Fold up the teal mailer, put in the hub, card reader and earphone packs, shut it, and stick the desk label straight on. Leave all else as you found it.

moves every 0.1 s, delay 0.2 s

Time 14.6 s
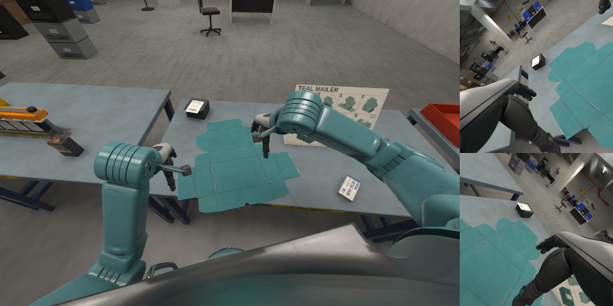C552 R525595335500600500477500597096t515488623i521606624m504606625e599572296 L456600308500600500524500403096t515512623i521394624m504394625e439605242 E487553

hold
B502500495
B506501481
B512501463
B518502448
B521502440
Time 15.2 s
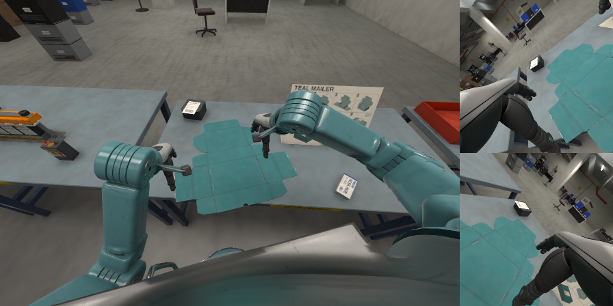C552 R525595335500600500477500597096t515488623i521606624m504606625e598572297 L456600308500600500524500403096t515512623i521394624m504394625e439605241 E487553

B521502438
B519501442
B516501453
B511501468
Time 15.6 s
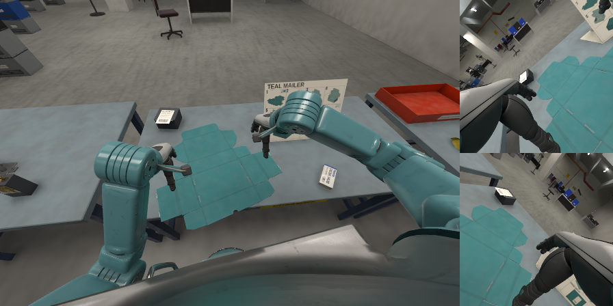C552 R525595335500600500477500597096t515488623i521606624m504606625e597572297 L456600308500600500524500403096t515512623i521394624m504394625e439605239 E487553

B505501486
hold
hold
hold
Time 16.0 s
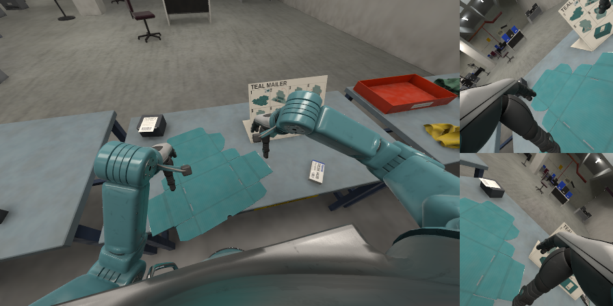C552 R525595335500600500476500597096t515488623i521606624m504606625e599572295 L456600308500600500524500403096t515512623i521394624m504394625e439605242 E487553

hold
hold
R500504500e498509499 L500504500e504505499
R500512500e495522498 L500512500e508513499
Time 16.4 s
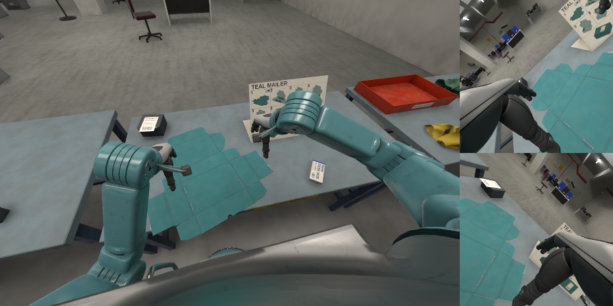C552 R525595335500600500477500597096t515488623i521606624m504606625e599572296 L456600308500600500524500403096t515512623i521394624m504394625e439605242 E487553

R500521500e493533497 L500521500e510522498
R500527501e493537497 L500526501e509525497
R500528501e494537497 L500528501500500500500e508526496
R500525500500500500500e494534498 L500526500e508525497
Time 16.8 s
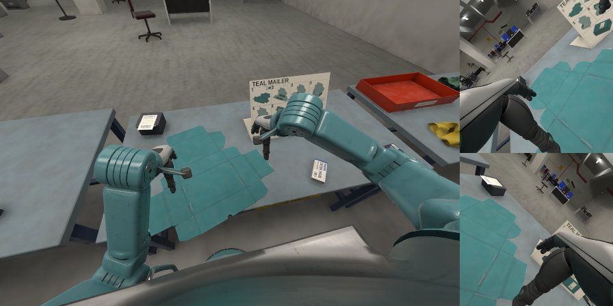C552 R526596333500600500476500597096t515488623i521606624m504606625e597575293 L456601307500600499524499403096t515512623i521394624m504394625e442605239 E487553

R500522499e494532500 L500522500e508524499
R500520500e494531500 L500520500e509523501
R500516500e492530502 L500516499e510521504
R500508500e491523502 Le511515505
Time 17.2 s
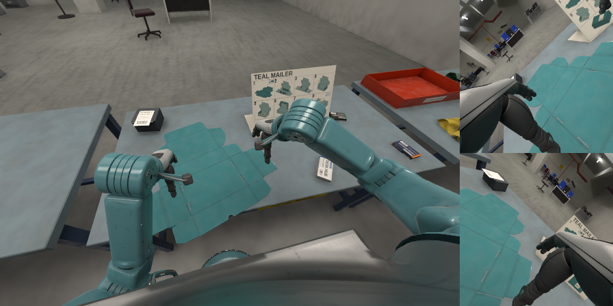C552 R526597330500600500477500597096t515488623i521606624m504606625e596580289 L457601304500600500524500403096t515512623i521394624m504394625e446606235 E487553

Re494512501 L500501500
hold
R500500499
hold
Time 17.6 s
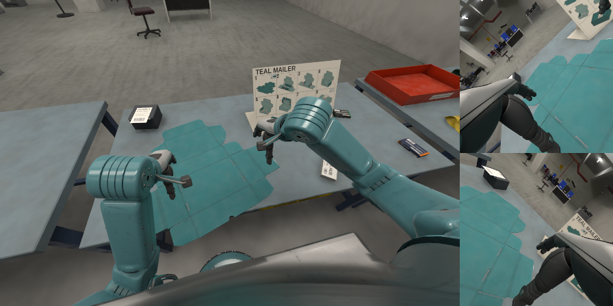C552 R527595328500600500477500597096t515488623i521606624m504606625e593584288 L457599302500600500524500403096t515512623i521394624m504394625e450607235 E487553

hold
E504497
E520486
E541472
E553464
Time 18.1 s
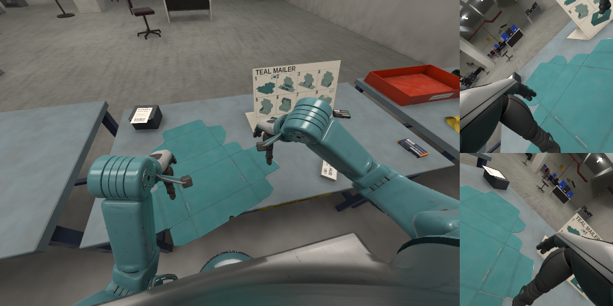C552 R527595328500600500477500597096t515488623i521606624m504606625e593584288 L457599302500600500523500403096t515512623i521394624m504394625e450607235 E487553

E544470
hold
hold
hold
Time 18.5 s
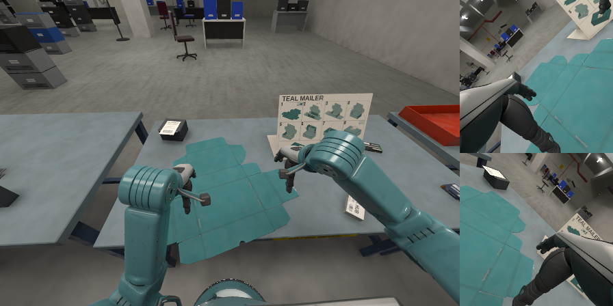C545 R545598320500600500495500600096t515488623i521606624m504606625e603587268 L472602307500600499505499400096t515512623i521394624m504394625e452609242 E498545

hold
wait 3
Lm500503500
Li498500500m500520498
Li496500500m500547483
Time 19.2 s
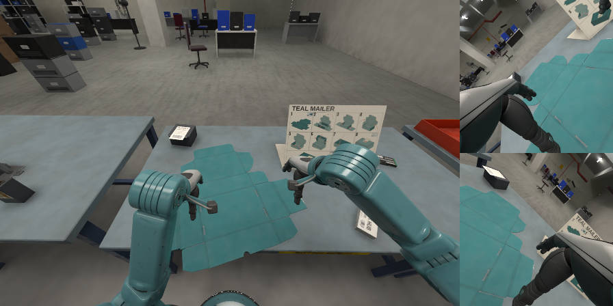C543 R548598318500600500499500600096t515488623i521606624m504606625e604588263 L475603307500600499501499400096t515512623i521394624m504394625e453610244 E500544

Li495500500m502555459
Lm502538454
Li498500500m502515468
hold
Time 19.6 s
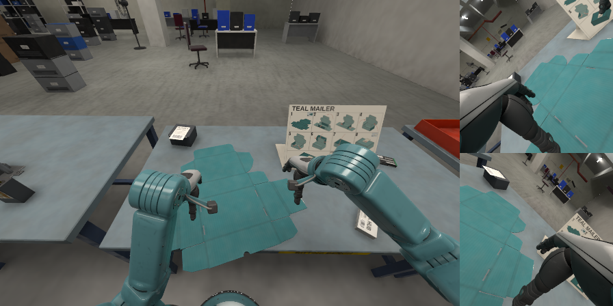C543 R548598318500600500499500600096t515488623i521606624m504606625e604588263 L475603307500600499501499400075t515512623i517395624m505449596e453610244 E500544

Lm500501496
hold
Rm500497500
Ri498500500m500480498
Ri496500500m500453483
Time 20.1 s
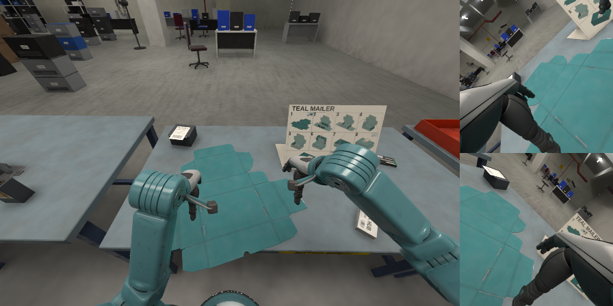C543 R548598318500600500499500600096t515488623i521606624m504606625e604588263 L475603307500600499501499400072t515512623i516395624m506457575e453610244 E500544

Ri495500500m502445459
Rm502461454
Ri498500500m502485468
hold
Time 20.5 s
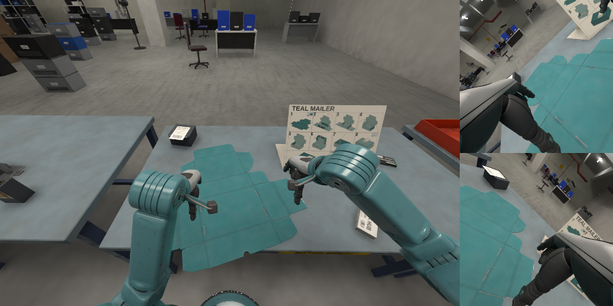C543 R548598318500600500499500600079t515488623i517606624m504559607e604588263 L475603307500600499501499400072t515512623i516394624m506457574e453610244 E500544

Rm500500496
Rt500501500i500499500 Lt500499500i500501500
R498504502500495501500t500502501i500498501m500500499 L499505502500505498500t500498501i500502501e492501499
R496509504499488503500t500504501i500497501 L498511505499511496500t500496501i500503501e480503499
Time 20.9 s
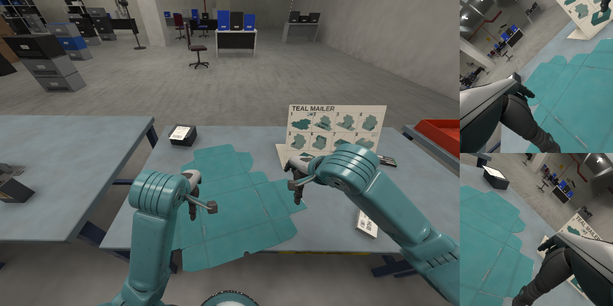C543 R548598318500600500499500600072t515488623i516605624m506544575e604588263 L475603307500600499501499400072t515512623i516394624m506457574e453610244 E500544

R494515506498484504500t500502501 L496518509498515495500t500498501e470503499
R492519507497483505500 L496523511498517494500e466502498
R491521509497483505500 L496525512498517494500e464500498
R490521509498483504500 L495526512498517494500e464498500
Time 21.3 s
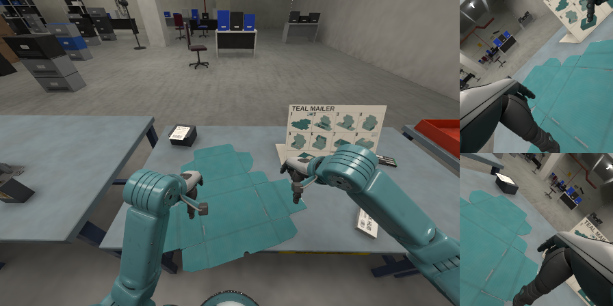C543 R547602319497600498485501599067t515491624i516602625m506544574e607587261 L474607310504600498488498401067t515509624i516397625m506457574e445611243 E500544

R490521509498483504500 L495526513498517493500e464496502
R490522509498483505500 L495526513497516493500e466494504
R490521509498483505500 L496526513497516493500e473493505
R490521508498483505500 L496525512498516494500
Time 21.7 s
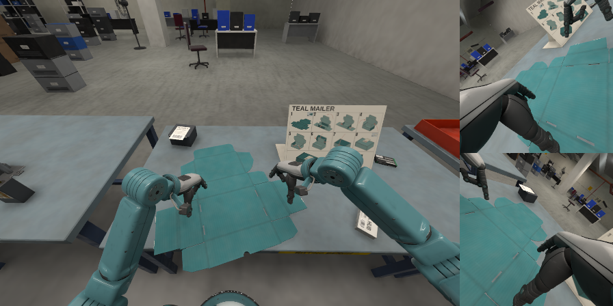C543 R542611322492599492460504592067t515491624i516602625m506544574e607588259 L472618315512599492463497407067t515509624i516398625m506457574e430610243 E500544

R490521509498483504500 L496522510498516494500
R490521509498483504500 L497516508498516494500
R489521509498483505500 L498509506499512495500
R490521509498483505500
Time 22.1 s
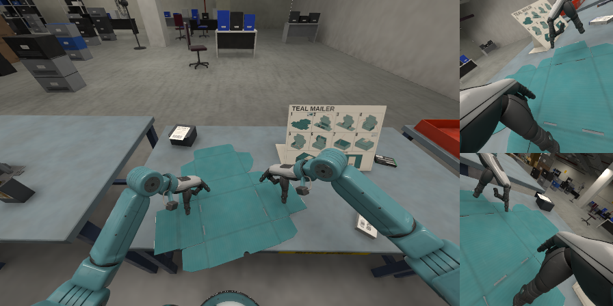C543 R538620326488598486438503579067t515491624i516602625m506544574e605589261 L471628319518597485442498418067t515509624i516398625m506457574e422608246 E500544

R492518508498483504500
R494513506498483504500
R496508503498488503500
hold
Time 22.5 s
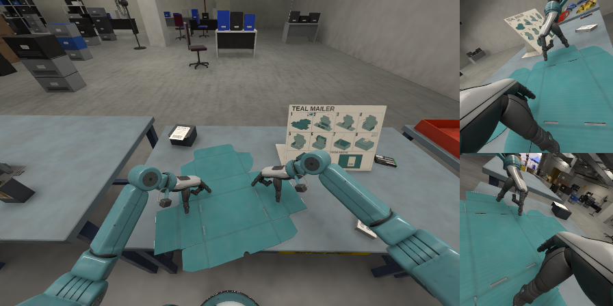C543 R534628329486597480421501561067t515491624i516602625m506544574e599589266 L470630321520596482434500425067t515509624i516398625m506457574e420607249 E500544

R500500500500499500500
hold
hold
R500512500 L500512499
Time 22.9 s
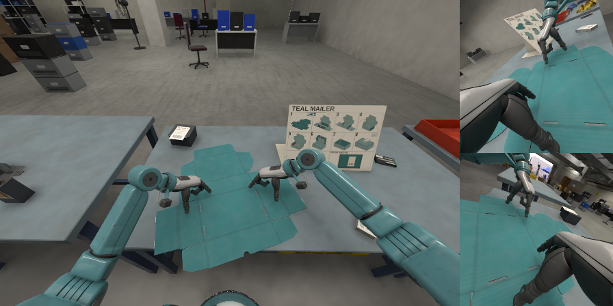C543 R533630330486596476414500552067t515491624i516602625m506544574e596589269 L470630321520596482434500425067t515509624i516398625m506457574e420607248 E500544

R500524499 L500523499
R500524499 L499523499
R500515499 L499516501
R500507500500502500500 L500508505500502500500
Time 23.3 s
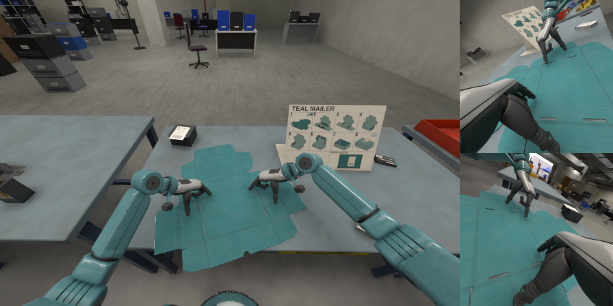C543 R533636330486596476415500552067t515491624i516602625m506544574e595590268 L470636320520596482434500425067t515509624i516398625m506457574e421607247 E500544

R500503501500505500500 L500504511500505500500
R501503501500509500500t500501500i499500500 L499503521500509500500t498498501i499499500
R501503501500512500500 L499503529500512500500
R501503501500513500500t500502501i499501500 L500503532500513501500t498496501i499504501m500500499
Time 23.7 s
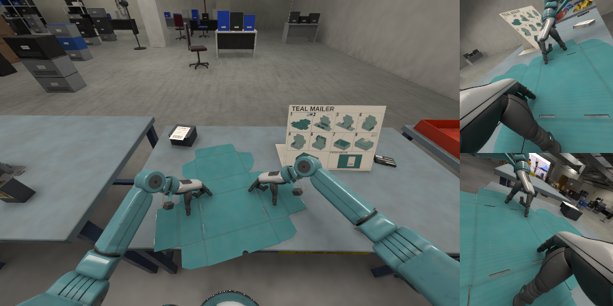C543 R533639331484596477417500556068t515490624i516602625m506544574e595592268 L470639324520596481431500428069t517511623i516399625m506457574e421607249 E500544

R500503501500514500500 L500503531500513501500t498490502i499510502m500500497
R500503501500511500500 L500503525500511501500t498487503i499512502
R500503501500508500500t501502501 L500504517500507501500t498489502i499507501m500500497
R500503500 L499505509t498495501i499499500m500500497
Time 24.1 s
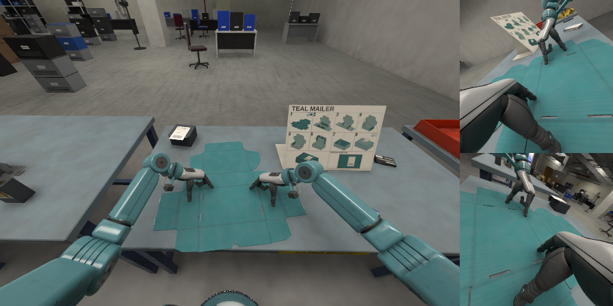C543 R532638331481596481428500570067t514491624i516601625m506544574e596593264 L470638336516596478418501442062t517508624i516405627m506457573e423600265 E500544

Lt498499500i499494499m500500497
Ri499502499 Lt497501500i498492498m500500497
Rt502502501 Lt497503499i498492498m500500497
Lm500500499
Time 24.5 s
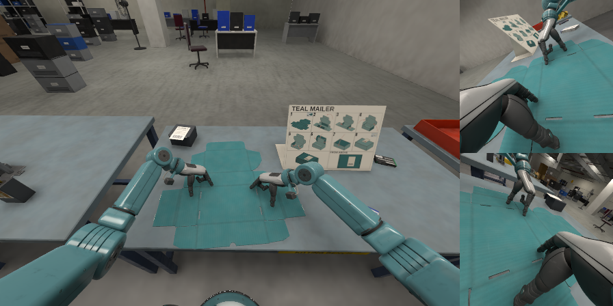C543 R532638331480596482432500573067t514491624i516601625m506544574e597594263 L470638339515596478416501446057t518504625i517408628m506457569e425596271 E500544

R501503500500502500500i498502499 L500506502499501500500t498504499i499493498m500500501
R502503499500503500500 L501505505499503500500t497504499i499495499m500500503
R502503499500505500500t502502501i498503499 L502505508500505500500m500500503
R502503499499505500500i499503499 L503505510500505501500i499495499m500500503
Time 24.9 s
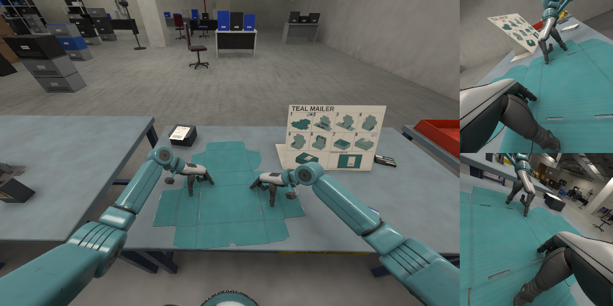C543 R532638331480596482433500574066t515491624i515601625m506544574e597594263 L470638340515596477416500446062t518507625i516404627m506457568e425596271 E500544

R502503499499504500500 L503505508500504501500
R501503500 Lt498500500m500500502
hold
hold
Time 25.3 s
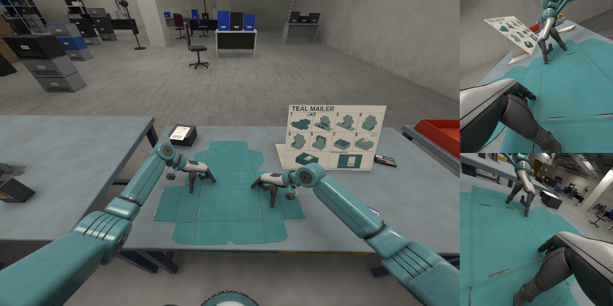C543 R533638331479596482437500577066t516492624i514604624m506544574e597594261 L471638343514596477413501452066t517510624i516402626m506457571e428592276 E500544

R500493499i501500500 L500494500t498495501i499501500
R500484500t500503501i501498501 L499485500t498489502i500511501m500500498
R502484505503499500500t500508500i501492501 L497485502502499500500t499478503i500522501m500500497
R504492509505497500500t499510499i500487500 L493492504504498500500t501467502i502532498m500500497
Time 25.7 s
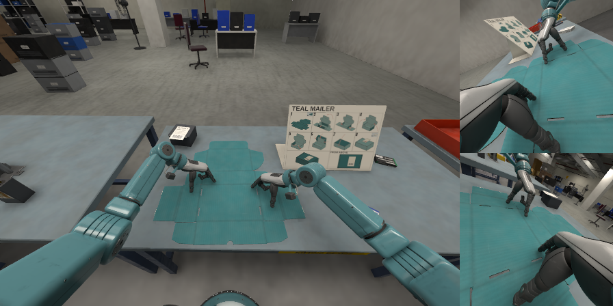C543 R533636330479596482437501578066t516493625i515603624m506544574e598594261 L471637343513596476412500452062t516507625i515404627m506457572e428592276 E500544

R505498514505496500500t499508498i500488496 L490498506505497500500t500505499i500485497m500500504
R507499517505496500500t499507494i500489490 L488499508505497500500t499510497i499480497
R507499518505496499500t500509488i501488483 L487500509505498499500t499511496i499486496
R508500518505496499500t500511484i500494490 L487499509505498499500t500498492i500503493
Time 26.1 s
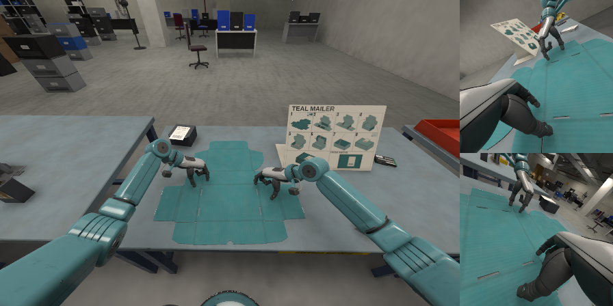C543 R535633335480597487434496575047t515504624i515588623m506544574e598593263 L468633345514597482414503449039t516490627i516416628m506457572e425592275 E500544

R507500519506496499500t500504491i500497493 L487499509505498500500t500492487i500509487
R507499519506496500500t500503495i500500499 L487499508505498500500t501489485i501511486
R507499518505496500500t500507499i501492498m500500499 L487500508506497500500t501485496i501512497m500500498
R508500518505496499500t500501498i500499499m500500501 L487501508506497499500t500500498i500499498m501500500
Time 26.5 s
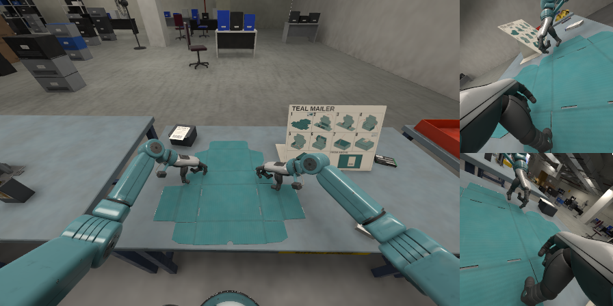C543 R538633343481598494429491570032t516514610i516579609m506544574e597591266 L462633349515598490416507447037t515489616i515417616m506457574e423592274 E500544

R508500518506496499500t500503500i501496498m500500499 L487502508505498499500t500498495i499500497m501500500
R508501518506496499500t501498498i500503499m500500501 L488503508505498500500t500503494i500498493m500500501
R508503518505496499500 L489505508505497500500
R508505517505496499500t500498499 L489508507505497500500i500500498
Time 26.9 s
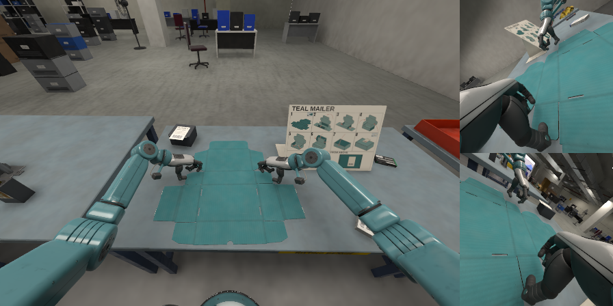C543 R541633351482598500425486565027t516518608i516575607m506544574e595589270 L457633353516599498418513445028t516483609i516422611m507457574e421593272 E500544

R507510513505496500500 L491510506505498500500
R506513509505496500500 L494511504506498500500
R504513505506496499500 L497510502506497500500
R502509502506496499500 L498507501505497499500
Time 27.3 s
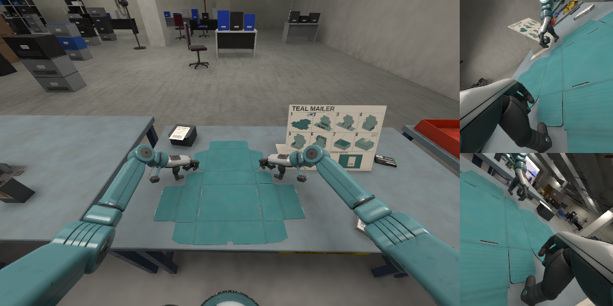C543 R544636358482598506421482559030t516516607i516577607m506544575e592588274 L453637356516598506420517443030t516484607i516422608m506457574e420594271 E500544

R502506500 L499503501
L500501500501500500500
hold
hold
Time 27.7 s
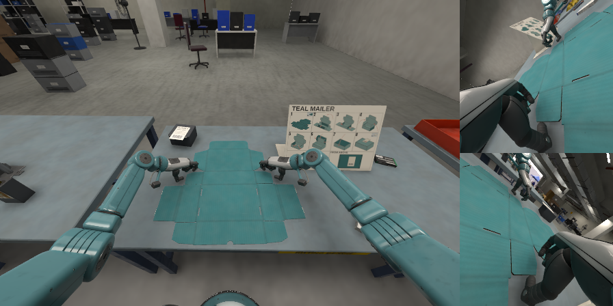C543 R545639359483598512418479554030t516516607i516577607m506544575e590589274 L452639357517598512422521441030t516484607i516422608m506457574e420596268 E500544

hold
R499505500 L501505500
R497509499 L503509500
R494507499 L507508500
R492502500 L509503501
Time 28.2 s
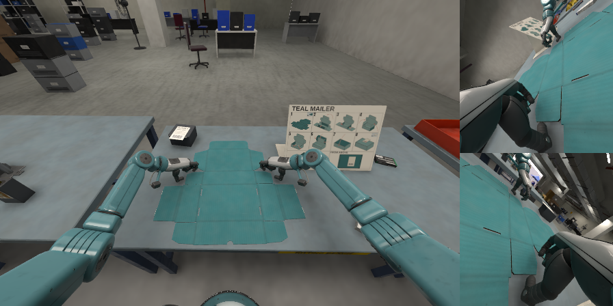C543 R545640359483598512418479554030t516516607i516577607m506544575e590589274 L452640357516598512421521442030t516484607i516422608m506457574e420596268 E500544

R493500500 L507501500
R495497500 L505498500
R495494500t502501499 L504495500
R495491500 L504491500t502499499
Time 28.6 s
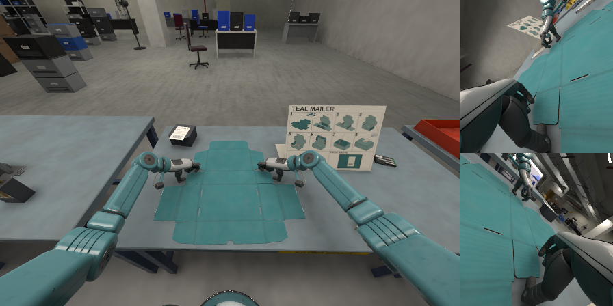C543 R543641359483598512418480554031t515515607i516577607m506544575e588589275 L454641357516598512421520442031t515485607i516422608m506457574e421596269 E500544

R494489499t503502498 L505488500t502498499
R493487499t503503499 L507487500t503498498
R490485499t504503499 L510484500t504497498
R487483500 L513482500
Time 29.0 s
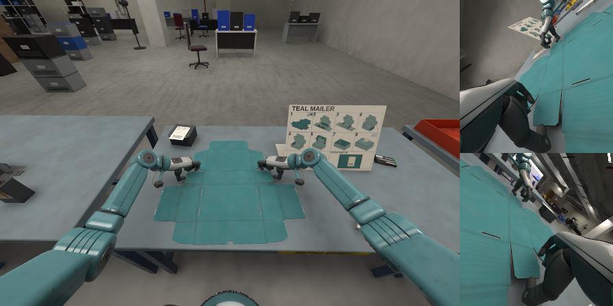C543 R543638359483598512418480554031t514515607i516577607m506544575e590589274 L455638357516598512421520442031t514485608i516422608m506457574e420596268 E500544

R484482500 L517482500
R481484500t505503499 L520485500t505498499
R479487499 L522488500t505498499
R478491499 L522492500
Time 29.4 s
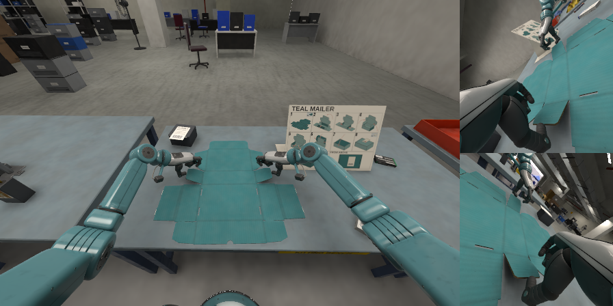C543 R540631359483598512418480554030t515516607i516577607m506544575e591587276 L458630357516598513421520442030t514484607i516422608m506457574e420595270 E500544

R479495499 L522496500
R481497499t503499500 L520498500t503501500
R492497499t502498500 L509497500t502503500
R503495499t501497500 L497496499t501503501
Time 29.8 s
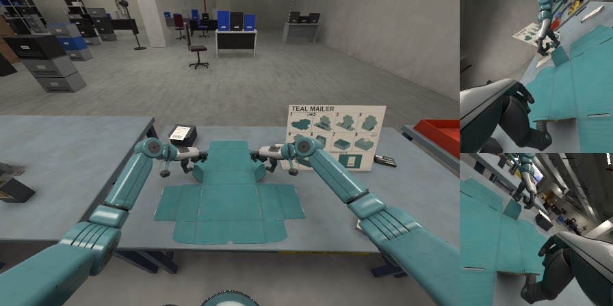C543 R532624359483598512418479554027t517519606i516577607m506544575e589587277 L465624357516598513421520442027t517481606i516422608m506457574e423595271 E500544

R506495500t500497500 L494496499t500503501
Rt498498500 Lt498502500
Rt498499500
Rt498499500 Lt498500500
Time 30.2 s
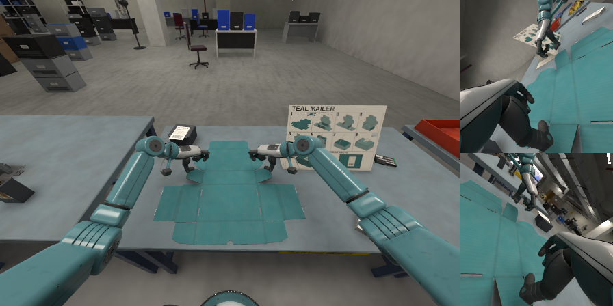C543 R532622358483598511418479554029t519517606i516577607m506544575e589586277 L466622357516598512421520442029t519483607i516422608m506457574e423595271 E500544

hold
R505504500 L495504500
R514512500 L486512500
R521518501 L479518500
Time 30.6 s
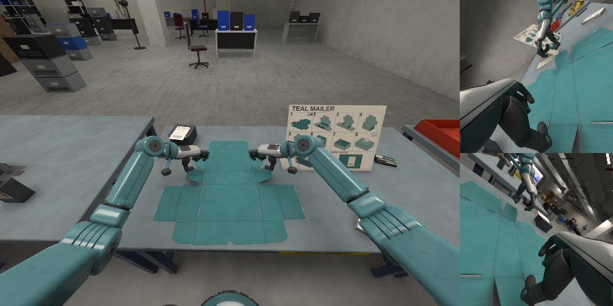C543 R532622359483598512418479554030t516516607i516577607m506544575e589586277 L466622357516598512421521442029t516484607i516422608m506457574e423595271 E500544

R523520501 L477519501
R520519501 L481519501
R514520500 L486520500
R503518500 L496518500
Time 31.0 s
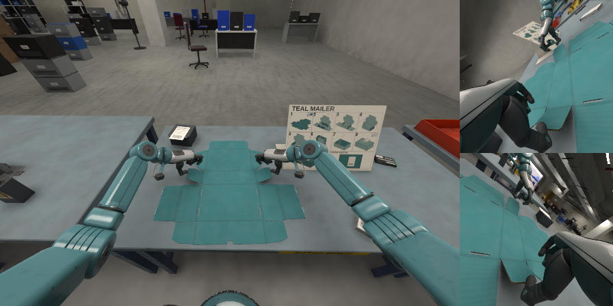C543 R540629359483598512419479554030t516516607i516577607m506544575e591587275 L458629357516598512421521442029t516484607i516422608m506457574e420595270 E500544

R491514500 L508514500
R485506500 L516507500
R485498500 L516498500
R485490500 L515489500
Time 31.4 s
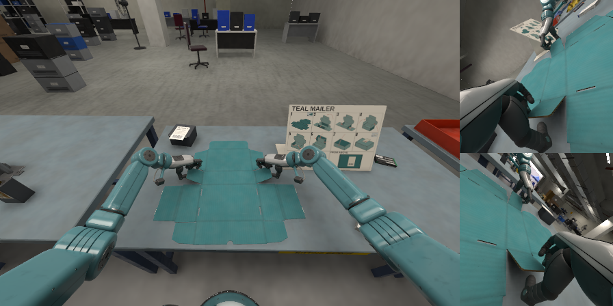C543 R540636359483598511418479554030t516516607i516577607m506544575e589589275 L458636357517598512421521442029t516484607i516422608m506457574e421596269 E500544

R485485500 L514484500
R484484500500503500500 L516484501500498499500e509502500
R483485501501507501500 L518486502501493498500
R481489501501511502500 L519489502502489498500
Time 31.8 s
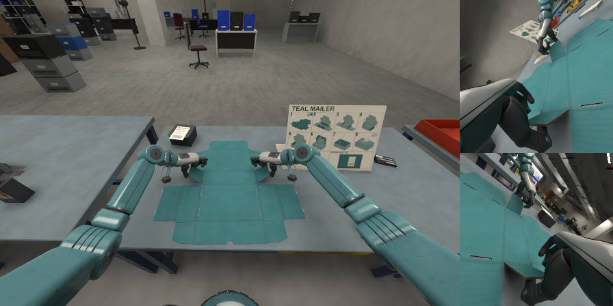C543 R534632359483598512419479554030t516516607i516577607m506544575e588589276 L464632357516598512422521441030t516484607i516422608m506457574e423596269 E500544

R479492502502513502500 L520491502502487498500e505506493
R478495502502514502500 L522495502502486498500e503505494
R477499502502514502500m500500499 L523499502502486498500e505505495
R477504502502514502500t501501500 L523504502502486498500e509506494
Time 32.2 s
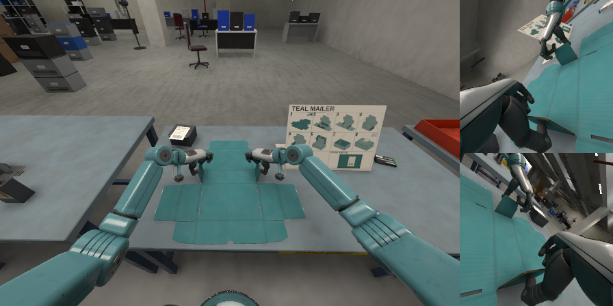C543 R526627360483597517429476566031t515515607i516577607m506544575e586591275 L472627358516597517432524430031t515485607i516422608m506456575e427599268 E500544

R479508501503515502500 L521509502502486498500e511506493
R481511501503514502500 L519512502503486498500e512507492
R485514501503513502500 L516514501503487498500e512507492
R488516501502511501500 L513515501502489499500t501500500e509504495
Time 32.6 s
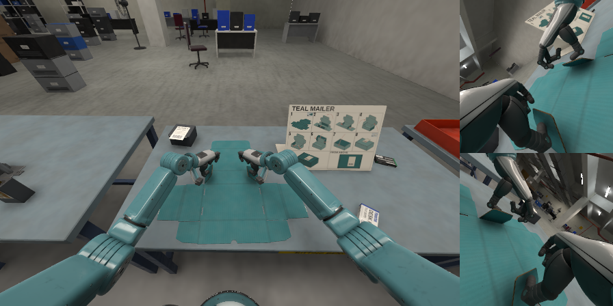C543 R516629361484596523445472579030t516516607i516577607m506544574e578596272 L481629360515596523449528419030t516484607i516422608m506456574e430601265 E500544

R491516500 L510515501501494499500e504501499
R493515500501503500500 L507514500501497500500e500499501
R495515500 L505514500e499499502
R499504500500497500500 L501504500499503500500e492496505
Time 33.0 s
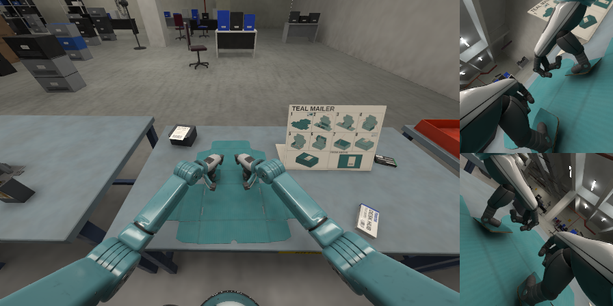C543 R512635361486595527456469584029t516516607i516577607m506544574e570601268 L486635360513595528460531414030t516484607i516422608m506456574e434602264 E500544

R504488499498490499500 L495487499499509500500e480490511
R511476499499485499500t501499500 L488476499499515501500e469485514
R518471498500482500500 L483472498499518501500
R524473497499481500500t500499500 L477473497499519500500
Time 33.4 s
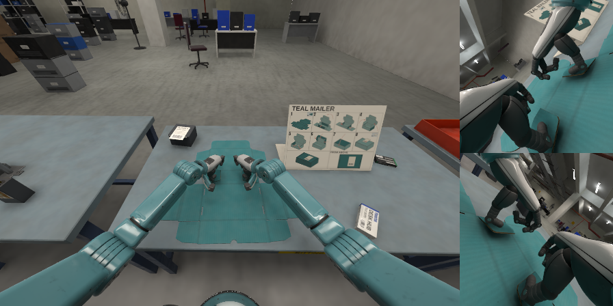C543 R512634361484596525449470581029t516517607i516577607m506544574e571600269 L486634360514595526453530417030t516484607i516422608m506456574e430600266 E500544

R528474498499481500500 L473474497499519500500t499500500
R534478493500484500500 L466478492499517500500
R541485485499488499500 L459485484499513500500
R545493478499490499500 L455492476499510501500
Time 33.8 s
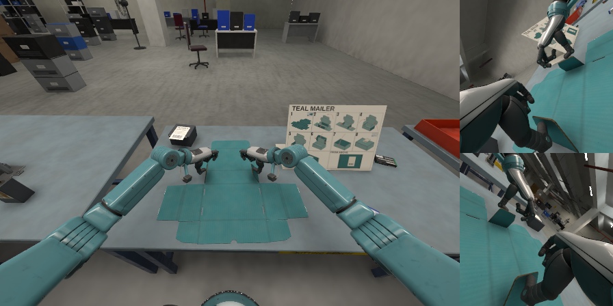C543 R522623359479596520429471565030t516516607i516577607m506544574e585591274 L476623358520596521433529432030t516484607i516422608m506456574e415592271 E500544

R546498474499491499500 L455498472499509501500
R545503471498491498500 L456503470498509502500
R544506469498491498500 L457506468498509502500
R543509469498491498500 L458509468499508502500
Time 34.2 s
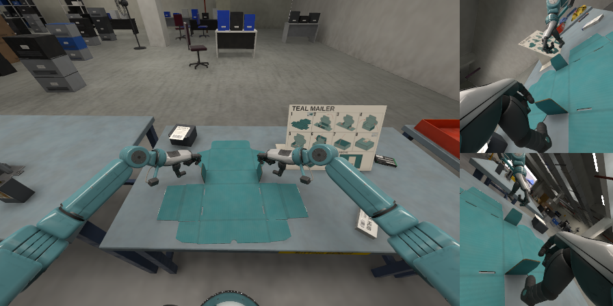C543 R541620350478596516420473554030t516516607i516577607m506544574e600587268 L457620348521596517423527442030t516484607i516422608m506456574e399587264 E500544

R541513468499491498500 L459514467499508502500
R537521471499491498500 L464522470498509502500
R531532476498491499500 L471532475498509501500
R521536483498491499500 L479536482498509501500
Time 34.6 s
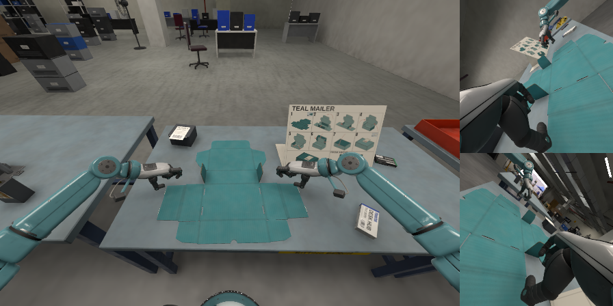C543 R559625337479597512413476543030t516516607i516577607m506544574e613584257 L440625334520597513416524452030t516484607i516422608m506456574e387583252 E500544

R510532490499492498500 L489532490498509502500
R503521496499494498500 L496520496499507502500
R501509499 L500509499
R500502500500499499500
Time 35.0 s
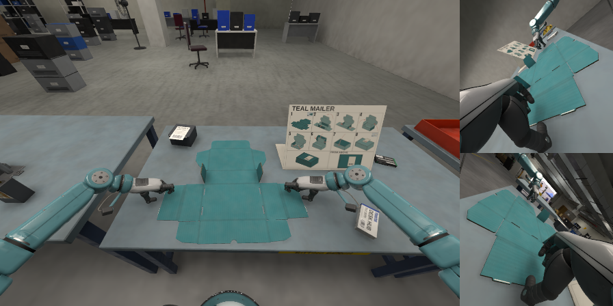C543 R566638330480598508408478533030t516516607i516577607m506544574e614585253 L433638327520598508410522463030t516484607i516422608m506456574e387585248 E500544

hold
L500500500
R501501500 L501501500
R505504502 L507504501
R508507503 L513508502
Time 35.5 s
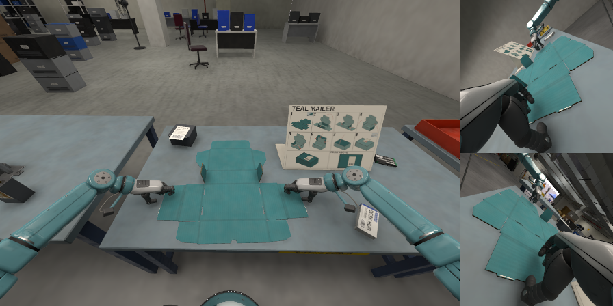C543 R566639330480598507407479531030t516516607i516577607m506544574e613586254 L433639327519598508409521464030t516484607i516422608m506456574e387586249 E500544

R502506503 L514506502
R494502501e499499503 L512502500
R493500500 L508500499t501500500
R495497500 L505498499
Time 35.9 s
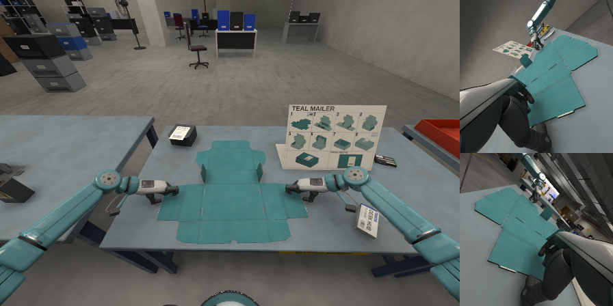C543 R568641331480598507407479531030t516516607i516577607m506544574e612586255 L437641328519598508409521464030t515484607i516422608m506456574e389587250 E500544

R496495500 L504496500
R496493500t501502499 L504493500t502498499
R495492500t501503499 L504492500t502498499
R494492500 L505492499
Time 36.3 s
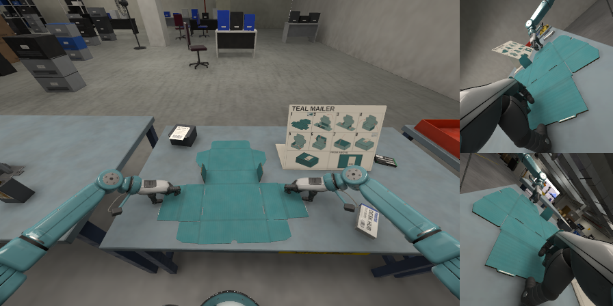C543 R567640331481598507407480531032t515514608i516577607m506544574e612586255 L438641327519598508409520464031t515486608i516422608m506456574e389587250 E500544

R493491500t502504498 L506491499t502497499
R492489499 L507489499
R490487499t503505497 L509488500t503496498
R488487499 L510487500
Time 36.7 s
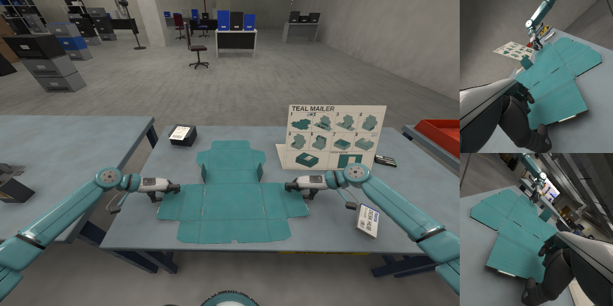C543 R567637331481598507407480531032t514514608i516577607m506544574e613584255 L439637327519598508409520464032t515486608i516422608m506456574e388586250 E500544

R487488499 L512487499
R485490499 L514489499t503496498
R484491499 L515491499
R483492499t502502499 L516492499
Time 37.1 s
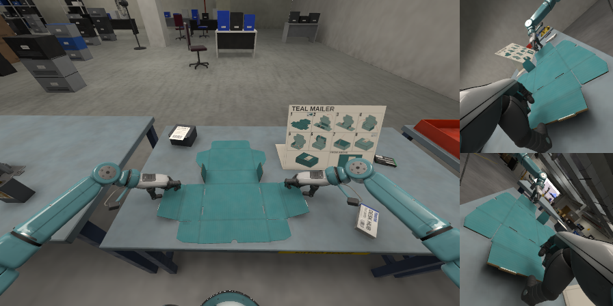C543 R565631331482598507407480531029t516517607i516577607m506544574e615583255 L440631328518598508409520464030t516485607i516422608m506456574e387585251 E500544

R482494499 L518494499t502498499
R483495499t502500500 L517495499
R493496499t501499500 L506497499t501500500
R504497500t501498500 L495498499t501501500
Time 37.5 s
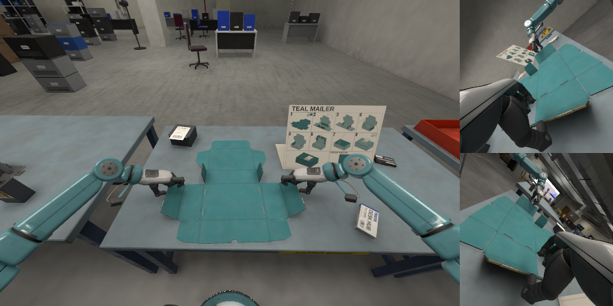C543 R560626331481598507407480531027t517519606i516577607m506544574e615582256 L445626328518598508409520464027t517482606i516422608m506456574e388584252 E500544

R507498500500500501500t500498500 L492498499t500502500
Rt499498501 Lt499503501
hold
hold
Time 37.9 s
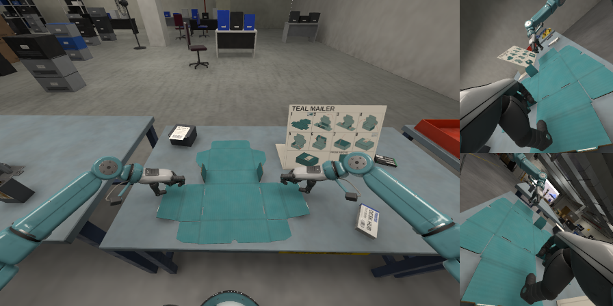C543 R560624331480598507407479531028t517518606i516577607m506544574e615582256 L445624327519598508409521464027t517482606i516422608m506456574e387583252 E500544

R508510501t499499500 L507498481501495499500
R515519501 L515495461501490499500t499500500
R518523500 L520494451502488498500
R518523501 L521494453502488497500
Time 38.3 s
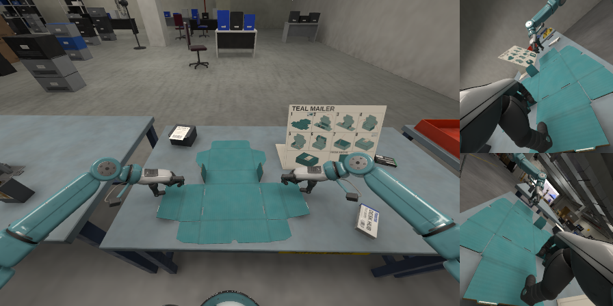C543 R562627331480598507407479531030t516516607i516577607m506544574e615582255 L447624322519598509411521460030t517484607i516422608m506456574e383582244 E500544

R513524502 L526496456501489497500
R505522501 L532497460501489497500
R494515500 L539499467502489497500
R486507499 L543502475502488498500
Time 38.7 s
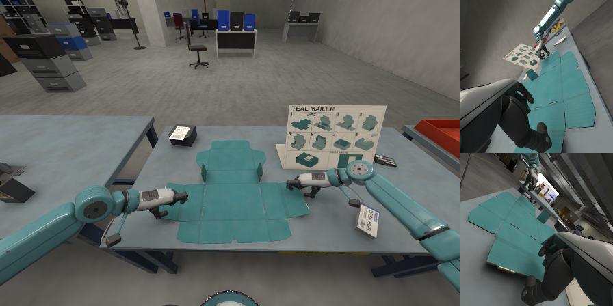C543 R568636332480598507407479531030t516516607i516577607m506544574e613584255 L455622306520597515419524447030t516484607i516422608m506456574e379580233 E500544

R488496500 L546504483502488498500
R494487500 L548506487502488498500
R497477500 L548509488502488498500
R497472500 L546514489502487498500
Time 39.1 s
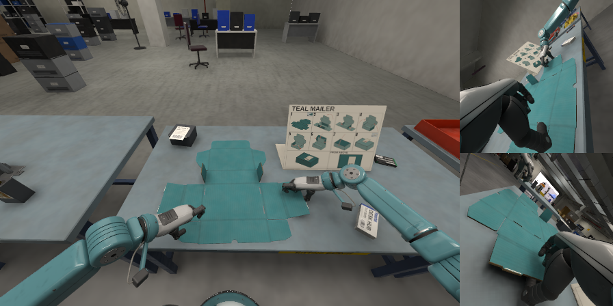C543 R564639331480598507407479531030t516516607i516577607m506544574e612586255 L473623294520596521430529435030t516484607i516422608m506456574e393596223 E500544

R497470500e510487502 L538525491502487498500
R497471500 L529534493502488499500
R497477500 L517533496502489499500
R498484500 L507526500502489498500e523498477
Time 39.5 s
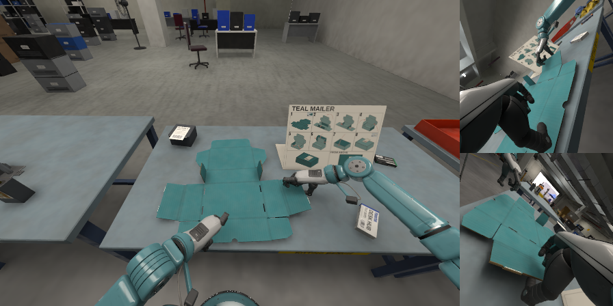C543 R563628331480598507407479531030t516516607i516577607m506544574e615582256 L492629290519594526444533424030t516484607i516422608m506456574e419609210 E500544

R499491500 L501515507502493499500e507501498
L500506514e499504513
L499501519
R500504500 L499500518
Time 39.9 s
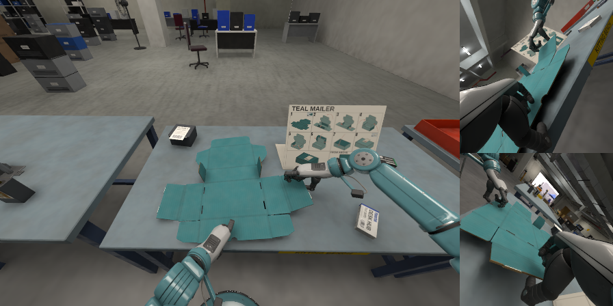C543 R562621331480598507407479531030t516516607i516577607m506544574e617579256 L497640291517593531456536418030t516484607i516422608m506456574e429609202 E500544

R501520500 L499501511
R502537500 L500501504
R503541500
R505534500
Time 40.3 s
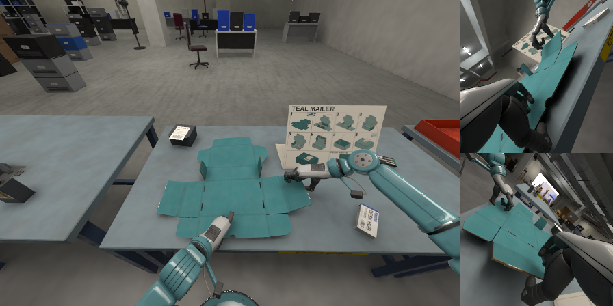C543 R563624331480598507407479531030t516516607i516577607m506544574e616581256 L497640297517593532456536418030t516484607i516422608m506456574e429611208 E500544

R512518500
R519502500500500499500t500497503i499503504
R522480498498498498500t500492510i499509512
R517463495497496497500t499490515i499512517
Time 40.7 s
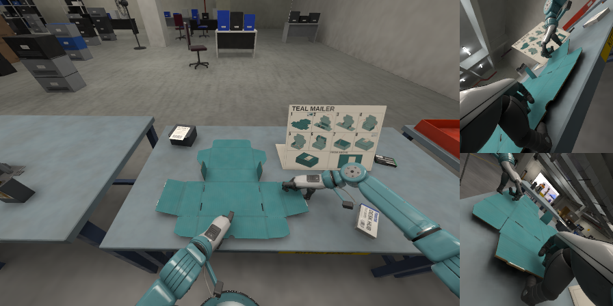C543 R565638331480598507407479531030t516516607i516577607m506544574e612585255 L497640297516594531456535418030t516484607i516422608m506456574e429611208 E500544

R500460495496495496500t499485513i500516512
R480467496496495496500t498484507i500512505
R462481498496495497500t501486502i501509501 Lt501499500
R452494499496496497500i501507499
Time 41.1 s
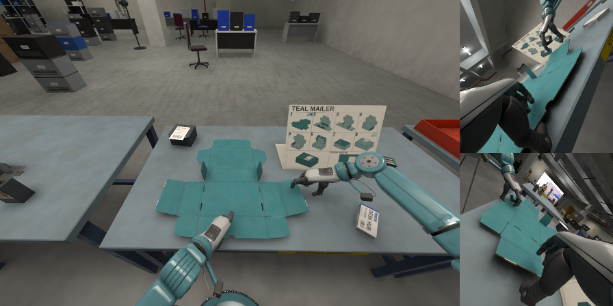C543 R571626330484599503405484527050t515504622i515593624m506544574e617579256 L497640297516593532456536418030t516484607i516422608m506456574e429611208 E500544

R448501501496496497500t501496499
R448503502496495497500t500499500
R448504501496495497500e473505526
R448504501497495497500
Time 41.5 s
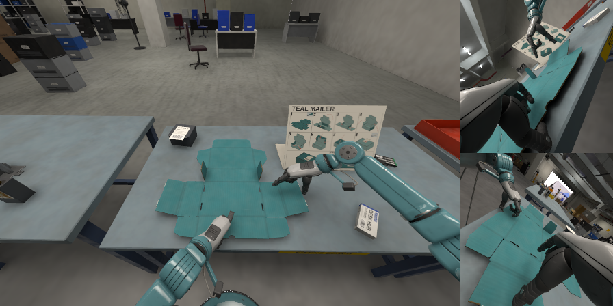C543 R553621329489599496403490522069t516490624i516604624m506544574e611581264 L497640297516594531456535418029t516484607i516422608m506456574e429611208 E500544

R448506502497495497500 Lt500500499
R449510502496495496500
R456520502496495496500
R464529502497495497500
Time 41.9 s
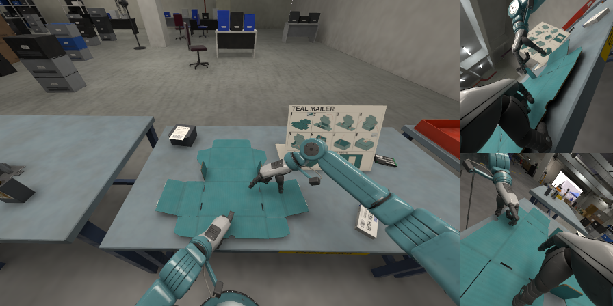C543 R531623329494599490401496515070t515490624i516604624m506544574e598583275 L497640297516594531456535418029t516484607i516422608m506456574e429611208 E500544

R476530502497496497500
R486525502497496497500
R494521502 Lt499501500
R499520501
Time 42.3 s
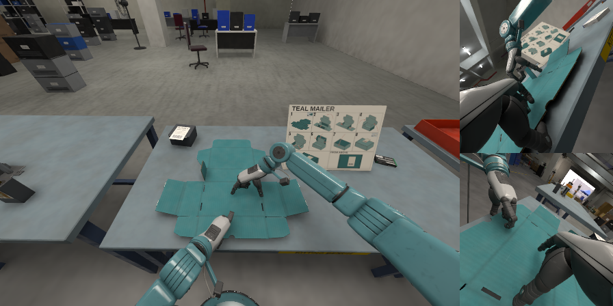C543 R516633329501599484400502508070t515490624i516604624m506544574e582585281 L497640297516594531456535418029t516484607i516422608m506456574e429611208 E500544

R501514500i499500500
hold
R501510499499500497500i498498501
Lt501500500
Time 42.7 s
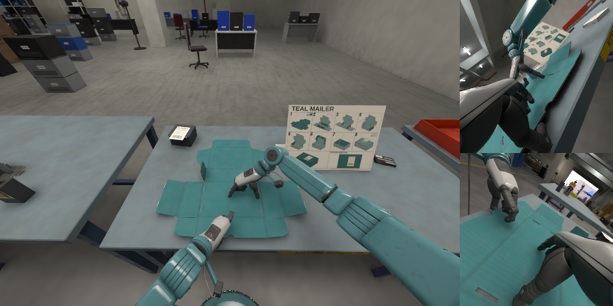C543 R514639330500599483400501506070t515490624i517606624m506544574e578586283 L497640297516593532456536418030t515484607i516422608m506456574e429611209 E500544

Rt499500500
Ri497498500 L497498504
Rt499501500 L493493508500502500500t501500499
L492487512
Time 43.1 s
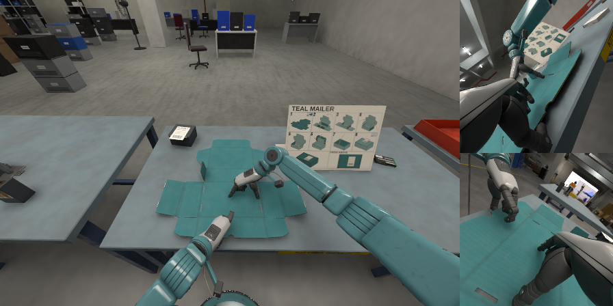C543 R514639330500599483400501505071t516489623i516604624m506544574e578586283 L497640297516593532456536418030t515484607i516422608m506456574e429611209 E500544

L494482512500500500500
Ri500498501 L498480513499497500500
L500479516498495501500t498499499e510504518
Rt499501500 L499481519497493501500e509504526
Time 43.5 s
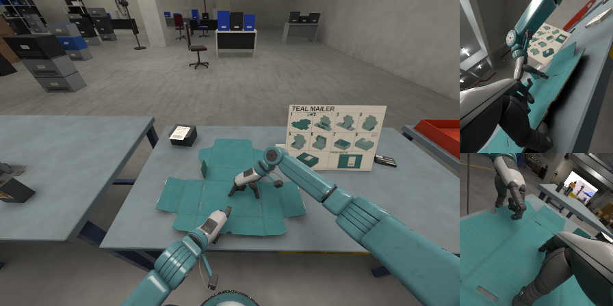C543 R514639330500599483400501506070t516489623i513604624m506544574e578586282 L494636301517594531455535418031t518485607i516422608m506456574e426611213 E500544

Ri502496501 L499483523497493501500e507503532
L499487527497492501500t497498499e507502535
Ri503495502 L499491529497492502500e506500537
Ri503494503 L498496529497492502500e504498536
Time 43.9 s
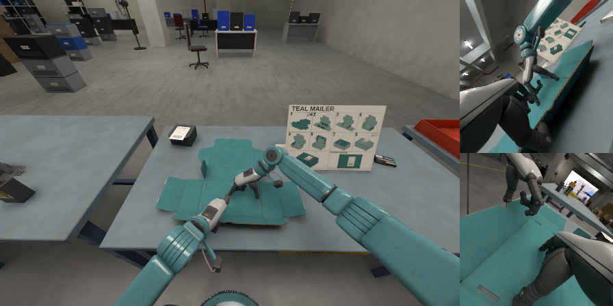C543 R514639331501599483400502506071t515490623i513606623m506544574e578586283 L493629307513595529462532413031t517485607i516422608m506456574e429613222 E500544

Ri503493503 L498501529497492501500t498499499e502497533
L498505527497494501500e499495530
Rt498501499i503493502 L499507523498496501500e495494526
R503509497t498503500i503493503 L498504511e491495515
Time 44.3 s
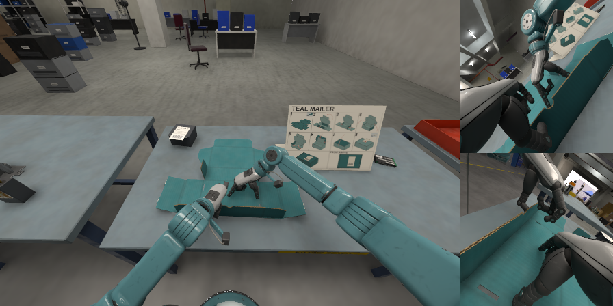C543 R514639331501599483400502506070t516490623i514606623m506544574e578586283 L493626318508596526472528408030t516484607i516422608m506456574e431612236 E500544

Rt498505501 L499498494501502500500t498499499e489499500
Ri502493502 L500495480502505499500e486501488
Rt498505501i502492503 L501497472503507499500
L498494474503507499500t498506506i499495507
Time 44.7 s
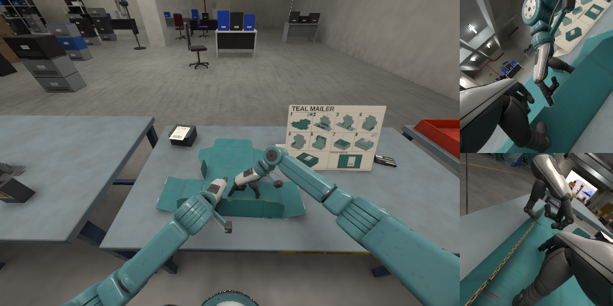C543 R514639331500599483400501506071t516489623i515605624m506544574e578586282 L492627322507596526474526407029t516483607i516422608m506456574e429610243 E500544

Rt498505501i502490503 L491486482t498513514i499489515
L482479485499502500500t497513516i500490515
L473478481497502499500t501509511
Ri502489504 L465483479494504498500t500501504
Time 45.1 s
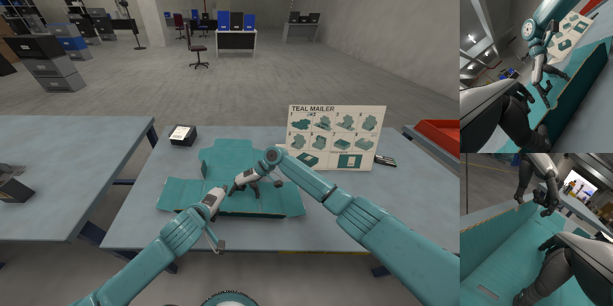C543 R514639331501599483400502507070t515490623i515606624m506544574e578586283 L491623312510595529467531411038t514489613i515416616m506456574e422610236 E500544

L460492482491505497500t502499500
L459503488493504497500
Ri502488504 L461514494498502498500
L470526501500501498500t501500500
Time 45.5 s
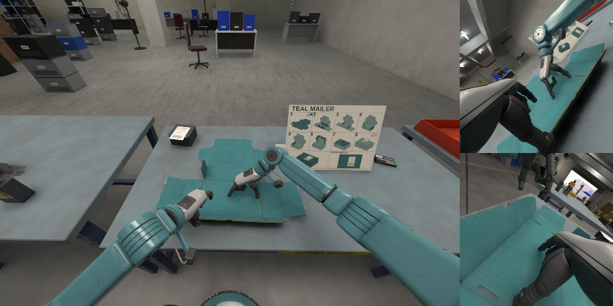C543 R514639331500599483400502507070t515490623i515606624m506544574e578586282 L477616304514597521463525410048t514496624i515411625m506456574e407605233 E500544

L484537509498502498500
L494539513497503498500
L498531512496503498500
Rt499504500 L499519507497502498500
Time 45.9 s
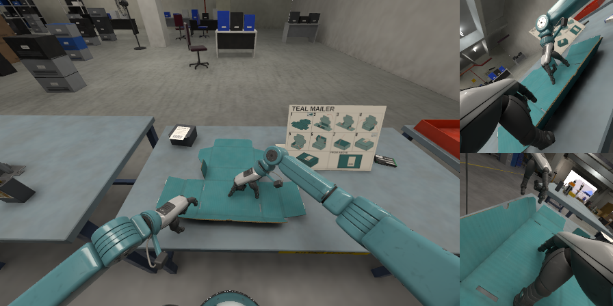C543 R514639331500599483400501507068t515491623i515604624m506544574e578586283 L465626303518597517461523411047t515496623i515411625m506456574e394597225 E500544

L500508503
hold
Rt499504501i502490503
hold
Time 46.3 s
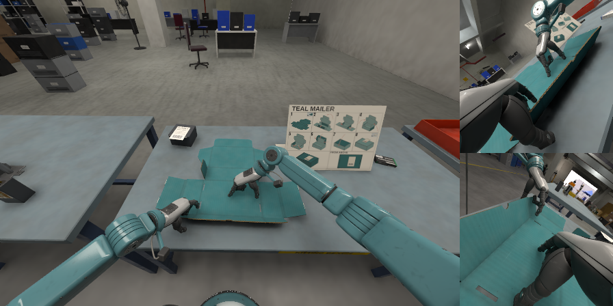C543 R513639331500599483400502506067t515492623i515604624m506544574e578586282 L465635306521597513459521411047t515496623i515411625m506456574e393597226 E500544

Rt500504501
hold
hold
hold
Rt500503501
hold
Ri502491503
Rt500503500
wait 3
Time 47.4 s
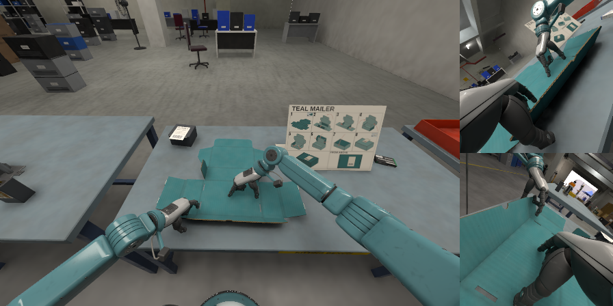C543 R513639331500599483400501506067t515492623i516603625m506544574e578586283 L465635306521597513459521411047t515496623i515411625m506456574e393597226 E500544

hold
hold
hold
Ri501491503
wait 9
Rt501502501
hold
hold
hold
Ri501492502
hold
hold
hold
Ri501494501
Ri501495501
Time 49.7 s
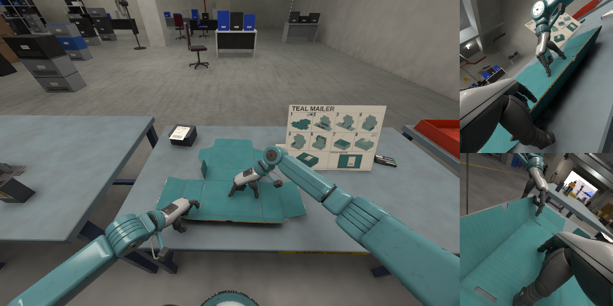C543 R513639331500599483400501506067t516491623i515602625m506544574e578586283 L465635306521597513459521411047t515496623i515411625m506456574e393597226 E500544

Rt500503500
Ri501497500
Ri501498500
Rt500504501i501498500
Ri501498500
Ri501499500
Ri501500500
Ri501500499
Rt500502500i501500499
Ri501501499
L499501504
Rt500503501i501501499 L491501515500502500500
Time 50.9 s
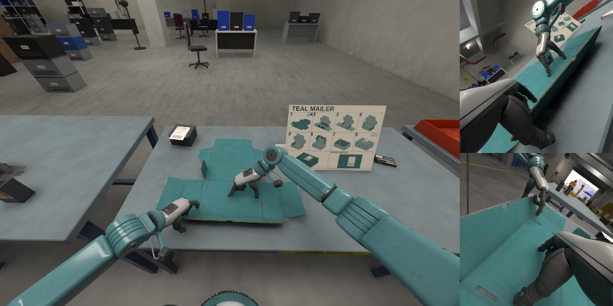C543 R514639331501599483400502506067t516493623i515604624m506544574e578586283 L465635306521597513459521411047t515496623i515411625m506456574e393597226 E500544

Ri500501499 L484500526500504500500
Ri500501499 L485496529499503500500
Ri501502499 L492494526499501501500t497500500
Rt500502500 L499493525498500501500
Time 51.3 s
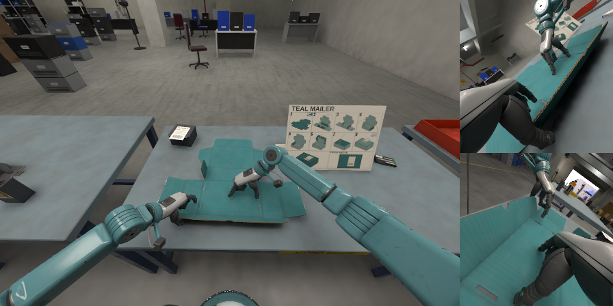C543 R514639331501599483400502506067t516493624i515605624m506544574e578586283 L460635313522597512456521413047t516496623i515411625m506456574e391594231 E500544

Rt500501500i501502499 L503494524497500502500t497500500
Ri501502499 L508495524497500502500t498499500
Ri501502498 L511495522497500502500
Ri501503498 L515494518496500502500
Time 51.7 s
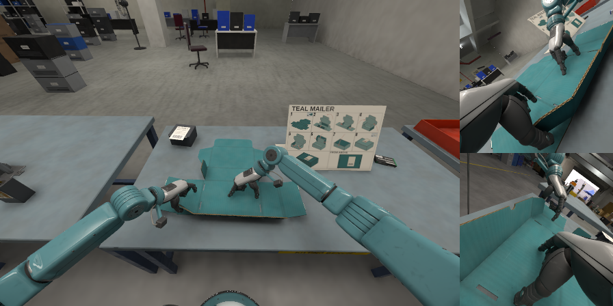C543 R514639331502599483400503506067t516493623i515605624m506544574e578586283 L460632323520598509455517412048t513496623i515411625m506456574e392593241 E500544

L518494514496500502500
Ri501503498 L521493510497500501500
Ri501503498 L522494506497500501500
Ri501503498 L523495501496500502500t501499499
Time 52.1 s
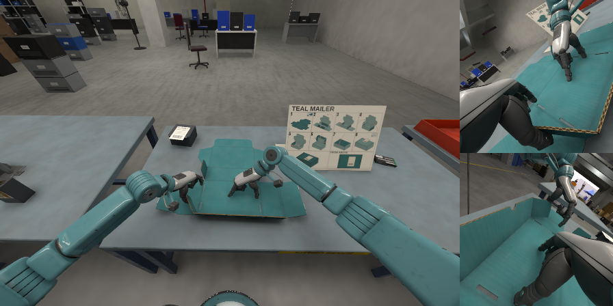C543 R514639330502599483400503506067t515493623i515606624m506544574e578586283 L466630330517598504455511411047t512496623i515411625m506456574e399595251 E500544

Ri501503498 L524497498496500502500
Ri501503498 L524499494497500502500t502498499
Ri501503498 L523502491497500502500
Ri501503498 L522505488497500502500t501499500
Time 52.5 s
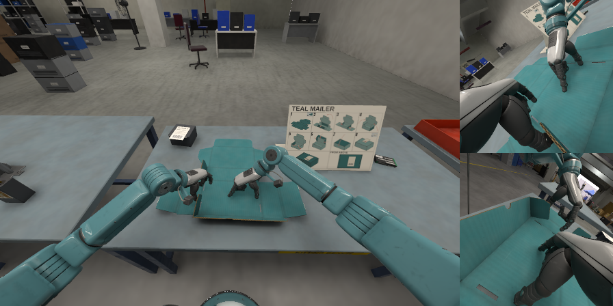C543 R514639330502599483400503506066t516494624i515606623m506544574e578586283 L476628330515599499455506411047t512496622i515411625m506456574e406596258 E500544

Ri501503498 L519508487497500501500
Ri501503498 L516510486497500501500t500500501
Ri501503498 L513511487
Ri501503498 L509511487
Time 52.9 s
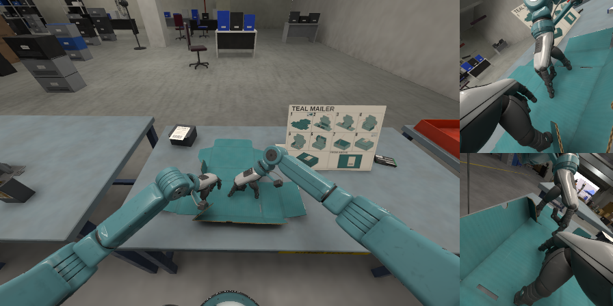C543 R514639330502599483400503506066t516494624i515606623m506544574e578586283 L485630324513599495454501411046t512494622i515411625m506456574e413599259 E500544

Ri501503498 L504508491
Ri501503498 L497499504t500501500
Rt501500500i501503498 L489490516
Ri501503498 L480486522502500499500t499501500
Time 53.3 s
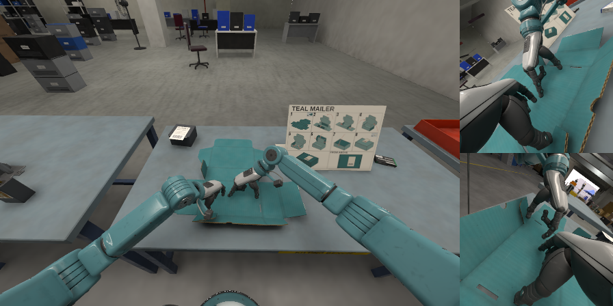C543 R514639331502599483400503506066t516494624i515606623m506544574e578586283 L488633320512599494454500411046t511494623i515411625m506456574e415601257 E500544

Ri501503498 L473487522504500498500t502500499i499503495
Ri501503498 L467494518505500497500t504495493i500509487e473489495
Ri501503498 L464499513505501497500t505489484i501511484
Ri501503498 L463500509505508498500t503490485i502509488
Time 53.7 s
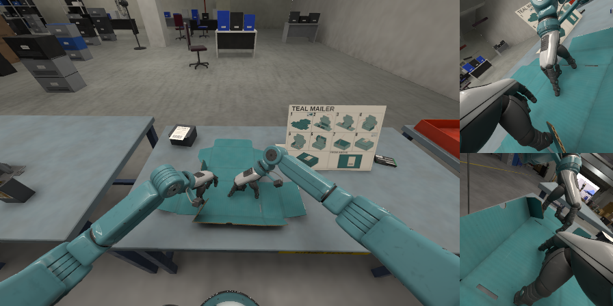C543 R514639331502599483400503506066t516494624i515606623m506544574e578586283 L479628328514599498454504411044t512495622i515414622m506456574e410598259 E500544

Ri501503498 L464497507504515499500t501490490
Ri501503498 L463496506504518499500t500498497i500503499
L463497504504518498500t500495499i500503500
L463497502504518499500t500498499m500500499
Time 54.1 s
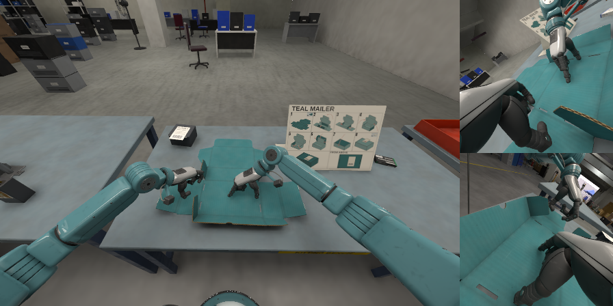C543 R514639331502599483400503506066t516494624i515606623m506544574e578586283 L463627332517599502442511419026t516482607i517425607m506456574e397591256 E500544

Ri501504498 L463498501504518499500t500491498i501509497m500500497
L463499500504518499500t500501500i500501500m499500500
L463500500504518499500t501495499i501506498m500500499
L464504499503518499500t500502501i499496502m500500502
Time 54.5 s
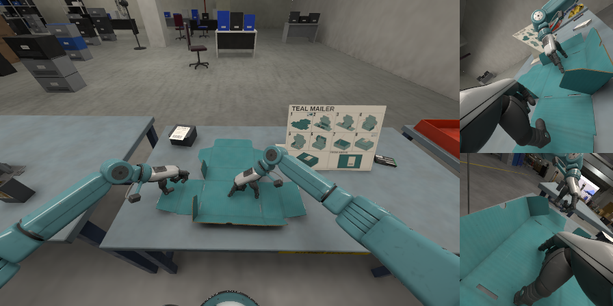C543 R514639331502599483400503506066t516494624i515606623m506544574e578586283 L447626332519598503424517438017t516476605i517432606m506456573e387582254 E500544

Ri501503498 L468511499504519499500
Ri501503498 L481524498504519499500t500503501
L493532497504519499500
L500530496504518500500
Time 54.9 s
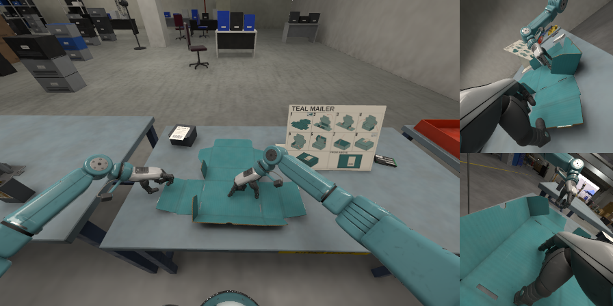C543 R514639331502599483400503506066t516494624i515606623m506544574e578586283 L433629332522598504410522461020t516477606i517429608m506457574e385580254 E500544

L502521497504516500500
L502510499502510500500
hold
Ri500503498
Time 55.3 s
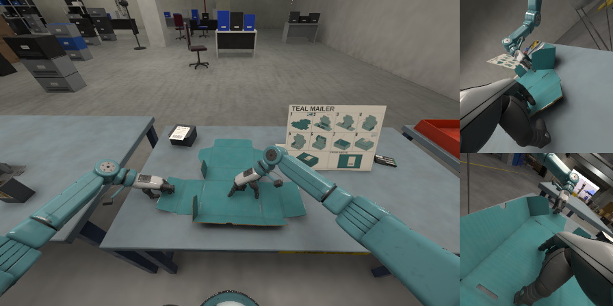C543 R514639331502599483400503506066t516494624i515606623m506544574e578586283 L433639330524597504404525485021t517478606i517428608m506457574e392584259 E500544

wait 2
Ri501503498
Ri501503498 L500501501
Ri501503498
Ri501503498 L500501501
Ri501503498
Rt500501500i501503498
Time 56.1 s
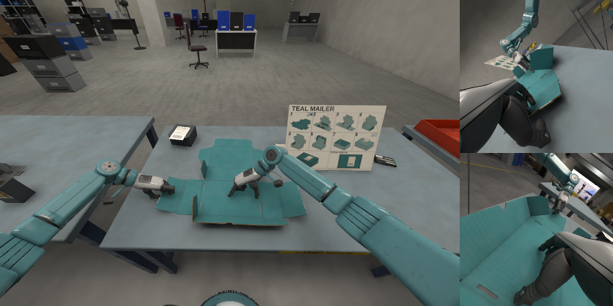C543 R514639331502599483400503506066t516494624i515606623m506544574e578586283 L433640330524597503404524486021t517478606i517428608m506457574e393584260 E500544

Ri501503498
Ri501503498
Ri501503498
Ri501503498
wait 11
Ri500502498
hold
hold
Ri501502498
hold
hold
hold
hold
hold
hold
hold
L502501500
L510503500
L518504499500501499500t500497500i500503500
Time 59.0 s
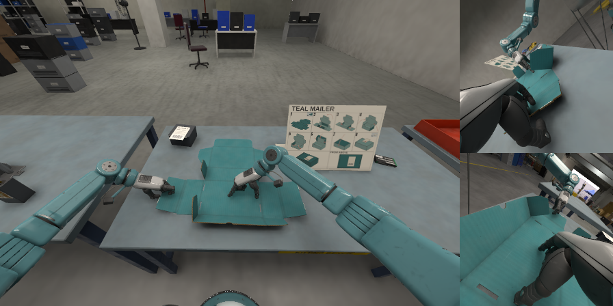C543 R514639331502599483400503506066t516494623i515606623m506544574e578586283 L433640330524597503404524486021t517478606i517428608m506457574e393584260 E500544

L517496498501504494500t501495500i501505500
L512487498501507490500i501505500
Rt501501500 L507485499501506492500i501505500
L506486500t500499500i500505500
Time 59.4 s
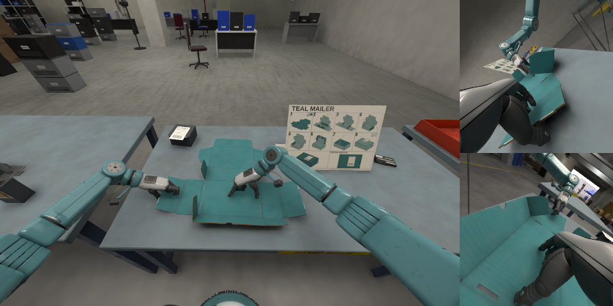C543 R514639331502599483400503506066t516494623i515606623m506544574e578586283 L440639329529596503405529490016t517475607i517431608m506457574e394586260 E500544

Rt501500500 L506489500t499503500i500505500
Ri501502499 L506490500i500505500
L506492500i501505500
L505494500i501505500
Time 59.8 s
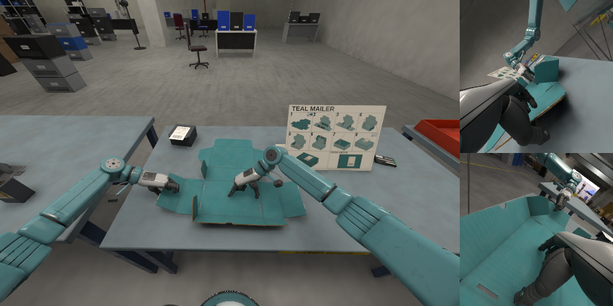C543 R514639331502599483400503506067t516494623i515606623m506544574e578586283 L442633329534594503406534494014t517476607i518437608m506457574e394585261 E500544

Rt500501500 L505496500i501505500
L504497500i500505500
L503498500i500505500
Li500503499
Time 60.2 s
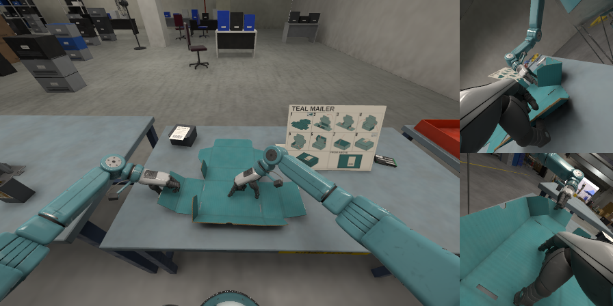C543 R514639331502599483400503506067t516493623i515606624m506544574e578586283 L445630329534594503406534494013t516477607i519443608m506457574e394585261 E500544

Ri501503498 L501500500t501494498i501504497m500500499
Ri501503498 Lt501487496i502509493m500500497
Ri501503498 L501500501t502482493i503514490m500500497
Ri501503498 L501499501500500501500t502484493m500500497
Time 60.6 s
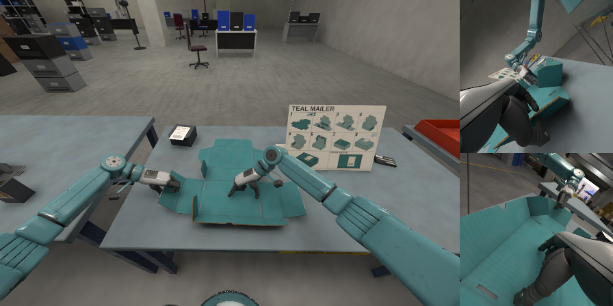C543 R514639331502599483400503506067t516493623i515606623m506544574e578586283 L445630328534594503406534494007t517474606i519448606m506457574e394585260 E500544

Ri501503498 L503492502499500506500t503484493i503513493m500500497
Ri501503498 L504486502499499511500t503484493i503515492m500500497
Ri501503498 L507484502500499512500t502484491i503516489m500500497
Ri501502498 L508485502500500512500i504516487m500500497
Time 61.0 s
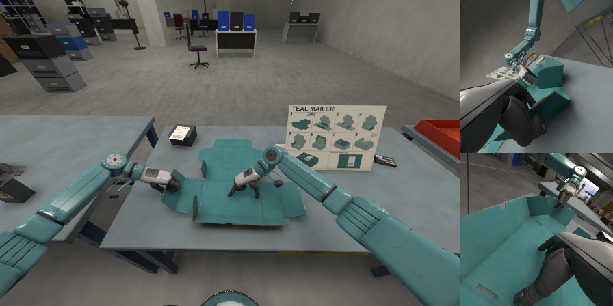C543 R514639331502599483400503506067t516493623i515606623m506544574e578586283 L446628328529596502404529494000t517466606i520451605m506457570e393584261 E500544

L508486502499500511500t503484489m500500497
L509487501499500511500
L512487501499499513500m500500497
L515487501499500514500
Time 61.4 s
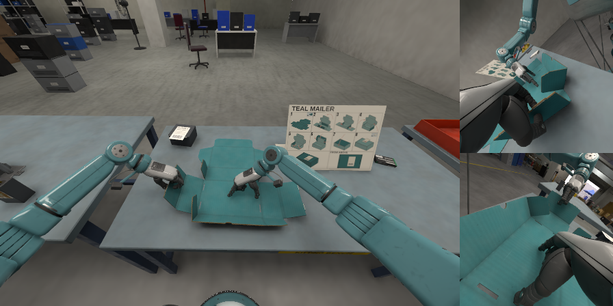C543 R514639330502599483400503506067t516494623i515607623m506544574e578586283 L449622328513599501401513493000t517466607i520452607m506456567e392580264 E500544

L516487501499500514500
L517487500499500515500m500500497
L519488500499500515500
L521490500499499516500e520488525
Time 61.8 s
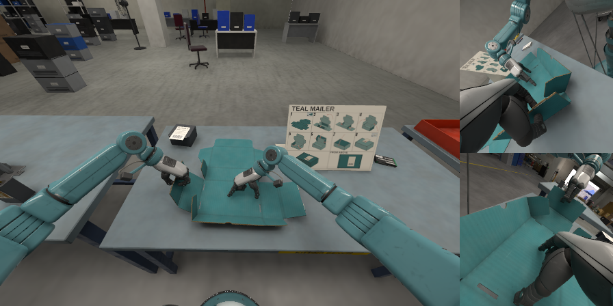C543 R514639331502599483400503506067t516494623i515607623m506544574e578586283 L454617328493600500400493494000t517466607i520452607m506455566e395577270 E500544

Ri501502499 L522491500499499517500
L523492500499500517500t502487493i503513490m500500499
L524494500499500516500t501495497i501505497
Rt499501500 L524497500499500516500t500501500i500499500m500500501
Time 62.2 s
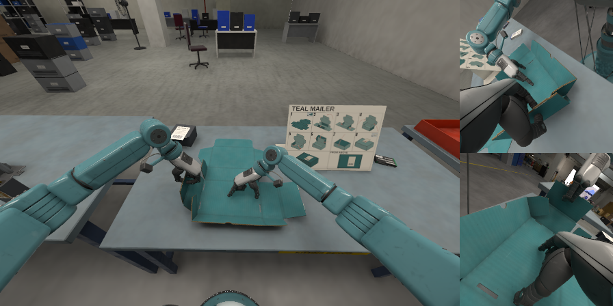C543 R514639330502599483400503506067t516494623i515607623m506544574e578586283 L462613328469595498405469494000t517466607i520452607m506455564e403573280 E500544

L524498500499500517500t500501499
L522499500499500515500t500502499i500498500
L506499501500500502500t500502500i499497501
Ri502501499 L488499501501500489500t500505501i499493501m500501501
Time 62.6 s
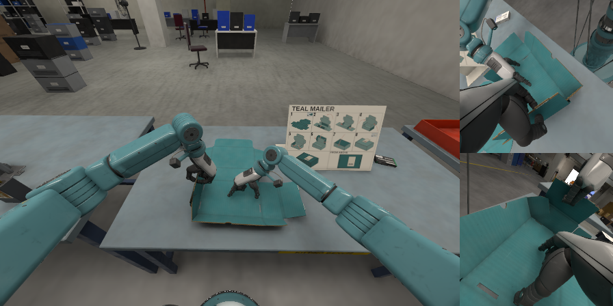C543 R514639331502599483400503506067t516494623i515607623m506544574e578586283 L471611328448585497415447494000t517468608i520451607m506454565e417569289 E500544

L476500501501500482500t500510500i498485501m500502504
L476500501500500480500t499516498i498482500m500500504
L478500501500500480500t498517500i498480500m500501506
L478497502501500481500t497523509i497482505m500500505
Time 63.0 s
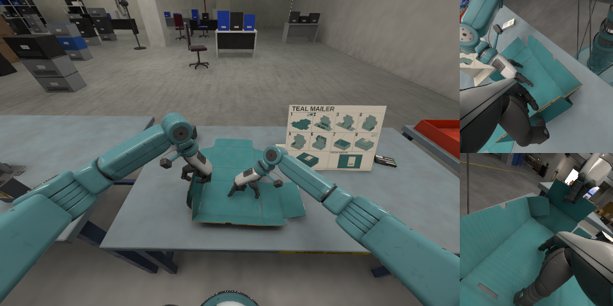C543 R514639331502599483400503506067t516494623i515607623m506544574e578586283 L466611328464593498407464494018t517479608i518436608m506456568e409571285 E500544

L479486502502500482500t499515516i498482514m500501504
R503508497t498501500 L484477501501499483500t499506512i499492510
R503499497i501501499 L501481500499497488500t500497504i500498501m500500501
R503487498499501499500t499508503i501498500 L518491500498495494500t501500503i500496505m500500501
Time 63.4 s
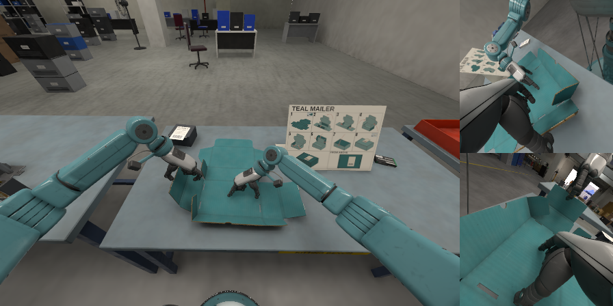C543 R514639331502599483400503506067t516494623i515607623m506544574e578586283 L459607328488599500401488493049t515499620i515415618m506457573e399573277 E500544

R506468501501507501500t501511502i500492502 L527498499498494498500t501509502i500492506
R511454503503514502500t501508501i499488501 L528501498498494499500t500513501i501488506
R514451498503518503500t500502500i499490500 L527503497498494499500t501512499i500487501
R515455491503519503500t500501498i500493498 L527504497498494499500t500507499
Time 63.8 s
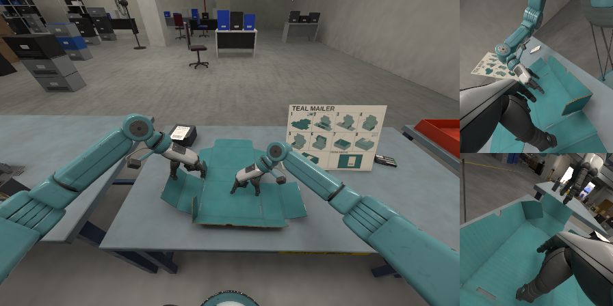C543 R516630330500599484401502513054t515502625i516598626m506544574e581585282 L466604328497600497401496486056t515503624i515408624m506457574e399574276 E500544

R516469477502519503500t500507500i500498500 L526507497498494499500i500495499
R517483464502519504500t501523497i501482500m500500497 L525510497498494498500t499499500
R517493457503519504500t499499500i500500499m500500501 L522515498498494498500
R517498455503519503500t499492499m500500501 L518519498498493499500
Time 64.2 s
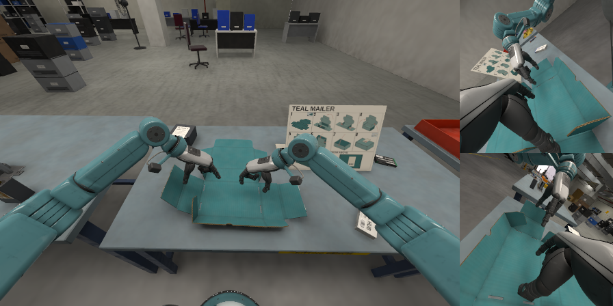C543 R522614324492599489408497540044t515508624i515589626m506544574e596583275 L478606327498600494403497478071t515512623i515396624m506457574e405576279 E500544

R516501455502518503500 L514523499498493499500
R516504457502518504500 L509525500498494499500
R515519470503518504500 L505527500498494498500
R513535486503519503500 L503528500498494498500
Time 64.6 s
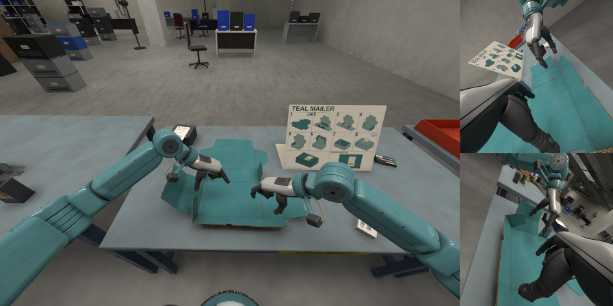C543 R529613306485599497423490563047t515505623i515589624m506544574e612585256 L485614326501600490405498468069t515510623i515396624m506457574e409581278 E500544

R510544502502519503500t501500500 L502528501498494499500
R509546511503519503500 L501527501498494499500
R508538512503519503500 L500528501498494499500
R507526508503517503500 L500527501499494498500
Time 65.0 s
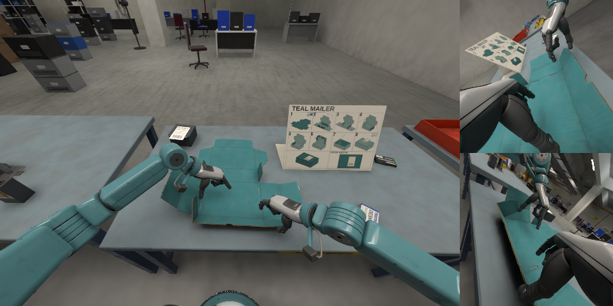C543 R534627302480598506444484581048t515504623i515589624m506544574e616588238 L486626326504599487408499460069t515510623i515396624m506457574e411586275 E500544

R505513505502511501500t499500500 L500521500499493498500
R502505502 L500516500498494499500
Rt497500500 L500516501
L500518500500499500500
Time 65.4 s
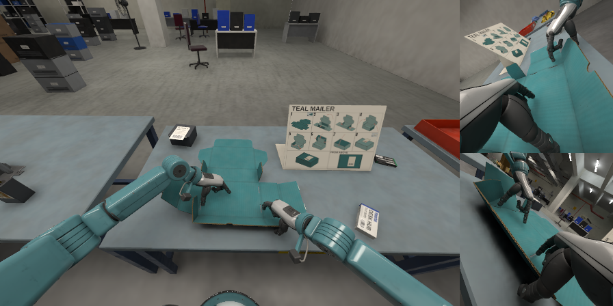C543 R537636306479597513462480590048t516504623i515590624m506544574e610596228 L487636326508599486412500452069t515510623i515396624m506457574e412590271 E500544

L500512500
Rt498500500 Lt500498501
Lt500497501
Lt500496501
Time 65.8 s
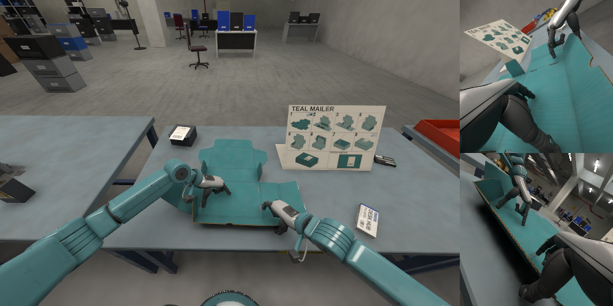C543 R537637306480597513462480590048t513504623i515590624m506544574e609596228 L487639327508599486413500450071t515513623i516397625m506457574e413591271 E500544

hold
R504500505
R511499512t499500500 Lt499495501
R515497519 L499510498i499499499
R512493522 Lt499494502
R506491523499500500500
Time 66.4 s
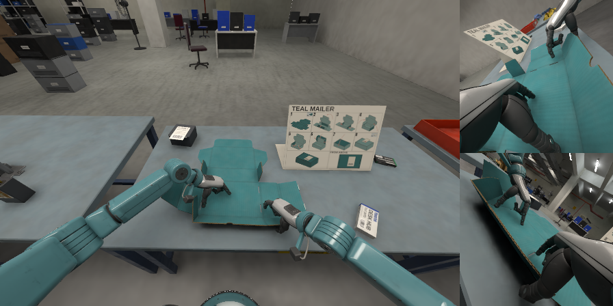C543 R539636308480597513462480590048t513504623i515590624m506544574e611595229 L487639327508599486413500450071t516513623i516397625m506457574e413591271 E500544

R501491524498500499500t501501500 Lt499493502i499497499
R497491524497500499500t500501500 Lt499492502
R493492522496499499500t499501500
R489492520496500499500t498500500 Lt499492501i499498499
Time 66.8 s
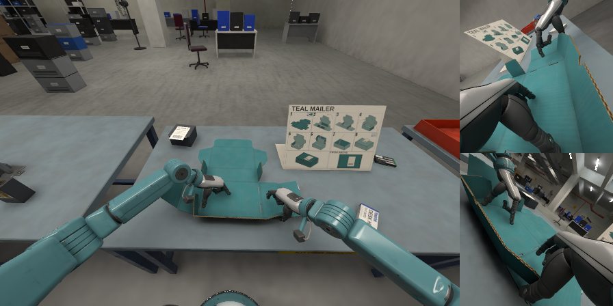C543 R542633317480597512462481590048t513504623i515590624m506544574e611593237 L487639327509599486413500450071t515513623i515398625m506457574e413592271 E500544

R485492518496500498500t497500500 Lt499492501
R482492514496500498500
R480493510496500498500 Lt499493501
R478495505497500499500
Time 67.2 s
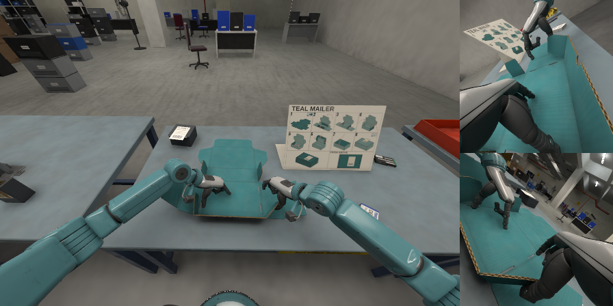C543 R537630325482598507461487591047t511505623i515590624m506544574e606595248 L487639327508599485413500450071t515512623i515396624m506457574e413591271 E500544

R476496502497500499500
R475498498496500499500t501501500 Lt498494501
R476501495496500498500
R477505492496500498500
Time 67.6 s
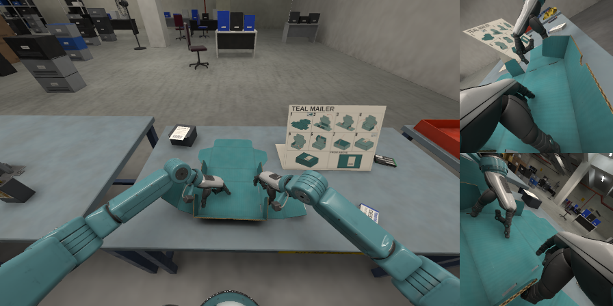C543 R528627327484599502461492592048t509504623i515590624m506544574e598597256 L487639327507599485413499450070t515511623i515396624m506457574e413591271 E500544

R478508490497500499500t501501500
R481511489497500499500e488505501
R485513489
R488512490
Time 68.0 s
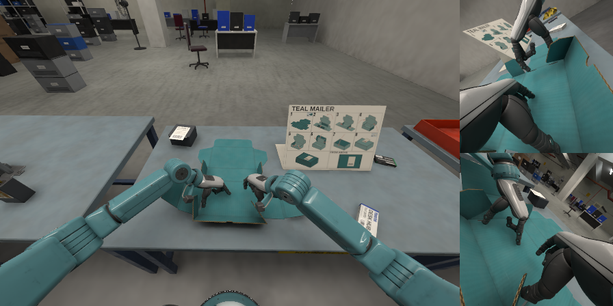C543 R519628323487599497460498592047t509505623i515590624m506544574e590600259 L487639327508599485413499450071t515512623i515396624m506457574e413591271 E500544

R491512490 Li499499500
R498505497
R507494508
R516485517 Li499501500
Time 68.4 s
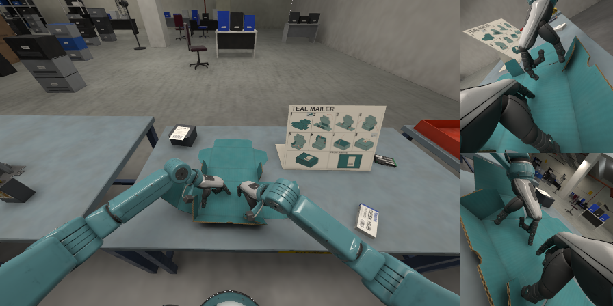C543 R513633318487599495460499592046t509506623i515590624m506544574e587602257 L487639327508599485413499450071t515511623i515395624m506457574e413591271 E500544

R525484519503500501500 Lt498494501
R531488517505500502500t505501496i500494491
R536495513505500503500t505507490i500489483
R538499510505496502500t505510484i501489485 Li499502501
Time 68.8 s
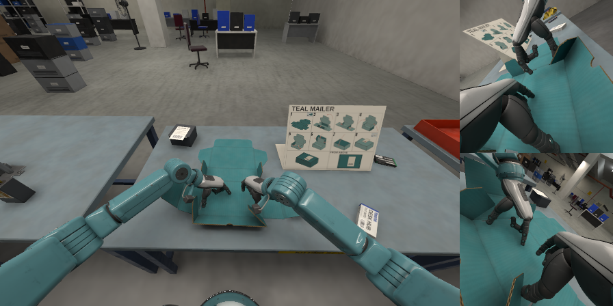C543 R519628323487599497460498592046t510506623i515590624m506544574e591599259 L487639327508599485413499450071t515511623i515395624m506457574e414591271 E500544

R537500508505489501500t502511487i501491492
R536499506504484501500t501509493i500497498
R536498504504482501500t500502498i500496500 Lt497494501
R537499502504482501500i500499500 Li499502501
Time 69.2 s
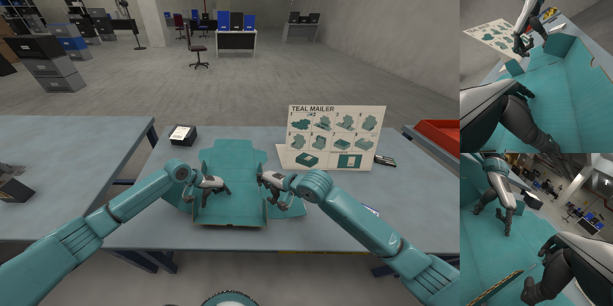C543 R534627328484599503454490588029t516516609i516576608m506544574e604594255 L487639327508599485413499450071t515511623i515395624m506457574e413591271 E500544

R537499500504482501500t500504499i501495498m500500499
R537499499504482501500t500501500i500499500m500499500
R537499498503482501500t500503499i500497499
R537502497503482501500t501507498i501492498m500500497
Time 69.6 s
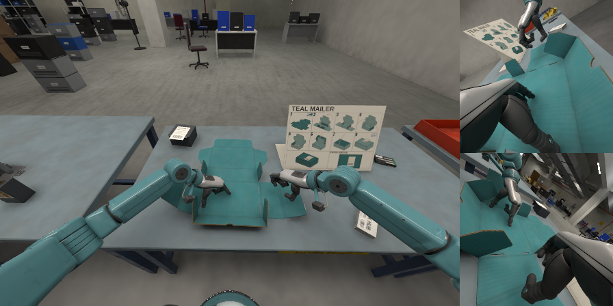C543 R550626328482598505433484572023t516520607i517572607m506544574e617582252 L487639327508599485413499450070t515512623i515396624m506457574e413591271 E500544

R535506496504481501500t500501500i500499500m500501500
R527515495504481501500t500498501i499504501
R514527496504481500500m500500502
R503532497504481500500
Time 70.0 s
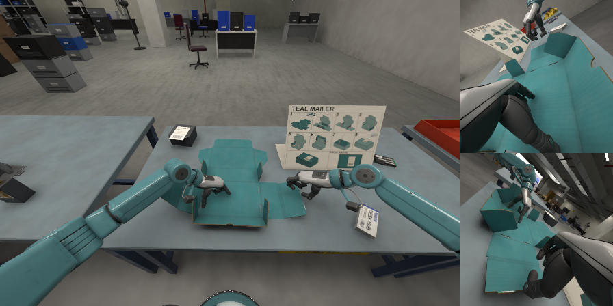C543 R565627327479598505417480552015t516525605i518566606m506543572e622576249 L487639327508599485413500450071t515512623i515396624m506457574e413591271 E500544

R498526498504482500500
R497516499504486500500
R498507499502493500500
hold
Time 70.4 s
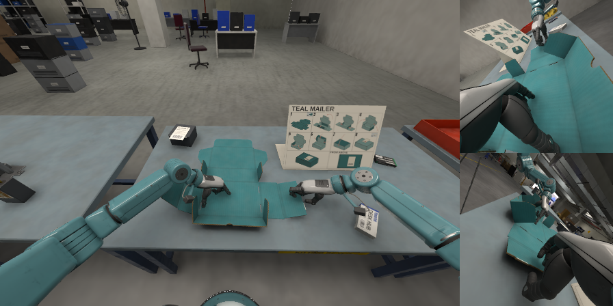C543 R569637325477597505407476526021t516522607i517572607m506544574e617582253 L487639327508599485413500450071t515512623i515396624m506457574e413591271 E500544

hold
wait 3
R500501502
R500502502
hold
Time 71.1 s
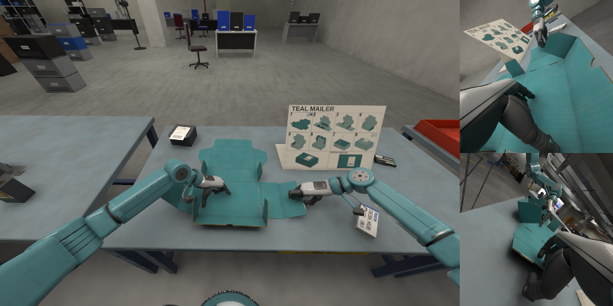C543 R568639325476597505405476520021t516522607i517572607m506544574e616583254 L487639327508599485413500450071t515512623i515396624m506457574e413591271 E500544

hold
Lt498493501
hold
hold
Li500501500
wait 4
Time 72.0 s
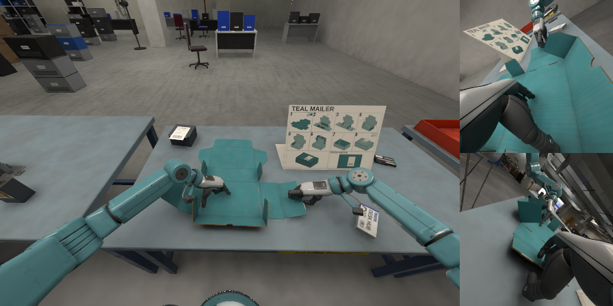C543 R568639325476597505405476520021t516522607i517572607m506544574e615583254 L487639327508599485413500450070t515512623i515397624m506457574e413591271 E500544

Li499500499
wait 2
Li499499499
Li500498499
Li500497498
Lt497494500
Li499497498
Li499497498
Li499496498
Lt496493501i499496498
hold
Lt497493501i500496497
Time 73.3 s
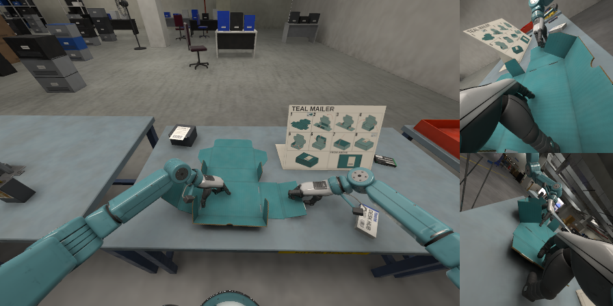C543 R568639325476597505405476520021t516522607i517572607m506544574e615583254 L487639327507599485413499450071t515512622i515395624m506457574e413591271 E500544

Lt497493501i500495497
hold
Li499495497
Li499495497
Li499495497
Li499494497
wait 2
Li500494497
Li500494497
Lt498494501i500494497
R498501501
R489503502
R482502502500498502500t501504500i501496500 Li499494497
R483495501501495507500t501505500i501495500
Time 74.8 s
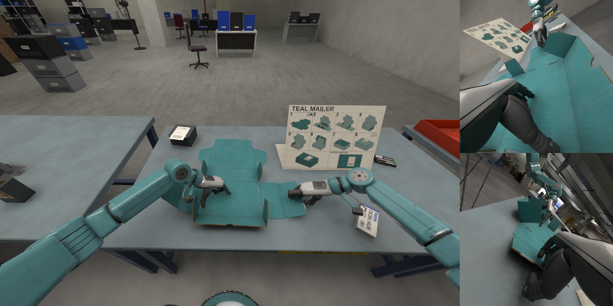C543 R567639325476597505405476520021t516522607i517572607m506544574e615583254 L487639327507599485413499450071t515512622i515394624m506457574e413591271 E500544

R489489500502494510500
R494487500501496507500i500495501
R495488500t500497500i500496501 Li499494497
R495489501500499500500i501495500
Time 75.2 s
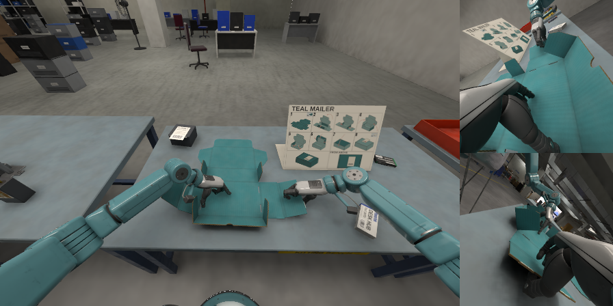C543 R561637325467594505407467514015t517526607i518567607m506544574e613585255 L487639327507599485413499450071t515512622i515394624m506457574e413591271 E500544

R494491501i501494500
R494493501i501495500 Li500493497
R494495501i500495500
R495496501i500495500
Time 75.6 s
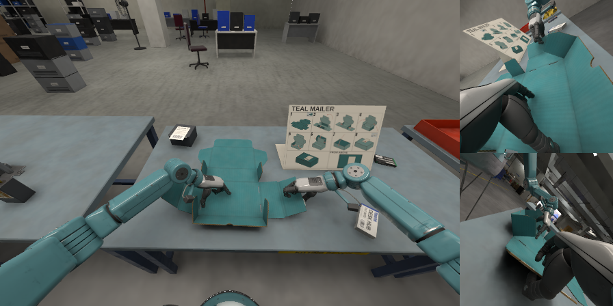C543 R558632325466594505407466512015t517522607i518561608m506543574e613584255 L487639327507599485413499450071t515512622i515394624m506457574e413591271 E500544

R496497501i500495500 Li499495497
Ri501495500 L500510499500500498500i499496497
R499500501t500501499i500499499
R499500501t500507498i501495496m500500499 Li499496498
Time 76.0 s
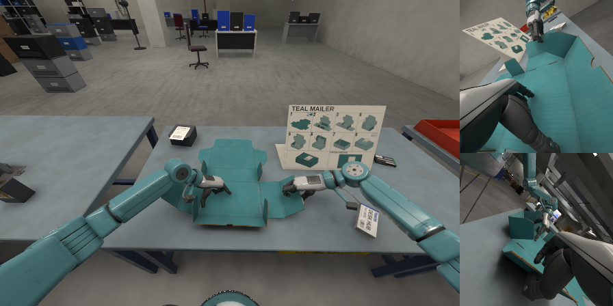C543 R557630325466594505407466512013t517522607i519555608m506543574e614584256 L487639327507599485413498450072t515512622i515393623m506457574e413591271 E500544

Rt501514496i502490493m500500497
Rt502519493i503485489 Li499496498
R499498501500500498500t502515494i503489492m500500497 Li499497498
R497491502499500493500t503516493i503487493m500500497
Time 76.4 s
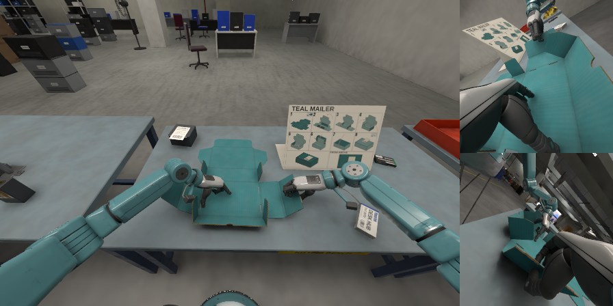C543 R556630325466594505407466512000t517531604i520548603m506543572e614584256 L487639327507599485413499450072t515512622i515393623m506457574e414591271 E500544

R495485503498501489500t502516493i503485492m500500497
R493484503498501488500t502515491i503484489m500500497 Li500497498
R492486502498500488500i504484487m500500497 Li500497498
R492488502498500489500 Li500497498
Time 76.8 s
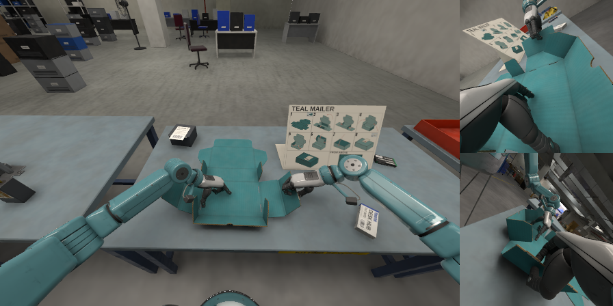C543 R555626325476597504404476513000t517534607i520548607m506544569e615581257 L487639327507599485413499450072t515512622i515393623m506457574e414591271 E500544

R491488502498500489500t503516489m500500497e499489515 Li500497498
R488487502498500487500 Li500497498
R485487502498500486500 Li500497498
R483487502498500486500m500500497 Li500498498
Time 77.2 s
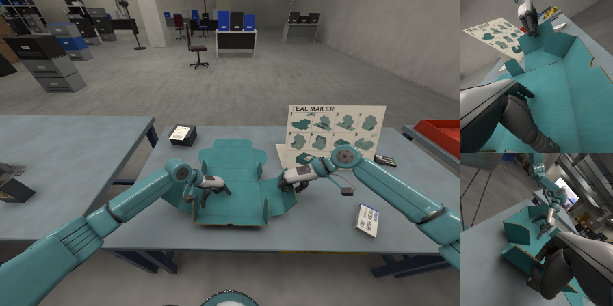C543 R552621325493600501401493513000t517534607i520548607m506544566e615577262 L487639327507599485414499450072t515512622i515393623m506457574e414591271 E500544

R483488502497501485500
R480488502497501484500 Li500498498
R478490502497500484500 Li500498498
R477491502498500484500
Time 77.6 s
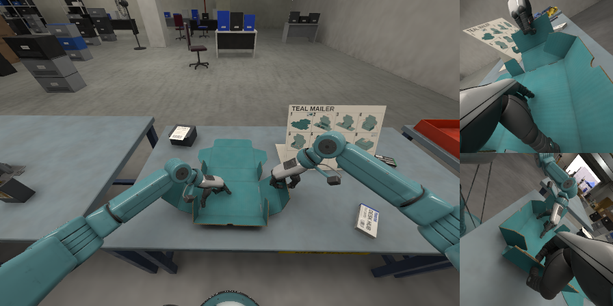C543 R545616325514599498402514513000t517534607i520548607m506545564e610574272 L487639327507599485414499450072t515512622i515394623m506457574e414591271 E500544

R477493502498500484500t502511493i503489491m500500499
R477496503497500483500t500503498i500497498m500500501
R476498503497501483500t500499500i500501500
R476499503498501484500t500498499i500501500
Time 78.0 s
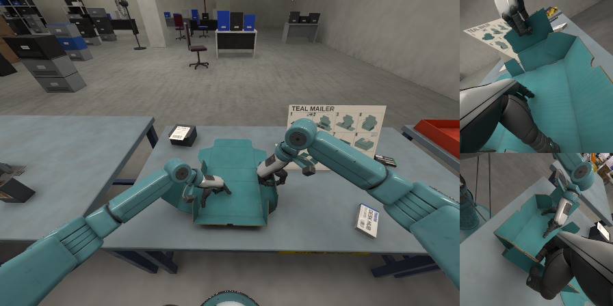C543 R537612325537593495408537512000t517534607i520548607m506545564e598572283 L487639327508599485414499450072t515512622i515394623m506457574e413591271 E500544

R481499502498500488500t500498499i500502500
R498499500500500501500t500498499i500503501m500500499
R515499499502500513500t500494500i499509501m500499502
R524500499502500518500t500489499i498516500m500500502 L499510498
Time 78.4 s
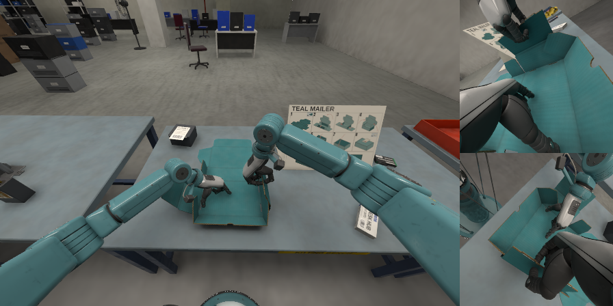C543 R529611326554584493417554511002t517531607i520550607m506545565e583569292 L487639327508599485414499450072t515512622i515394623m506457574e414591271 E500544

R523501500502500519500t499483500i497519500m500500506
R522500500503500519500t497481504i497519500m500500506
R522496500503500519500t498480511i497518507m500500505 L499507498
R520484500503500519500t499486515i498518516m500499504 L499497498e494497500
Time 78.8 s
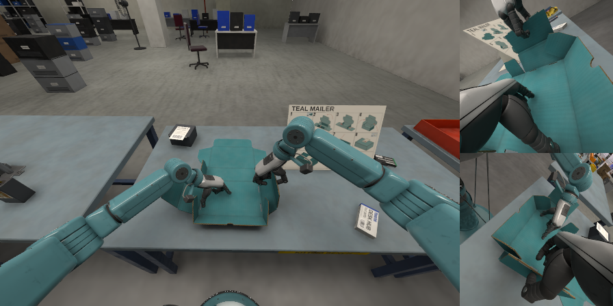C543 R537611326531595496406531513025t516517607i517568608m506545569e596572284 L487639327508599485414499450072t515512622i515394623m506457574e414591271 E500544

R515478507502500517500t501499509i500501507 L505489497500502498500i501498499
R503487527502501510500t502515495i502489491 L521489492498507498500t499498501i501499499
R492499546502503504500t502518485i502490487 L537495486496512498500t501503501i501500500
R487506555502503501500t500512486i501494492 L544500484496514498500t502504501i500501500
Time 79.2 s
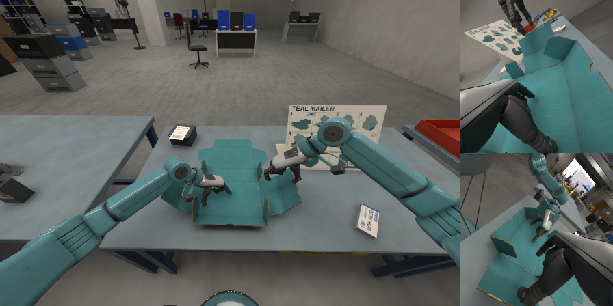C543 R544605328506600500401506514045t515503622i515582619m506544574e609572274 L488636326508598484413499452066t513506623i515395624m506457574e412590271 E500544

R487510555503503501500t500507492i501494498 L541501487496514498500
R487519550503503501500t500506497 L532503492496514498500
R488530543503504501500t501510499i500495500 L521508498496512498500
R490542531503504501500t501506500i500499500 L510515501497507499500
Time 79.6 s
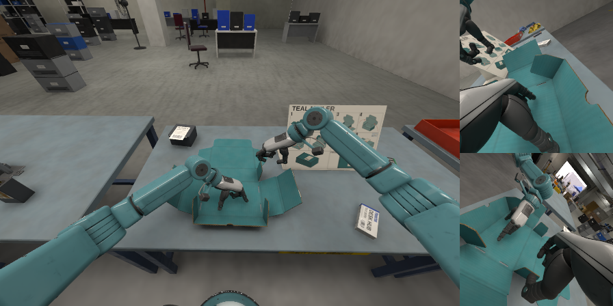C543 R538608350502600502402502518022t517521607i517570608m506544574e596571285 L506636320507597477405499470067t515510624i516400626m506457574e425590277 E500544

R492548519503504500500t500501499i501494498m500500499 L503517500
R495542510503503500500t500497500i501497500m500500501 L499513499i500495498
R497530506503503501500t500501500i500498500 L498513498500500501500i499493498
R499515504 Li499491497
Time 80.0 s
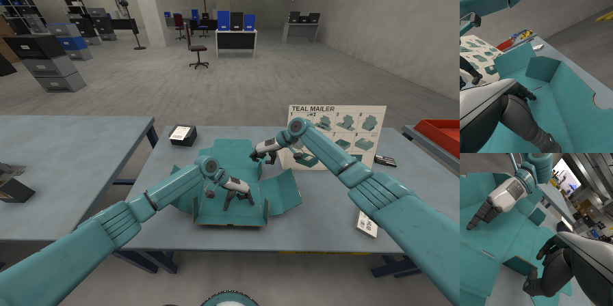C543 R534624362501600505403500523013t517527606i518565607m506544573e582573290 L510639320507596473402501479069t516513623i516402626m506457574e433589280 E500544

Rt500503499i500497499m500500501 Lt498497501i498491497
Rt501509496i502490496m500500499 Lt498496501i499492497
R501505500499500499500t501513495i502487494m500500497 Lt497495501i498493497
Rt500499501i499504501m499500503 Lt498496501i499497499
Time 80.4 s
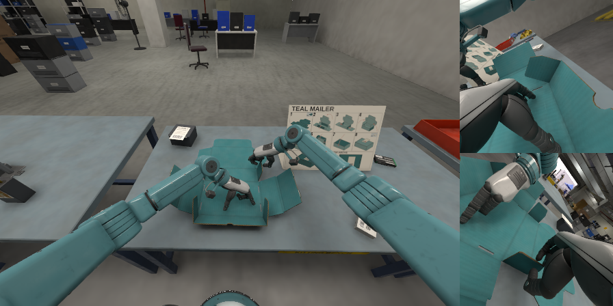C543 R533629363499600508403497526009t517529606i518563607m507543572e580575290 L510639321506596474402500479071t516513623i516397625m506457574e433589280 E500544

Rm499500503 Lt498491503i499506502m500500499
Rt500493503i499504504m500500505 Lt499488504i500510503m500500497
Rt500497502i500497502m500501504 Lt499489503i500509503
Rt500499501 Lt499485504i500512503m500500497
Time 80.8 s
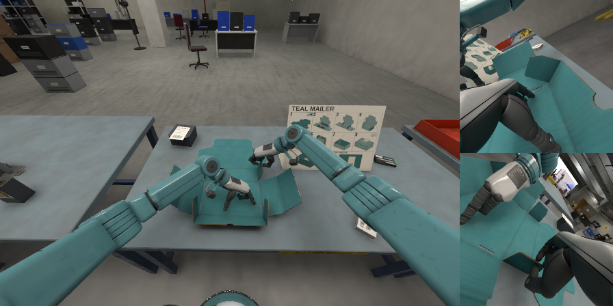C543 R534629363500600508403498526007t517531606i518563607m506543571e580575290 L510639320505596473402500479072t516513623i516395624m506457574e434589280 E500544

Ri501495500m500501503 Lt498487503i499509502m500500497
Ri501495500 Lt498490503i499505502m500500497
Ri501495500 Lt498492502i499502501m500500497
Ri500495500 Lt498493502i499501500m500500497
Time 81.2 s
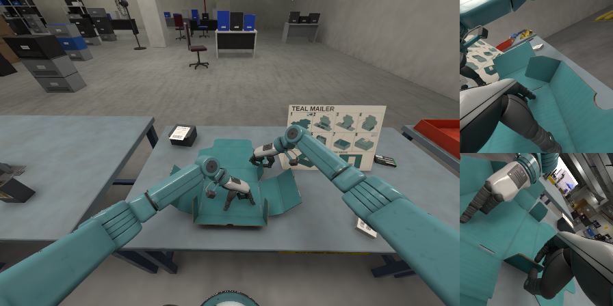C543 R534630363500600507403498526007t518529607i519558608m506543574e580575289 L510639320506596474402501479071t517513623i516399625m506457570e434589280 E500544

Rt500504498i500497498 Lt498494502m500499499
Rt500501500i500499500 Lt498495501i499501500m500500501
Rt500505500i500498500 L496512498i499500500m500500503
Rt500505500 Lt498496501
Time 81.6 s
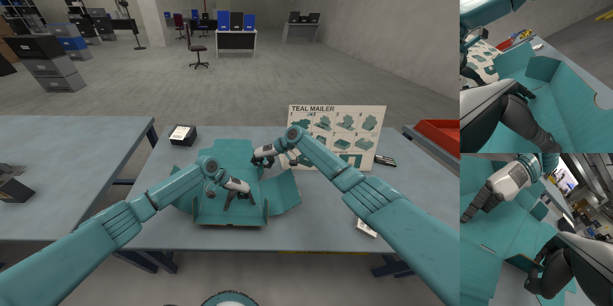C543 R534630362500600507403498526002t518531606i519552607m506544574e580576289 L510639320506596473402500479071t517513623i516398625m506456567e434589280 E500544

Rt500505500 Lm500500503
Rt500504497i501495497m500500499 Li499501500
Rt501511493i502489492m500500497 Lm500500502
Rt502518488i504484487 Li499500500
Ri504484487m500500497 Lm500500501
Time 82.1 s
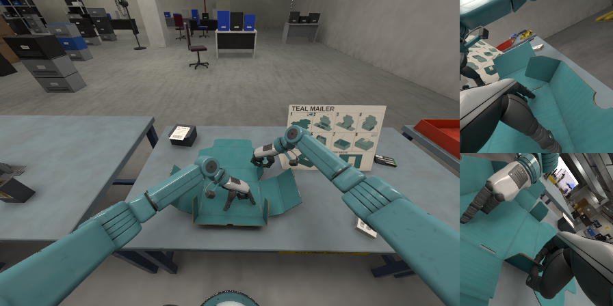C543 R534630362500600507403499526000t517534606i519551608m506544574e580575289 L510639320507596473402501479071t517513622i516397625m506456571e433589280 E500544

Rt503519489i504482487m500500497
Rm500500497 Lm500500501
Rm500500497
R501500500500500500500i504483486m500500497 Lt498497501
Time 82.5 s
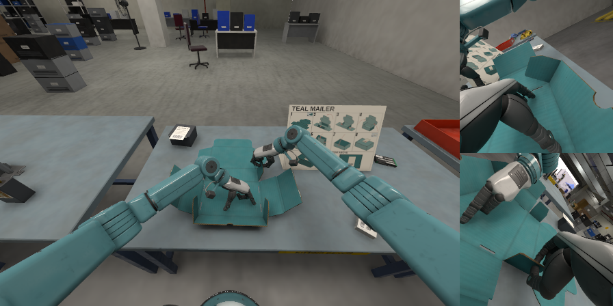C543 R533630362500600507403498525000t517535606i519550608m506545571e580576289 L510639320506596473402501479071t517512623i516396624m506456572e433589280 E500544

R500498498501499500500
R500495494502499499500m500500497
R500493491503500499500e518503492
R500492486503500500500i504482485m500500497
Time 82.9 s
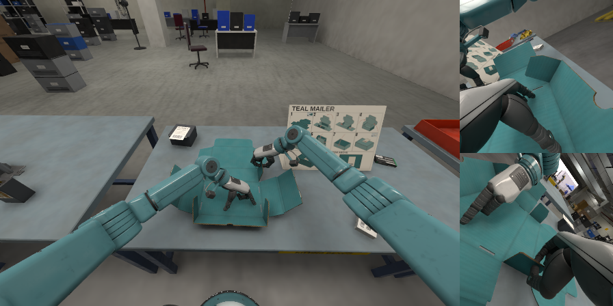C543 R533629362500600508403498524000t518536606i519550608m506545568e580576289 L510639320506596473402501479071t517512623i516396624m506456573e434589280 E500544

R500491481504500500500
R498493477504502500500
R496496474504504500500m500500498
R492500473504508501500
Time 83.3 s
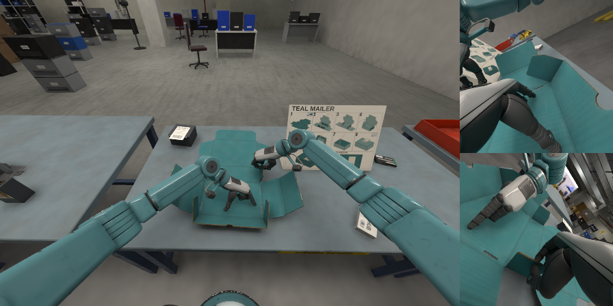C543 R533626356500599515403497524000t517536607i519550608m506545565e589578284 L510639320506596473402501480072t518512623i519395624m506456573e434589280 E500544

R486504473505514503500 Lt497494502i497505501m500500499
R483511474505517504500 Lt497492503i497507502m500500497
R483516477504517504500 Lt497491503i497508502
R485519482504516504500 Lm500500497
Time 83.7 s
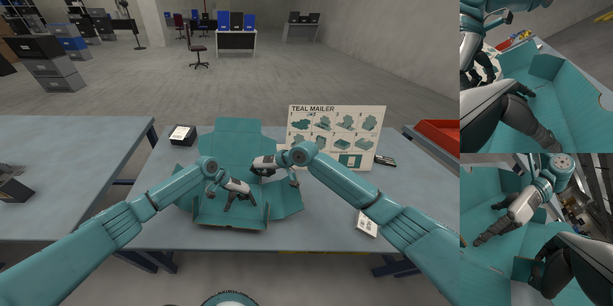C543 R530625346501597522408492538000t515536607i520550608m507545563e597583275 L510639320506596473402500480072t519513623i519395624m506456572e434589280 E500544

R486521486504515505500 Lm500500497
R489518491502510504500 Lt497490503i497509502m500500497
R494513495500504502500 Lm500500497
Lt497492502i497507501m500500497
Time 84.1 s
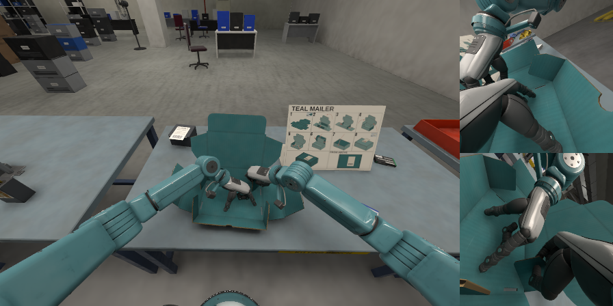C543 R524630340501596530419483556000t514537604i519551609m507546562e597592266 L510639320506596473402500480072t519513623i518396624m506456568e434589281 E500544

Lt497493502i497505501m500499498
Lt497494502i497504501m500500501
R498510498t507517491i505481483 L496512500502499501500t497495501i497503501m500500503
R499513492 L496512499509499502500m500500504
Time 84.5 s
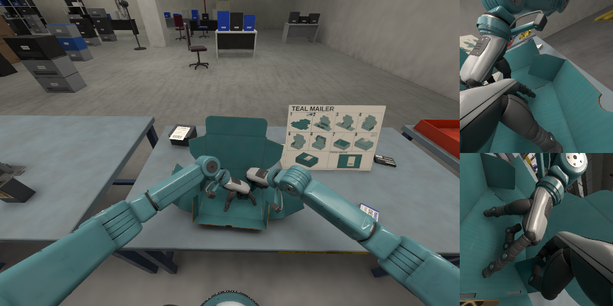C543 R524630340501595530421482558000t515537604i519550609m507546562e596594264 L510639320506596473402500480073t519513623i518395624m506456565e434589280 E500544

R499516488 L496509497513499503500i497502500m500500504
R499516491 L493501496509499503500t496494502i497505501
R499513496 L488494496t497493503i498507502m500501500
R499512498 L481488498t498496501i499505502m500500498
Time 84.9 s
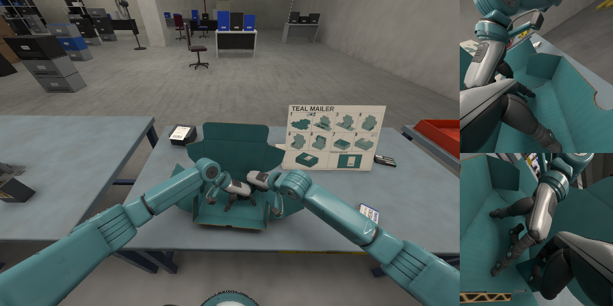C543 R524632337501595531420482558000t516536605i519550609m507546560e597595262 L510639320503599485402500480071t518511623i517395624m506456570e431590279 E500544

Rt504518489i504482484 L477481501t499501500i499500500m500500501
L480470506t500505499i500496499m500500505
L484461511
L486458513500500500500t500503499
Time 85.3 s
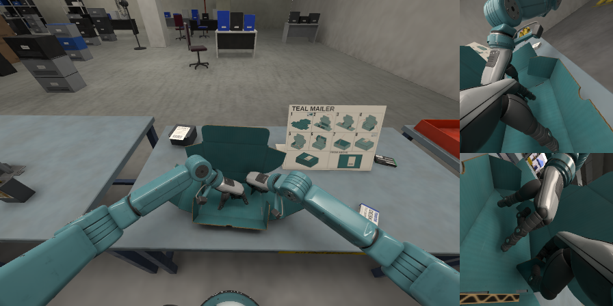C543 R524632336501595531420482558000t516536605i519550609m507546560e597595261 L502632318502599486402499479063t515506625i515400626m506456570e423590277 E500544

L488463511
L493479507
L498493503
hold
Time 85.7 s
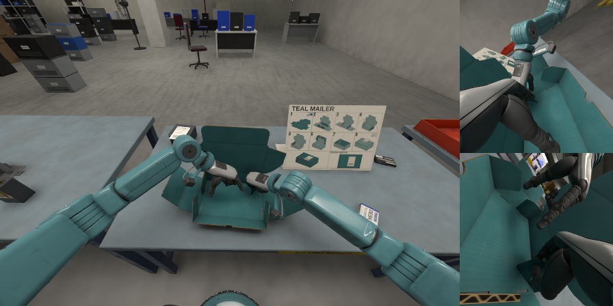C543 R524632336501595531420482558000t515536605i519550609m507546560e597595261 L497616323503599487402500479069t515510624i515396624m506457574e418583281 E500544

hold
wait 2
L500502501
hold
L500502501
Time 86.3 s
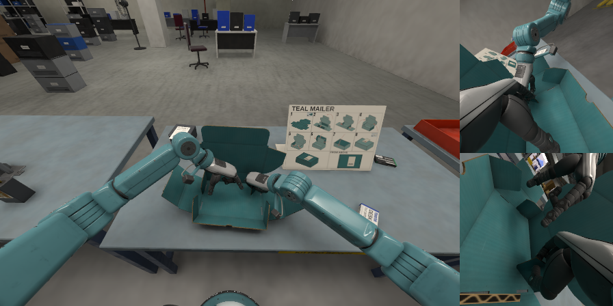C543 R524632336501595531420482558000t515536605i519550609m507546560e597595261 L497615323503599487402500479069t515510624i515396624m506457574e418582282 E500544

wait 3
Lm500500502
Lt500501500i502499500m499498515
Li504498500m498485536
Lt500502500i505498500m498453546
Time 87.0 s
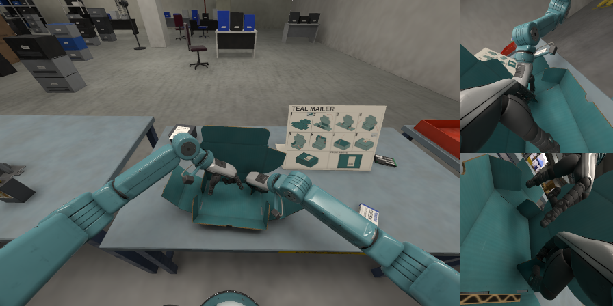C543 R524632336501595531420482558000t515536605i519550609m507546560e597595261 L497616323503599487402500479069t515510624i516396624m506457576e418583282 E500544

Lm499442533
Lm500459513
Lm500479501
Lm500491500
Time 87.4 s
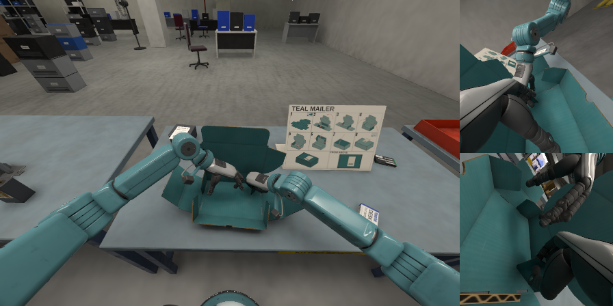C543 R524632336501595531420482558000t515536605i519550609m507546560e597595261 L497616323503599487402500479096t515512623i521394624m504408626e418583282 E500544

Lt500499500i500504501m500501500
L497499501505501501500t500494501i500509501m500510500
L493496501512502501500t500488501i500514501m500511500
L489493501516502502500t500485501i500512500m500512500
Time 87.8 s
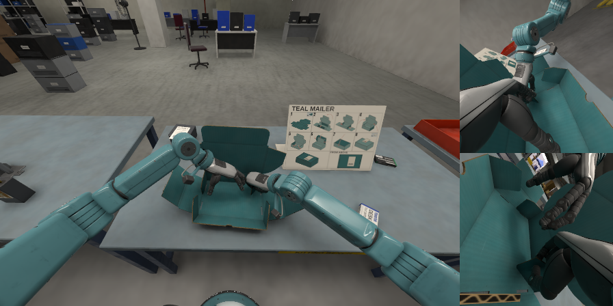C543 R524632336501595531420482558000t515536605i519550609m507546560e597595261 L496616323503599487402500479096t515511623i521397625m504398625e418583282 E500544

L485490502518502502500t500487500i500511500m500512500
L483489503518502502500t500487500i500511500m500512500
L482490503517502502500t500487500i500512500m500512500
L481492502517502502500t500493500i500503500m500501500
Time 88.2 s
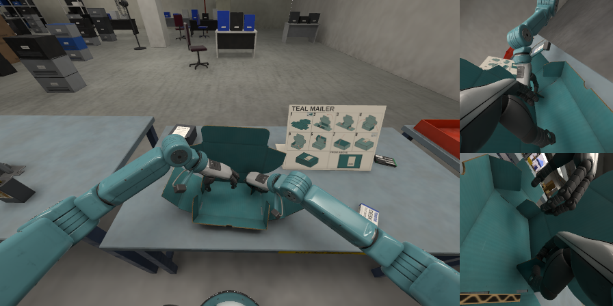C543 R524632336501595531420482558000t515536605i519550609m507546560e597595261 L491612324500599511402502482067t515495624i521413625m504414625e411582279 E500544

L481493502517502502500t500501500i500501500m500501500
L480495502517502502500t500498500i500503500m500503500
L480498501517502502500t500496500
L479501500518502502500
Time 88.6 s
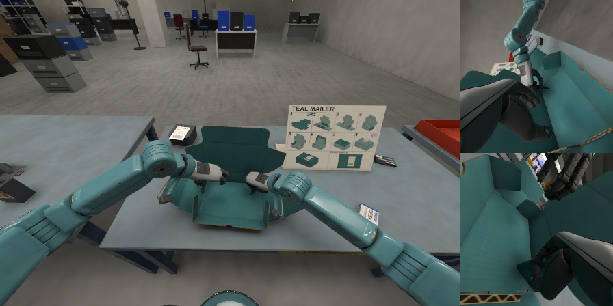C543 R524632336501595531420482558000t515536605i519550609m507546560e597595261 L483608325497593536401503485053t515488624i521420626m504419626e402581273 E500544

L479504500518503502500t500488499i500508499m500504499
L480509500517502502500t500499500i501500500m500500499
L483513500517502502500m500499500
L487518499518502502500
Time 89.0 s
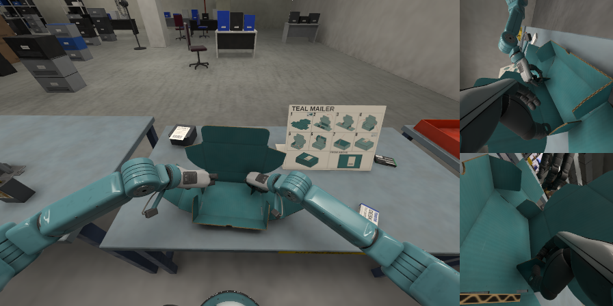C543 R524632336501595531420482558000t515536605i519550609m507546560e597595261 L474608326496581559401503490038t515479624i521427625m504425625e392581264 E500544

L492522499518502503500i500499500
L496524499517502503500
L498525499517502502500
L500525499514502501500
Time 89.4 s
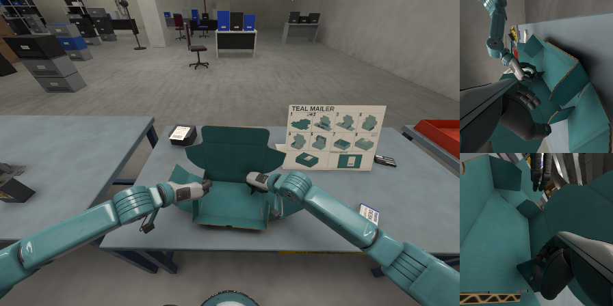C543 R524632336501595531420482558000t515536605i519550609m507546560e597595261 L469615326495563578400501493044t515482624i521424625m504423625e387584251 E500544

L501524499510501501500
L501520501506501501500
L501515501t500499500i500501500m500501500
L503510501t500495500i500505500m500505500
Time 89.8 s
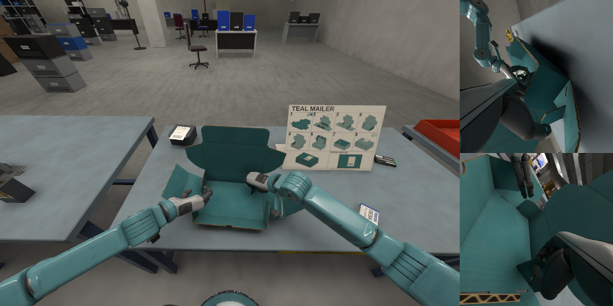C543 R524632336501595531420482558000t515536605i519550609m507546560e597595261 L469624326496547588400500495044t515482624i521424625m504423625e390591241 E500544

L507507500
L508505500t500495500i500505500m500505500
L506504500t500494499i500504499m500502499
L504503501t501484496i499510497m500505498
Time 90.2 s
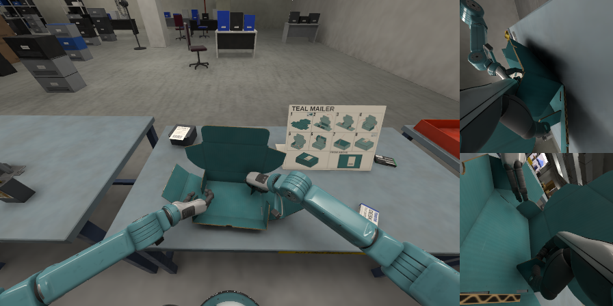C543 R524632336501595531420482558000t515536605i519550609m507546560e597595261 L471628326497546589400500496036t516478624i521428625m504428625e392594239 E500544

Lt502477493i499515496m500508498
Lt499505501i500497501m500499501
Lm500497502
hold
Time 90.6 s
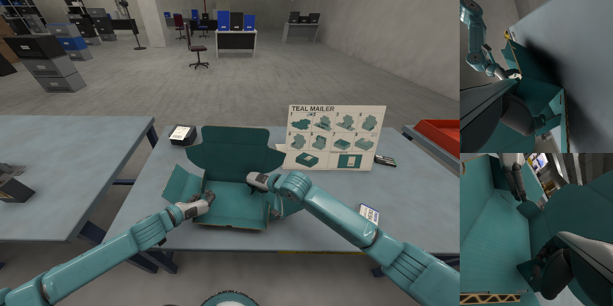C543 R524632336501595531420482558000t515536605i519550609m507546560e597595261 L472629325497547588400500496008t517461620i520441622m504434623e394595239 E500544

hold
hold
L500500501
hold
hold
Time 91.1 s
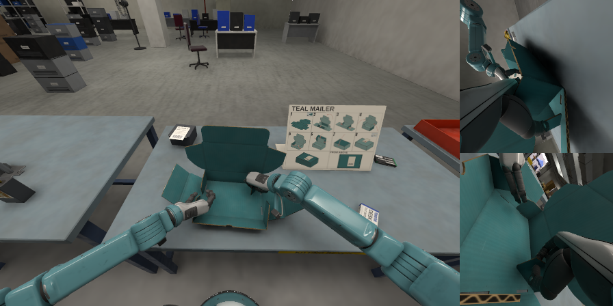C543 R524632336501595531420482558000t515536605i519550609m507546560e597595261 L472629325497547588400500496032t515477624i521430625m504430626e394595239 E500544

L500506504
L501511507
L501508512
L501502516i500502500m500503500
L501502520i500504500m500506500
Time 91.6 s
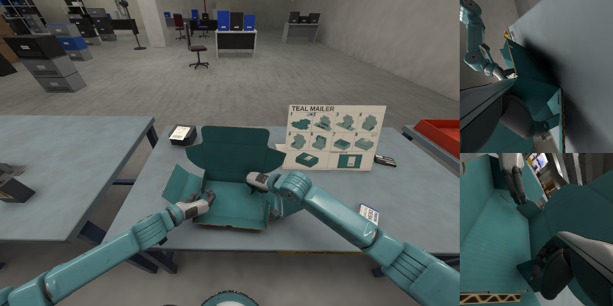C543 R524632336501595531420482558000t515536605i519550609m507546560e597595261 L473631327497547588400500496032t515477624i521430625m504430626e395596240 E500544

L502503522i500504500
L501505522i500504500m500506500
L501507520i500504500m500506500
L501509517i500504500m500506500
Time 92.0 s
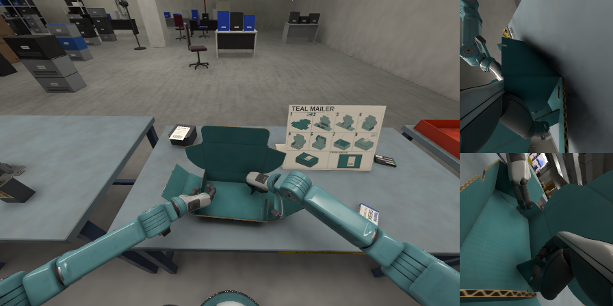C543 R524632336501595531420482558000t515536605i519550609m507546560e597595261 L473630334497547588400500496028t515477624i521433625m504435626e396595247 E500544

L501509514i500505500m500506499
L500508508i500505500m500506499
L499506503i500505500m500505500
L499505501i500505500m500504500
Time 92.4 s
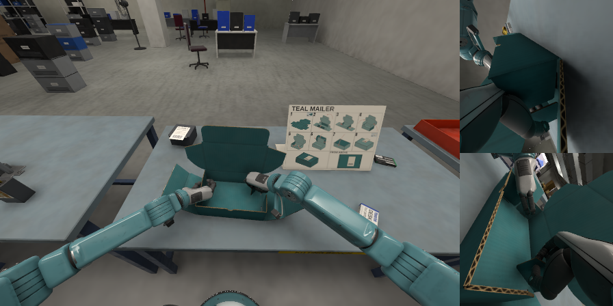C543 R524632336501595531420482558000t515536605i519550609m507546560e597595261 L474632341497548588400500496022t515477624i521438625m504442625e398594252 E500544

Li500505500m500504500
Li500505500
Lt501498500i500504500m499500500
L499506500t501489498i500505498m500501499
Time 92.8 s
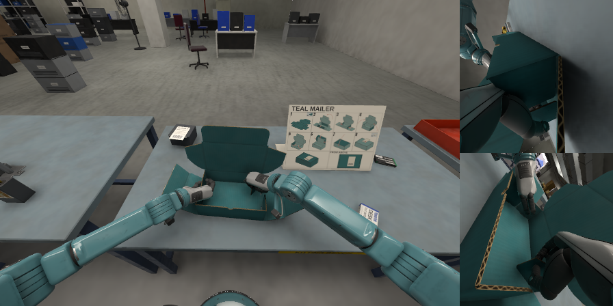C543 R524632336501595531420482558000t515536605i519550609m507546560e597595261 L474632341497548588400500496016t515477624i521444626m504448625e398594253 E500544

Rt503514493i503486489m500500502 L499508500t502477494i499511494m500505497
R500507500t501505498i501495497m500500501 L499510499t503468488i498517490m501509494
R500504500t500499500i500501500 L499511499t503472488i499515491m501509495
R500503501t500498500i500501500 Lt504472487i498516492m501510495
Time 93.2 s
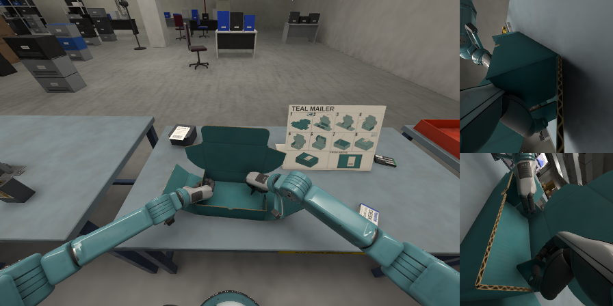C543 R524632336501595531420482558000t515536605i519550609m507546560e597595261 L474632341497548587400500496001t516468623i521452623m504451624e398594253 E500544

R500500502t500498500i499502500
R502488502t500497500
R505473501t501495500i499508500m500499502
R510459497t501490502i499514499m500497507 L498508501506499500500
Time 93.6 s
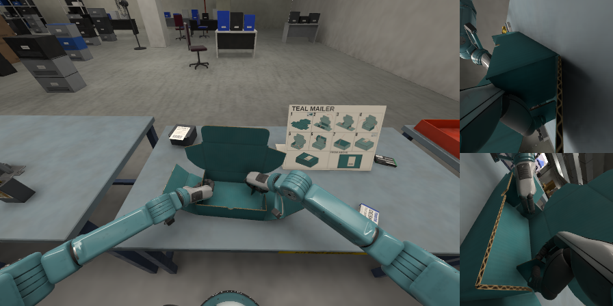C543 R524632336501596529420483558000t515534605i519552609m507546560e597595261 L474633341497549587400500496000t515465622i521454623m504452623e398594253 E500544

R517454494499499500500t500487501i498517499m500500507 L498507502508499500500
R524453494497493503500t499486504i498518499m499499509
R530456495495486506500t498485511i497517505
R538462497494483508500t499486514i498514508m500499505 L498509501505500500500
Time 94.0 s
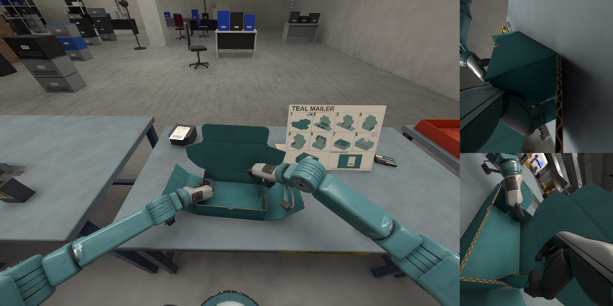C543 R528617335500596529420483557015t516524607i518565608m507544566e603589264 L474632341496547588400500496000t515465622i521454623m504452624e399595252 E500544

R546470498494482508500t500494507m500500503
R551477500494482508500t499498501
R552483502494482508500t498502496
R543489503494483508500t499501497
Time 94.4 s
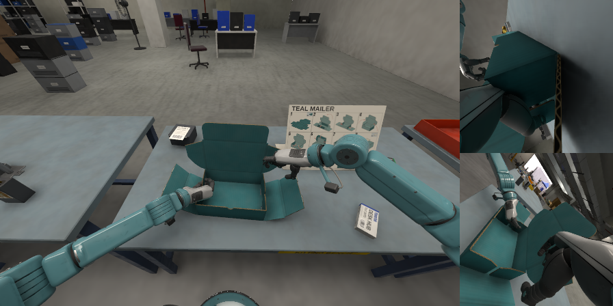C543 R543601332486597520411479540041t514508619i515584616m506543573e617575262 L474632342497546588400500496000t515465622i521454623m504452624e399595252 E500544

R531493503495484508500t501500497
R516497502497489505500t502500499
hold
Rt501500500
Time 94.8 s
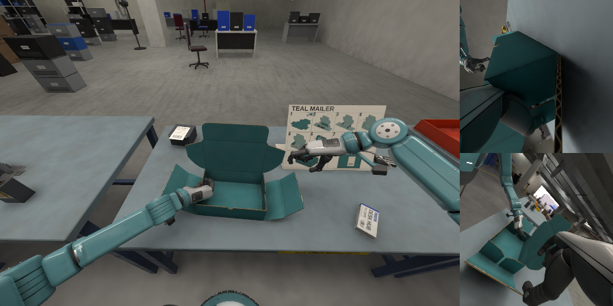C543 R561595332471596508406470519040t513510616i515585616m506543574e619570262 L474632342497547588400500496000t515465622i521454623m504452624e399595252 E500544

hold
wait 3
Rt500498502i501503503m500500504
Rt501492506i502510507m499503521
Rt501485508i504513508m498525542
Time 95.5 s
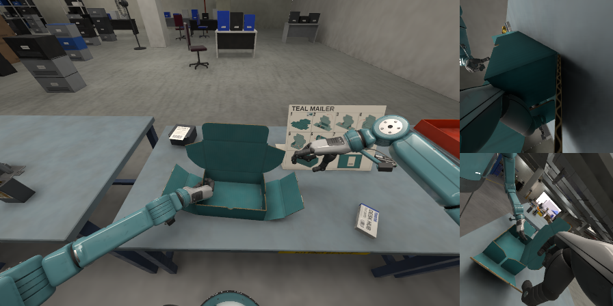C543 R562595332470595506406469516040t515510615i515585616m506543574e619570263 L474632342497547588400500496000t515465622i521454623m504452624e399595252 E500544

Rt495483505i505513505m498549544
Rt500488502i504507502m499557528
Rt502493500i502504500m500534509
Rt502497500i501504499m500519500
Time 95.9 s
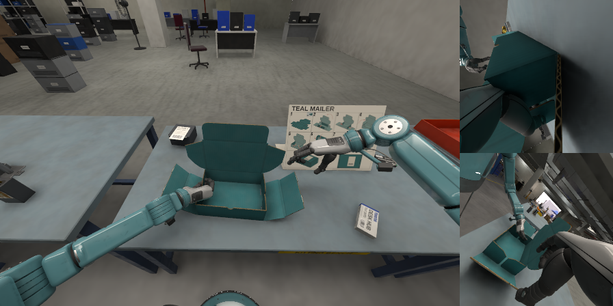C543 R562595332470595506406469516073t515495623i519600625m504566617e619570263 L474632342497547588400500496000t515465622i521454623m504452624e399595252 E500544

hold
hold
R507505500501499501500t500503501i500493501m500497500
R514509499503498502500t500508501i500487501m500490500
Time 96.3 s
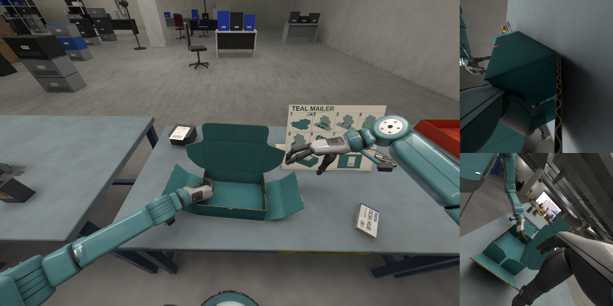C543 R562595332470595506406469516096t515488623i521605624m504605625e619570263 L474632342497547588400500496000t515465622i521454623m504452624e399595252 E500544

R521514497504498503500t500511501i500485501m500488500
R525517497504498502500t500512500i500488500m500488500
R527518497504498502500t500511500i500495500m500488500
R526519497504498502500t500511500i500495500m500494500
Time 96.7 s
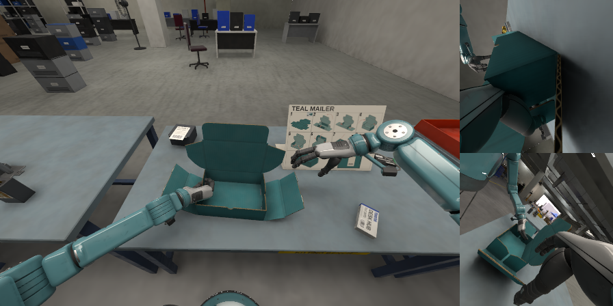C543 R567598332467594508407466512084t515496625i521593625m504597625e620571260 L474632341497547588400500496000t515465622i521454623m504452624e399595252 E500544

R520524497504498502500t500506500i500496500m500495500
R512529499504498502500t500501500i500499500m500499500
R503532501504497502500t500508500i500494500m500496500
R497532502504497501500t500501500i500499500m500498500
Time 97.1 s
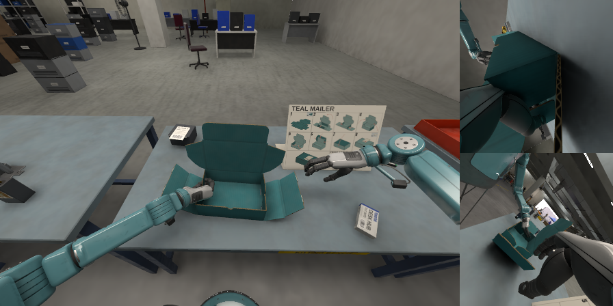C543 R578606330464592513408463508063t515508624i521585625m504587625e621573256 L474632342497547588400500496000t515465622i521454623m504452624e399595252 E500544

R495526502504498501500t500508500i500494500m500497500
R496519501504499502500t500498500i500501500m500499500
R498510501503499501500
hold
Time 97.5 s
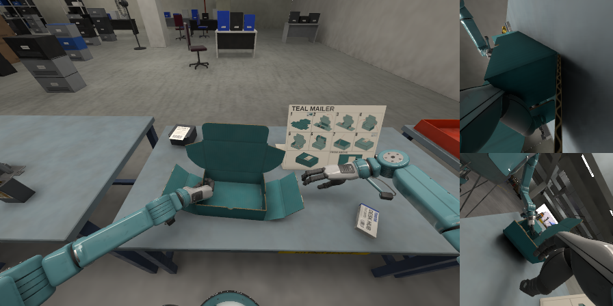C543 R577619331460590517409459502055t515512625i521582625m504583625e617579256 L474632341497547588400500496000t515465622i521454623m504452624e399595252 E500544

hold
R500500501
hold
R491496502499500501500
R474489504499499503500
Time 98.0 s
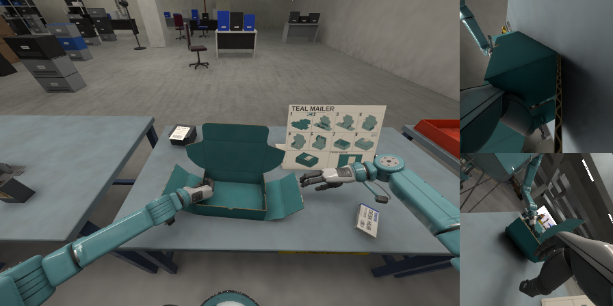C543 R577621331459589519409459500057t515511625i521583625m504583625e617580256 L474632342497547588400500496000t515465622i521454623m504452624e399595252 E500544

R465486505499499504500
R466488505499499505500m500501500e494503506
R470491504498499505500
R472492504498500505500
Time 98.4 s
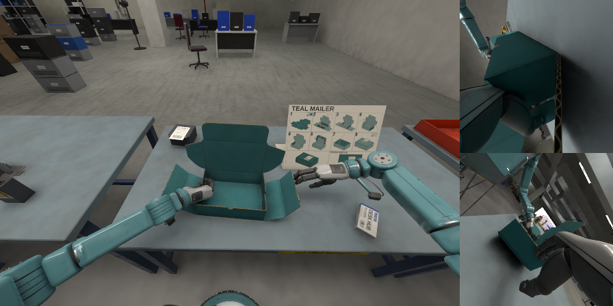C543 R568617332456588518410455499057t515510625i521583625m504583625e615581257 L474632342497547588400500496000t515465622i521454623m504452624e399595252 E500544

R466493504499500506500
R455494506499499509500
R451500506499498511500
R453508506499498512500
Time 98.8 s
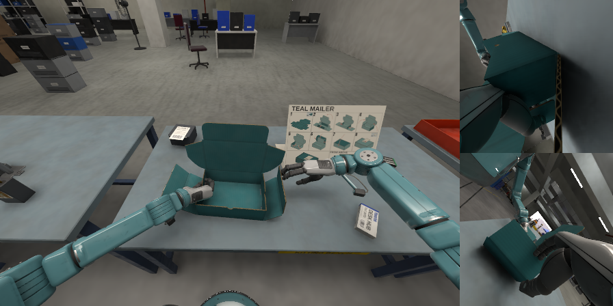C543 R555613333449584516414448500058t515510625i521583625m504584625e612583260 L474632342496547588400500496000t515465622i521454623m504452624e399595252 E500544

R463516505499499512500i500501500
R474521504500499510500
R485522502500500507500
R491520499
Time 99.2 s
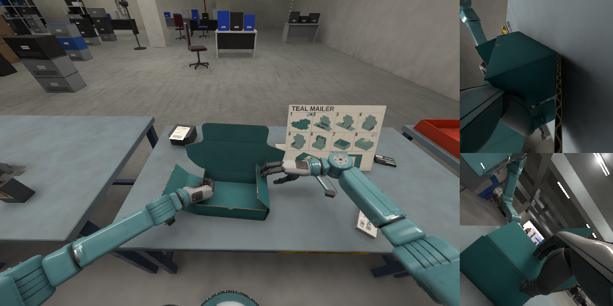C543 R536615334435575513424434499058t515510625i521583625m504584625e600591264 L474632342496547588400500496000t515465622i521454623m504452624e399595252 E500544

R493515498500500497500i501499500
R494509500501501489500e508496499
R494505501501502484500
R494503500502502483500
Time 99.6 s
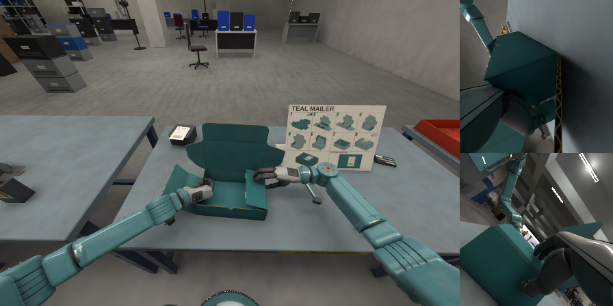C543 R531622334431571513428431499059t515510625i521584625m504584625e594595264 L474632342497547588400500496000t515465622i521454623m504452624e399595252 E500544

R494504500503502483500
R494504500503502483500
R495505501503503483500
R495506501503504483500
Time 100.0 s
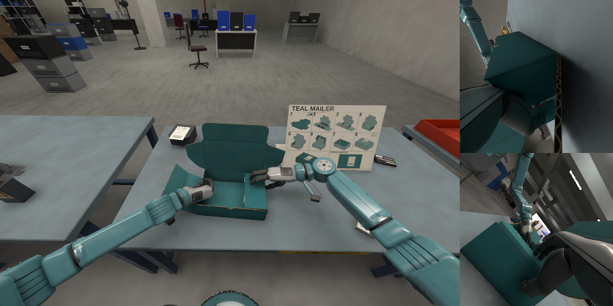C543 R529624334450585517414449499058t515510625i521583625m504584625e599591264 L474632342497547588400500496000t515465622i521454623m504452624e399595252 E500544

R495508501503504483500
R495509501503503483500
R497508501504503486500t500501500i500499500
R500507502505502492500t500507500i499495500m500498500
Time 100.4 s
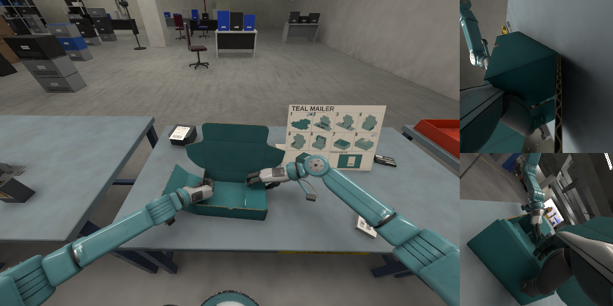C543 R528626334473593524404472502058t515510625i522584625m504584625e602588266 L474632342497547588400500496000t515465622i521454623m504452624e399595252 E500544

R503507502505501497500
R503507501505500498500t500506500i500495500m500497500
R503506500505501498500t500505500i500494500m500497500
R503505500505501498500t500505499i500494500m500496500
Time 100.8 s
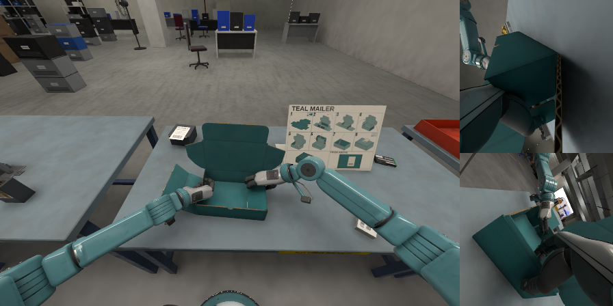C543 R528629335486594531401484503053t515515625i521582625m504582625e602587266 L474632342497547588400500496000t515465622i521454623m504452624e399595252 E500544

R503505500504501498500i500494500m500496500
R503505501504500498500t500504499i500494499
R503505500505500498500t500503500i500494500m500497500
R504505500505501498500t500503500i499494500
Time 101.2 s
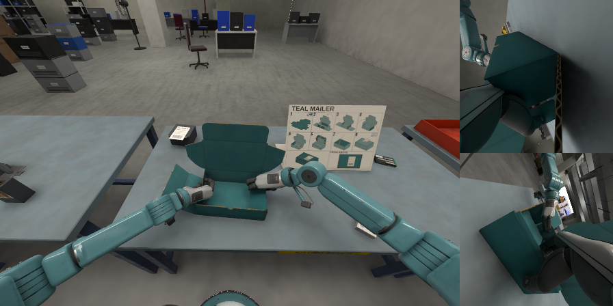C543 R529631334489592537401487503044t515520624i521579625m504578625e604588264 L474632342497547588400500496000t515465622i521454623m504452624e399595252 E500544

R503505500505501498500t500503500i499494500m500497500
R503505500505501498500t500503499i499494499m500497499
R503505500505501498500t500504499i500494499m500497499
R503505500504501498500t500505499i500493499m500497499
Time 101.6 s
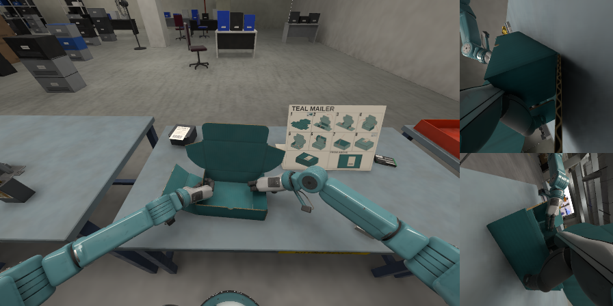C543 R531632334492589544401489503037t515523624i521575626m504575625e605589261 L474632342497547588400500496000t515465622i521454623m504452624e399595252 E500544

R504504500504501498500t500505500
R504505500505501497500t500504500i500493499m500498500
R504506500505501497500t500505499i500491499m500497500
R503506500504501498500t500505499i500490499m500496500
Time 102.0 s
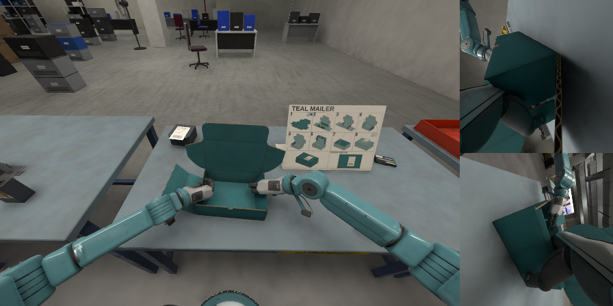C543 R532633334494586550400491503029t516529623i521573625m504571624e606589259 L474632342497547588400500496000t515465622i521454623m504452624e399595252 E500544

R503506501503500498500t501506499i500489499m500496500
Rt501505499i500489498
Rt501506498m500497499
Rt501508498i499487497m500494499
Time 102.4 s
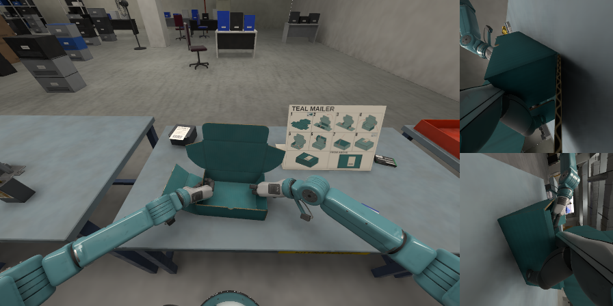C543 R533634334496583556400493504022t516533622i521570625m504569625e607590256 L474632342497547588400500496000t515465622i521454623m504452624e399595252 E500544

Rt501509498
Rt501510497i499487497
Rt502510497i500487497
Rt502511496m500495498
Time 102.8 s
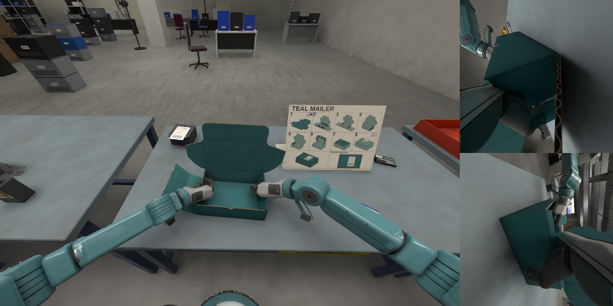C543 R533634334497583556400494503018t515535622i521568625m504567625e607590256 L474632342497547588400500496000t515465622i521454623m504452624e399595252 E500544

Rt502513496i500485496m500493498
Rt502514495i499484496
Rt502515495m500493498
Rt503516494i499484495
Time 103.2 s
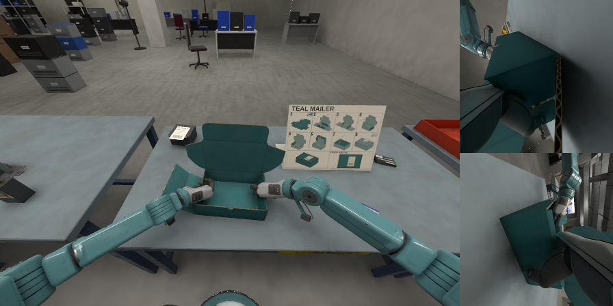C543 R533634334497583556400494503015t515536622i521567625m504566625e607590256 L474632342497547588400500496000t515465622i521454623m504452624e399595252 E500544

Rt503517494i500484495
Rt503517493i500483494m501493497
Rt504519493i499481494m501491497 L499508502502500500500
Rt504520492 L499508502498500501500
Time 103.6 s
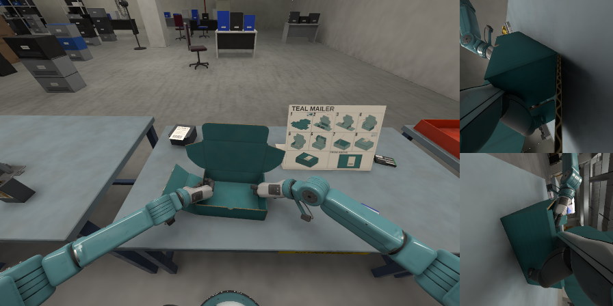C543 R533634334497583556400494503013t515537622i521565625m504564625e607590256 L474632342497547588400500496000t515465622i521454623m504452624e399595252 E500544

L499507502498499500500
Rt504522490i499480493m500490496 L498507501499499500500
Rt505523490 L498507501
Rt505524489i499479492m500490496
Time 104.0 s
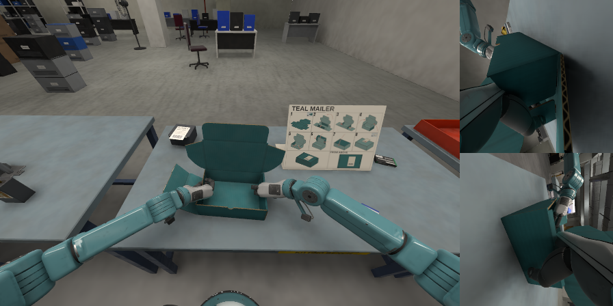C543 R533635334497583556400494504010t514538622i521563625m504563625e607590256 L474632342496550587400500496000t514465622i521454623m504452624e398593254 E500544

hold
Rt506526488i500479492m501490496
L498507501498500500500
L498507501497500501500
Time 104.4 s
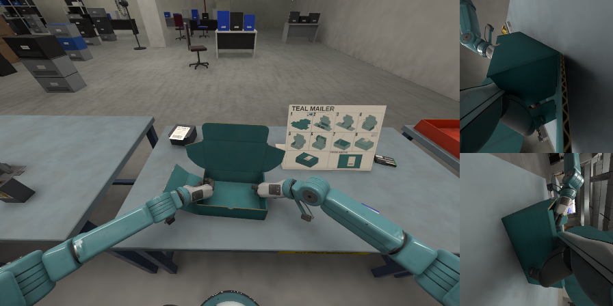C543 R533635334497583556400494504008t514539622i519562625m504562624e607590256 L474632342496550587400500496000t515465622i521454623m504452624e398593254 E500544

hold
hold
L498507501498499500500
R499502500500500500500 L498506501496499500500
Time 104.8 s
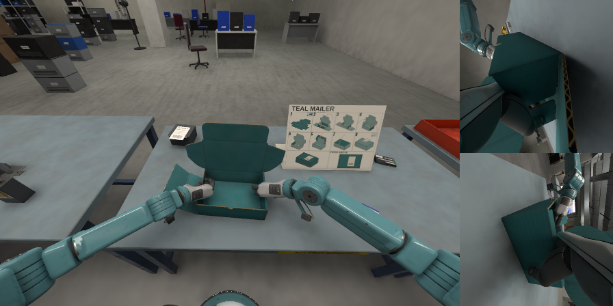C543 R533635334497583556400494504007t514539622i521561625m505561625e607590256 L474632342496551586400499496000t514465622i521454623m504452624e398592255 E500544

hold
hold
hold
R499502501504499500500t507525488i499479491m500490495
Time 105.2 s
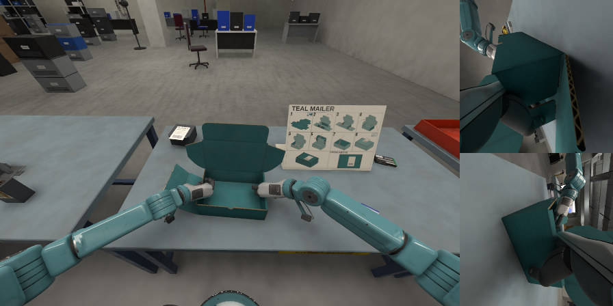C543 R534635334498582556400494504007t514539622i521561625m505561625e607590256 L474632342496553585400500496000t515465622i521454623m504452624e398592256 E500544

R500503502507499500500
R501504501508499500500
R501506500507500500500
R501508500505500499500
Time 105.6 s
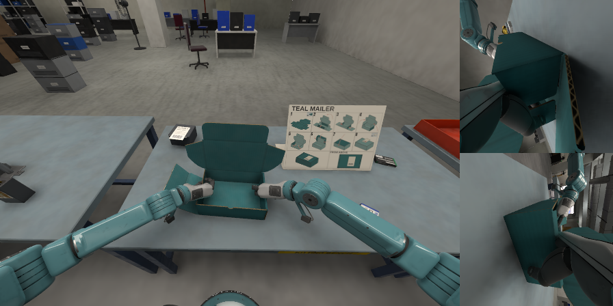C543 R534635334497579562400494503007t516539622i523561625m505561624e607591255 L474632342496553585400499496000t515465622i521454623m504452624e398592256 E500544

R502510499
hold
Rt503525487m500491496
hold
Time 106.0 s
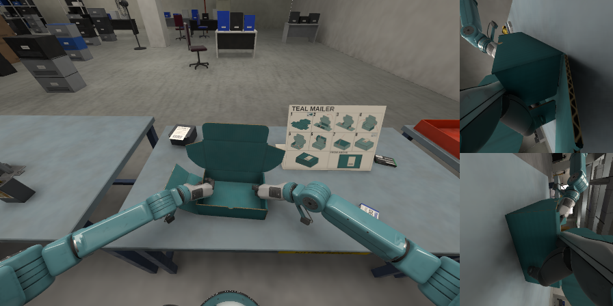C543 R534635335498577564400494504005t516540622i523560625m505560624e607592253 L474632342496553585400500496000t515465622i521454623m504452624e398592256 E500544

hold
hold
hold
Rt503522490i497484493m500493497
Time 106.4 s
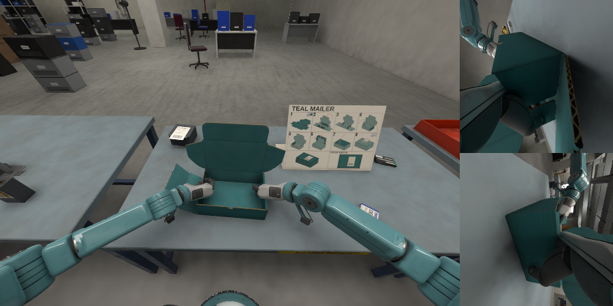C543 R534635334499577563400495504004t515540621i523558625m505559624e607592253 L474632342496553585400500496000t515465622i521454623m504452624e398592256 E500544

R502510500t502515494i497488495m500496498
R502511500t502510497i498492497m500497499
R503513499t502506498i499494497m500499499
R503514499t501504499i500495498
R504516499t501503500i500497499m499500500
R504517499t501502500i500497499
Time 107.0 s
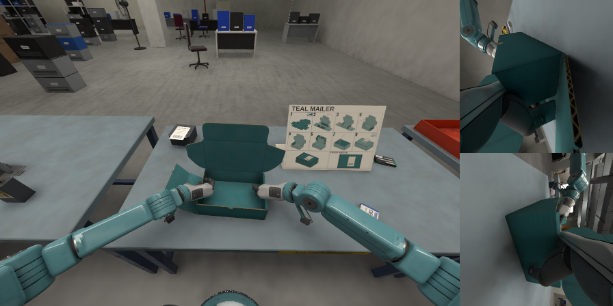C543 R534635335498577563400494504006t515539622i521559624m505560624e607592253 L474632342496553585400500496000t515465622i521454623m504452624e398592257 E500544

Rt501502499i500498499
R504517499t500501499i500499500m501500500
R504517499i500499500
R504517499i500499500
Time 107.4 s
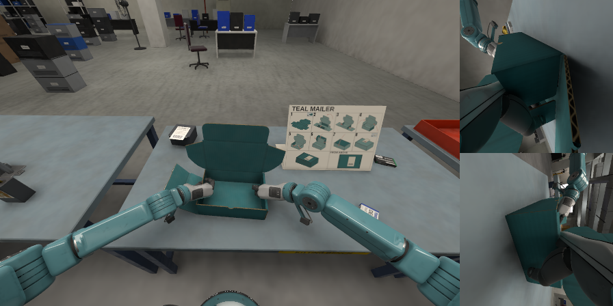C543 R534635335498578563400494505007t515537623i521559624m504560624e607592253 L474632342496553585400500496000t515465622i521454623m504452624e398592257 E500544

R504517499m500499500
R504517498 Lm501508496
R504518498
R505519498t501503500
hold
R505520498t501504500
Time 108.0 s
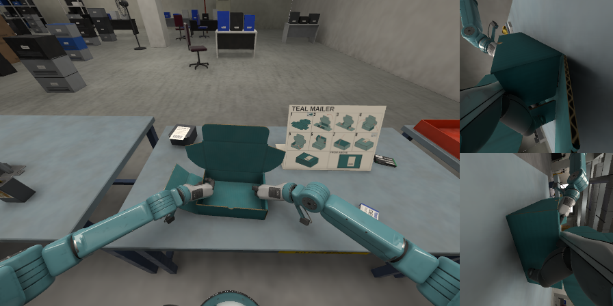C543 R534636335498578563400494505008t514537622i521559624m505559624e607592254 L474632342496553585400500496000t515465622i521454623m503452624e398592257 E500544

Rt502504499
R504521498t502505499
Rt502505498
hold
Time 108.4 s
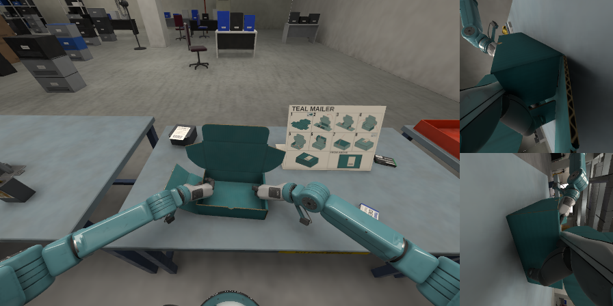C543 R534636335498578563400494505007t514537623i521559624m505559624e607592254 L474632342496553585400500496000t514465622i521454623m503452624e398592257 E500544

Rt502506498
hold
Rt503506498
R503515499t503507498 L498505502500499500500t503485495i499508496m501504498
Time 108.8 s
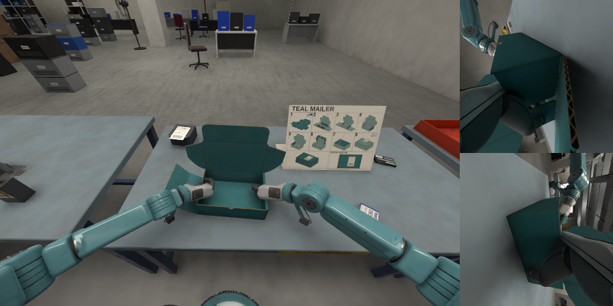C543 R534636335498578563400494505007t514537623i521558624m505559624e607592254 L474632342496553585400500496000t515465622i521454623m503452624e398592257 E500544

R502508500 L498505502503499500500t500499500i500501500m500501500
R501504500 L498503503503499500500t500501500i500499500m500499500
R501504500t503508497 L498500503500499500500t500501500i500498500m500498500
R501505500504498501500i499500499 L498497503498499500500t500501500i500497500m500497500
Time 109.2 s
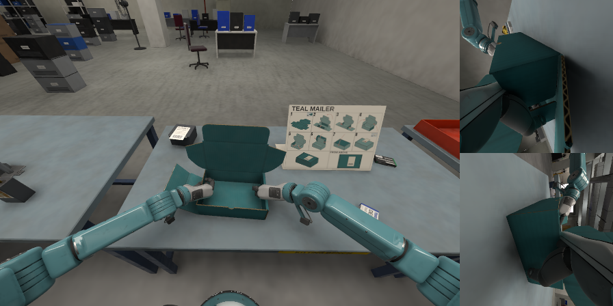C543 R534636334499578563400495504007t514537623i521559624m505559624e607592254 L474632342496551586400500496000t514467623i521454623m503452624e398593255 E500544

L499492503495500500500t500502500i500497500m500497500
Rt501508497 L499486503492502499500t501509501i500485501m500490500
Rt501508497i500499500 L499480502488505498500t501514501i500479502m499477501
R500505499 L498477501485508497500t501517501i500477501m501477500
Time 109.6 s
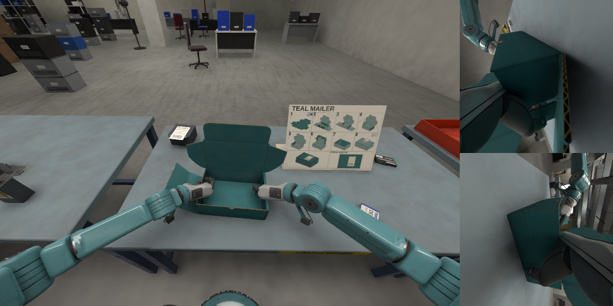C543 R534635334498577564400494504007t516538622i521559624m505559624e608591253 L474631342496554584400500495004t514468623i521450623m502448624e397591257 E500544

Rt500508497m500499499 L497476500484508496500t500518501i500480501m502480501
Ri500498500 L495477499483508496500i500486500m502487500
Rt500509497 L493477499484508496500t500506500
Rt500509497 L491477500484507496500t500499500
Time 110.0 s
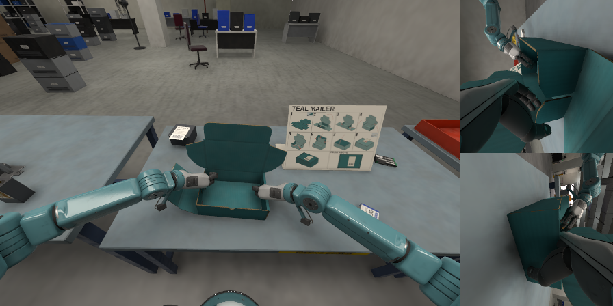C543 R534635334497576564400494503007t516538622i521559624m505560624e608591253 L473622342505569572400504504047t515486624i521425625m503424625e390574268 E500544

Rm500498500 L492477499484507496500m500499500e497482506
Rt499509497 L489481499485507495500e498495500
Ri501497499m500498499 L480489501488506495500
Rm500498499 L468494504490503495500
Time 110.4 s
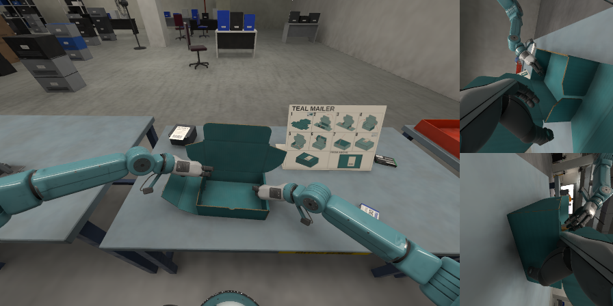C543 R534635334497576564400494503006t516538622i521559625m505560624e608591253 L470612341516582554401511513059t515491624i521417625m504417625e387559274 E500544

L457496505491502495500
L449496505492502495500
Rt499509496m500497499 L447496505492502495500
L447496506491502495500e497497497
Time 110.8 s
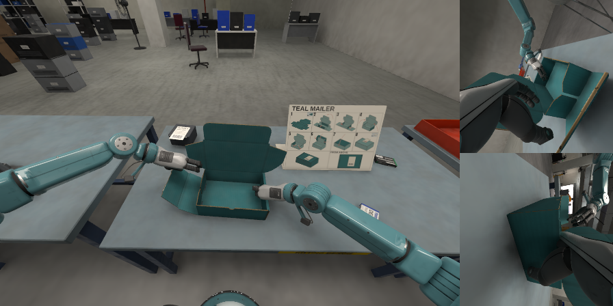C543 R534635334497576564400494503006t515538622i522559624m505559624e608591253 L458609341526588540404521516058t515490624i521417625m504417625e384560270 E500544

Ri499497499 L448497506491502495500e501496503
L455505505492502495500e507501508
L470524503492502496500e516511514
L486537502491502496500e524517520
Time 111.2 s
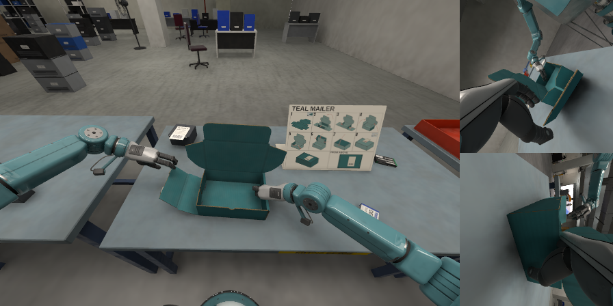C543 R534635334497576564400494503006t515538622i522559624m505559624e608591253 L436607342534590528406531516058t515490624i521417625m504417625e383559268 E500544

Rm500497498 L498536502491502496500
Rt499510496 L503524502493501497500
Ri500497499 L503511501496501499500
L501504500
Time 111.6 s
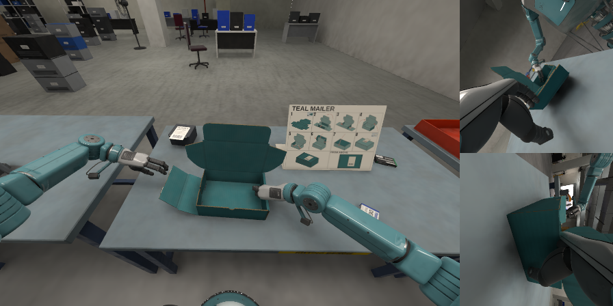C543 R534635334497577564400494503006t515538622i521559624m505559624e608591253 L428619343543589515410541515058t515490624i521417625m504417625e394566277 E500544

hold
Rm500497499
hold
hold
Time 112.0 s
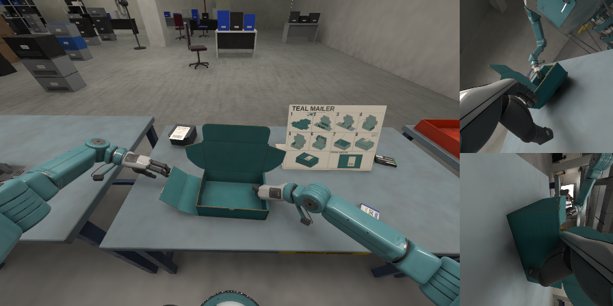C543 R534635334497577564400494503006t515538622i521559624m505559624e608591253 L429621343544589513410542514058t515490624i521417625m504417625e395566278 E500544

Rt498511496
L501500500m500500501
hold
Rt499511496
hold
Ri500496499
L502500500
L511497496499499499500
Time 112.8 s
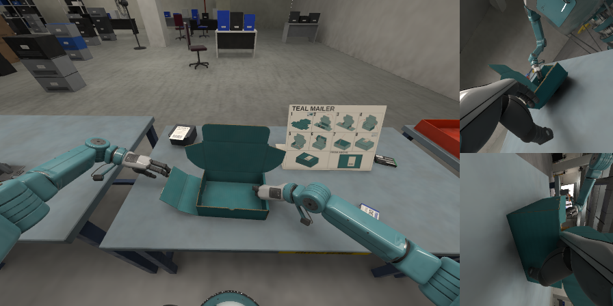C543 R534635334498577564400494503006t515538622i521559624m505559624e608591253 L429621342543589513410542514058t515490624i521417625m504417626e395566278 E500544

L523493492498498497500m501499499
Rm500496499 L529490492498499495500
L530489496498500495500
L529489499498501496500m500499500
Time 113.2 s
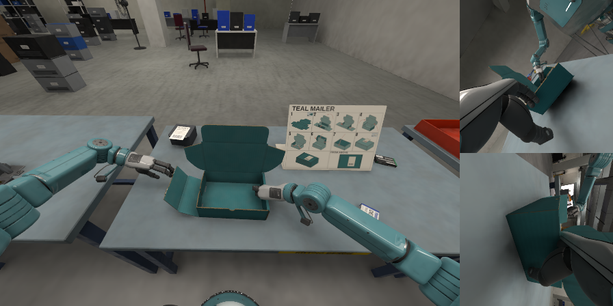C543 R534635334498577564400494503006t515538622i521558624m505559624e608591253 L435618340546588512411545512058t515490624i521417625m504417625e392566275 E500544

Rt499512496m500496498 L529488499499501496500e502499502
L530491499499501495500e504500503
Ri499497499 L530494499498501494500
L530496499498501494500
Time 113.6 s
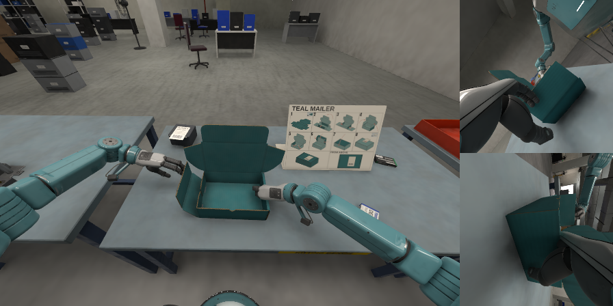C543 R534635334497577564400494503005t515539622i521558624m505559624e608591253 L447614339551585510414550512058t515490624i521417625m504416625e392567274 E500544

Rt500512495 L530497499498500494500
L535503498498501492500e517518503
L540511498498501489500e526526504
Rt500511495 L534518499498501489500e530527503
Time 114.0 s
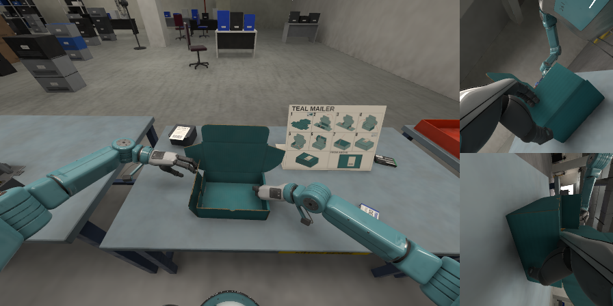C543 R534635334497577564400494503005t515539623i520559624m505559624e608591253 L461612339559580507419558511058t515490624i521418625m504416625e395570276 E500544

Ri500496498m500495497 L523522499499501491500i500499501m500501501
L513521498500501494500m500501500
Ri501496498 L508518497500500498500i501498501
L506512497501499506500i501499500
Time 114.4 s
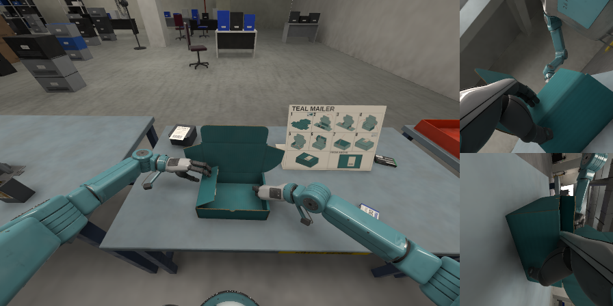C543 R534636334497577564400494503005t515539622i521559624m504559624e608591253 L473619338570571504429570511058t515490624i521417625m504416625e407580278 E500544

L506508498503498513500
L506504499504498517500
Ri499496499 L506504499505498517500
L506504499506498517500i500501500
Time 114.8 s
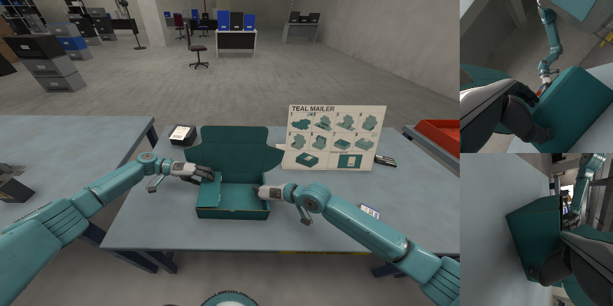C543 R534636334497577564400494503005t515539622i522559624m504559624e608591253 L476623337563578507422562512059t515490624i521416626m504417625e407581277 E500544

Rm501495498 L505504499506497516500
L505504499506497516500
Ri500496499 L505506499506497516500i500501500e493483506
Rm500494498 L505507500505496516500e495482509
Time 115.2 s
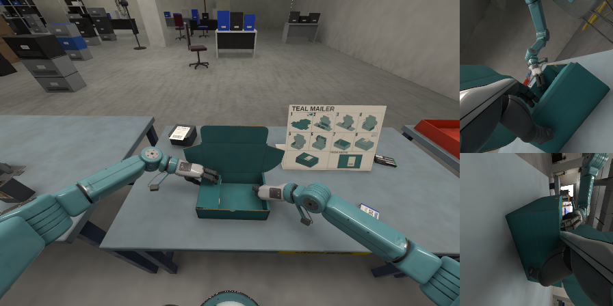C543 R534636334497577564400494503005t515539622i521559624m505559624e608591253 L477625337542590515409540512059t515490624i521416626m504417625e401577276 E500544

L504507500505496515500t500498500m500502500e498483509
L502507501506497510500t501493500i500505500
Rt500512495 L499506501506499505500
Rm499494498 L497507500505500502500t500493500m500502500
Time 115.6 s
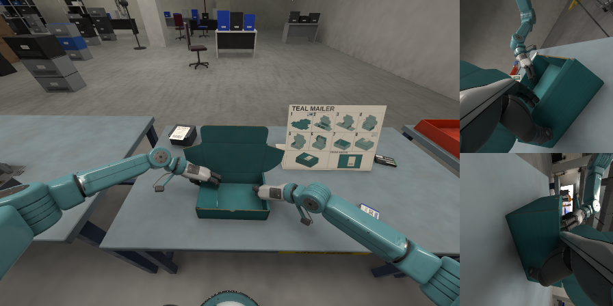C543 R534636334497577564400494503005t515539622i521559624m505559624e608591253 L478628337520595524402518510058t515490624i521416625m504418625e399570279 E500544

L497506501505500501500t500494500i499505500m500503500
L497505500505499501500i499505500
L498505500505499501500t500495500i500506500m500503500
L498505500505499501500t500493499i500506499m500504500
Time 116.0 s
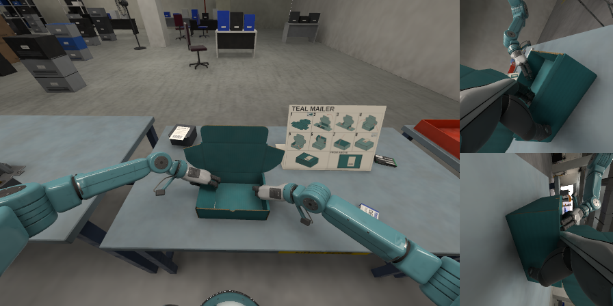C543 R534636334497577564400494503005t515539622i521558624m504559624e608591253 L477630338517593532402514510049t515484625i521420626m504421625e398569279 E500544

Rm500495497 L497505500505500501500t501492499i500506499m500504500
L496505500505500501500t501491498i500507499m500504499
L497505500505499501500t501491498i500508499m500504499
L497505500505499501500t501492499i500509499m500504500
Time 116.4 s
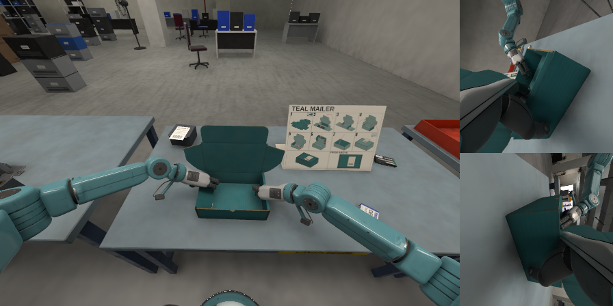C543 R534636334497577564400494503005t515539622i521558624m504559624e608591253 L475632338515591539401512511039t515479624i521424625m504425625e396569277 E500544

Rm501494497 L497504500505499501500t501493499i500509499m500504500
L497504500505499501500t501492499i499509499m500504500
L497505499505499501500t501491498i499510498m500504499
L497505500505499501500t501491498i499511497m500504499
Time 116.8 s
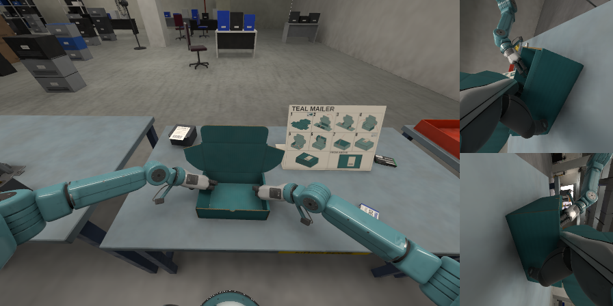C543 R534636334497577564400494503005t515539622i521558624m505559624e608591253 L474633338513588546401509510028t515472623i521429625m504430624e394570275 E500544

Ri499497499 L496505500504500502500t502490498i500512497m500504499
L496506500504499502500t503490498i500513497m500504499
Rt501513495 L497506500505499501500t503490498i500514497m500505499
L498505500t503489497i499514496m500505499
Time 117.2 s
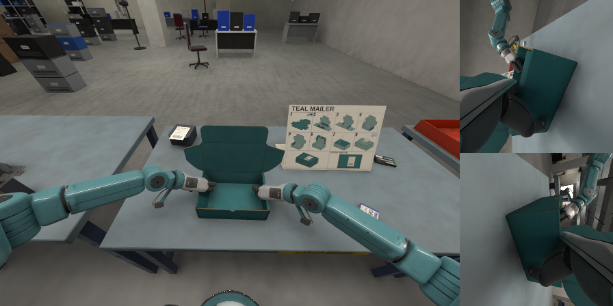C543 R534636334497577564400494503005t515539622i521558624m505559624e608591253 L473634338511585552401507510021t514468622i521431625m504433624e393570274 E500544

L498504500501500501500t503488497i499514496m500505499
Lt504487496i499514496m500505499
Lt504486496i500514496m500506499
Lt505485495i500515495m500506498
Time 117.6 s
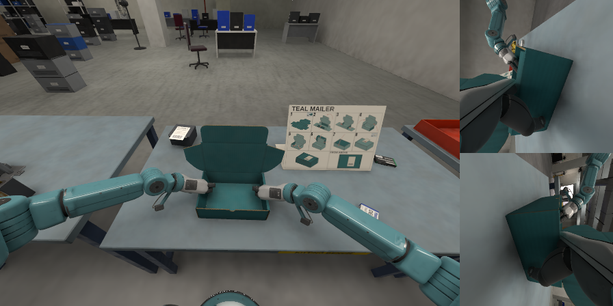C543 R534636334497577564400494503005t515539622i520559624m505559624e608591253 L473635338510582556401506509015t513465622i521435624m504436624e392571273 E500544

Ri500496499 Lt505484495i499515495m500506498
Lt505482494i499516495m500507498
Ri501496499
Rm499494498 Lt506481493i499517494m500508497
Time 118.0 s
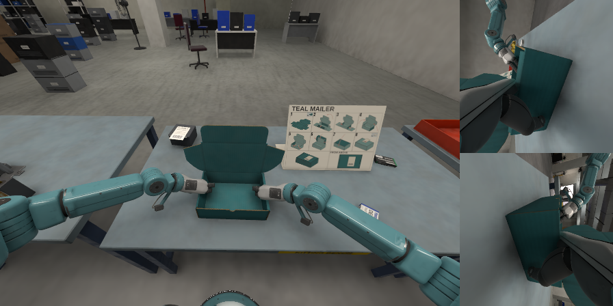C543 R534636334497577564400494503005t515539622i521558624m505559624e608591253 L473635338510582556401506509012t513464622i521437624m504438624e392571273 E500544

Lt506479492i499518493m500508496
hold
Lt507477491i499519493m501509496
Ri499497499
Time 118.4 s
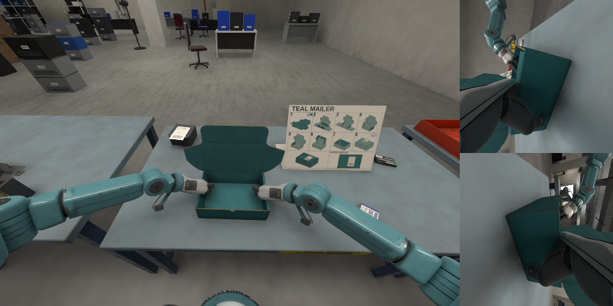C543 R534636334497576564400494503005t515539622i522558624m504559624e608591253 L472635338510582556401505509009t513463622i521439624m504440624e392571273 E500544

Rm501494497 Lt507476490i499519492m501509496
Lt507475489i499520491m500509496
hold
Lt507474488i497520491m500510495
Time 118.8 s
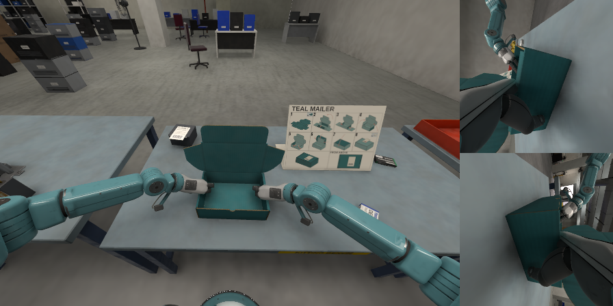C543 R534636334497577564400494503005t515539622i521558624m504559624e608591253 L472635338510582556401505509007t513462622i522440624m505441624e392571273 E500544

Rt500514495
L501503498501499500500
L501503494505498499500
L500503492508498498500
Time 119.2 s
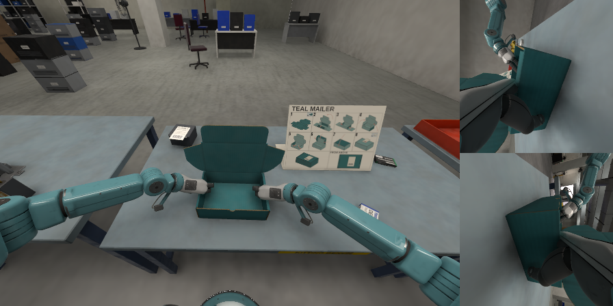C543 R534636334497576564400494503005t515539622i521558624m505559624e608591253 L472635338509582556401505509006t513462622i521441624m505441624e392571273 E500544

Ri500497498m500494497 L500504493508499499500t509475488
L500506496507500500500
L499509498
hold
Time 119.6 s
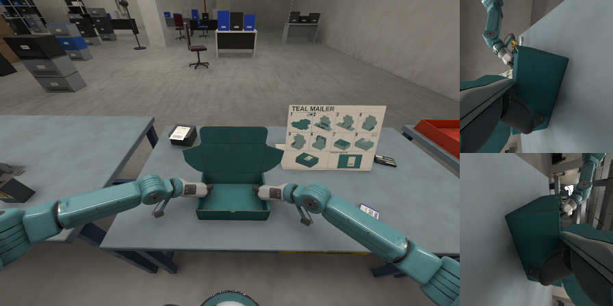C543 R534636334497576564400494502005t515539622i521559624m505560624e608591253 L472635336508577563400506506005t514463622i520442624m505442623e390574268 E500544

Ri500496499 L499510497t504472487i500515493m500506498
Rt501512495m500493496
Ri499495499
Rm500492496
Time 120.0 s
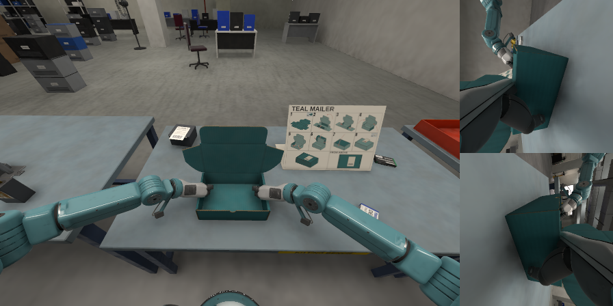C543 R534636334497576564400494502005t515540622i521559624m505560624e608591253 L472635336507577563400505505004t514462622i522444624m505443623e390575267 E500544

Lt505475488i498513494m500505497
Ri500495499 Lt504482492i498508496m500502498
L498511497t503488496i498505498m500500499
L498512497t502491497i498503499m500499500
Rt501511495m500491497 L498514497t502493498i499502499
Ri500495498 L497515497t502495499i500501500m500499501
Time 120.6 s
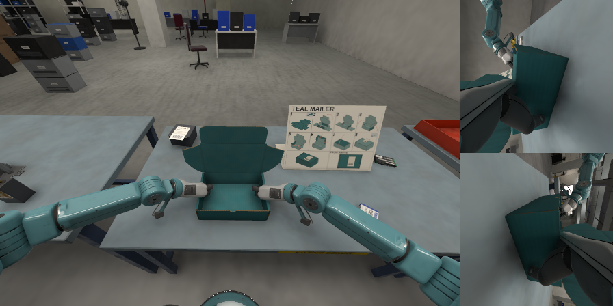C543 R534636334497577564400494502005t515539622i521559625m505560624e608591253 L472635336507577563400506505005t514462622i522443624m505442623e390575267 E500544

L497516497t502496499i500500499
Ri500495498m501491496 L496517497t502497499m500499501
L496518497t502497499i500500499
Lt501499500i500501501
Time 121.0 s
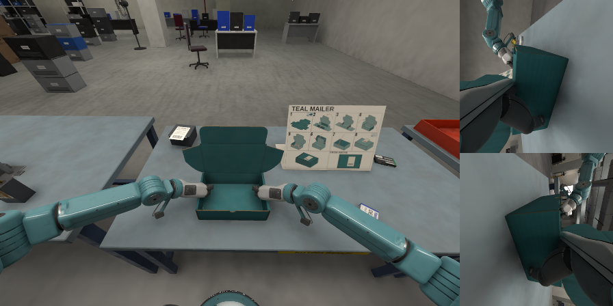C543 R534636334496576564400493502005t515539622i521558624m504559624e608591253 L472635336508577563400506505008t513464623i521442624m505441624e390575267 E500544

L496517497t500499500i500501501m500501500
Lt502500500i500496501m500499500
L496518497t502496500i500498500m499500500
Lt502498500i500497500
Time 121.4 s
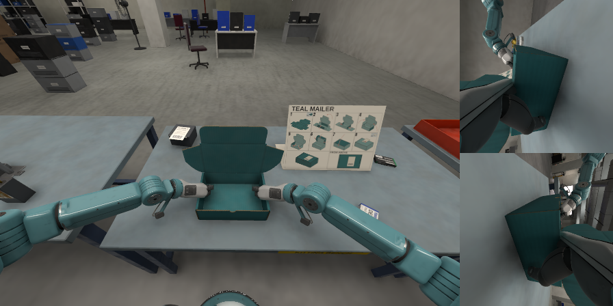C543 R534636334496576565400493502005t515539622i521558624m506559624e608591253 L472635336508578562400506505010t513466623i521442625m504441624e390575268 E500544

Rt500512495i499495498 L496519497t502502501i500500501m500498501
L495520497
Lt502502501
Rm499491495 L494521498
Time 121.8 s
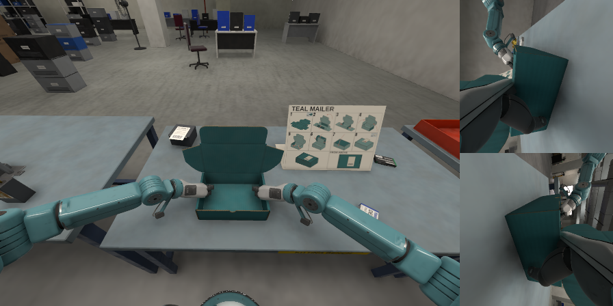C543 R534636334496576565400493502005t515539622i521558624m506559624e608591253 L472636336509578562400507506014t514467624i521438625m504440625e391575268 E500544

L495521498
Lt500499500
L494521498
hold
Ri500495499 Lt500498499
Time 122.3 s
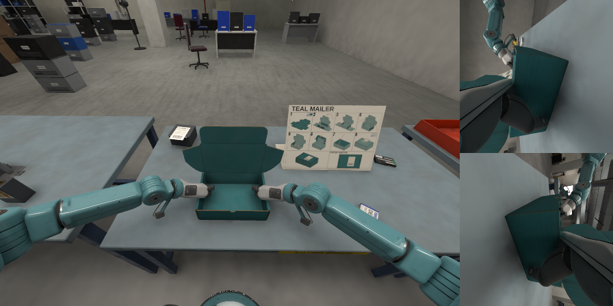C543 R534636334496576564400493502005t515539622i521558624m504559624e607591253 L473636336509579561400507506015t515469625i521439626m504439625e391574269 E500544

hold
L494518497t500497499i500506500m500505500
L494513494506499501500t500499500
Rt501512496 L495508494i500506500m500506500
L496504497i500505500m500506500
Rt501511496i500495498 L498503500507500500500i500501500m500506500
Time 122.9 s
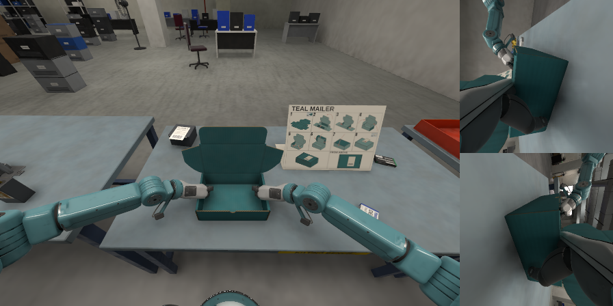C543 R533636334496577564400493502005t515539622i521559625m504559624e608591253 L472636334508579561400506504010t515468625i521443626m504443626e390575267 E500544

L498503501t500491498i500507497m500502498
Rm501490496 L498504500t502478492i499515493m500506495
L497506500t503467485i498522489m501510493
L497509499t504466483i498522488m501511494
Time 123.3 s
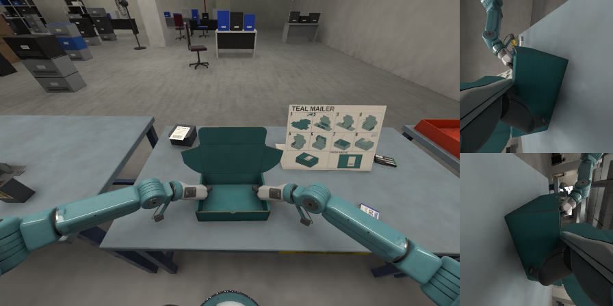C543 R533636334496576564400493502005t515539622i521559624m504560624e608591253 L472635334507577563400506504006t516467625i521446626m504446626e390577265 E500544

Rm500489495 L497511498t503466483i497523488
L496513498
Ri499494498 L495515498t504466483
Rt500510496 L495516498
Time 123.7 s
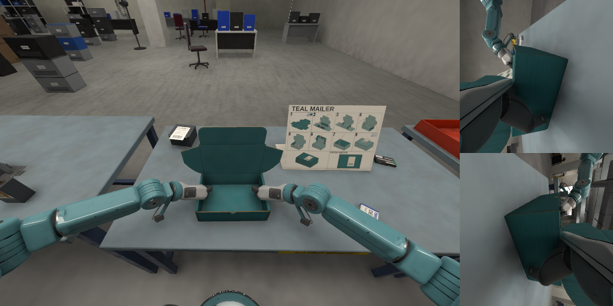C543 R533636334496576565400493502005t515539622i522559625m505560624e608591253 L472635334507577564400506503003t516465624i522447625m505446625e390578265 E500544

hold
Rm500488495
Ri500494497
hold
Rm499488494 L495516497t503469485i497521489m500510495
Ri499494498 L494517494503501501500t503474489i497518492m499508496
Rt500509495 L493518492503500501500t502477491i498516493m499507497
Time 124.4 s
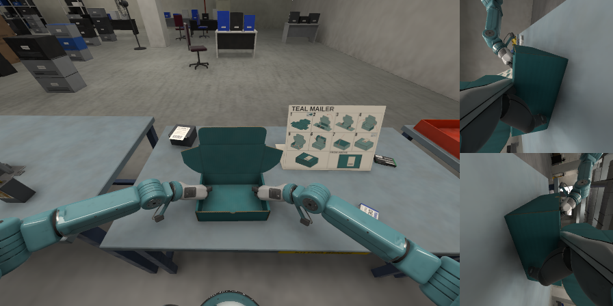C543 R533636334496576565400493502005t515539622i521559624m506559624e607591253 L472635334507577564400506503003t516465624i522447625m505446625e390578265 E500544

L493520491t502480492i497514494m500506497
Lt502481493i495513494
Rt501510496 L493521495503501501500t502483494i496512495m501505498
L493521496
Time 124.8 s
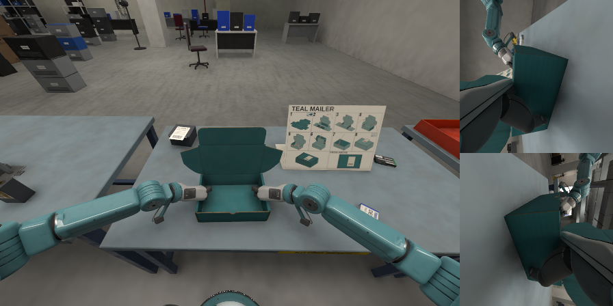C543 R533636334495576564400493501005t515539622i521559624m504559624e608591253 L471635333506577564400507502004t515465624i524447626m504446625e390579263 E500544

Rt501499501i500501500m500497499 L493521496t503484495i499512496
Rt501501501i500499500m500499500 Lt503485495i498511495
Rt501504500i500497500m500498500
Ri500497499 Lt503485495
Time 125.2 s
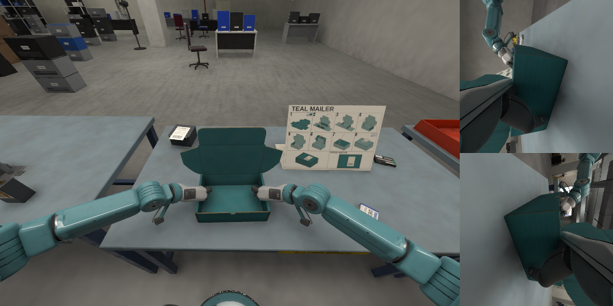C543 R533636334496576564400493501007t515538622i521560624m504560624e607591253 L471636333506577563400507501004t514465624i522447626m505446625e390579263 E500544

Rt500501499i500498499m500497499 Li499511496m500505498
Rt500497501i500500499m500498500 Lt502493498i499505498m500502499
Rt500496501i500501500 Lt501500500i500501500m500501500
Rt500498500i500499500 Lt500501500i500499500m500499500
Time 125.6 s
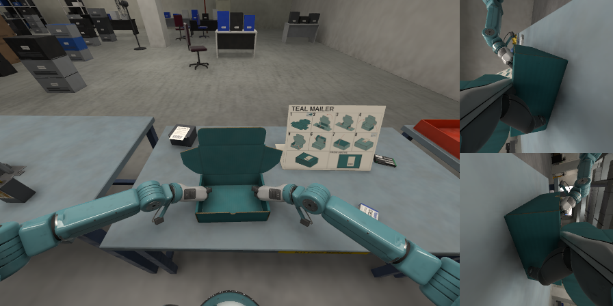C543 R533636334496576565400493502007t515539622i521560624m504561625e607592253 L471636333506578563400507501004t513465624i521446626m505446625e390579263 E500544

Rt500495501i500500501m500500499 Lt500501500i500499500m500498500
Ri500500501m500499499 Lt500502500i500498500m500498500
Ri500500501 Lt501502500i500497500m500497500
Lt501503500
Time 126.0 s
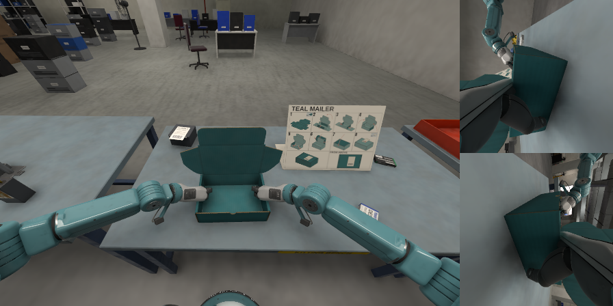C543 R533636334496576565400493502013t515534623i521562625m504563625e607592253 L471636333506578562400507501009t513468624i521445626m505444626e390579264 E500544

Lt501501500i500497500m500497500
Lt501499500i500496500m500497500
Rm501497500 Lt501498500
L493519498
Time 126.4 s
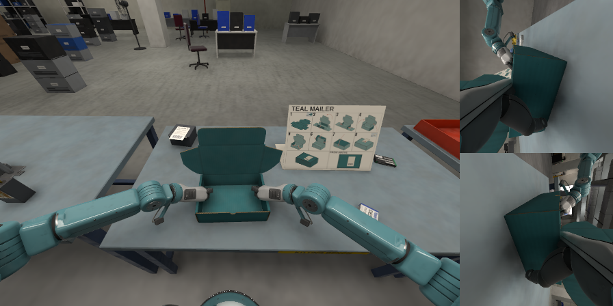C543 R533636334497576565400494502015t515532624i521562626m504563625e607592253 L471636332506578562400506501014t514470624i521441626m505441626e390579264 E500544

Ri500499499 L494519498
Rm500497499 L494520498
L493520498
Ri500498500m500496498 Lt501499500
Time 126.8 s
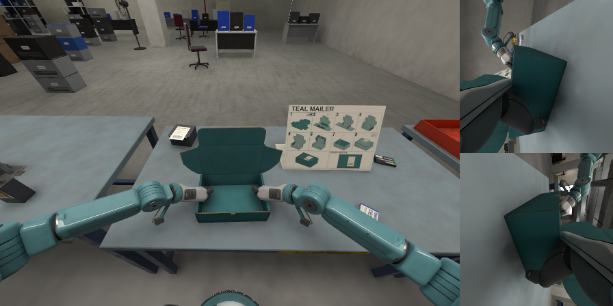C543 R533636334497576565400494502015t515532624i521562626m505563626e607592253 L472636332506578562400507501015t514469624i521439626m505439626e390579264 E500544

hold
hold
R500504501501493499500t500494501i500506500m499503499 L494509497506501501500t501504500i500495500m500494500
R499502500501488499500t500488500i500513499m499510498 L496500496506500501500t501511500i500489500m500489500
R500501500501491500500t500485500i500517499m499516499 L497498498t500516500i500485500m500485500
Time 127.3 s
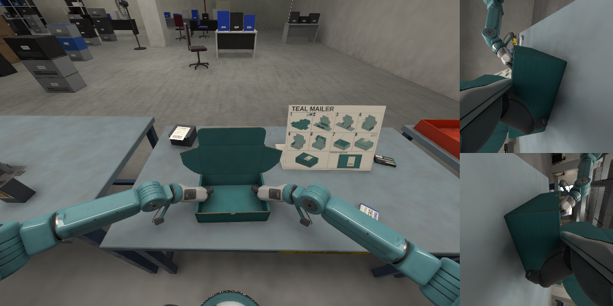C543 R533636334496576565400493502015t515532624i521561626m505562626e607592253 L472637332506579562400507501015t515469624i521439626m505439626e390579264 E500544

R501500500i500511500m500512501 L499498500t500511500
R501499501497499500500 L499498501500501499500
R501495501494499500500t500499500i500500501m500501501 L499495502496501499500t500499500i500501500m500501500
R500479501495499501500i500499500 L499480501496500499500t500501500i500500499m499500500
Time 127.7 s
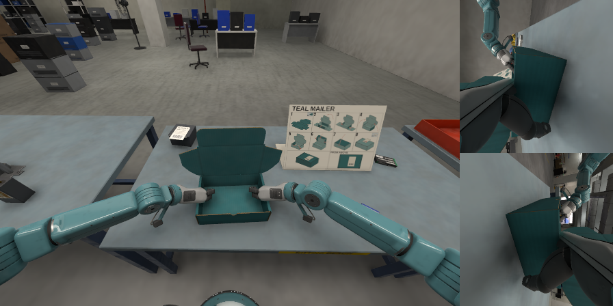C543 R532635334490576565401494492043t515518624i521577625m504576624e610588256 L471635331504577564400505500043t515482624i521424626m505424626e389580261 E500544

R499464499498498500500 L501464499498501500500
R499456497497494497500 L501456498498506503500t500501500i500499500m500499500
R500456498495490495500 L500457498495511505500
R501457500493487493500 L499457500493514507500
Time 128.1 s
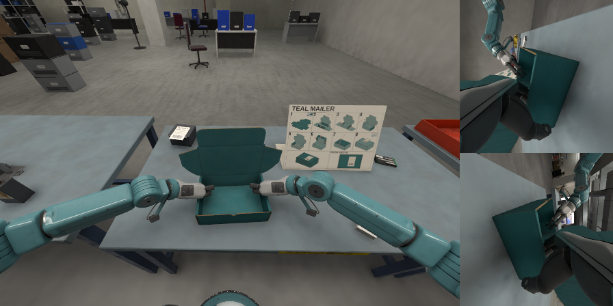C543 R533627333490580560401494491045t515517624i521577625m504577625e611584259 L471627331505580560400506501045t515483624i521424625m504424626e387575263 E500544

R502457501493485492500 L498457502492514507500
R503457503493485492500 L497457503492515507500
R504457505492485493500 L496457505492515507500
R504457507492486493500 L496457507492515507500e512474522
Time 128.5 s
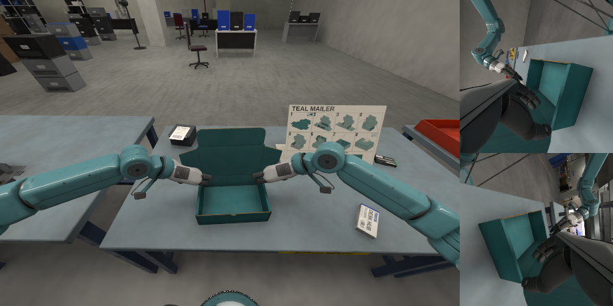C543 R533608333488585551404502474045t515517624i521577625m504577625e612575269 L471609330508585552402498518045t515483624i521423626m504423626e386562271 E500544

R504459510493486492500 L496459509492514507500
R504468519493486492500 L495467519492514508500
R504478528493485492500 L495478528492514508500
R503489528493485492500 L495490528492514507500
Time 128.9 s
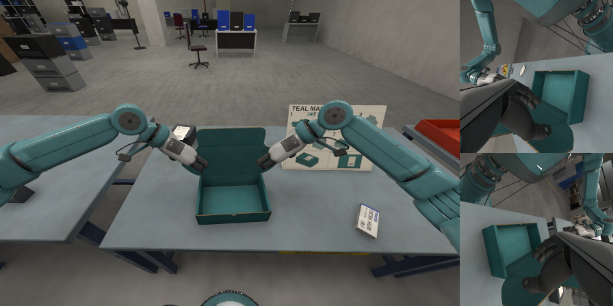C543 R535590335488591539412509453045t515517624i521577625m504577625e606564281 L469590332509591540409491540045t515483624i521423626m504423626e390551280 E500544

R502496522493487493500 L496497521493513507500
R502500511496492495500 L497500511496509505500
L499500504499503502500
hold
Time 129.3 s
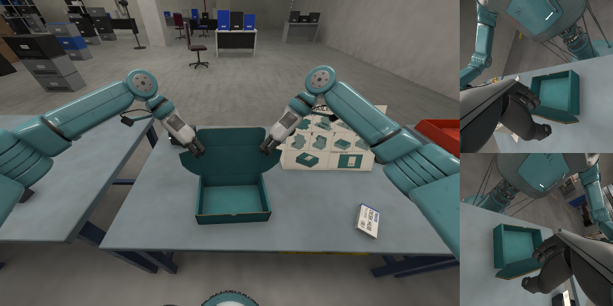C543 R536584345491596527425511435045t515517624i521577625m504577625e591554293 L467584342506596527420489559045t515483624i521423626m504423626e404546290 E500544

hold
R500501501
L500501500
hold
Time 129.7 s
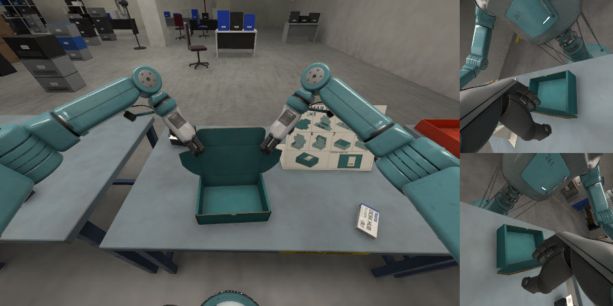C543 R536584346492596526427512432045t515517624i521577625m504577625e589553295 L466584343505596526422488561045t515483624i521423626m504423626e407545292 E500544

hold
hold
R499500499
hold
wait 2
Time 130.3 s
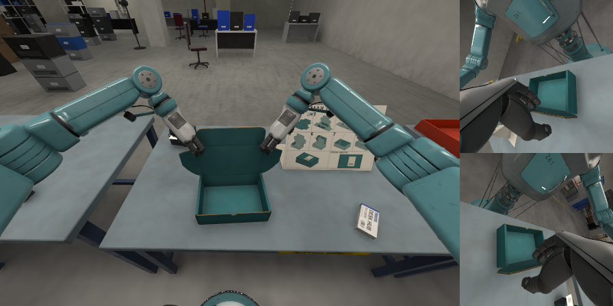C543 R536584346492596526427513433045t515517624i521577625m504577625e589553295 L466584343505596526422488561045t515483624i521423626m504423626e406545292 E500544

R499522500500505500500 L500521498500494500500
R497539500500509500500e507519492 L501539496500488500500
R497532499499510500500e508515492 L501532495500486500500
R498511499500510500500 L502512497500488500500
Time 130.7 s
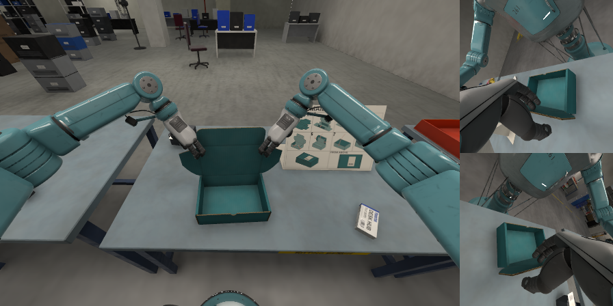C543 R536590346494596526424513436045t515517624i521577625m504577625e590555294 L466590342504596527418488556045t515483624i521423626m504423626e405547291 E500544

R498501497500510500500 L502501497500490500500
R498499497500511500500 L502500497500489500500t500499500
R498500497500514500500m500499500 L502500497500487500500e491496495
R498500496500516501500 L502500496500484499500t500498500i500501500m500501500
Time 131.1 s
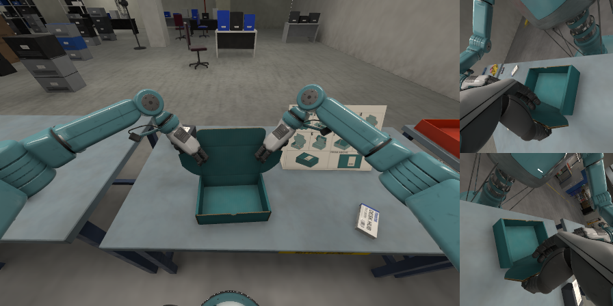C543 R535595345498596527416512448045t515517624i521577625m504577625e593559292 L467595341499596527410487541046t515484624i521423626m504423626e402551288 E500544

R499499496500517501500t501506500i500497500m500498500 L502499496500483499500
R498500496500517500500t501512498i500493499m500496499 L503500495500483500500t500499500
R498500496501517500500t502518497i500490499m500494499 L503500496500482500500t501493499i500504499m499503499
R497500495501518500500t502518496i499490498m500493498 L503500496500482500500t502486498i500509499m499505499
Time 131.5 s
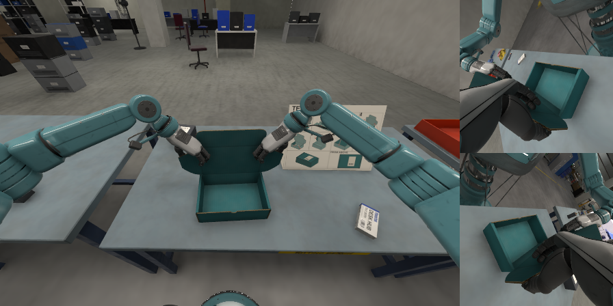C543 R535595343504596526406512469043t514518624i521575625m504577625e597561289 L467595339493596526403488520045t514484624i521424626m505423626e398550286 E500544

R497500495500518500500t502511498i500495499m500495499 L503499496500482500500t503477495i499514497m500508498
R496500495499517501500t502508498i500497499m500495499 L504499495500483499500t503470491i499518495m500510497
R497499496500517502500t501503500i500501501m500497500 L504499496500483498500t503479494i499510497m500507498
R496499495500518502500t501493502i500505502m500500501 L505499495500483498500t502486496i500506499m500508499
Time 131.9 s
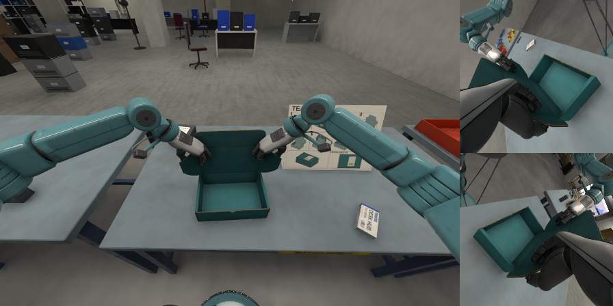C543 R534595341510596525401512493024t515530622i521565624m504571624e601562286 L468595337487596523401488494024t515471622i521436623m505428624e395549284 E500544

R495499494501517503500t501497501i500503501m500502501 L506499495501483497500t501497500i500500501m500505500
R495499494501515504500t502506499i500497499m499500500 L506499494501484496500m500505500e496498497
R494498494501514505500t503518495i500489497m499497499 L506499494501485496500t500501501i500497502m500502500
R493499494501514504500t504527491i499484495m500494498 L507498494502486496500t501496500i500500501m500504500
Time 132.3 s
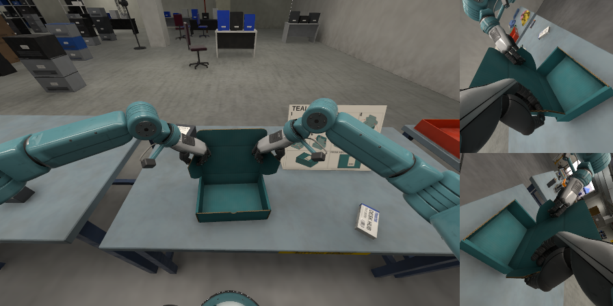C543 R533595339512597523402508518028t514526624i521568625m505568624e603564283 L470595335485597521405492470008t515462621i520443622m505435624e393549282 E500544

R492500494501514503500t505528489i499485495m500493498 L509499495501487497500t502496500
R491499495501513503500t504524490i500487496m500491498 L510499496501488497500t502491498i500504499m500503500
R490500496501511502500t503518492i500488496m500492498 L511500498501489498500t503486495i500507498m500504499
R490500498500508500500t502513494i500490496m500496499 L509500499500491500500t503489496i500504499m500502499
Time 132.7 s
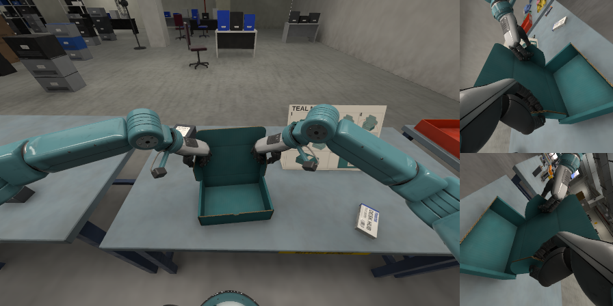C543 R530594337512597522407503537001t515543619i520556621m504562623e605566281 L473594333486597520412497452007t514463622i520443623m505439624e393549282 E500544

R497500500500500499500t501505498i499497499m500501500 L502500500500499500500t502502500i500493502m499493501
R506500502500492499500t500500499i499501499m500504500 L493500501500508501500t501523504i501476504m499483503
R511500504499486498500t500499499i499502499m500505500 L489500503499514502500t501535503i501466503m499470502
R511500506498484497500t500499499i500502499m500504500 L489500505498516503500t501534501i501471501m500475501
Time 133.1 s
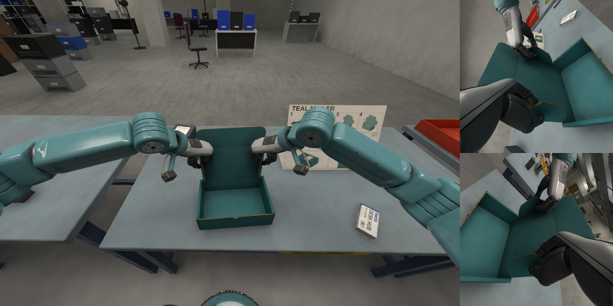C543 R528594336512597521410502543000t516543620i520556622m504560622e603567282 L475595333486597520415498447007t515461622i520442623m504437624e395551283 E500544

R509501507498483496500t500499499i500503500m500503500 L490501507498516504500t501528498m500479499
R509501505499483495500t500492501i500507502m500507501 L490501505498517505500t500512499i500494499m500488499
R515498494499483495500t500479503i500516503m500515502 L485498493499517505500t499502500m500497500
R522495481499485496500t500469504i501522503m500521502 L480494479499515504500t499496501m500502500
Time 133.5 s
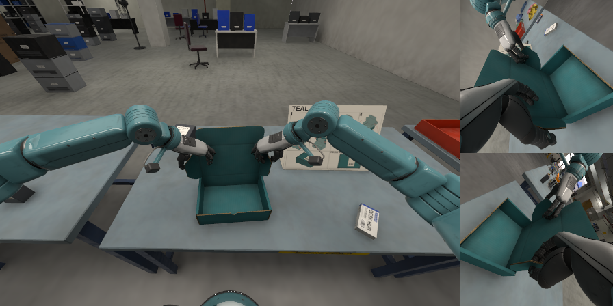C543 R532595338512597522402507521008t515539620i520559622m504566623e604564282 L470595335486597521406493467078t516501624i522409626m504407625e393549282 E500544

R521494469497497500500t500472503i501524502m500520502e525493480 L482494467497503500500
R518497463494509504500t500480501i501518501m500514501e529495474 L486497462494491496500m500502500
R521499465493516506500m500506500 L483499463493484493500
R527498469493517506500i500504500 L477498466493483493500
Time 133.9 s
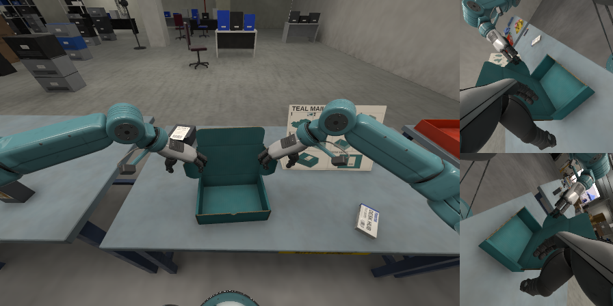C543 R540593330511597521401510509063t515508624i521585626m504588625e610562279 L464593325486597519403490479077t515499625i521408625m504407625e387547277 E500544

R532496473492517506500i500502500 L471496470493483493500
R534495477492516506500 L469495474493484493500
R528496484493516506500 L473497481493484493500
R520498490493515506500 L480498488494485494500
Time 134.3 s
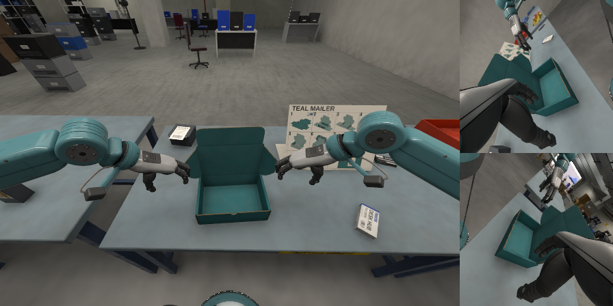C543 R552592316506599508405503532075t515502624i521592626m504592625e624558264 L454592311493599508410497457076t515499625i521408625m504407625e375546262 E500544

R511499496495510504500 L490499494496490496500
R504500499
hold
L500500501
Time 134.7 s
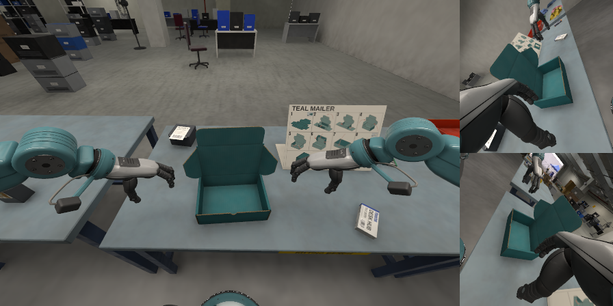C543 R559591312500600500412500548076t515501624i521592626m504592625e630553253 L447591306500600500419500442076t515499625i521408625m504407625e369544249 E500544

hold
E492499
E470495
E437490
E404484
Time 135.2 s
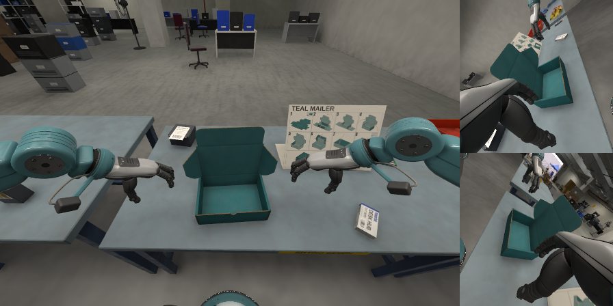C543 R558591313500600500412500547076t515501624i521592626m504592625e630553253 L446591305500600500419500441076t515499625i521408625m504407625e369544248 E500544

E381480
E374479
E382480
E406484
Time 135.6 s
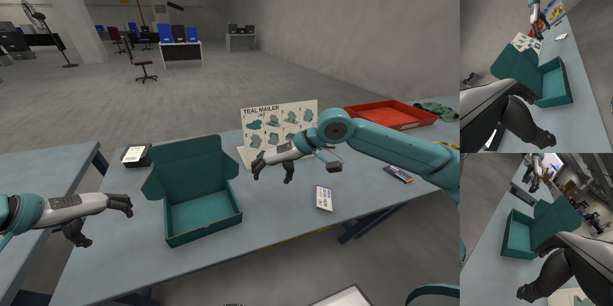C540 R525592326500600500401500514076t515501624i521592626m504592625e613555295 L423592281500600500444500417076t515499625i521408625m504407625e370545201 E480541

E441490
hold
hold
hold
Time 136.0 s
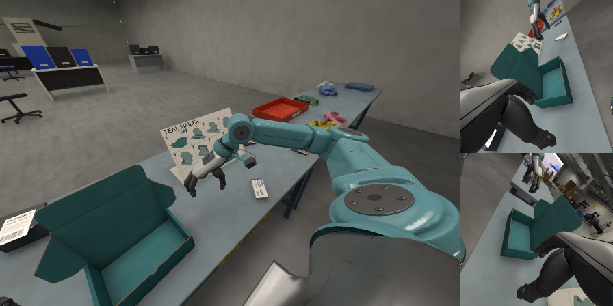C536 R480594326500600500404500470076t515501624i521592626m504592625e573556336 L407594241500600500485500401076t515499625i521408625m504407625e393547146 E454536

hold
hold
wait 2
B500495497
B502485492
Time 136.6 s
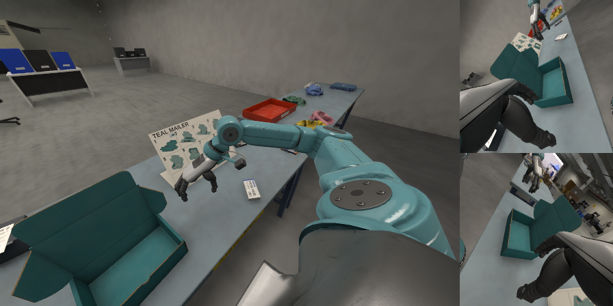C535 R476594325500600500406500467076t515501624i521592626m504592625e568557338 L406594238500600500489500401076t515499625i521408625m504407625e396547142 E452536

B503472486
B504461480
B505452474
B506445470
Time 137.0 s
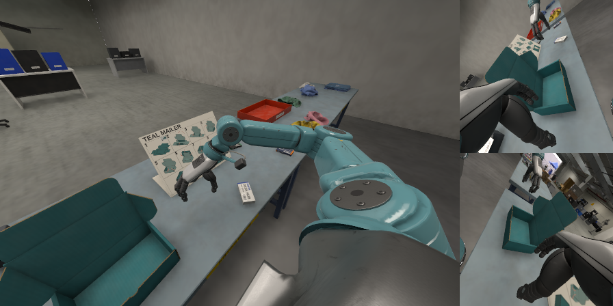C535 R476594325500600500406500467076t515501624i521592626m504592625e567557337 L406594238500600500489500401076t515499625i521408625m504407625e396547140 E452536

B506440468
B506437467
R501500500 B506436466
B506438466
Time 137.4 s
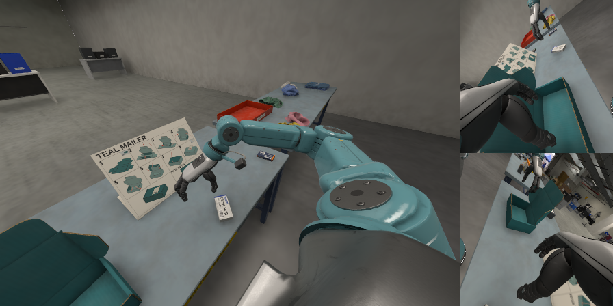C535 R476594325500600500406500467076t515501624i521592626m504592625e565557336 L406594238500600500489500401076t515499625i521408625m504407625e395547138 E452536

B505441468
B505447472
B504455476
B504464481
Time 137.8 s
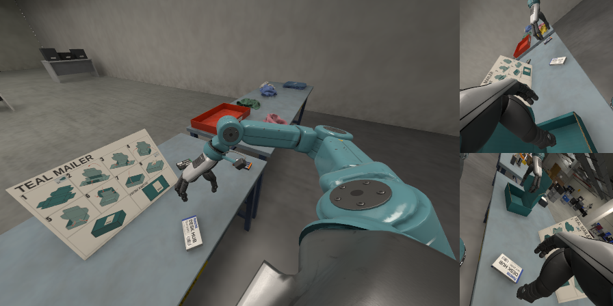C535 R476594325500600500406500467076t515501624i521592626m504592625e565557336 L406594238500600500489500401076t515499625i521408625m504407625e395547138 E452536

B503475486
B502486492
B501494496
B504492495
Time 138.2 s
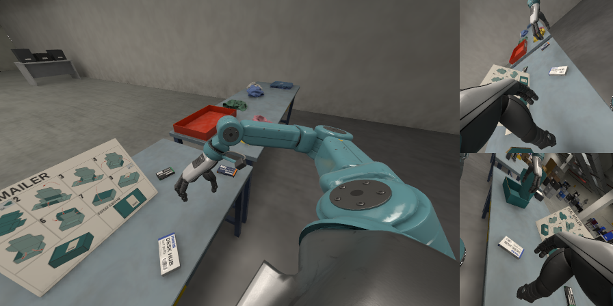C536 R476594325500600500406500467076t515501624i521592626m504592625e567557337 L406594238500600500489500401076t515499625i521408625m504407625e396547141 E452536

B508482489
B513469482
B517458476
B520451471
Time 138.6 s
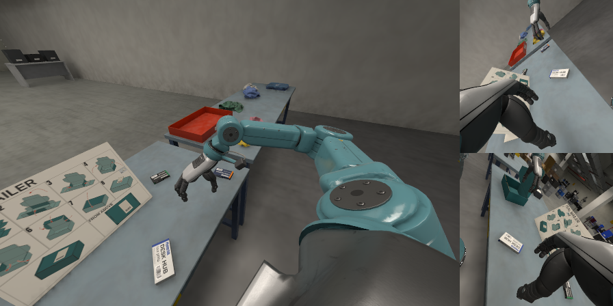C535 R476594326500600500406501467076t515501624i521592626m504592625e567557338 L406594238500600501489501401076t515499625i521408625m504407625e397547140 E452536

B522446467
B523442465
B523440465
B523441465
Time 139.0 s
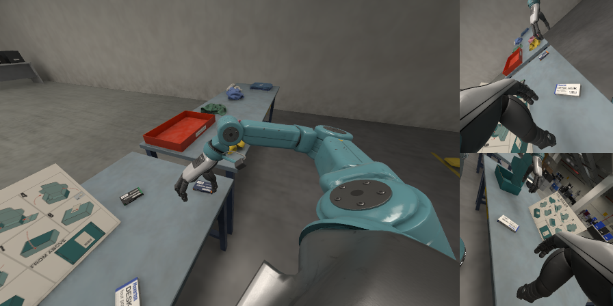C535 R476594325500600500406500467076t515501624i521592626m504592625e566557336 L406594238500600500489500401076t515499625i521408625m504407625e396547137 E452536

B522444466
B520449469
B518456474
B515465479
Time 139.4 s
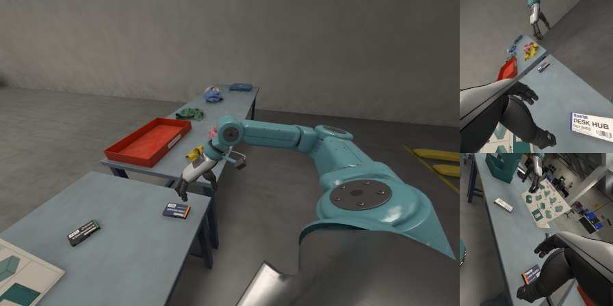C535 R476594325500600500406500467076t515501624i521592626m504592625e566557336 L406594238500600500489500401076t515499625i521408625m504407625e396547138 E452536

B511475484
B506485490
hold
hold
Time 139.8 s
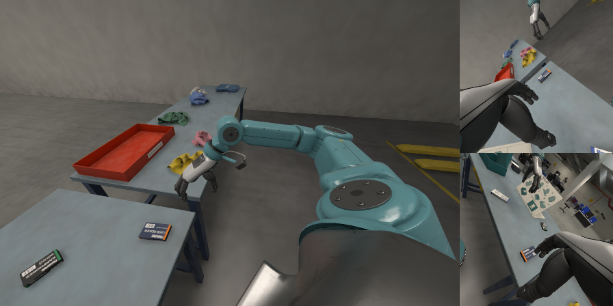C536 R476594325500600500406500467076t515501624i521592626m504592625e568557337 L406594238500600500489500401076t515499625i521408625m504407625e396547140 E452536

hold
hold
hold
hold
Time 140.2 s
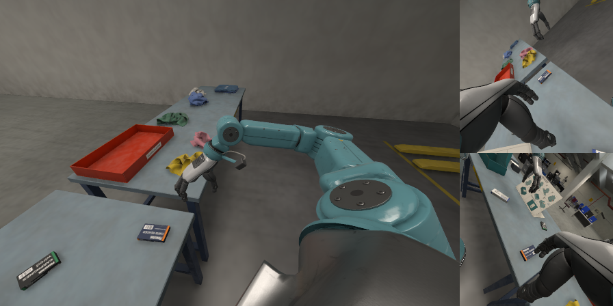C535 R476594325500600500406500467076t515501624i521592626m504592625e569557339 L406594238500600500489500401076t515499625i521408625m504407625e396547142 E452536

hold
E503500
E518502
E543504
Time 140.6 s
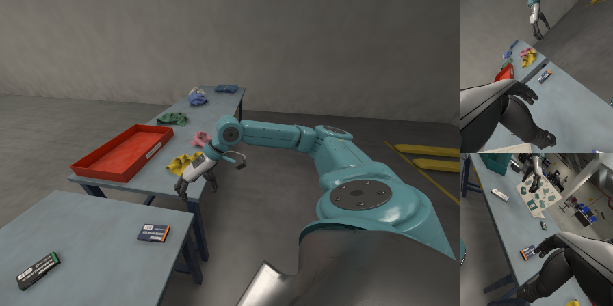C535 R476594325500600500406500467076t515501624i521592626m504592625e569557338 L406594238500600500489500401076t515499625i521408625m504407625e396547142 E452536

E573507
E603509
E629512
E647513
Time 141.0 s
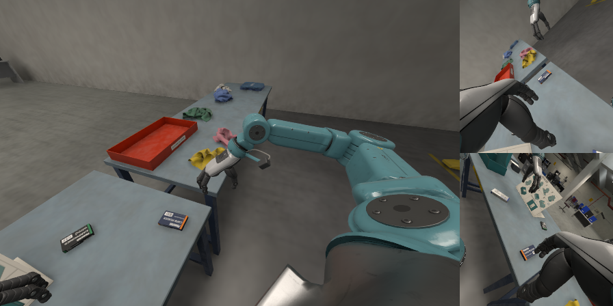C537 R497594328500600500401500487076t515501624i521592626m504592625e590556322 L411594257500600500469500405076t515499625i521408625m504407625e381546166 E464537

E657514
E658514
E651514
E636512
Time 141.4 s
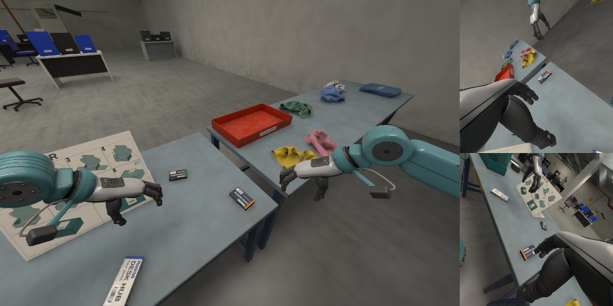C540 R560592311500600500412500548076t515501624i521592626m504592625e631555251 L448592305500600500418500442076t515499625i521408625m504407625e370545249 E500540

E613510
E583508
E549505
hold
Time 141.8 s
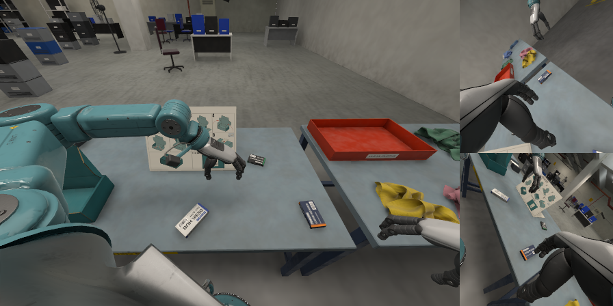C543 R597591266500600500453500588076t515501624i521592626m504592625e623553176 L500591322500600500400500497076t515499625i521408625m504407625e404544318 E534543

hold
hold
hold
hold
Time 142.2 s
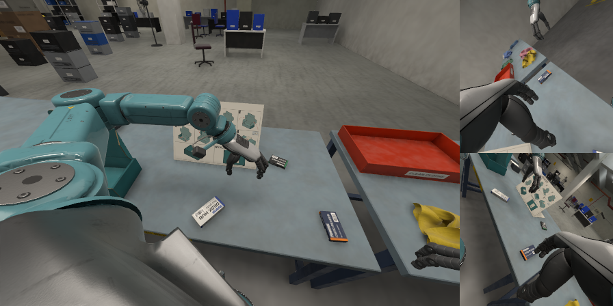C543 R601591254500600500464500593076t515501624i521592626m504592625e616553162 L511591322500600500400500509076t515499625i521408625m504407625e416544329 E540544

hold
L512505497t500502500i500497500m500498500
L524511494
L536517490
L543520488500499500500
L547521487
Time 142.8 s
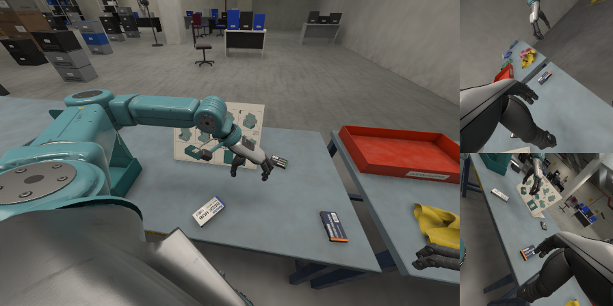C543 R601591254500600500464500593076t515501624i521592626m504592625e616553162 L516593321500600500400500509079t515500625i522406625m504406625e421546332 E541544

L547521488
L547522488
L547522488500499499500e550516500
L547521488
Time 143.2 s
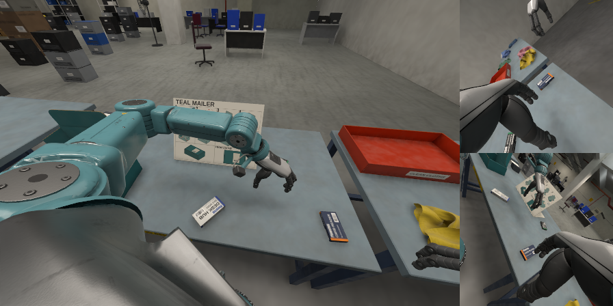C543 R601591254500600500464500593076t515501624i521592626m504592625e616553162 L535602316500600500400500508080t515501625i522405625m504406625e441554337 E541544

L548521488
L547521488
L547522488500499500500
L547522488
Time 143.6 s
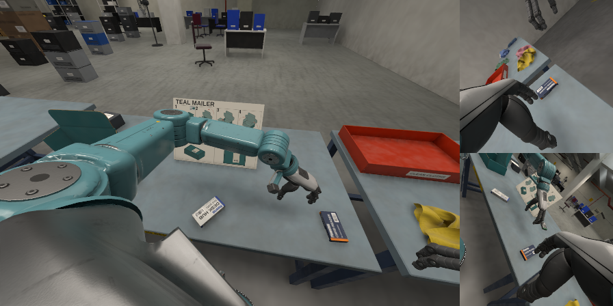C543 R601590254500600500464500593076t515501624i521592626m504592625e616553162 L555611311500600500400500507080t515501625i522405625m504406625e462561336 E541544

L547522488
L547521488501499499500
L546520489e542506473
L537516491e534503476
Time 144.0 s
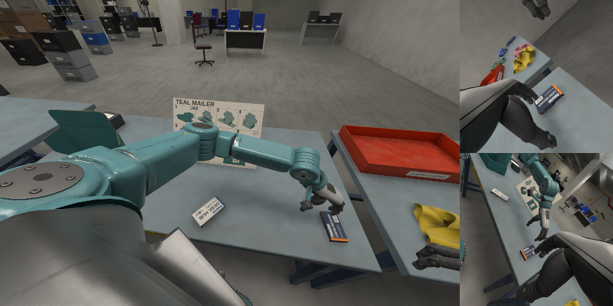C543 R601590254500600500464500593076t515501624i521592626m504592625e616553162 L575620306499600499400499506080t515501625i522405625m504406625e482566328 E541544

L526511494e523502482
L513507498500499499500e511502490
hold
hold
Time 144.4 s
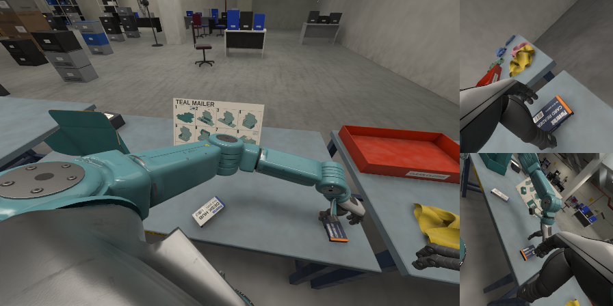C543 R601591254500600500464500593076t515501624i521592626m504592625e616553162 L591627302499600500400499506080t515501625i522405625m504406625e497568319 E541544

hold
hold
hold
L499499501
hold
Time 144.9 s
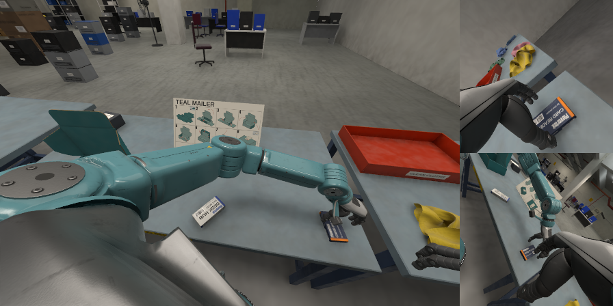C543 R601591254500600500464500593076t515501624i521592626m504592625e616553162 L592627302500600500400500505080t515501625i522405625m504406625e498569318 E541544

hold
hold
L501509499
L501517498
L501521497
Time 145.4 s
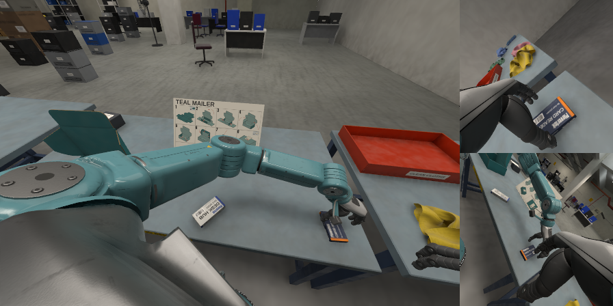C543 R601591254500600500464500593076t515501624i521592626m504592625e616553162 L592627302500600500400500505080t515501625i522405625m504406625e497569318 E541544

L500520498t501498500i500503500m500503500
L500516499t501493500i500509500m500508500
L500510500t500489500i500513500m500512500
L500505501t500490500i500513500m500512500
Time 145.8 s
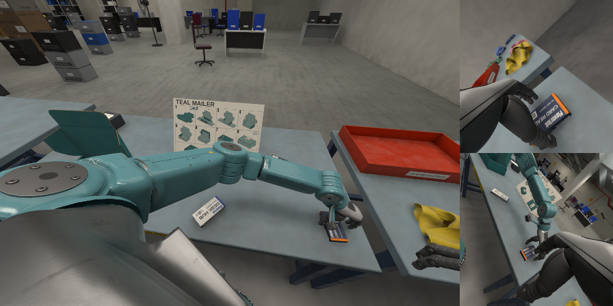C543 R601591254500600500464500593076t515501624i521592626m504592625e616553162 L592635301500600500400500505080t515500625i522406625m504406625e498572315 E541544

L500502500t500490500i500512500m500512500
Lt500490500i500505500m500505500
Lt500501500i499500500m500500499
Lt500496500i499502500m500501500
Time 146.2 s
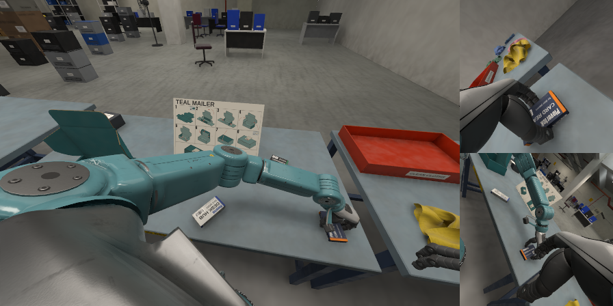C543 R601591254500600500464500593076t515501624i521592626m504592625e616553162 L592638301500600500400500505054t515490625i522421625m504420625e498574314 E541544

Lt501491499i500507499m500503499
Lt501487499i500509499m500504499
Lm500504499
Lt500486498i500510499m500506499
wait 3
L500489500
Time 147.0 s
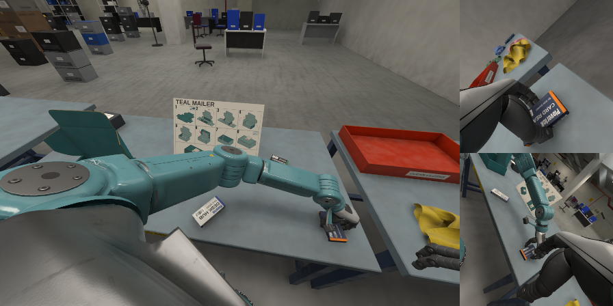C543 R601591254500600500464500593076t515501624i521592626m504592625e616553162 L592638301500600500400500505052t515489624i521422625m504421625e498574314 E541544

L498479501
L490475504
L479477507500501500500
L467475510e469488528
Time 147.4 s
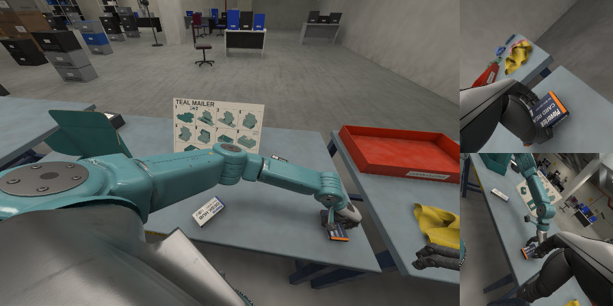C543 R601591254500600500464500593076t515501624i521592626m504592625e616553162 L592634301500600500400500505052t515489624i522422625m504422625e498572316 E541544

L460471512500501500500
L457468513500501500500
L456468513500502501500
L456468513
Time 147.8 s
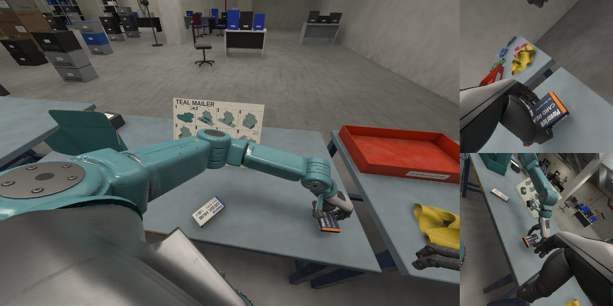C543 R601591254500600500464500593076t515501624i521592626m504592625e616553162 L580623305501600500400501506052t515489624i522422625m504422625e486568326 E541544

L456468513499501501500
L457467513499501501500
L457467513499502501500e457477512
L457468513e456476509
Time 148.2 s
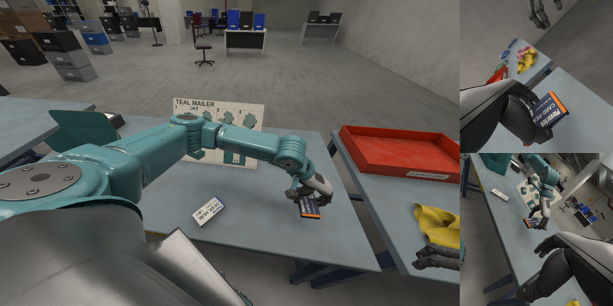C543 R601591254500600500464500593076t515501624i521592626m504592625e616553162 L561609310501600500400501508052t515489624i522422625m504422625e468561335 E541544

L456468514500501500500
L456468514500502500500
L457467513
L457467513
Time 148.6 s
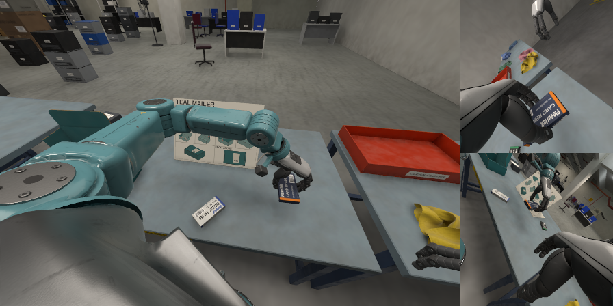C543 R601591254500600500464500593076t515501624i521592626m504592625e616553162 L543596315501600500400501509052t515489624i522422625m504422625e449552338 E541544

L457467514500501501500
L457468514500502501500
L459469513
L466475510t502486499
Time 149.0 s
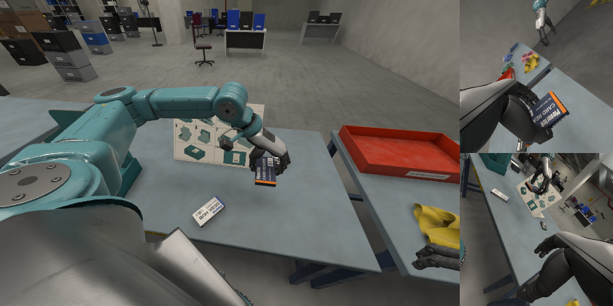C543 R601591254500600500464500593076t515501624i521592626m504592625e616553162 L524582321501600501401501511052t515489624i522422625m504422625e430544336 E541544

L476482508499501500500
L488490505
hold
hold
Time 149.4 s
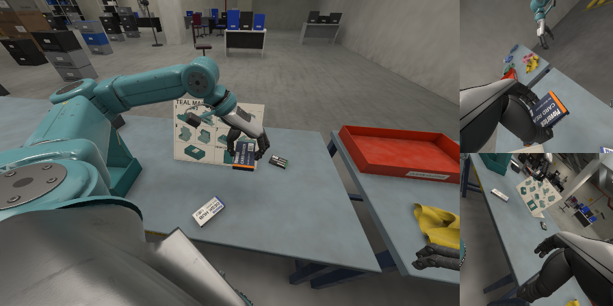C543 R601591254500600500464500593076t515501624i521592626m504592625e616553162 L510572325501600500401501513052t516489624i522422625m504422625e416539330 E541544

hold
hold
B500502503
B500507512
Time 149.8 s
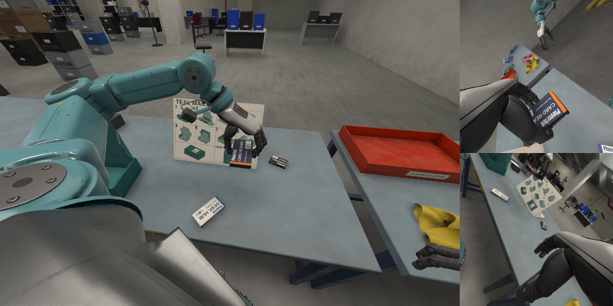C543 R601591254500600500464500593076t515501624i521592626m504592625e616553162 L509571325501600500401501513052t516489624i522422625m504422625e416539329 E541544

B501513525
B502519538
B502525550
B501530559
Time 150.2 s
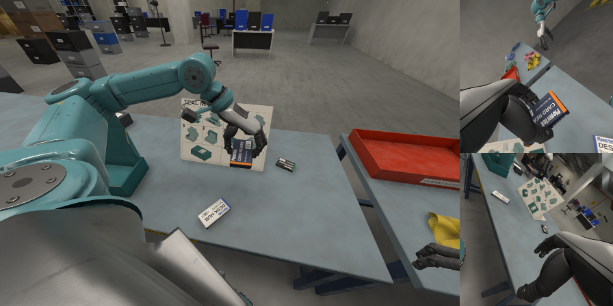C543 R601591254500600500464500593076t515501624i521592626m504592625e616553160 L509571325500600500401500513052t516489624i522422625m504422625e418539330 E540544

B501534566
Lt500486499 B502536571
B502537574
B501538574
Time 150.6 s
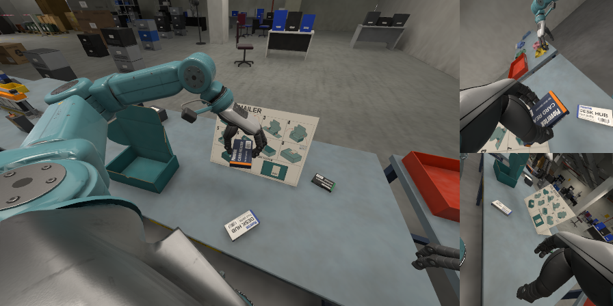C543 R601591254500600500464500593076t515501624i521592626m504592625e616553157 L509571325501600500401501513052t516489624i522422625m504422625e420539330 E540544

B501536571
B501533566
B502530559
B502525550
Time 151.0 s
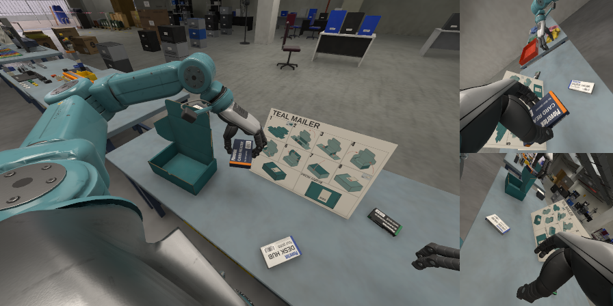C544 R601591254500600499464500593076t515501624i521592626m504592625e617553157 L509571325501600500401501513052t515489624i522423625m504422625e420539329 E541544

B501519539
B501513526
B501507513
hold
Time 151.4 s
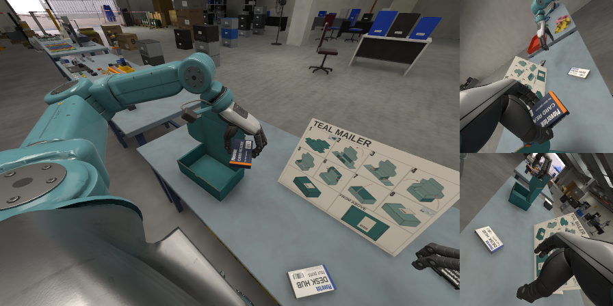C544 R601591254500600499464501593076t515501624i521592626m504592625e617553160 L509571325501600500401501513052t515489624i522423625m504422625e418539329 E541544

hold
hold
hold
hold
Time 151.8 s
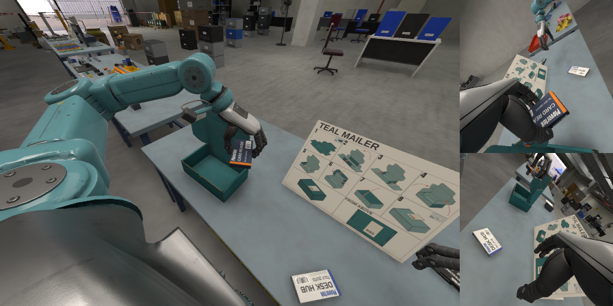C543 R601591254500600500464500593076t515501624i521592626m504592625e616553162 L509571325501600500401501513052t515489624i522423625m504422625e415539329 E541544

hold
hold
L492512510500492500500
L484525520500484500500
L480532525500480500500
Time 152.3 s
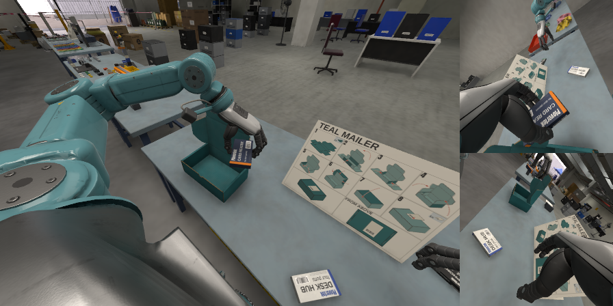C543 R601591254500600500464500593076t515501624i521592626m504592625e616553162 L509571325501600500401501513052t515489624i522423625m504422625e416539329 E541544

L480532525500480500500
L481531524500480500500
L480531524500480500500
L480531524500481500500
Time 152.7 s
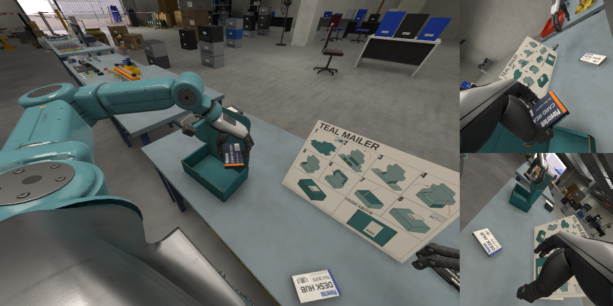C543 R601591254500600500464500593076t515501624i521592626m504592625e616553162 L502583335501600500401501488052t515489624i522423625m504422625e407540323 E541544

L481531524500481501500
L481530525500480501500
L480531525501480500500
L480531524501480500500
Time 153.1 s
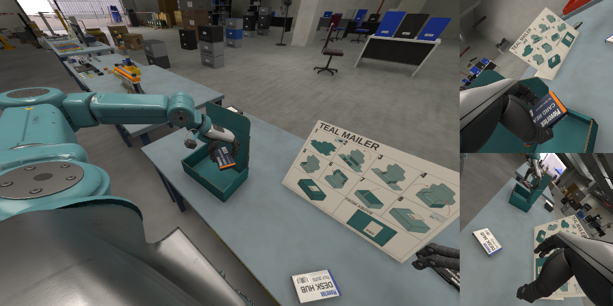C543 R601591254500600500464500593076t515501624i521592626m504592625e616553162 L494596345500600499408500460052t515489624i522423625m504422625e401539318 E541544

L482530523500480500500
L486524519500480500500
L490516513500482500500
L495507507500489500500
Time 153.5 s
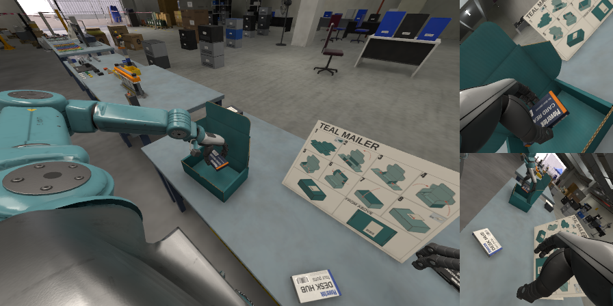C543 R601591254500600500464500593076t515501624i521592626m504592625e616553162 L485610355500600500424500435052t515489624i522423625m504422625e400540317 E541544

L498502502
L500500500501499501500
hold
L500499500500500500500
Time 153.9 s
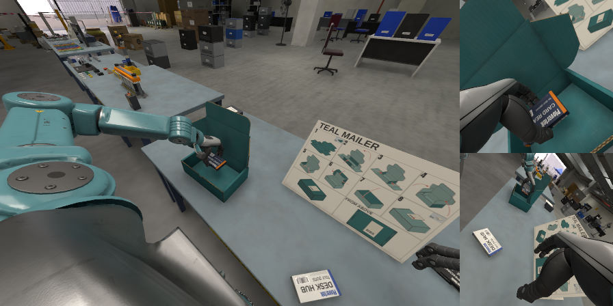C543 R601591254500600500464500593076t515501624i521592626m504592625e616553162 L482614359501600500436500423052t515489624i522423625m504422625e401541318 E541544

L500510500
L499530500
L500546500
L500551500
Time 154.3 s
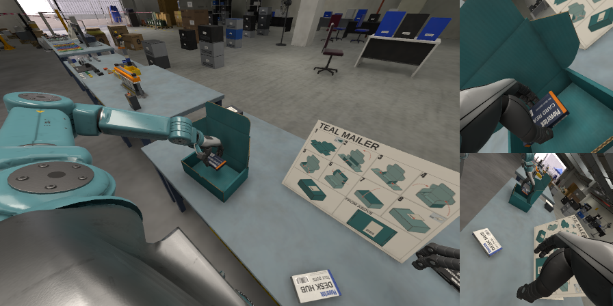C543 R601591254500600500464500593076t515501624i521592626m504592625e616553162 L482615359500600500437500423052t515489624i522423625m504422625e402542318 E541544

L500541499
L500525499
L500511500t500493500i500505500m500502500
L500503500t500499500i500500501m500501500
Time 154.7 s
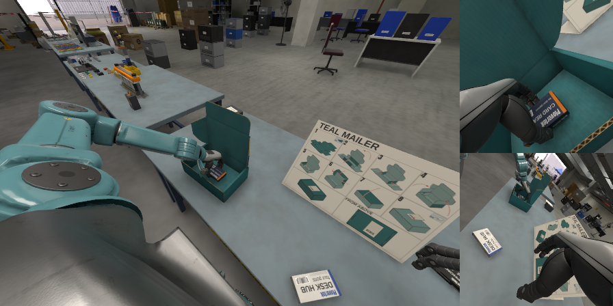C544 R601591254500600500464500593076t515501624i521592626m504592625e616553162 L482634359500600500436500423052t515489624i522423625m504422625e406549322 E541544

Lt500501500i500499500m500499500
Lt500501500i500498500m500498500
Lt500502500i500497500m500497500
Lt500502500i500497500m500497500
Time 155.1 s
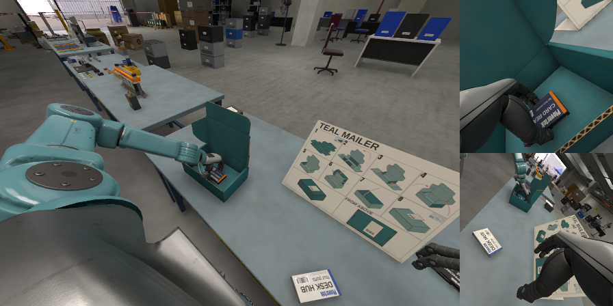C543 R601591254500600500464500593076t515501624i521592626m504592625e616553162 L482637359500600500437500423056t515491624i522422626m504421625e407550322 E541544

Lt500503500i500495500m500496500
Lt500501500
Li500495500
Li500496499
hold
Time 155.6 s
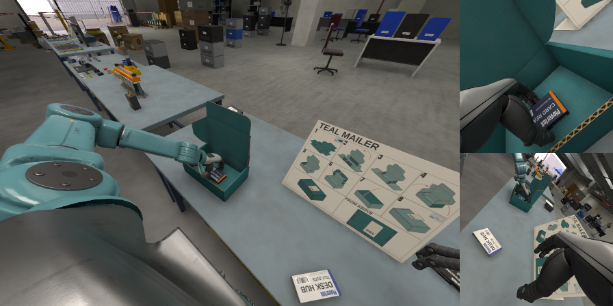C543 R601591254500600500464500593076t515501624i521592626m504592625e616553162 L482637359500600500437500423062t515494624i522417626m504416625e407550322 E541544

L500501500i500500499
Li500502500
hold
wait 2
E492500
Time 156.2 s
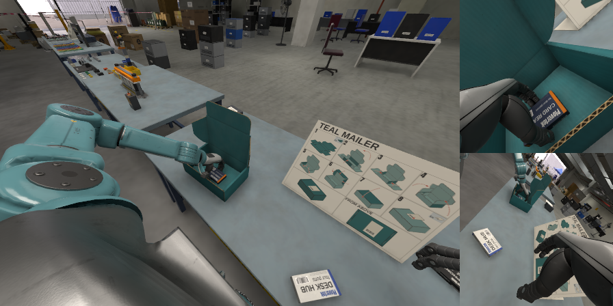C543 R601591254500600500464500593076t515501624i521592626m504592625e616553162 L482637359500600500437500423062t515494624i522416625m504416625e407550322 E541544

E468500
E437500
E414500
E409500
E428500
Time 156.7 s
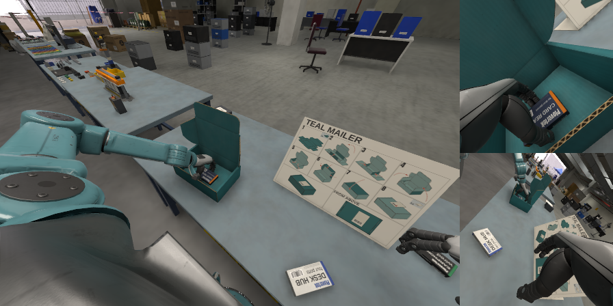C543 R597591265500600500454500589076t515501624i521592626m504592625e623553176 L467637356500600500446500416062t515494624i522416625m504416625e397550311 E534544

hold
hold
hold
hold
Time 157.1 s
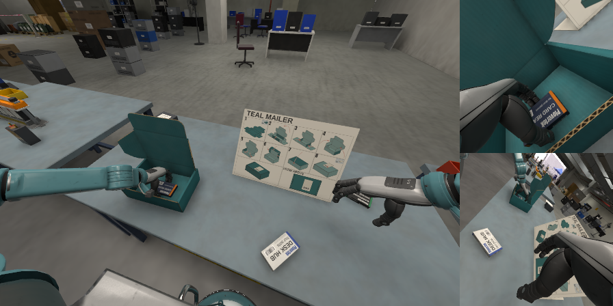C543 R579591294500600500428500569076t515501624i521592626m504592625e633553218 L427637338500600500476500403062t515494624i522416625m504416625e375550273 E515544

hold
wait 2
L500486500
L500470500
L500457501t500499500i500498500m500499500
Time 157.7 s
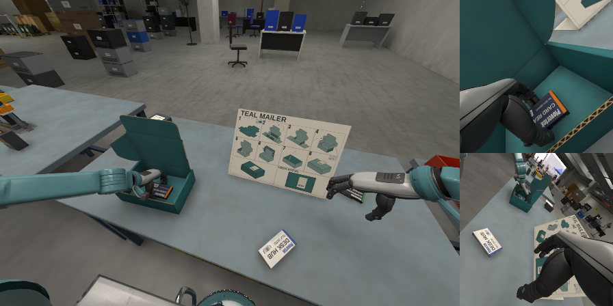C543 R578591296500600500426500567076t515501624i521592626m504592625e633553221 L425637336500600500478500402062t515494624i522416625m504416625e374550270 E514544

L500454500500501500500t500501500i500495500m500496500
L501457499500505500500t500507500i500490500m500491500
L502464494500510500500m500491500
L506473476500514500500
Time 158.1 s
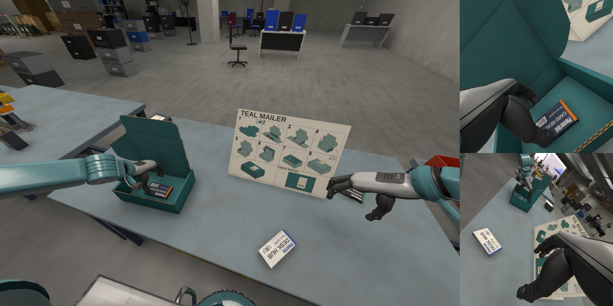C543 R578591296500600500426500567076t515501624i521592626m504592625e633553221 L425622336500600500478500403064t515493624i522414625m504415625e371544265 E514544

L511482457500517500500e491482471
L513491446499519500500e493483468
L514496445499519499500e495483469
L513500449498519498500e497482474
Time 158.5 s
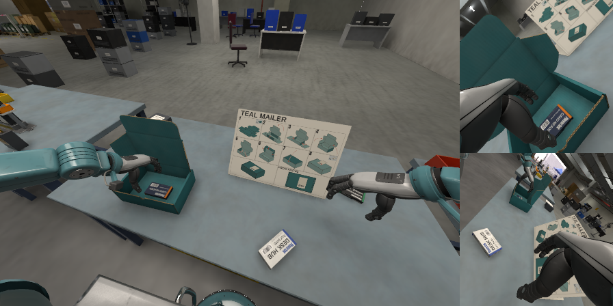C543 R578591296500600500426500567076t515501624i521592626m504592625e633553221 L427610327499600501460500409079t515500624i522406625m504406625e369536256 E514544

L511501454496519496500e499482479
L509501460495518494500e500483483
L508501464494517492500
L507501465494517491500
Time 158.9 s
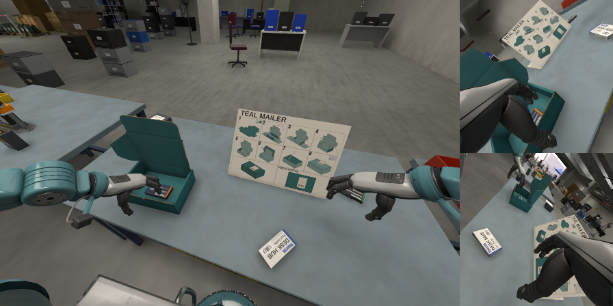C543 R578591296500600500426500567076t515501624i521592626m504592625e633553221 L433609305502600498436500423079t515500624i522406625m504406625e367529245 E514544

L507501465495517490500
L507501465496516489500
L508501464498516489500
L508501462499516488500
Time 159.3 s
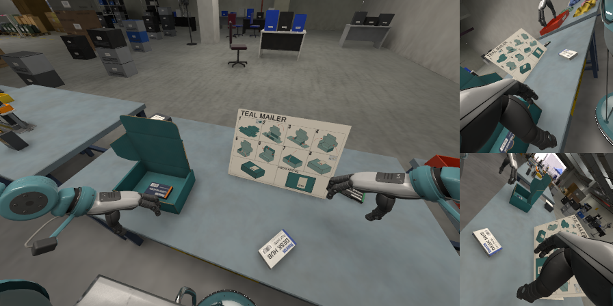C543 R578591296500600500426500567076t515501624i521592626m504592625e633553221 L437609290513599489419504441079t515500624i522406625m504406625e368523240 E514544

L509500460500516487500
L510500459501515485500
L512501460502513485500
L517501463503512485500
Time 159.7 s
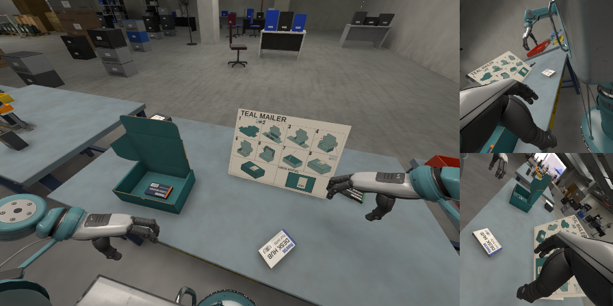C543 R578591296500600500426500567076t515501624i521592626m504592625e633553221 L441609273526595483410518461079t515500624i522406625m504406625e368526231 E514544

L522500468502513485500
L528500478498515488500
L531501488494517493500
L530501497492517499500
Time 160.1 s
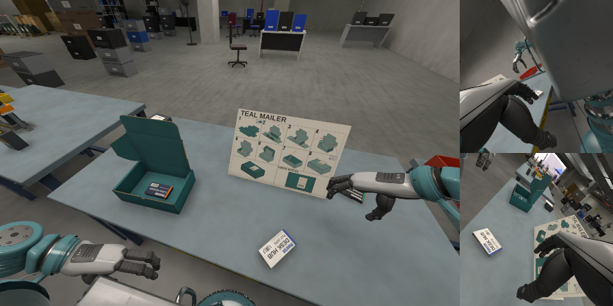C543 R578591296500600500426500567076t515501624i521592626m504592625e633553221 L449609258543588480411539479079t515500624i522406625m504406625e368532226 E514544

L528500503492517504500
L526500506494516508500
L525500507496515511500
L525499508498513513500
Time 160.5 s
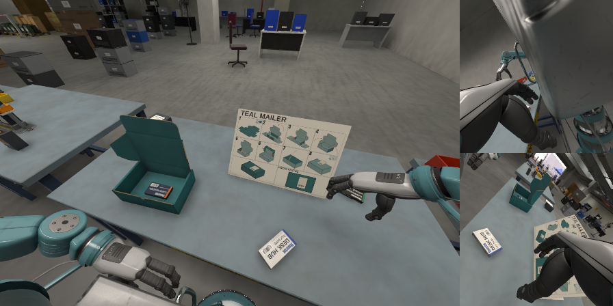C543 R578591296500600500426500567076t515501624i521592626m504592625e633553221 L461609254539583461409541497079t515500624i522406625m504406625e368540251 E514544

L526499509500512514500e531507561
L528499509504511515500
L530499509508510514500
L533499509512509511500
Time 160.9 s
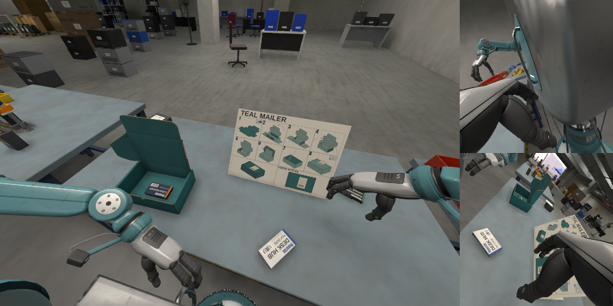C543 R578591296500600500426500567076t515501624i521592626m504592625e633553221 L471609258515587452404524515079t515500624i522406625m504406625e377546277 E514544

L536499509515507508500
L537499510518505503500
L538499510519504499500
L537499510519503495500
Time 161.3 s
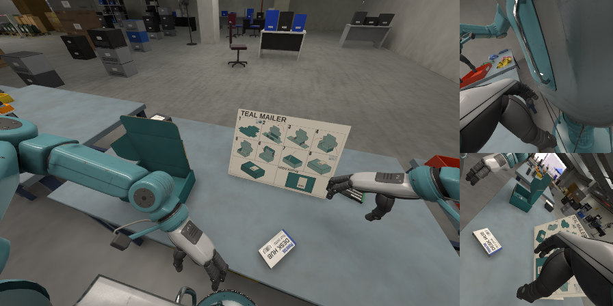C543 R578591296500600500426500567076t515501624i521592626m504592625e633553221 L484609263493594467405503531079t515500624i522406625m504406625e398543301 E514544

L537499511517503492500
L541499513512507493500e540497514
L547500517507512496500
L552501520503516498500
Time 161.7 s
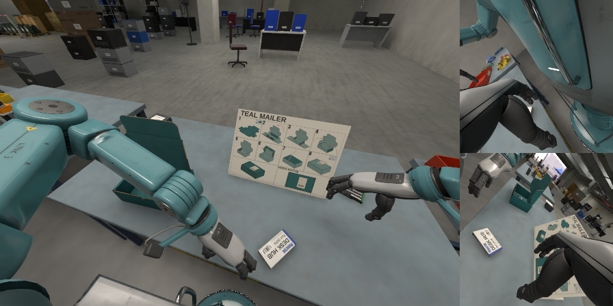C543 R578591296500600500426500567076t515501624i521592626m504592625e633553221 L500609268496600493407499536079t515500624i522406625m504406625e416541310 E514544

L554501521501518499500
L553505520500519499500
L551512518500519499500
L539527514500519499500
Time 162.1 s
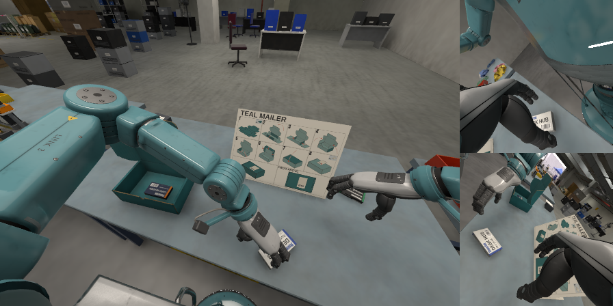C543 R578590296500600500426500567076t515501624i521592626m504592625e633553221 L521609276499600500417499555079t515500624i522406625m504406625e439537315 E514544

L525540510501518499500
L512540505501515499500
L504530502501510499500
L500516501501505499500
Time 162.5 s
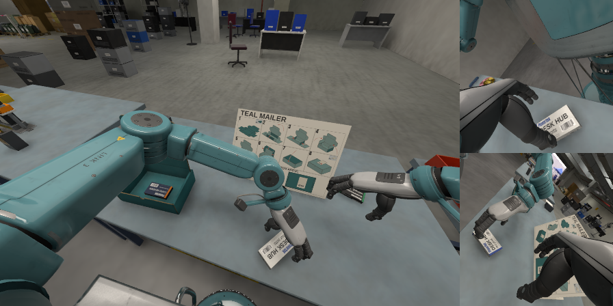C543 R578590296500600500426500567076t515501624i521592626m504592625e633553221 L537619282499600499435500576079t515500624i522406625m504406625e457552312 E514544

L499506501
hold
L500500500500500500500
hold
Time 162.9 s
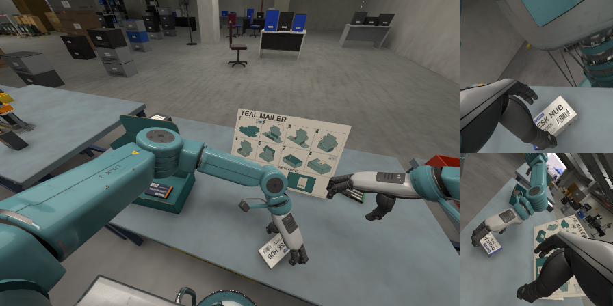C543 R578590296500600500426500567076t515501624i521592626m504592625e633553221 L539627283500600500443500582079t515500624i522406625m504406625e460558310 E514544

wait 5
L501509500e503502498
L501517501e504507496
L500521500e503511495
L500520500t500497500i499505500m500503500
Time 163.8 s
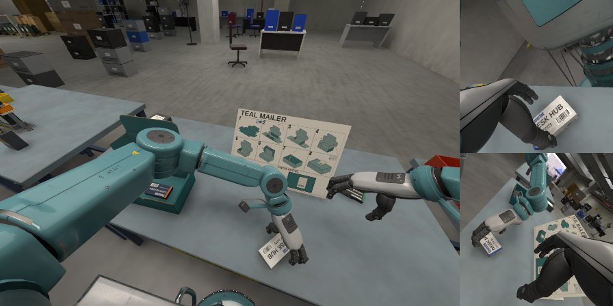C543 R578591296500600500426500567076t515501624i521592626m504592625e633553221 L539629283500600500443500582079t515500624i522406625m504406625e460559310 E514544

L500516500t500492500i499510500m500509500
L500510500t500488500i500514500m500512500
L500505500t500489500i500513500m500512500
Lt500489500i500511500m500512500
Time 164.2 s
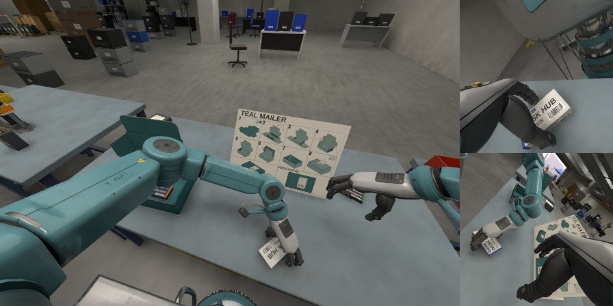C543 R578591296500600500426500567076t515501624i521592626m504592625e633553221 L539637283500600500443500582072t515497624i521411625m504409625e462564308 E514544

Lt500501500i500500501m500505500
Lt500501500i500501500m501500500
Lt500495500i500503500m500500499
Lt500488499i500507499m500502499
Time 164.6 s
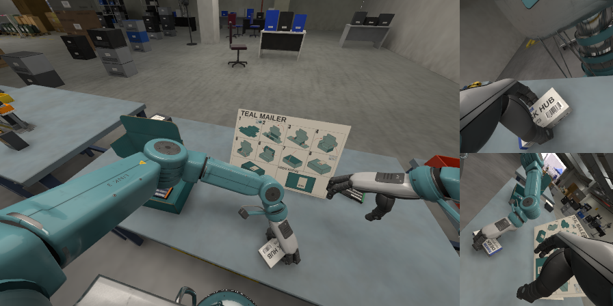C543 R578591296500600500426500567076t515501624i521592626m504592625e633553221 L539638283500600500443500582054t515490625i521422626m504422626e462565307 E514544

Lt501485499i500508499m500504499
Lt501487499
Lt501486499i500510499m500506500
Lm500506499
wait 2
L500489500
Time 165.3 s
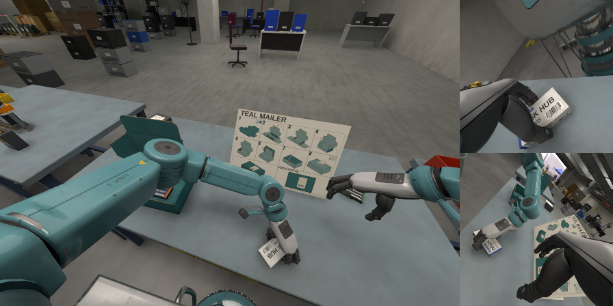C543 R578591296500600500426500567076t515501624i521592626m504592625e633553221 L539638283500600500443500582052t515489625i521423626m504422625e462565307 E514544

L500477500500498500500
L500464500500492500500e491474511
L499457500500485500500e486466513
L494454502500481500500e480461513
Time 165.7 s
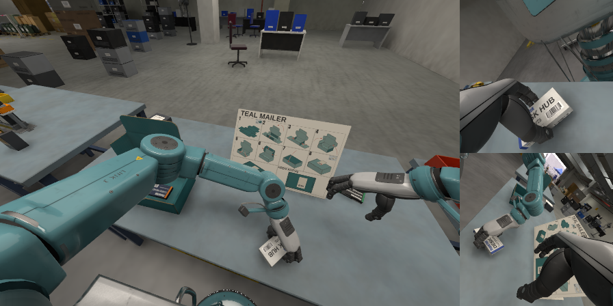C543 R578591296500600500426500567076t515501624i521592626m504592625e633553221 L539632283500600500441500581052t515489625i522423626m504422625e461562308 E514544

L487457503499480500500e475461511
L475466506499480500500e465464509
L465477510499481500500e458471505
L458487512499481500500e452476501
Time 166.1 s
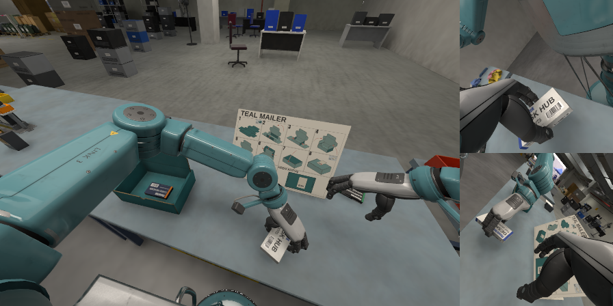C543 R578591296500600500426500567076t515501624i521592626m504592625e633553221 L535614284500600500421500562052t515489625i522423626m504422625e453546314 E514544

L455494512499480500500
L454498512499480501500
L455499513500481501500
L455500513500481501500
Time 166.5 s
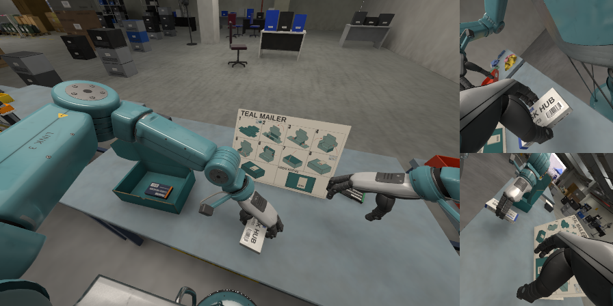C543 R578591296500600500426500567076t515501624i521592626m504592625e633553221 L517609289501600500407501537052t515489625i522423626m504422625e433535314 E514544

L454500512500480501500
L454500512500480501500
L455500513500481500500
L455501513499481500500
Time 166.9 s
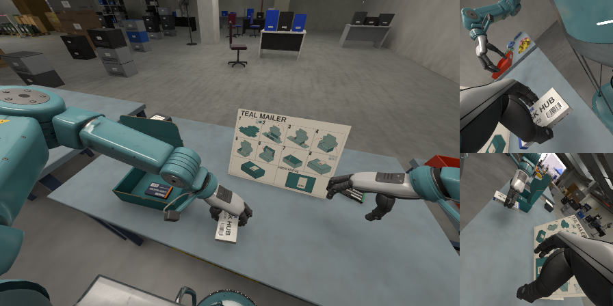C543 R578591296500600500426500567076t515501624i521592626m504592625e633553220 L498609294500600500400500509052t515489625i522423626m504422625e410535307 E514544

L455500513499480501500e455501462
L455500513500480501500
L455500513500481501500
L454500513500481501500
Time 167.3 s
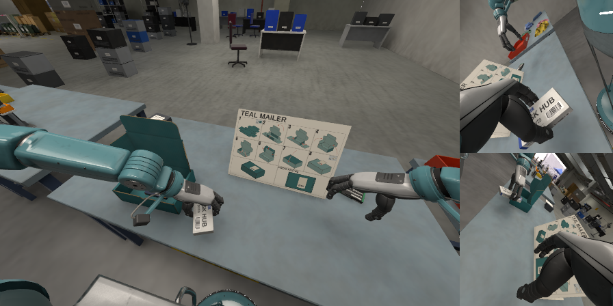C543 R578591296500600500426500567076t515501624i521592626m504592625e633553221 L478609299500600500402500480052t515489625i522423626m504422625e388537292 E514544

L455500513500481500500
L455500513500480500500
L455500514500480501500
L455500515500481501500
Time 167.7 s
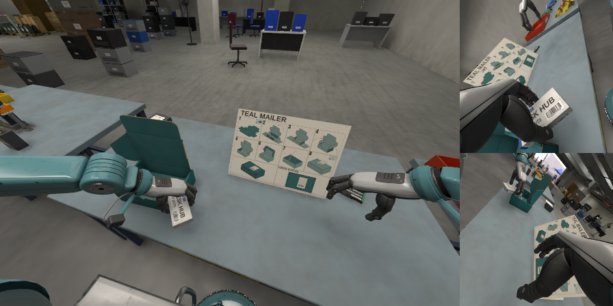C543 R578591296500600500426500567076t515501624i521592626m504592625e633553221 L459609305501600500412501453052t515489625i522423626m504422625e374540272 E514544

L456500518500481501500
L459499522500480501500e495505472
L463499528500480501500e498505486
L470500535500481500500
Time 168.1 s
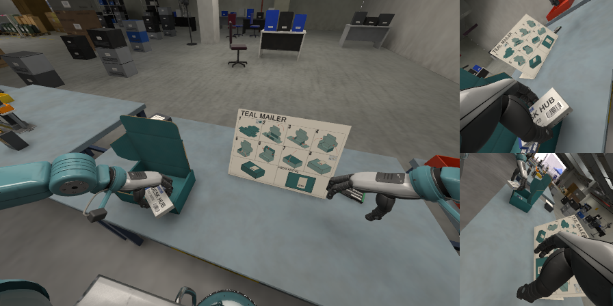C543 R578591296500600500426500567076t515501624i521592626m504592625e633553221 L440609311500600500429500430052t515489625i522423626m504422625e368541253 E514544

L476501540500481500500
L483502543501481501500
L488505542501480501500
L493511529500480500500
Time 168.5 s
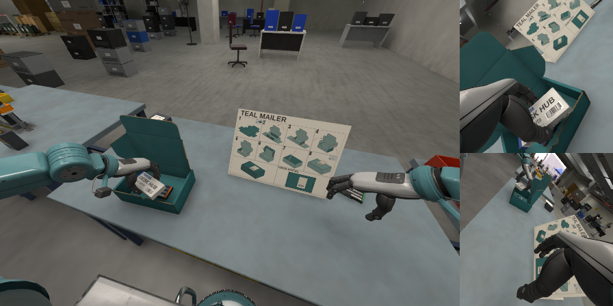C543 R578591296500600500426500567076t515501624i521592626m504592625e633553221 L428609326501600499451500413052t515489625i522423626m504422625e368542252 E514544

L497514514500482500500
L500510504501489500500
hold
L501500499500499500500
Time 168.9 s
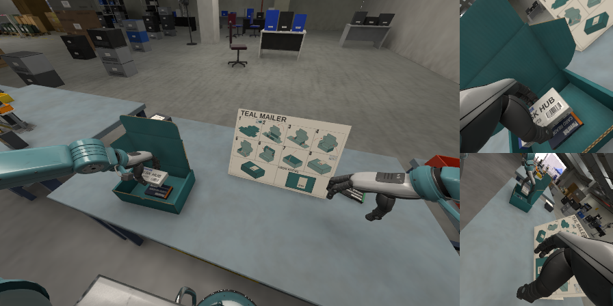C544 R578591296500600500426500567076t515501624i521592626m504592625e633553221 L425613336500600500476500403052t515489625i522423626m504422625e370540263 E514544

hold
hold
L500516502
L500533503t502485498i499509498
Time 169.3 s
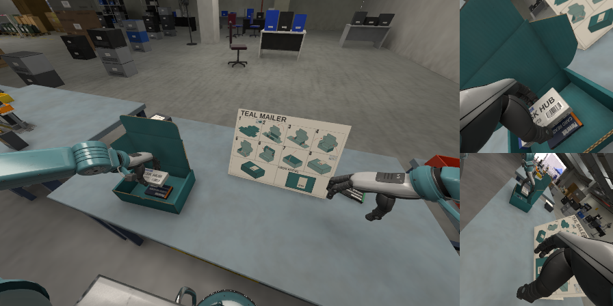C543 R578591296500600500426500567076t515501624i521592626m504592625e633553221 L425614336500600500478500402052t515489625i522423626m504422625e371540264 E514544

L500542502
L500539501
L500528499
L500516499t500489499i499507499m500503500
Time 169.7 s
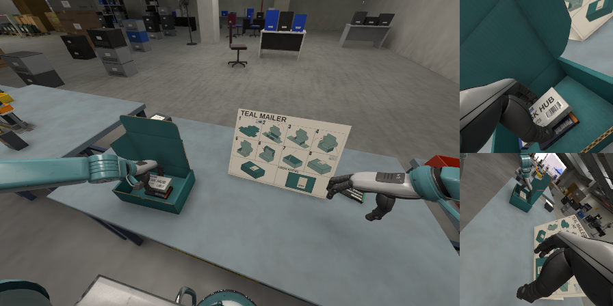C544 R578591296500600500426500567076t515501624i521592626m504592625e633553220 L425627337500600500478500402052t516489624i521423625m504422625e373541269 E514544

Lt500496500i500502500m500501500
L500501500t500501500i500499500m500499500
Lt500501500m500499500
Lt500502500i500498500m500498500
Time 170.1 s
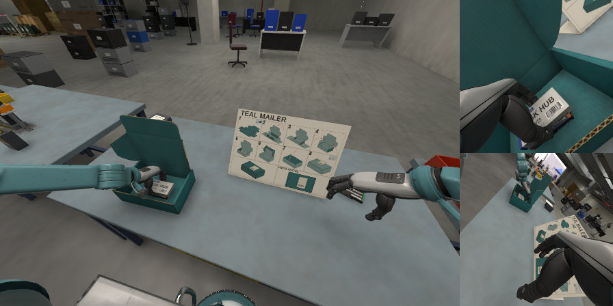C543 R578591296500600500426500567076t515501624i521592626m504592625e633553221 L425633337500600500478500402054t516490624i521422625m504422625e375543273 E514544

Lt500502500i500498500m500497500
Lt500504500i500496500m500496500
Lt500502500i500495500m500496500
Lt500499500m500497500
Lt499498500
Lt499498500
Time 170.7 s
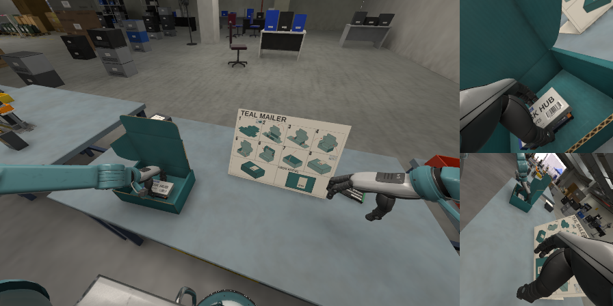C543 R578591296500600500426500567076t515501624i521592626m504592625e633553221 L425633337500600500478500402062t516494624i521417625m504417625e375543273 E514544

hold
Lt500499500
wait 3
E494500
E481500
E470500
E472500
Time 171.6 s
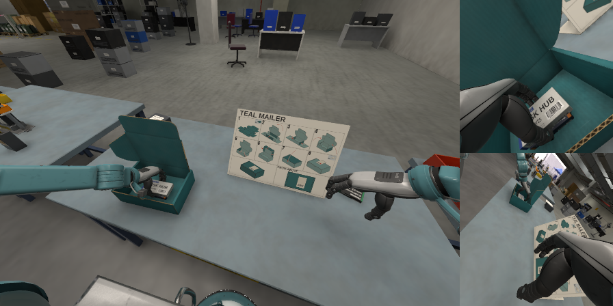C543 R577591297500600500425500566076t515501624i521592626m504592625e633553222 L424633336500600500479500402061t515492624i521415625m504416625e374543272 E513544

hold
hold
hold
hold
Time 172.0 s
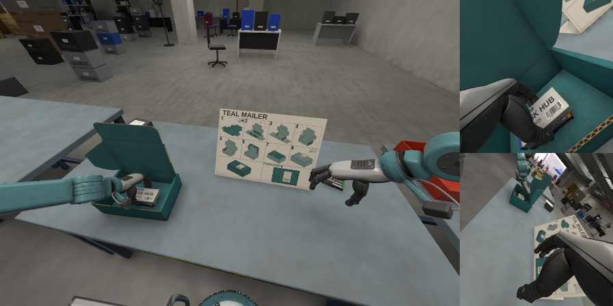C543 R569591305500600500419500558076t515501624i521592626m504592625e633553236 L413633327500600500490500401061t515492624i521415625m504416625e370543258 E507544

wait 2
R506505506500508500500m500501500 L500485500
R512510512500516500500t500499500i500501500 L500471500
R518515517500520500500 L500466500
R522518521500520500500 L501467500500501500500
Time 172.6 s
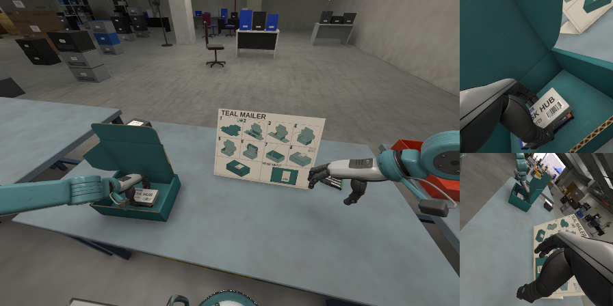C544 R570591306500600500421500561076t515501624i521592626m504592625e633553236 L412631327500600500490500400061t515492624i521415625m504416625e370543256 E507544

R524519524500520500500 L504465497500508500500
R523519524500520500500 L508463491500516500500
R523519523501520499500 L517470480500519500500
R524519523501520499500 L526481471500520500500
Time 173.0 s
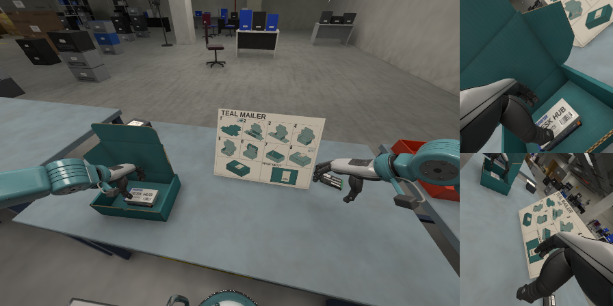C544 R578598314500600499442501581077t515501624i521593626m504593625e633555236 L413617326500600500486500401061t515492624i521415625m504416625e367541249 E507544

R524519524501520500500 L531489467500520500500
R524519524500520500500 L533491467500520500500
R523519523500520500500 L537490474500520500500
R523519523500520499500 L540487483499520500500
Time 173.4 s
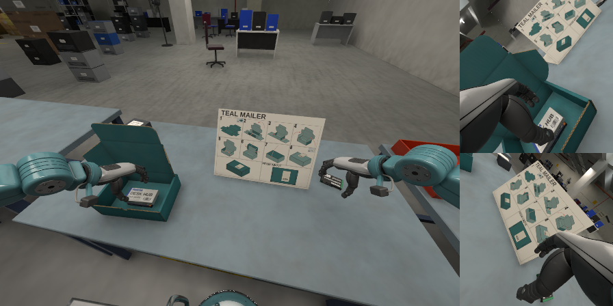C543 R588606324500600500468500595077t515501624i521593626m504593625e631559238 L423607316500600500458500409061t515492624i521415625m504416625e366541240 E507544

R524520524501520499500 L539483500499520500500
R524520524501520499500 L537479515500520500500
R523519524500520500500 L533478525500520500500
R523518524500520500500 L530479528500520499500
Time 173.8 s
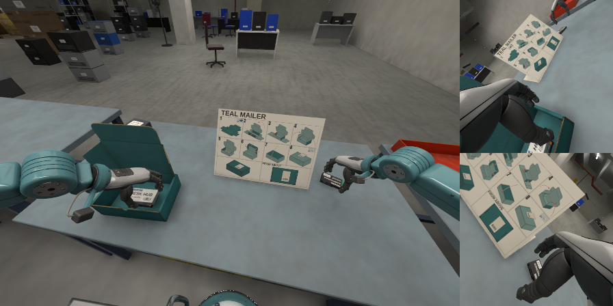C543 R598615335500600499497501600077t515501624i521593626m504593625e627565243 L439601309500600500434500425061t515492624i521415625m504416625e367540247 E507544

R524518524501520499500 L523483524500519499500
R522518523501520499500 L516488517500518500500
R518514518501520499500 L508493509500512500500e507493514
R512510513500518499500
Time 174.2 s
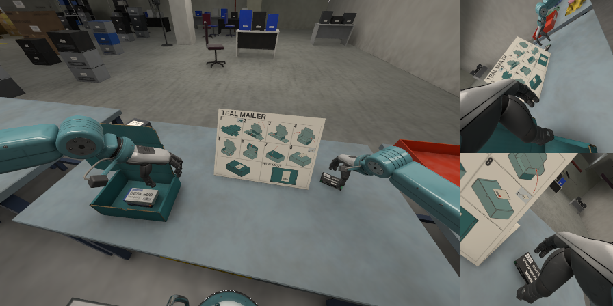C544 R608623344499600499526501597077t515501624i521593626m504593625e621570251 L451593319500600500415500447061t515492624i521415625m504416625e373536265 E507544

R506505507500511500500
R502501502
R501499500501501499500
hold
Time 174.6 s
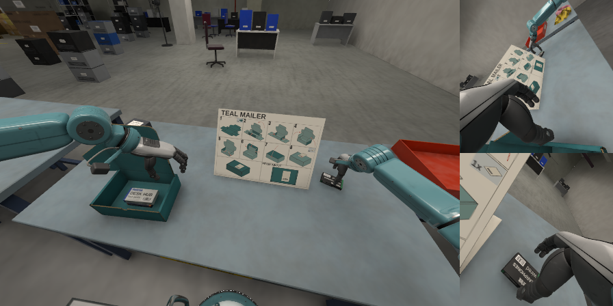C543 R613628350499600499548501588077t515501624i521593626m504593625e615574257 L453591322500600500410500457061t515492624i521415625m504416625e375534269 E507544

hold
hold
hold
R499509500500501500500
R498518500500502500500e496503502
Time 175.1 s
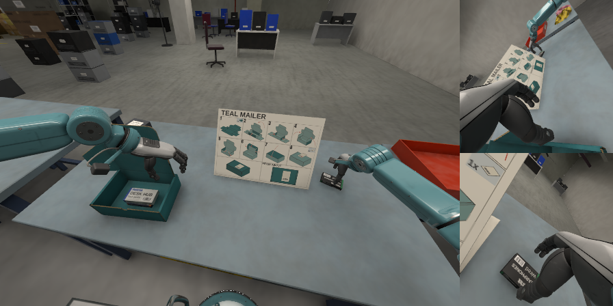C543 R613627350500600500549500587077t515501624i521593626m504593625e615574257 L453591322500600500410500457061t515492624i521415625m504416625e375534269 E507544

R498522500e495505502
R499519500t500504500i500498500m500497500
R500515499t500510500i500493500m500491500
R501510500t500514500i500489500m500488500
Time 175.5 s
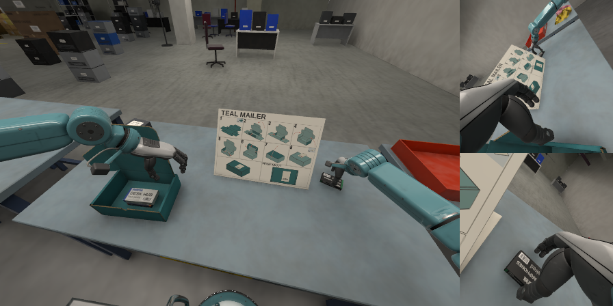C543 R613633351500600500551500586077t515501624i521593626m504593625e614575258 L453591322500600500410500457061t515492624i521415625m504416625e375534269 E507544

R500505500t500513500i500489500m500488500
Rt500512500i500489500m500488500
Rt500501500i500489499m500497500
Rt500503500i500499500m500500499
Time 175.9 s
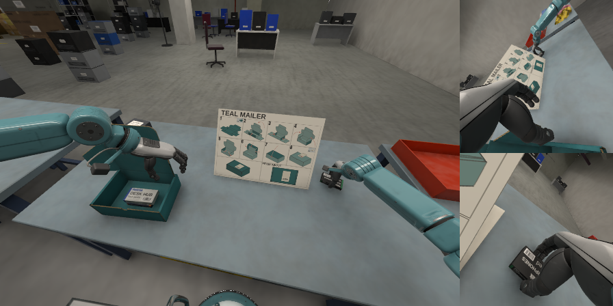C543 R613638350500600500551500586054t515513624i521582626m504581625e613577258 L453591322500600500410500457061t515492624i521415625m504416625e375534269 E507544

Rt501510499i500499499m500500499
Rt501516498i500497499m500498499
Rt501513498i500494499
Rt501513498i500490499m500493499
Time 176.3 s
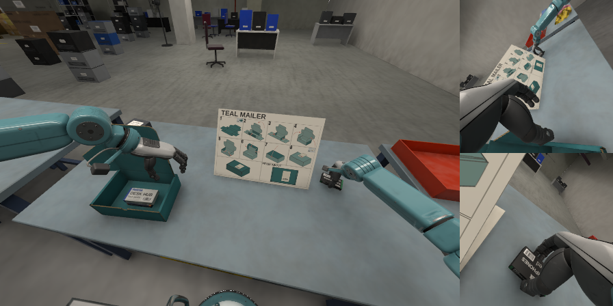C543 R613638350500600500551500586052t515513624i521580626m504580625e613577258 L453591322500600500410500457061t515492624i521415625m504416625e375534269 E507544

hold
hold
hold
R500489500 L501481493
R499480499500499500500 L503462485
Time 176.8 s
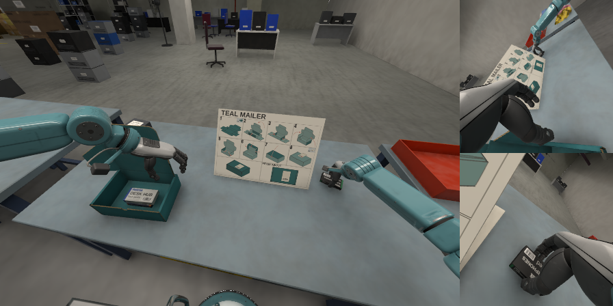C543 R613638350500600500551500586050t515515624i521580625m504579625e613577258 L453591322500600500410500457061t515492624i521415625m504416625e375534269 E507544

R495478495500492500500 L504452481
R488483489499485500500 L503456482
R482484483499481500500 L502472489
R477481479500480501500
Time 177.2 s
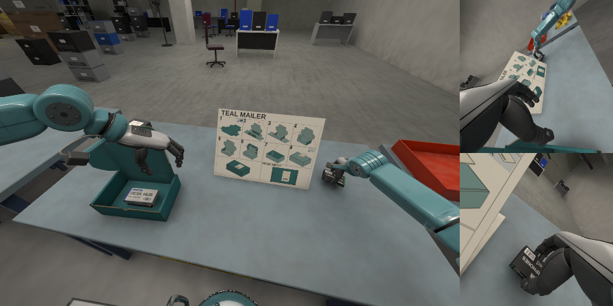C543 R611631349500600500544500590050t515515624i521580625m504579625e615575256 L454576316500600501410500456061t515492624i521415625m504416625e374532266 E507544

R476478477500480501500 L500499500
R475478477500480500500
R475478478500481500500
R475479477499481501500
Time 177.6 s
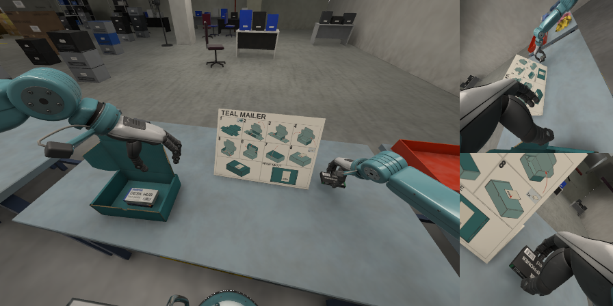C543 R602623340500600500517500599050t515515624i521580625m504579625e622570248 L454571314500600500410500456061t515492624i521415625m504416625e373530265 E507544

R476479477499480501500
R476478478500480501500
R475478478500480501500
R475478478499480500500
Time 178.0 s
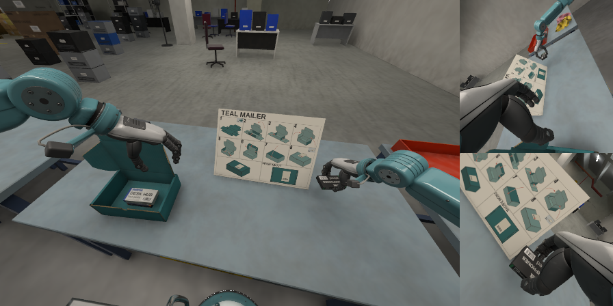C543 R592614330500600500488500599050t515515624i521580625m504579625e628565242 L454571314500600500410500457061t515492624i521415625m504416625e373530265 E507544

R476478478499481500500
R476478478500481500500
R476478477500480501500t500513498i499492499
R476478477499480501500
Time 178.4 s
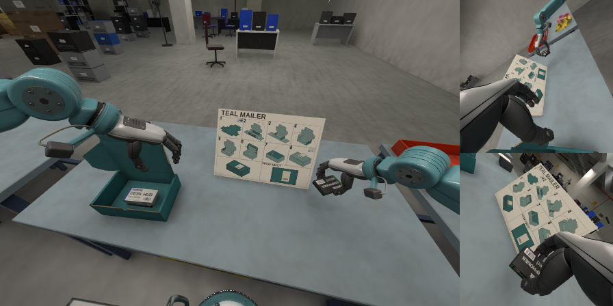C543 R582604321500600500461500592050t515515624i521580625m504579625e631559238 L455571314500600500410500457061t515492624i521415625m504416625e373530265 E507544

R476478478499481500500
R476479479500481500500e501491503
R481483483500481500500
R487489488499482501500
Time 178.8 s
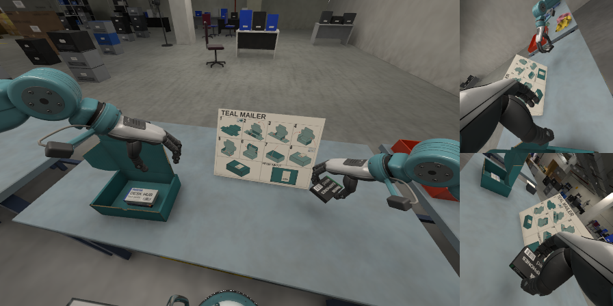C543 R571595311500600500436500577050t515515624i521580625m504579625e632556237 L455571314500600500410500457061t515492624i521415625m504416625e373530265 E507544

R493495494499488501500
hold
hold
hold
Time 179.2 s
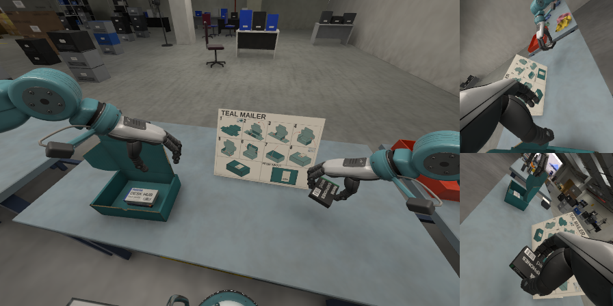C544 R567591307500600500421500562050t515515624i521580625m504579625e632554239 L455571314500600500410500457061t515492624i521415625m504416625e373530265 E507544

hold
hold
R501500500
Rt499514498
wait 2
B500502500
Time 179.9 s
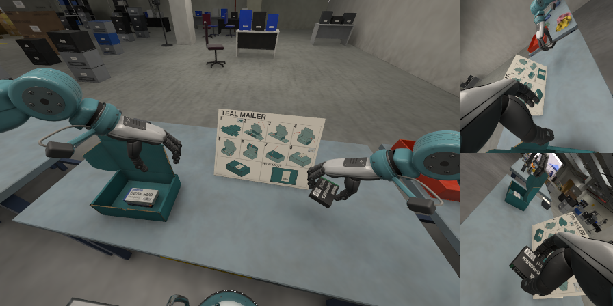C543 R567591307500600500421500562050t515515624i521580625m504579625e632554239 L455571314500600500410500457061t515492624i521415625m504416625e373530265 E507544

B499508500
B499517500
R498499500 B498527500
B497536501
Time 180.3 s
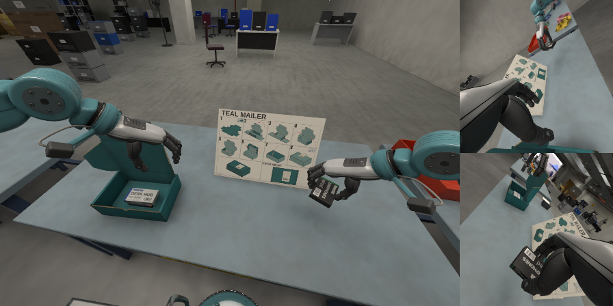C543 R567592307500600500422500562050t514515624i521580625m504579625e631554239 L454571314500600500410500456061t515492624i521415625m504416625e373530265 E507544

B497543501
B497550500
B496556500
B495560501
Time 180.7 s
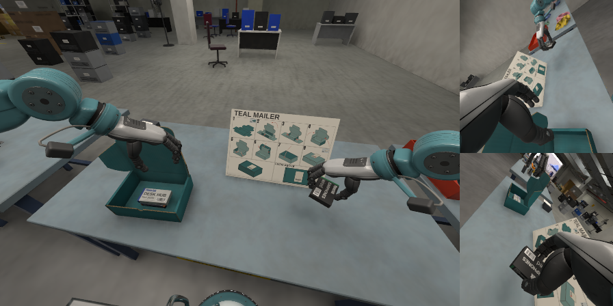C543 R567591307500600500422500562050t514515624i521580625m504579625e632554239 L454571314500600500410500456061t515492624i521415625m504416625e373530265 E507544

B495564501
Rt501513498 B496567501
B496568501
B495567501
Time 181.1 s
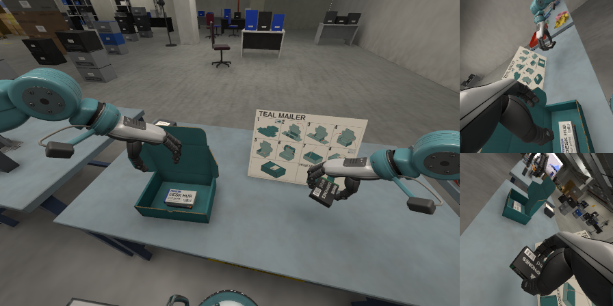C543 R567591307500600500422500562050t514515624i521580625m504579625e632554239 L454571314500600500410500457061t515492624i521415625m504416625e373530265 E507544

B495566501
B495564501
B496560500
B496555500
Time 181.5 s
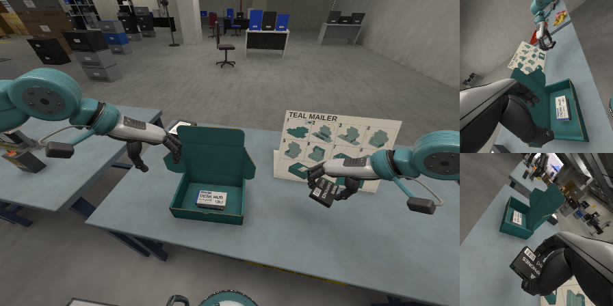C543 R567591307500600500422500562050t514515624i521580625m504579625e632554239 L455571314500600500410500457061t515492624i521415625m504416625e373530265 E507544

B496549501
B497542501
B498534500
B498526500
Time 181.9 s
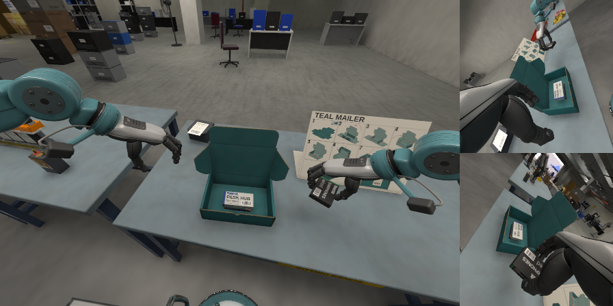C544 R567591307500600500422500562050t514515624i521580625m504579625e632554239 L455571314500600500410500457061t515492624i521415625m504416625e374530265 E507544

B499517500
B499508500
Rt502514499
hold
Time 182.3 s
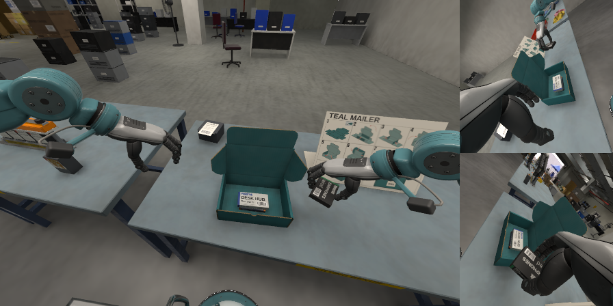C543 R567591307500600500422500562050t514515624i521580625m504579625e632554239 L455571314500600500410500457061t515492624i521415625m504416625e374530265 E507544

hold
hold
R481510508500502500500
R462520515500505500500
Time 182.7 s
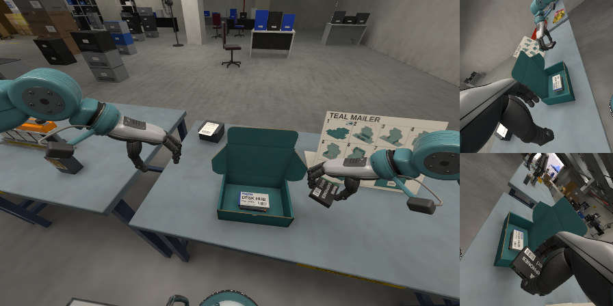C543 R567591307500600500422500562050t515515624i521580625m504579625e632554239 L454571314500600500410500456061t515492624i521415625m504416625e373530265 E507544

R452524519500506500500
R452523519500506500500
R453523518501506500500
R454524518501506500500
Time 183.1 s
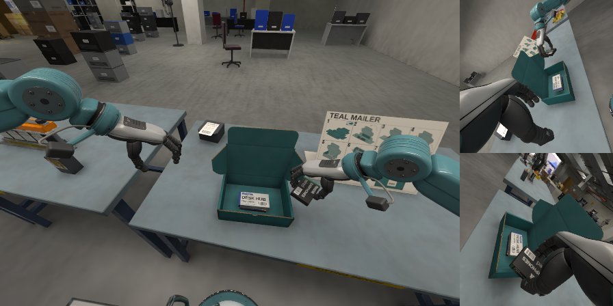C544 R554598312500600499425500566050t515515624i521580625m504579625e625563249 L455571314500600500410500457061t515492624i521415625m504416625e373530265 E507544

R454524518500506500500
R455524518500506500500
R463519514501506500500
R475513509501506500500
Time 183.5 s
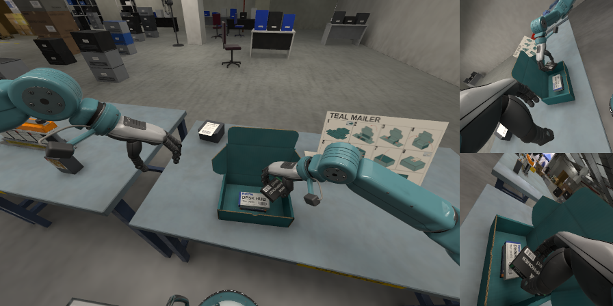C543 R535608319500600499431501572050t515515624i521580625m504579625e611574263 L455571314500600500410500456061t515492624i521415625m504416625e373530265 E507544

R488506505
R496502502t500514498
hold
hold
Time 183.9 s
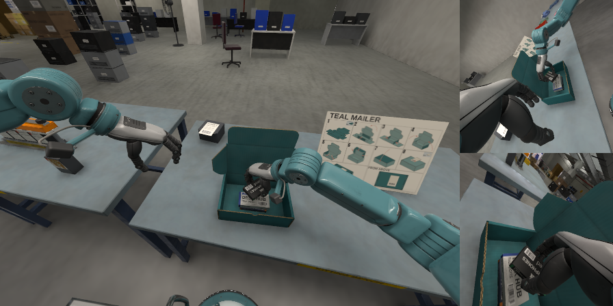C543 R523614324500600500437500578050t515515624i521580625m504579625e600579269 L455571314500600500410500457061t515492624i521415625m504416625e373530265 E507544

R501512500
R501525500
R501531500
R500529500
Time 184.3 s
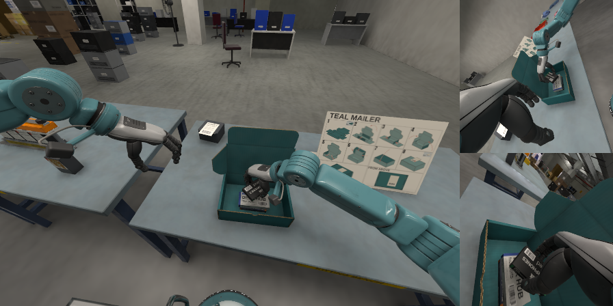C543 R523617324500600500437500577050t515515624i521580625m504579625e600580268 L455571314500600500410500457061t515492624i521415625m504416625e373530265 E507544

R500522500
R500513499t500510499i500494500m500496500
R500506499t500503500i500498500m500499500
R500502500t500499500i500501500m500501500
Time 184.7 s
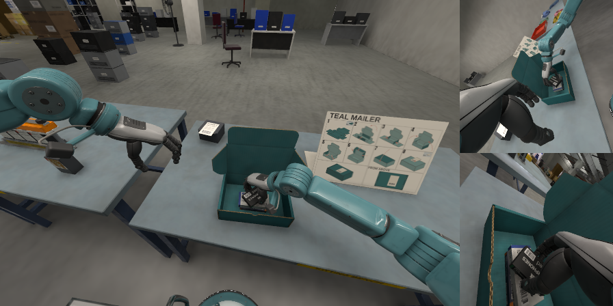C543 R523628324500600500437500577050t515515624i521580625m504579625e599584265 L455571314500600500410500457061t515492624i521415625m504416625e373530265 E507544

Rt500499500i500501500
Rt500498500i500502500m500502500
Rt500498500i500502500m500502500
Rt500496500i500504500m500504500
Rt500495500i500504500m500503500
Rt500495500i500504500
Rt500496500
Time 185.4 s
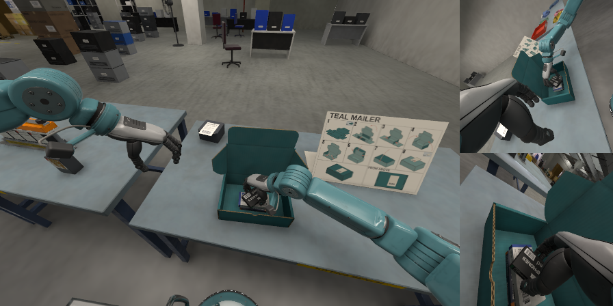C543 R523629324500600500437500577057t515512624i521584625m504584625e599585264 L455571314500600500410500457061t515492624i521415625m504416625e373530265 E507544

Rt500497500
Ri500498500
hold
hold
hold
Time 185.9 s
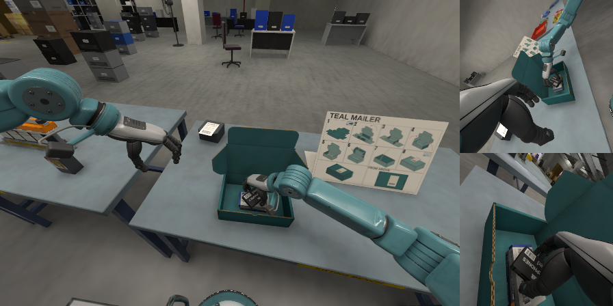C543 R523629324500600500437500577063t515508624i521586625m504585625e599585264 L455571314500600500410500457061t515492624i521415625m504416625e373530265 E507544

Ri500498500
hold
Rt500500499
Rt500501500
hold
R500492500e503494504
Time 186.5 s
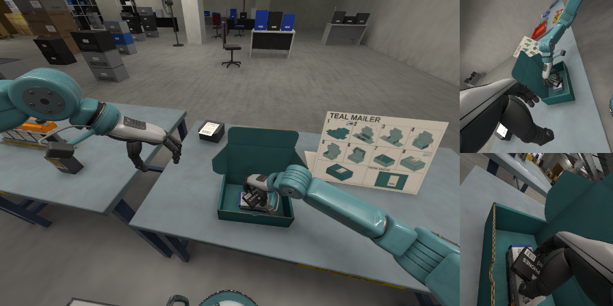C543 R523629324500600500437500577062t515507624i521585625m504585625e599585265 L455571314500600500410500457061t515492624i521415625m504416625e373530265 E507544

R500478500
R500470500
R500471500i500501500
R501471500503498499500t500496500i500505500m500505500
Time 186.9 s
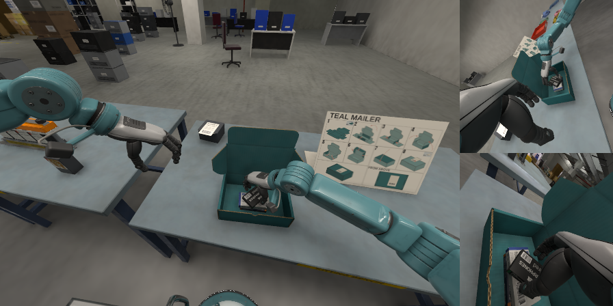C543 R523623324500600500437500577061t515508624i521584625m504585625e600583266 L455571314500600500410500457061t515492624i521415625m504416625e373530265 E507544

R502464501509493499500
R502459501514489499500i500504500
R502457501516487499500
R503457502516487498500 L509506499503502501500t500505500i500494500m500494500
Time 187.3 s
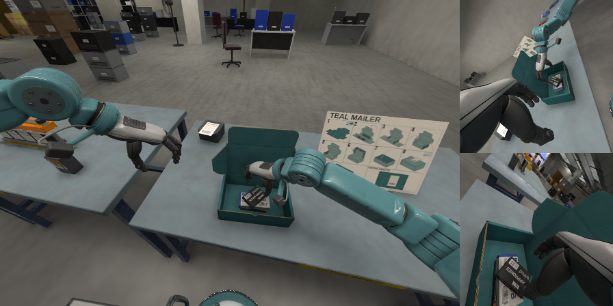C543 R524609324500600509432494573068t515505624i521588625m504589625e602578268 L455571314500600500410500457061t515492624i521415625m504416625e373530265 E507544

R503457502515488498500 L526518497509505502500t500511500i500489500m500488500
R502457502515488499500 L539527494514508502500t500515500i500485500m500484500
R503457503515488499500 L542529493516509502500t500516499i500487500m500484500
R503457502515488498500 L542528493516509502500
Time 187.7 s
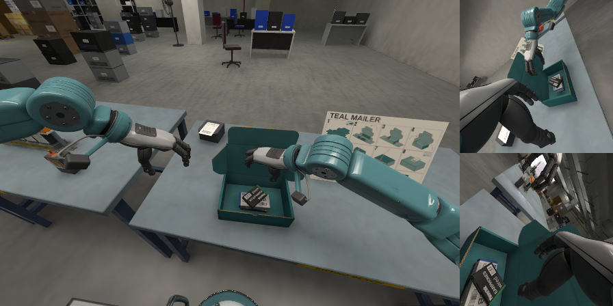C543 R525591326499595532420480556070t515505624i521589625m504589625e607571269 L461576314498600508408501461077t515499625i521407625m504407625e375530268 E507544

R504456501515488498500 L542529493515509502500i500495499
R508458499515487499500 L543529493515509502500e534513538
R514460496515487499500 L543529493516509502500
R523468490516488499500e528481473 L543529493516509502500
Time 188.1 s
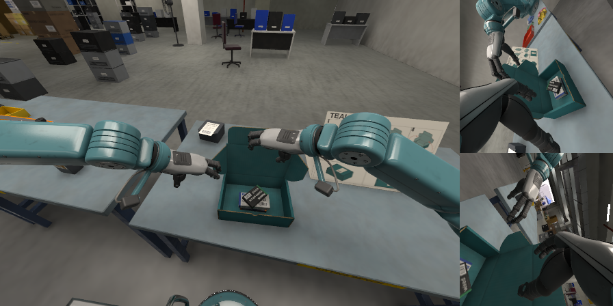C543 R526572327494586551411472535070t515505624i521589625m504589625e612563269 L479588312497595531404505474096t515512623i521395624m504394625e384533281 E507544

R532481484515488499500 L542529493516509502500
R537492490515487499500 L542529493516509502500
R538498506515487499500 L542528493516509502500
R534500526516488499500 L542529493516509502500e548532513
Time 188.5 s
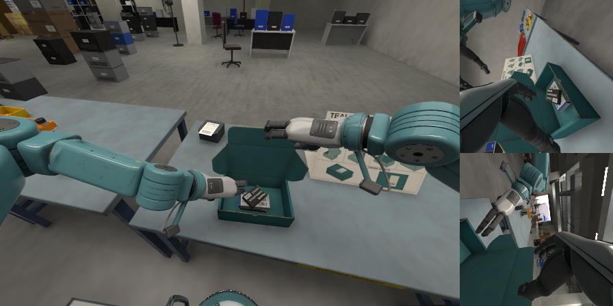C543 R536560323484572567406468512070t515505624i521589625m504589625e623556257 L497600310499586551401506488096t515512623i521394624m504394625e401543296 E507544

R525501541516488498500 L542530494516509502500e548530508
R517502548516488498500 L537526494516509502500e542527504
R512503549516488498500 L527520495516509502500
R509505542516488498500 L516512497512507502500
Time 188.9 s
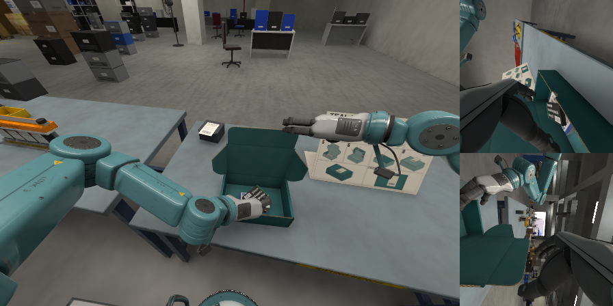C543 R548559336472556578405470488070t515505624i521589625m504589625e628555248 L515612308504572570400503502096t515512623i521394624m504394625e422557302 E507544

R506507529516488498500
R503507516513490499500
R501504507507495499500 L500500500
hold
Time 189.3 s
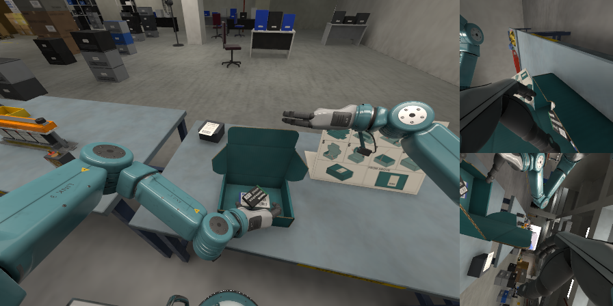C543 R551561351458539582409476465070t515505624i521589625m504589625e619565259 L521616307508562578400500510096t515512623i521394624m504394625e431563302 E507544

hold
hold
R500509499 L499508500
R500516497500501500500 L499515501501501500500
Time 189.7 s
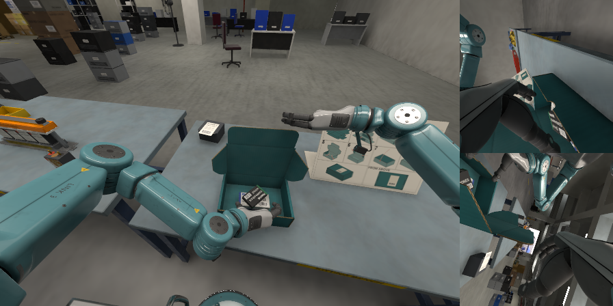C543 R551561352456536582410478462070t515505624i521589625m504589625e617568260 L521616307508562578400500510096t515512623i521394624m504394625e431563302 E507544

R499514490 L499516500
R498507482 L499512500
R497505479
R498506482i501500500 Li502500500
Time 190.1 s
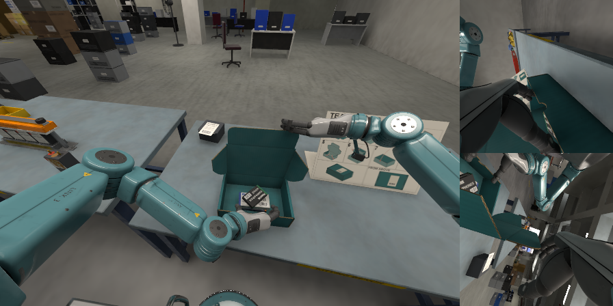C544 R551566349457536583410478463070t515505624i520589625m504589625e617570258 L521621308509561579401500511096t515512623i520394624m504394625e430566301 E507544

R498509482 L500503500
R497513479i502499500e509500481 Li503500500
R497518480 Li504500500
R498521483i503498501
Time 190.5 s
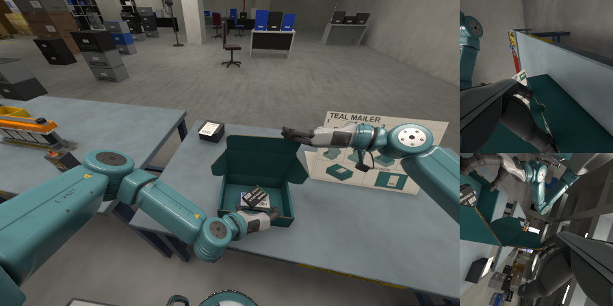C543 R550568341457536583410477463071t515504624i519591625m504589625e621571251 L521621308509561579401501511096t515512623i519395624m504394625e430567301 E507544

R499524487 Li504499500
R499528490i504496501 Li505498500
R499531495i504493501
R500526497i504493501 L499503501
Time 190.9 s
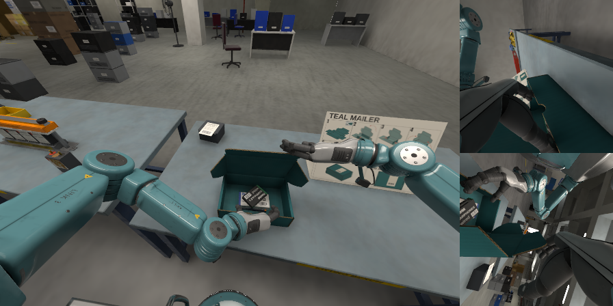C543 R549574334456536582410476463073t515504624i518594625m504589625e624572244 L522621308509561579401501511096t515512623i520395624m504394625e430568301 E507544

R500521499i503494501 Li505499500
R501521501
R501521504
R501517505i503494501
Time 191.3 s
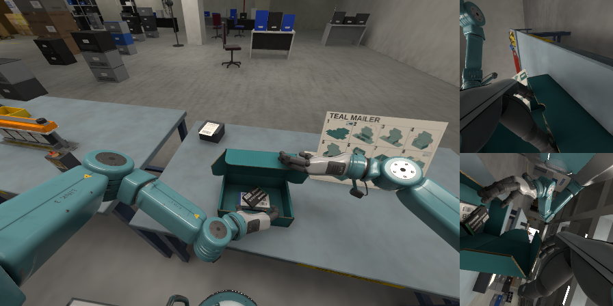C543 R549583332456536583410477462071t515504624i521591625m504589625e623576240 L521621308509561579401501511096t515512623i521394624m504394625e430568301 E507544

R501502503i503493501e502495503
R501487501 L498500500498500501500t500493501i502503501m500502500
R501477504 L489486501492498499500t500487501i500508501m500508500
R502475508499501499500i501496500 L477471503487496497500t500485501i500512501m500512500e471473504
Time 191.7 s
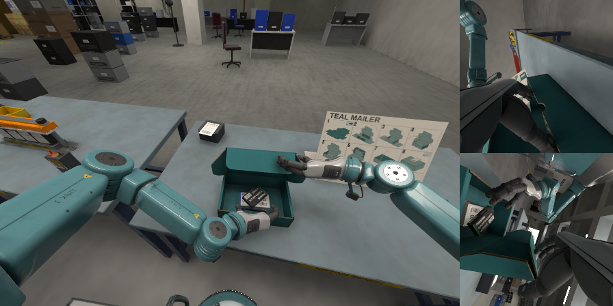C543 R549586332456536583410477462070t515504624i522588626m504589625e622578240 L521621308509561578401502511096t515512623i521394624m504394625e430568301 E507544

R503480506493503501500 L465469508484495495500t500494500i499513500m500512500e454467499
R505488501486505502500i500499499 L456479512483494494500t500496500i500505500m500505500e443469489
R507490499483506503500i499502499 L452485514483494493500i500504500m500505500e439471480
R509490500483506504500i498504499 L451486514483494493500t500495500m500501500
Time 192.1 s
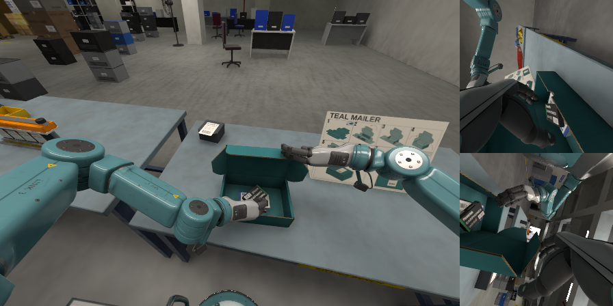C544 R550577334459541581409474467068t515504624i523584626m504589625e624572243 L510612309509575566400509504076t515498624i521408625m504407625e418558301 E507544

R510493504482506504500i498504500 L451487515483494494500t500490501i500506501m500502500
R511496507482506504500i499503500 L454485517483494494500t500498500i500502500
R510498508483506504500 L462479520483495494500t500503500i500499500m500502500
R508500509485506503500 L472472523484495494500i500498500
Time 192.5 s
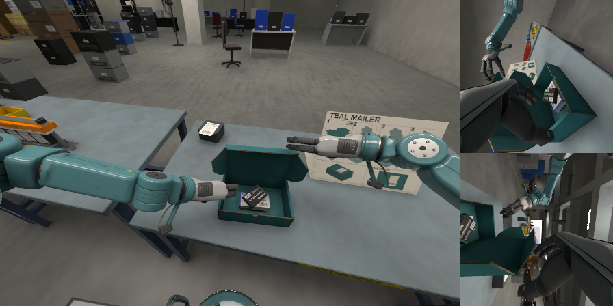C543 R554574335463559571409463483070t515504624i521588625m504589625e627565244 L489607314512588546402518492066t515491625i521412626m504409625e393546290 E507544

R506501508488505502500 L484474521488496495500
R504501505492503502500 L493481515492497497500
R503501503494502502500 L497486510494498498500e512464503
R502500503495502501500 L498488508494499499500e516462504
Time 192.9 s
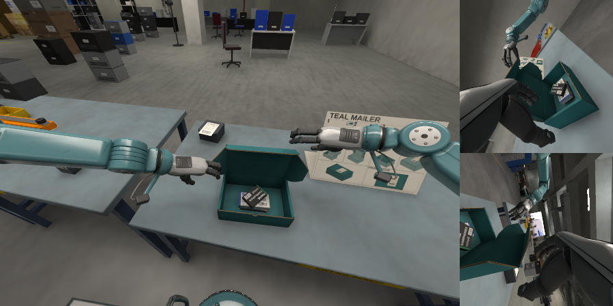C543 R557575337465571561409458498070t515504624i521589625m504589625e626562248 L479597322518594530405524482070t515495625i521410626m504411625e385529282 E507544

R502500503495502501500 L499488508494499499500e517464503
R502501503495502501500 L500488512496497498500e507489501
R503501503495502501500 L499487514496496498500e487522496
R504502506491503502500 L496481522491496497500e482541497
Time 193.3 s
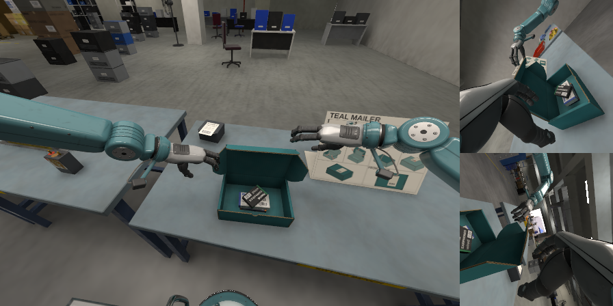C543 R558575338466575556410456504070t515504624i521589625m504589625e626561249 L478591325520595522406525478070t515495625i521411626m504411625e391514283 E507544

R505503509486505503500 L496473534486496495500e494534504
R506505510483506504500 L504478543483495493500
R506507509482506504500 L513491547482495493500
R505509508482507504500e495494512 L522507538483494493500
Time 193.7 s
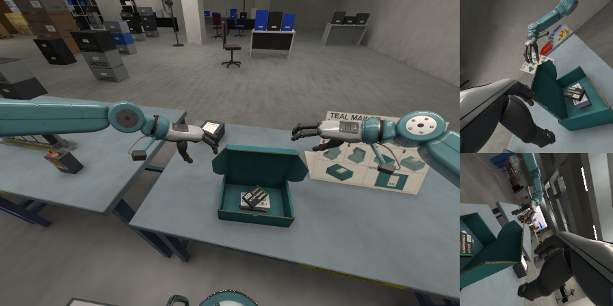C543 R560576341466582546412455516070t515504624i521589625m504589625e625560253 L478582336524597509409526468070t515496625i521411626m504411625e387525283 E507544

R503511507483507503500e495494511 L528520525483494493500
R501512504483506504500e495497510 L524524511483494493500
R499513502483506504500 L517521503484494493500
R498514500482506504500 L509513500489495496500
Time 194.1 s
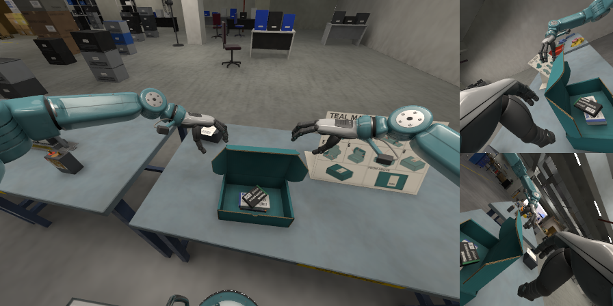C543 R562581343465590527417457536070t515504624i521589625m504589625e623558258 L487586349534593486414525455070t515496625i521411626m504411625e400534295 E507544

R497513499483507503500
R497514499483507503500
R497513499483506504500
R497510499482506504500
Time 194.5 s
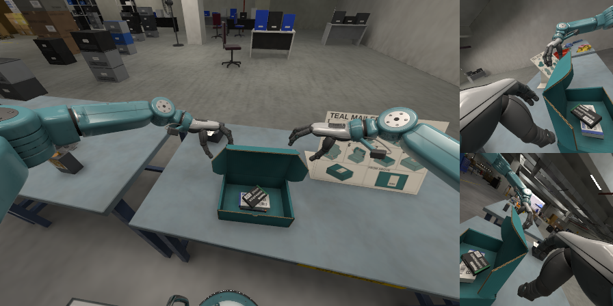C543 R561586342462592506424464554070t515504624i521589625m504589625e620558261 L491590349540589476418523447070t515496625i521411626m504411625e404539298 E507544

R498507500483506504500
R499503500489504502500
R499501500495502501500
R500500500
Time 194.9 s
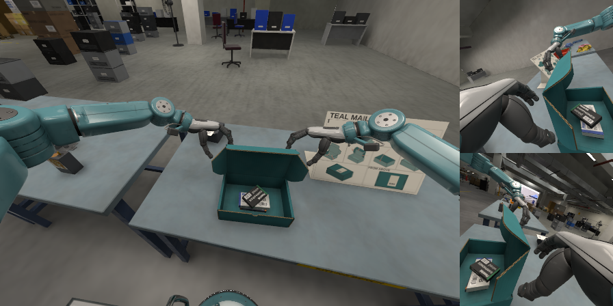C543 R559590342456589487430475567070t515504624i521589625m504589625e618558264 L491590349540589477418523447070t515496625i521411626m504411625e404539298 E507544

hold
hold
R497500494500506500500 L501501493500494499500
R493501487500512500500 L504501486500488499500
R489501485501514500500 L508499483500485499500
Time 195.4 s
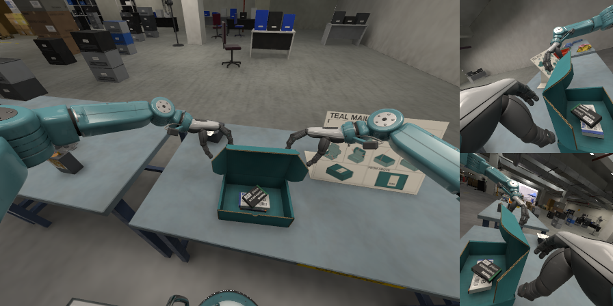C543 R559590341456588486431477569070t515504624i521589625m504589625e617558265 L491590349540589477418523447070t515496625i521411626m504411625e404539298 E507544

R487500489501514501500 L511499486500486499500
R484500494500510501500e507493492 L515500490500490500500
R480500497500505501500 L518500492500495500500
R480500500500499500500 L519500495500501500500
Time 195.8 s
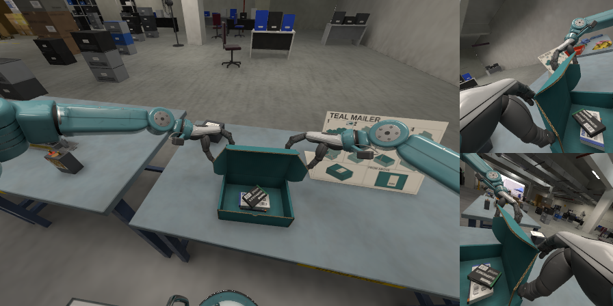C543 R555590337454588495445476580070t515504624i521589625m504589625e623557257 L494590344545588485430524433070t515496625i521411626m504411625e401531296 E507544

R481501500501494500500t501501500 L517501496500506499500
R487502494504492502500 L510503491504508497500
R493505485509491506500 L503505484508508493500t501498500
R497508478513492508500 L499507477511508490500
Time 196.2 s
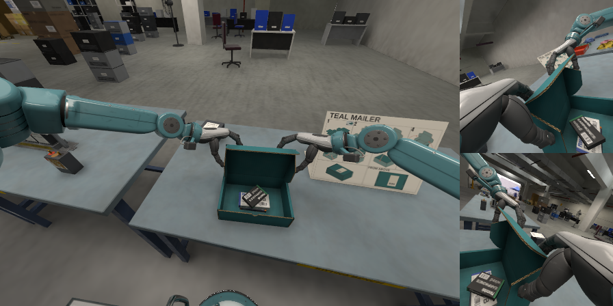C543 R547590336453588495446476580071t514503624i521589625m504589625e622557259 L501590341545588485430524433071t514497624i521411626m504411625e406527298 E507544

R498511475514493508500t502502500 L497510474512508488500t501496500i500501500m500501500
R499514475515492508500 L496513475513508488500t501491500i500504500m500503499
R499516475516491508500t501499500i500503500m500503500 L496516476513509489500t500488500i500507500m500504499
R497519477515489506500t501498501 L496519477514510490500t499492500i500505500m500502500
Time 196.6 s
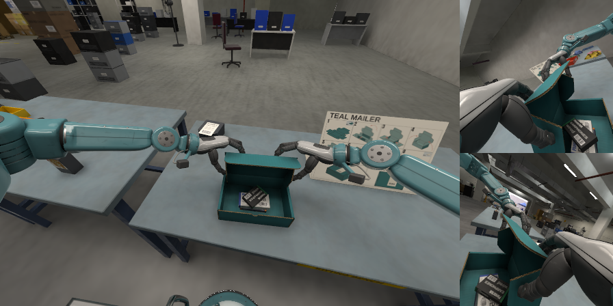C543 R545593328445584503440458568071t515503624i521589625m504589625e625563251 L502593333554584492427542446071t515496624i521410626m504411625e397542293 E507544

R497520479514488504500m500502500 L494521478514510491500t499495500i501506500m500503500
R497520483513488502500t500496500i500504500m500503500 L494523481513511492500t499498500i501504500
R497519486511488501500t500497500i500503500 L495523485512511493500t499500500m500501500
R497516490509490499500t500494500i500505500m500505500 L497519489510509495500i500503500
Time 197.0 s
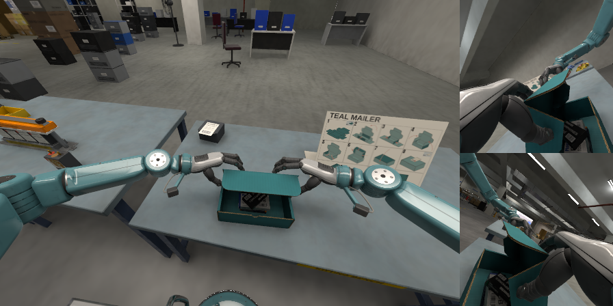C543 R544600319437577512436440548076t516501625i521592625m504592625e624573241 L501600323565576500428561466063t515491624i521411625m504414625e392568280 E507544

R497512493505493497500i500502500e497503501 L496515493507507497500t499500500i500502500
R496506495499499493500t500492499i500507500m501508500e505490504 L493508497504503497500t500499500i500501500
R495502496494504488500t500490497m501510500 L488501501t500499500i500499500e494500493
R495500496492506486500t501491497i500507499 L487488505502500505500t500501500i500498500m500499500e488480506
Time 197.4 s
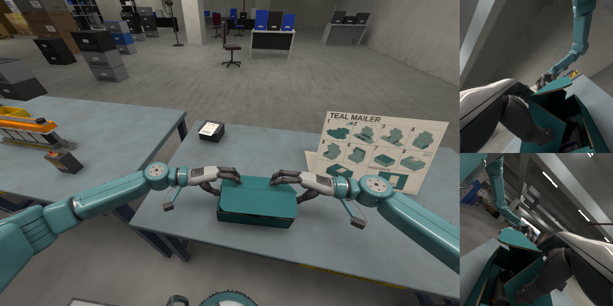C543 R543607314436576513430436530088t515494624i521597625m504597625e621578240 L499607319571571502430570485063t515492624i521411625m504416625e394582272 E507544

R496498497491506486500t500497499m500504500 L489478512503502513500t500502500i500498500m500497500
R497497497489505489500t500501501 L500479527504503517500t500505500i500496500m500494500
R498496498487504492500t500503501 L513488542505503519500t500510500i500491500m500489500
R499496499486503494500t500503501 L523497550505503519500t500515500i500488499m500486500
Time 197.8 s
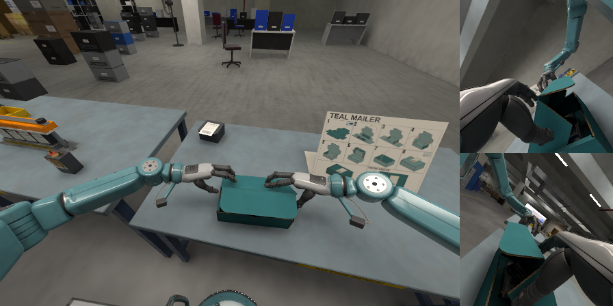C543 R542607313452587508422453541096t516484622i521605624m504606625e625569243 L494604321566575503425565489065t515492624i521409625m504415625e390575274 E507544

R499495499486502495500i500501500 L529503549505503519500t500516498i500490499m500485500e549477546
R498495499486502495500 L536508543505503518500t500510498i500494499e556478541
R498494499486502494500i500501500 L542511535505503518500
R498494499486503493500 L550515521505503519500m500498500
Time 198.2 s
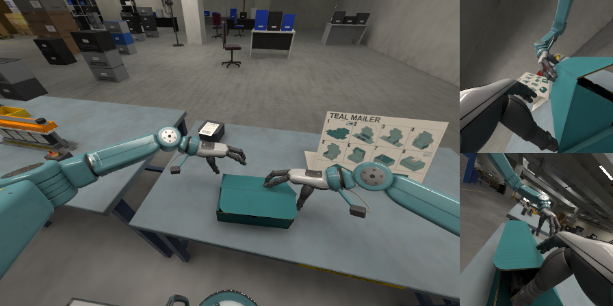C543 R541606311461592493420470552096t515488623i521606624m504606625e625564248 L501602340543590506410543496095t515508624i521396625m504399625e405564293 E507544

R497493500487503493500 L553518508506503519500
R497493500487504493500 L546516500506503518500
R497494500486504493500 L533511498505502517500
R497494500486504494500i501501500 L517506498503501511500
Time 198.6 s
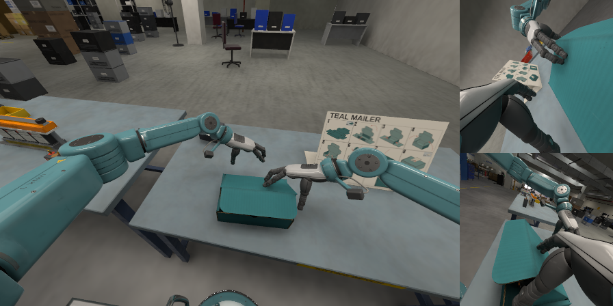C543 R541603310469592476420489559096t515488623i521606624m504606625e623561255 L519608350517598511402517503096t515512623i521394624m504394625e432557304 E507544

R497494499487504494500 L506502499
R497496499492502496500
hold
hold
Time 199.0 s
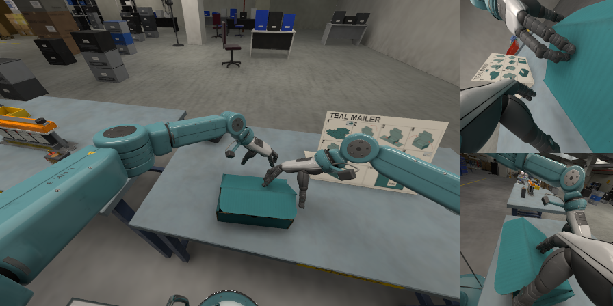C543 R540600310476588460424508565096t515488623i521606624m504607625e619559262 L528611350501599515400501505096t515512623i521394624m504394625e446553306 E507544

Ri500499500m500499500
R500501500
Rm500498500
hold
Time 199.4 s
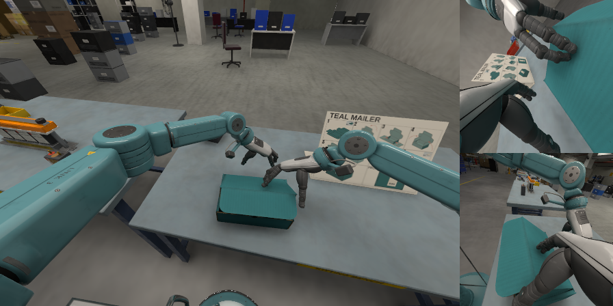C543 R540600309477588458424511565096t515488623i522606624m504607625e619559263 L528611350502599515400501505096t515512623i521394624m504394625e446553306 E507544

hold
hold
hold
hold
hold
Rm500498501
hold
hold
hold
Rm500497500
hold
hold
hold
hold
hold
hold
Rm500498501
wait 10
R493500497499508499500t500502501i500498501m499495500 L498515494e496504499
R487500494499515499500m499494500 L496528488e493510498
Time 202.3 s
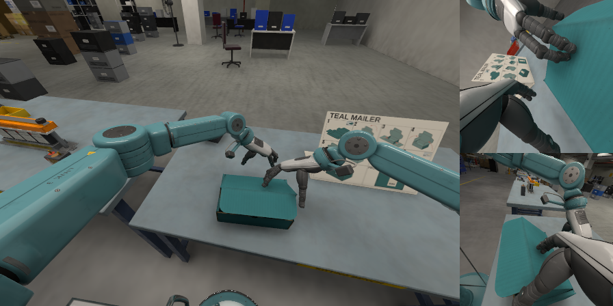C543 R540600310476588458424510565096t515488623i522606624m504606625e619559262 L528611350502599515400501505096t515512623i521394624m504394625e446553306 E507544

R483500491500518500500 L496530489
R484500492501517500500t500502501i500498501m500498500 L499523493
R489503494504511502500m501500500 L500514494
R494505497509505504500 L500506494
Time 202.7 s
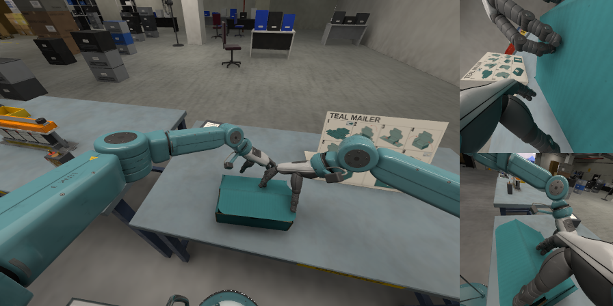C543 R534600307469588464439511579096t515490624i522604625m503601625e621558261 L526621347502599515400501505096t515512623i521394624m504394625e444557305 E507544

R496506498512502504500m501501500 L499502497
R497506499512501504500t500503500i500499500m501499500
R498505500511500503500t500507502i500498501m500498501 L500500500
R499503501511498501500t500518503i499491502m500493500e504500493
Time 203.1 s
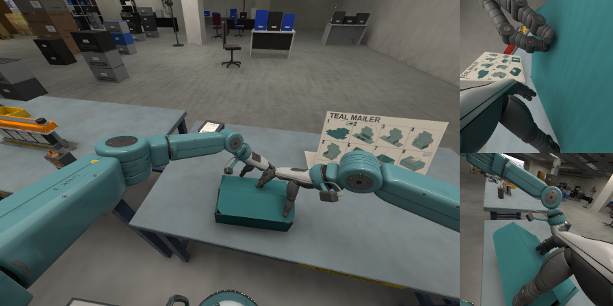C543 R531602307462590478446497584096t515490624i521602625m504602625e623560256 L526624345502599515400501505096t515512623i521394624m504394625e443559305 E507544

R500502502511498499500t500526503i499486503m500491500
R501503502511498499500t500518502i499491502m500494500
R501504501511497499500t499506500i500496501m500498500
R501505502511497500500t498496499i500501499m500502500
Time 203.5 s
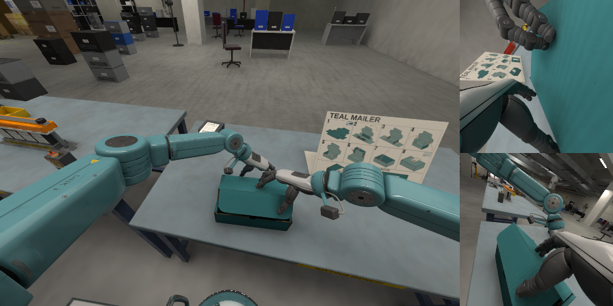C543 R531603307461592492444484581074t517506627i521596627m504594625e625561253 L526624345502599515400501505096t515512623i521394624m504394625e443559305 E507544

R501505503511497500500
R501505502512496500500i500500499m500501500
R501505503514495500500t498500500m500499500
R502506504515493501500t498503500i500498500
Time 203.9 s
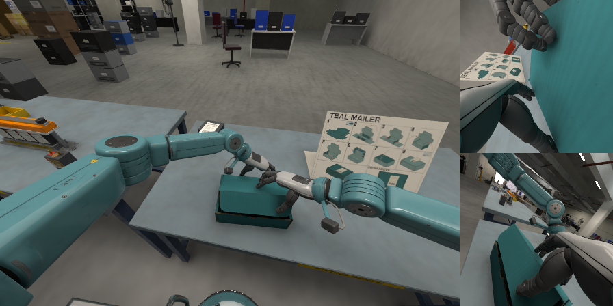C543 R531604309461592505441471575076t518504626i521595627m504595625e625562250 L526624345502599515400501505096t515512623i521394624m504394625e443559305 E507544

R502508504514491502500t497504500i500498501m500498500
R502510502512491502500t497505500i500497501m500498500
R501513499509493502500t497506500i500496500m500498500
R500515496505495501500t497506500i500496500m500498500 Li501500500
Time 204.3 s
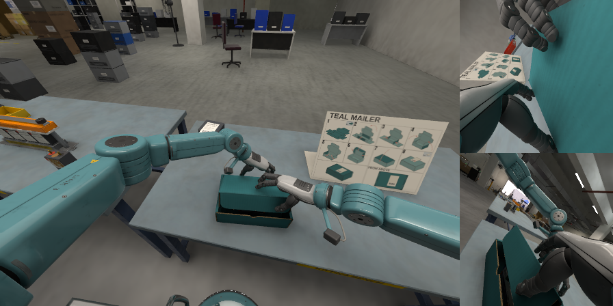C543 R531606310458589519434456561073t519505626i521594627m504593625e627563247 L526624345502599515400501505096t515512623i520394624m504394625e443559305 E507544

R500515494497496499500m500498500
R499513495491497498500t497500499i500500499m500499500 Li502500500
R499508497492498498500t497499499i501500500
hold
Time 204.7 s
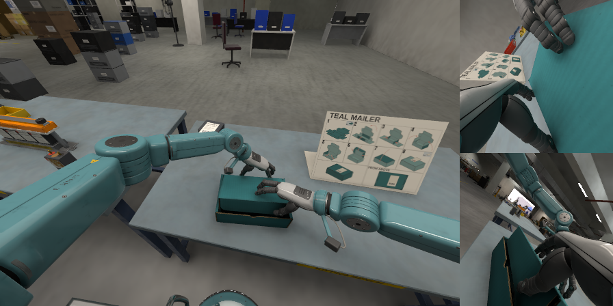C543 R531612308456588518430454555069t519508626i520593626m504591625e627562247 L526624345502599515400501505096t515512623i520395624m504394625e443559305 E507544

hold
hold
Li502498499
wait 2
Li502497499
Li502496499
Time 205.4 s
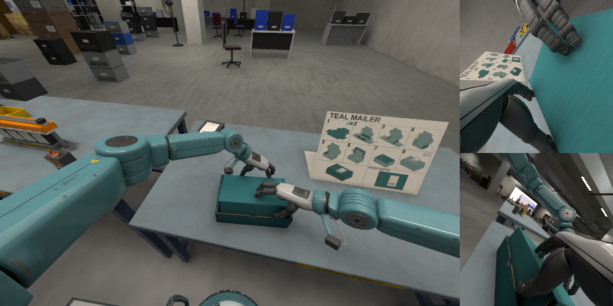C543 R531613307456589513430457557072t519506625i521594626m504591625e627559249 L527623345502599515400501505096t515512623i521396625m504394625e443559305 E507544

hold
hold
Li502497499
hold
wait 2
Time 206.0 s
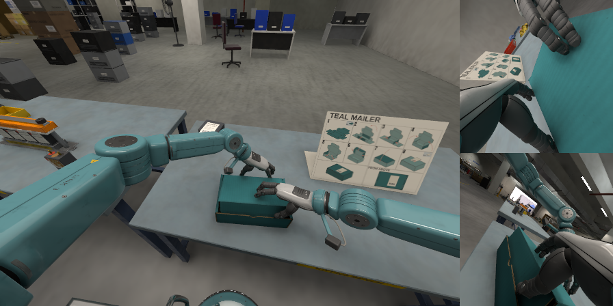C543 R531613307457589513430457557072t519506625i521594626m504591625e627559249 L526624345502599515400501505096t515512623i521394624m504394625e443559305 E507544

hold
Li501499500
hold
hold
Li501499500
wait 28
R499503498495499497500
R498505496491499496500t496500500m500501500e497492511
R497506495489499496500t497497500i500500499m500501500
R497507494489500497500t498494499i500501499m500502500 Li501499500
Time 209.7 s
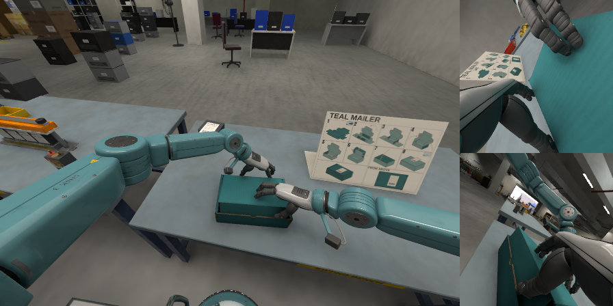C543 R531613306458590509429461558072t518506625i521594626m504592625e626559250 L526624345502599515400501505096t515512623i521394624m504394625e443559305 E507544

R497510493490499497500t499494499m500502500
R498512493491499498500t499497499
R499513494492498498500m500499500
R499512495492497498500i500499500 Li499500500
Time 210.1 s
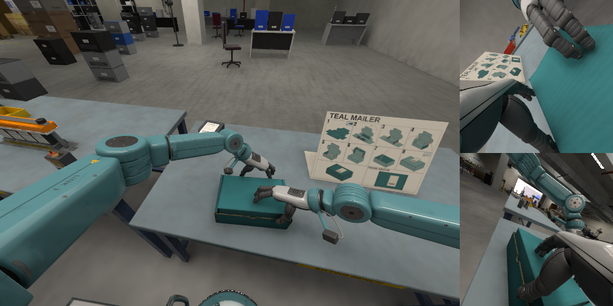C543 R530617303462592496427473563080t515500624i521594625m504595625e625557254 L526624345502599515400501505096t515512623i522394624m504394625e443559305 E507544

R500510497494498499500m500497500
R500507499 L500499501i499501500
R500497497m501496501 L500493505
R500487495 L500485508
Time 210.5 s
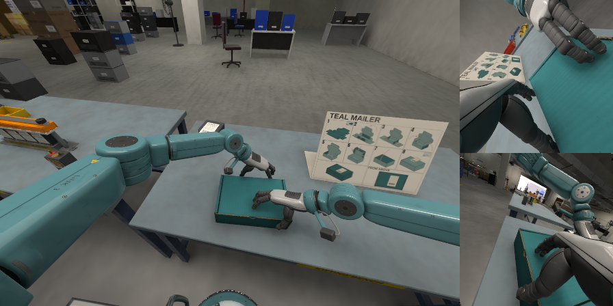C543 R530621301463592486425480563080t515500624i521594625m504596625e623557257 L526624345502599515400501505096t515512623i521394624m504394625e443559304 E507544

R503472496 L497473506
R506465496m500501500e510480492 L493466503
R505475497 L494475501
hold
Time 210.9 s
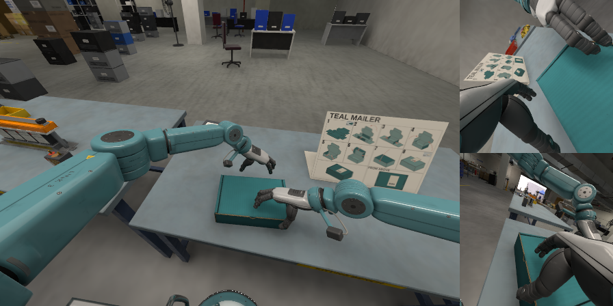C544 R531613300464592486425480563078t515500624i521593625m505592626e625555255 L526616347502599515400501505096t515512623i521395624m504394625e443556305 E507544

R500499500 L500500500
R500500500
hold
hold
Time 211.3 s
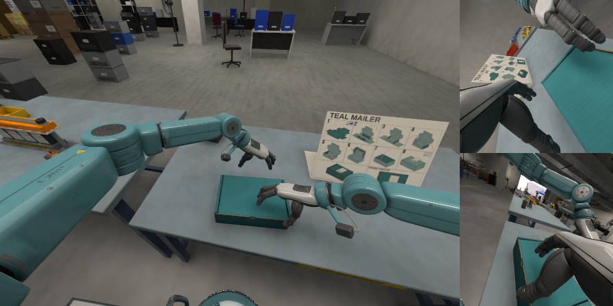C544 R532609299464592486425480563078t515500624i521593625m505593626e627551254 L525611347502599515400501505096t515512623i521395624m504394625e440552306 E507544

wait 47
B503500493
B509503478
B516505461
B522507448
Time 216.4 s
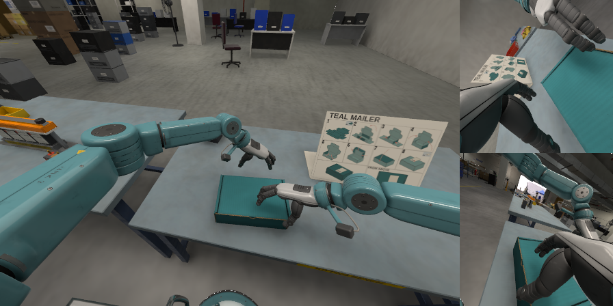C543 R532609299464592486425480563078t515500624i521593625m505594626e627551254 L525611347502599515400501505096t515512623i521395624m504394625e441552306 E507544

B525508442
B524507443
B520506452
B513504468
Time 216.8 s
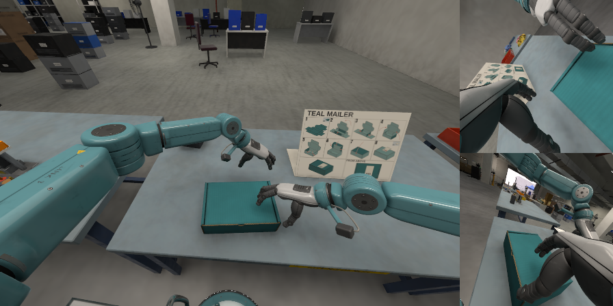C543 R532609299464592486425480563078t515500624i521593625m505594626e627551254 L525611347502599515400501505096t515512623i521395624m504394625e440552306 E507544

B505502487
hold
hold
hold
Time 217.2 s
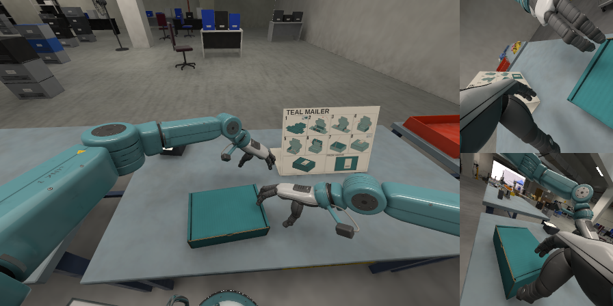C544 R532609299464592486425480563078t515500624i521593625m505594626e627551253 L525611347502599515400501505096t515512623i521395624m504394625e440552306 E507544

hold
hold
hold
hold
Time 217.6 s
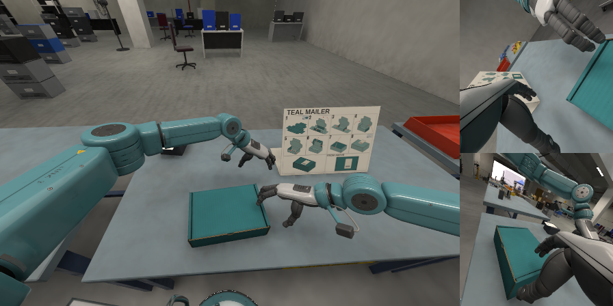C543 R532609299464592486425480563078t515500624i521593625m505594626e627551254 L525611347502599515400501505096t515512623i521395624m504394625e440552306 E507544

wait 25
R501497505504494497500t500506501i500496500m499496500 L489496495502495497500t500491501i500509501m500504500
R502494511508489493500t500511501i500491500m499491500 L477493488504491494500t500485501i500514501m500510500
R502490518511486491500t500513500i500488500m500488500 L463493481505489492500t500484501i500515501m500512500
R504488521511486491500t500510500i500488500m500488500 L454497475505489491500t500486500i500513500m500512500
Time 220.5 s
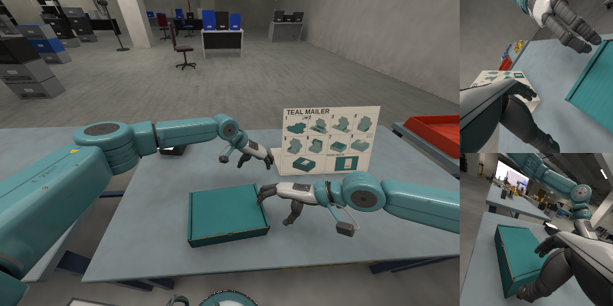C543 R533608300467594488421480558073t515503624i521591625m504591626e626551254 L521610346503598517400503500094t515507624i521400625m504396625e437552306 E507544

R506488522510486492500t500509500i500488500m500488500 L450499471505489491500t500486500i500513500m500512500
R506488522510486492500t500509500i500493500m500493500 L450500470504490492500t500486500i500512500m500512500
R505488522511486492500i500495500m500494500 L451500471504490492500t500487500i500512500m500512500
R505489522511486491500t500503500i500497500 L450500472505489492500t500490500i500512500m500512500
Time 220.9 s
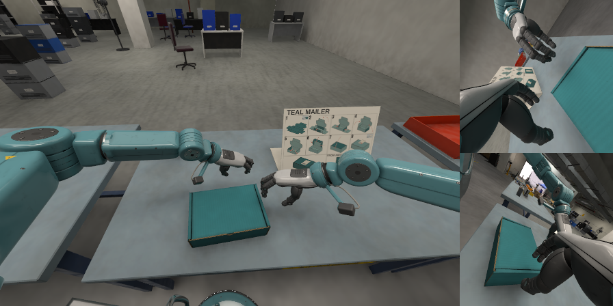C543 R535604309480598497409483538045t515516625i521576625m504576626e623548260 L503609336512596527403516485058t515488624i521418625m504412625e410550300 E507544

R506489522510486491500t500501499m500498499 L450500472505489492500t500492500i500505500m500512500
R506489521510486492500t501512497i500491498m500495498 L450500473505489492500t500499500i500505500m500511500
R504491517511487492500t500503500i500498500m500498500 L450501473505489492500t500498500m500505500
R503494511510488492500t501508499i500495499m500497500e494492508 L451501474505489492500t500502500i500501500m501500500
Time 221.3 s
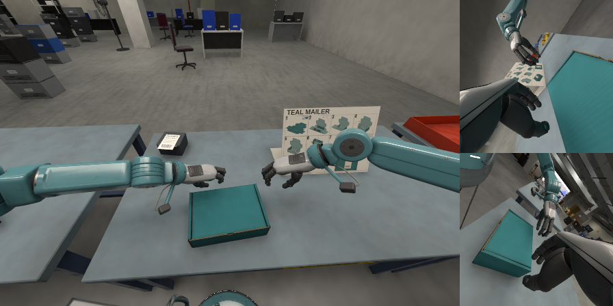C543 R538599319492599509402490516035t515522624i521572625m504572625e620546266 L482608324518591536409530472033t515476624i521430625m504427625e387557281 E507544

R501497505506492495500t500495501i500504501m500502501e496493505 L458501478505491494500t501491498i500505499m500502499
L465502482504493496500t500499500i500501500m500502500
L470502484503493496500t500495499i500504499
R500501500500500500500 L471502485502493496500t501485496i500510497m500506498
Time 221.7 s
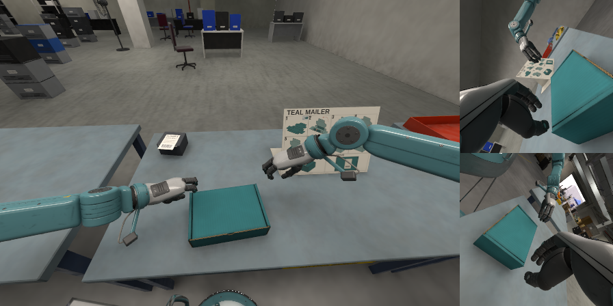C543 R539597324498598520400498501028t516526624i521569625m504570625e617543270 L463609314522586546417541462025t515473623i521434625m504431625e372555256 E507544

L472502486502494496500t500498500i500502500m500501500
R500500500 L473501487503494496500t500505502i500495502m500499501
L473501488503494495500
L465501496503493494500
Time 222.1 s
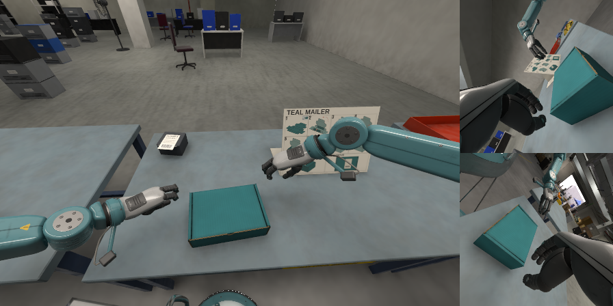C543 R539597324498598520400498501034t515523624i521571625m504571625e617543270 L451609308522583551424547456015t516466622i521439624m504435624e367545245 E507544

L457501507504491493500i500499500
L461501524505489492500
L473501541505489491500
L483501552506489492500
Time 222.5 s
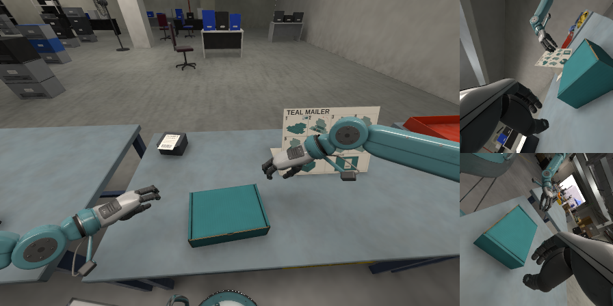C543 R539597324498598520400498501034t515523624i521571625m504571625e617543270 L436609308523578558434556450026t515473625i521433626m504433626e366534242 E507544

L488500554506488492500
L491500555505488492500
L492501556505488492500
L492501556505489492500
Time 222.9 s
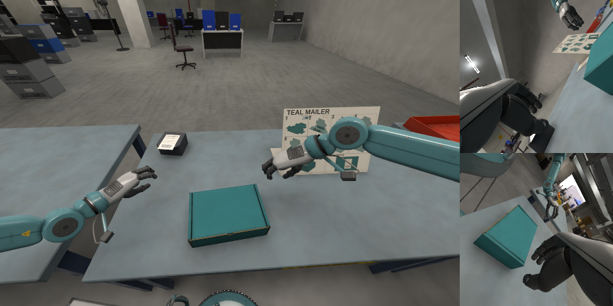C543 R539597324498598520400498501034t515523624i521571625m504571625e617543270 L428609330522570568450568446026t515473625i521433626m504433626e367543244 E507544

L492501555506489492500
L492502555506488492500
L492504555505488492500
L493513551505488492500
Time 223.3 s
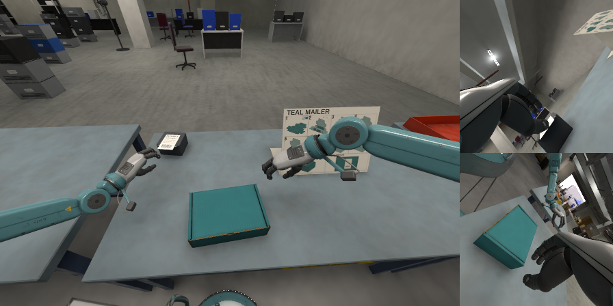C543 R539597324498598520400498501034t515523624i521571625m504571625e617543270 L424609353518562576467577445026t515473625i521433626m504433626e371560251 E507544

L494523544505488492500
L497528528505488492500
L500527511505489493500
L501519501504492495500
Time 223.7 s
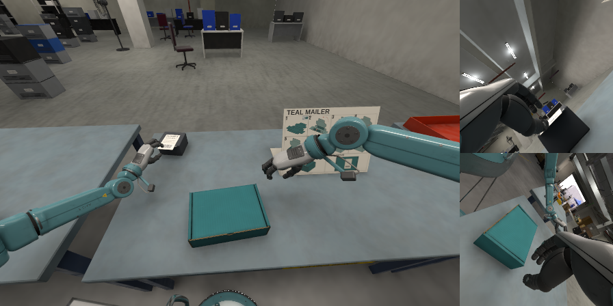C544 R539597324498598520400498501034t515523624i521571625m504571625e617543269 L420616373512554583486584447026t515473625i521433626m504433626e383576261 E507544

hold
hold
hold
L501502511t500499500i500501500m500501500
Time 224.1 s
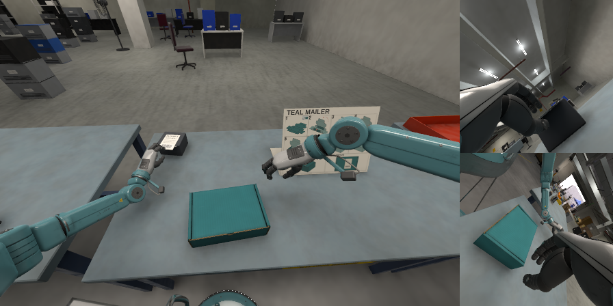C543 R539597324498598520400498501034t515523624i521571625m504571625e617543270 L420622374508550586496587450026t515473625i521433626m504433626e390584263 E507544

L501503521t500496500i500504500m500503500
L502502524t500496499i500503499m500502499
L502501520t500492498i500505499m500503499
L502500512t500498500i500502500m500501500
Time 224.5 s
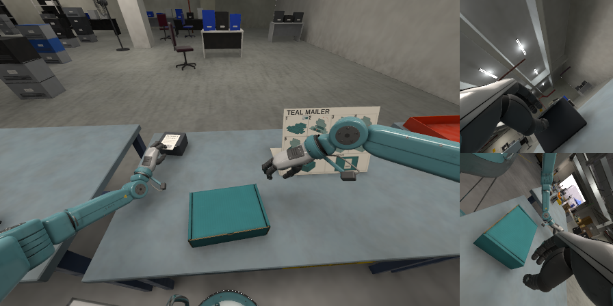C543 R539597324498598520400498501034t515523624i521571625m504571625e617543269 L420622380508550586496587450022t515471625i521435626m504435626e393585266 E507544

Lt500496500i500503500m500502500
Lt500494498i500505498m500503499
Lt500500501i500502500m500502500
L499500500t500499501i500502501m500504501
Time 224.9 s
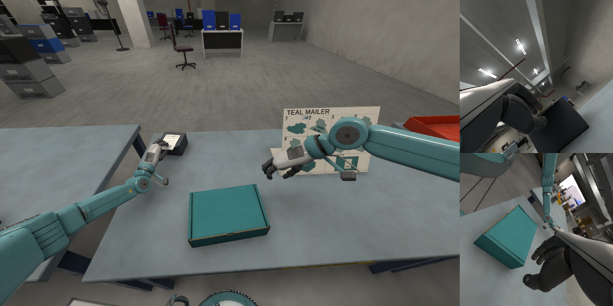C543 R539597324498598520400498501034t515523624i521571625m504571625e617543270 L421622384508550586496587450014t515466624i521439625m504437625e397585271 E507544

hold
Lt500496500i500504500m500505500
Lt500495500i500506500m500506500
Lt500495500i500504500m500506500
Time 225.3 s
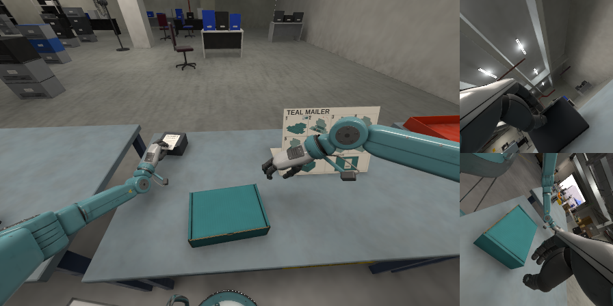C543 R539597324498598520400498501034t515523624i521571625m504571625e617543270 L421622384508550586496587450008t515464624i521442626m504441626e397585271 E507544

Lt500496500i500500499m500501500
Lt500498499i500503499m500502499
Lt500494498i500506498m500504498
Lt501491497i499509498m500506498
Lt501489496i499509497m500506497
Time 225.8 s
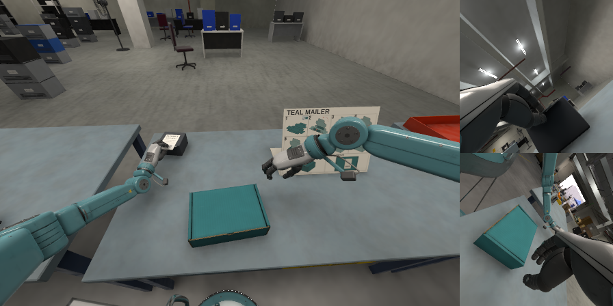C543 R539597324498598520400498501034t515523624i521571625m504571625e617543270 L421622384507550586496587450003t515461625i521444626m504443626e397585271 E507544

hold
hold
Lt501492497
hold
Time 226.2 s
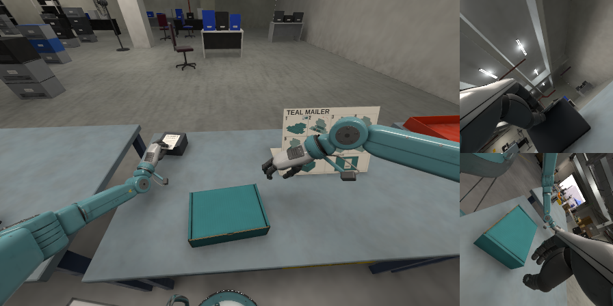C543 R539597324498598520400498501034t515523624i521571625m504571625e617543270 L421622384508549587496587451000t515459624i521446626m504444626e397585271 E507544

hold
hold
hold
L500499500
L500494500
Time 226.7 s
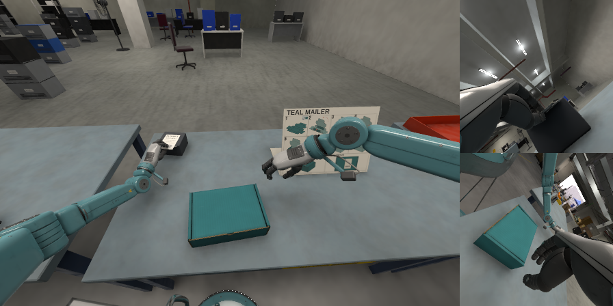C543 R539597324498598520400498501034t515523624i521571625m504571625e617543270 L421622384508549587496587451000t515459624i521446626m504445626e397585271 E507544

L500487500
L500481501
L501475503
L501470506
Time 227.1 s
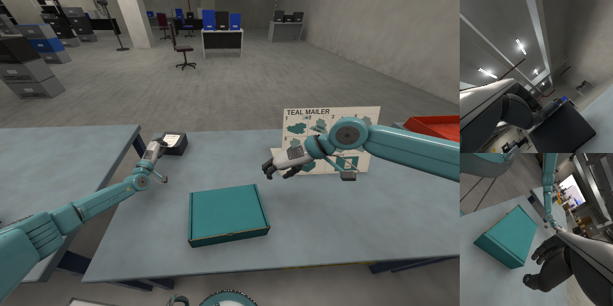C544 R539597324498598520400498501034t515523624i521571625m504571625e617543269 L421618385507550586496587450000t515459623i521447625m504447625e396584270 E507544

L501465508e489487502
L501461507e487484502
L500458500
L499460495
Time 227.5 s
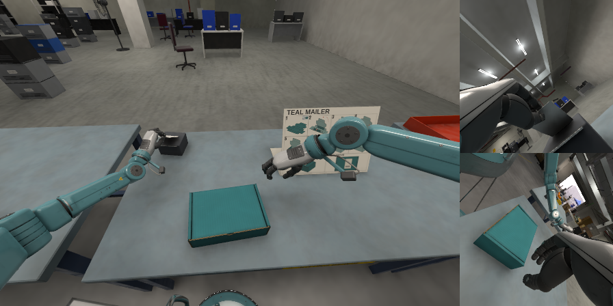C543 R539597324498598520400498501034t515523624i521571625m504571625e617543269 L421605387507550586496587450000t515458623i521447625m504447625e392580270 E507544

L499475494
L500491498
hold
hold
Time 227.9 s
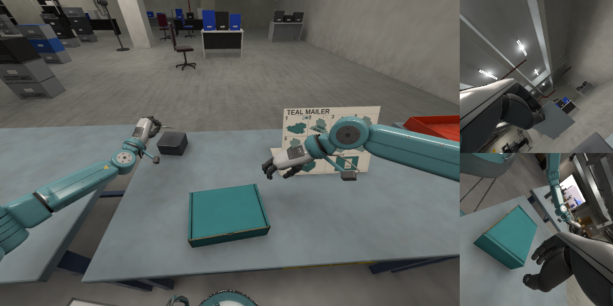C543 R539597324498598520400498501034t515523624i521571625m504571625e617543270 L421592386507550586496587450000t515458623i521447625m504447625e386574268 E507544

hold
B496499505
B487497518
B475493536
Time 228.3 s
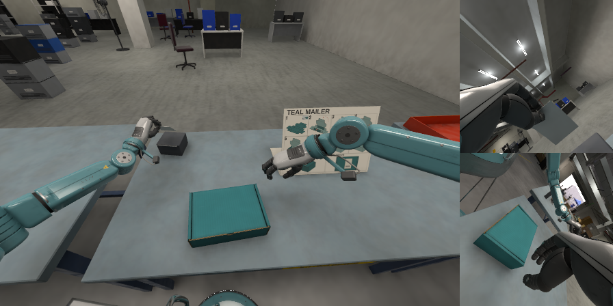C544 R539597324498598520400498501034t515523624i521571625m504571625e617543269 L421592386507550586496587450000t515458623i521447625m504447625e386574268 E507544

B464490550
B458488558
B458488559
L501500500 B463489553
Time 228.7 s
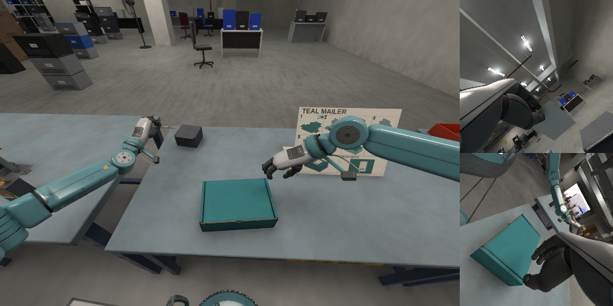C544 R539597324498598520400498501034t515523624i521571625m504571625e618543269 L421592386507550586496587450000t515458623i521447625m504447625e387574273 E507544

B473492540
B485496522
hold
hold
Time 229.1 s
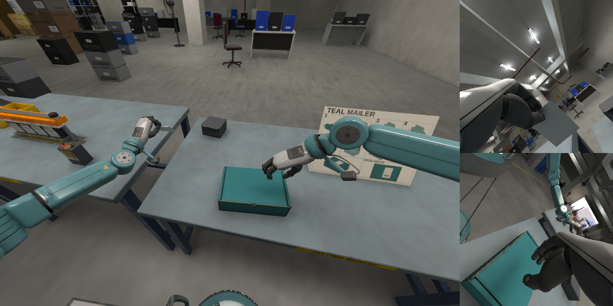C543 R539596324498598520400498501034t515523624i521571625m504571625e617543270 L421591386508550586496587450000t515458623i521447625m504447625e386574271 E507544

Lt500493498m501502499
hold
hold
hold
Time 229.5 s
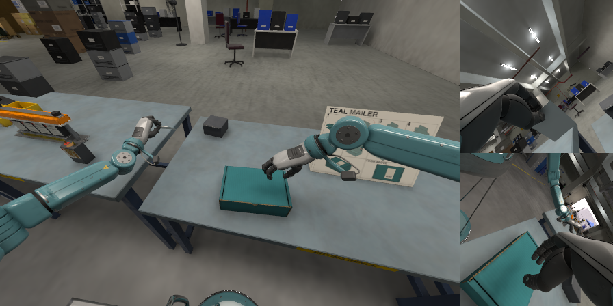C544 R539597324498598520400498501034t515523624i521571625m504571625e617543269 L421592386507550586496587450000t515458623i521447625m504447625e386574268 E507544

hold
R507502507500504500500 L519501490
R514505515500507500500 L538502479
R521508523500509500500 L547504474
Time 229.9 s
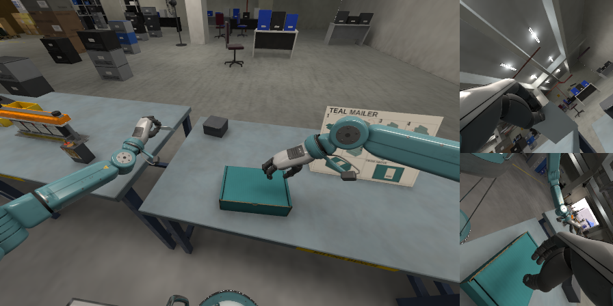C543 R539597324498598520400498501034t515523624i521571625m504571625e617543269 L422592385507550586496587450000t515458624i521447625m505446625e386574268 E507544

R525509528500509500500 L546503474e507510500
R526510530500509500500 L546503475e510511502
R525510529500509500500 L546503475e513513503
R521508523501509499500 L546503475500501500500
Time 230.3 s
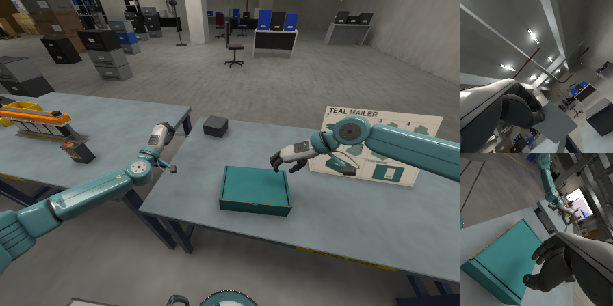C543 R548600334501598520401498514034t515523624i521571625m504571625e617545269 L441593375507550586496586450000t515458624i521447625m505446625e388578267 E507544

R515505516501509499500 L546503475
R507502508 L546503475
R502501503500502500500 L546503475e525520503
L546503475e527519504
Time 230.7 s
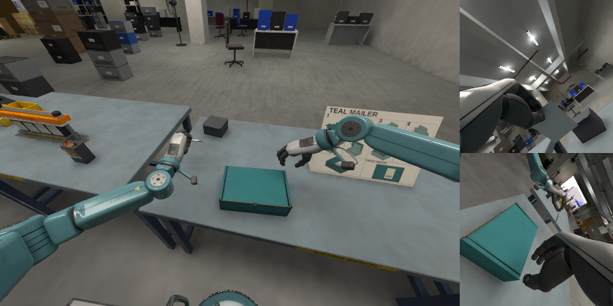C543 R556603343504598520404498526034t515523624i521571625m504571625e616546270 L461595364508550586495586450000t515458624i521447625m505446625e394585269 E507544

L546503475e530519503
L546503474e533519501
L546503474e535518499
L545503475e536517498
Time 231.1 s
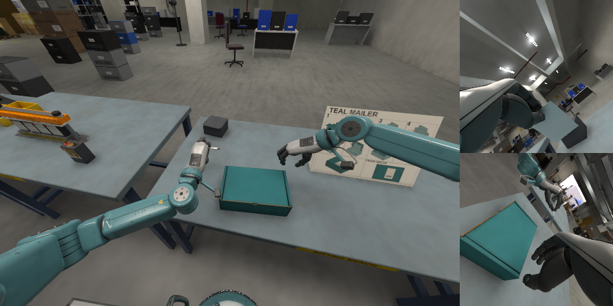C543 R556603343504598520404498527034t515523624i521571625m504571625e616546270 L480596354508550586495586450000t515458624i521447625m505446625e406593270 E507544

L545503475e538516498
L546504475e539514497
L546504475500501500500
L546503475
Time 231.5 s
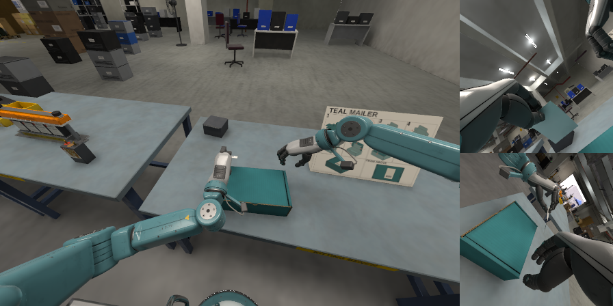C543 R556603343504598520404498527034t515523624i521571625m504571625e616546270 L500597343508550586495586450000t515458624i521447625m505446625e422600270 E507544

L544503476
L536502480
L525502486e522501497
L512501493
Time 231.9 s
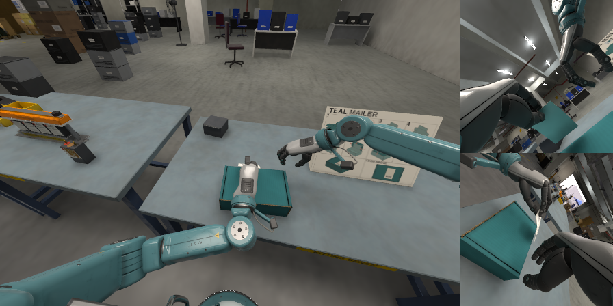C543 R556603343504598520404498527034t515523624i521571625m504571625e616546270 L519598333508550586495587450000t515458624i521447625m505446625e439605267 E507544

hold
L500500500
hold
hold
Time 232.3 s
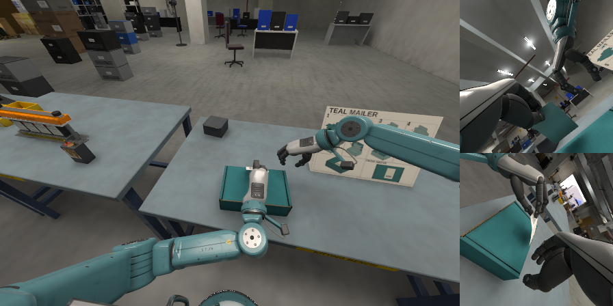C543 R556603343504598520404498527034t515523624i521571625m504571625e616546270 L523599331508550586495587450000t515458624i521447625m505446625e445605266 E507544

R491503502 L501506501500499499500
R481505504 L501512502500498498500
R472508506 L500514500500498498500
R467510507e481501518 L500513497
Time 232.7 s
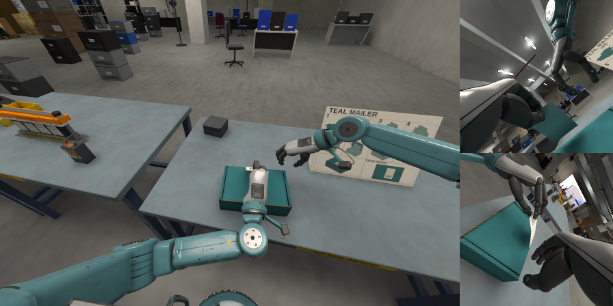C543 R554604344504598520404498527034t515523624i521571625m504571625e615547271 L524600331508550586496587450000t515458624i521447625m505446625e446605266 E507544

R465511508 L500515492i500507497m500502500
R464510508 L499518489
R464510508 L498521488
R465510508 L498521489
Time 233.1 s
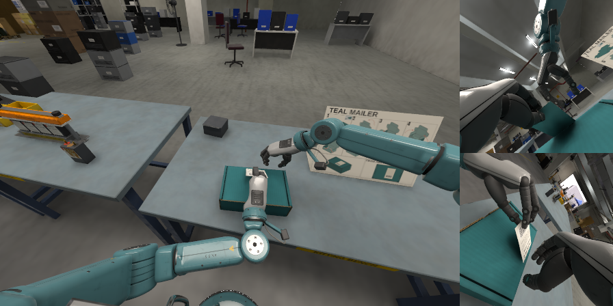C543 R540608347504598520404498527034t515523624i521571625m504571625e607548278 L524606329508550586498587450000t515458624i521448625m505446626e447606263 E507544

R472509506 L499518492
R481506504 L500515495
R491502502 L500508497
R497501501
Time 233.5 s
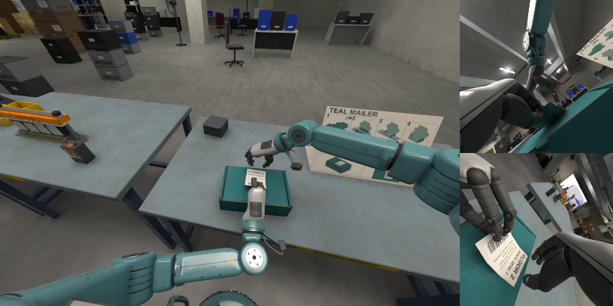C543 R527612349504598520404498527034t515523624i521571625m504571625e597550284 L523614325508550586498587450000t515458624i522448625m505446626e446608259 E507544

hold
hold
hold
L502500500500498500500
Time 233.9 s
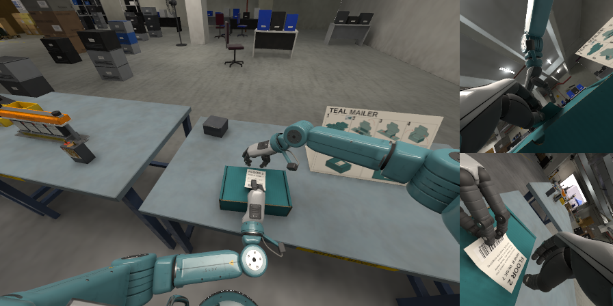C543 R525612350504598520404498527034t515523624i521571625m504571625e595551285 L523616324508550586498587450000t515458624i522448625m505446626e446608259 E507544

L504500499500495500500
L505500498499494500500
L505500499499494500500
Lt502493498i499506498m500504498
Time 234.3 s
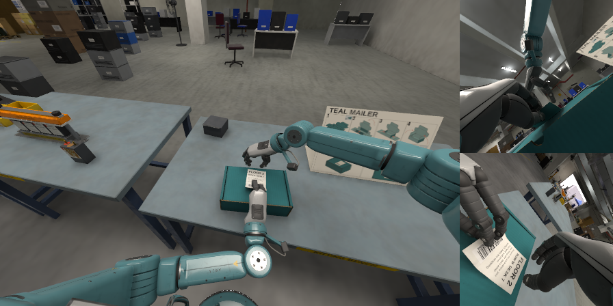C543 R525612350504598520404498527034t515523624i521571625m504571625e595551285 L524616324504550587500587450000t515458624i522448625m505446626e449608258 E507544

L501500500
hold
hold
R516501488e518495490
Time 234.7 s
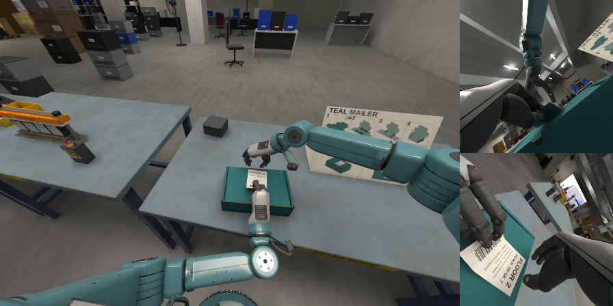C543 R525612350504598520404498527034t515523624i521571625m504571625e595551285 L525616324500550586502586450000t515459624i521448625m504446626e453608257 E507544

R533502476500499500500e535494479
R541502470
R540504470
R536509473
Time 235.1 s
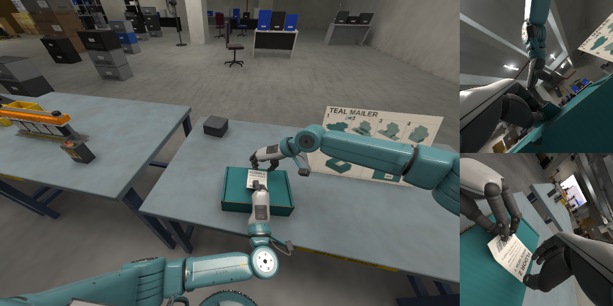C543 R534613344504598521404498526034t515523624i521571625m504571625e602549281 L525616324500550586502586450000t515459624i521448625m504446626e452608257 E507544

R530514477
R518515486
R506513495500499500500 L500499501
R500508500 L501492505e501497506
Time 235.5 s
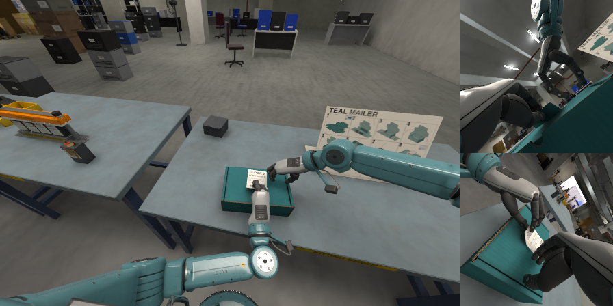C543 R548617333503598520404498526034t515523624i521571625m504571625e616550269 L525616324500550586502586450000t515459624i521448625m504446626e452608257 E507544

L502485510e502496510
L502484514
R501506500499500500500t500499501 L502485515
L503487513e503495511
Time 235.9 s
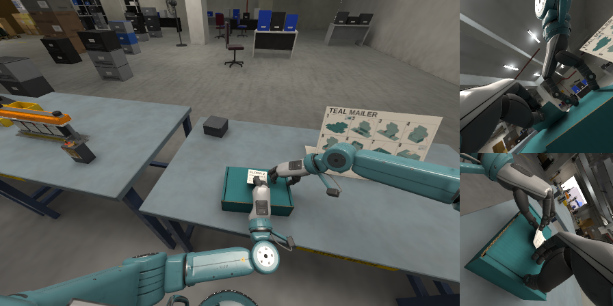C543 R549618333504598521403498525033t515523624i521571625m504571625e617552268 L525612327500550586502586450000t515459624i521448625m504446626e453607260 E507544

L502489509e502494512
L501492505e501495511
Rt500498501 L501495503e500496509
L501498501
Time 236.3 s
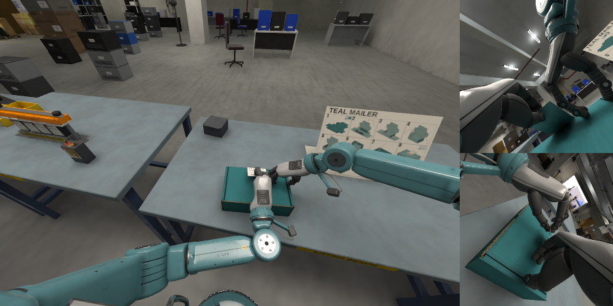C543 R549618333504598520403499526033t515523624i521571625m504571625e617551268 L526606331500550586502586450000t516459624i521448625m504446626e454605264 E507544

L500499501
hold
hold
hold
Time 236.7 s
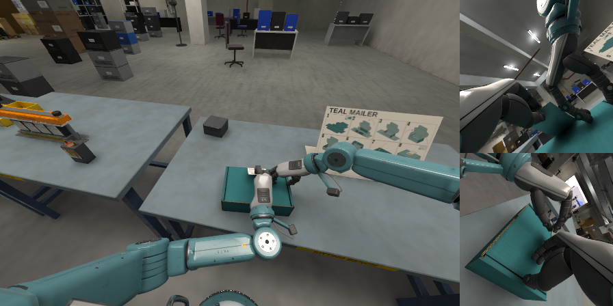C543 R549618333504598520403499526033t515523625i521571625m504571625e617551268 L526605331500550586502586450000t516459624i521448625m504446626e453604266 E507544

Rt500497500
hold
L500501502
hold
hold
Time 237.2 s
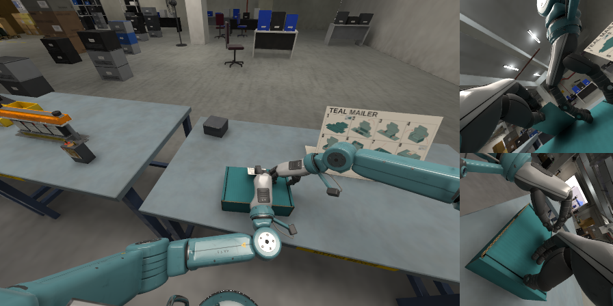C543 R549618333504598520403499526034t515523624i521571625m504571625e617551268 L526605331500550586502586450000t516459624i521448625m504446626e453604266 E507544

hold
R501498501t501497501 L500502496
R500490503 L500503492
R496484515e493491510 L500505490
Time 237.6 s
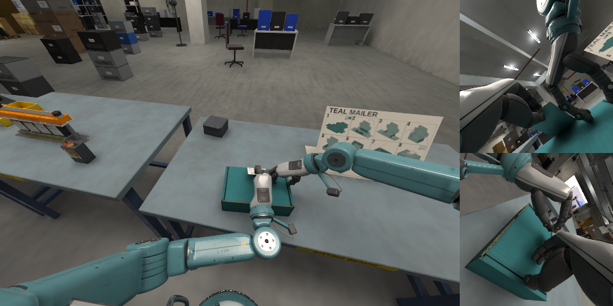C543 R549618333504598520403499526034t515523624i521571625m504571625e617551268 L526605332500550586502586450000t516459624i521448625m504446626e453604266 E507544

R491484526t500501500 L499507491
R486491533t500502499 L499509493
R484497531 L499509495
R489500519 L500505497
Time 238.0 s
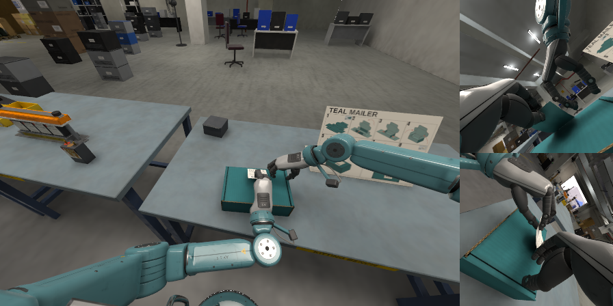C543 R547613338504598520403498525037t516520625i521571625m504571625e614549272 L526607328500550586502586450000t516459624i521448625m504446626e453605264 E507544

hold
hold
hold
L500500500
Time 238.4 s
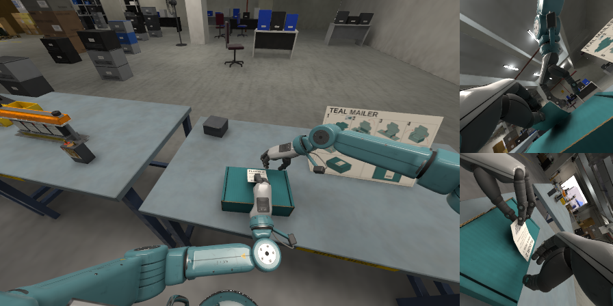C543 R543612347503598520403498525035t516522624i521571625m504571625e607550278 L526610326500550586502586450000t516459624i521448625m504446626e453606263 E507544

R500500500
hold
L500500499
hold
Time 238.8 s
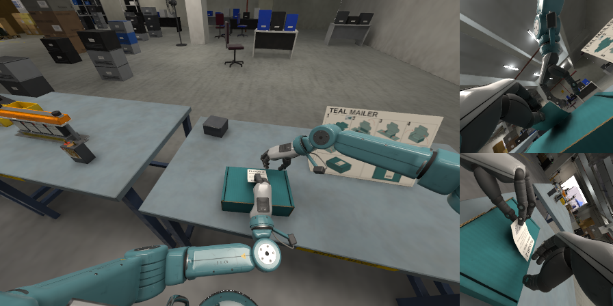C543 R543612347503598520403498525035t516522624i521571625m504571625e607550278 L526610326500550586502586450000t516459624i521448625m504446626e453606263 E507544

hold
hold
R491500502 L500504497
R481500504 L500509495
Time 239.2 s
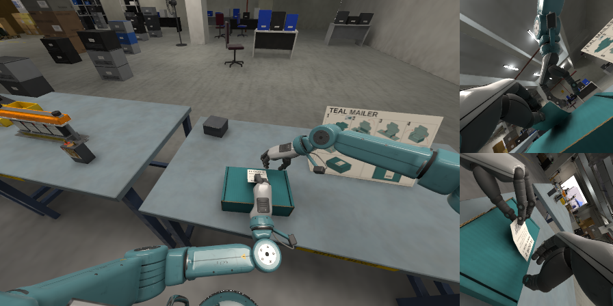C543 R543612347503598520403498525035t516522624i521571625m504571625e607550278 L526610326500550586502586450000t516459624i521448625m504446626e453606262 E507544

R471500505 L500511495
R467500506 L500511496
R471500505 L501510496
R480500503e486497509 L500508497
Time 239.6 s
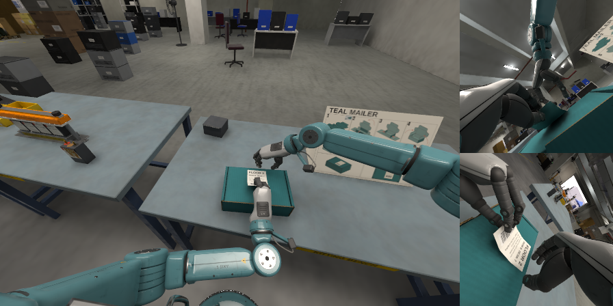C543 R534612348503598520403498525035t516522624i521571625m504571625e603550281 L526613324500550586502586450000t516459624i521448625m504446626e453607261 E507544

R490500502 L500504498
hold
L500501500
Lt502492497i499505498m500503498
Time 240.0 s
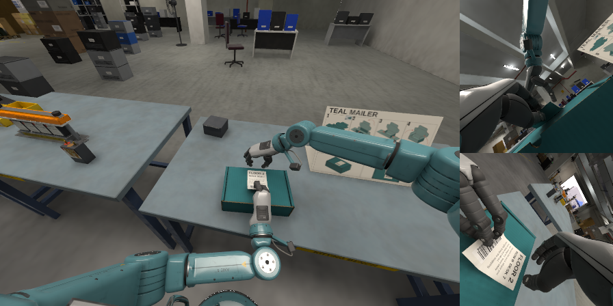C543 R527612349504598520403498525035t516522624i521571625m504571625e596550285 L526616323500550586502586450000t516459624i521448625m504447625e453607260 E507544

hold
R500503494
R499507484
R499510481
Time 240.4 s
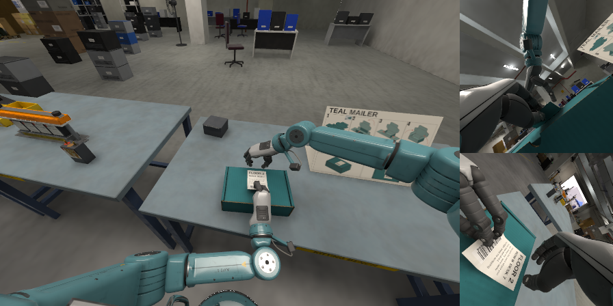C543 R527612349503598520403498525035t516522624i521571625m504571625e596550285 L526616323500550586502586450000t516459624i521448625m504447625e453607260 E507544

R499510486
R499511493
R500512498
R500510499 Lt501496499i500503499m500501499
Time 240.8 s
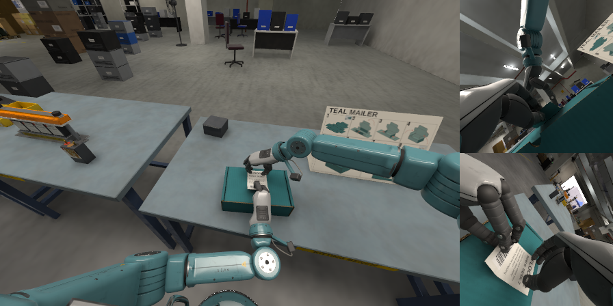C543 R526616343503598520403498526035t516522624i521571625m504571625e599551283 L526616324500550586502586450000t516459624i521448625m504446625e453607260 E507544

Rt499501500 L501499501t500501500i500501500m500501500
R501506500i501501500 L501499503i500499500m500499500
L500498503t500502500i500498500m500498500
Lt500502500i500497500m500497500
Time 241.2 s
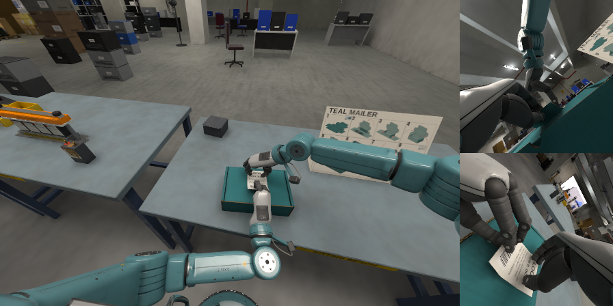C543 R526618343503598521403498525035t515521624i520570625m504571625e599552283 L526616324500550586502586450000t515460624i521448625m504446625e453607260 E507544

L500499502t500503500i500497500m500497500
L500499502t500505500i500494500m500495500
Rt500502501 Lt500509500i500492500m500493500
Ri501501501 Lt500510500
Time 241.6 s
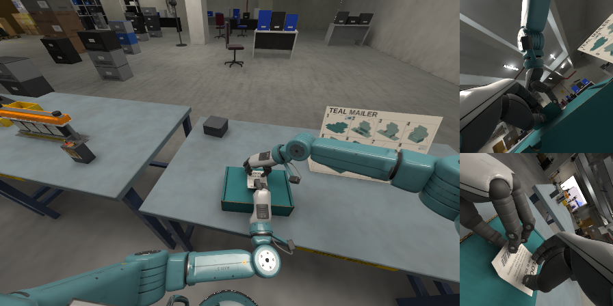C543 R526618343503598521403498526035t515522624i521571625m504571625e599552283 L526615325500550586502586450004t516462624i521445625m504443625e453607261 E507544

Rt499502501 Lt500509500
hold
Rt499501500 Lt500503500
Lt499500500
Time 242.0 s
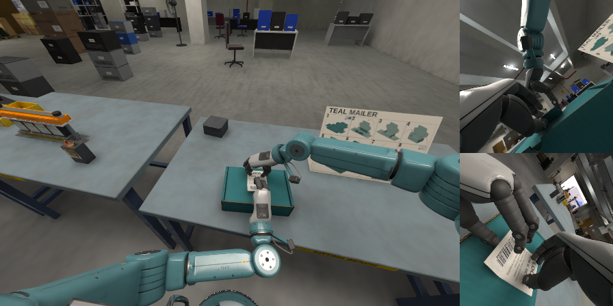C543 R526618343503598521403498526034t515522625i521571626m504571625e599552283 L526615325500550586502586450021t515473624i521437625m504437625e453607261 E507544

Rt499501499
Lt500498500
Ri500502500 Lt500497500
hold
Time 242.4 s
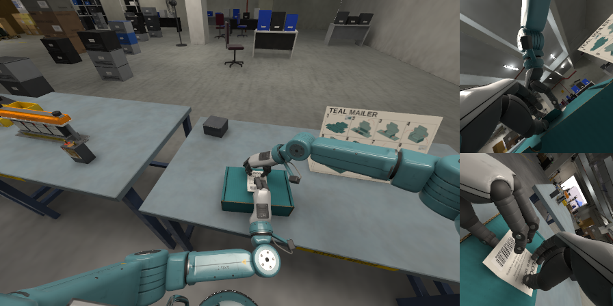C543 R526618343503598521403498526034t515522625i521571626m504571625e599552283 L526615325500550586502586450022t515474624i521437625m504437625e453607261 E507544

L500500500t500497500
L500500499
L500500497
L500500495t499498500
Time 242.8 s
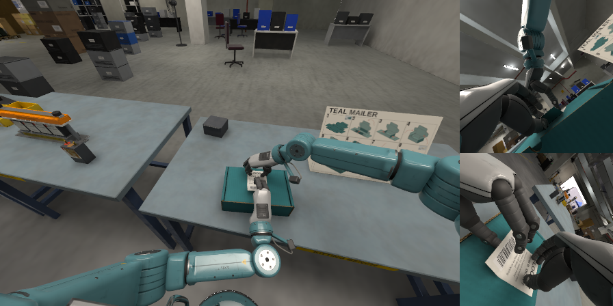C543 R526618343503598521403497525033t514523624i521571625m504571625e599552283 L526615325500550586502586450020t515471624i521437625m504437625e453607261 E507544

Rt501500500i500503501 L500500494
Rt501499500 L500499492t499497500
R501506500 L499499490500500500500
L500499487
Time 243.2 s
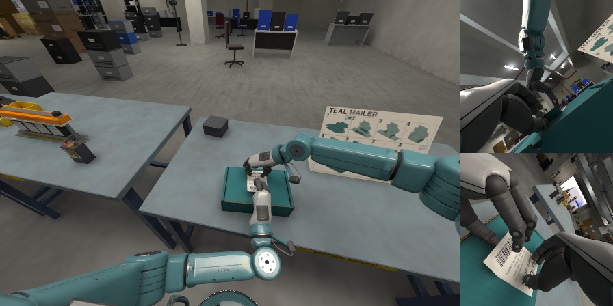C543 R526618342503598520403497525033t515523624i521571625m504571625e599552283 L525615323500550587502586450020t515471625i521437625m504437625e453607260 E507544

L500498486t500497499e499502497
L500497485
Ri500503500 L499498487t500499499
L499500493t500501500
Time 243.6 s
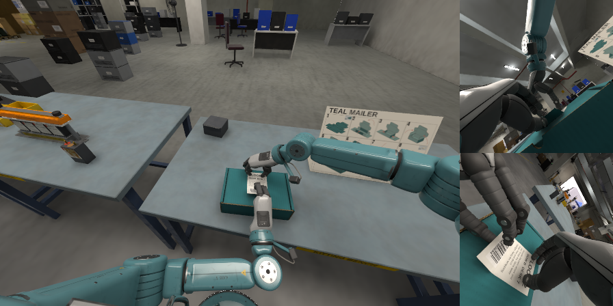C543 R526618342503598520403497525034t516522624i521571625m504571625e599552283 L525614318500550587502587450017t515469625i521437625m504437625e453608259 E507544

Rt499499500i500503500 L499500498
hold
hold
Ri500503501
Rt498499501
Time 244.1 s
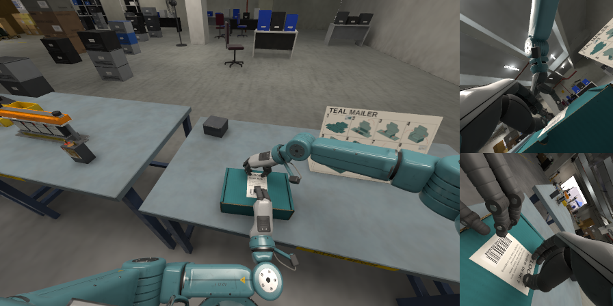C543 R526618343503598520403498525034t516523624i521571625m504571625e599552283 L525614315500550587502587450017t515469624i521437625m504437625e452608257 E507544

hold
Ri500503501 L501501501
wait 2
Rt498498501 L500501501
Rt498498500
Rt498497500
L495497501t500506500i500494500m500495500
L485490501t500512500i500489500m500489500
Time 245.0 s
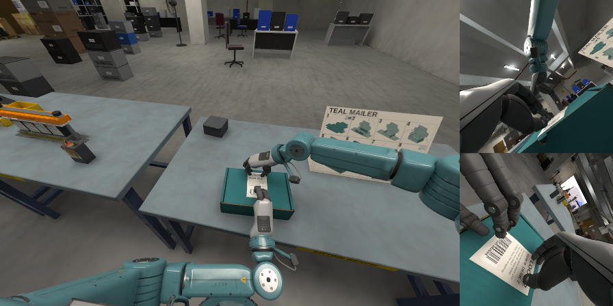C543 R526618343503598520403498526034t515523625i521572626m504571625e599552283 L525614316500550587502587450017t515469624i521437625m504437625e452608257 E507544

R501503499 L474483501t500516500i500484500m500484500
R501498497500502499500 L465477502t500518500i500483500m500483500
R500495490500503500500t500499500i501502500 L460473502t500518500i500482500m500483500e462497507
R498495481500502500500t501501500i501500500e510490495 L459472501t500518500i500482500m500483500e462495507
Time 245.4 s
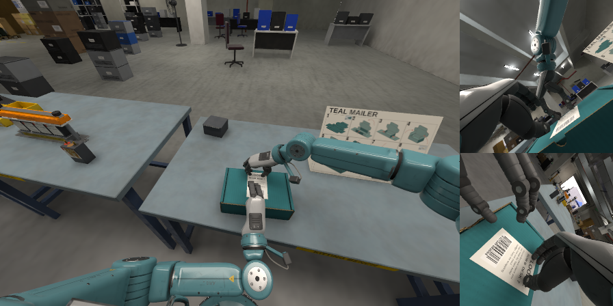C543 R526618342503598520403498526036t514521625i521572626m504571625e600552282 L517609315500551586502586449044t515482625i521424625m504423625e446609257 E507544

R498501479i500498500 L467478500t501516500i500483500m500482500e470495505
R498509487 L483489500t501516498i500488499m500484499
R500510496t501501500 Li500492498m500490499
R500506499 Lm500495500
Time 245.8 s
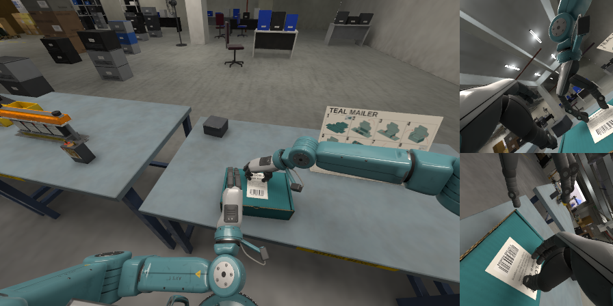C543 R526617335504598520404498528036t514521625i522573626m504571625e603549281 L502599315500551586502586449089t515505625i521400626m504401626e431607260 E507544

hold
Ri500500499 Li500499500
hold
hold
Rt502501500
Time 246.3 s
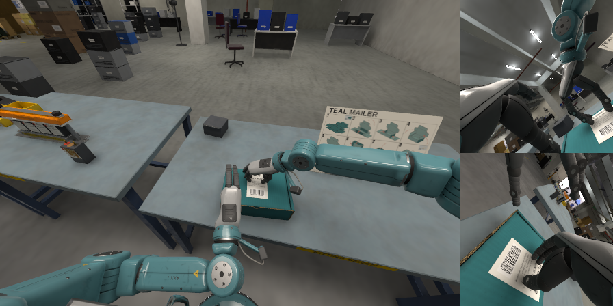C543 R525618335503598521404497528035t514522625i521571625m504571625e603550281 L502599316500550586502586450096t516512623i521394624m504393625e430607260 E507544

L500500501
Rt503501500i500500501
R501505500
hold
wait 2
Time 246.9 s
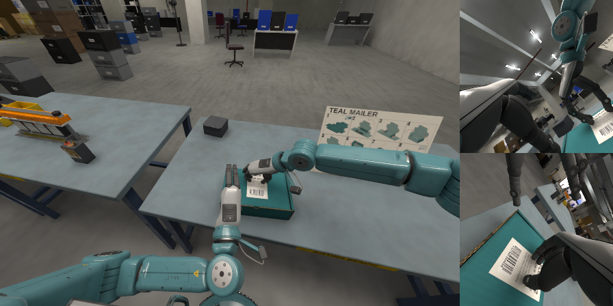C543 R525618335504598521404498528034t514522624i521571625m504571625e603550281 L502599316500550586502586450096t516512623i521394624m504393625e430607260 E507544

Rt503501500i501500500
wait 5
Ri500501501
hold
Ri500501500
Ri500501500
hold
hold
hold
hold
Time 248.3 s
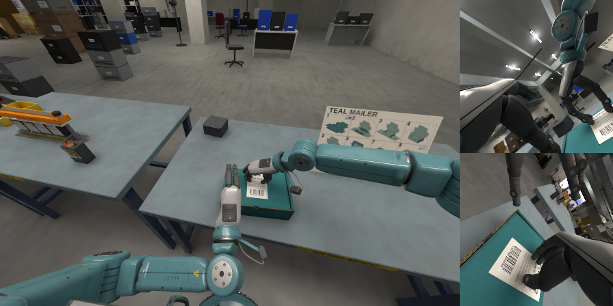C543 R525618335504598521404498528034t516523624i521571625m504571625e603550281 L502599316500550586502586450096t516512623i521394624m504393625e430607260 E507544

hold
Rt501500500i500501500
hold
hold
hold
hold
Rt501500500
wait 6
Rt500499500
hold
hold
Ri500502501
hold
hold
Rt500500501
hold
hold
hold
Rt500499500
hold
hold
hold
Rt500499500
Ri501503500
hold
hold
Rt500498500
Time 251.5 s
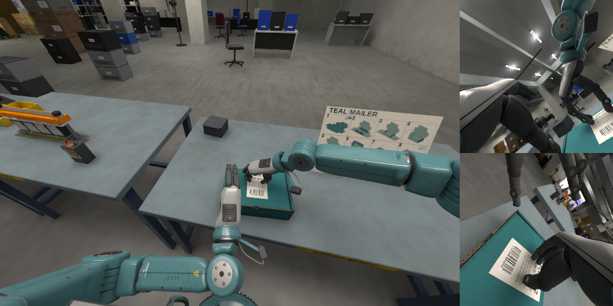C543 R525618335504598521404498528034t515523624i521571625m504571625e603550281 L502599316500550586502586450096t516512623i521394624m504393625e430607260 E507544

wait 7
Rt500498501
hold
hold
R502504499 L495499503
R503500497499499499500i500502501 L487496506
R502499490 L478492511
R499499482t500499500i500499500 L471489514
R498503483t500501500 L468488515
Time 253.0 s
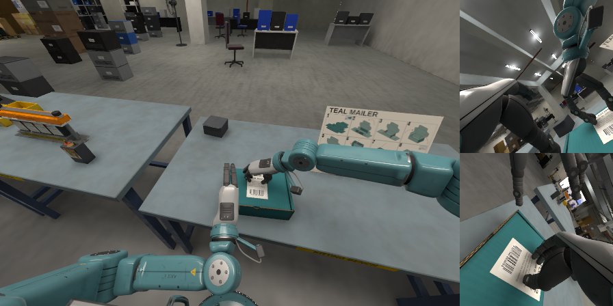C544 R526618333504598520404499528037t515521625i521574626m504571625e604549280 L499598317500550586502586450096t516512623i521394624m504393625e425606260 E507544

R499510490t500501499i500498499 L467488515e467484507
R500507495 L472490514
R500501494i500499500 L479493511
R499498488t501502500 L487496506
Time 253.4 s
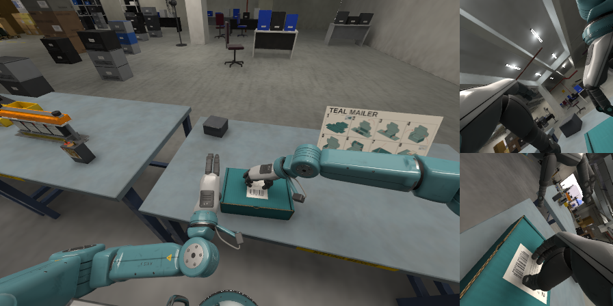C543 R525618329504598521404498528036t515521625i521572625m504571625e606550279 L487593323500550586502586450096t516512623i521394624m504393625e414602262 E507544

R498497480t501504500i500498500m500499500
R498503481t500500501i500499500m500501500 L499500500
R499511489t500499500m500501500
R500511496i500501500
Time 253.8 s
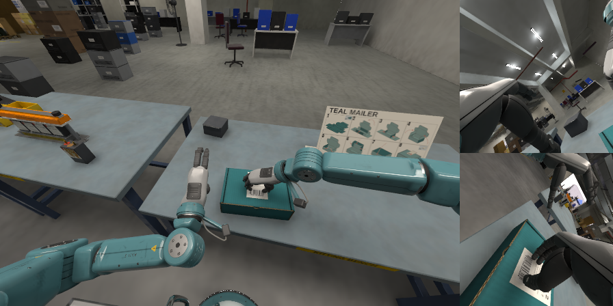C543 R525618323504598520404499528033t515523624i521571625m504571625e608550277 L481591325500550586502586450096t516512623i521394624m504393625e408598263 E507544

R501511498
Ri501502501m500499500
Ri502503501
Rt502500501
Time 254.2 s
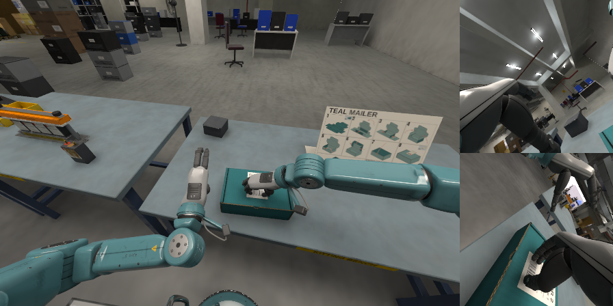C543 R524619321504598521404498528033t514522624i520569625m504571625e608552277 L481591325500550586502586450096t516512623i521394624m504393625e408599263 E507544

hold
Ri502504501
Rt503499500
hold
Ri501505501m500501500
R501504498t503492500i501512501m500507500e499497502
R502495499t504485501i501520501m500512500
R507485501t503478500i502527500m500516500
R517478505t499482500i500521498m500517500
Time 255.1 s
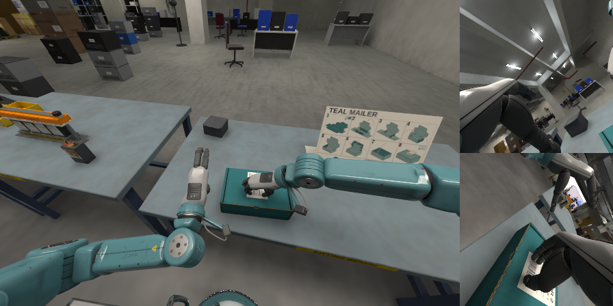C543 R524618321504598520404498528037t515521624i521572625m504573625e608551277 L481591325500550586502586450096t516512623i521394624m504393625e408599263 E507544

R524477507t498484499i499513499m500518500
R525477507t498486499m500518500
R524477507i499504500
R524477507i499503500
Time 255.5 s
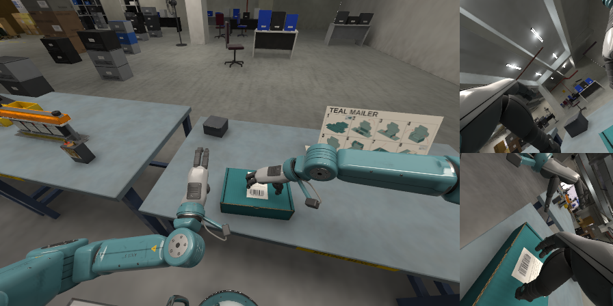C543 R530611322504598520404499527085t516497625i522601625m504594626e612545274 L481591325500550586502586450096t516512623i521394624m504393625e408599263 E507544

R525477507
R525478507i500501500
R521482506
R515487504t500499500
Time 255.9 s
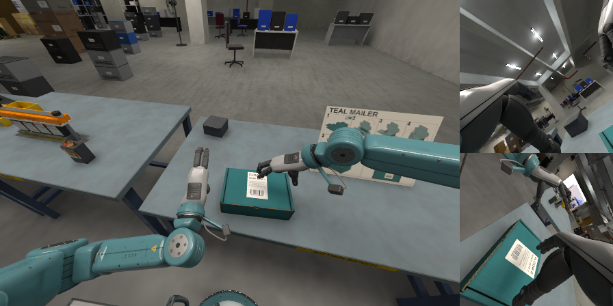C543 R541601325504598520404499527096t516489623i521604625m504606626e618540268 L481591325500550586502586450096t516512623i521394624m504393625e408599263 E507544

R508492502
hold
hold
hold
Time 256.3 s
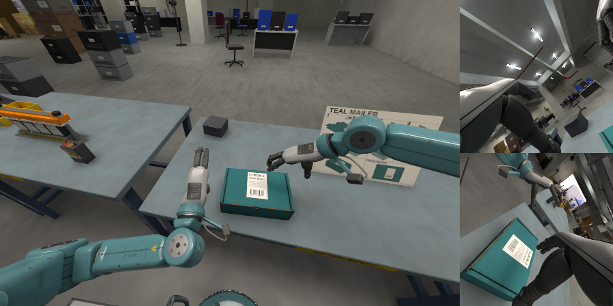C543 R547595327504598520404499527096t515487623i521606624m504606626e621538265 L481591325500550586502586450096t516512623i521394624m504393625e408599263 E507544

hold
hold
hold
hold
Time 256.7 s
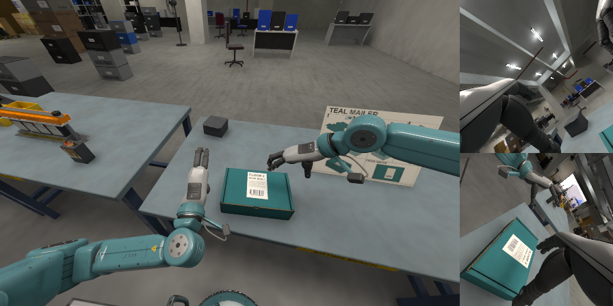C543 R548595327504598520404499527096t515488623i521606624m504606626e621538265 L481591325500550586502586450096t516512623i521394624m504393625e408599263 E507544

hold
hold
hold
hold
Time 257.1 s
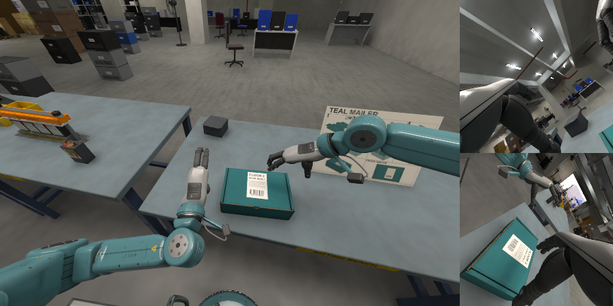C543 R548595327504598520404499527096t515488623i521606624m504606626e621538265 L481591325500550586502586450096t516512623i521394624m504393625e408599263 E507544

hold
hold
hold
hold
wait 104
done
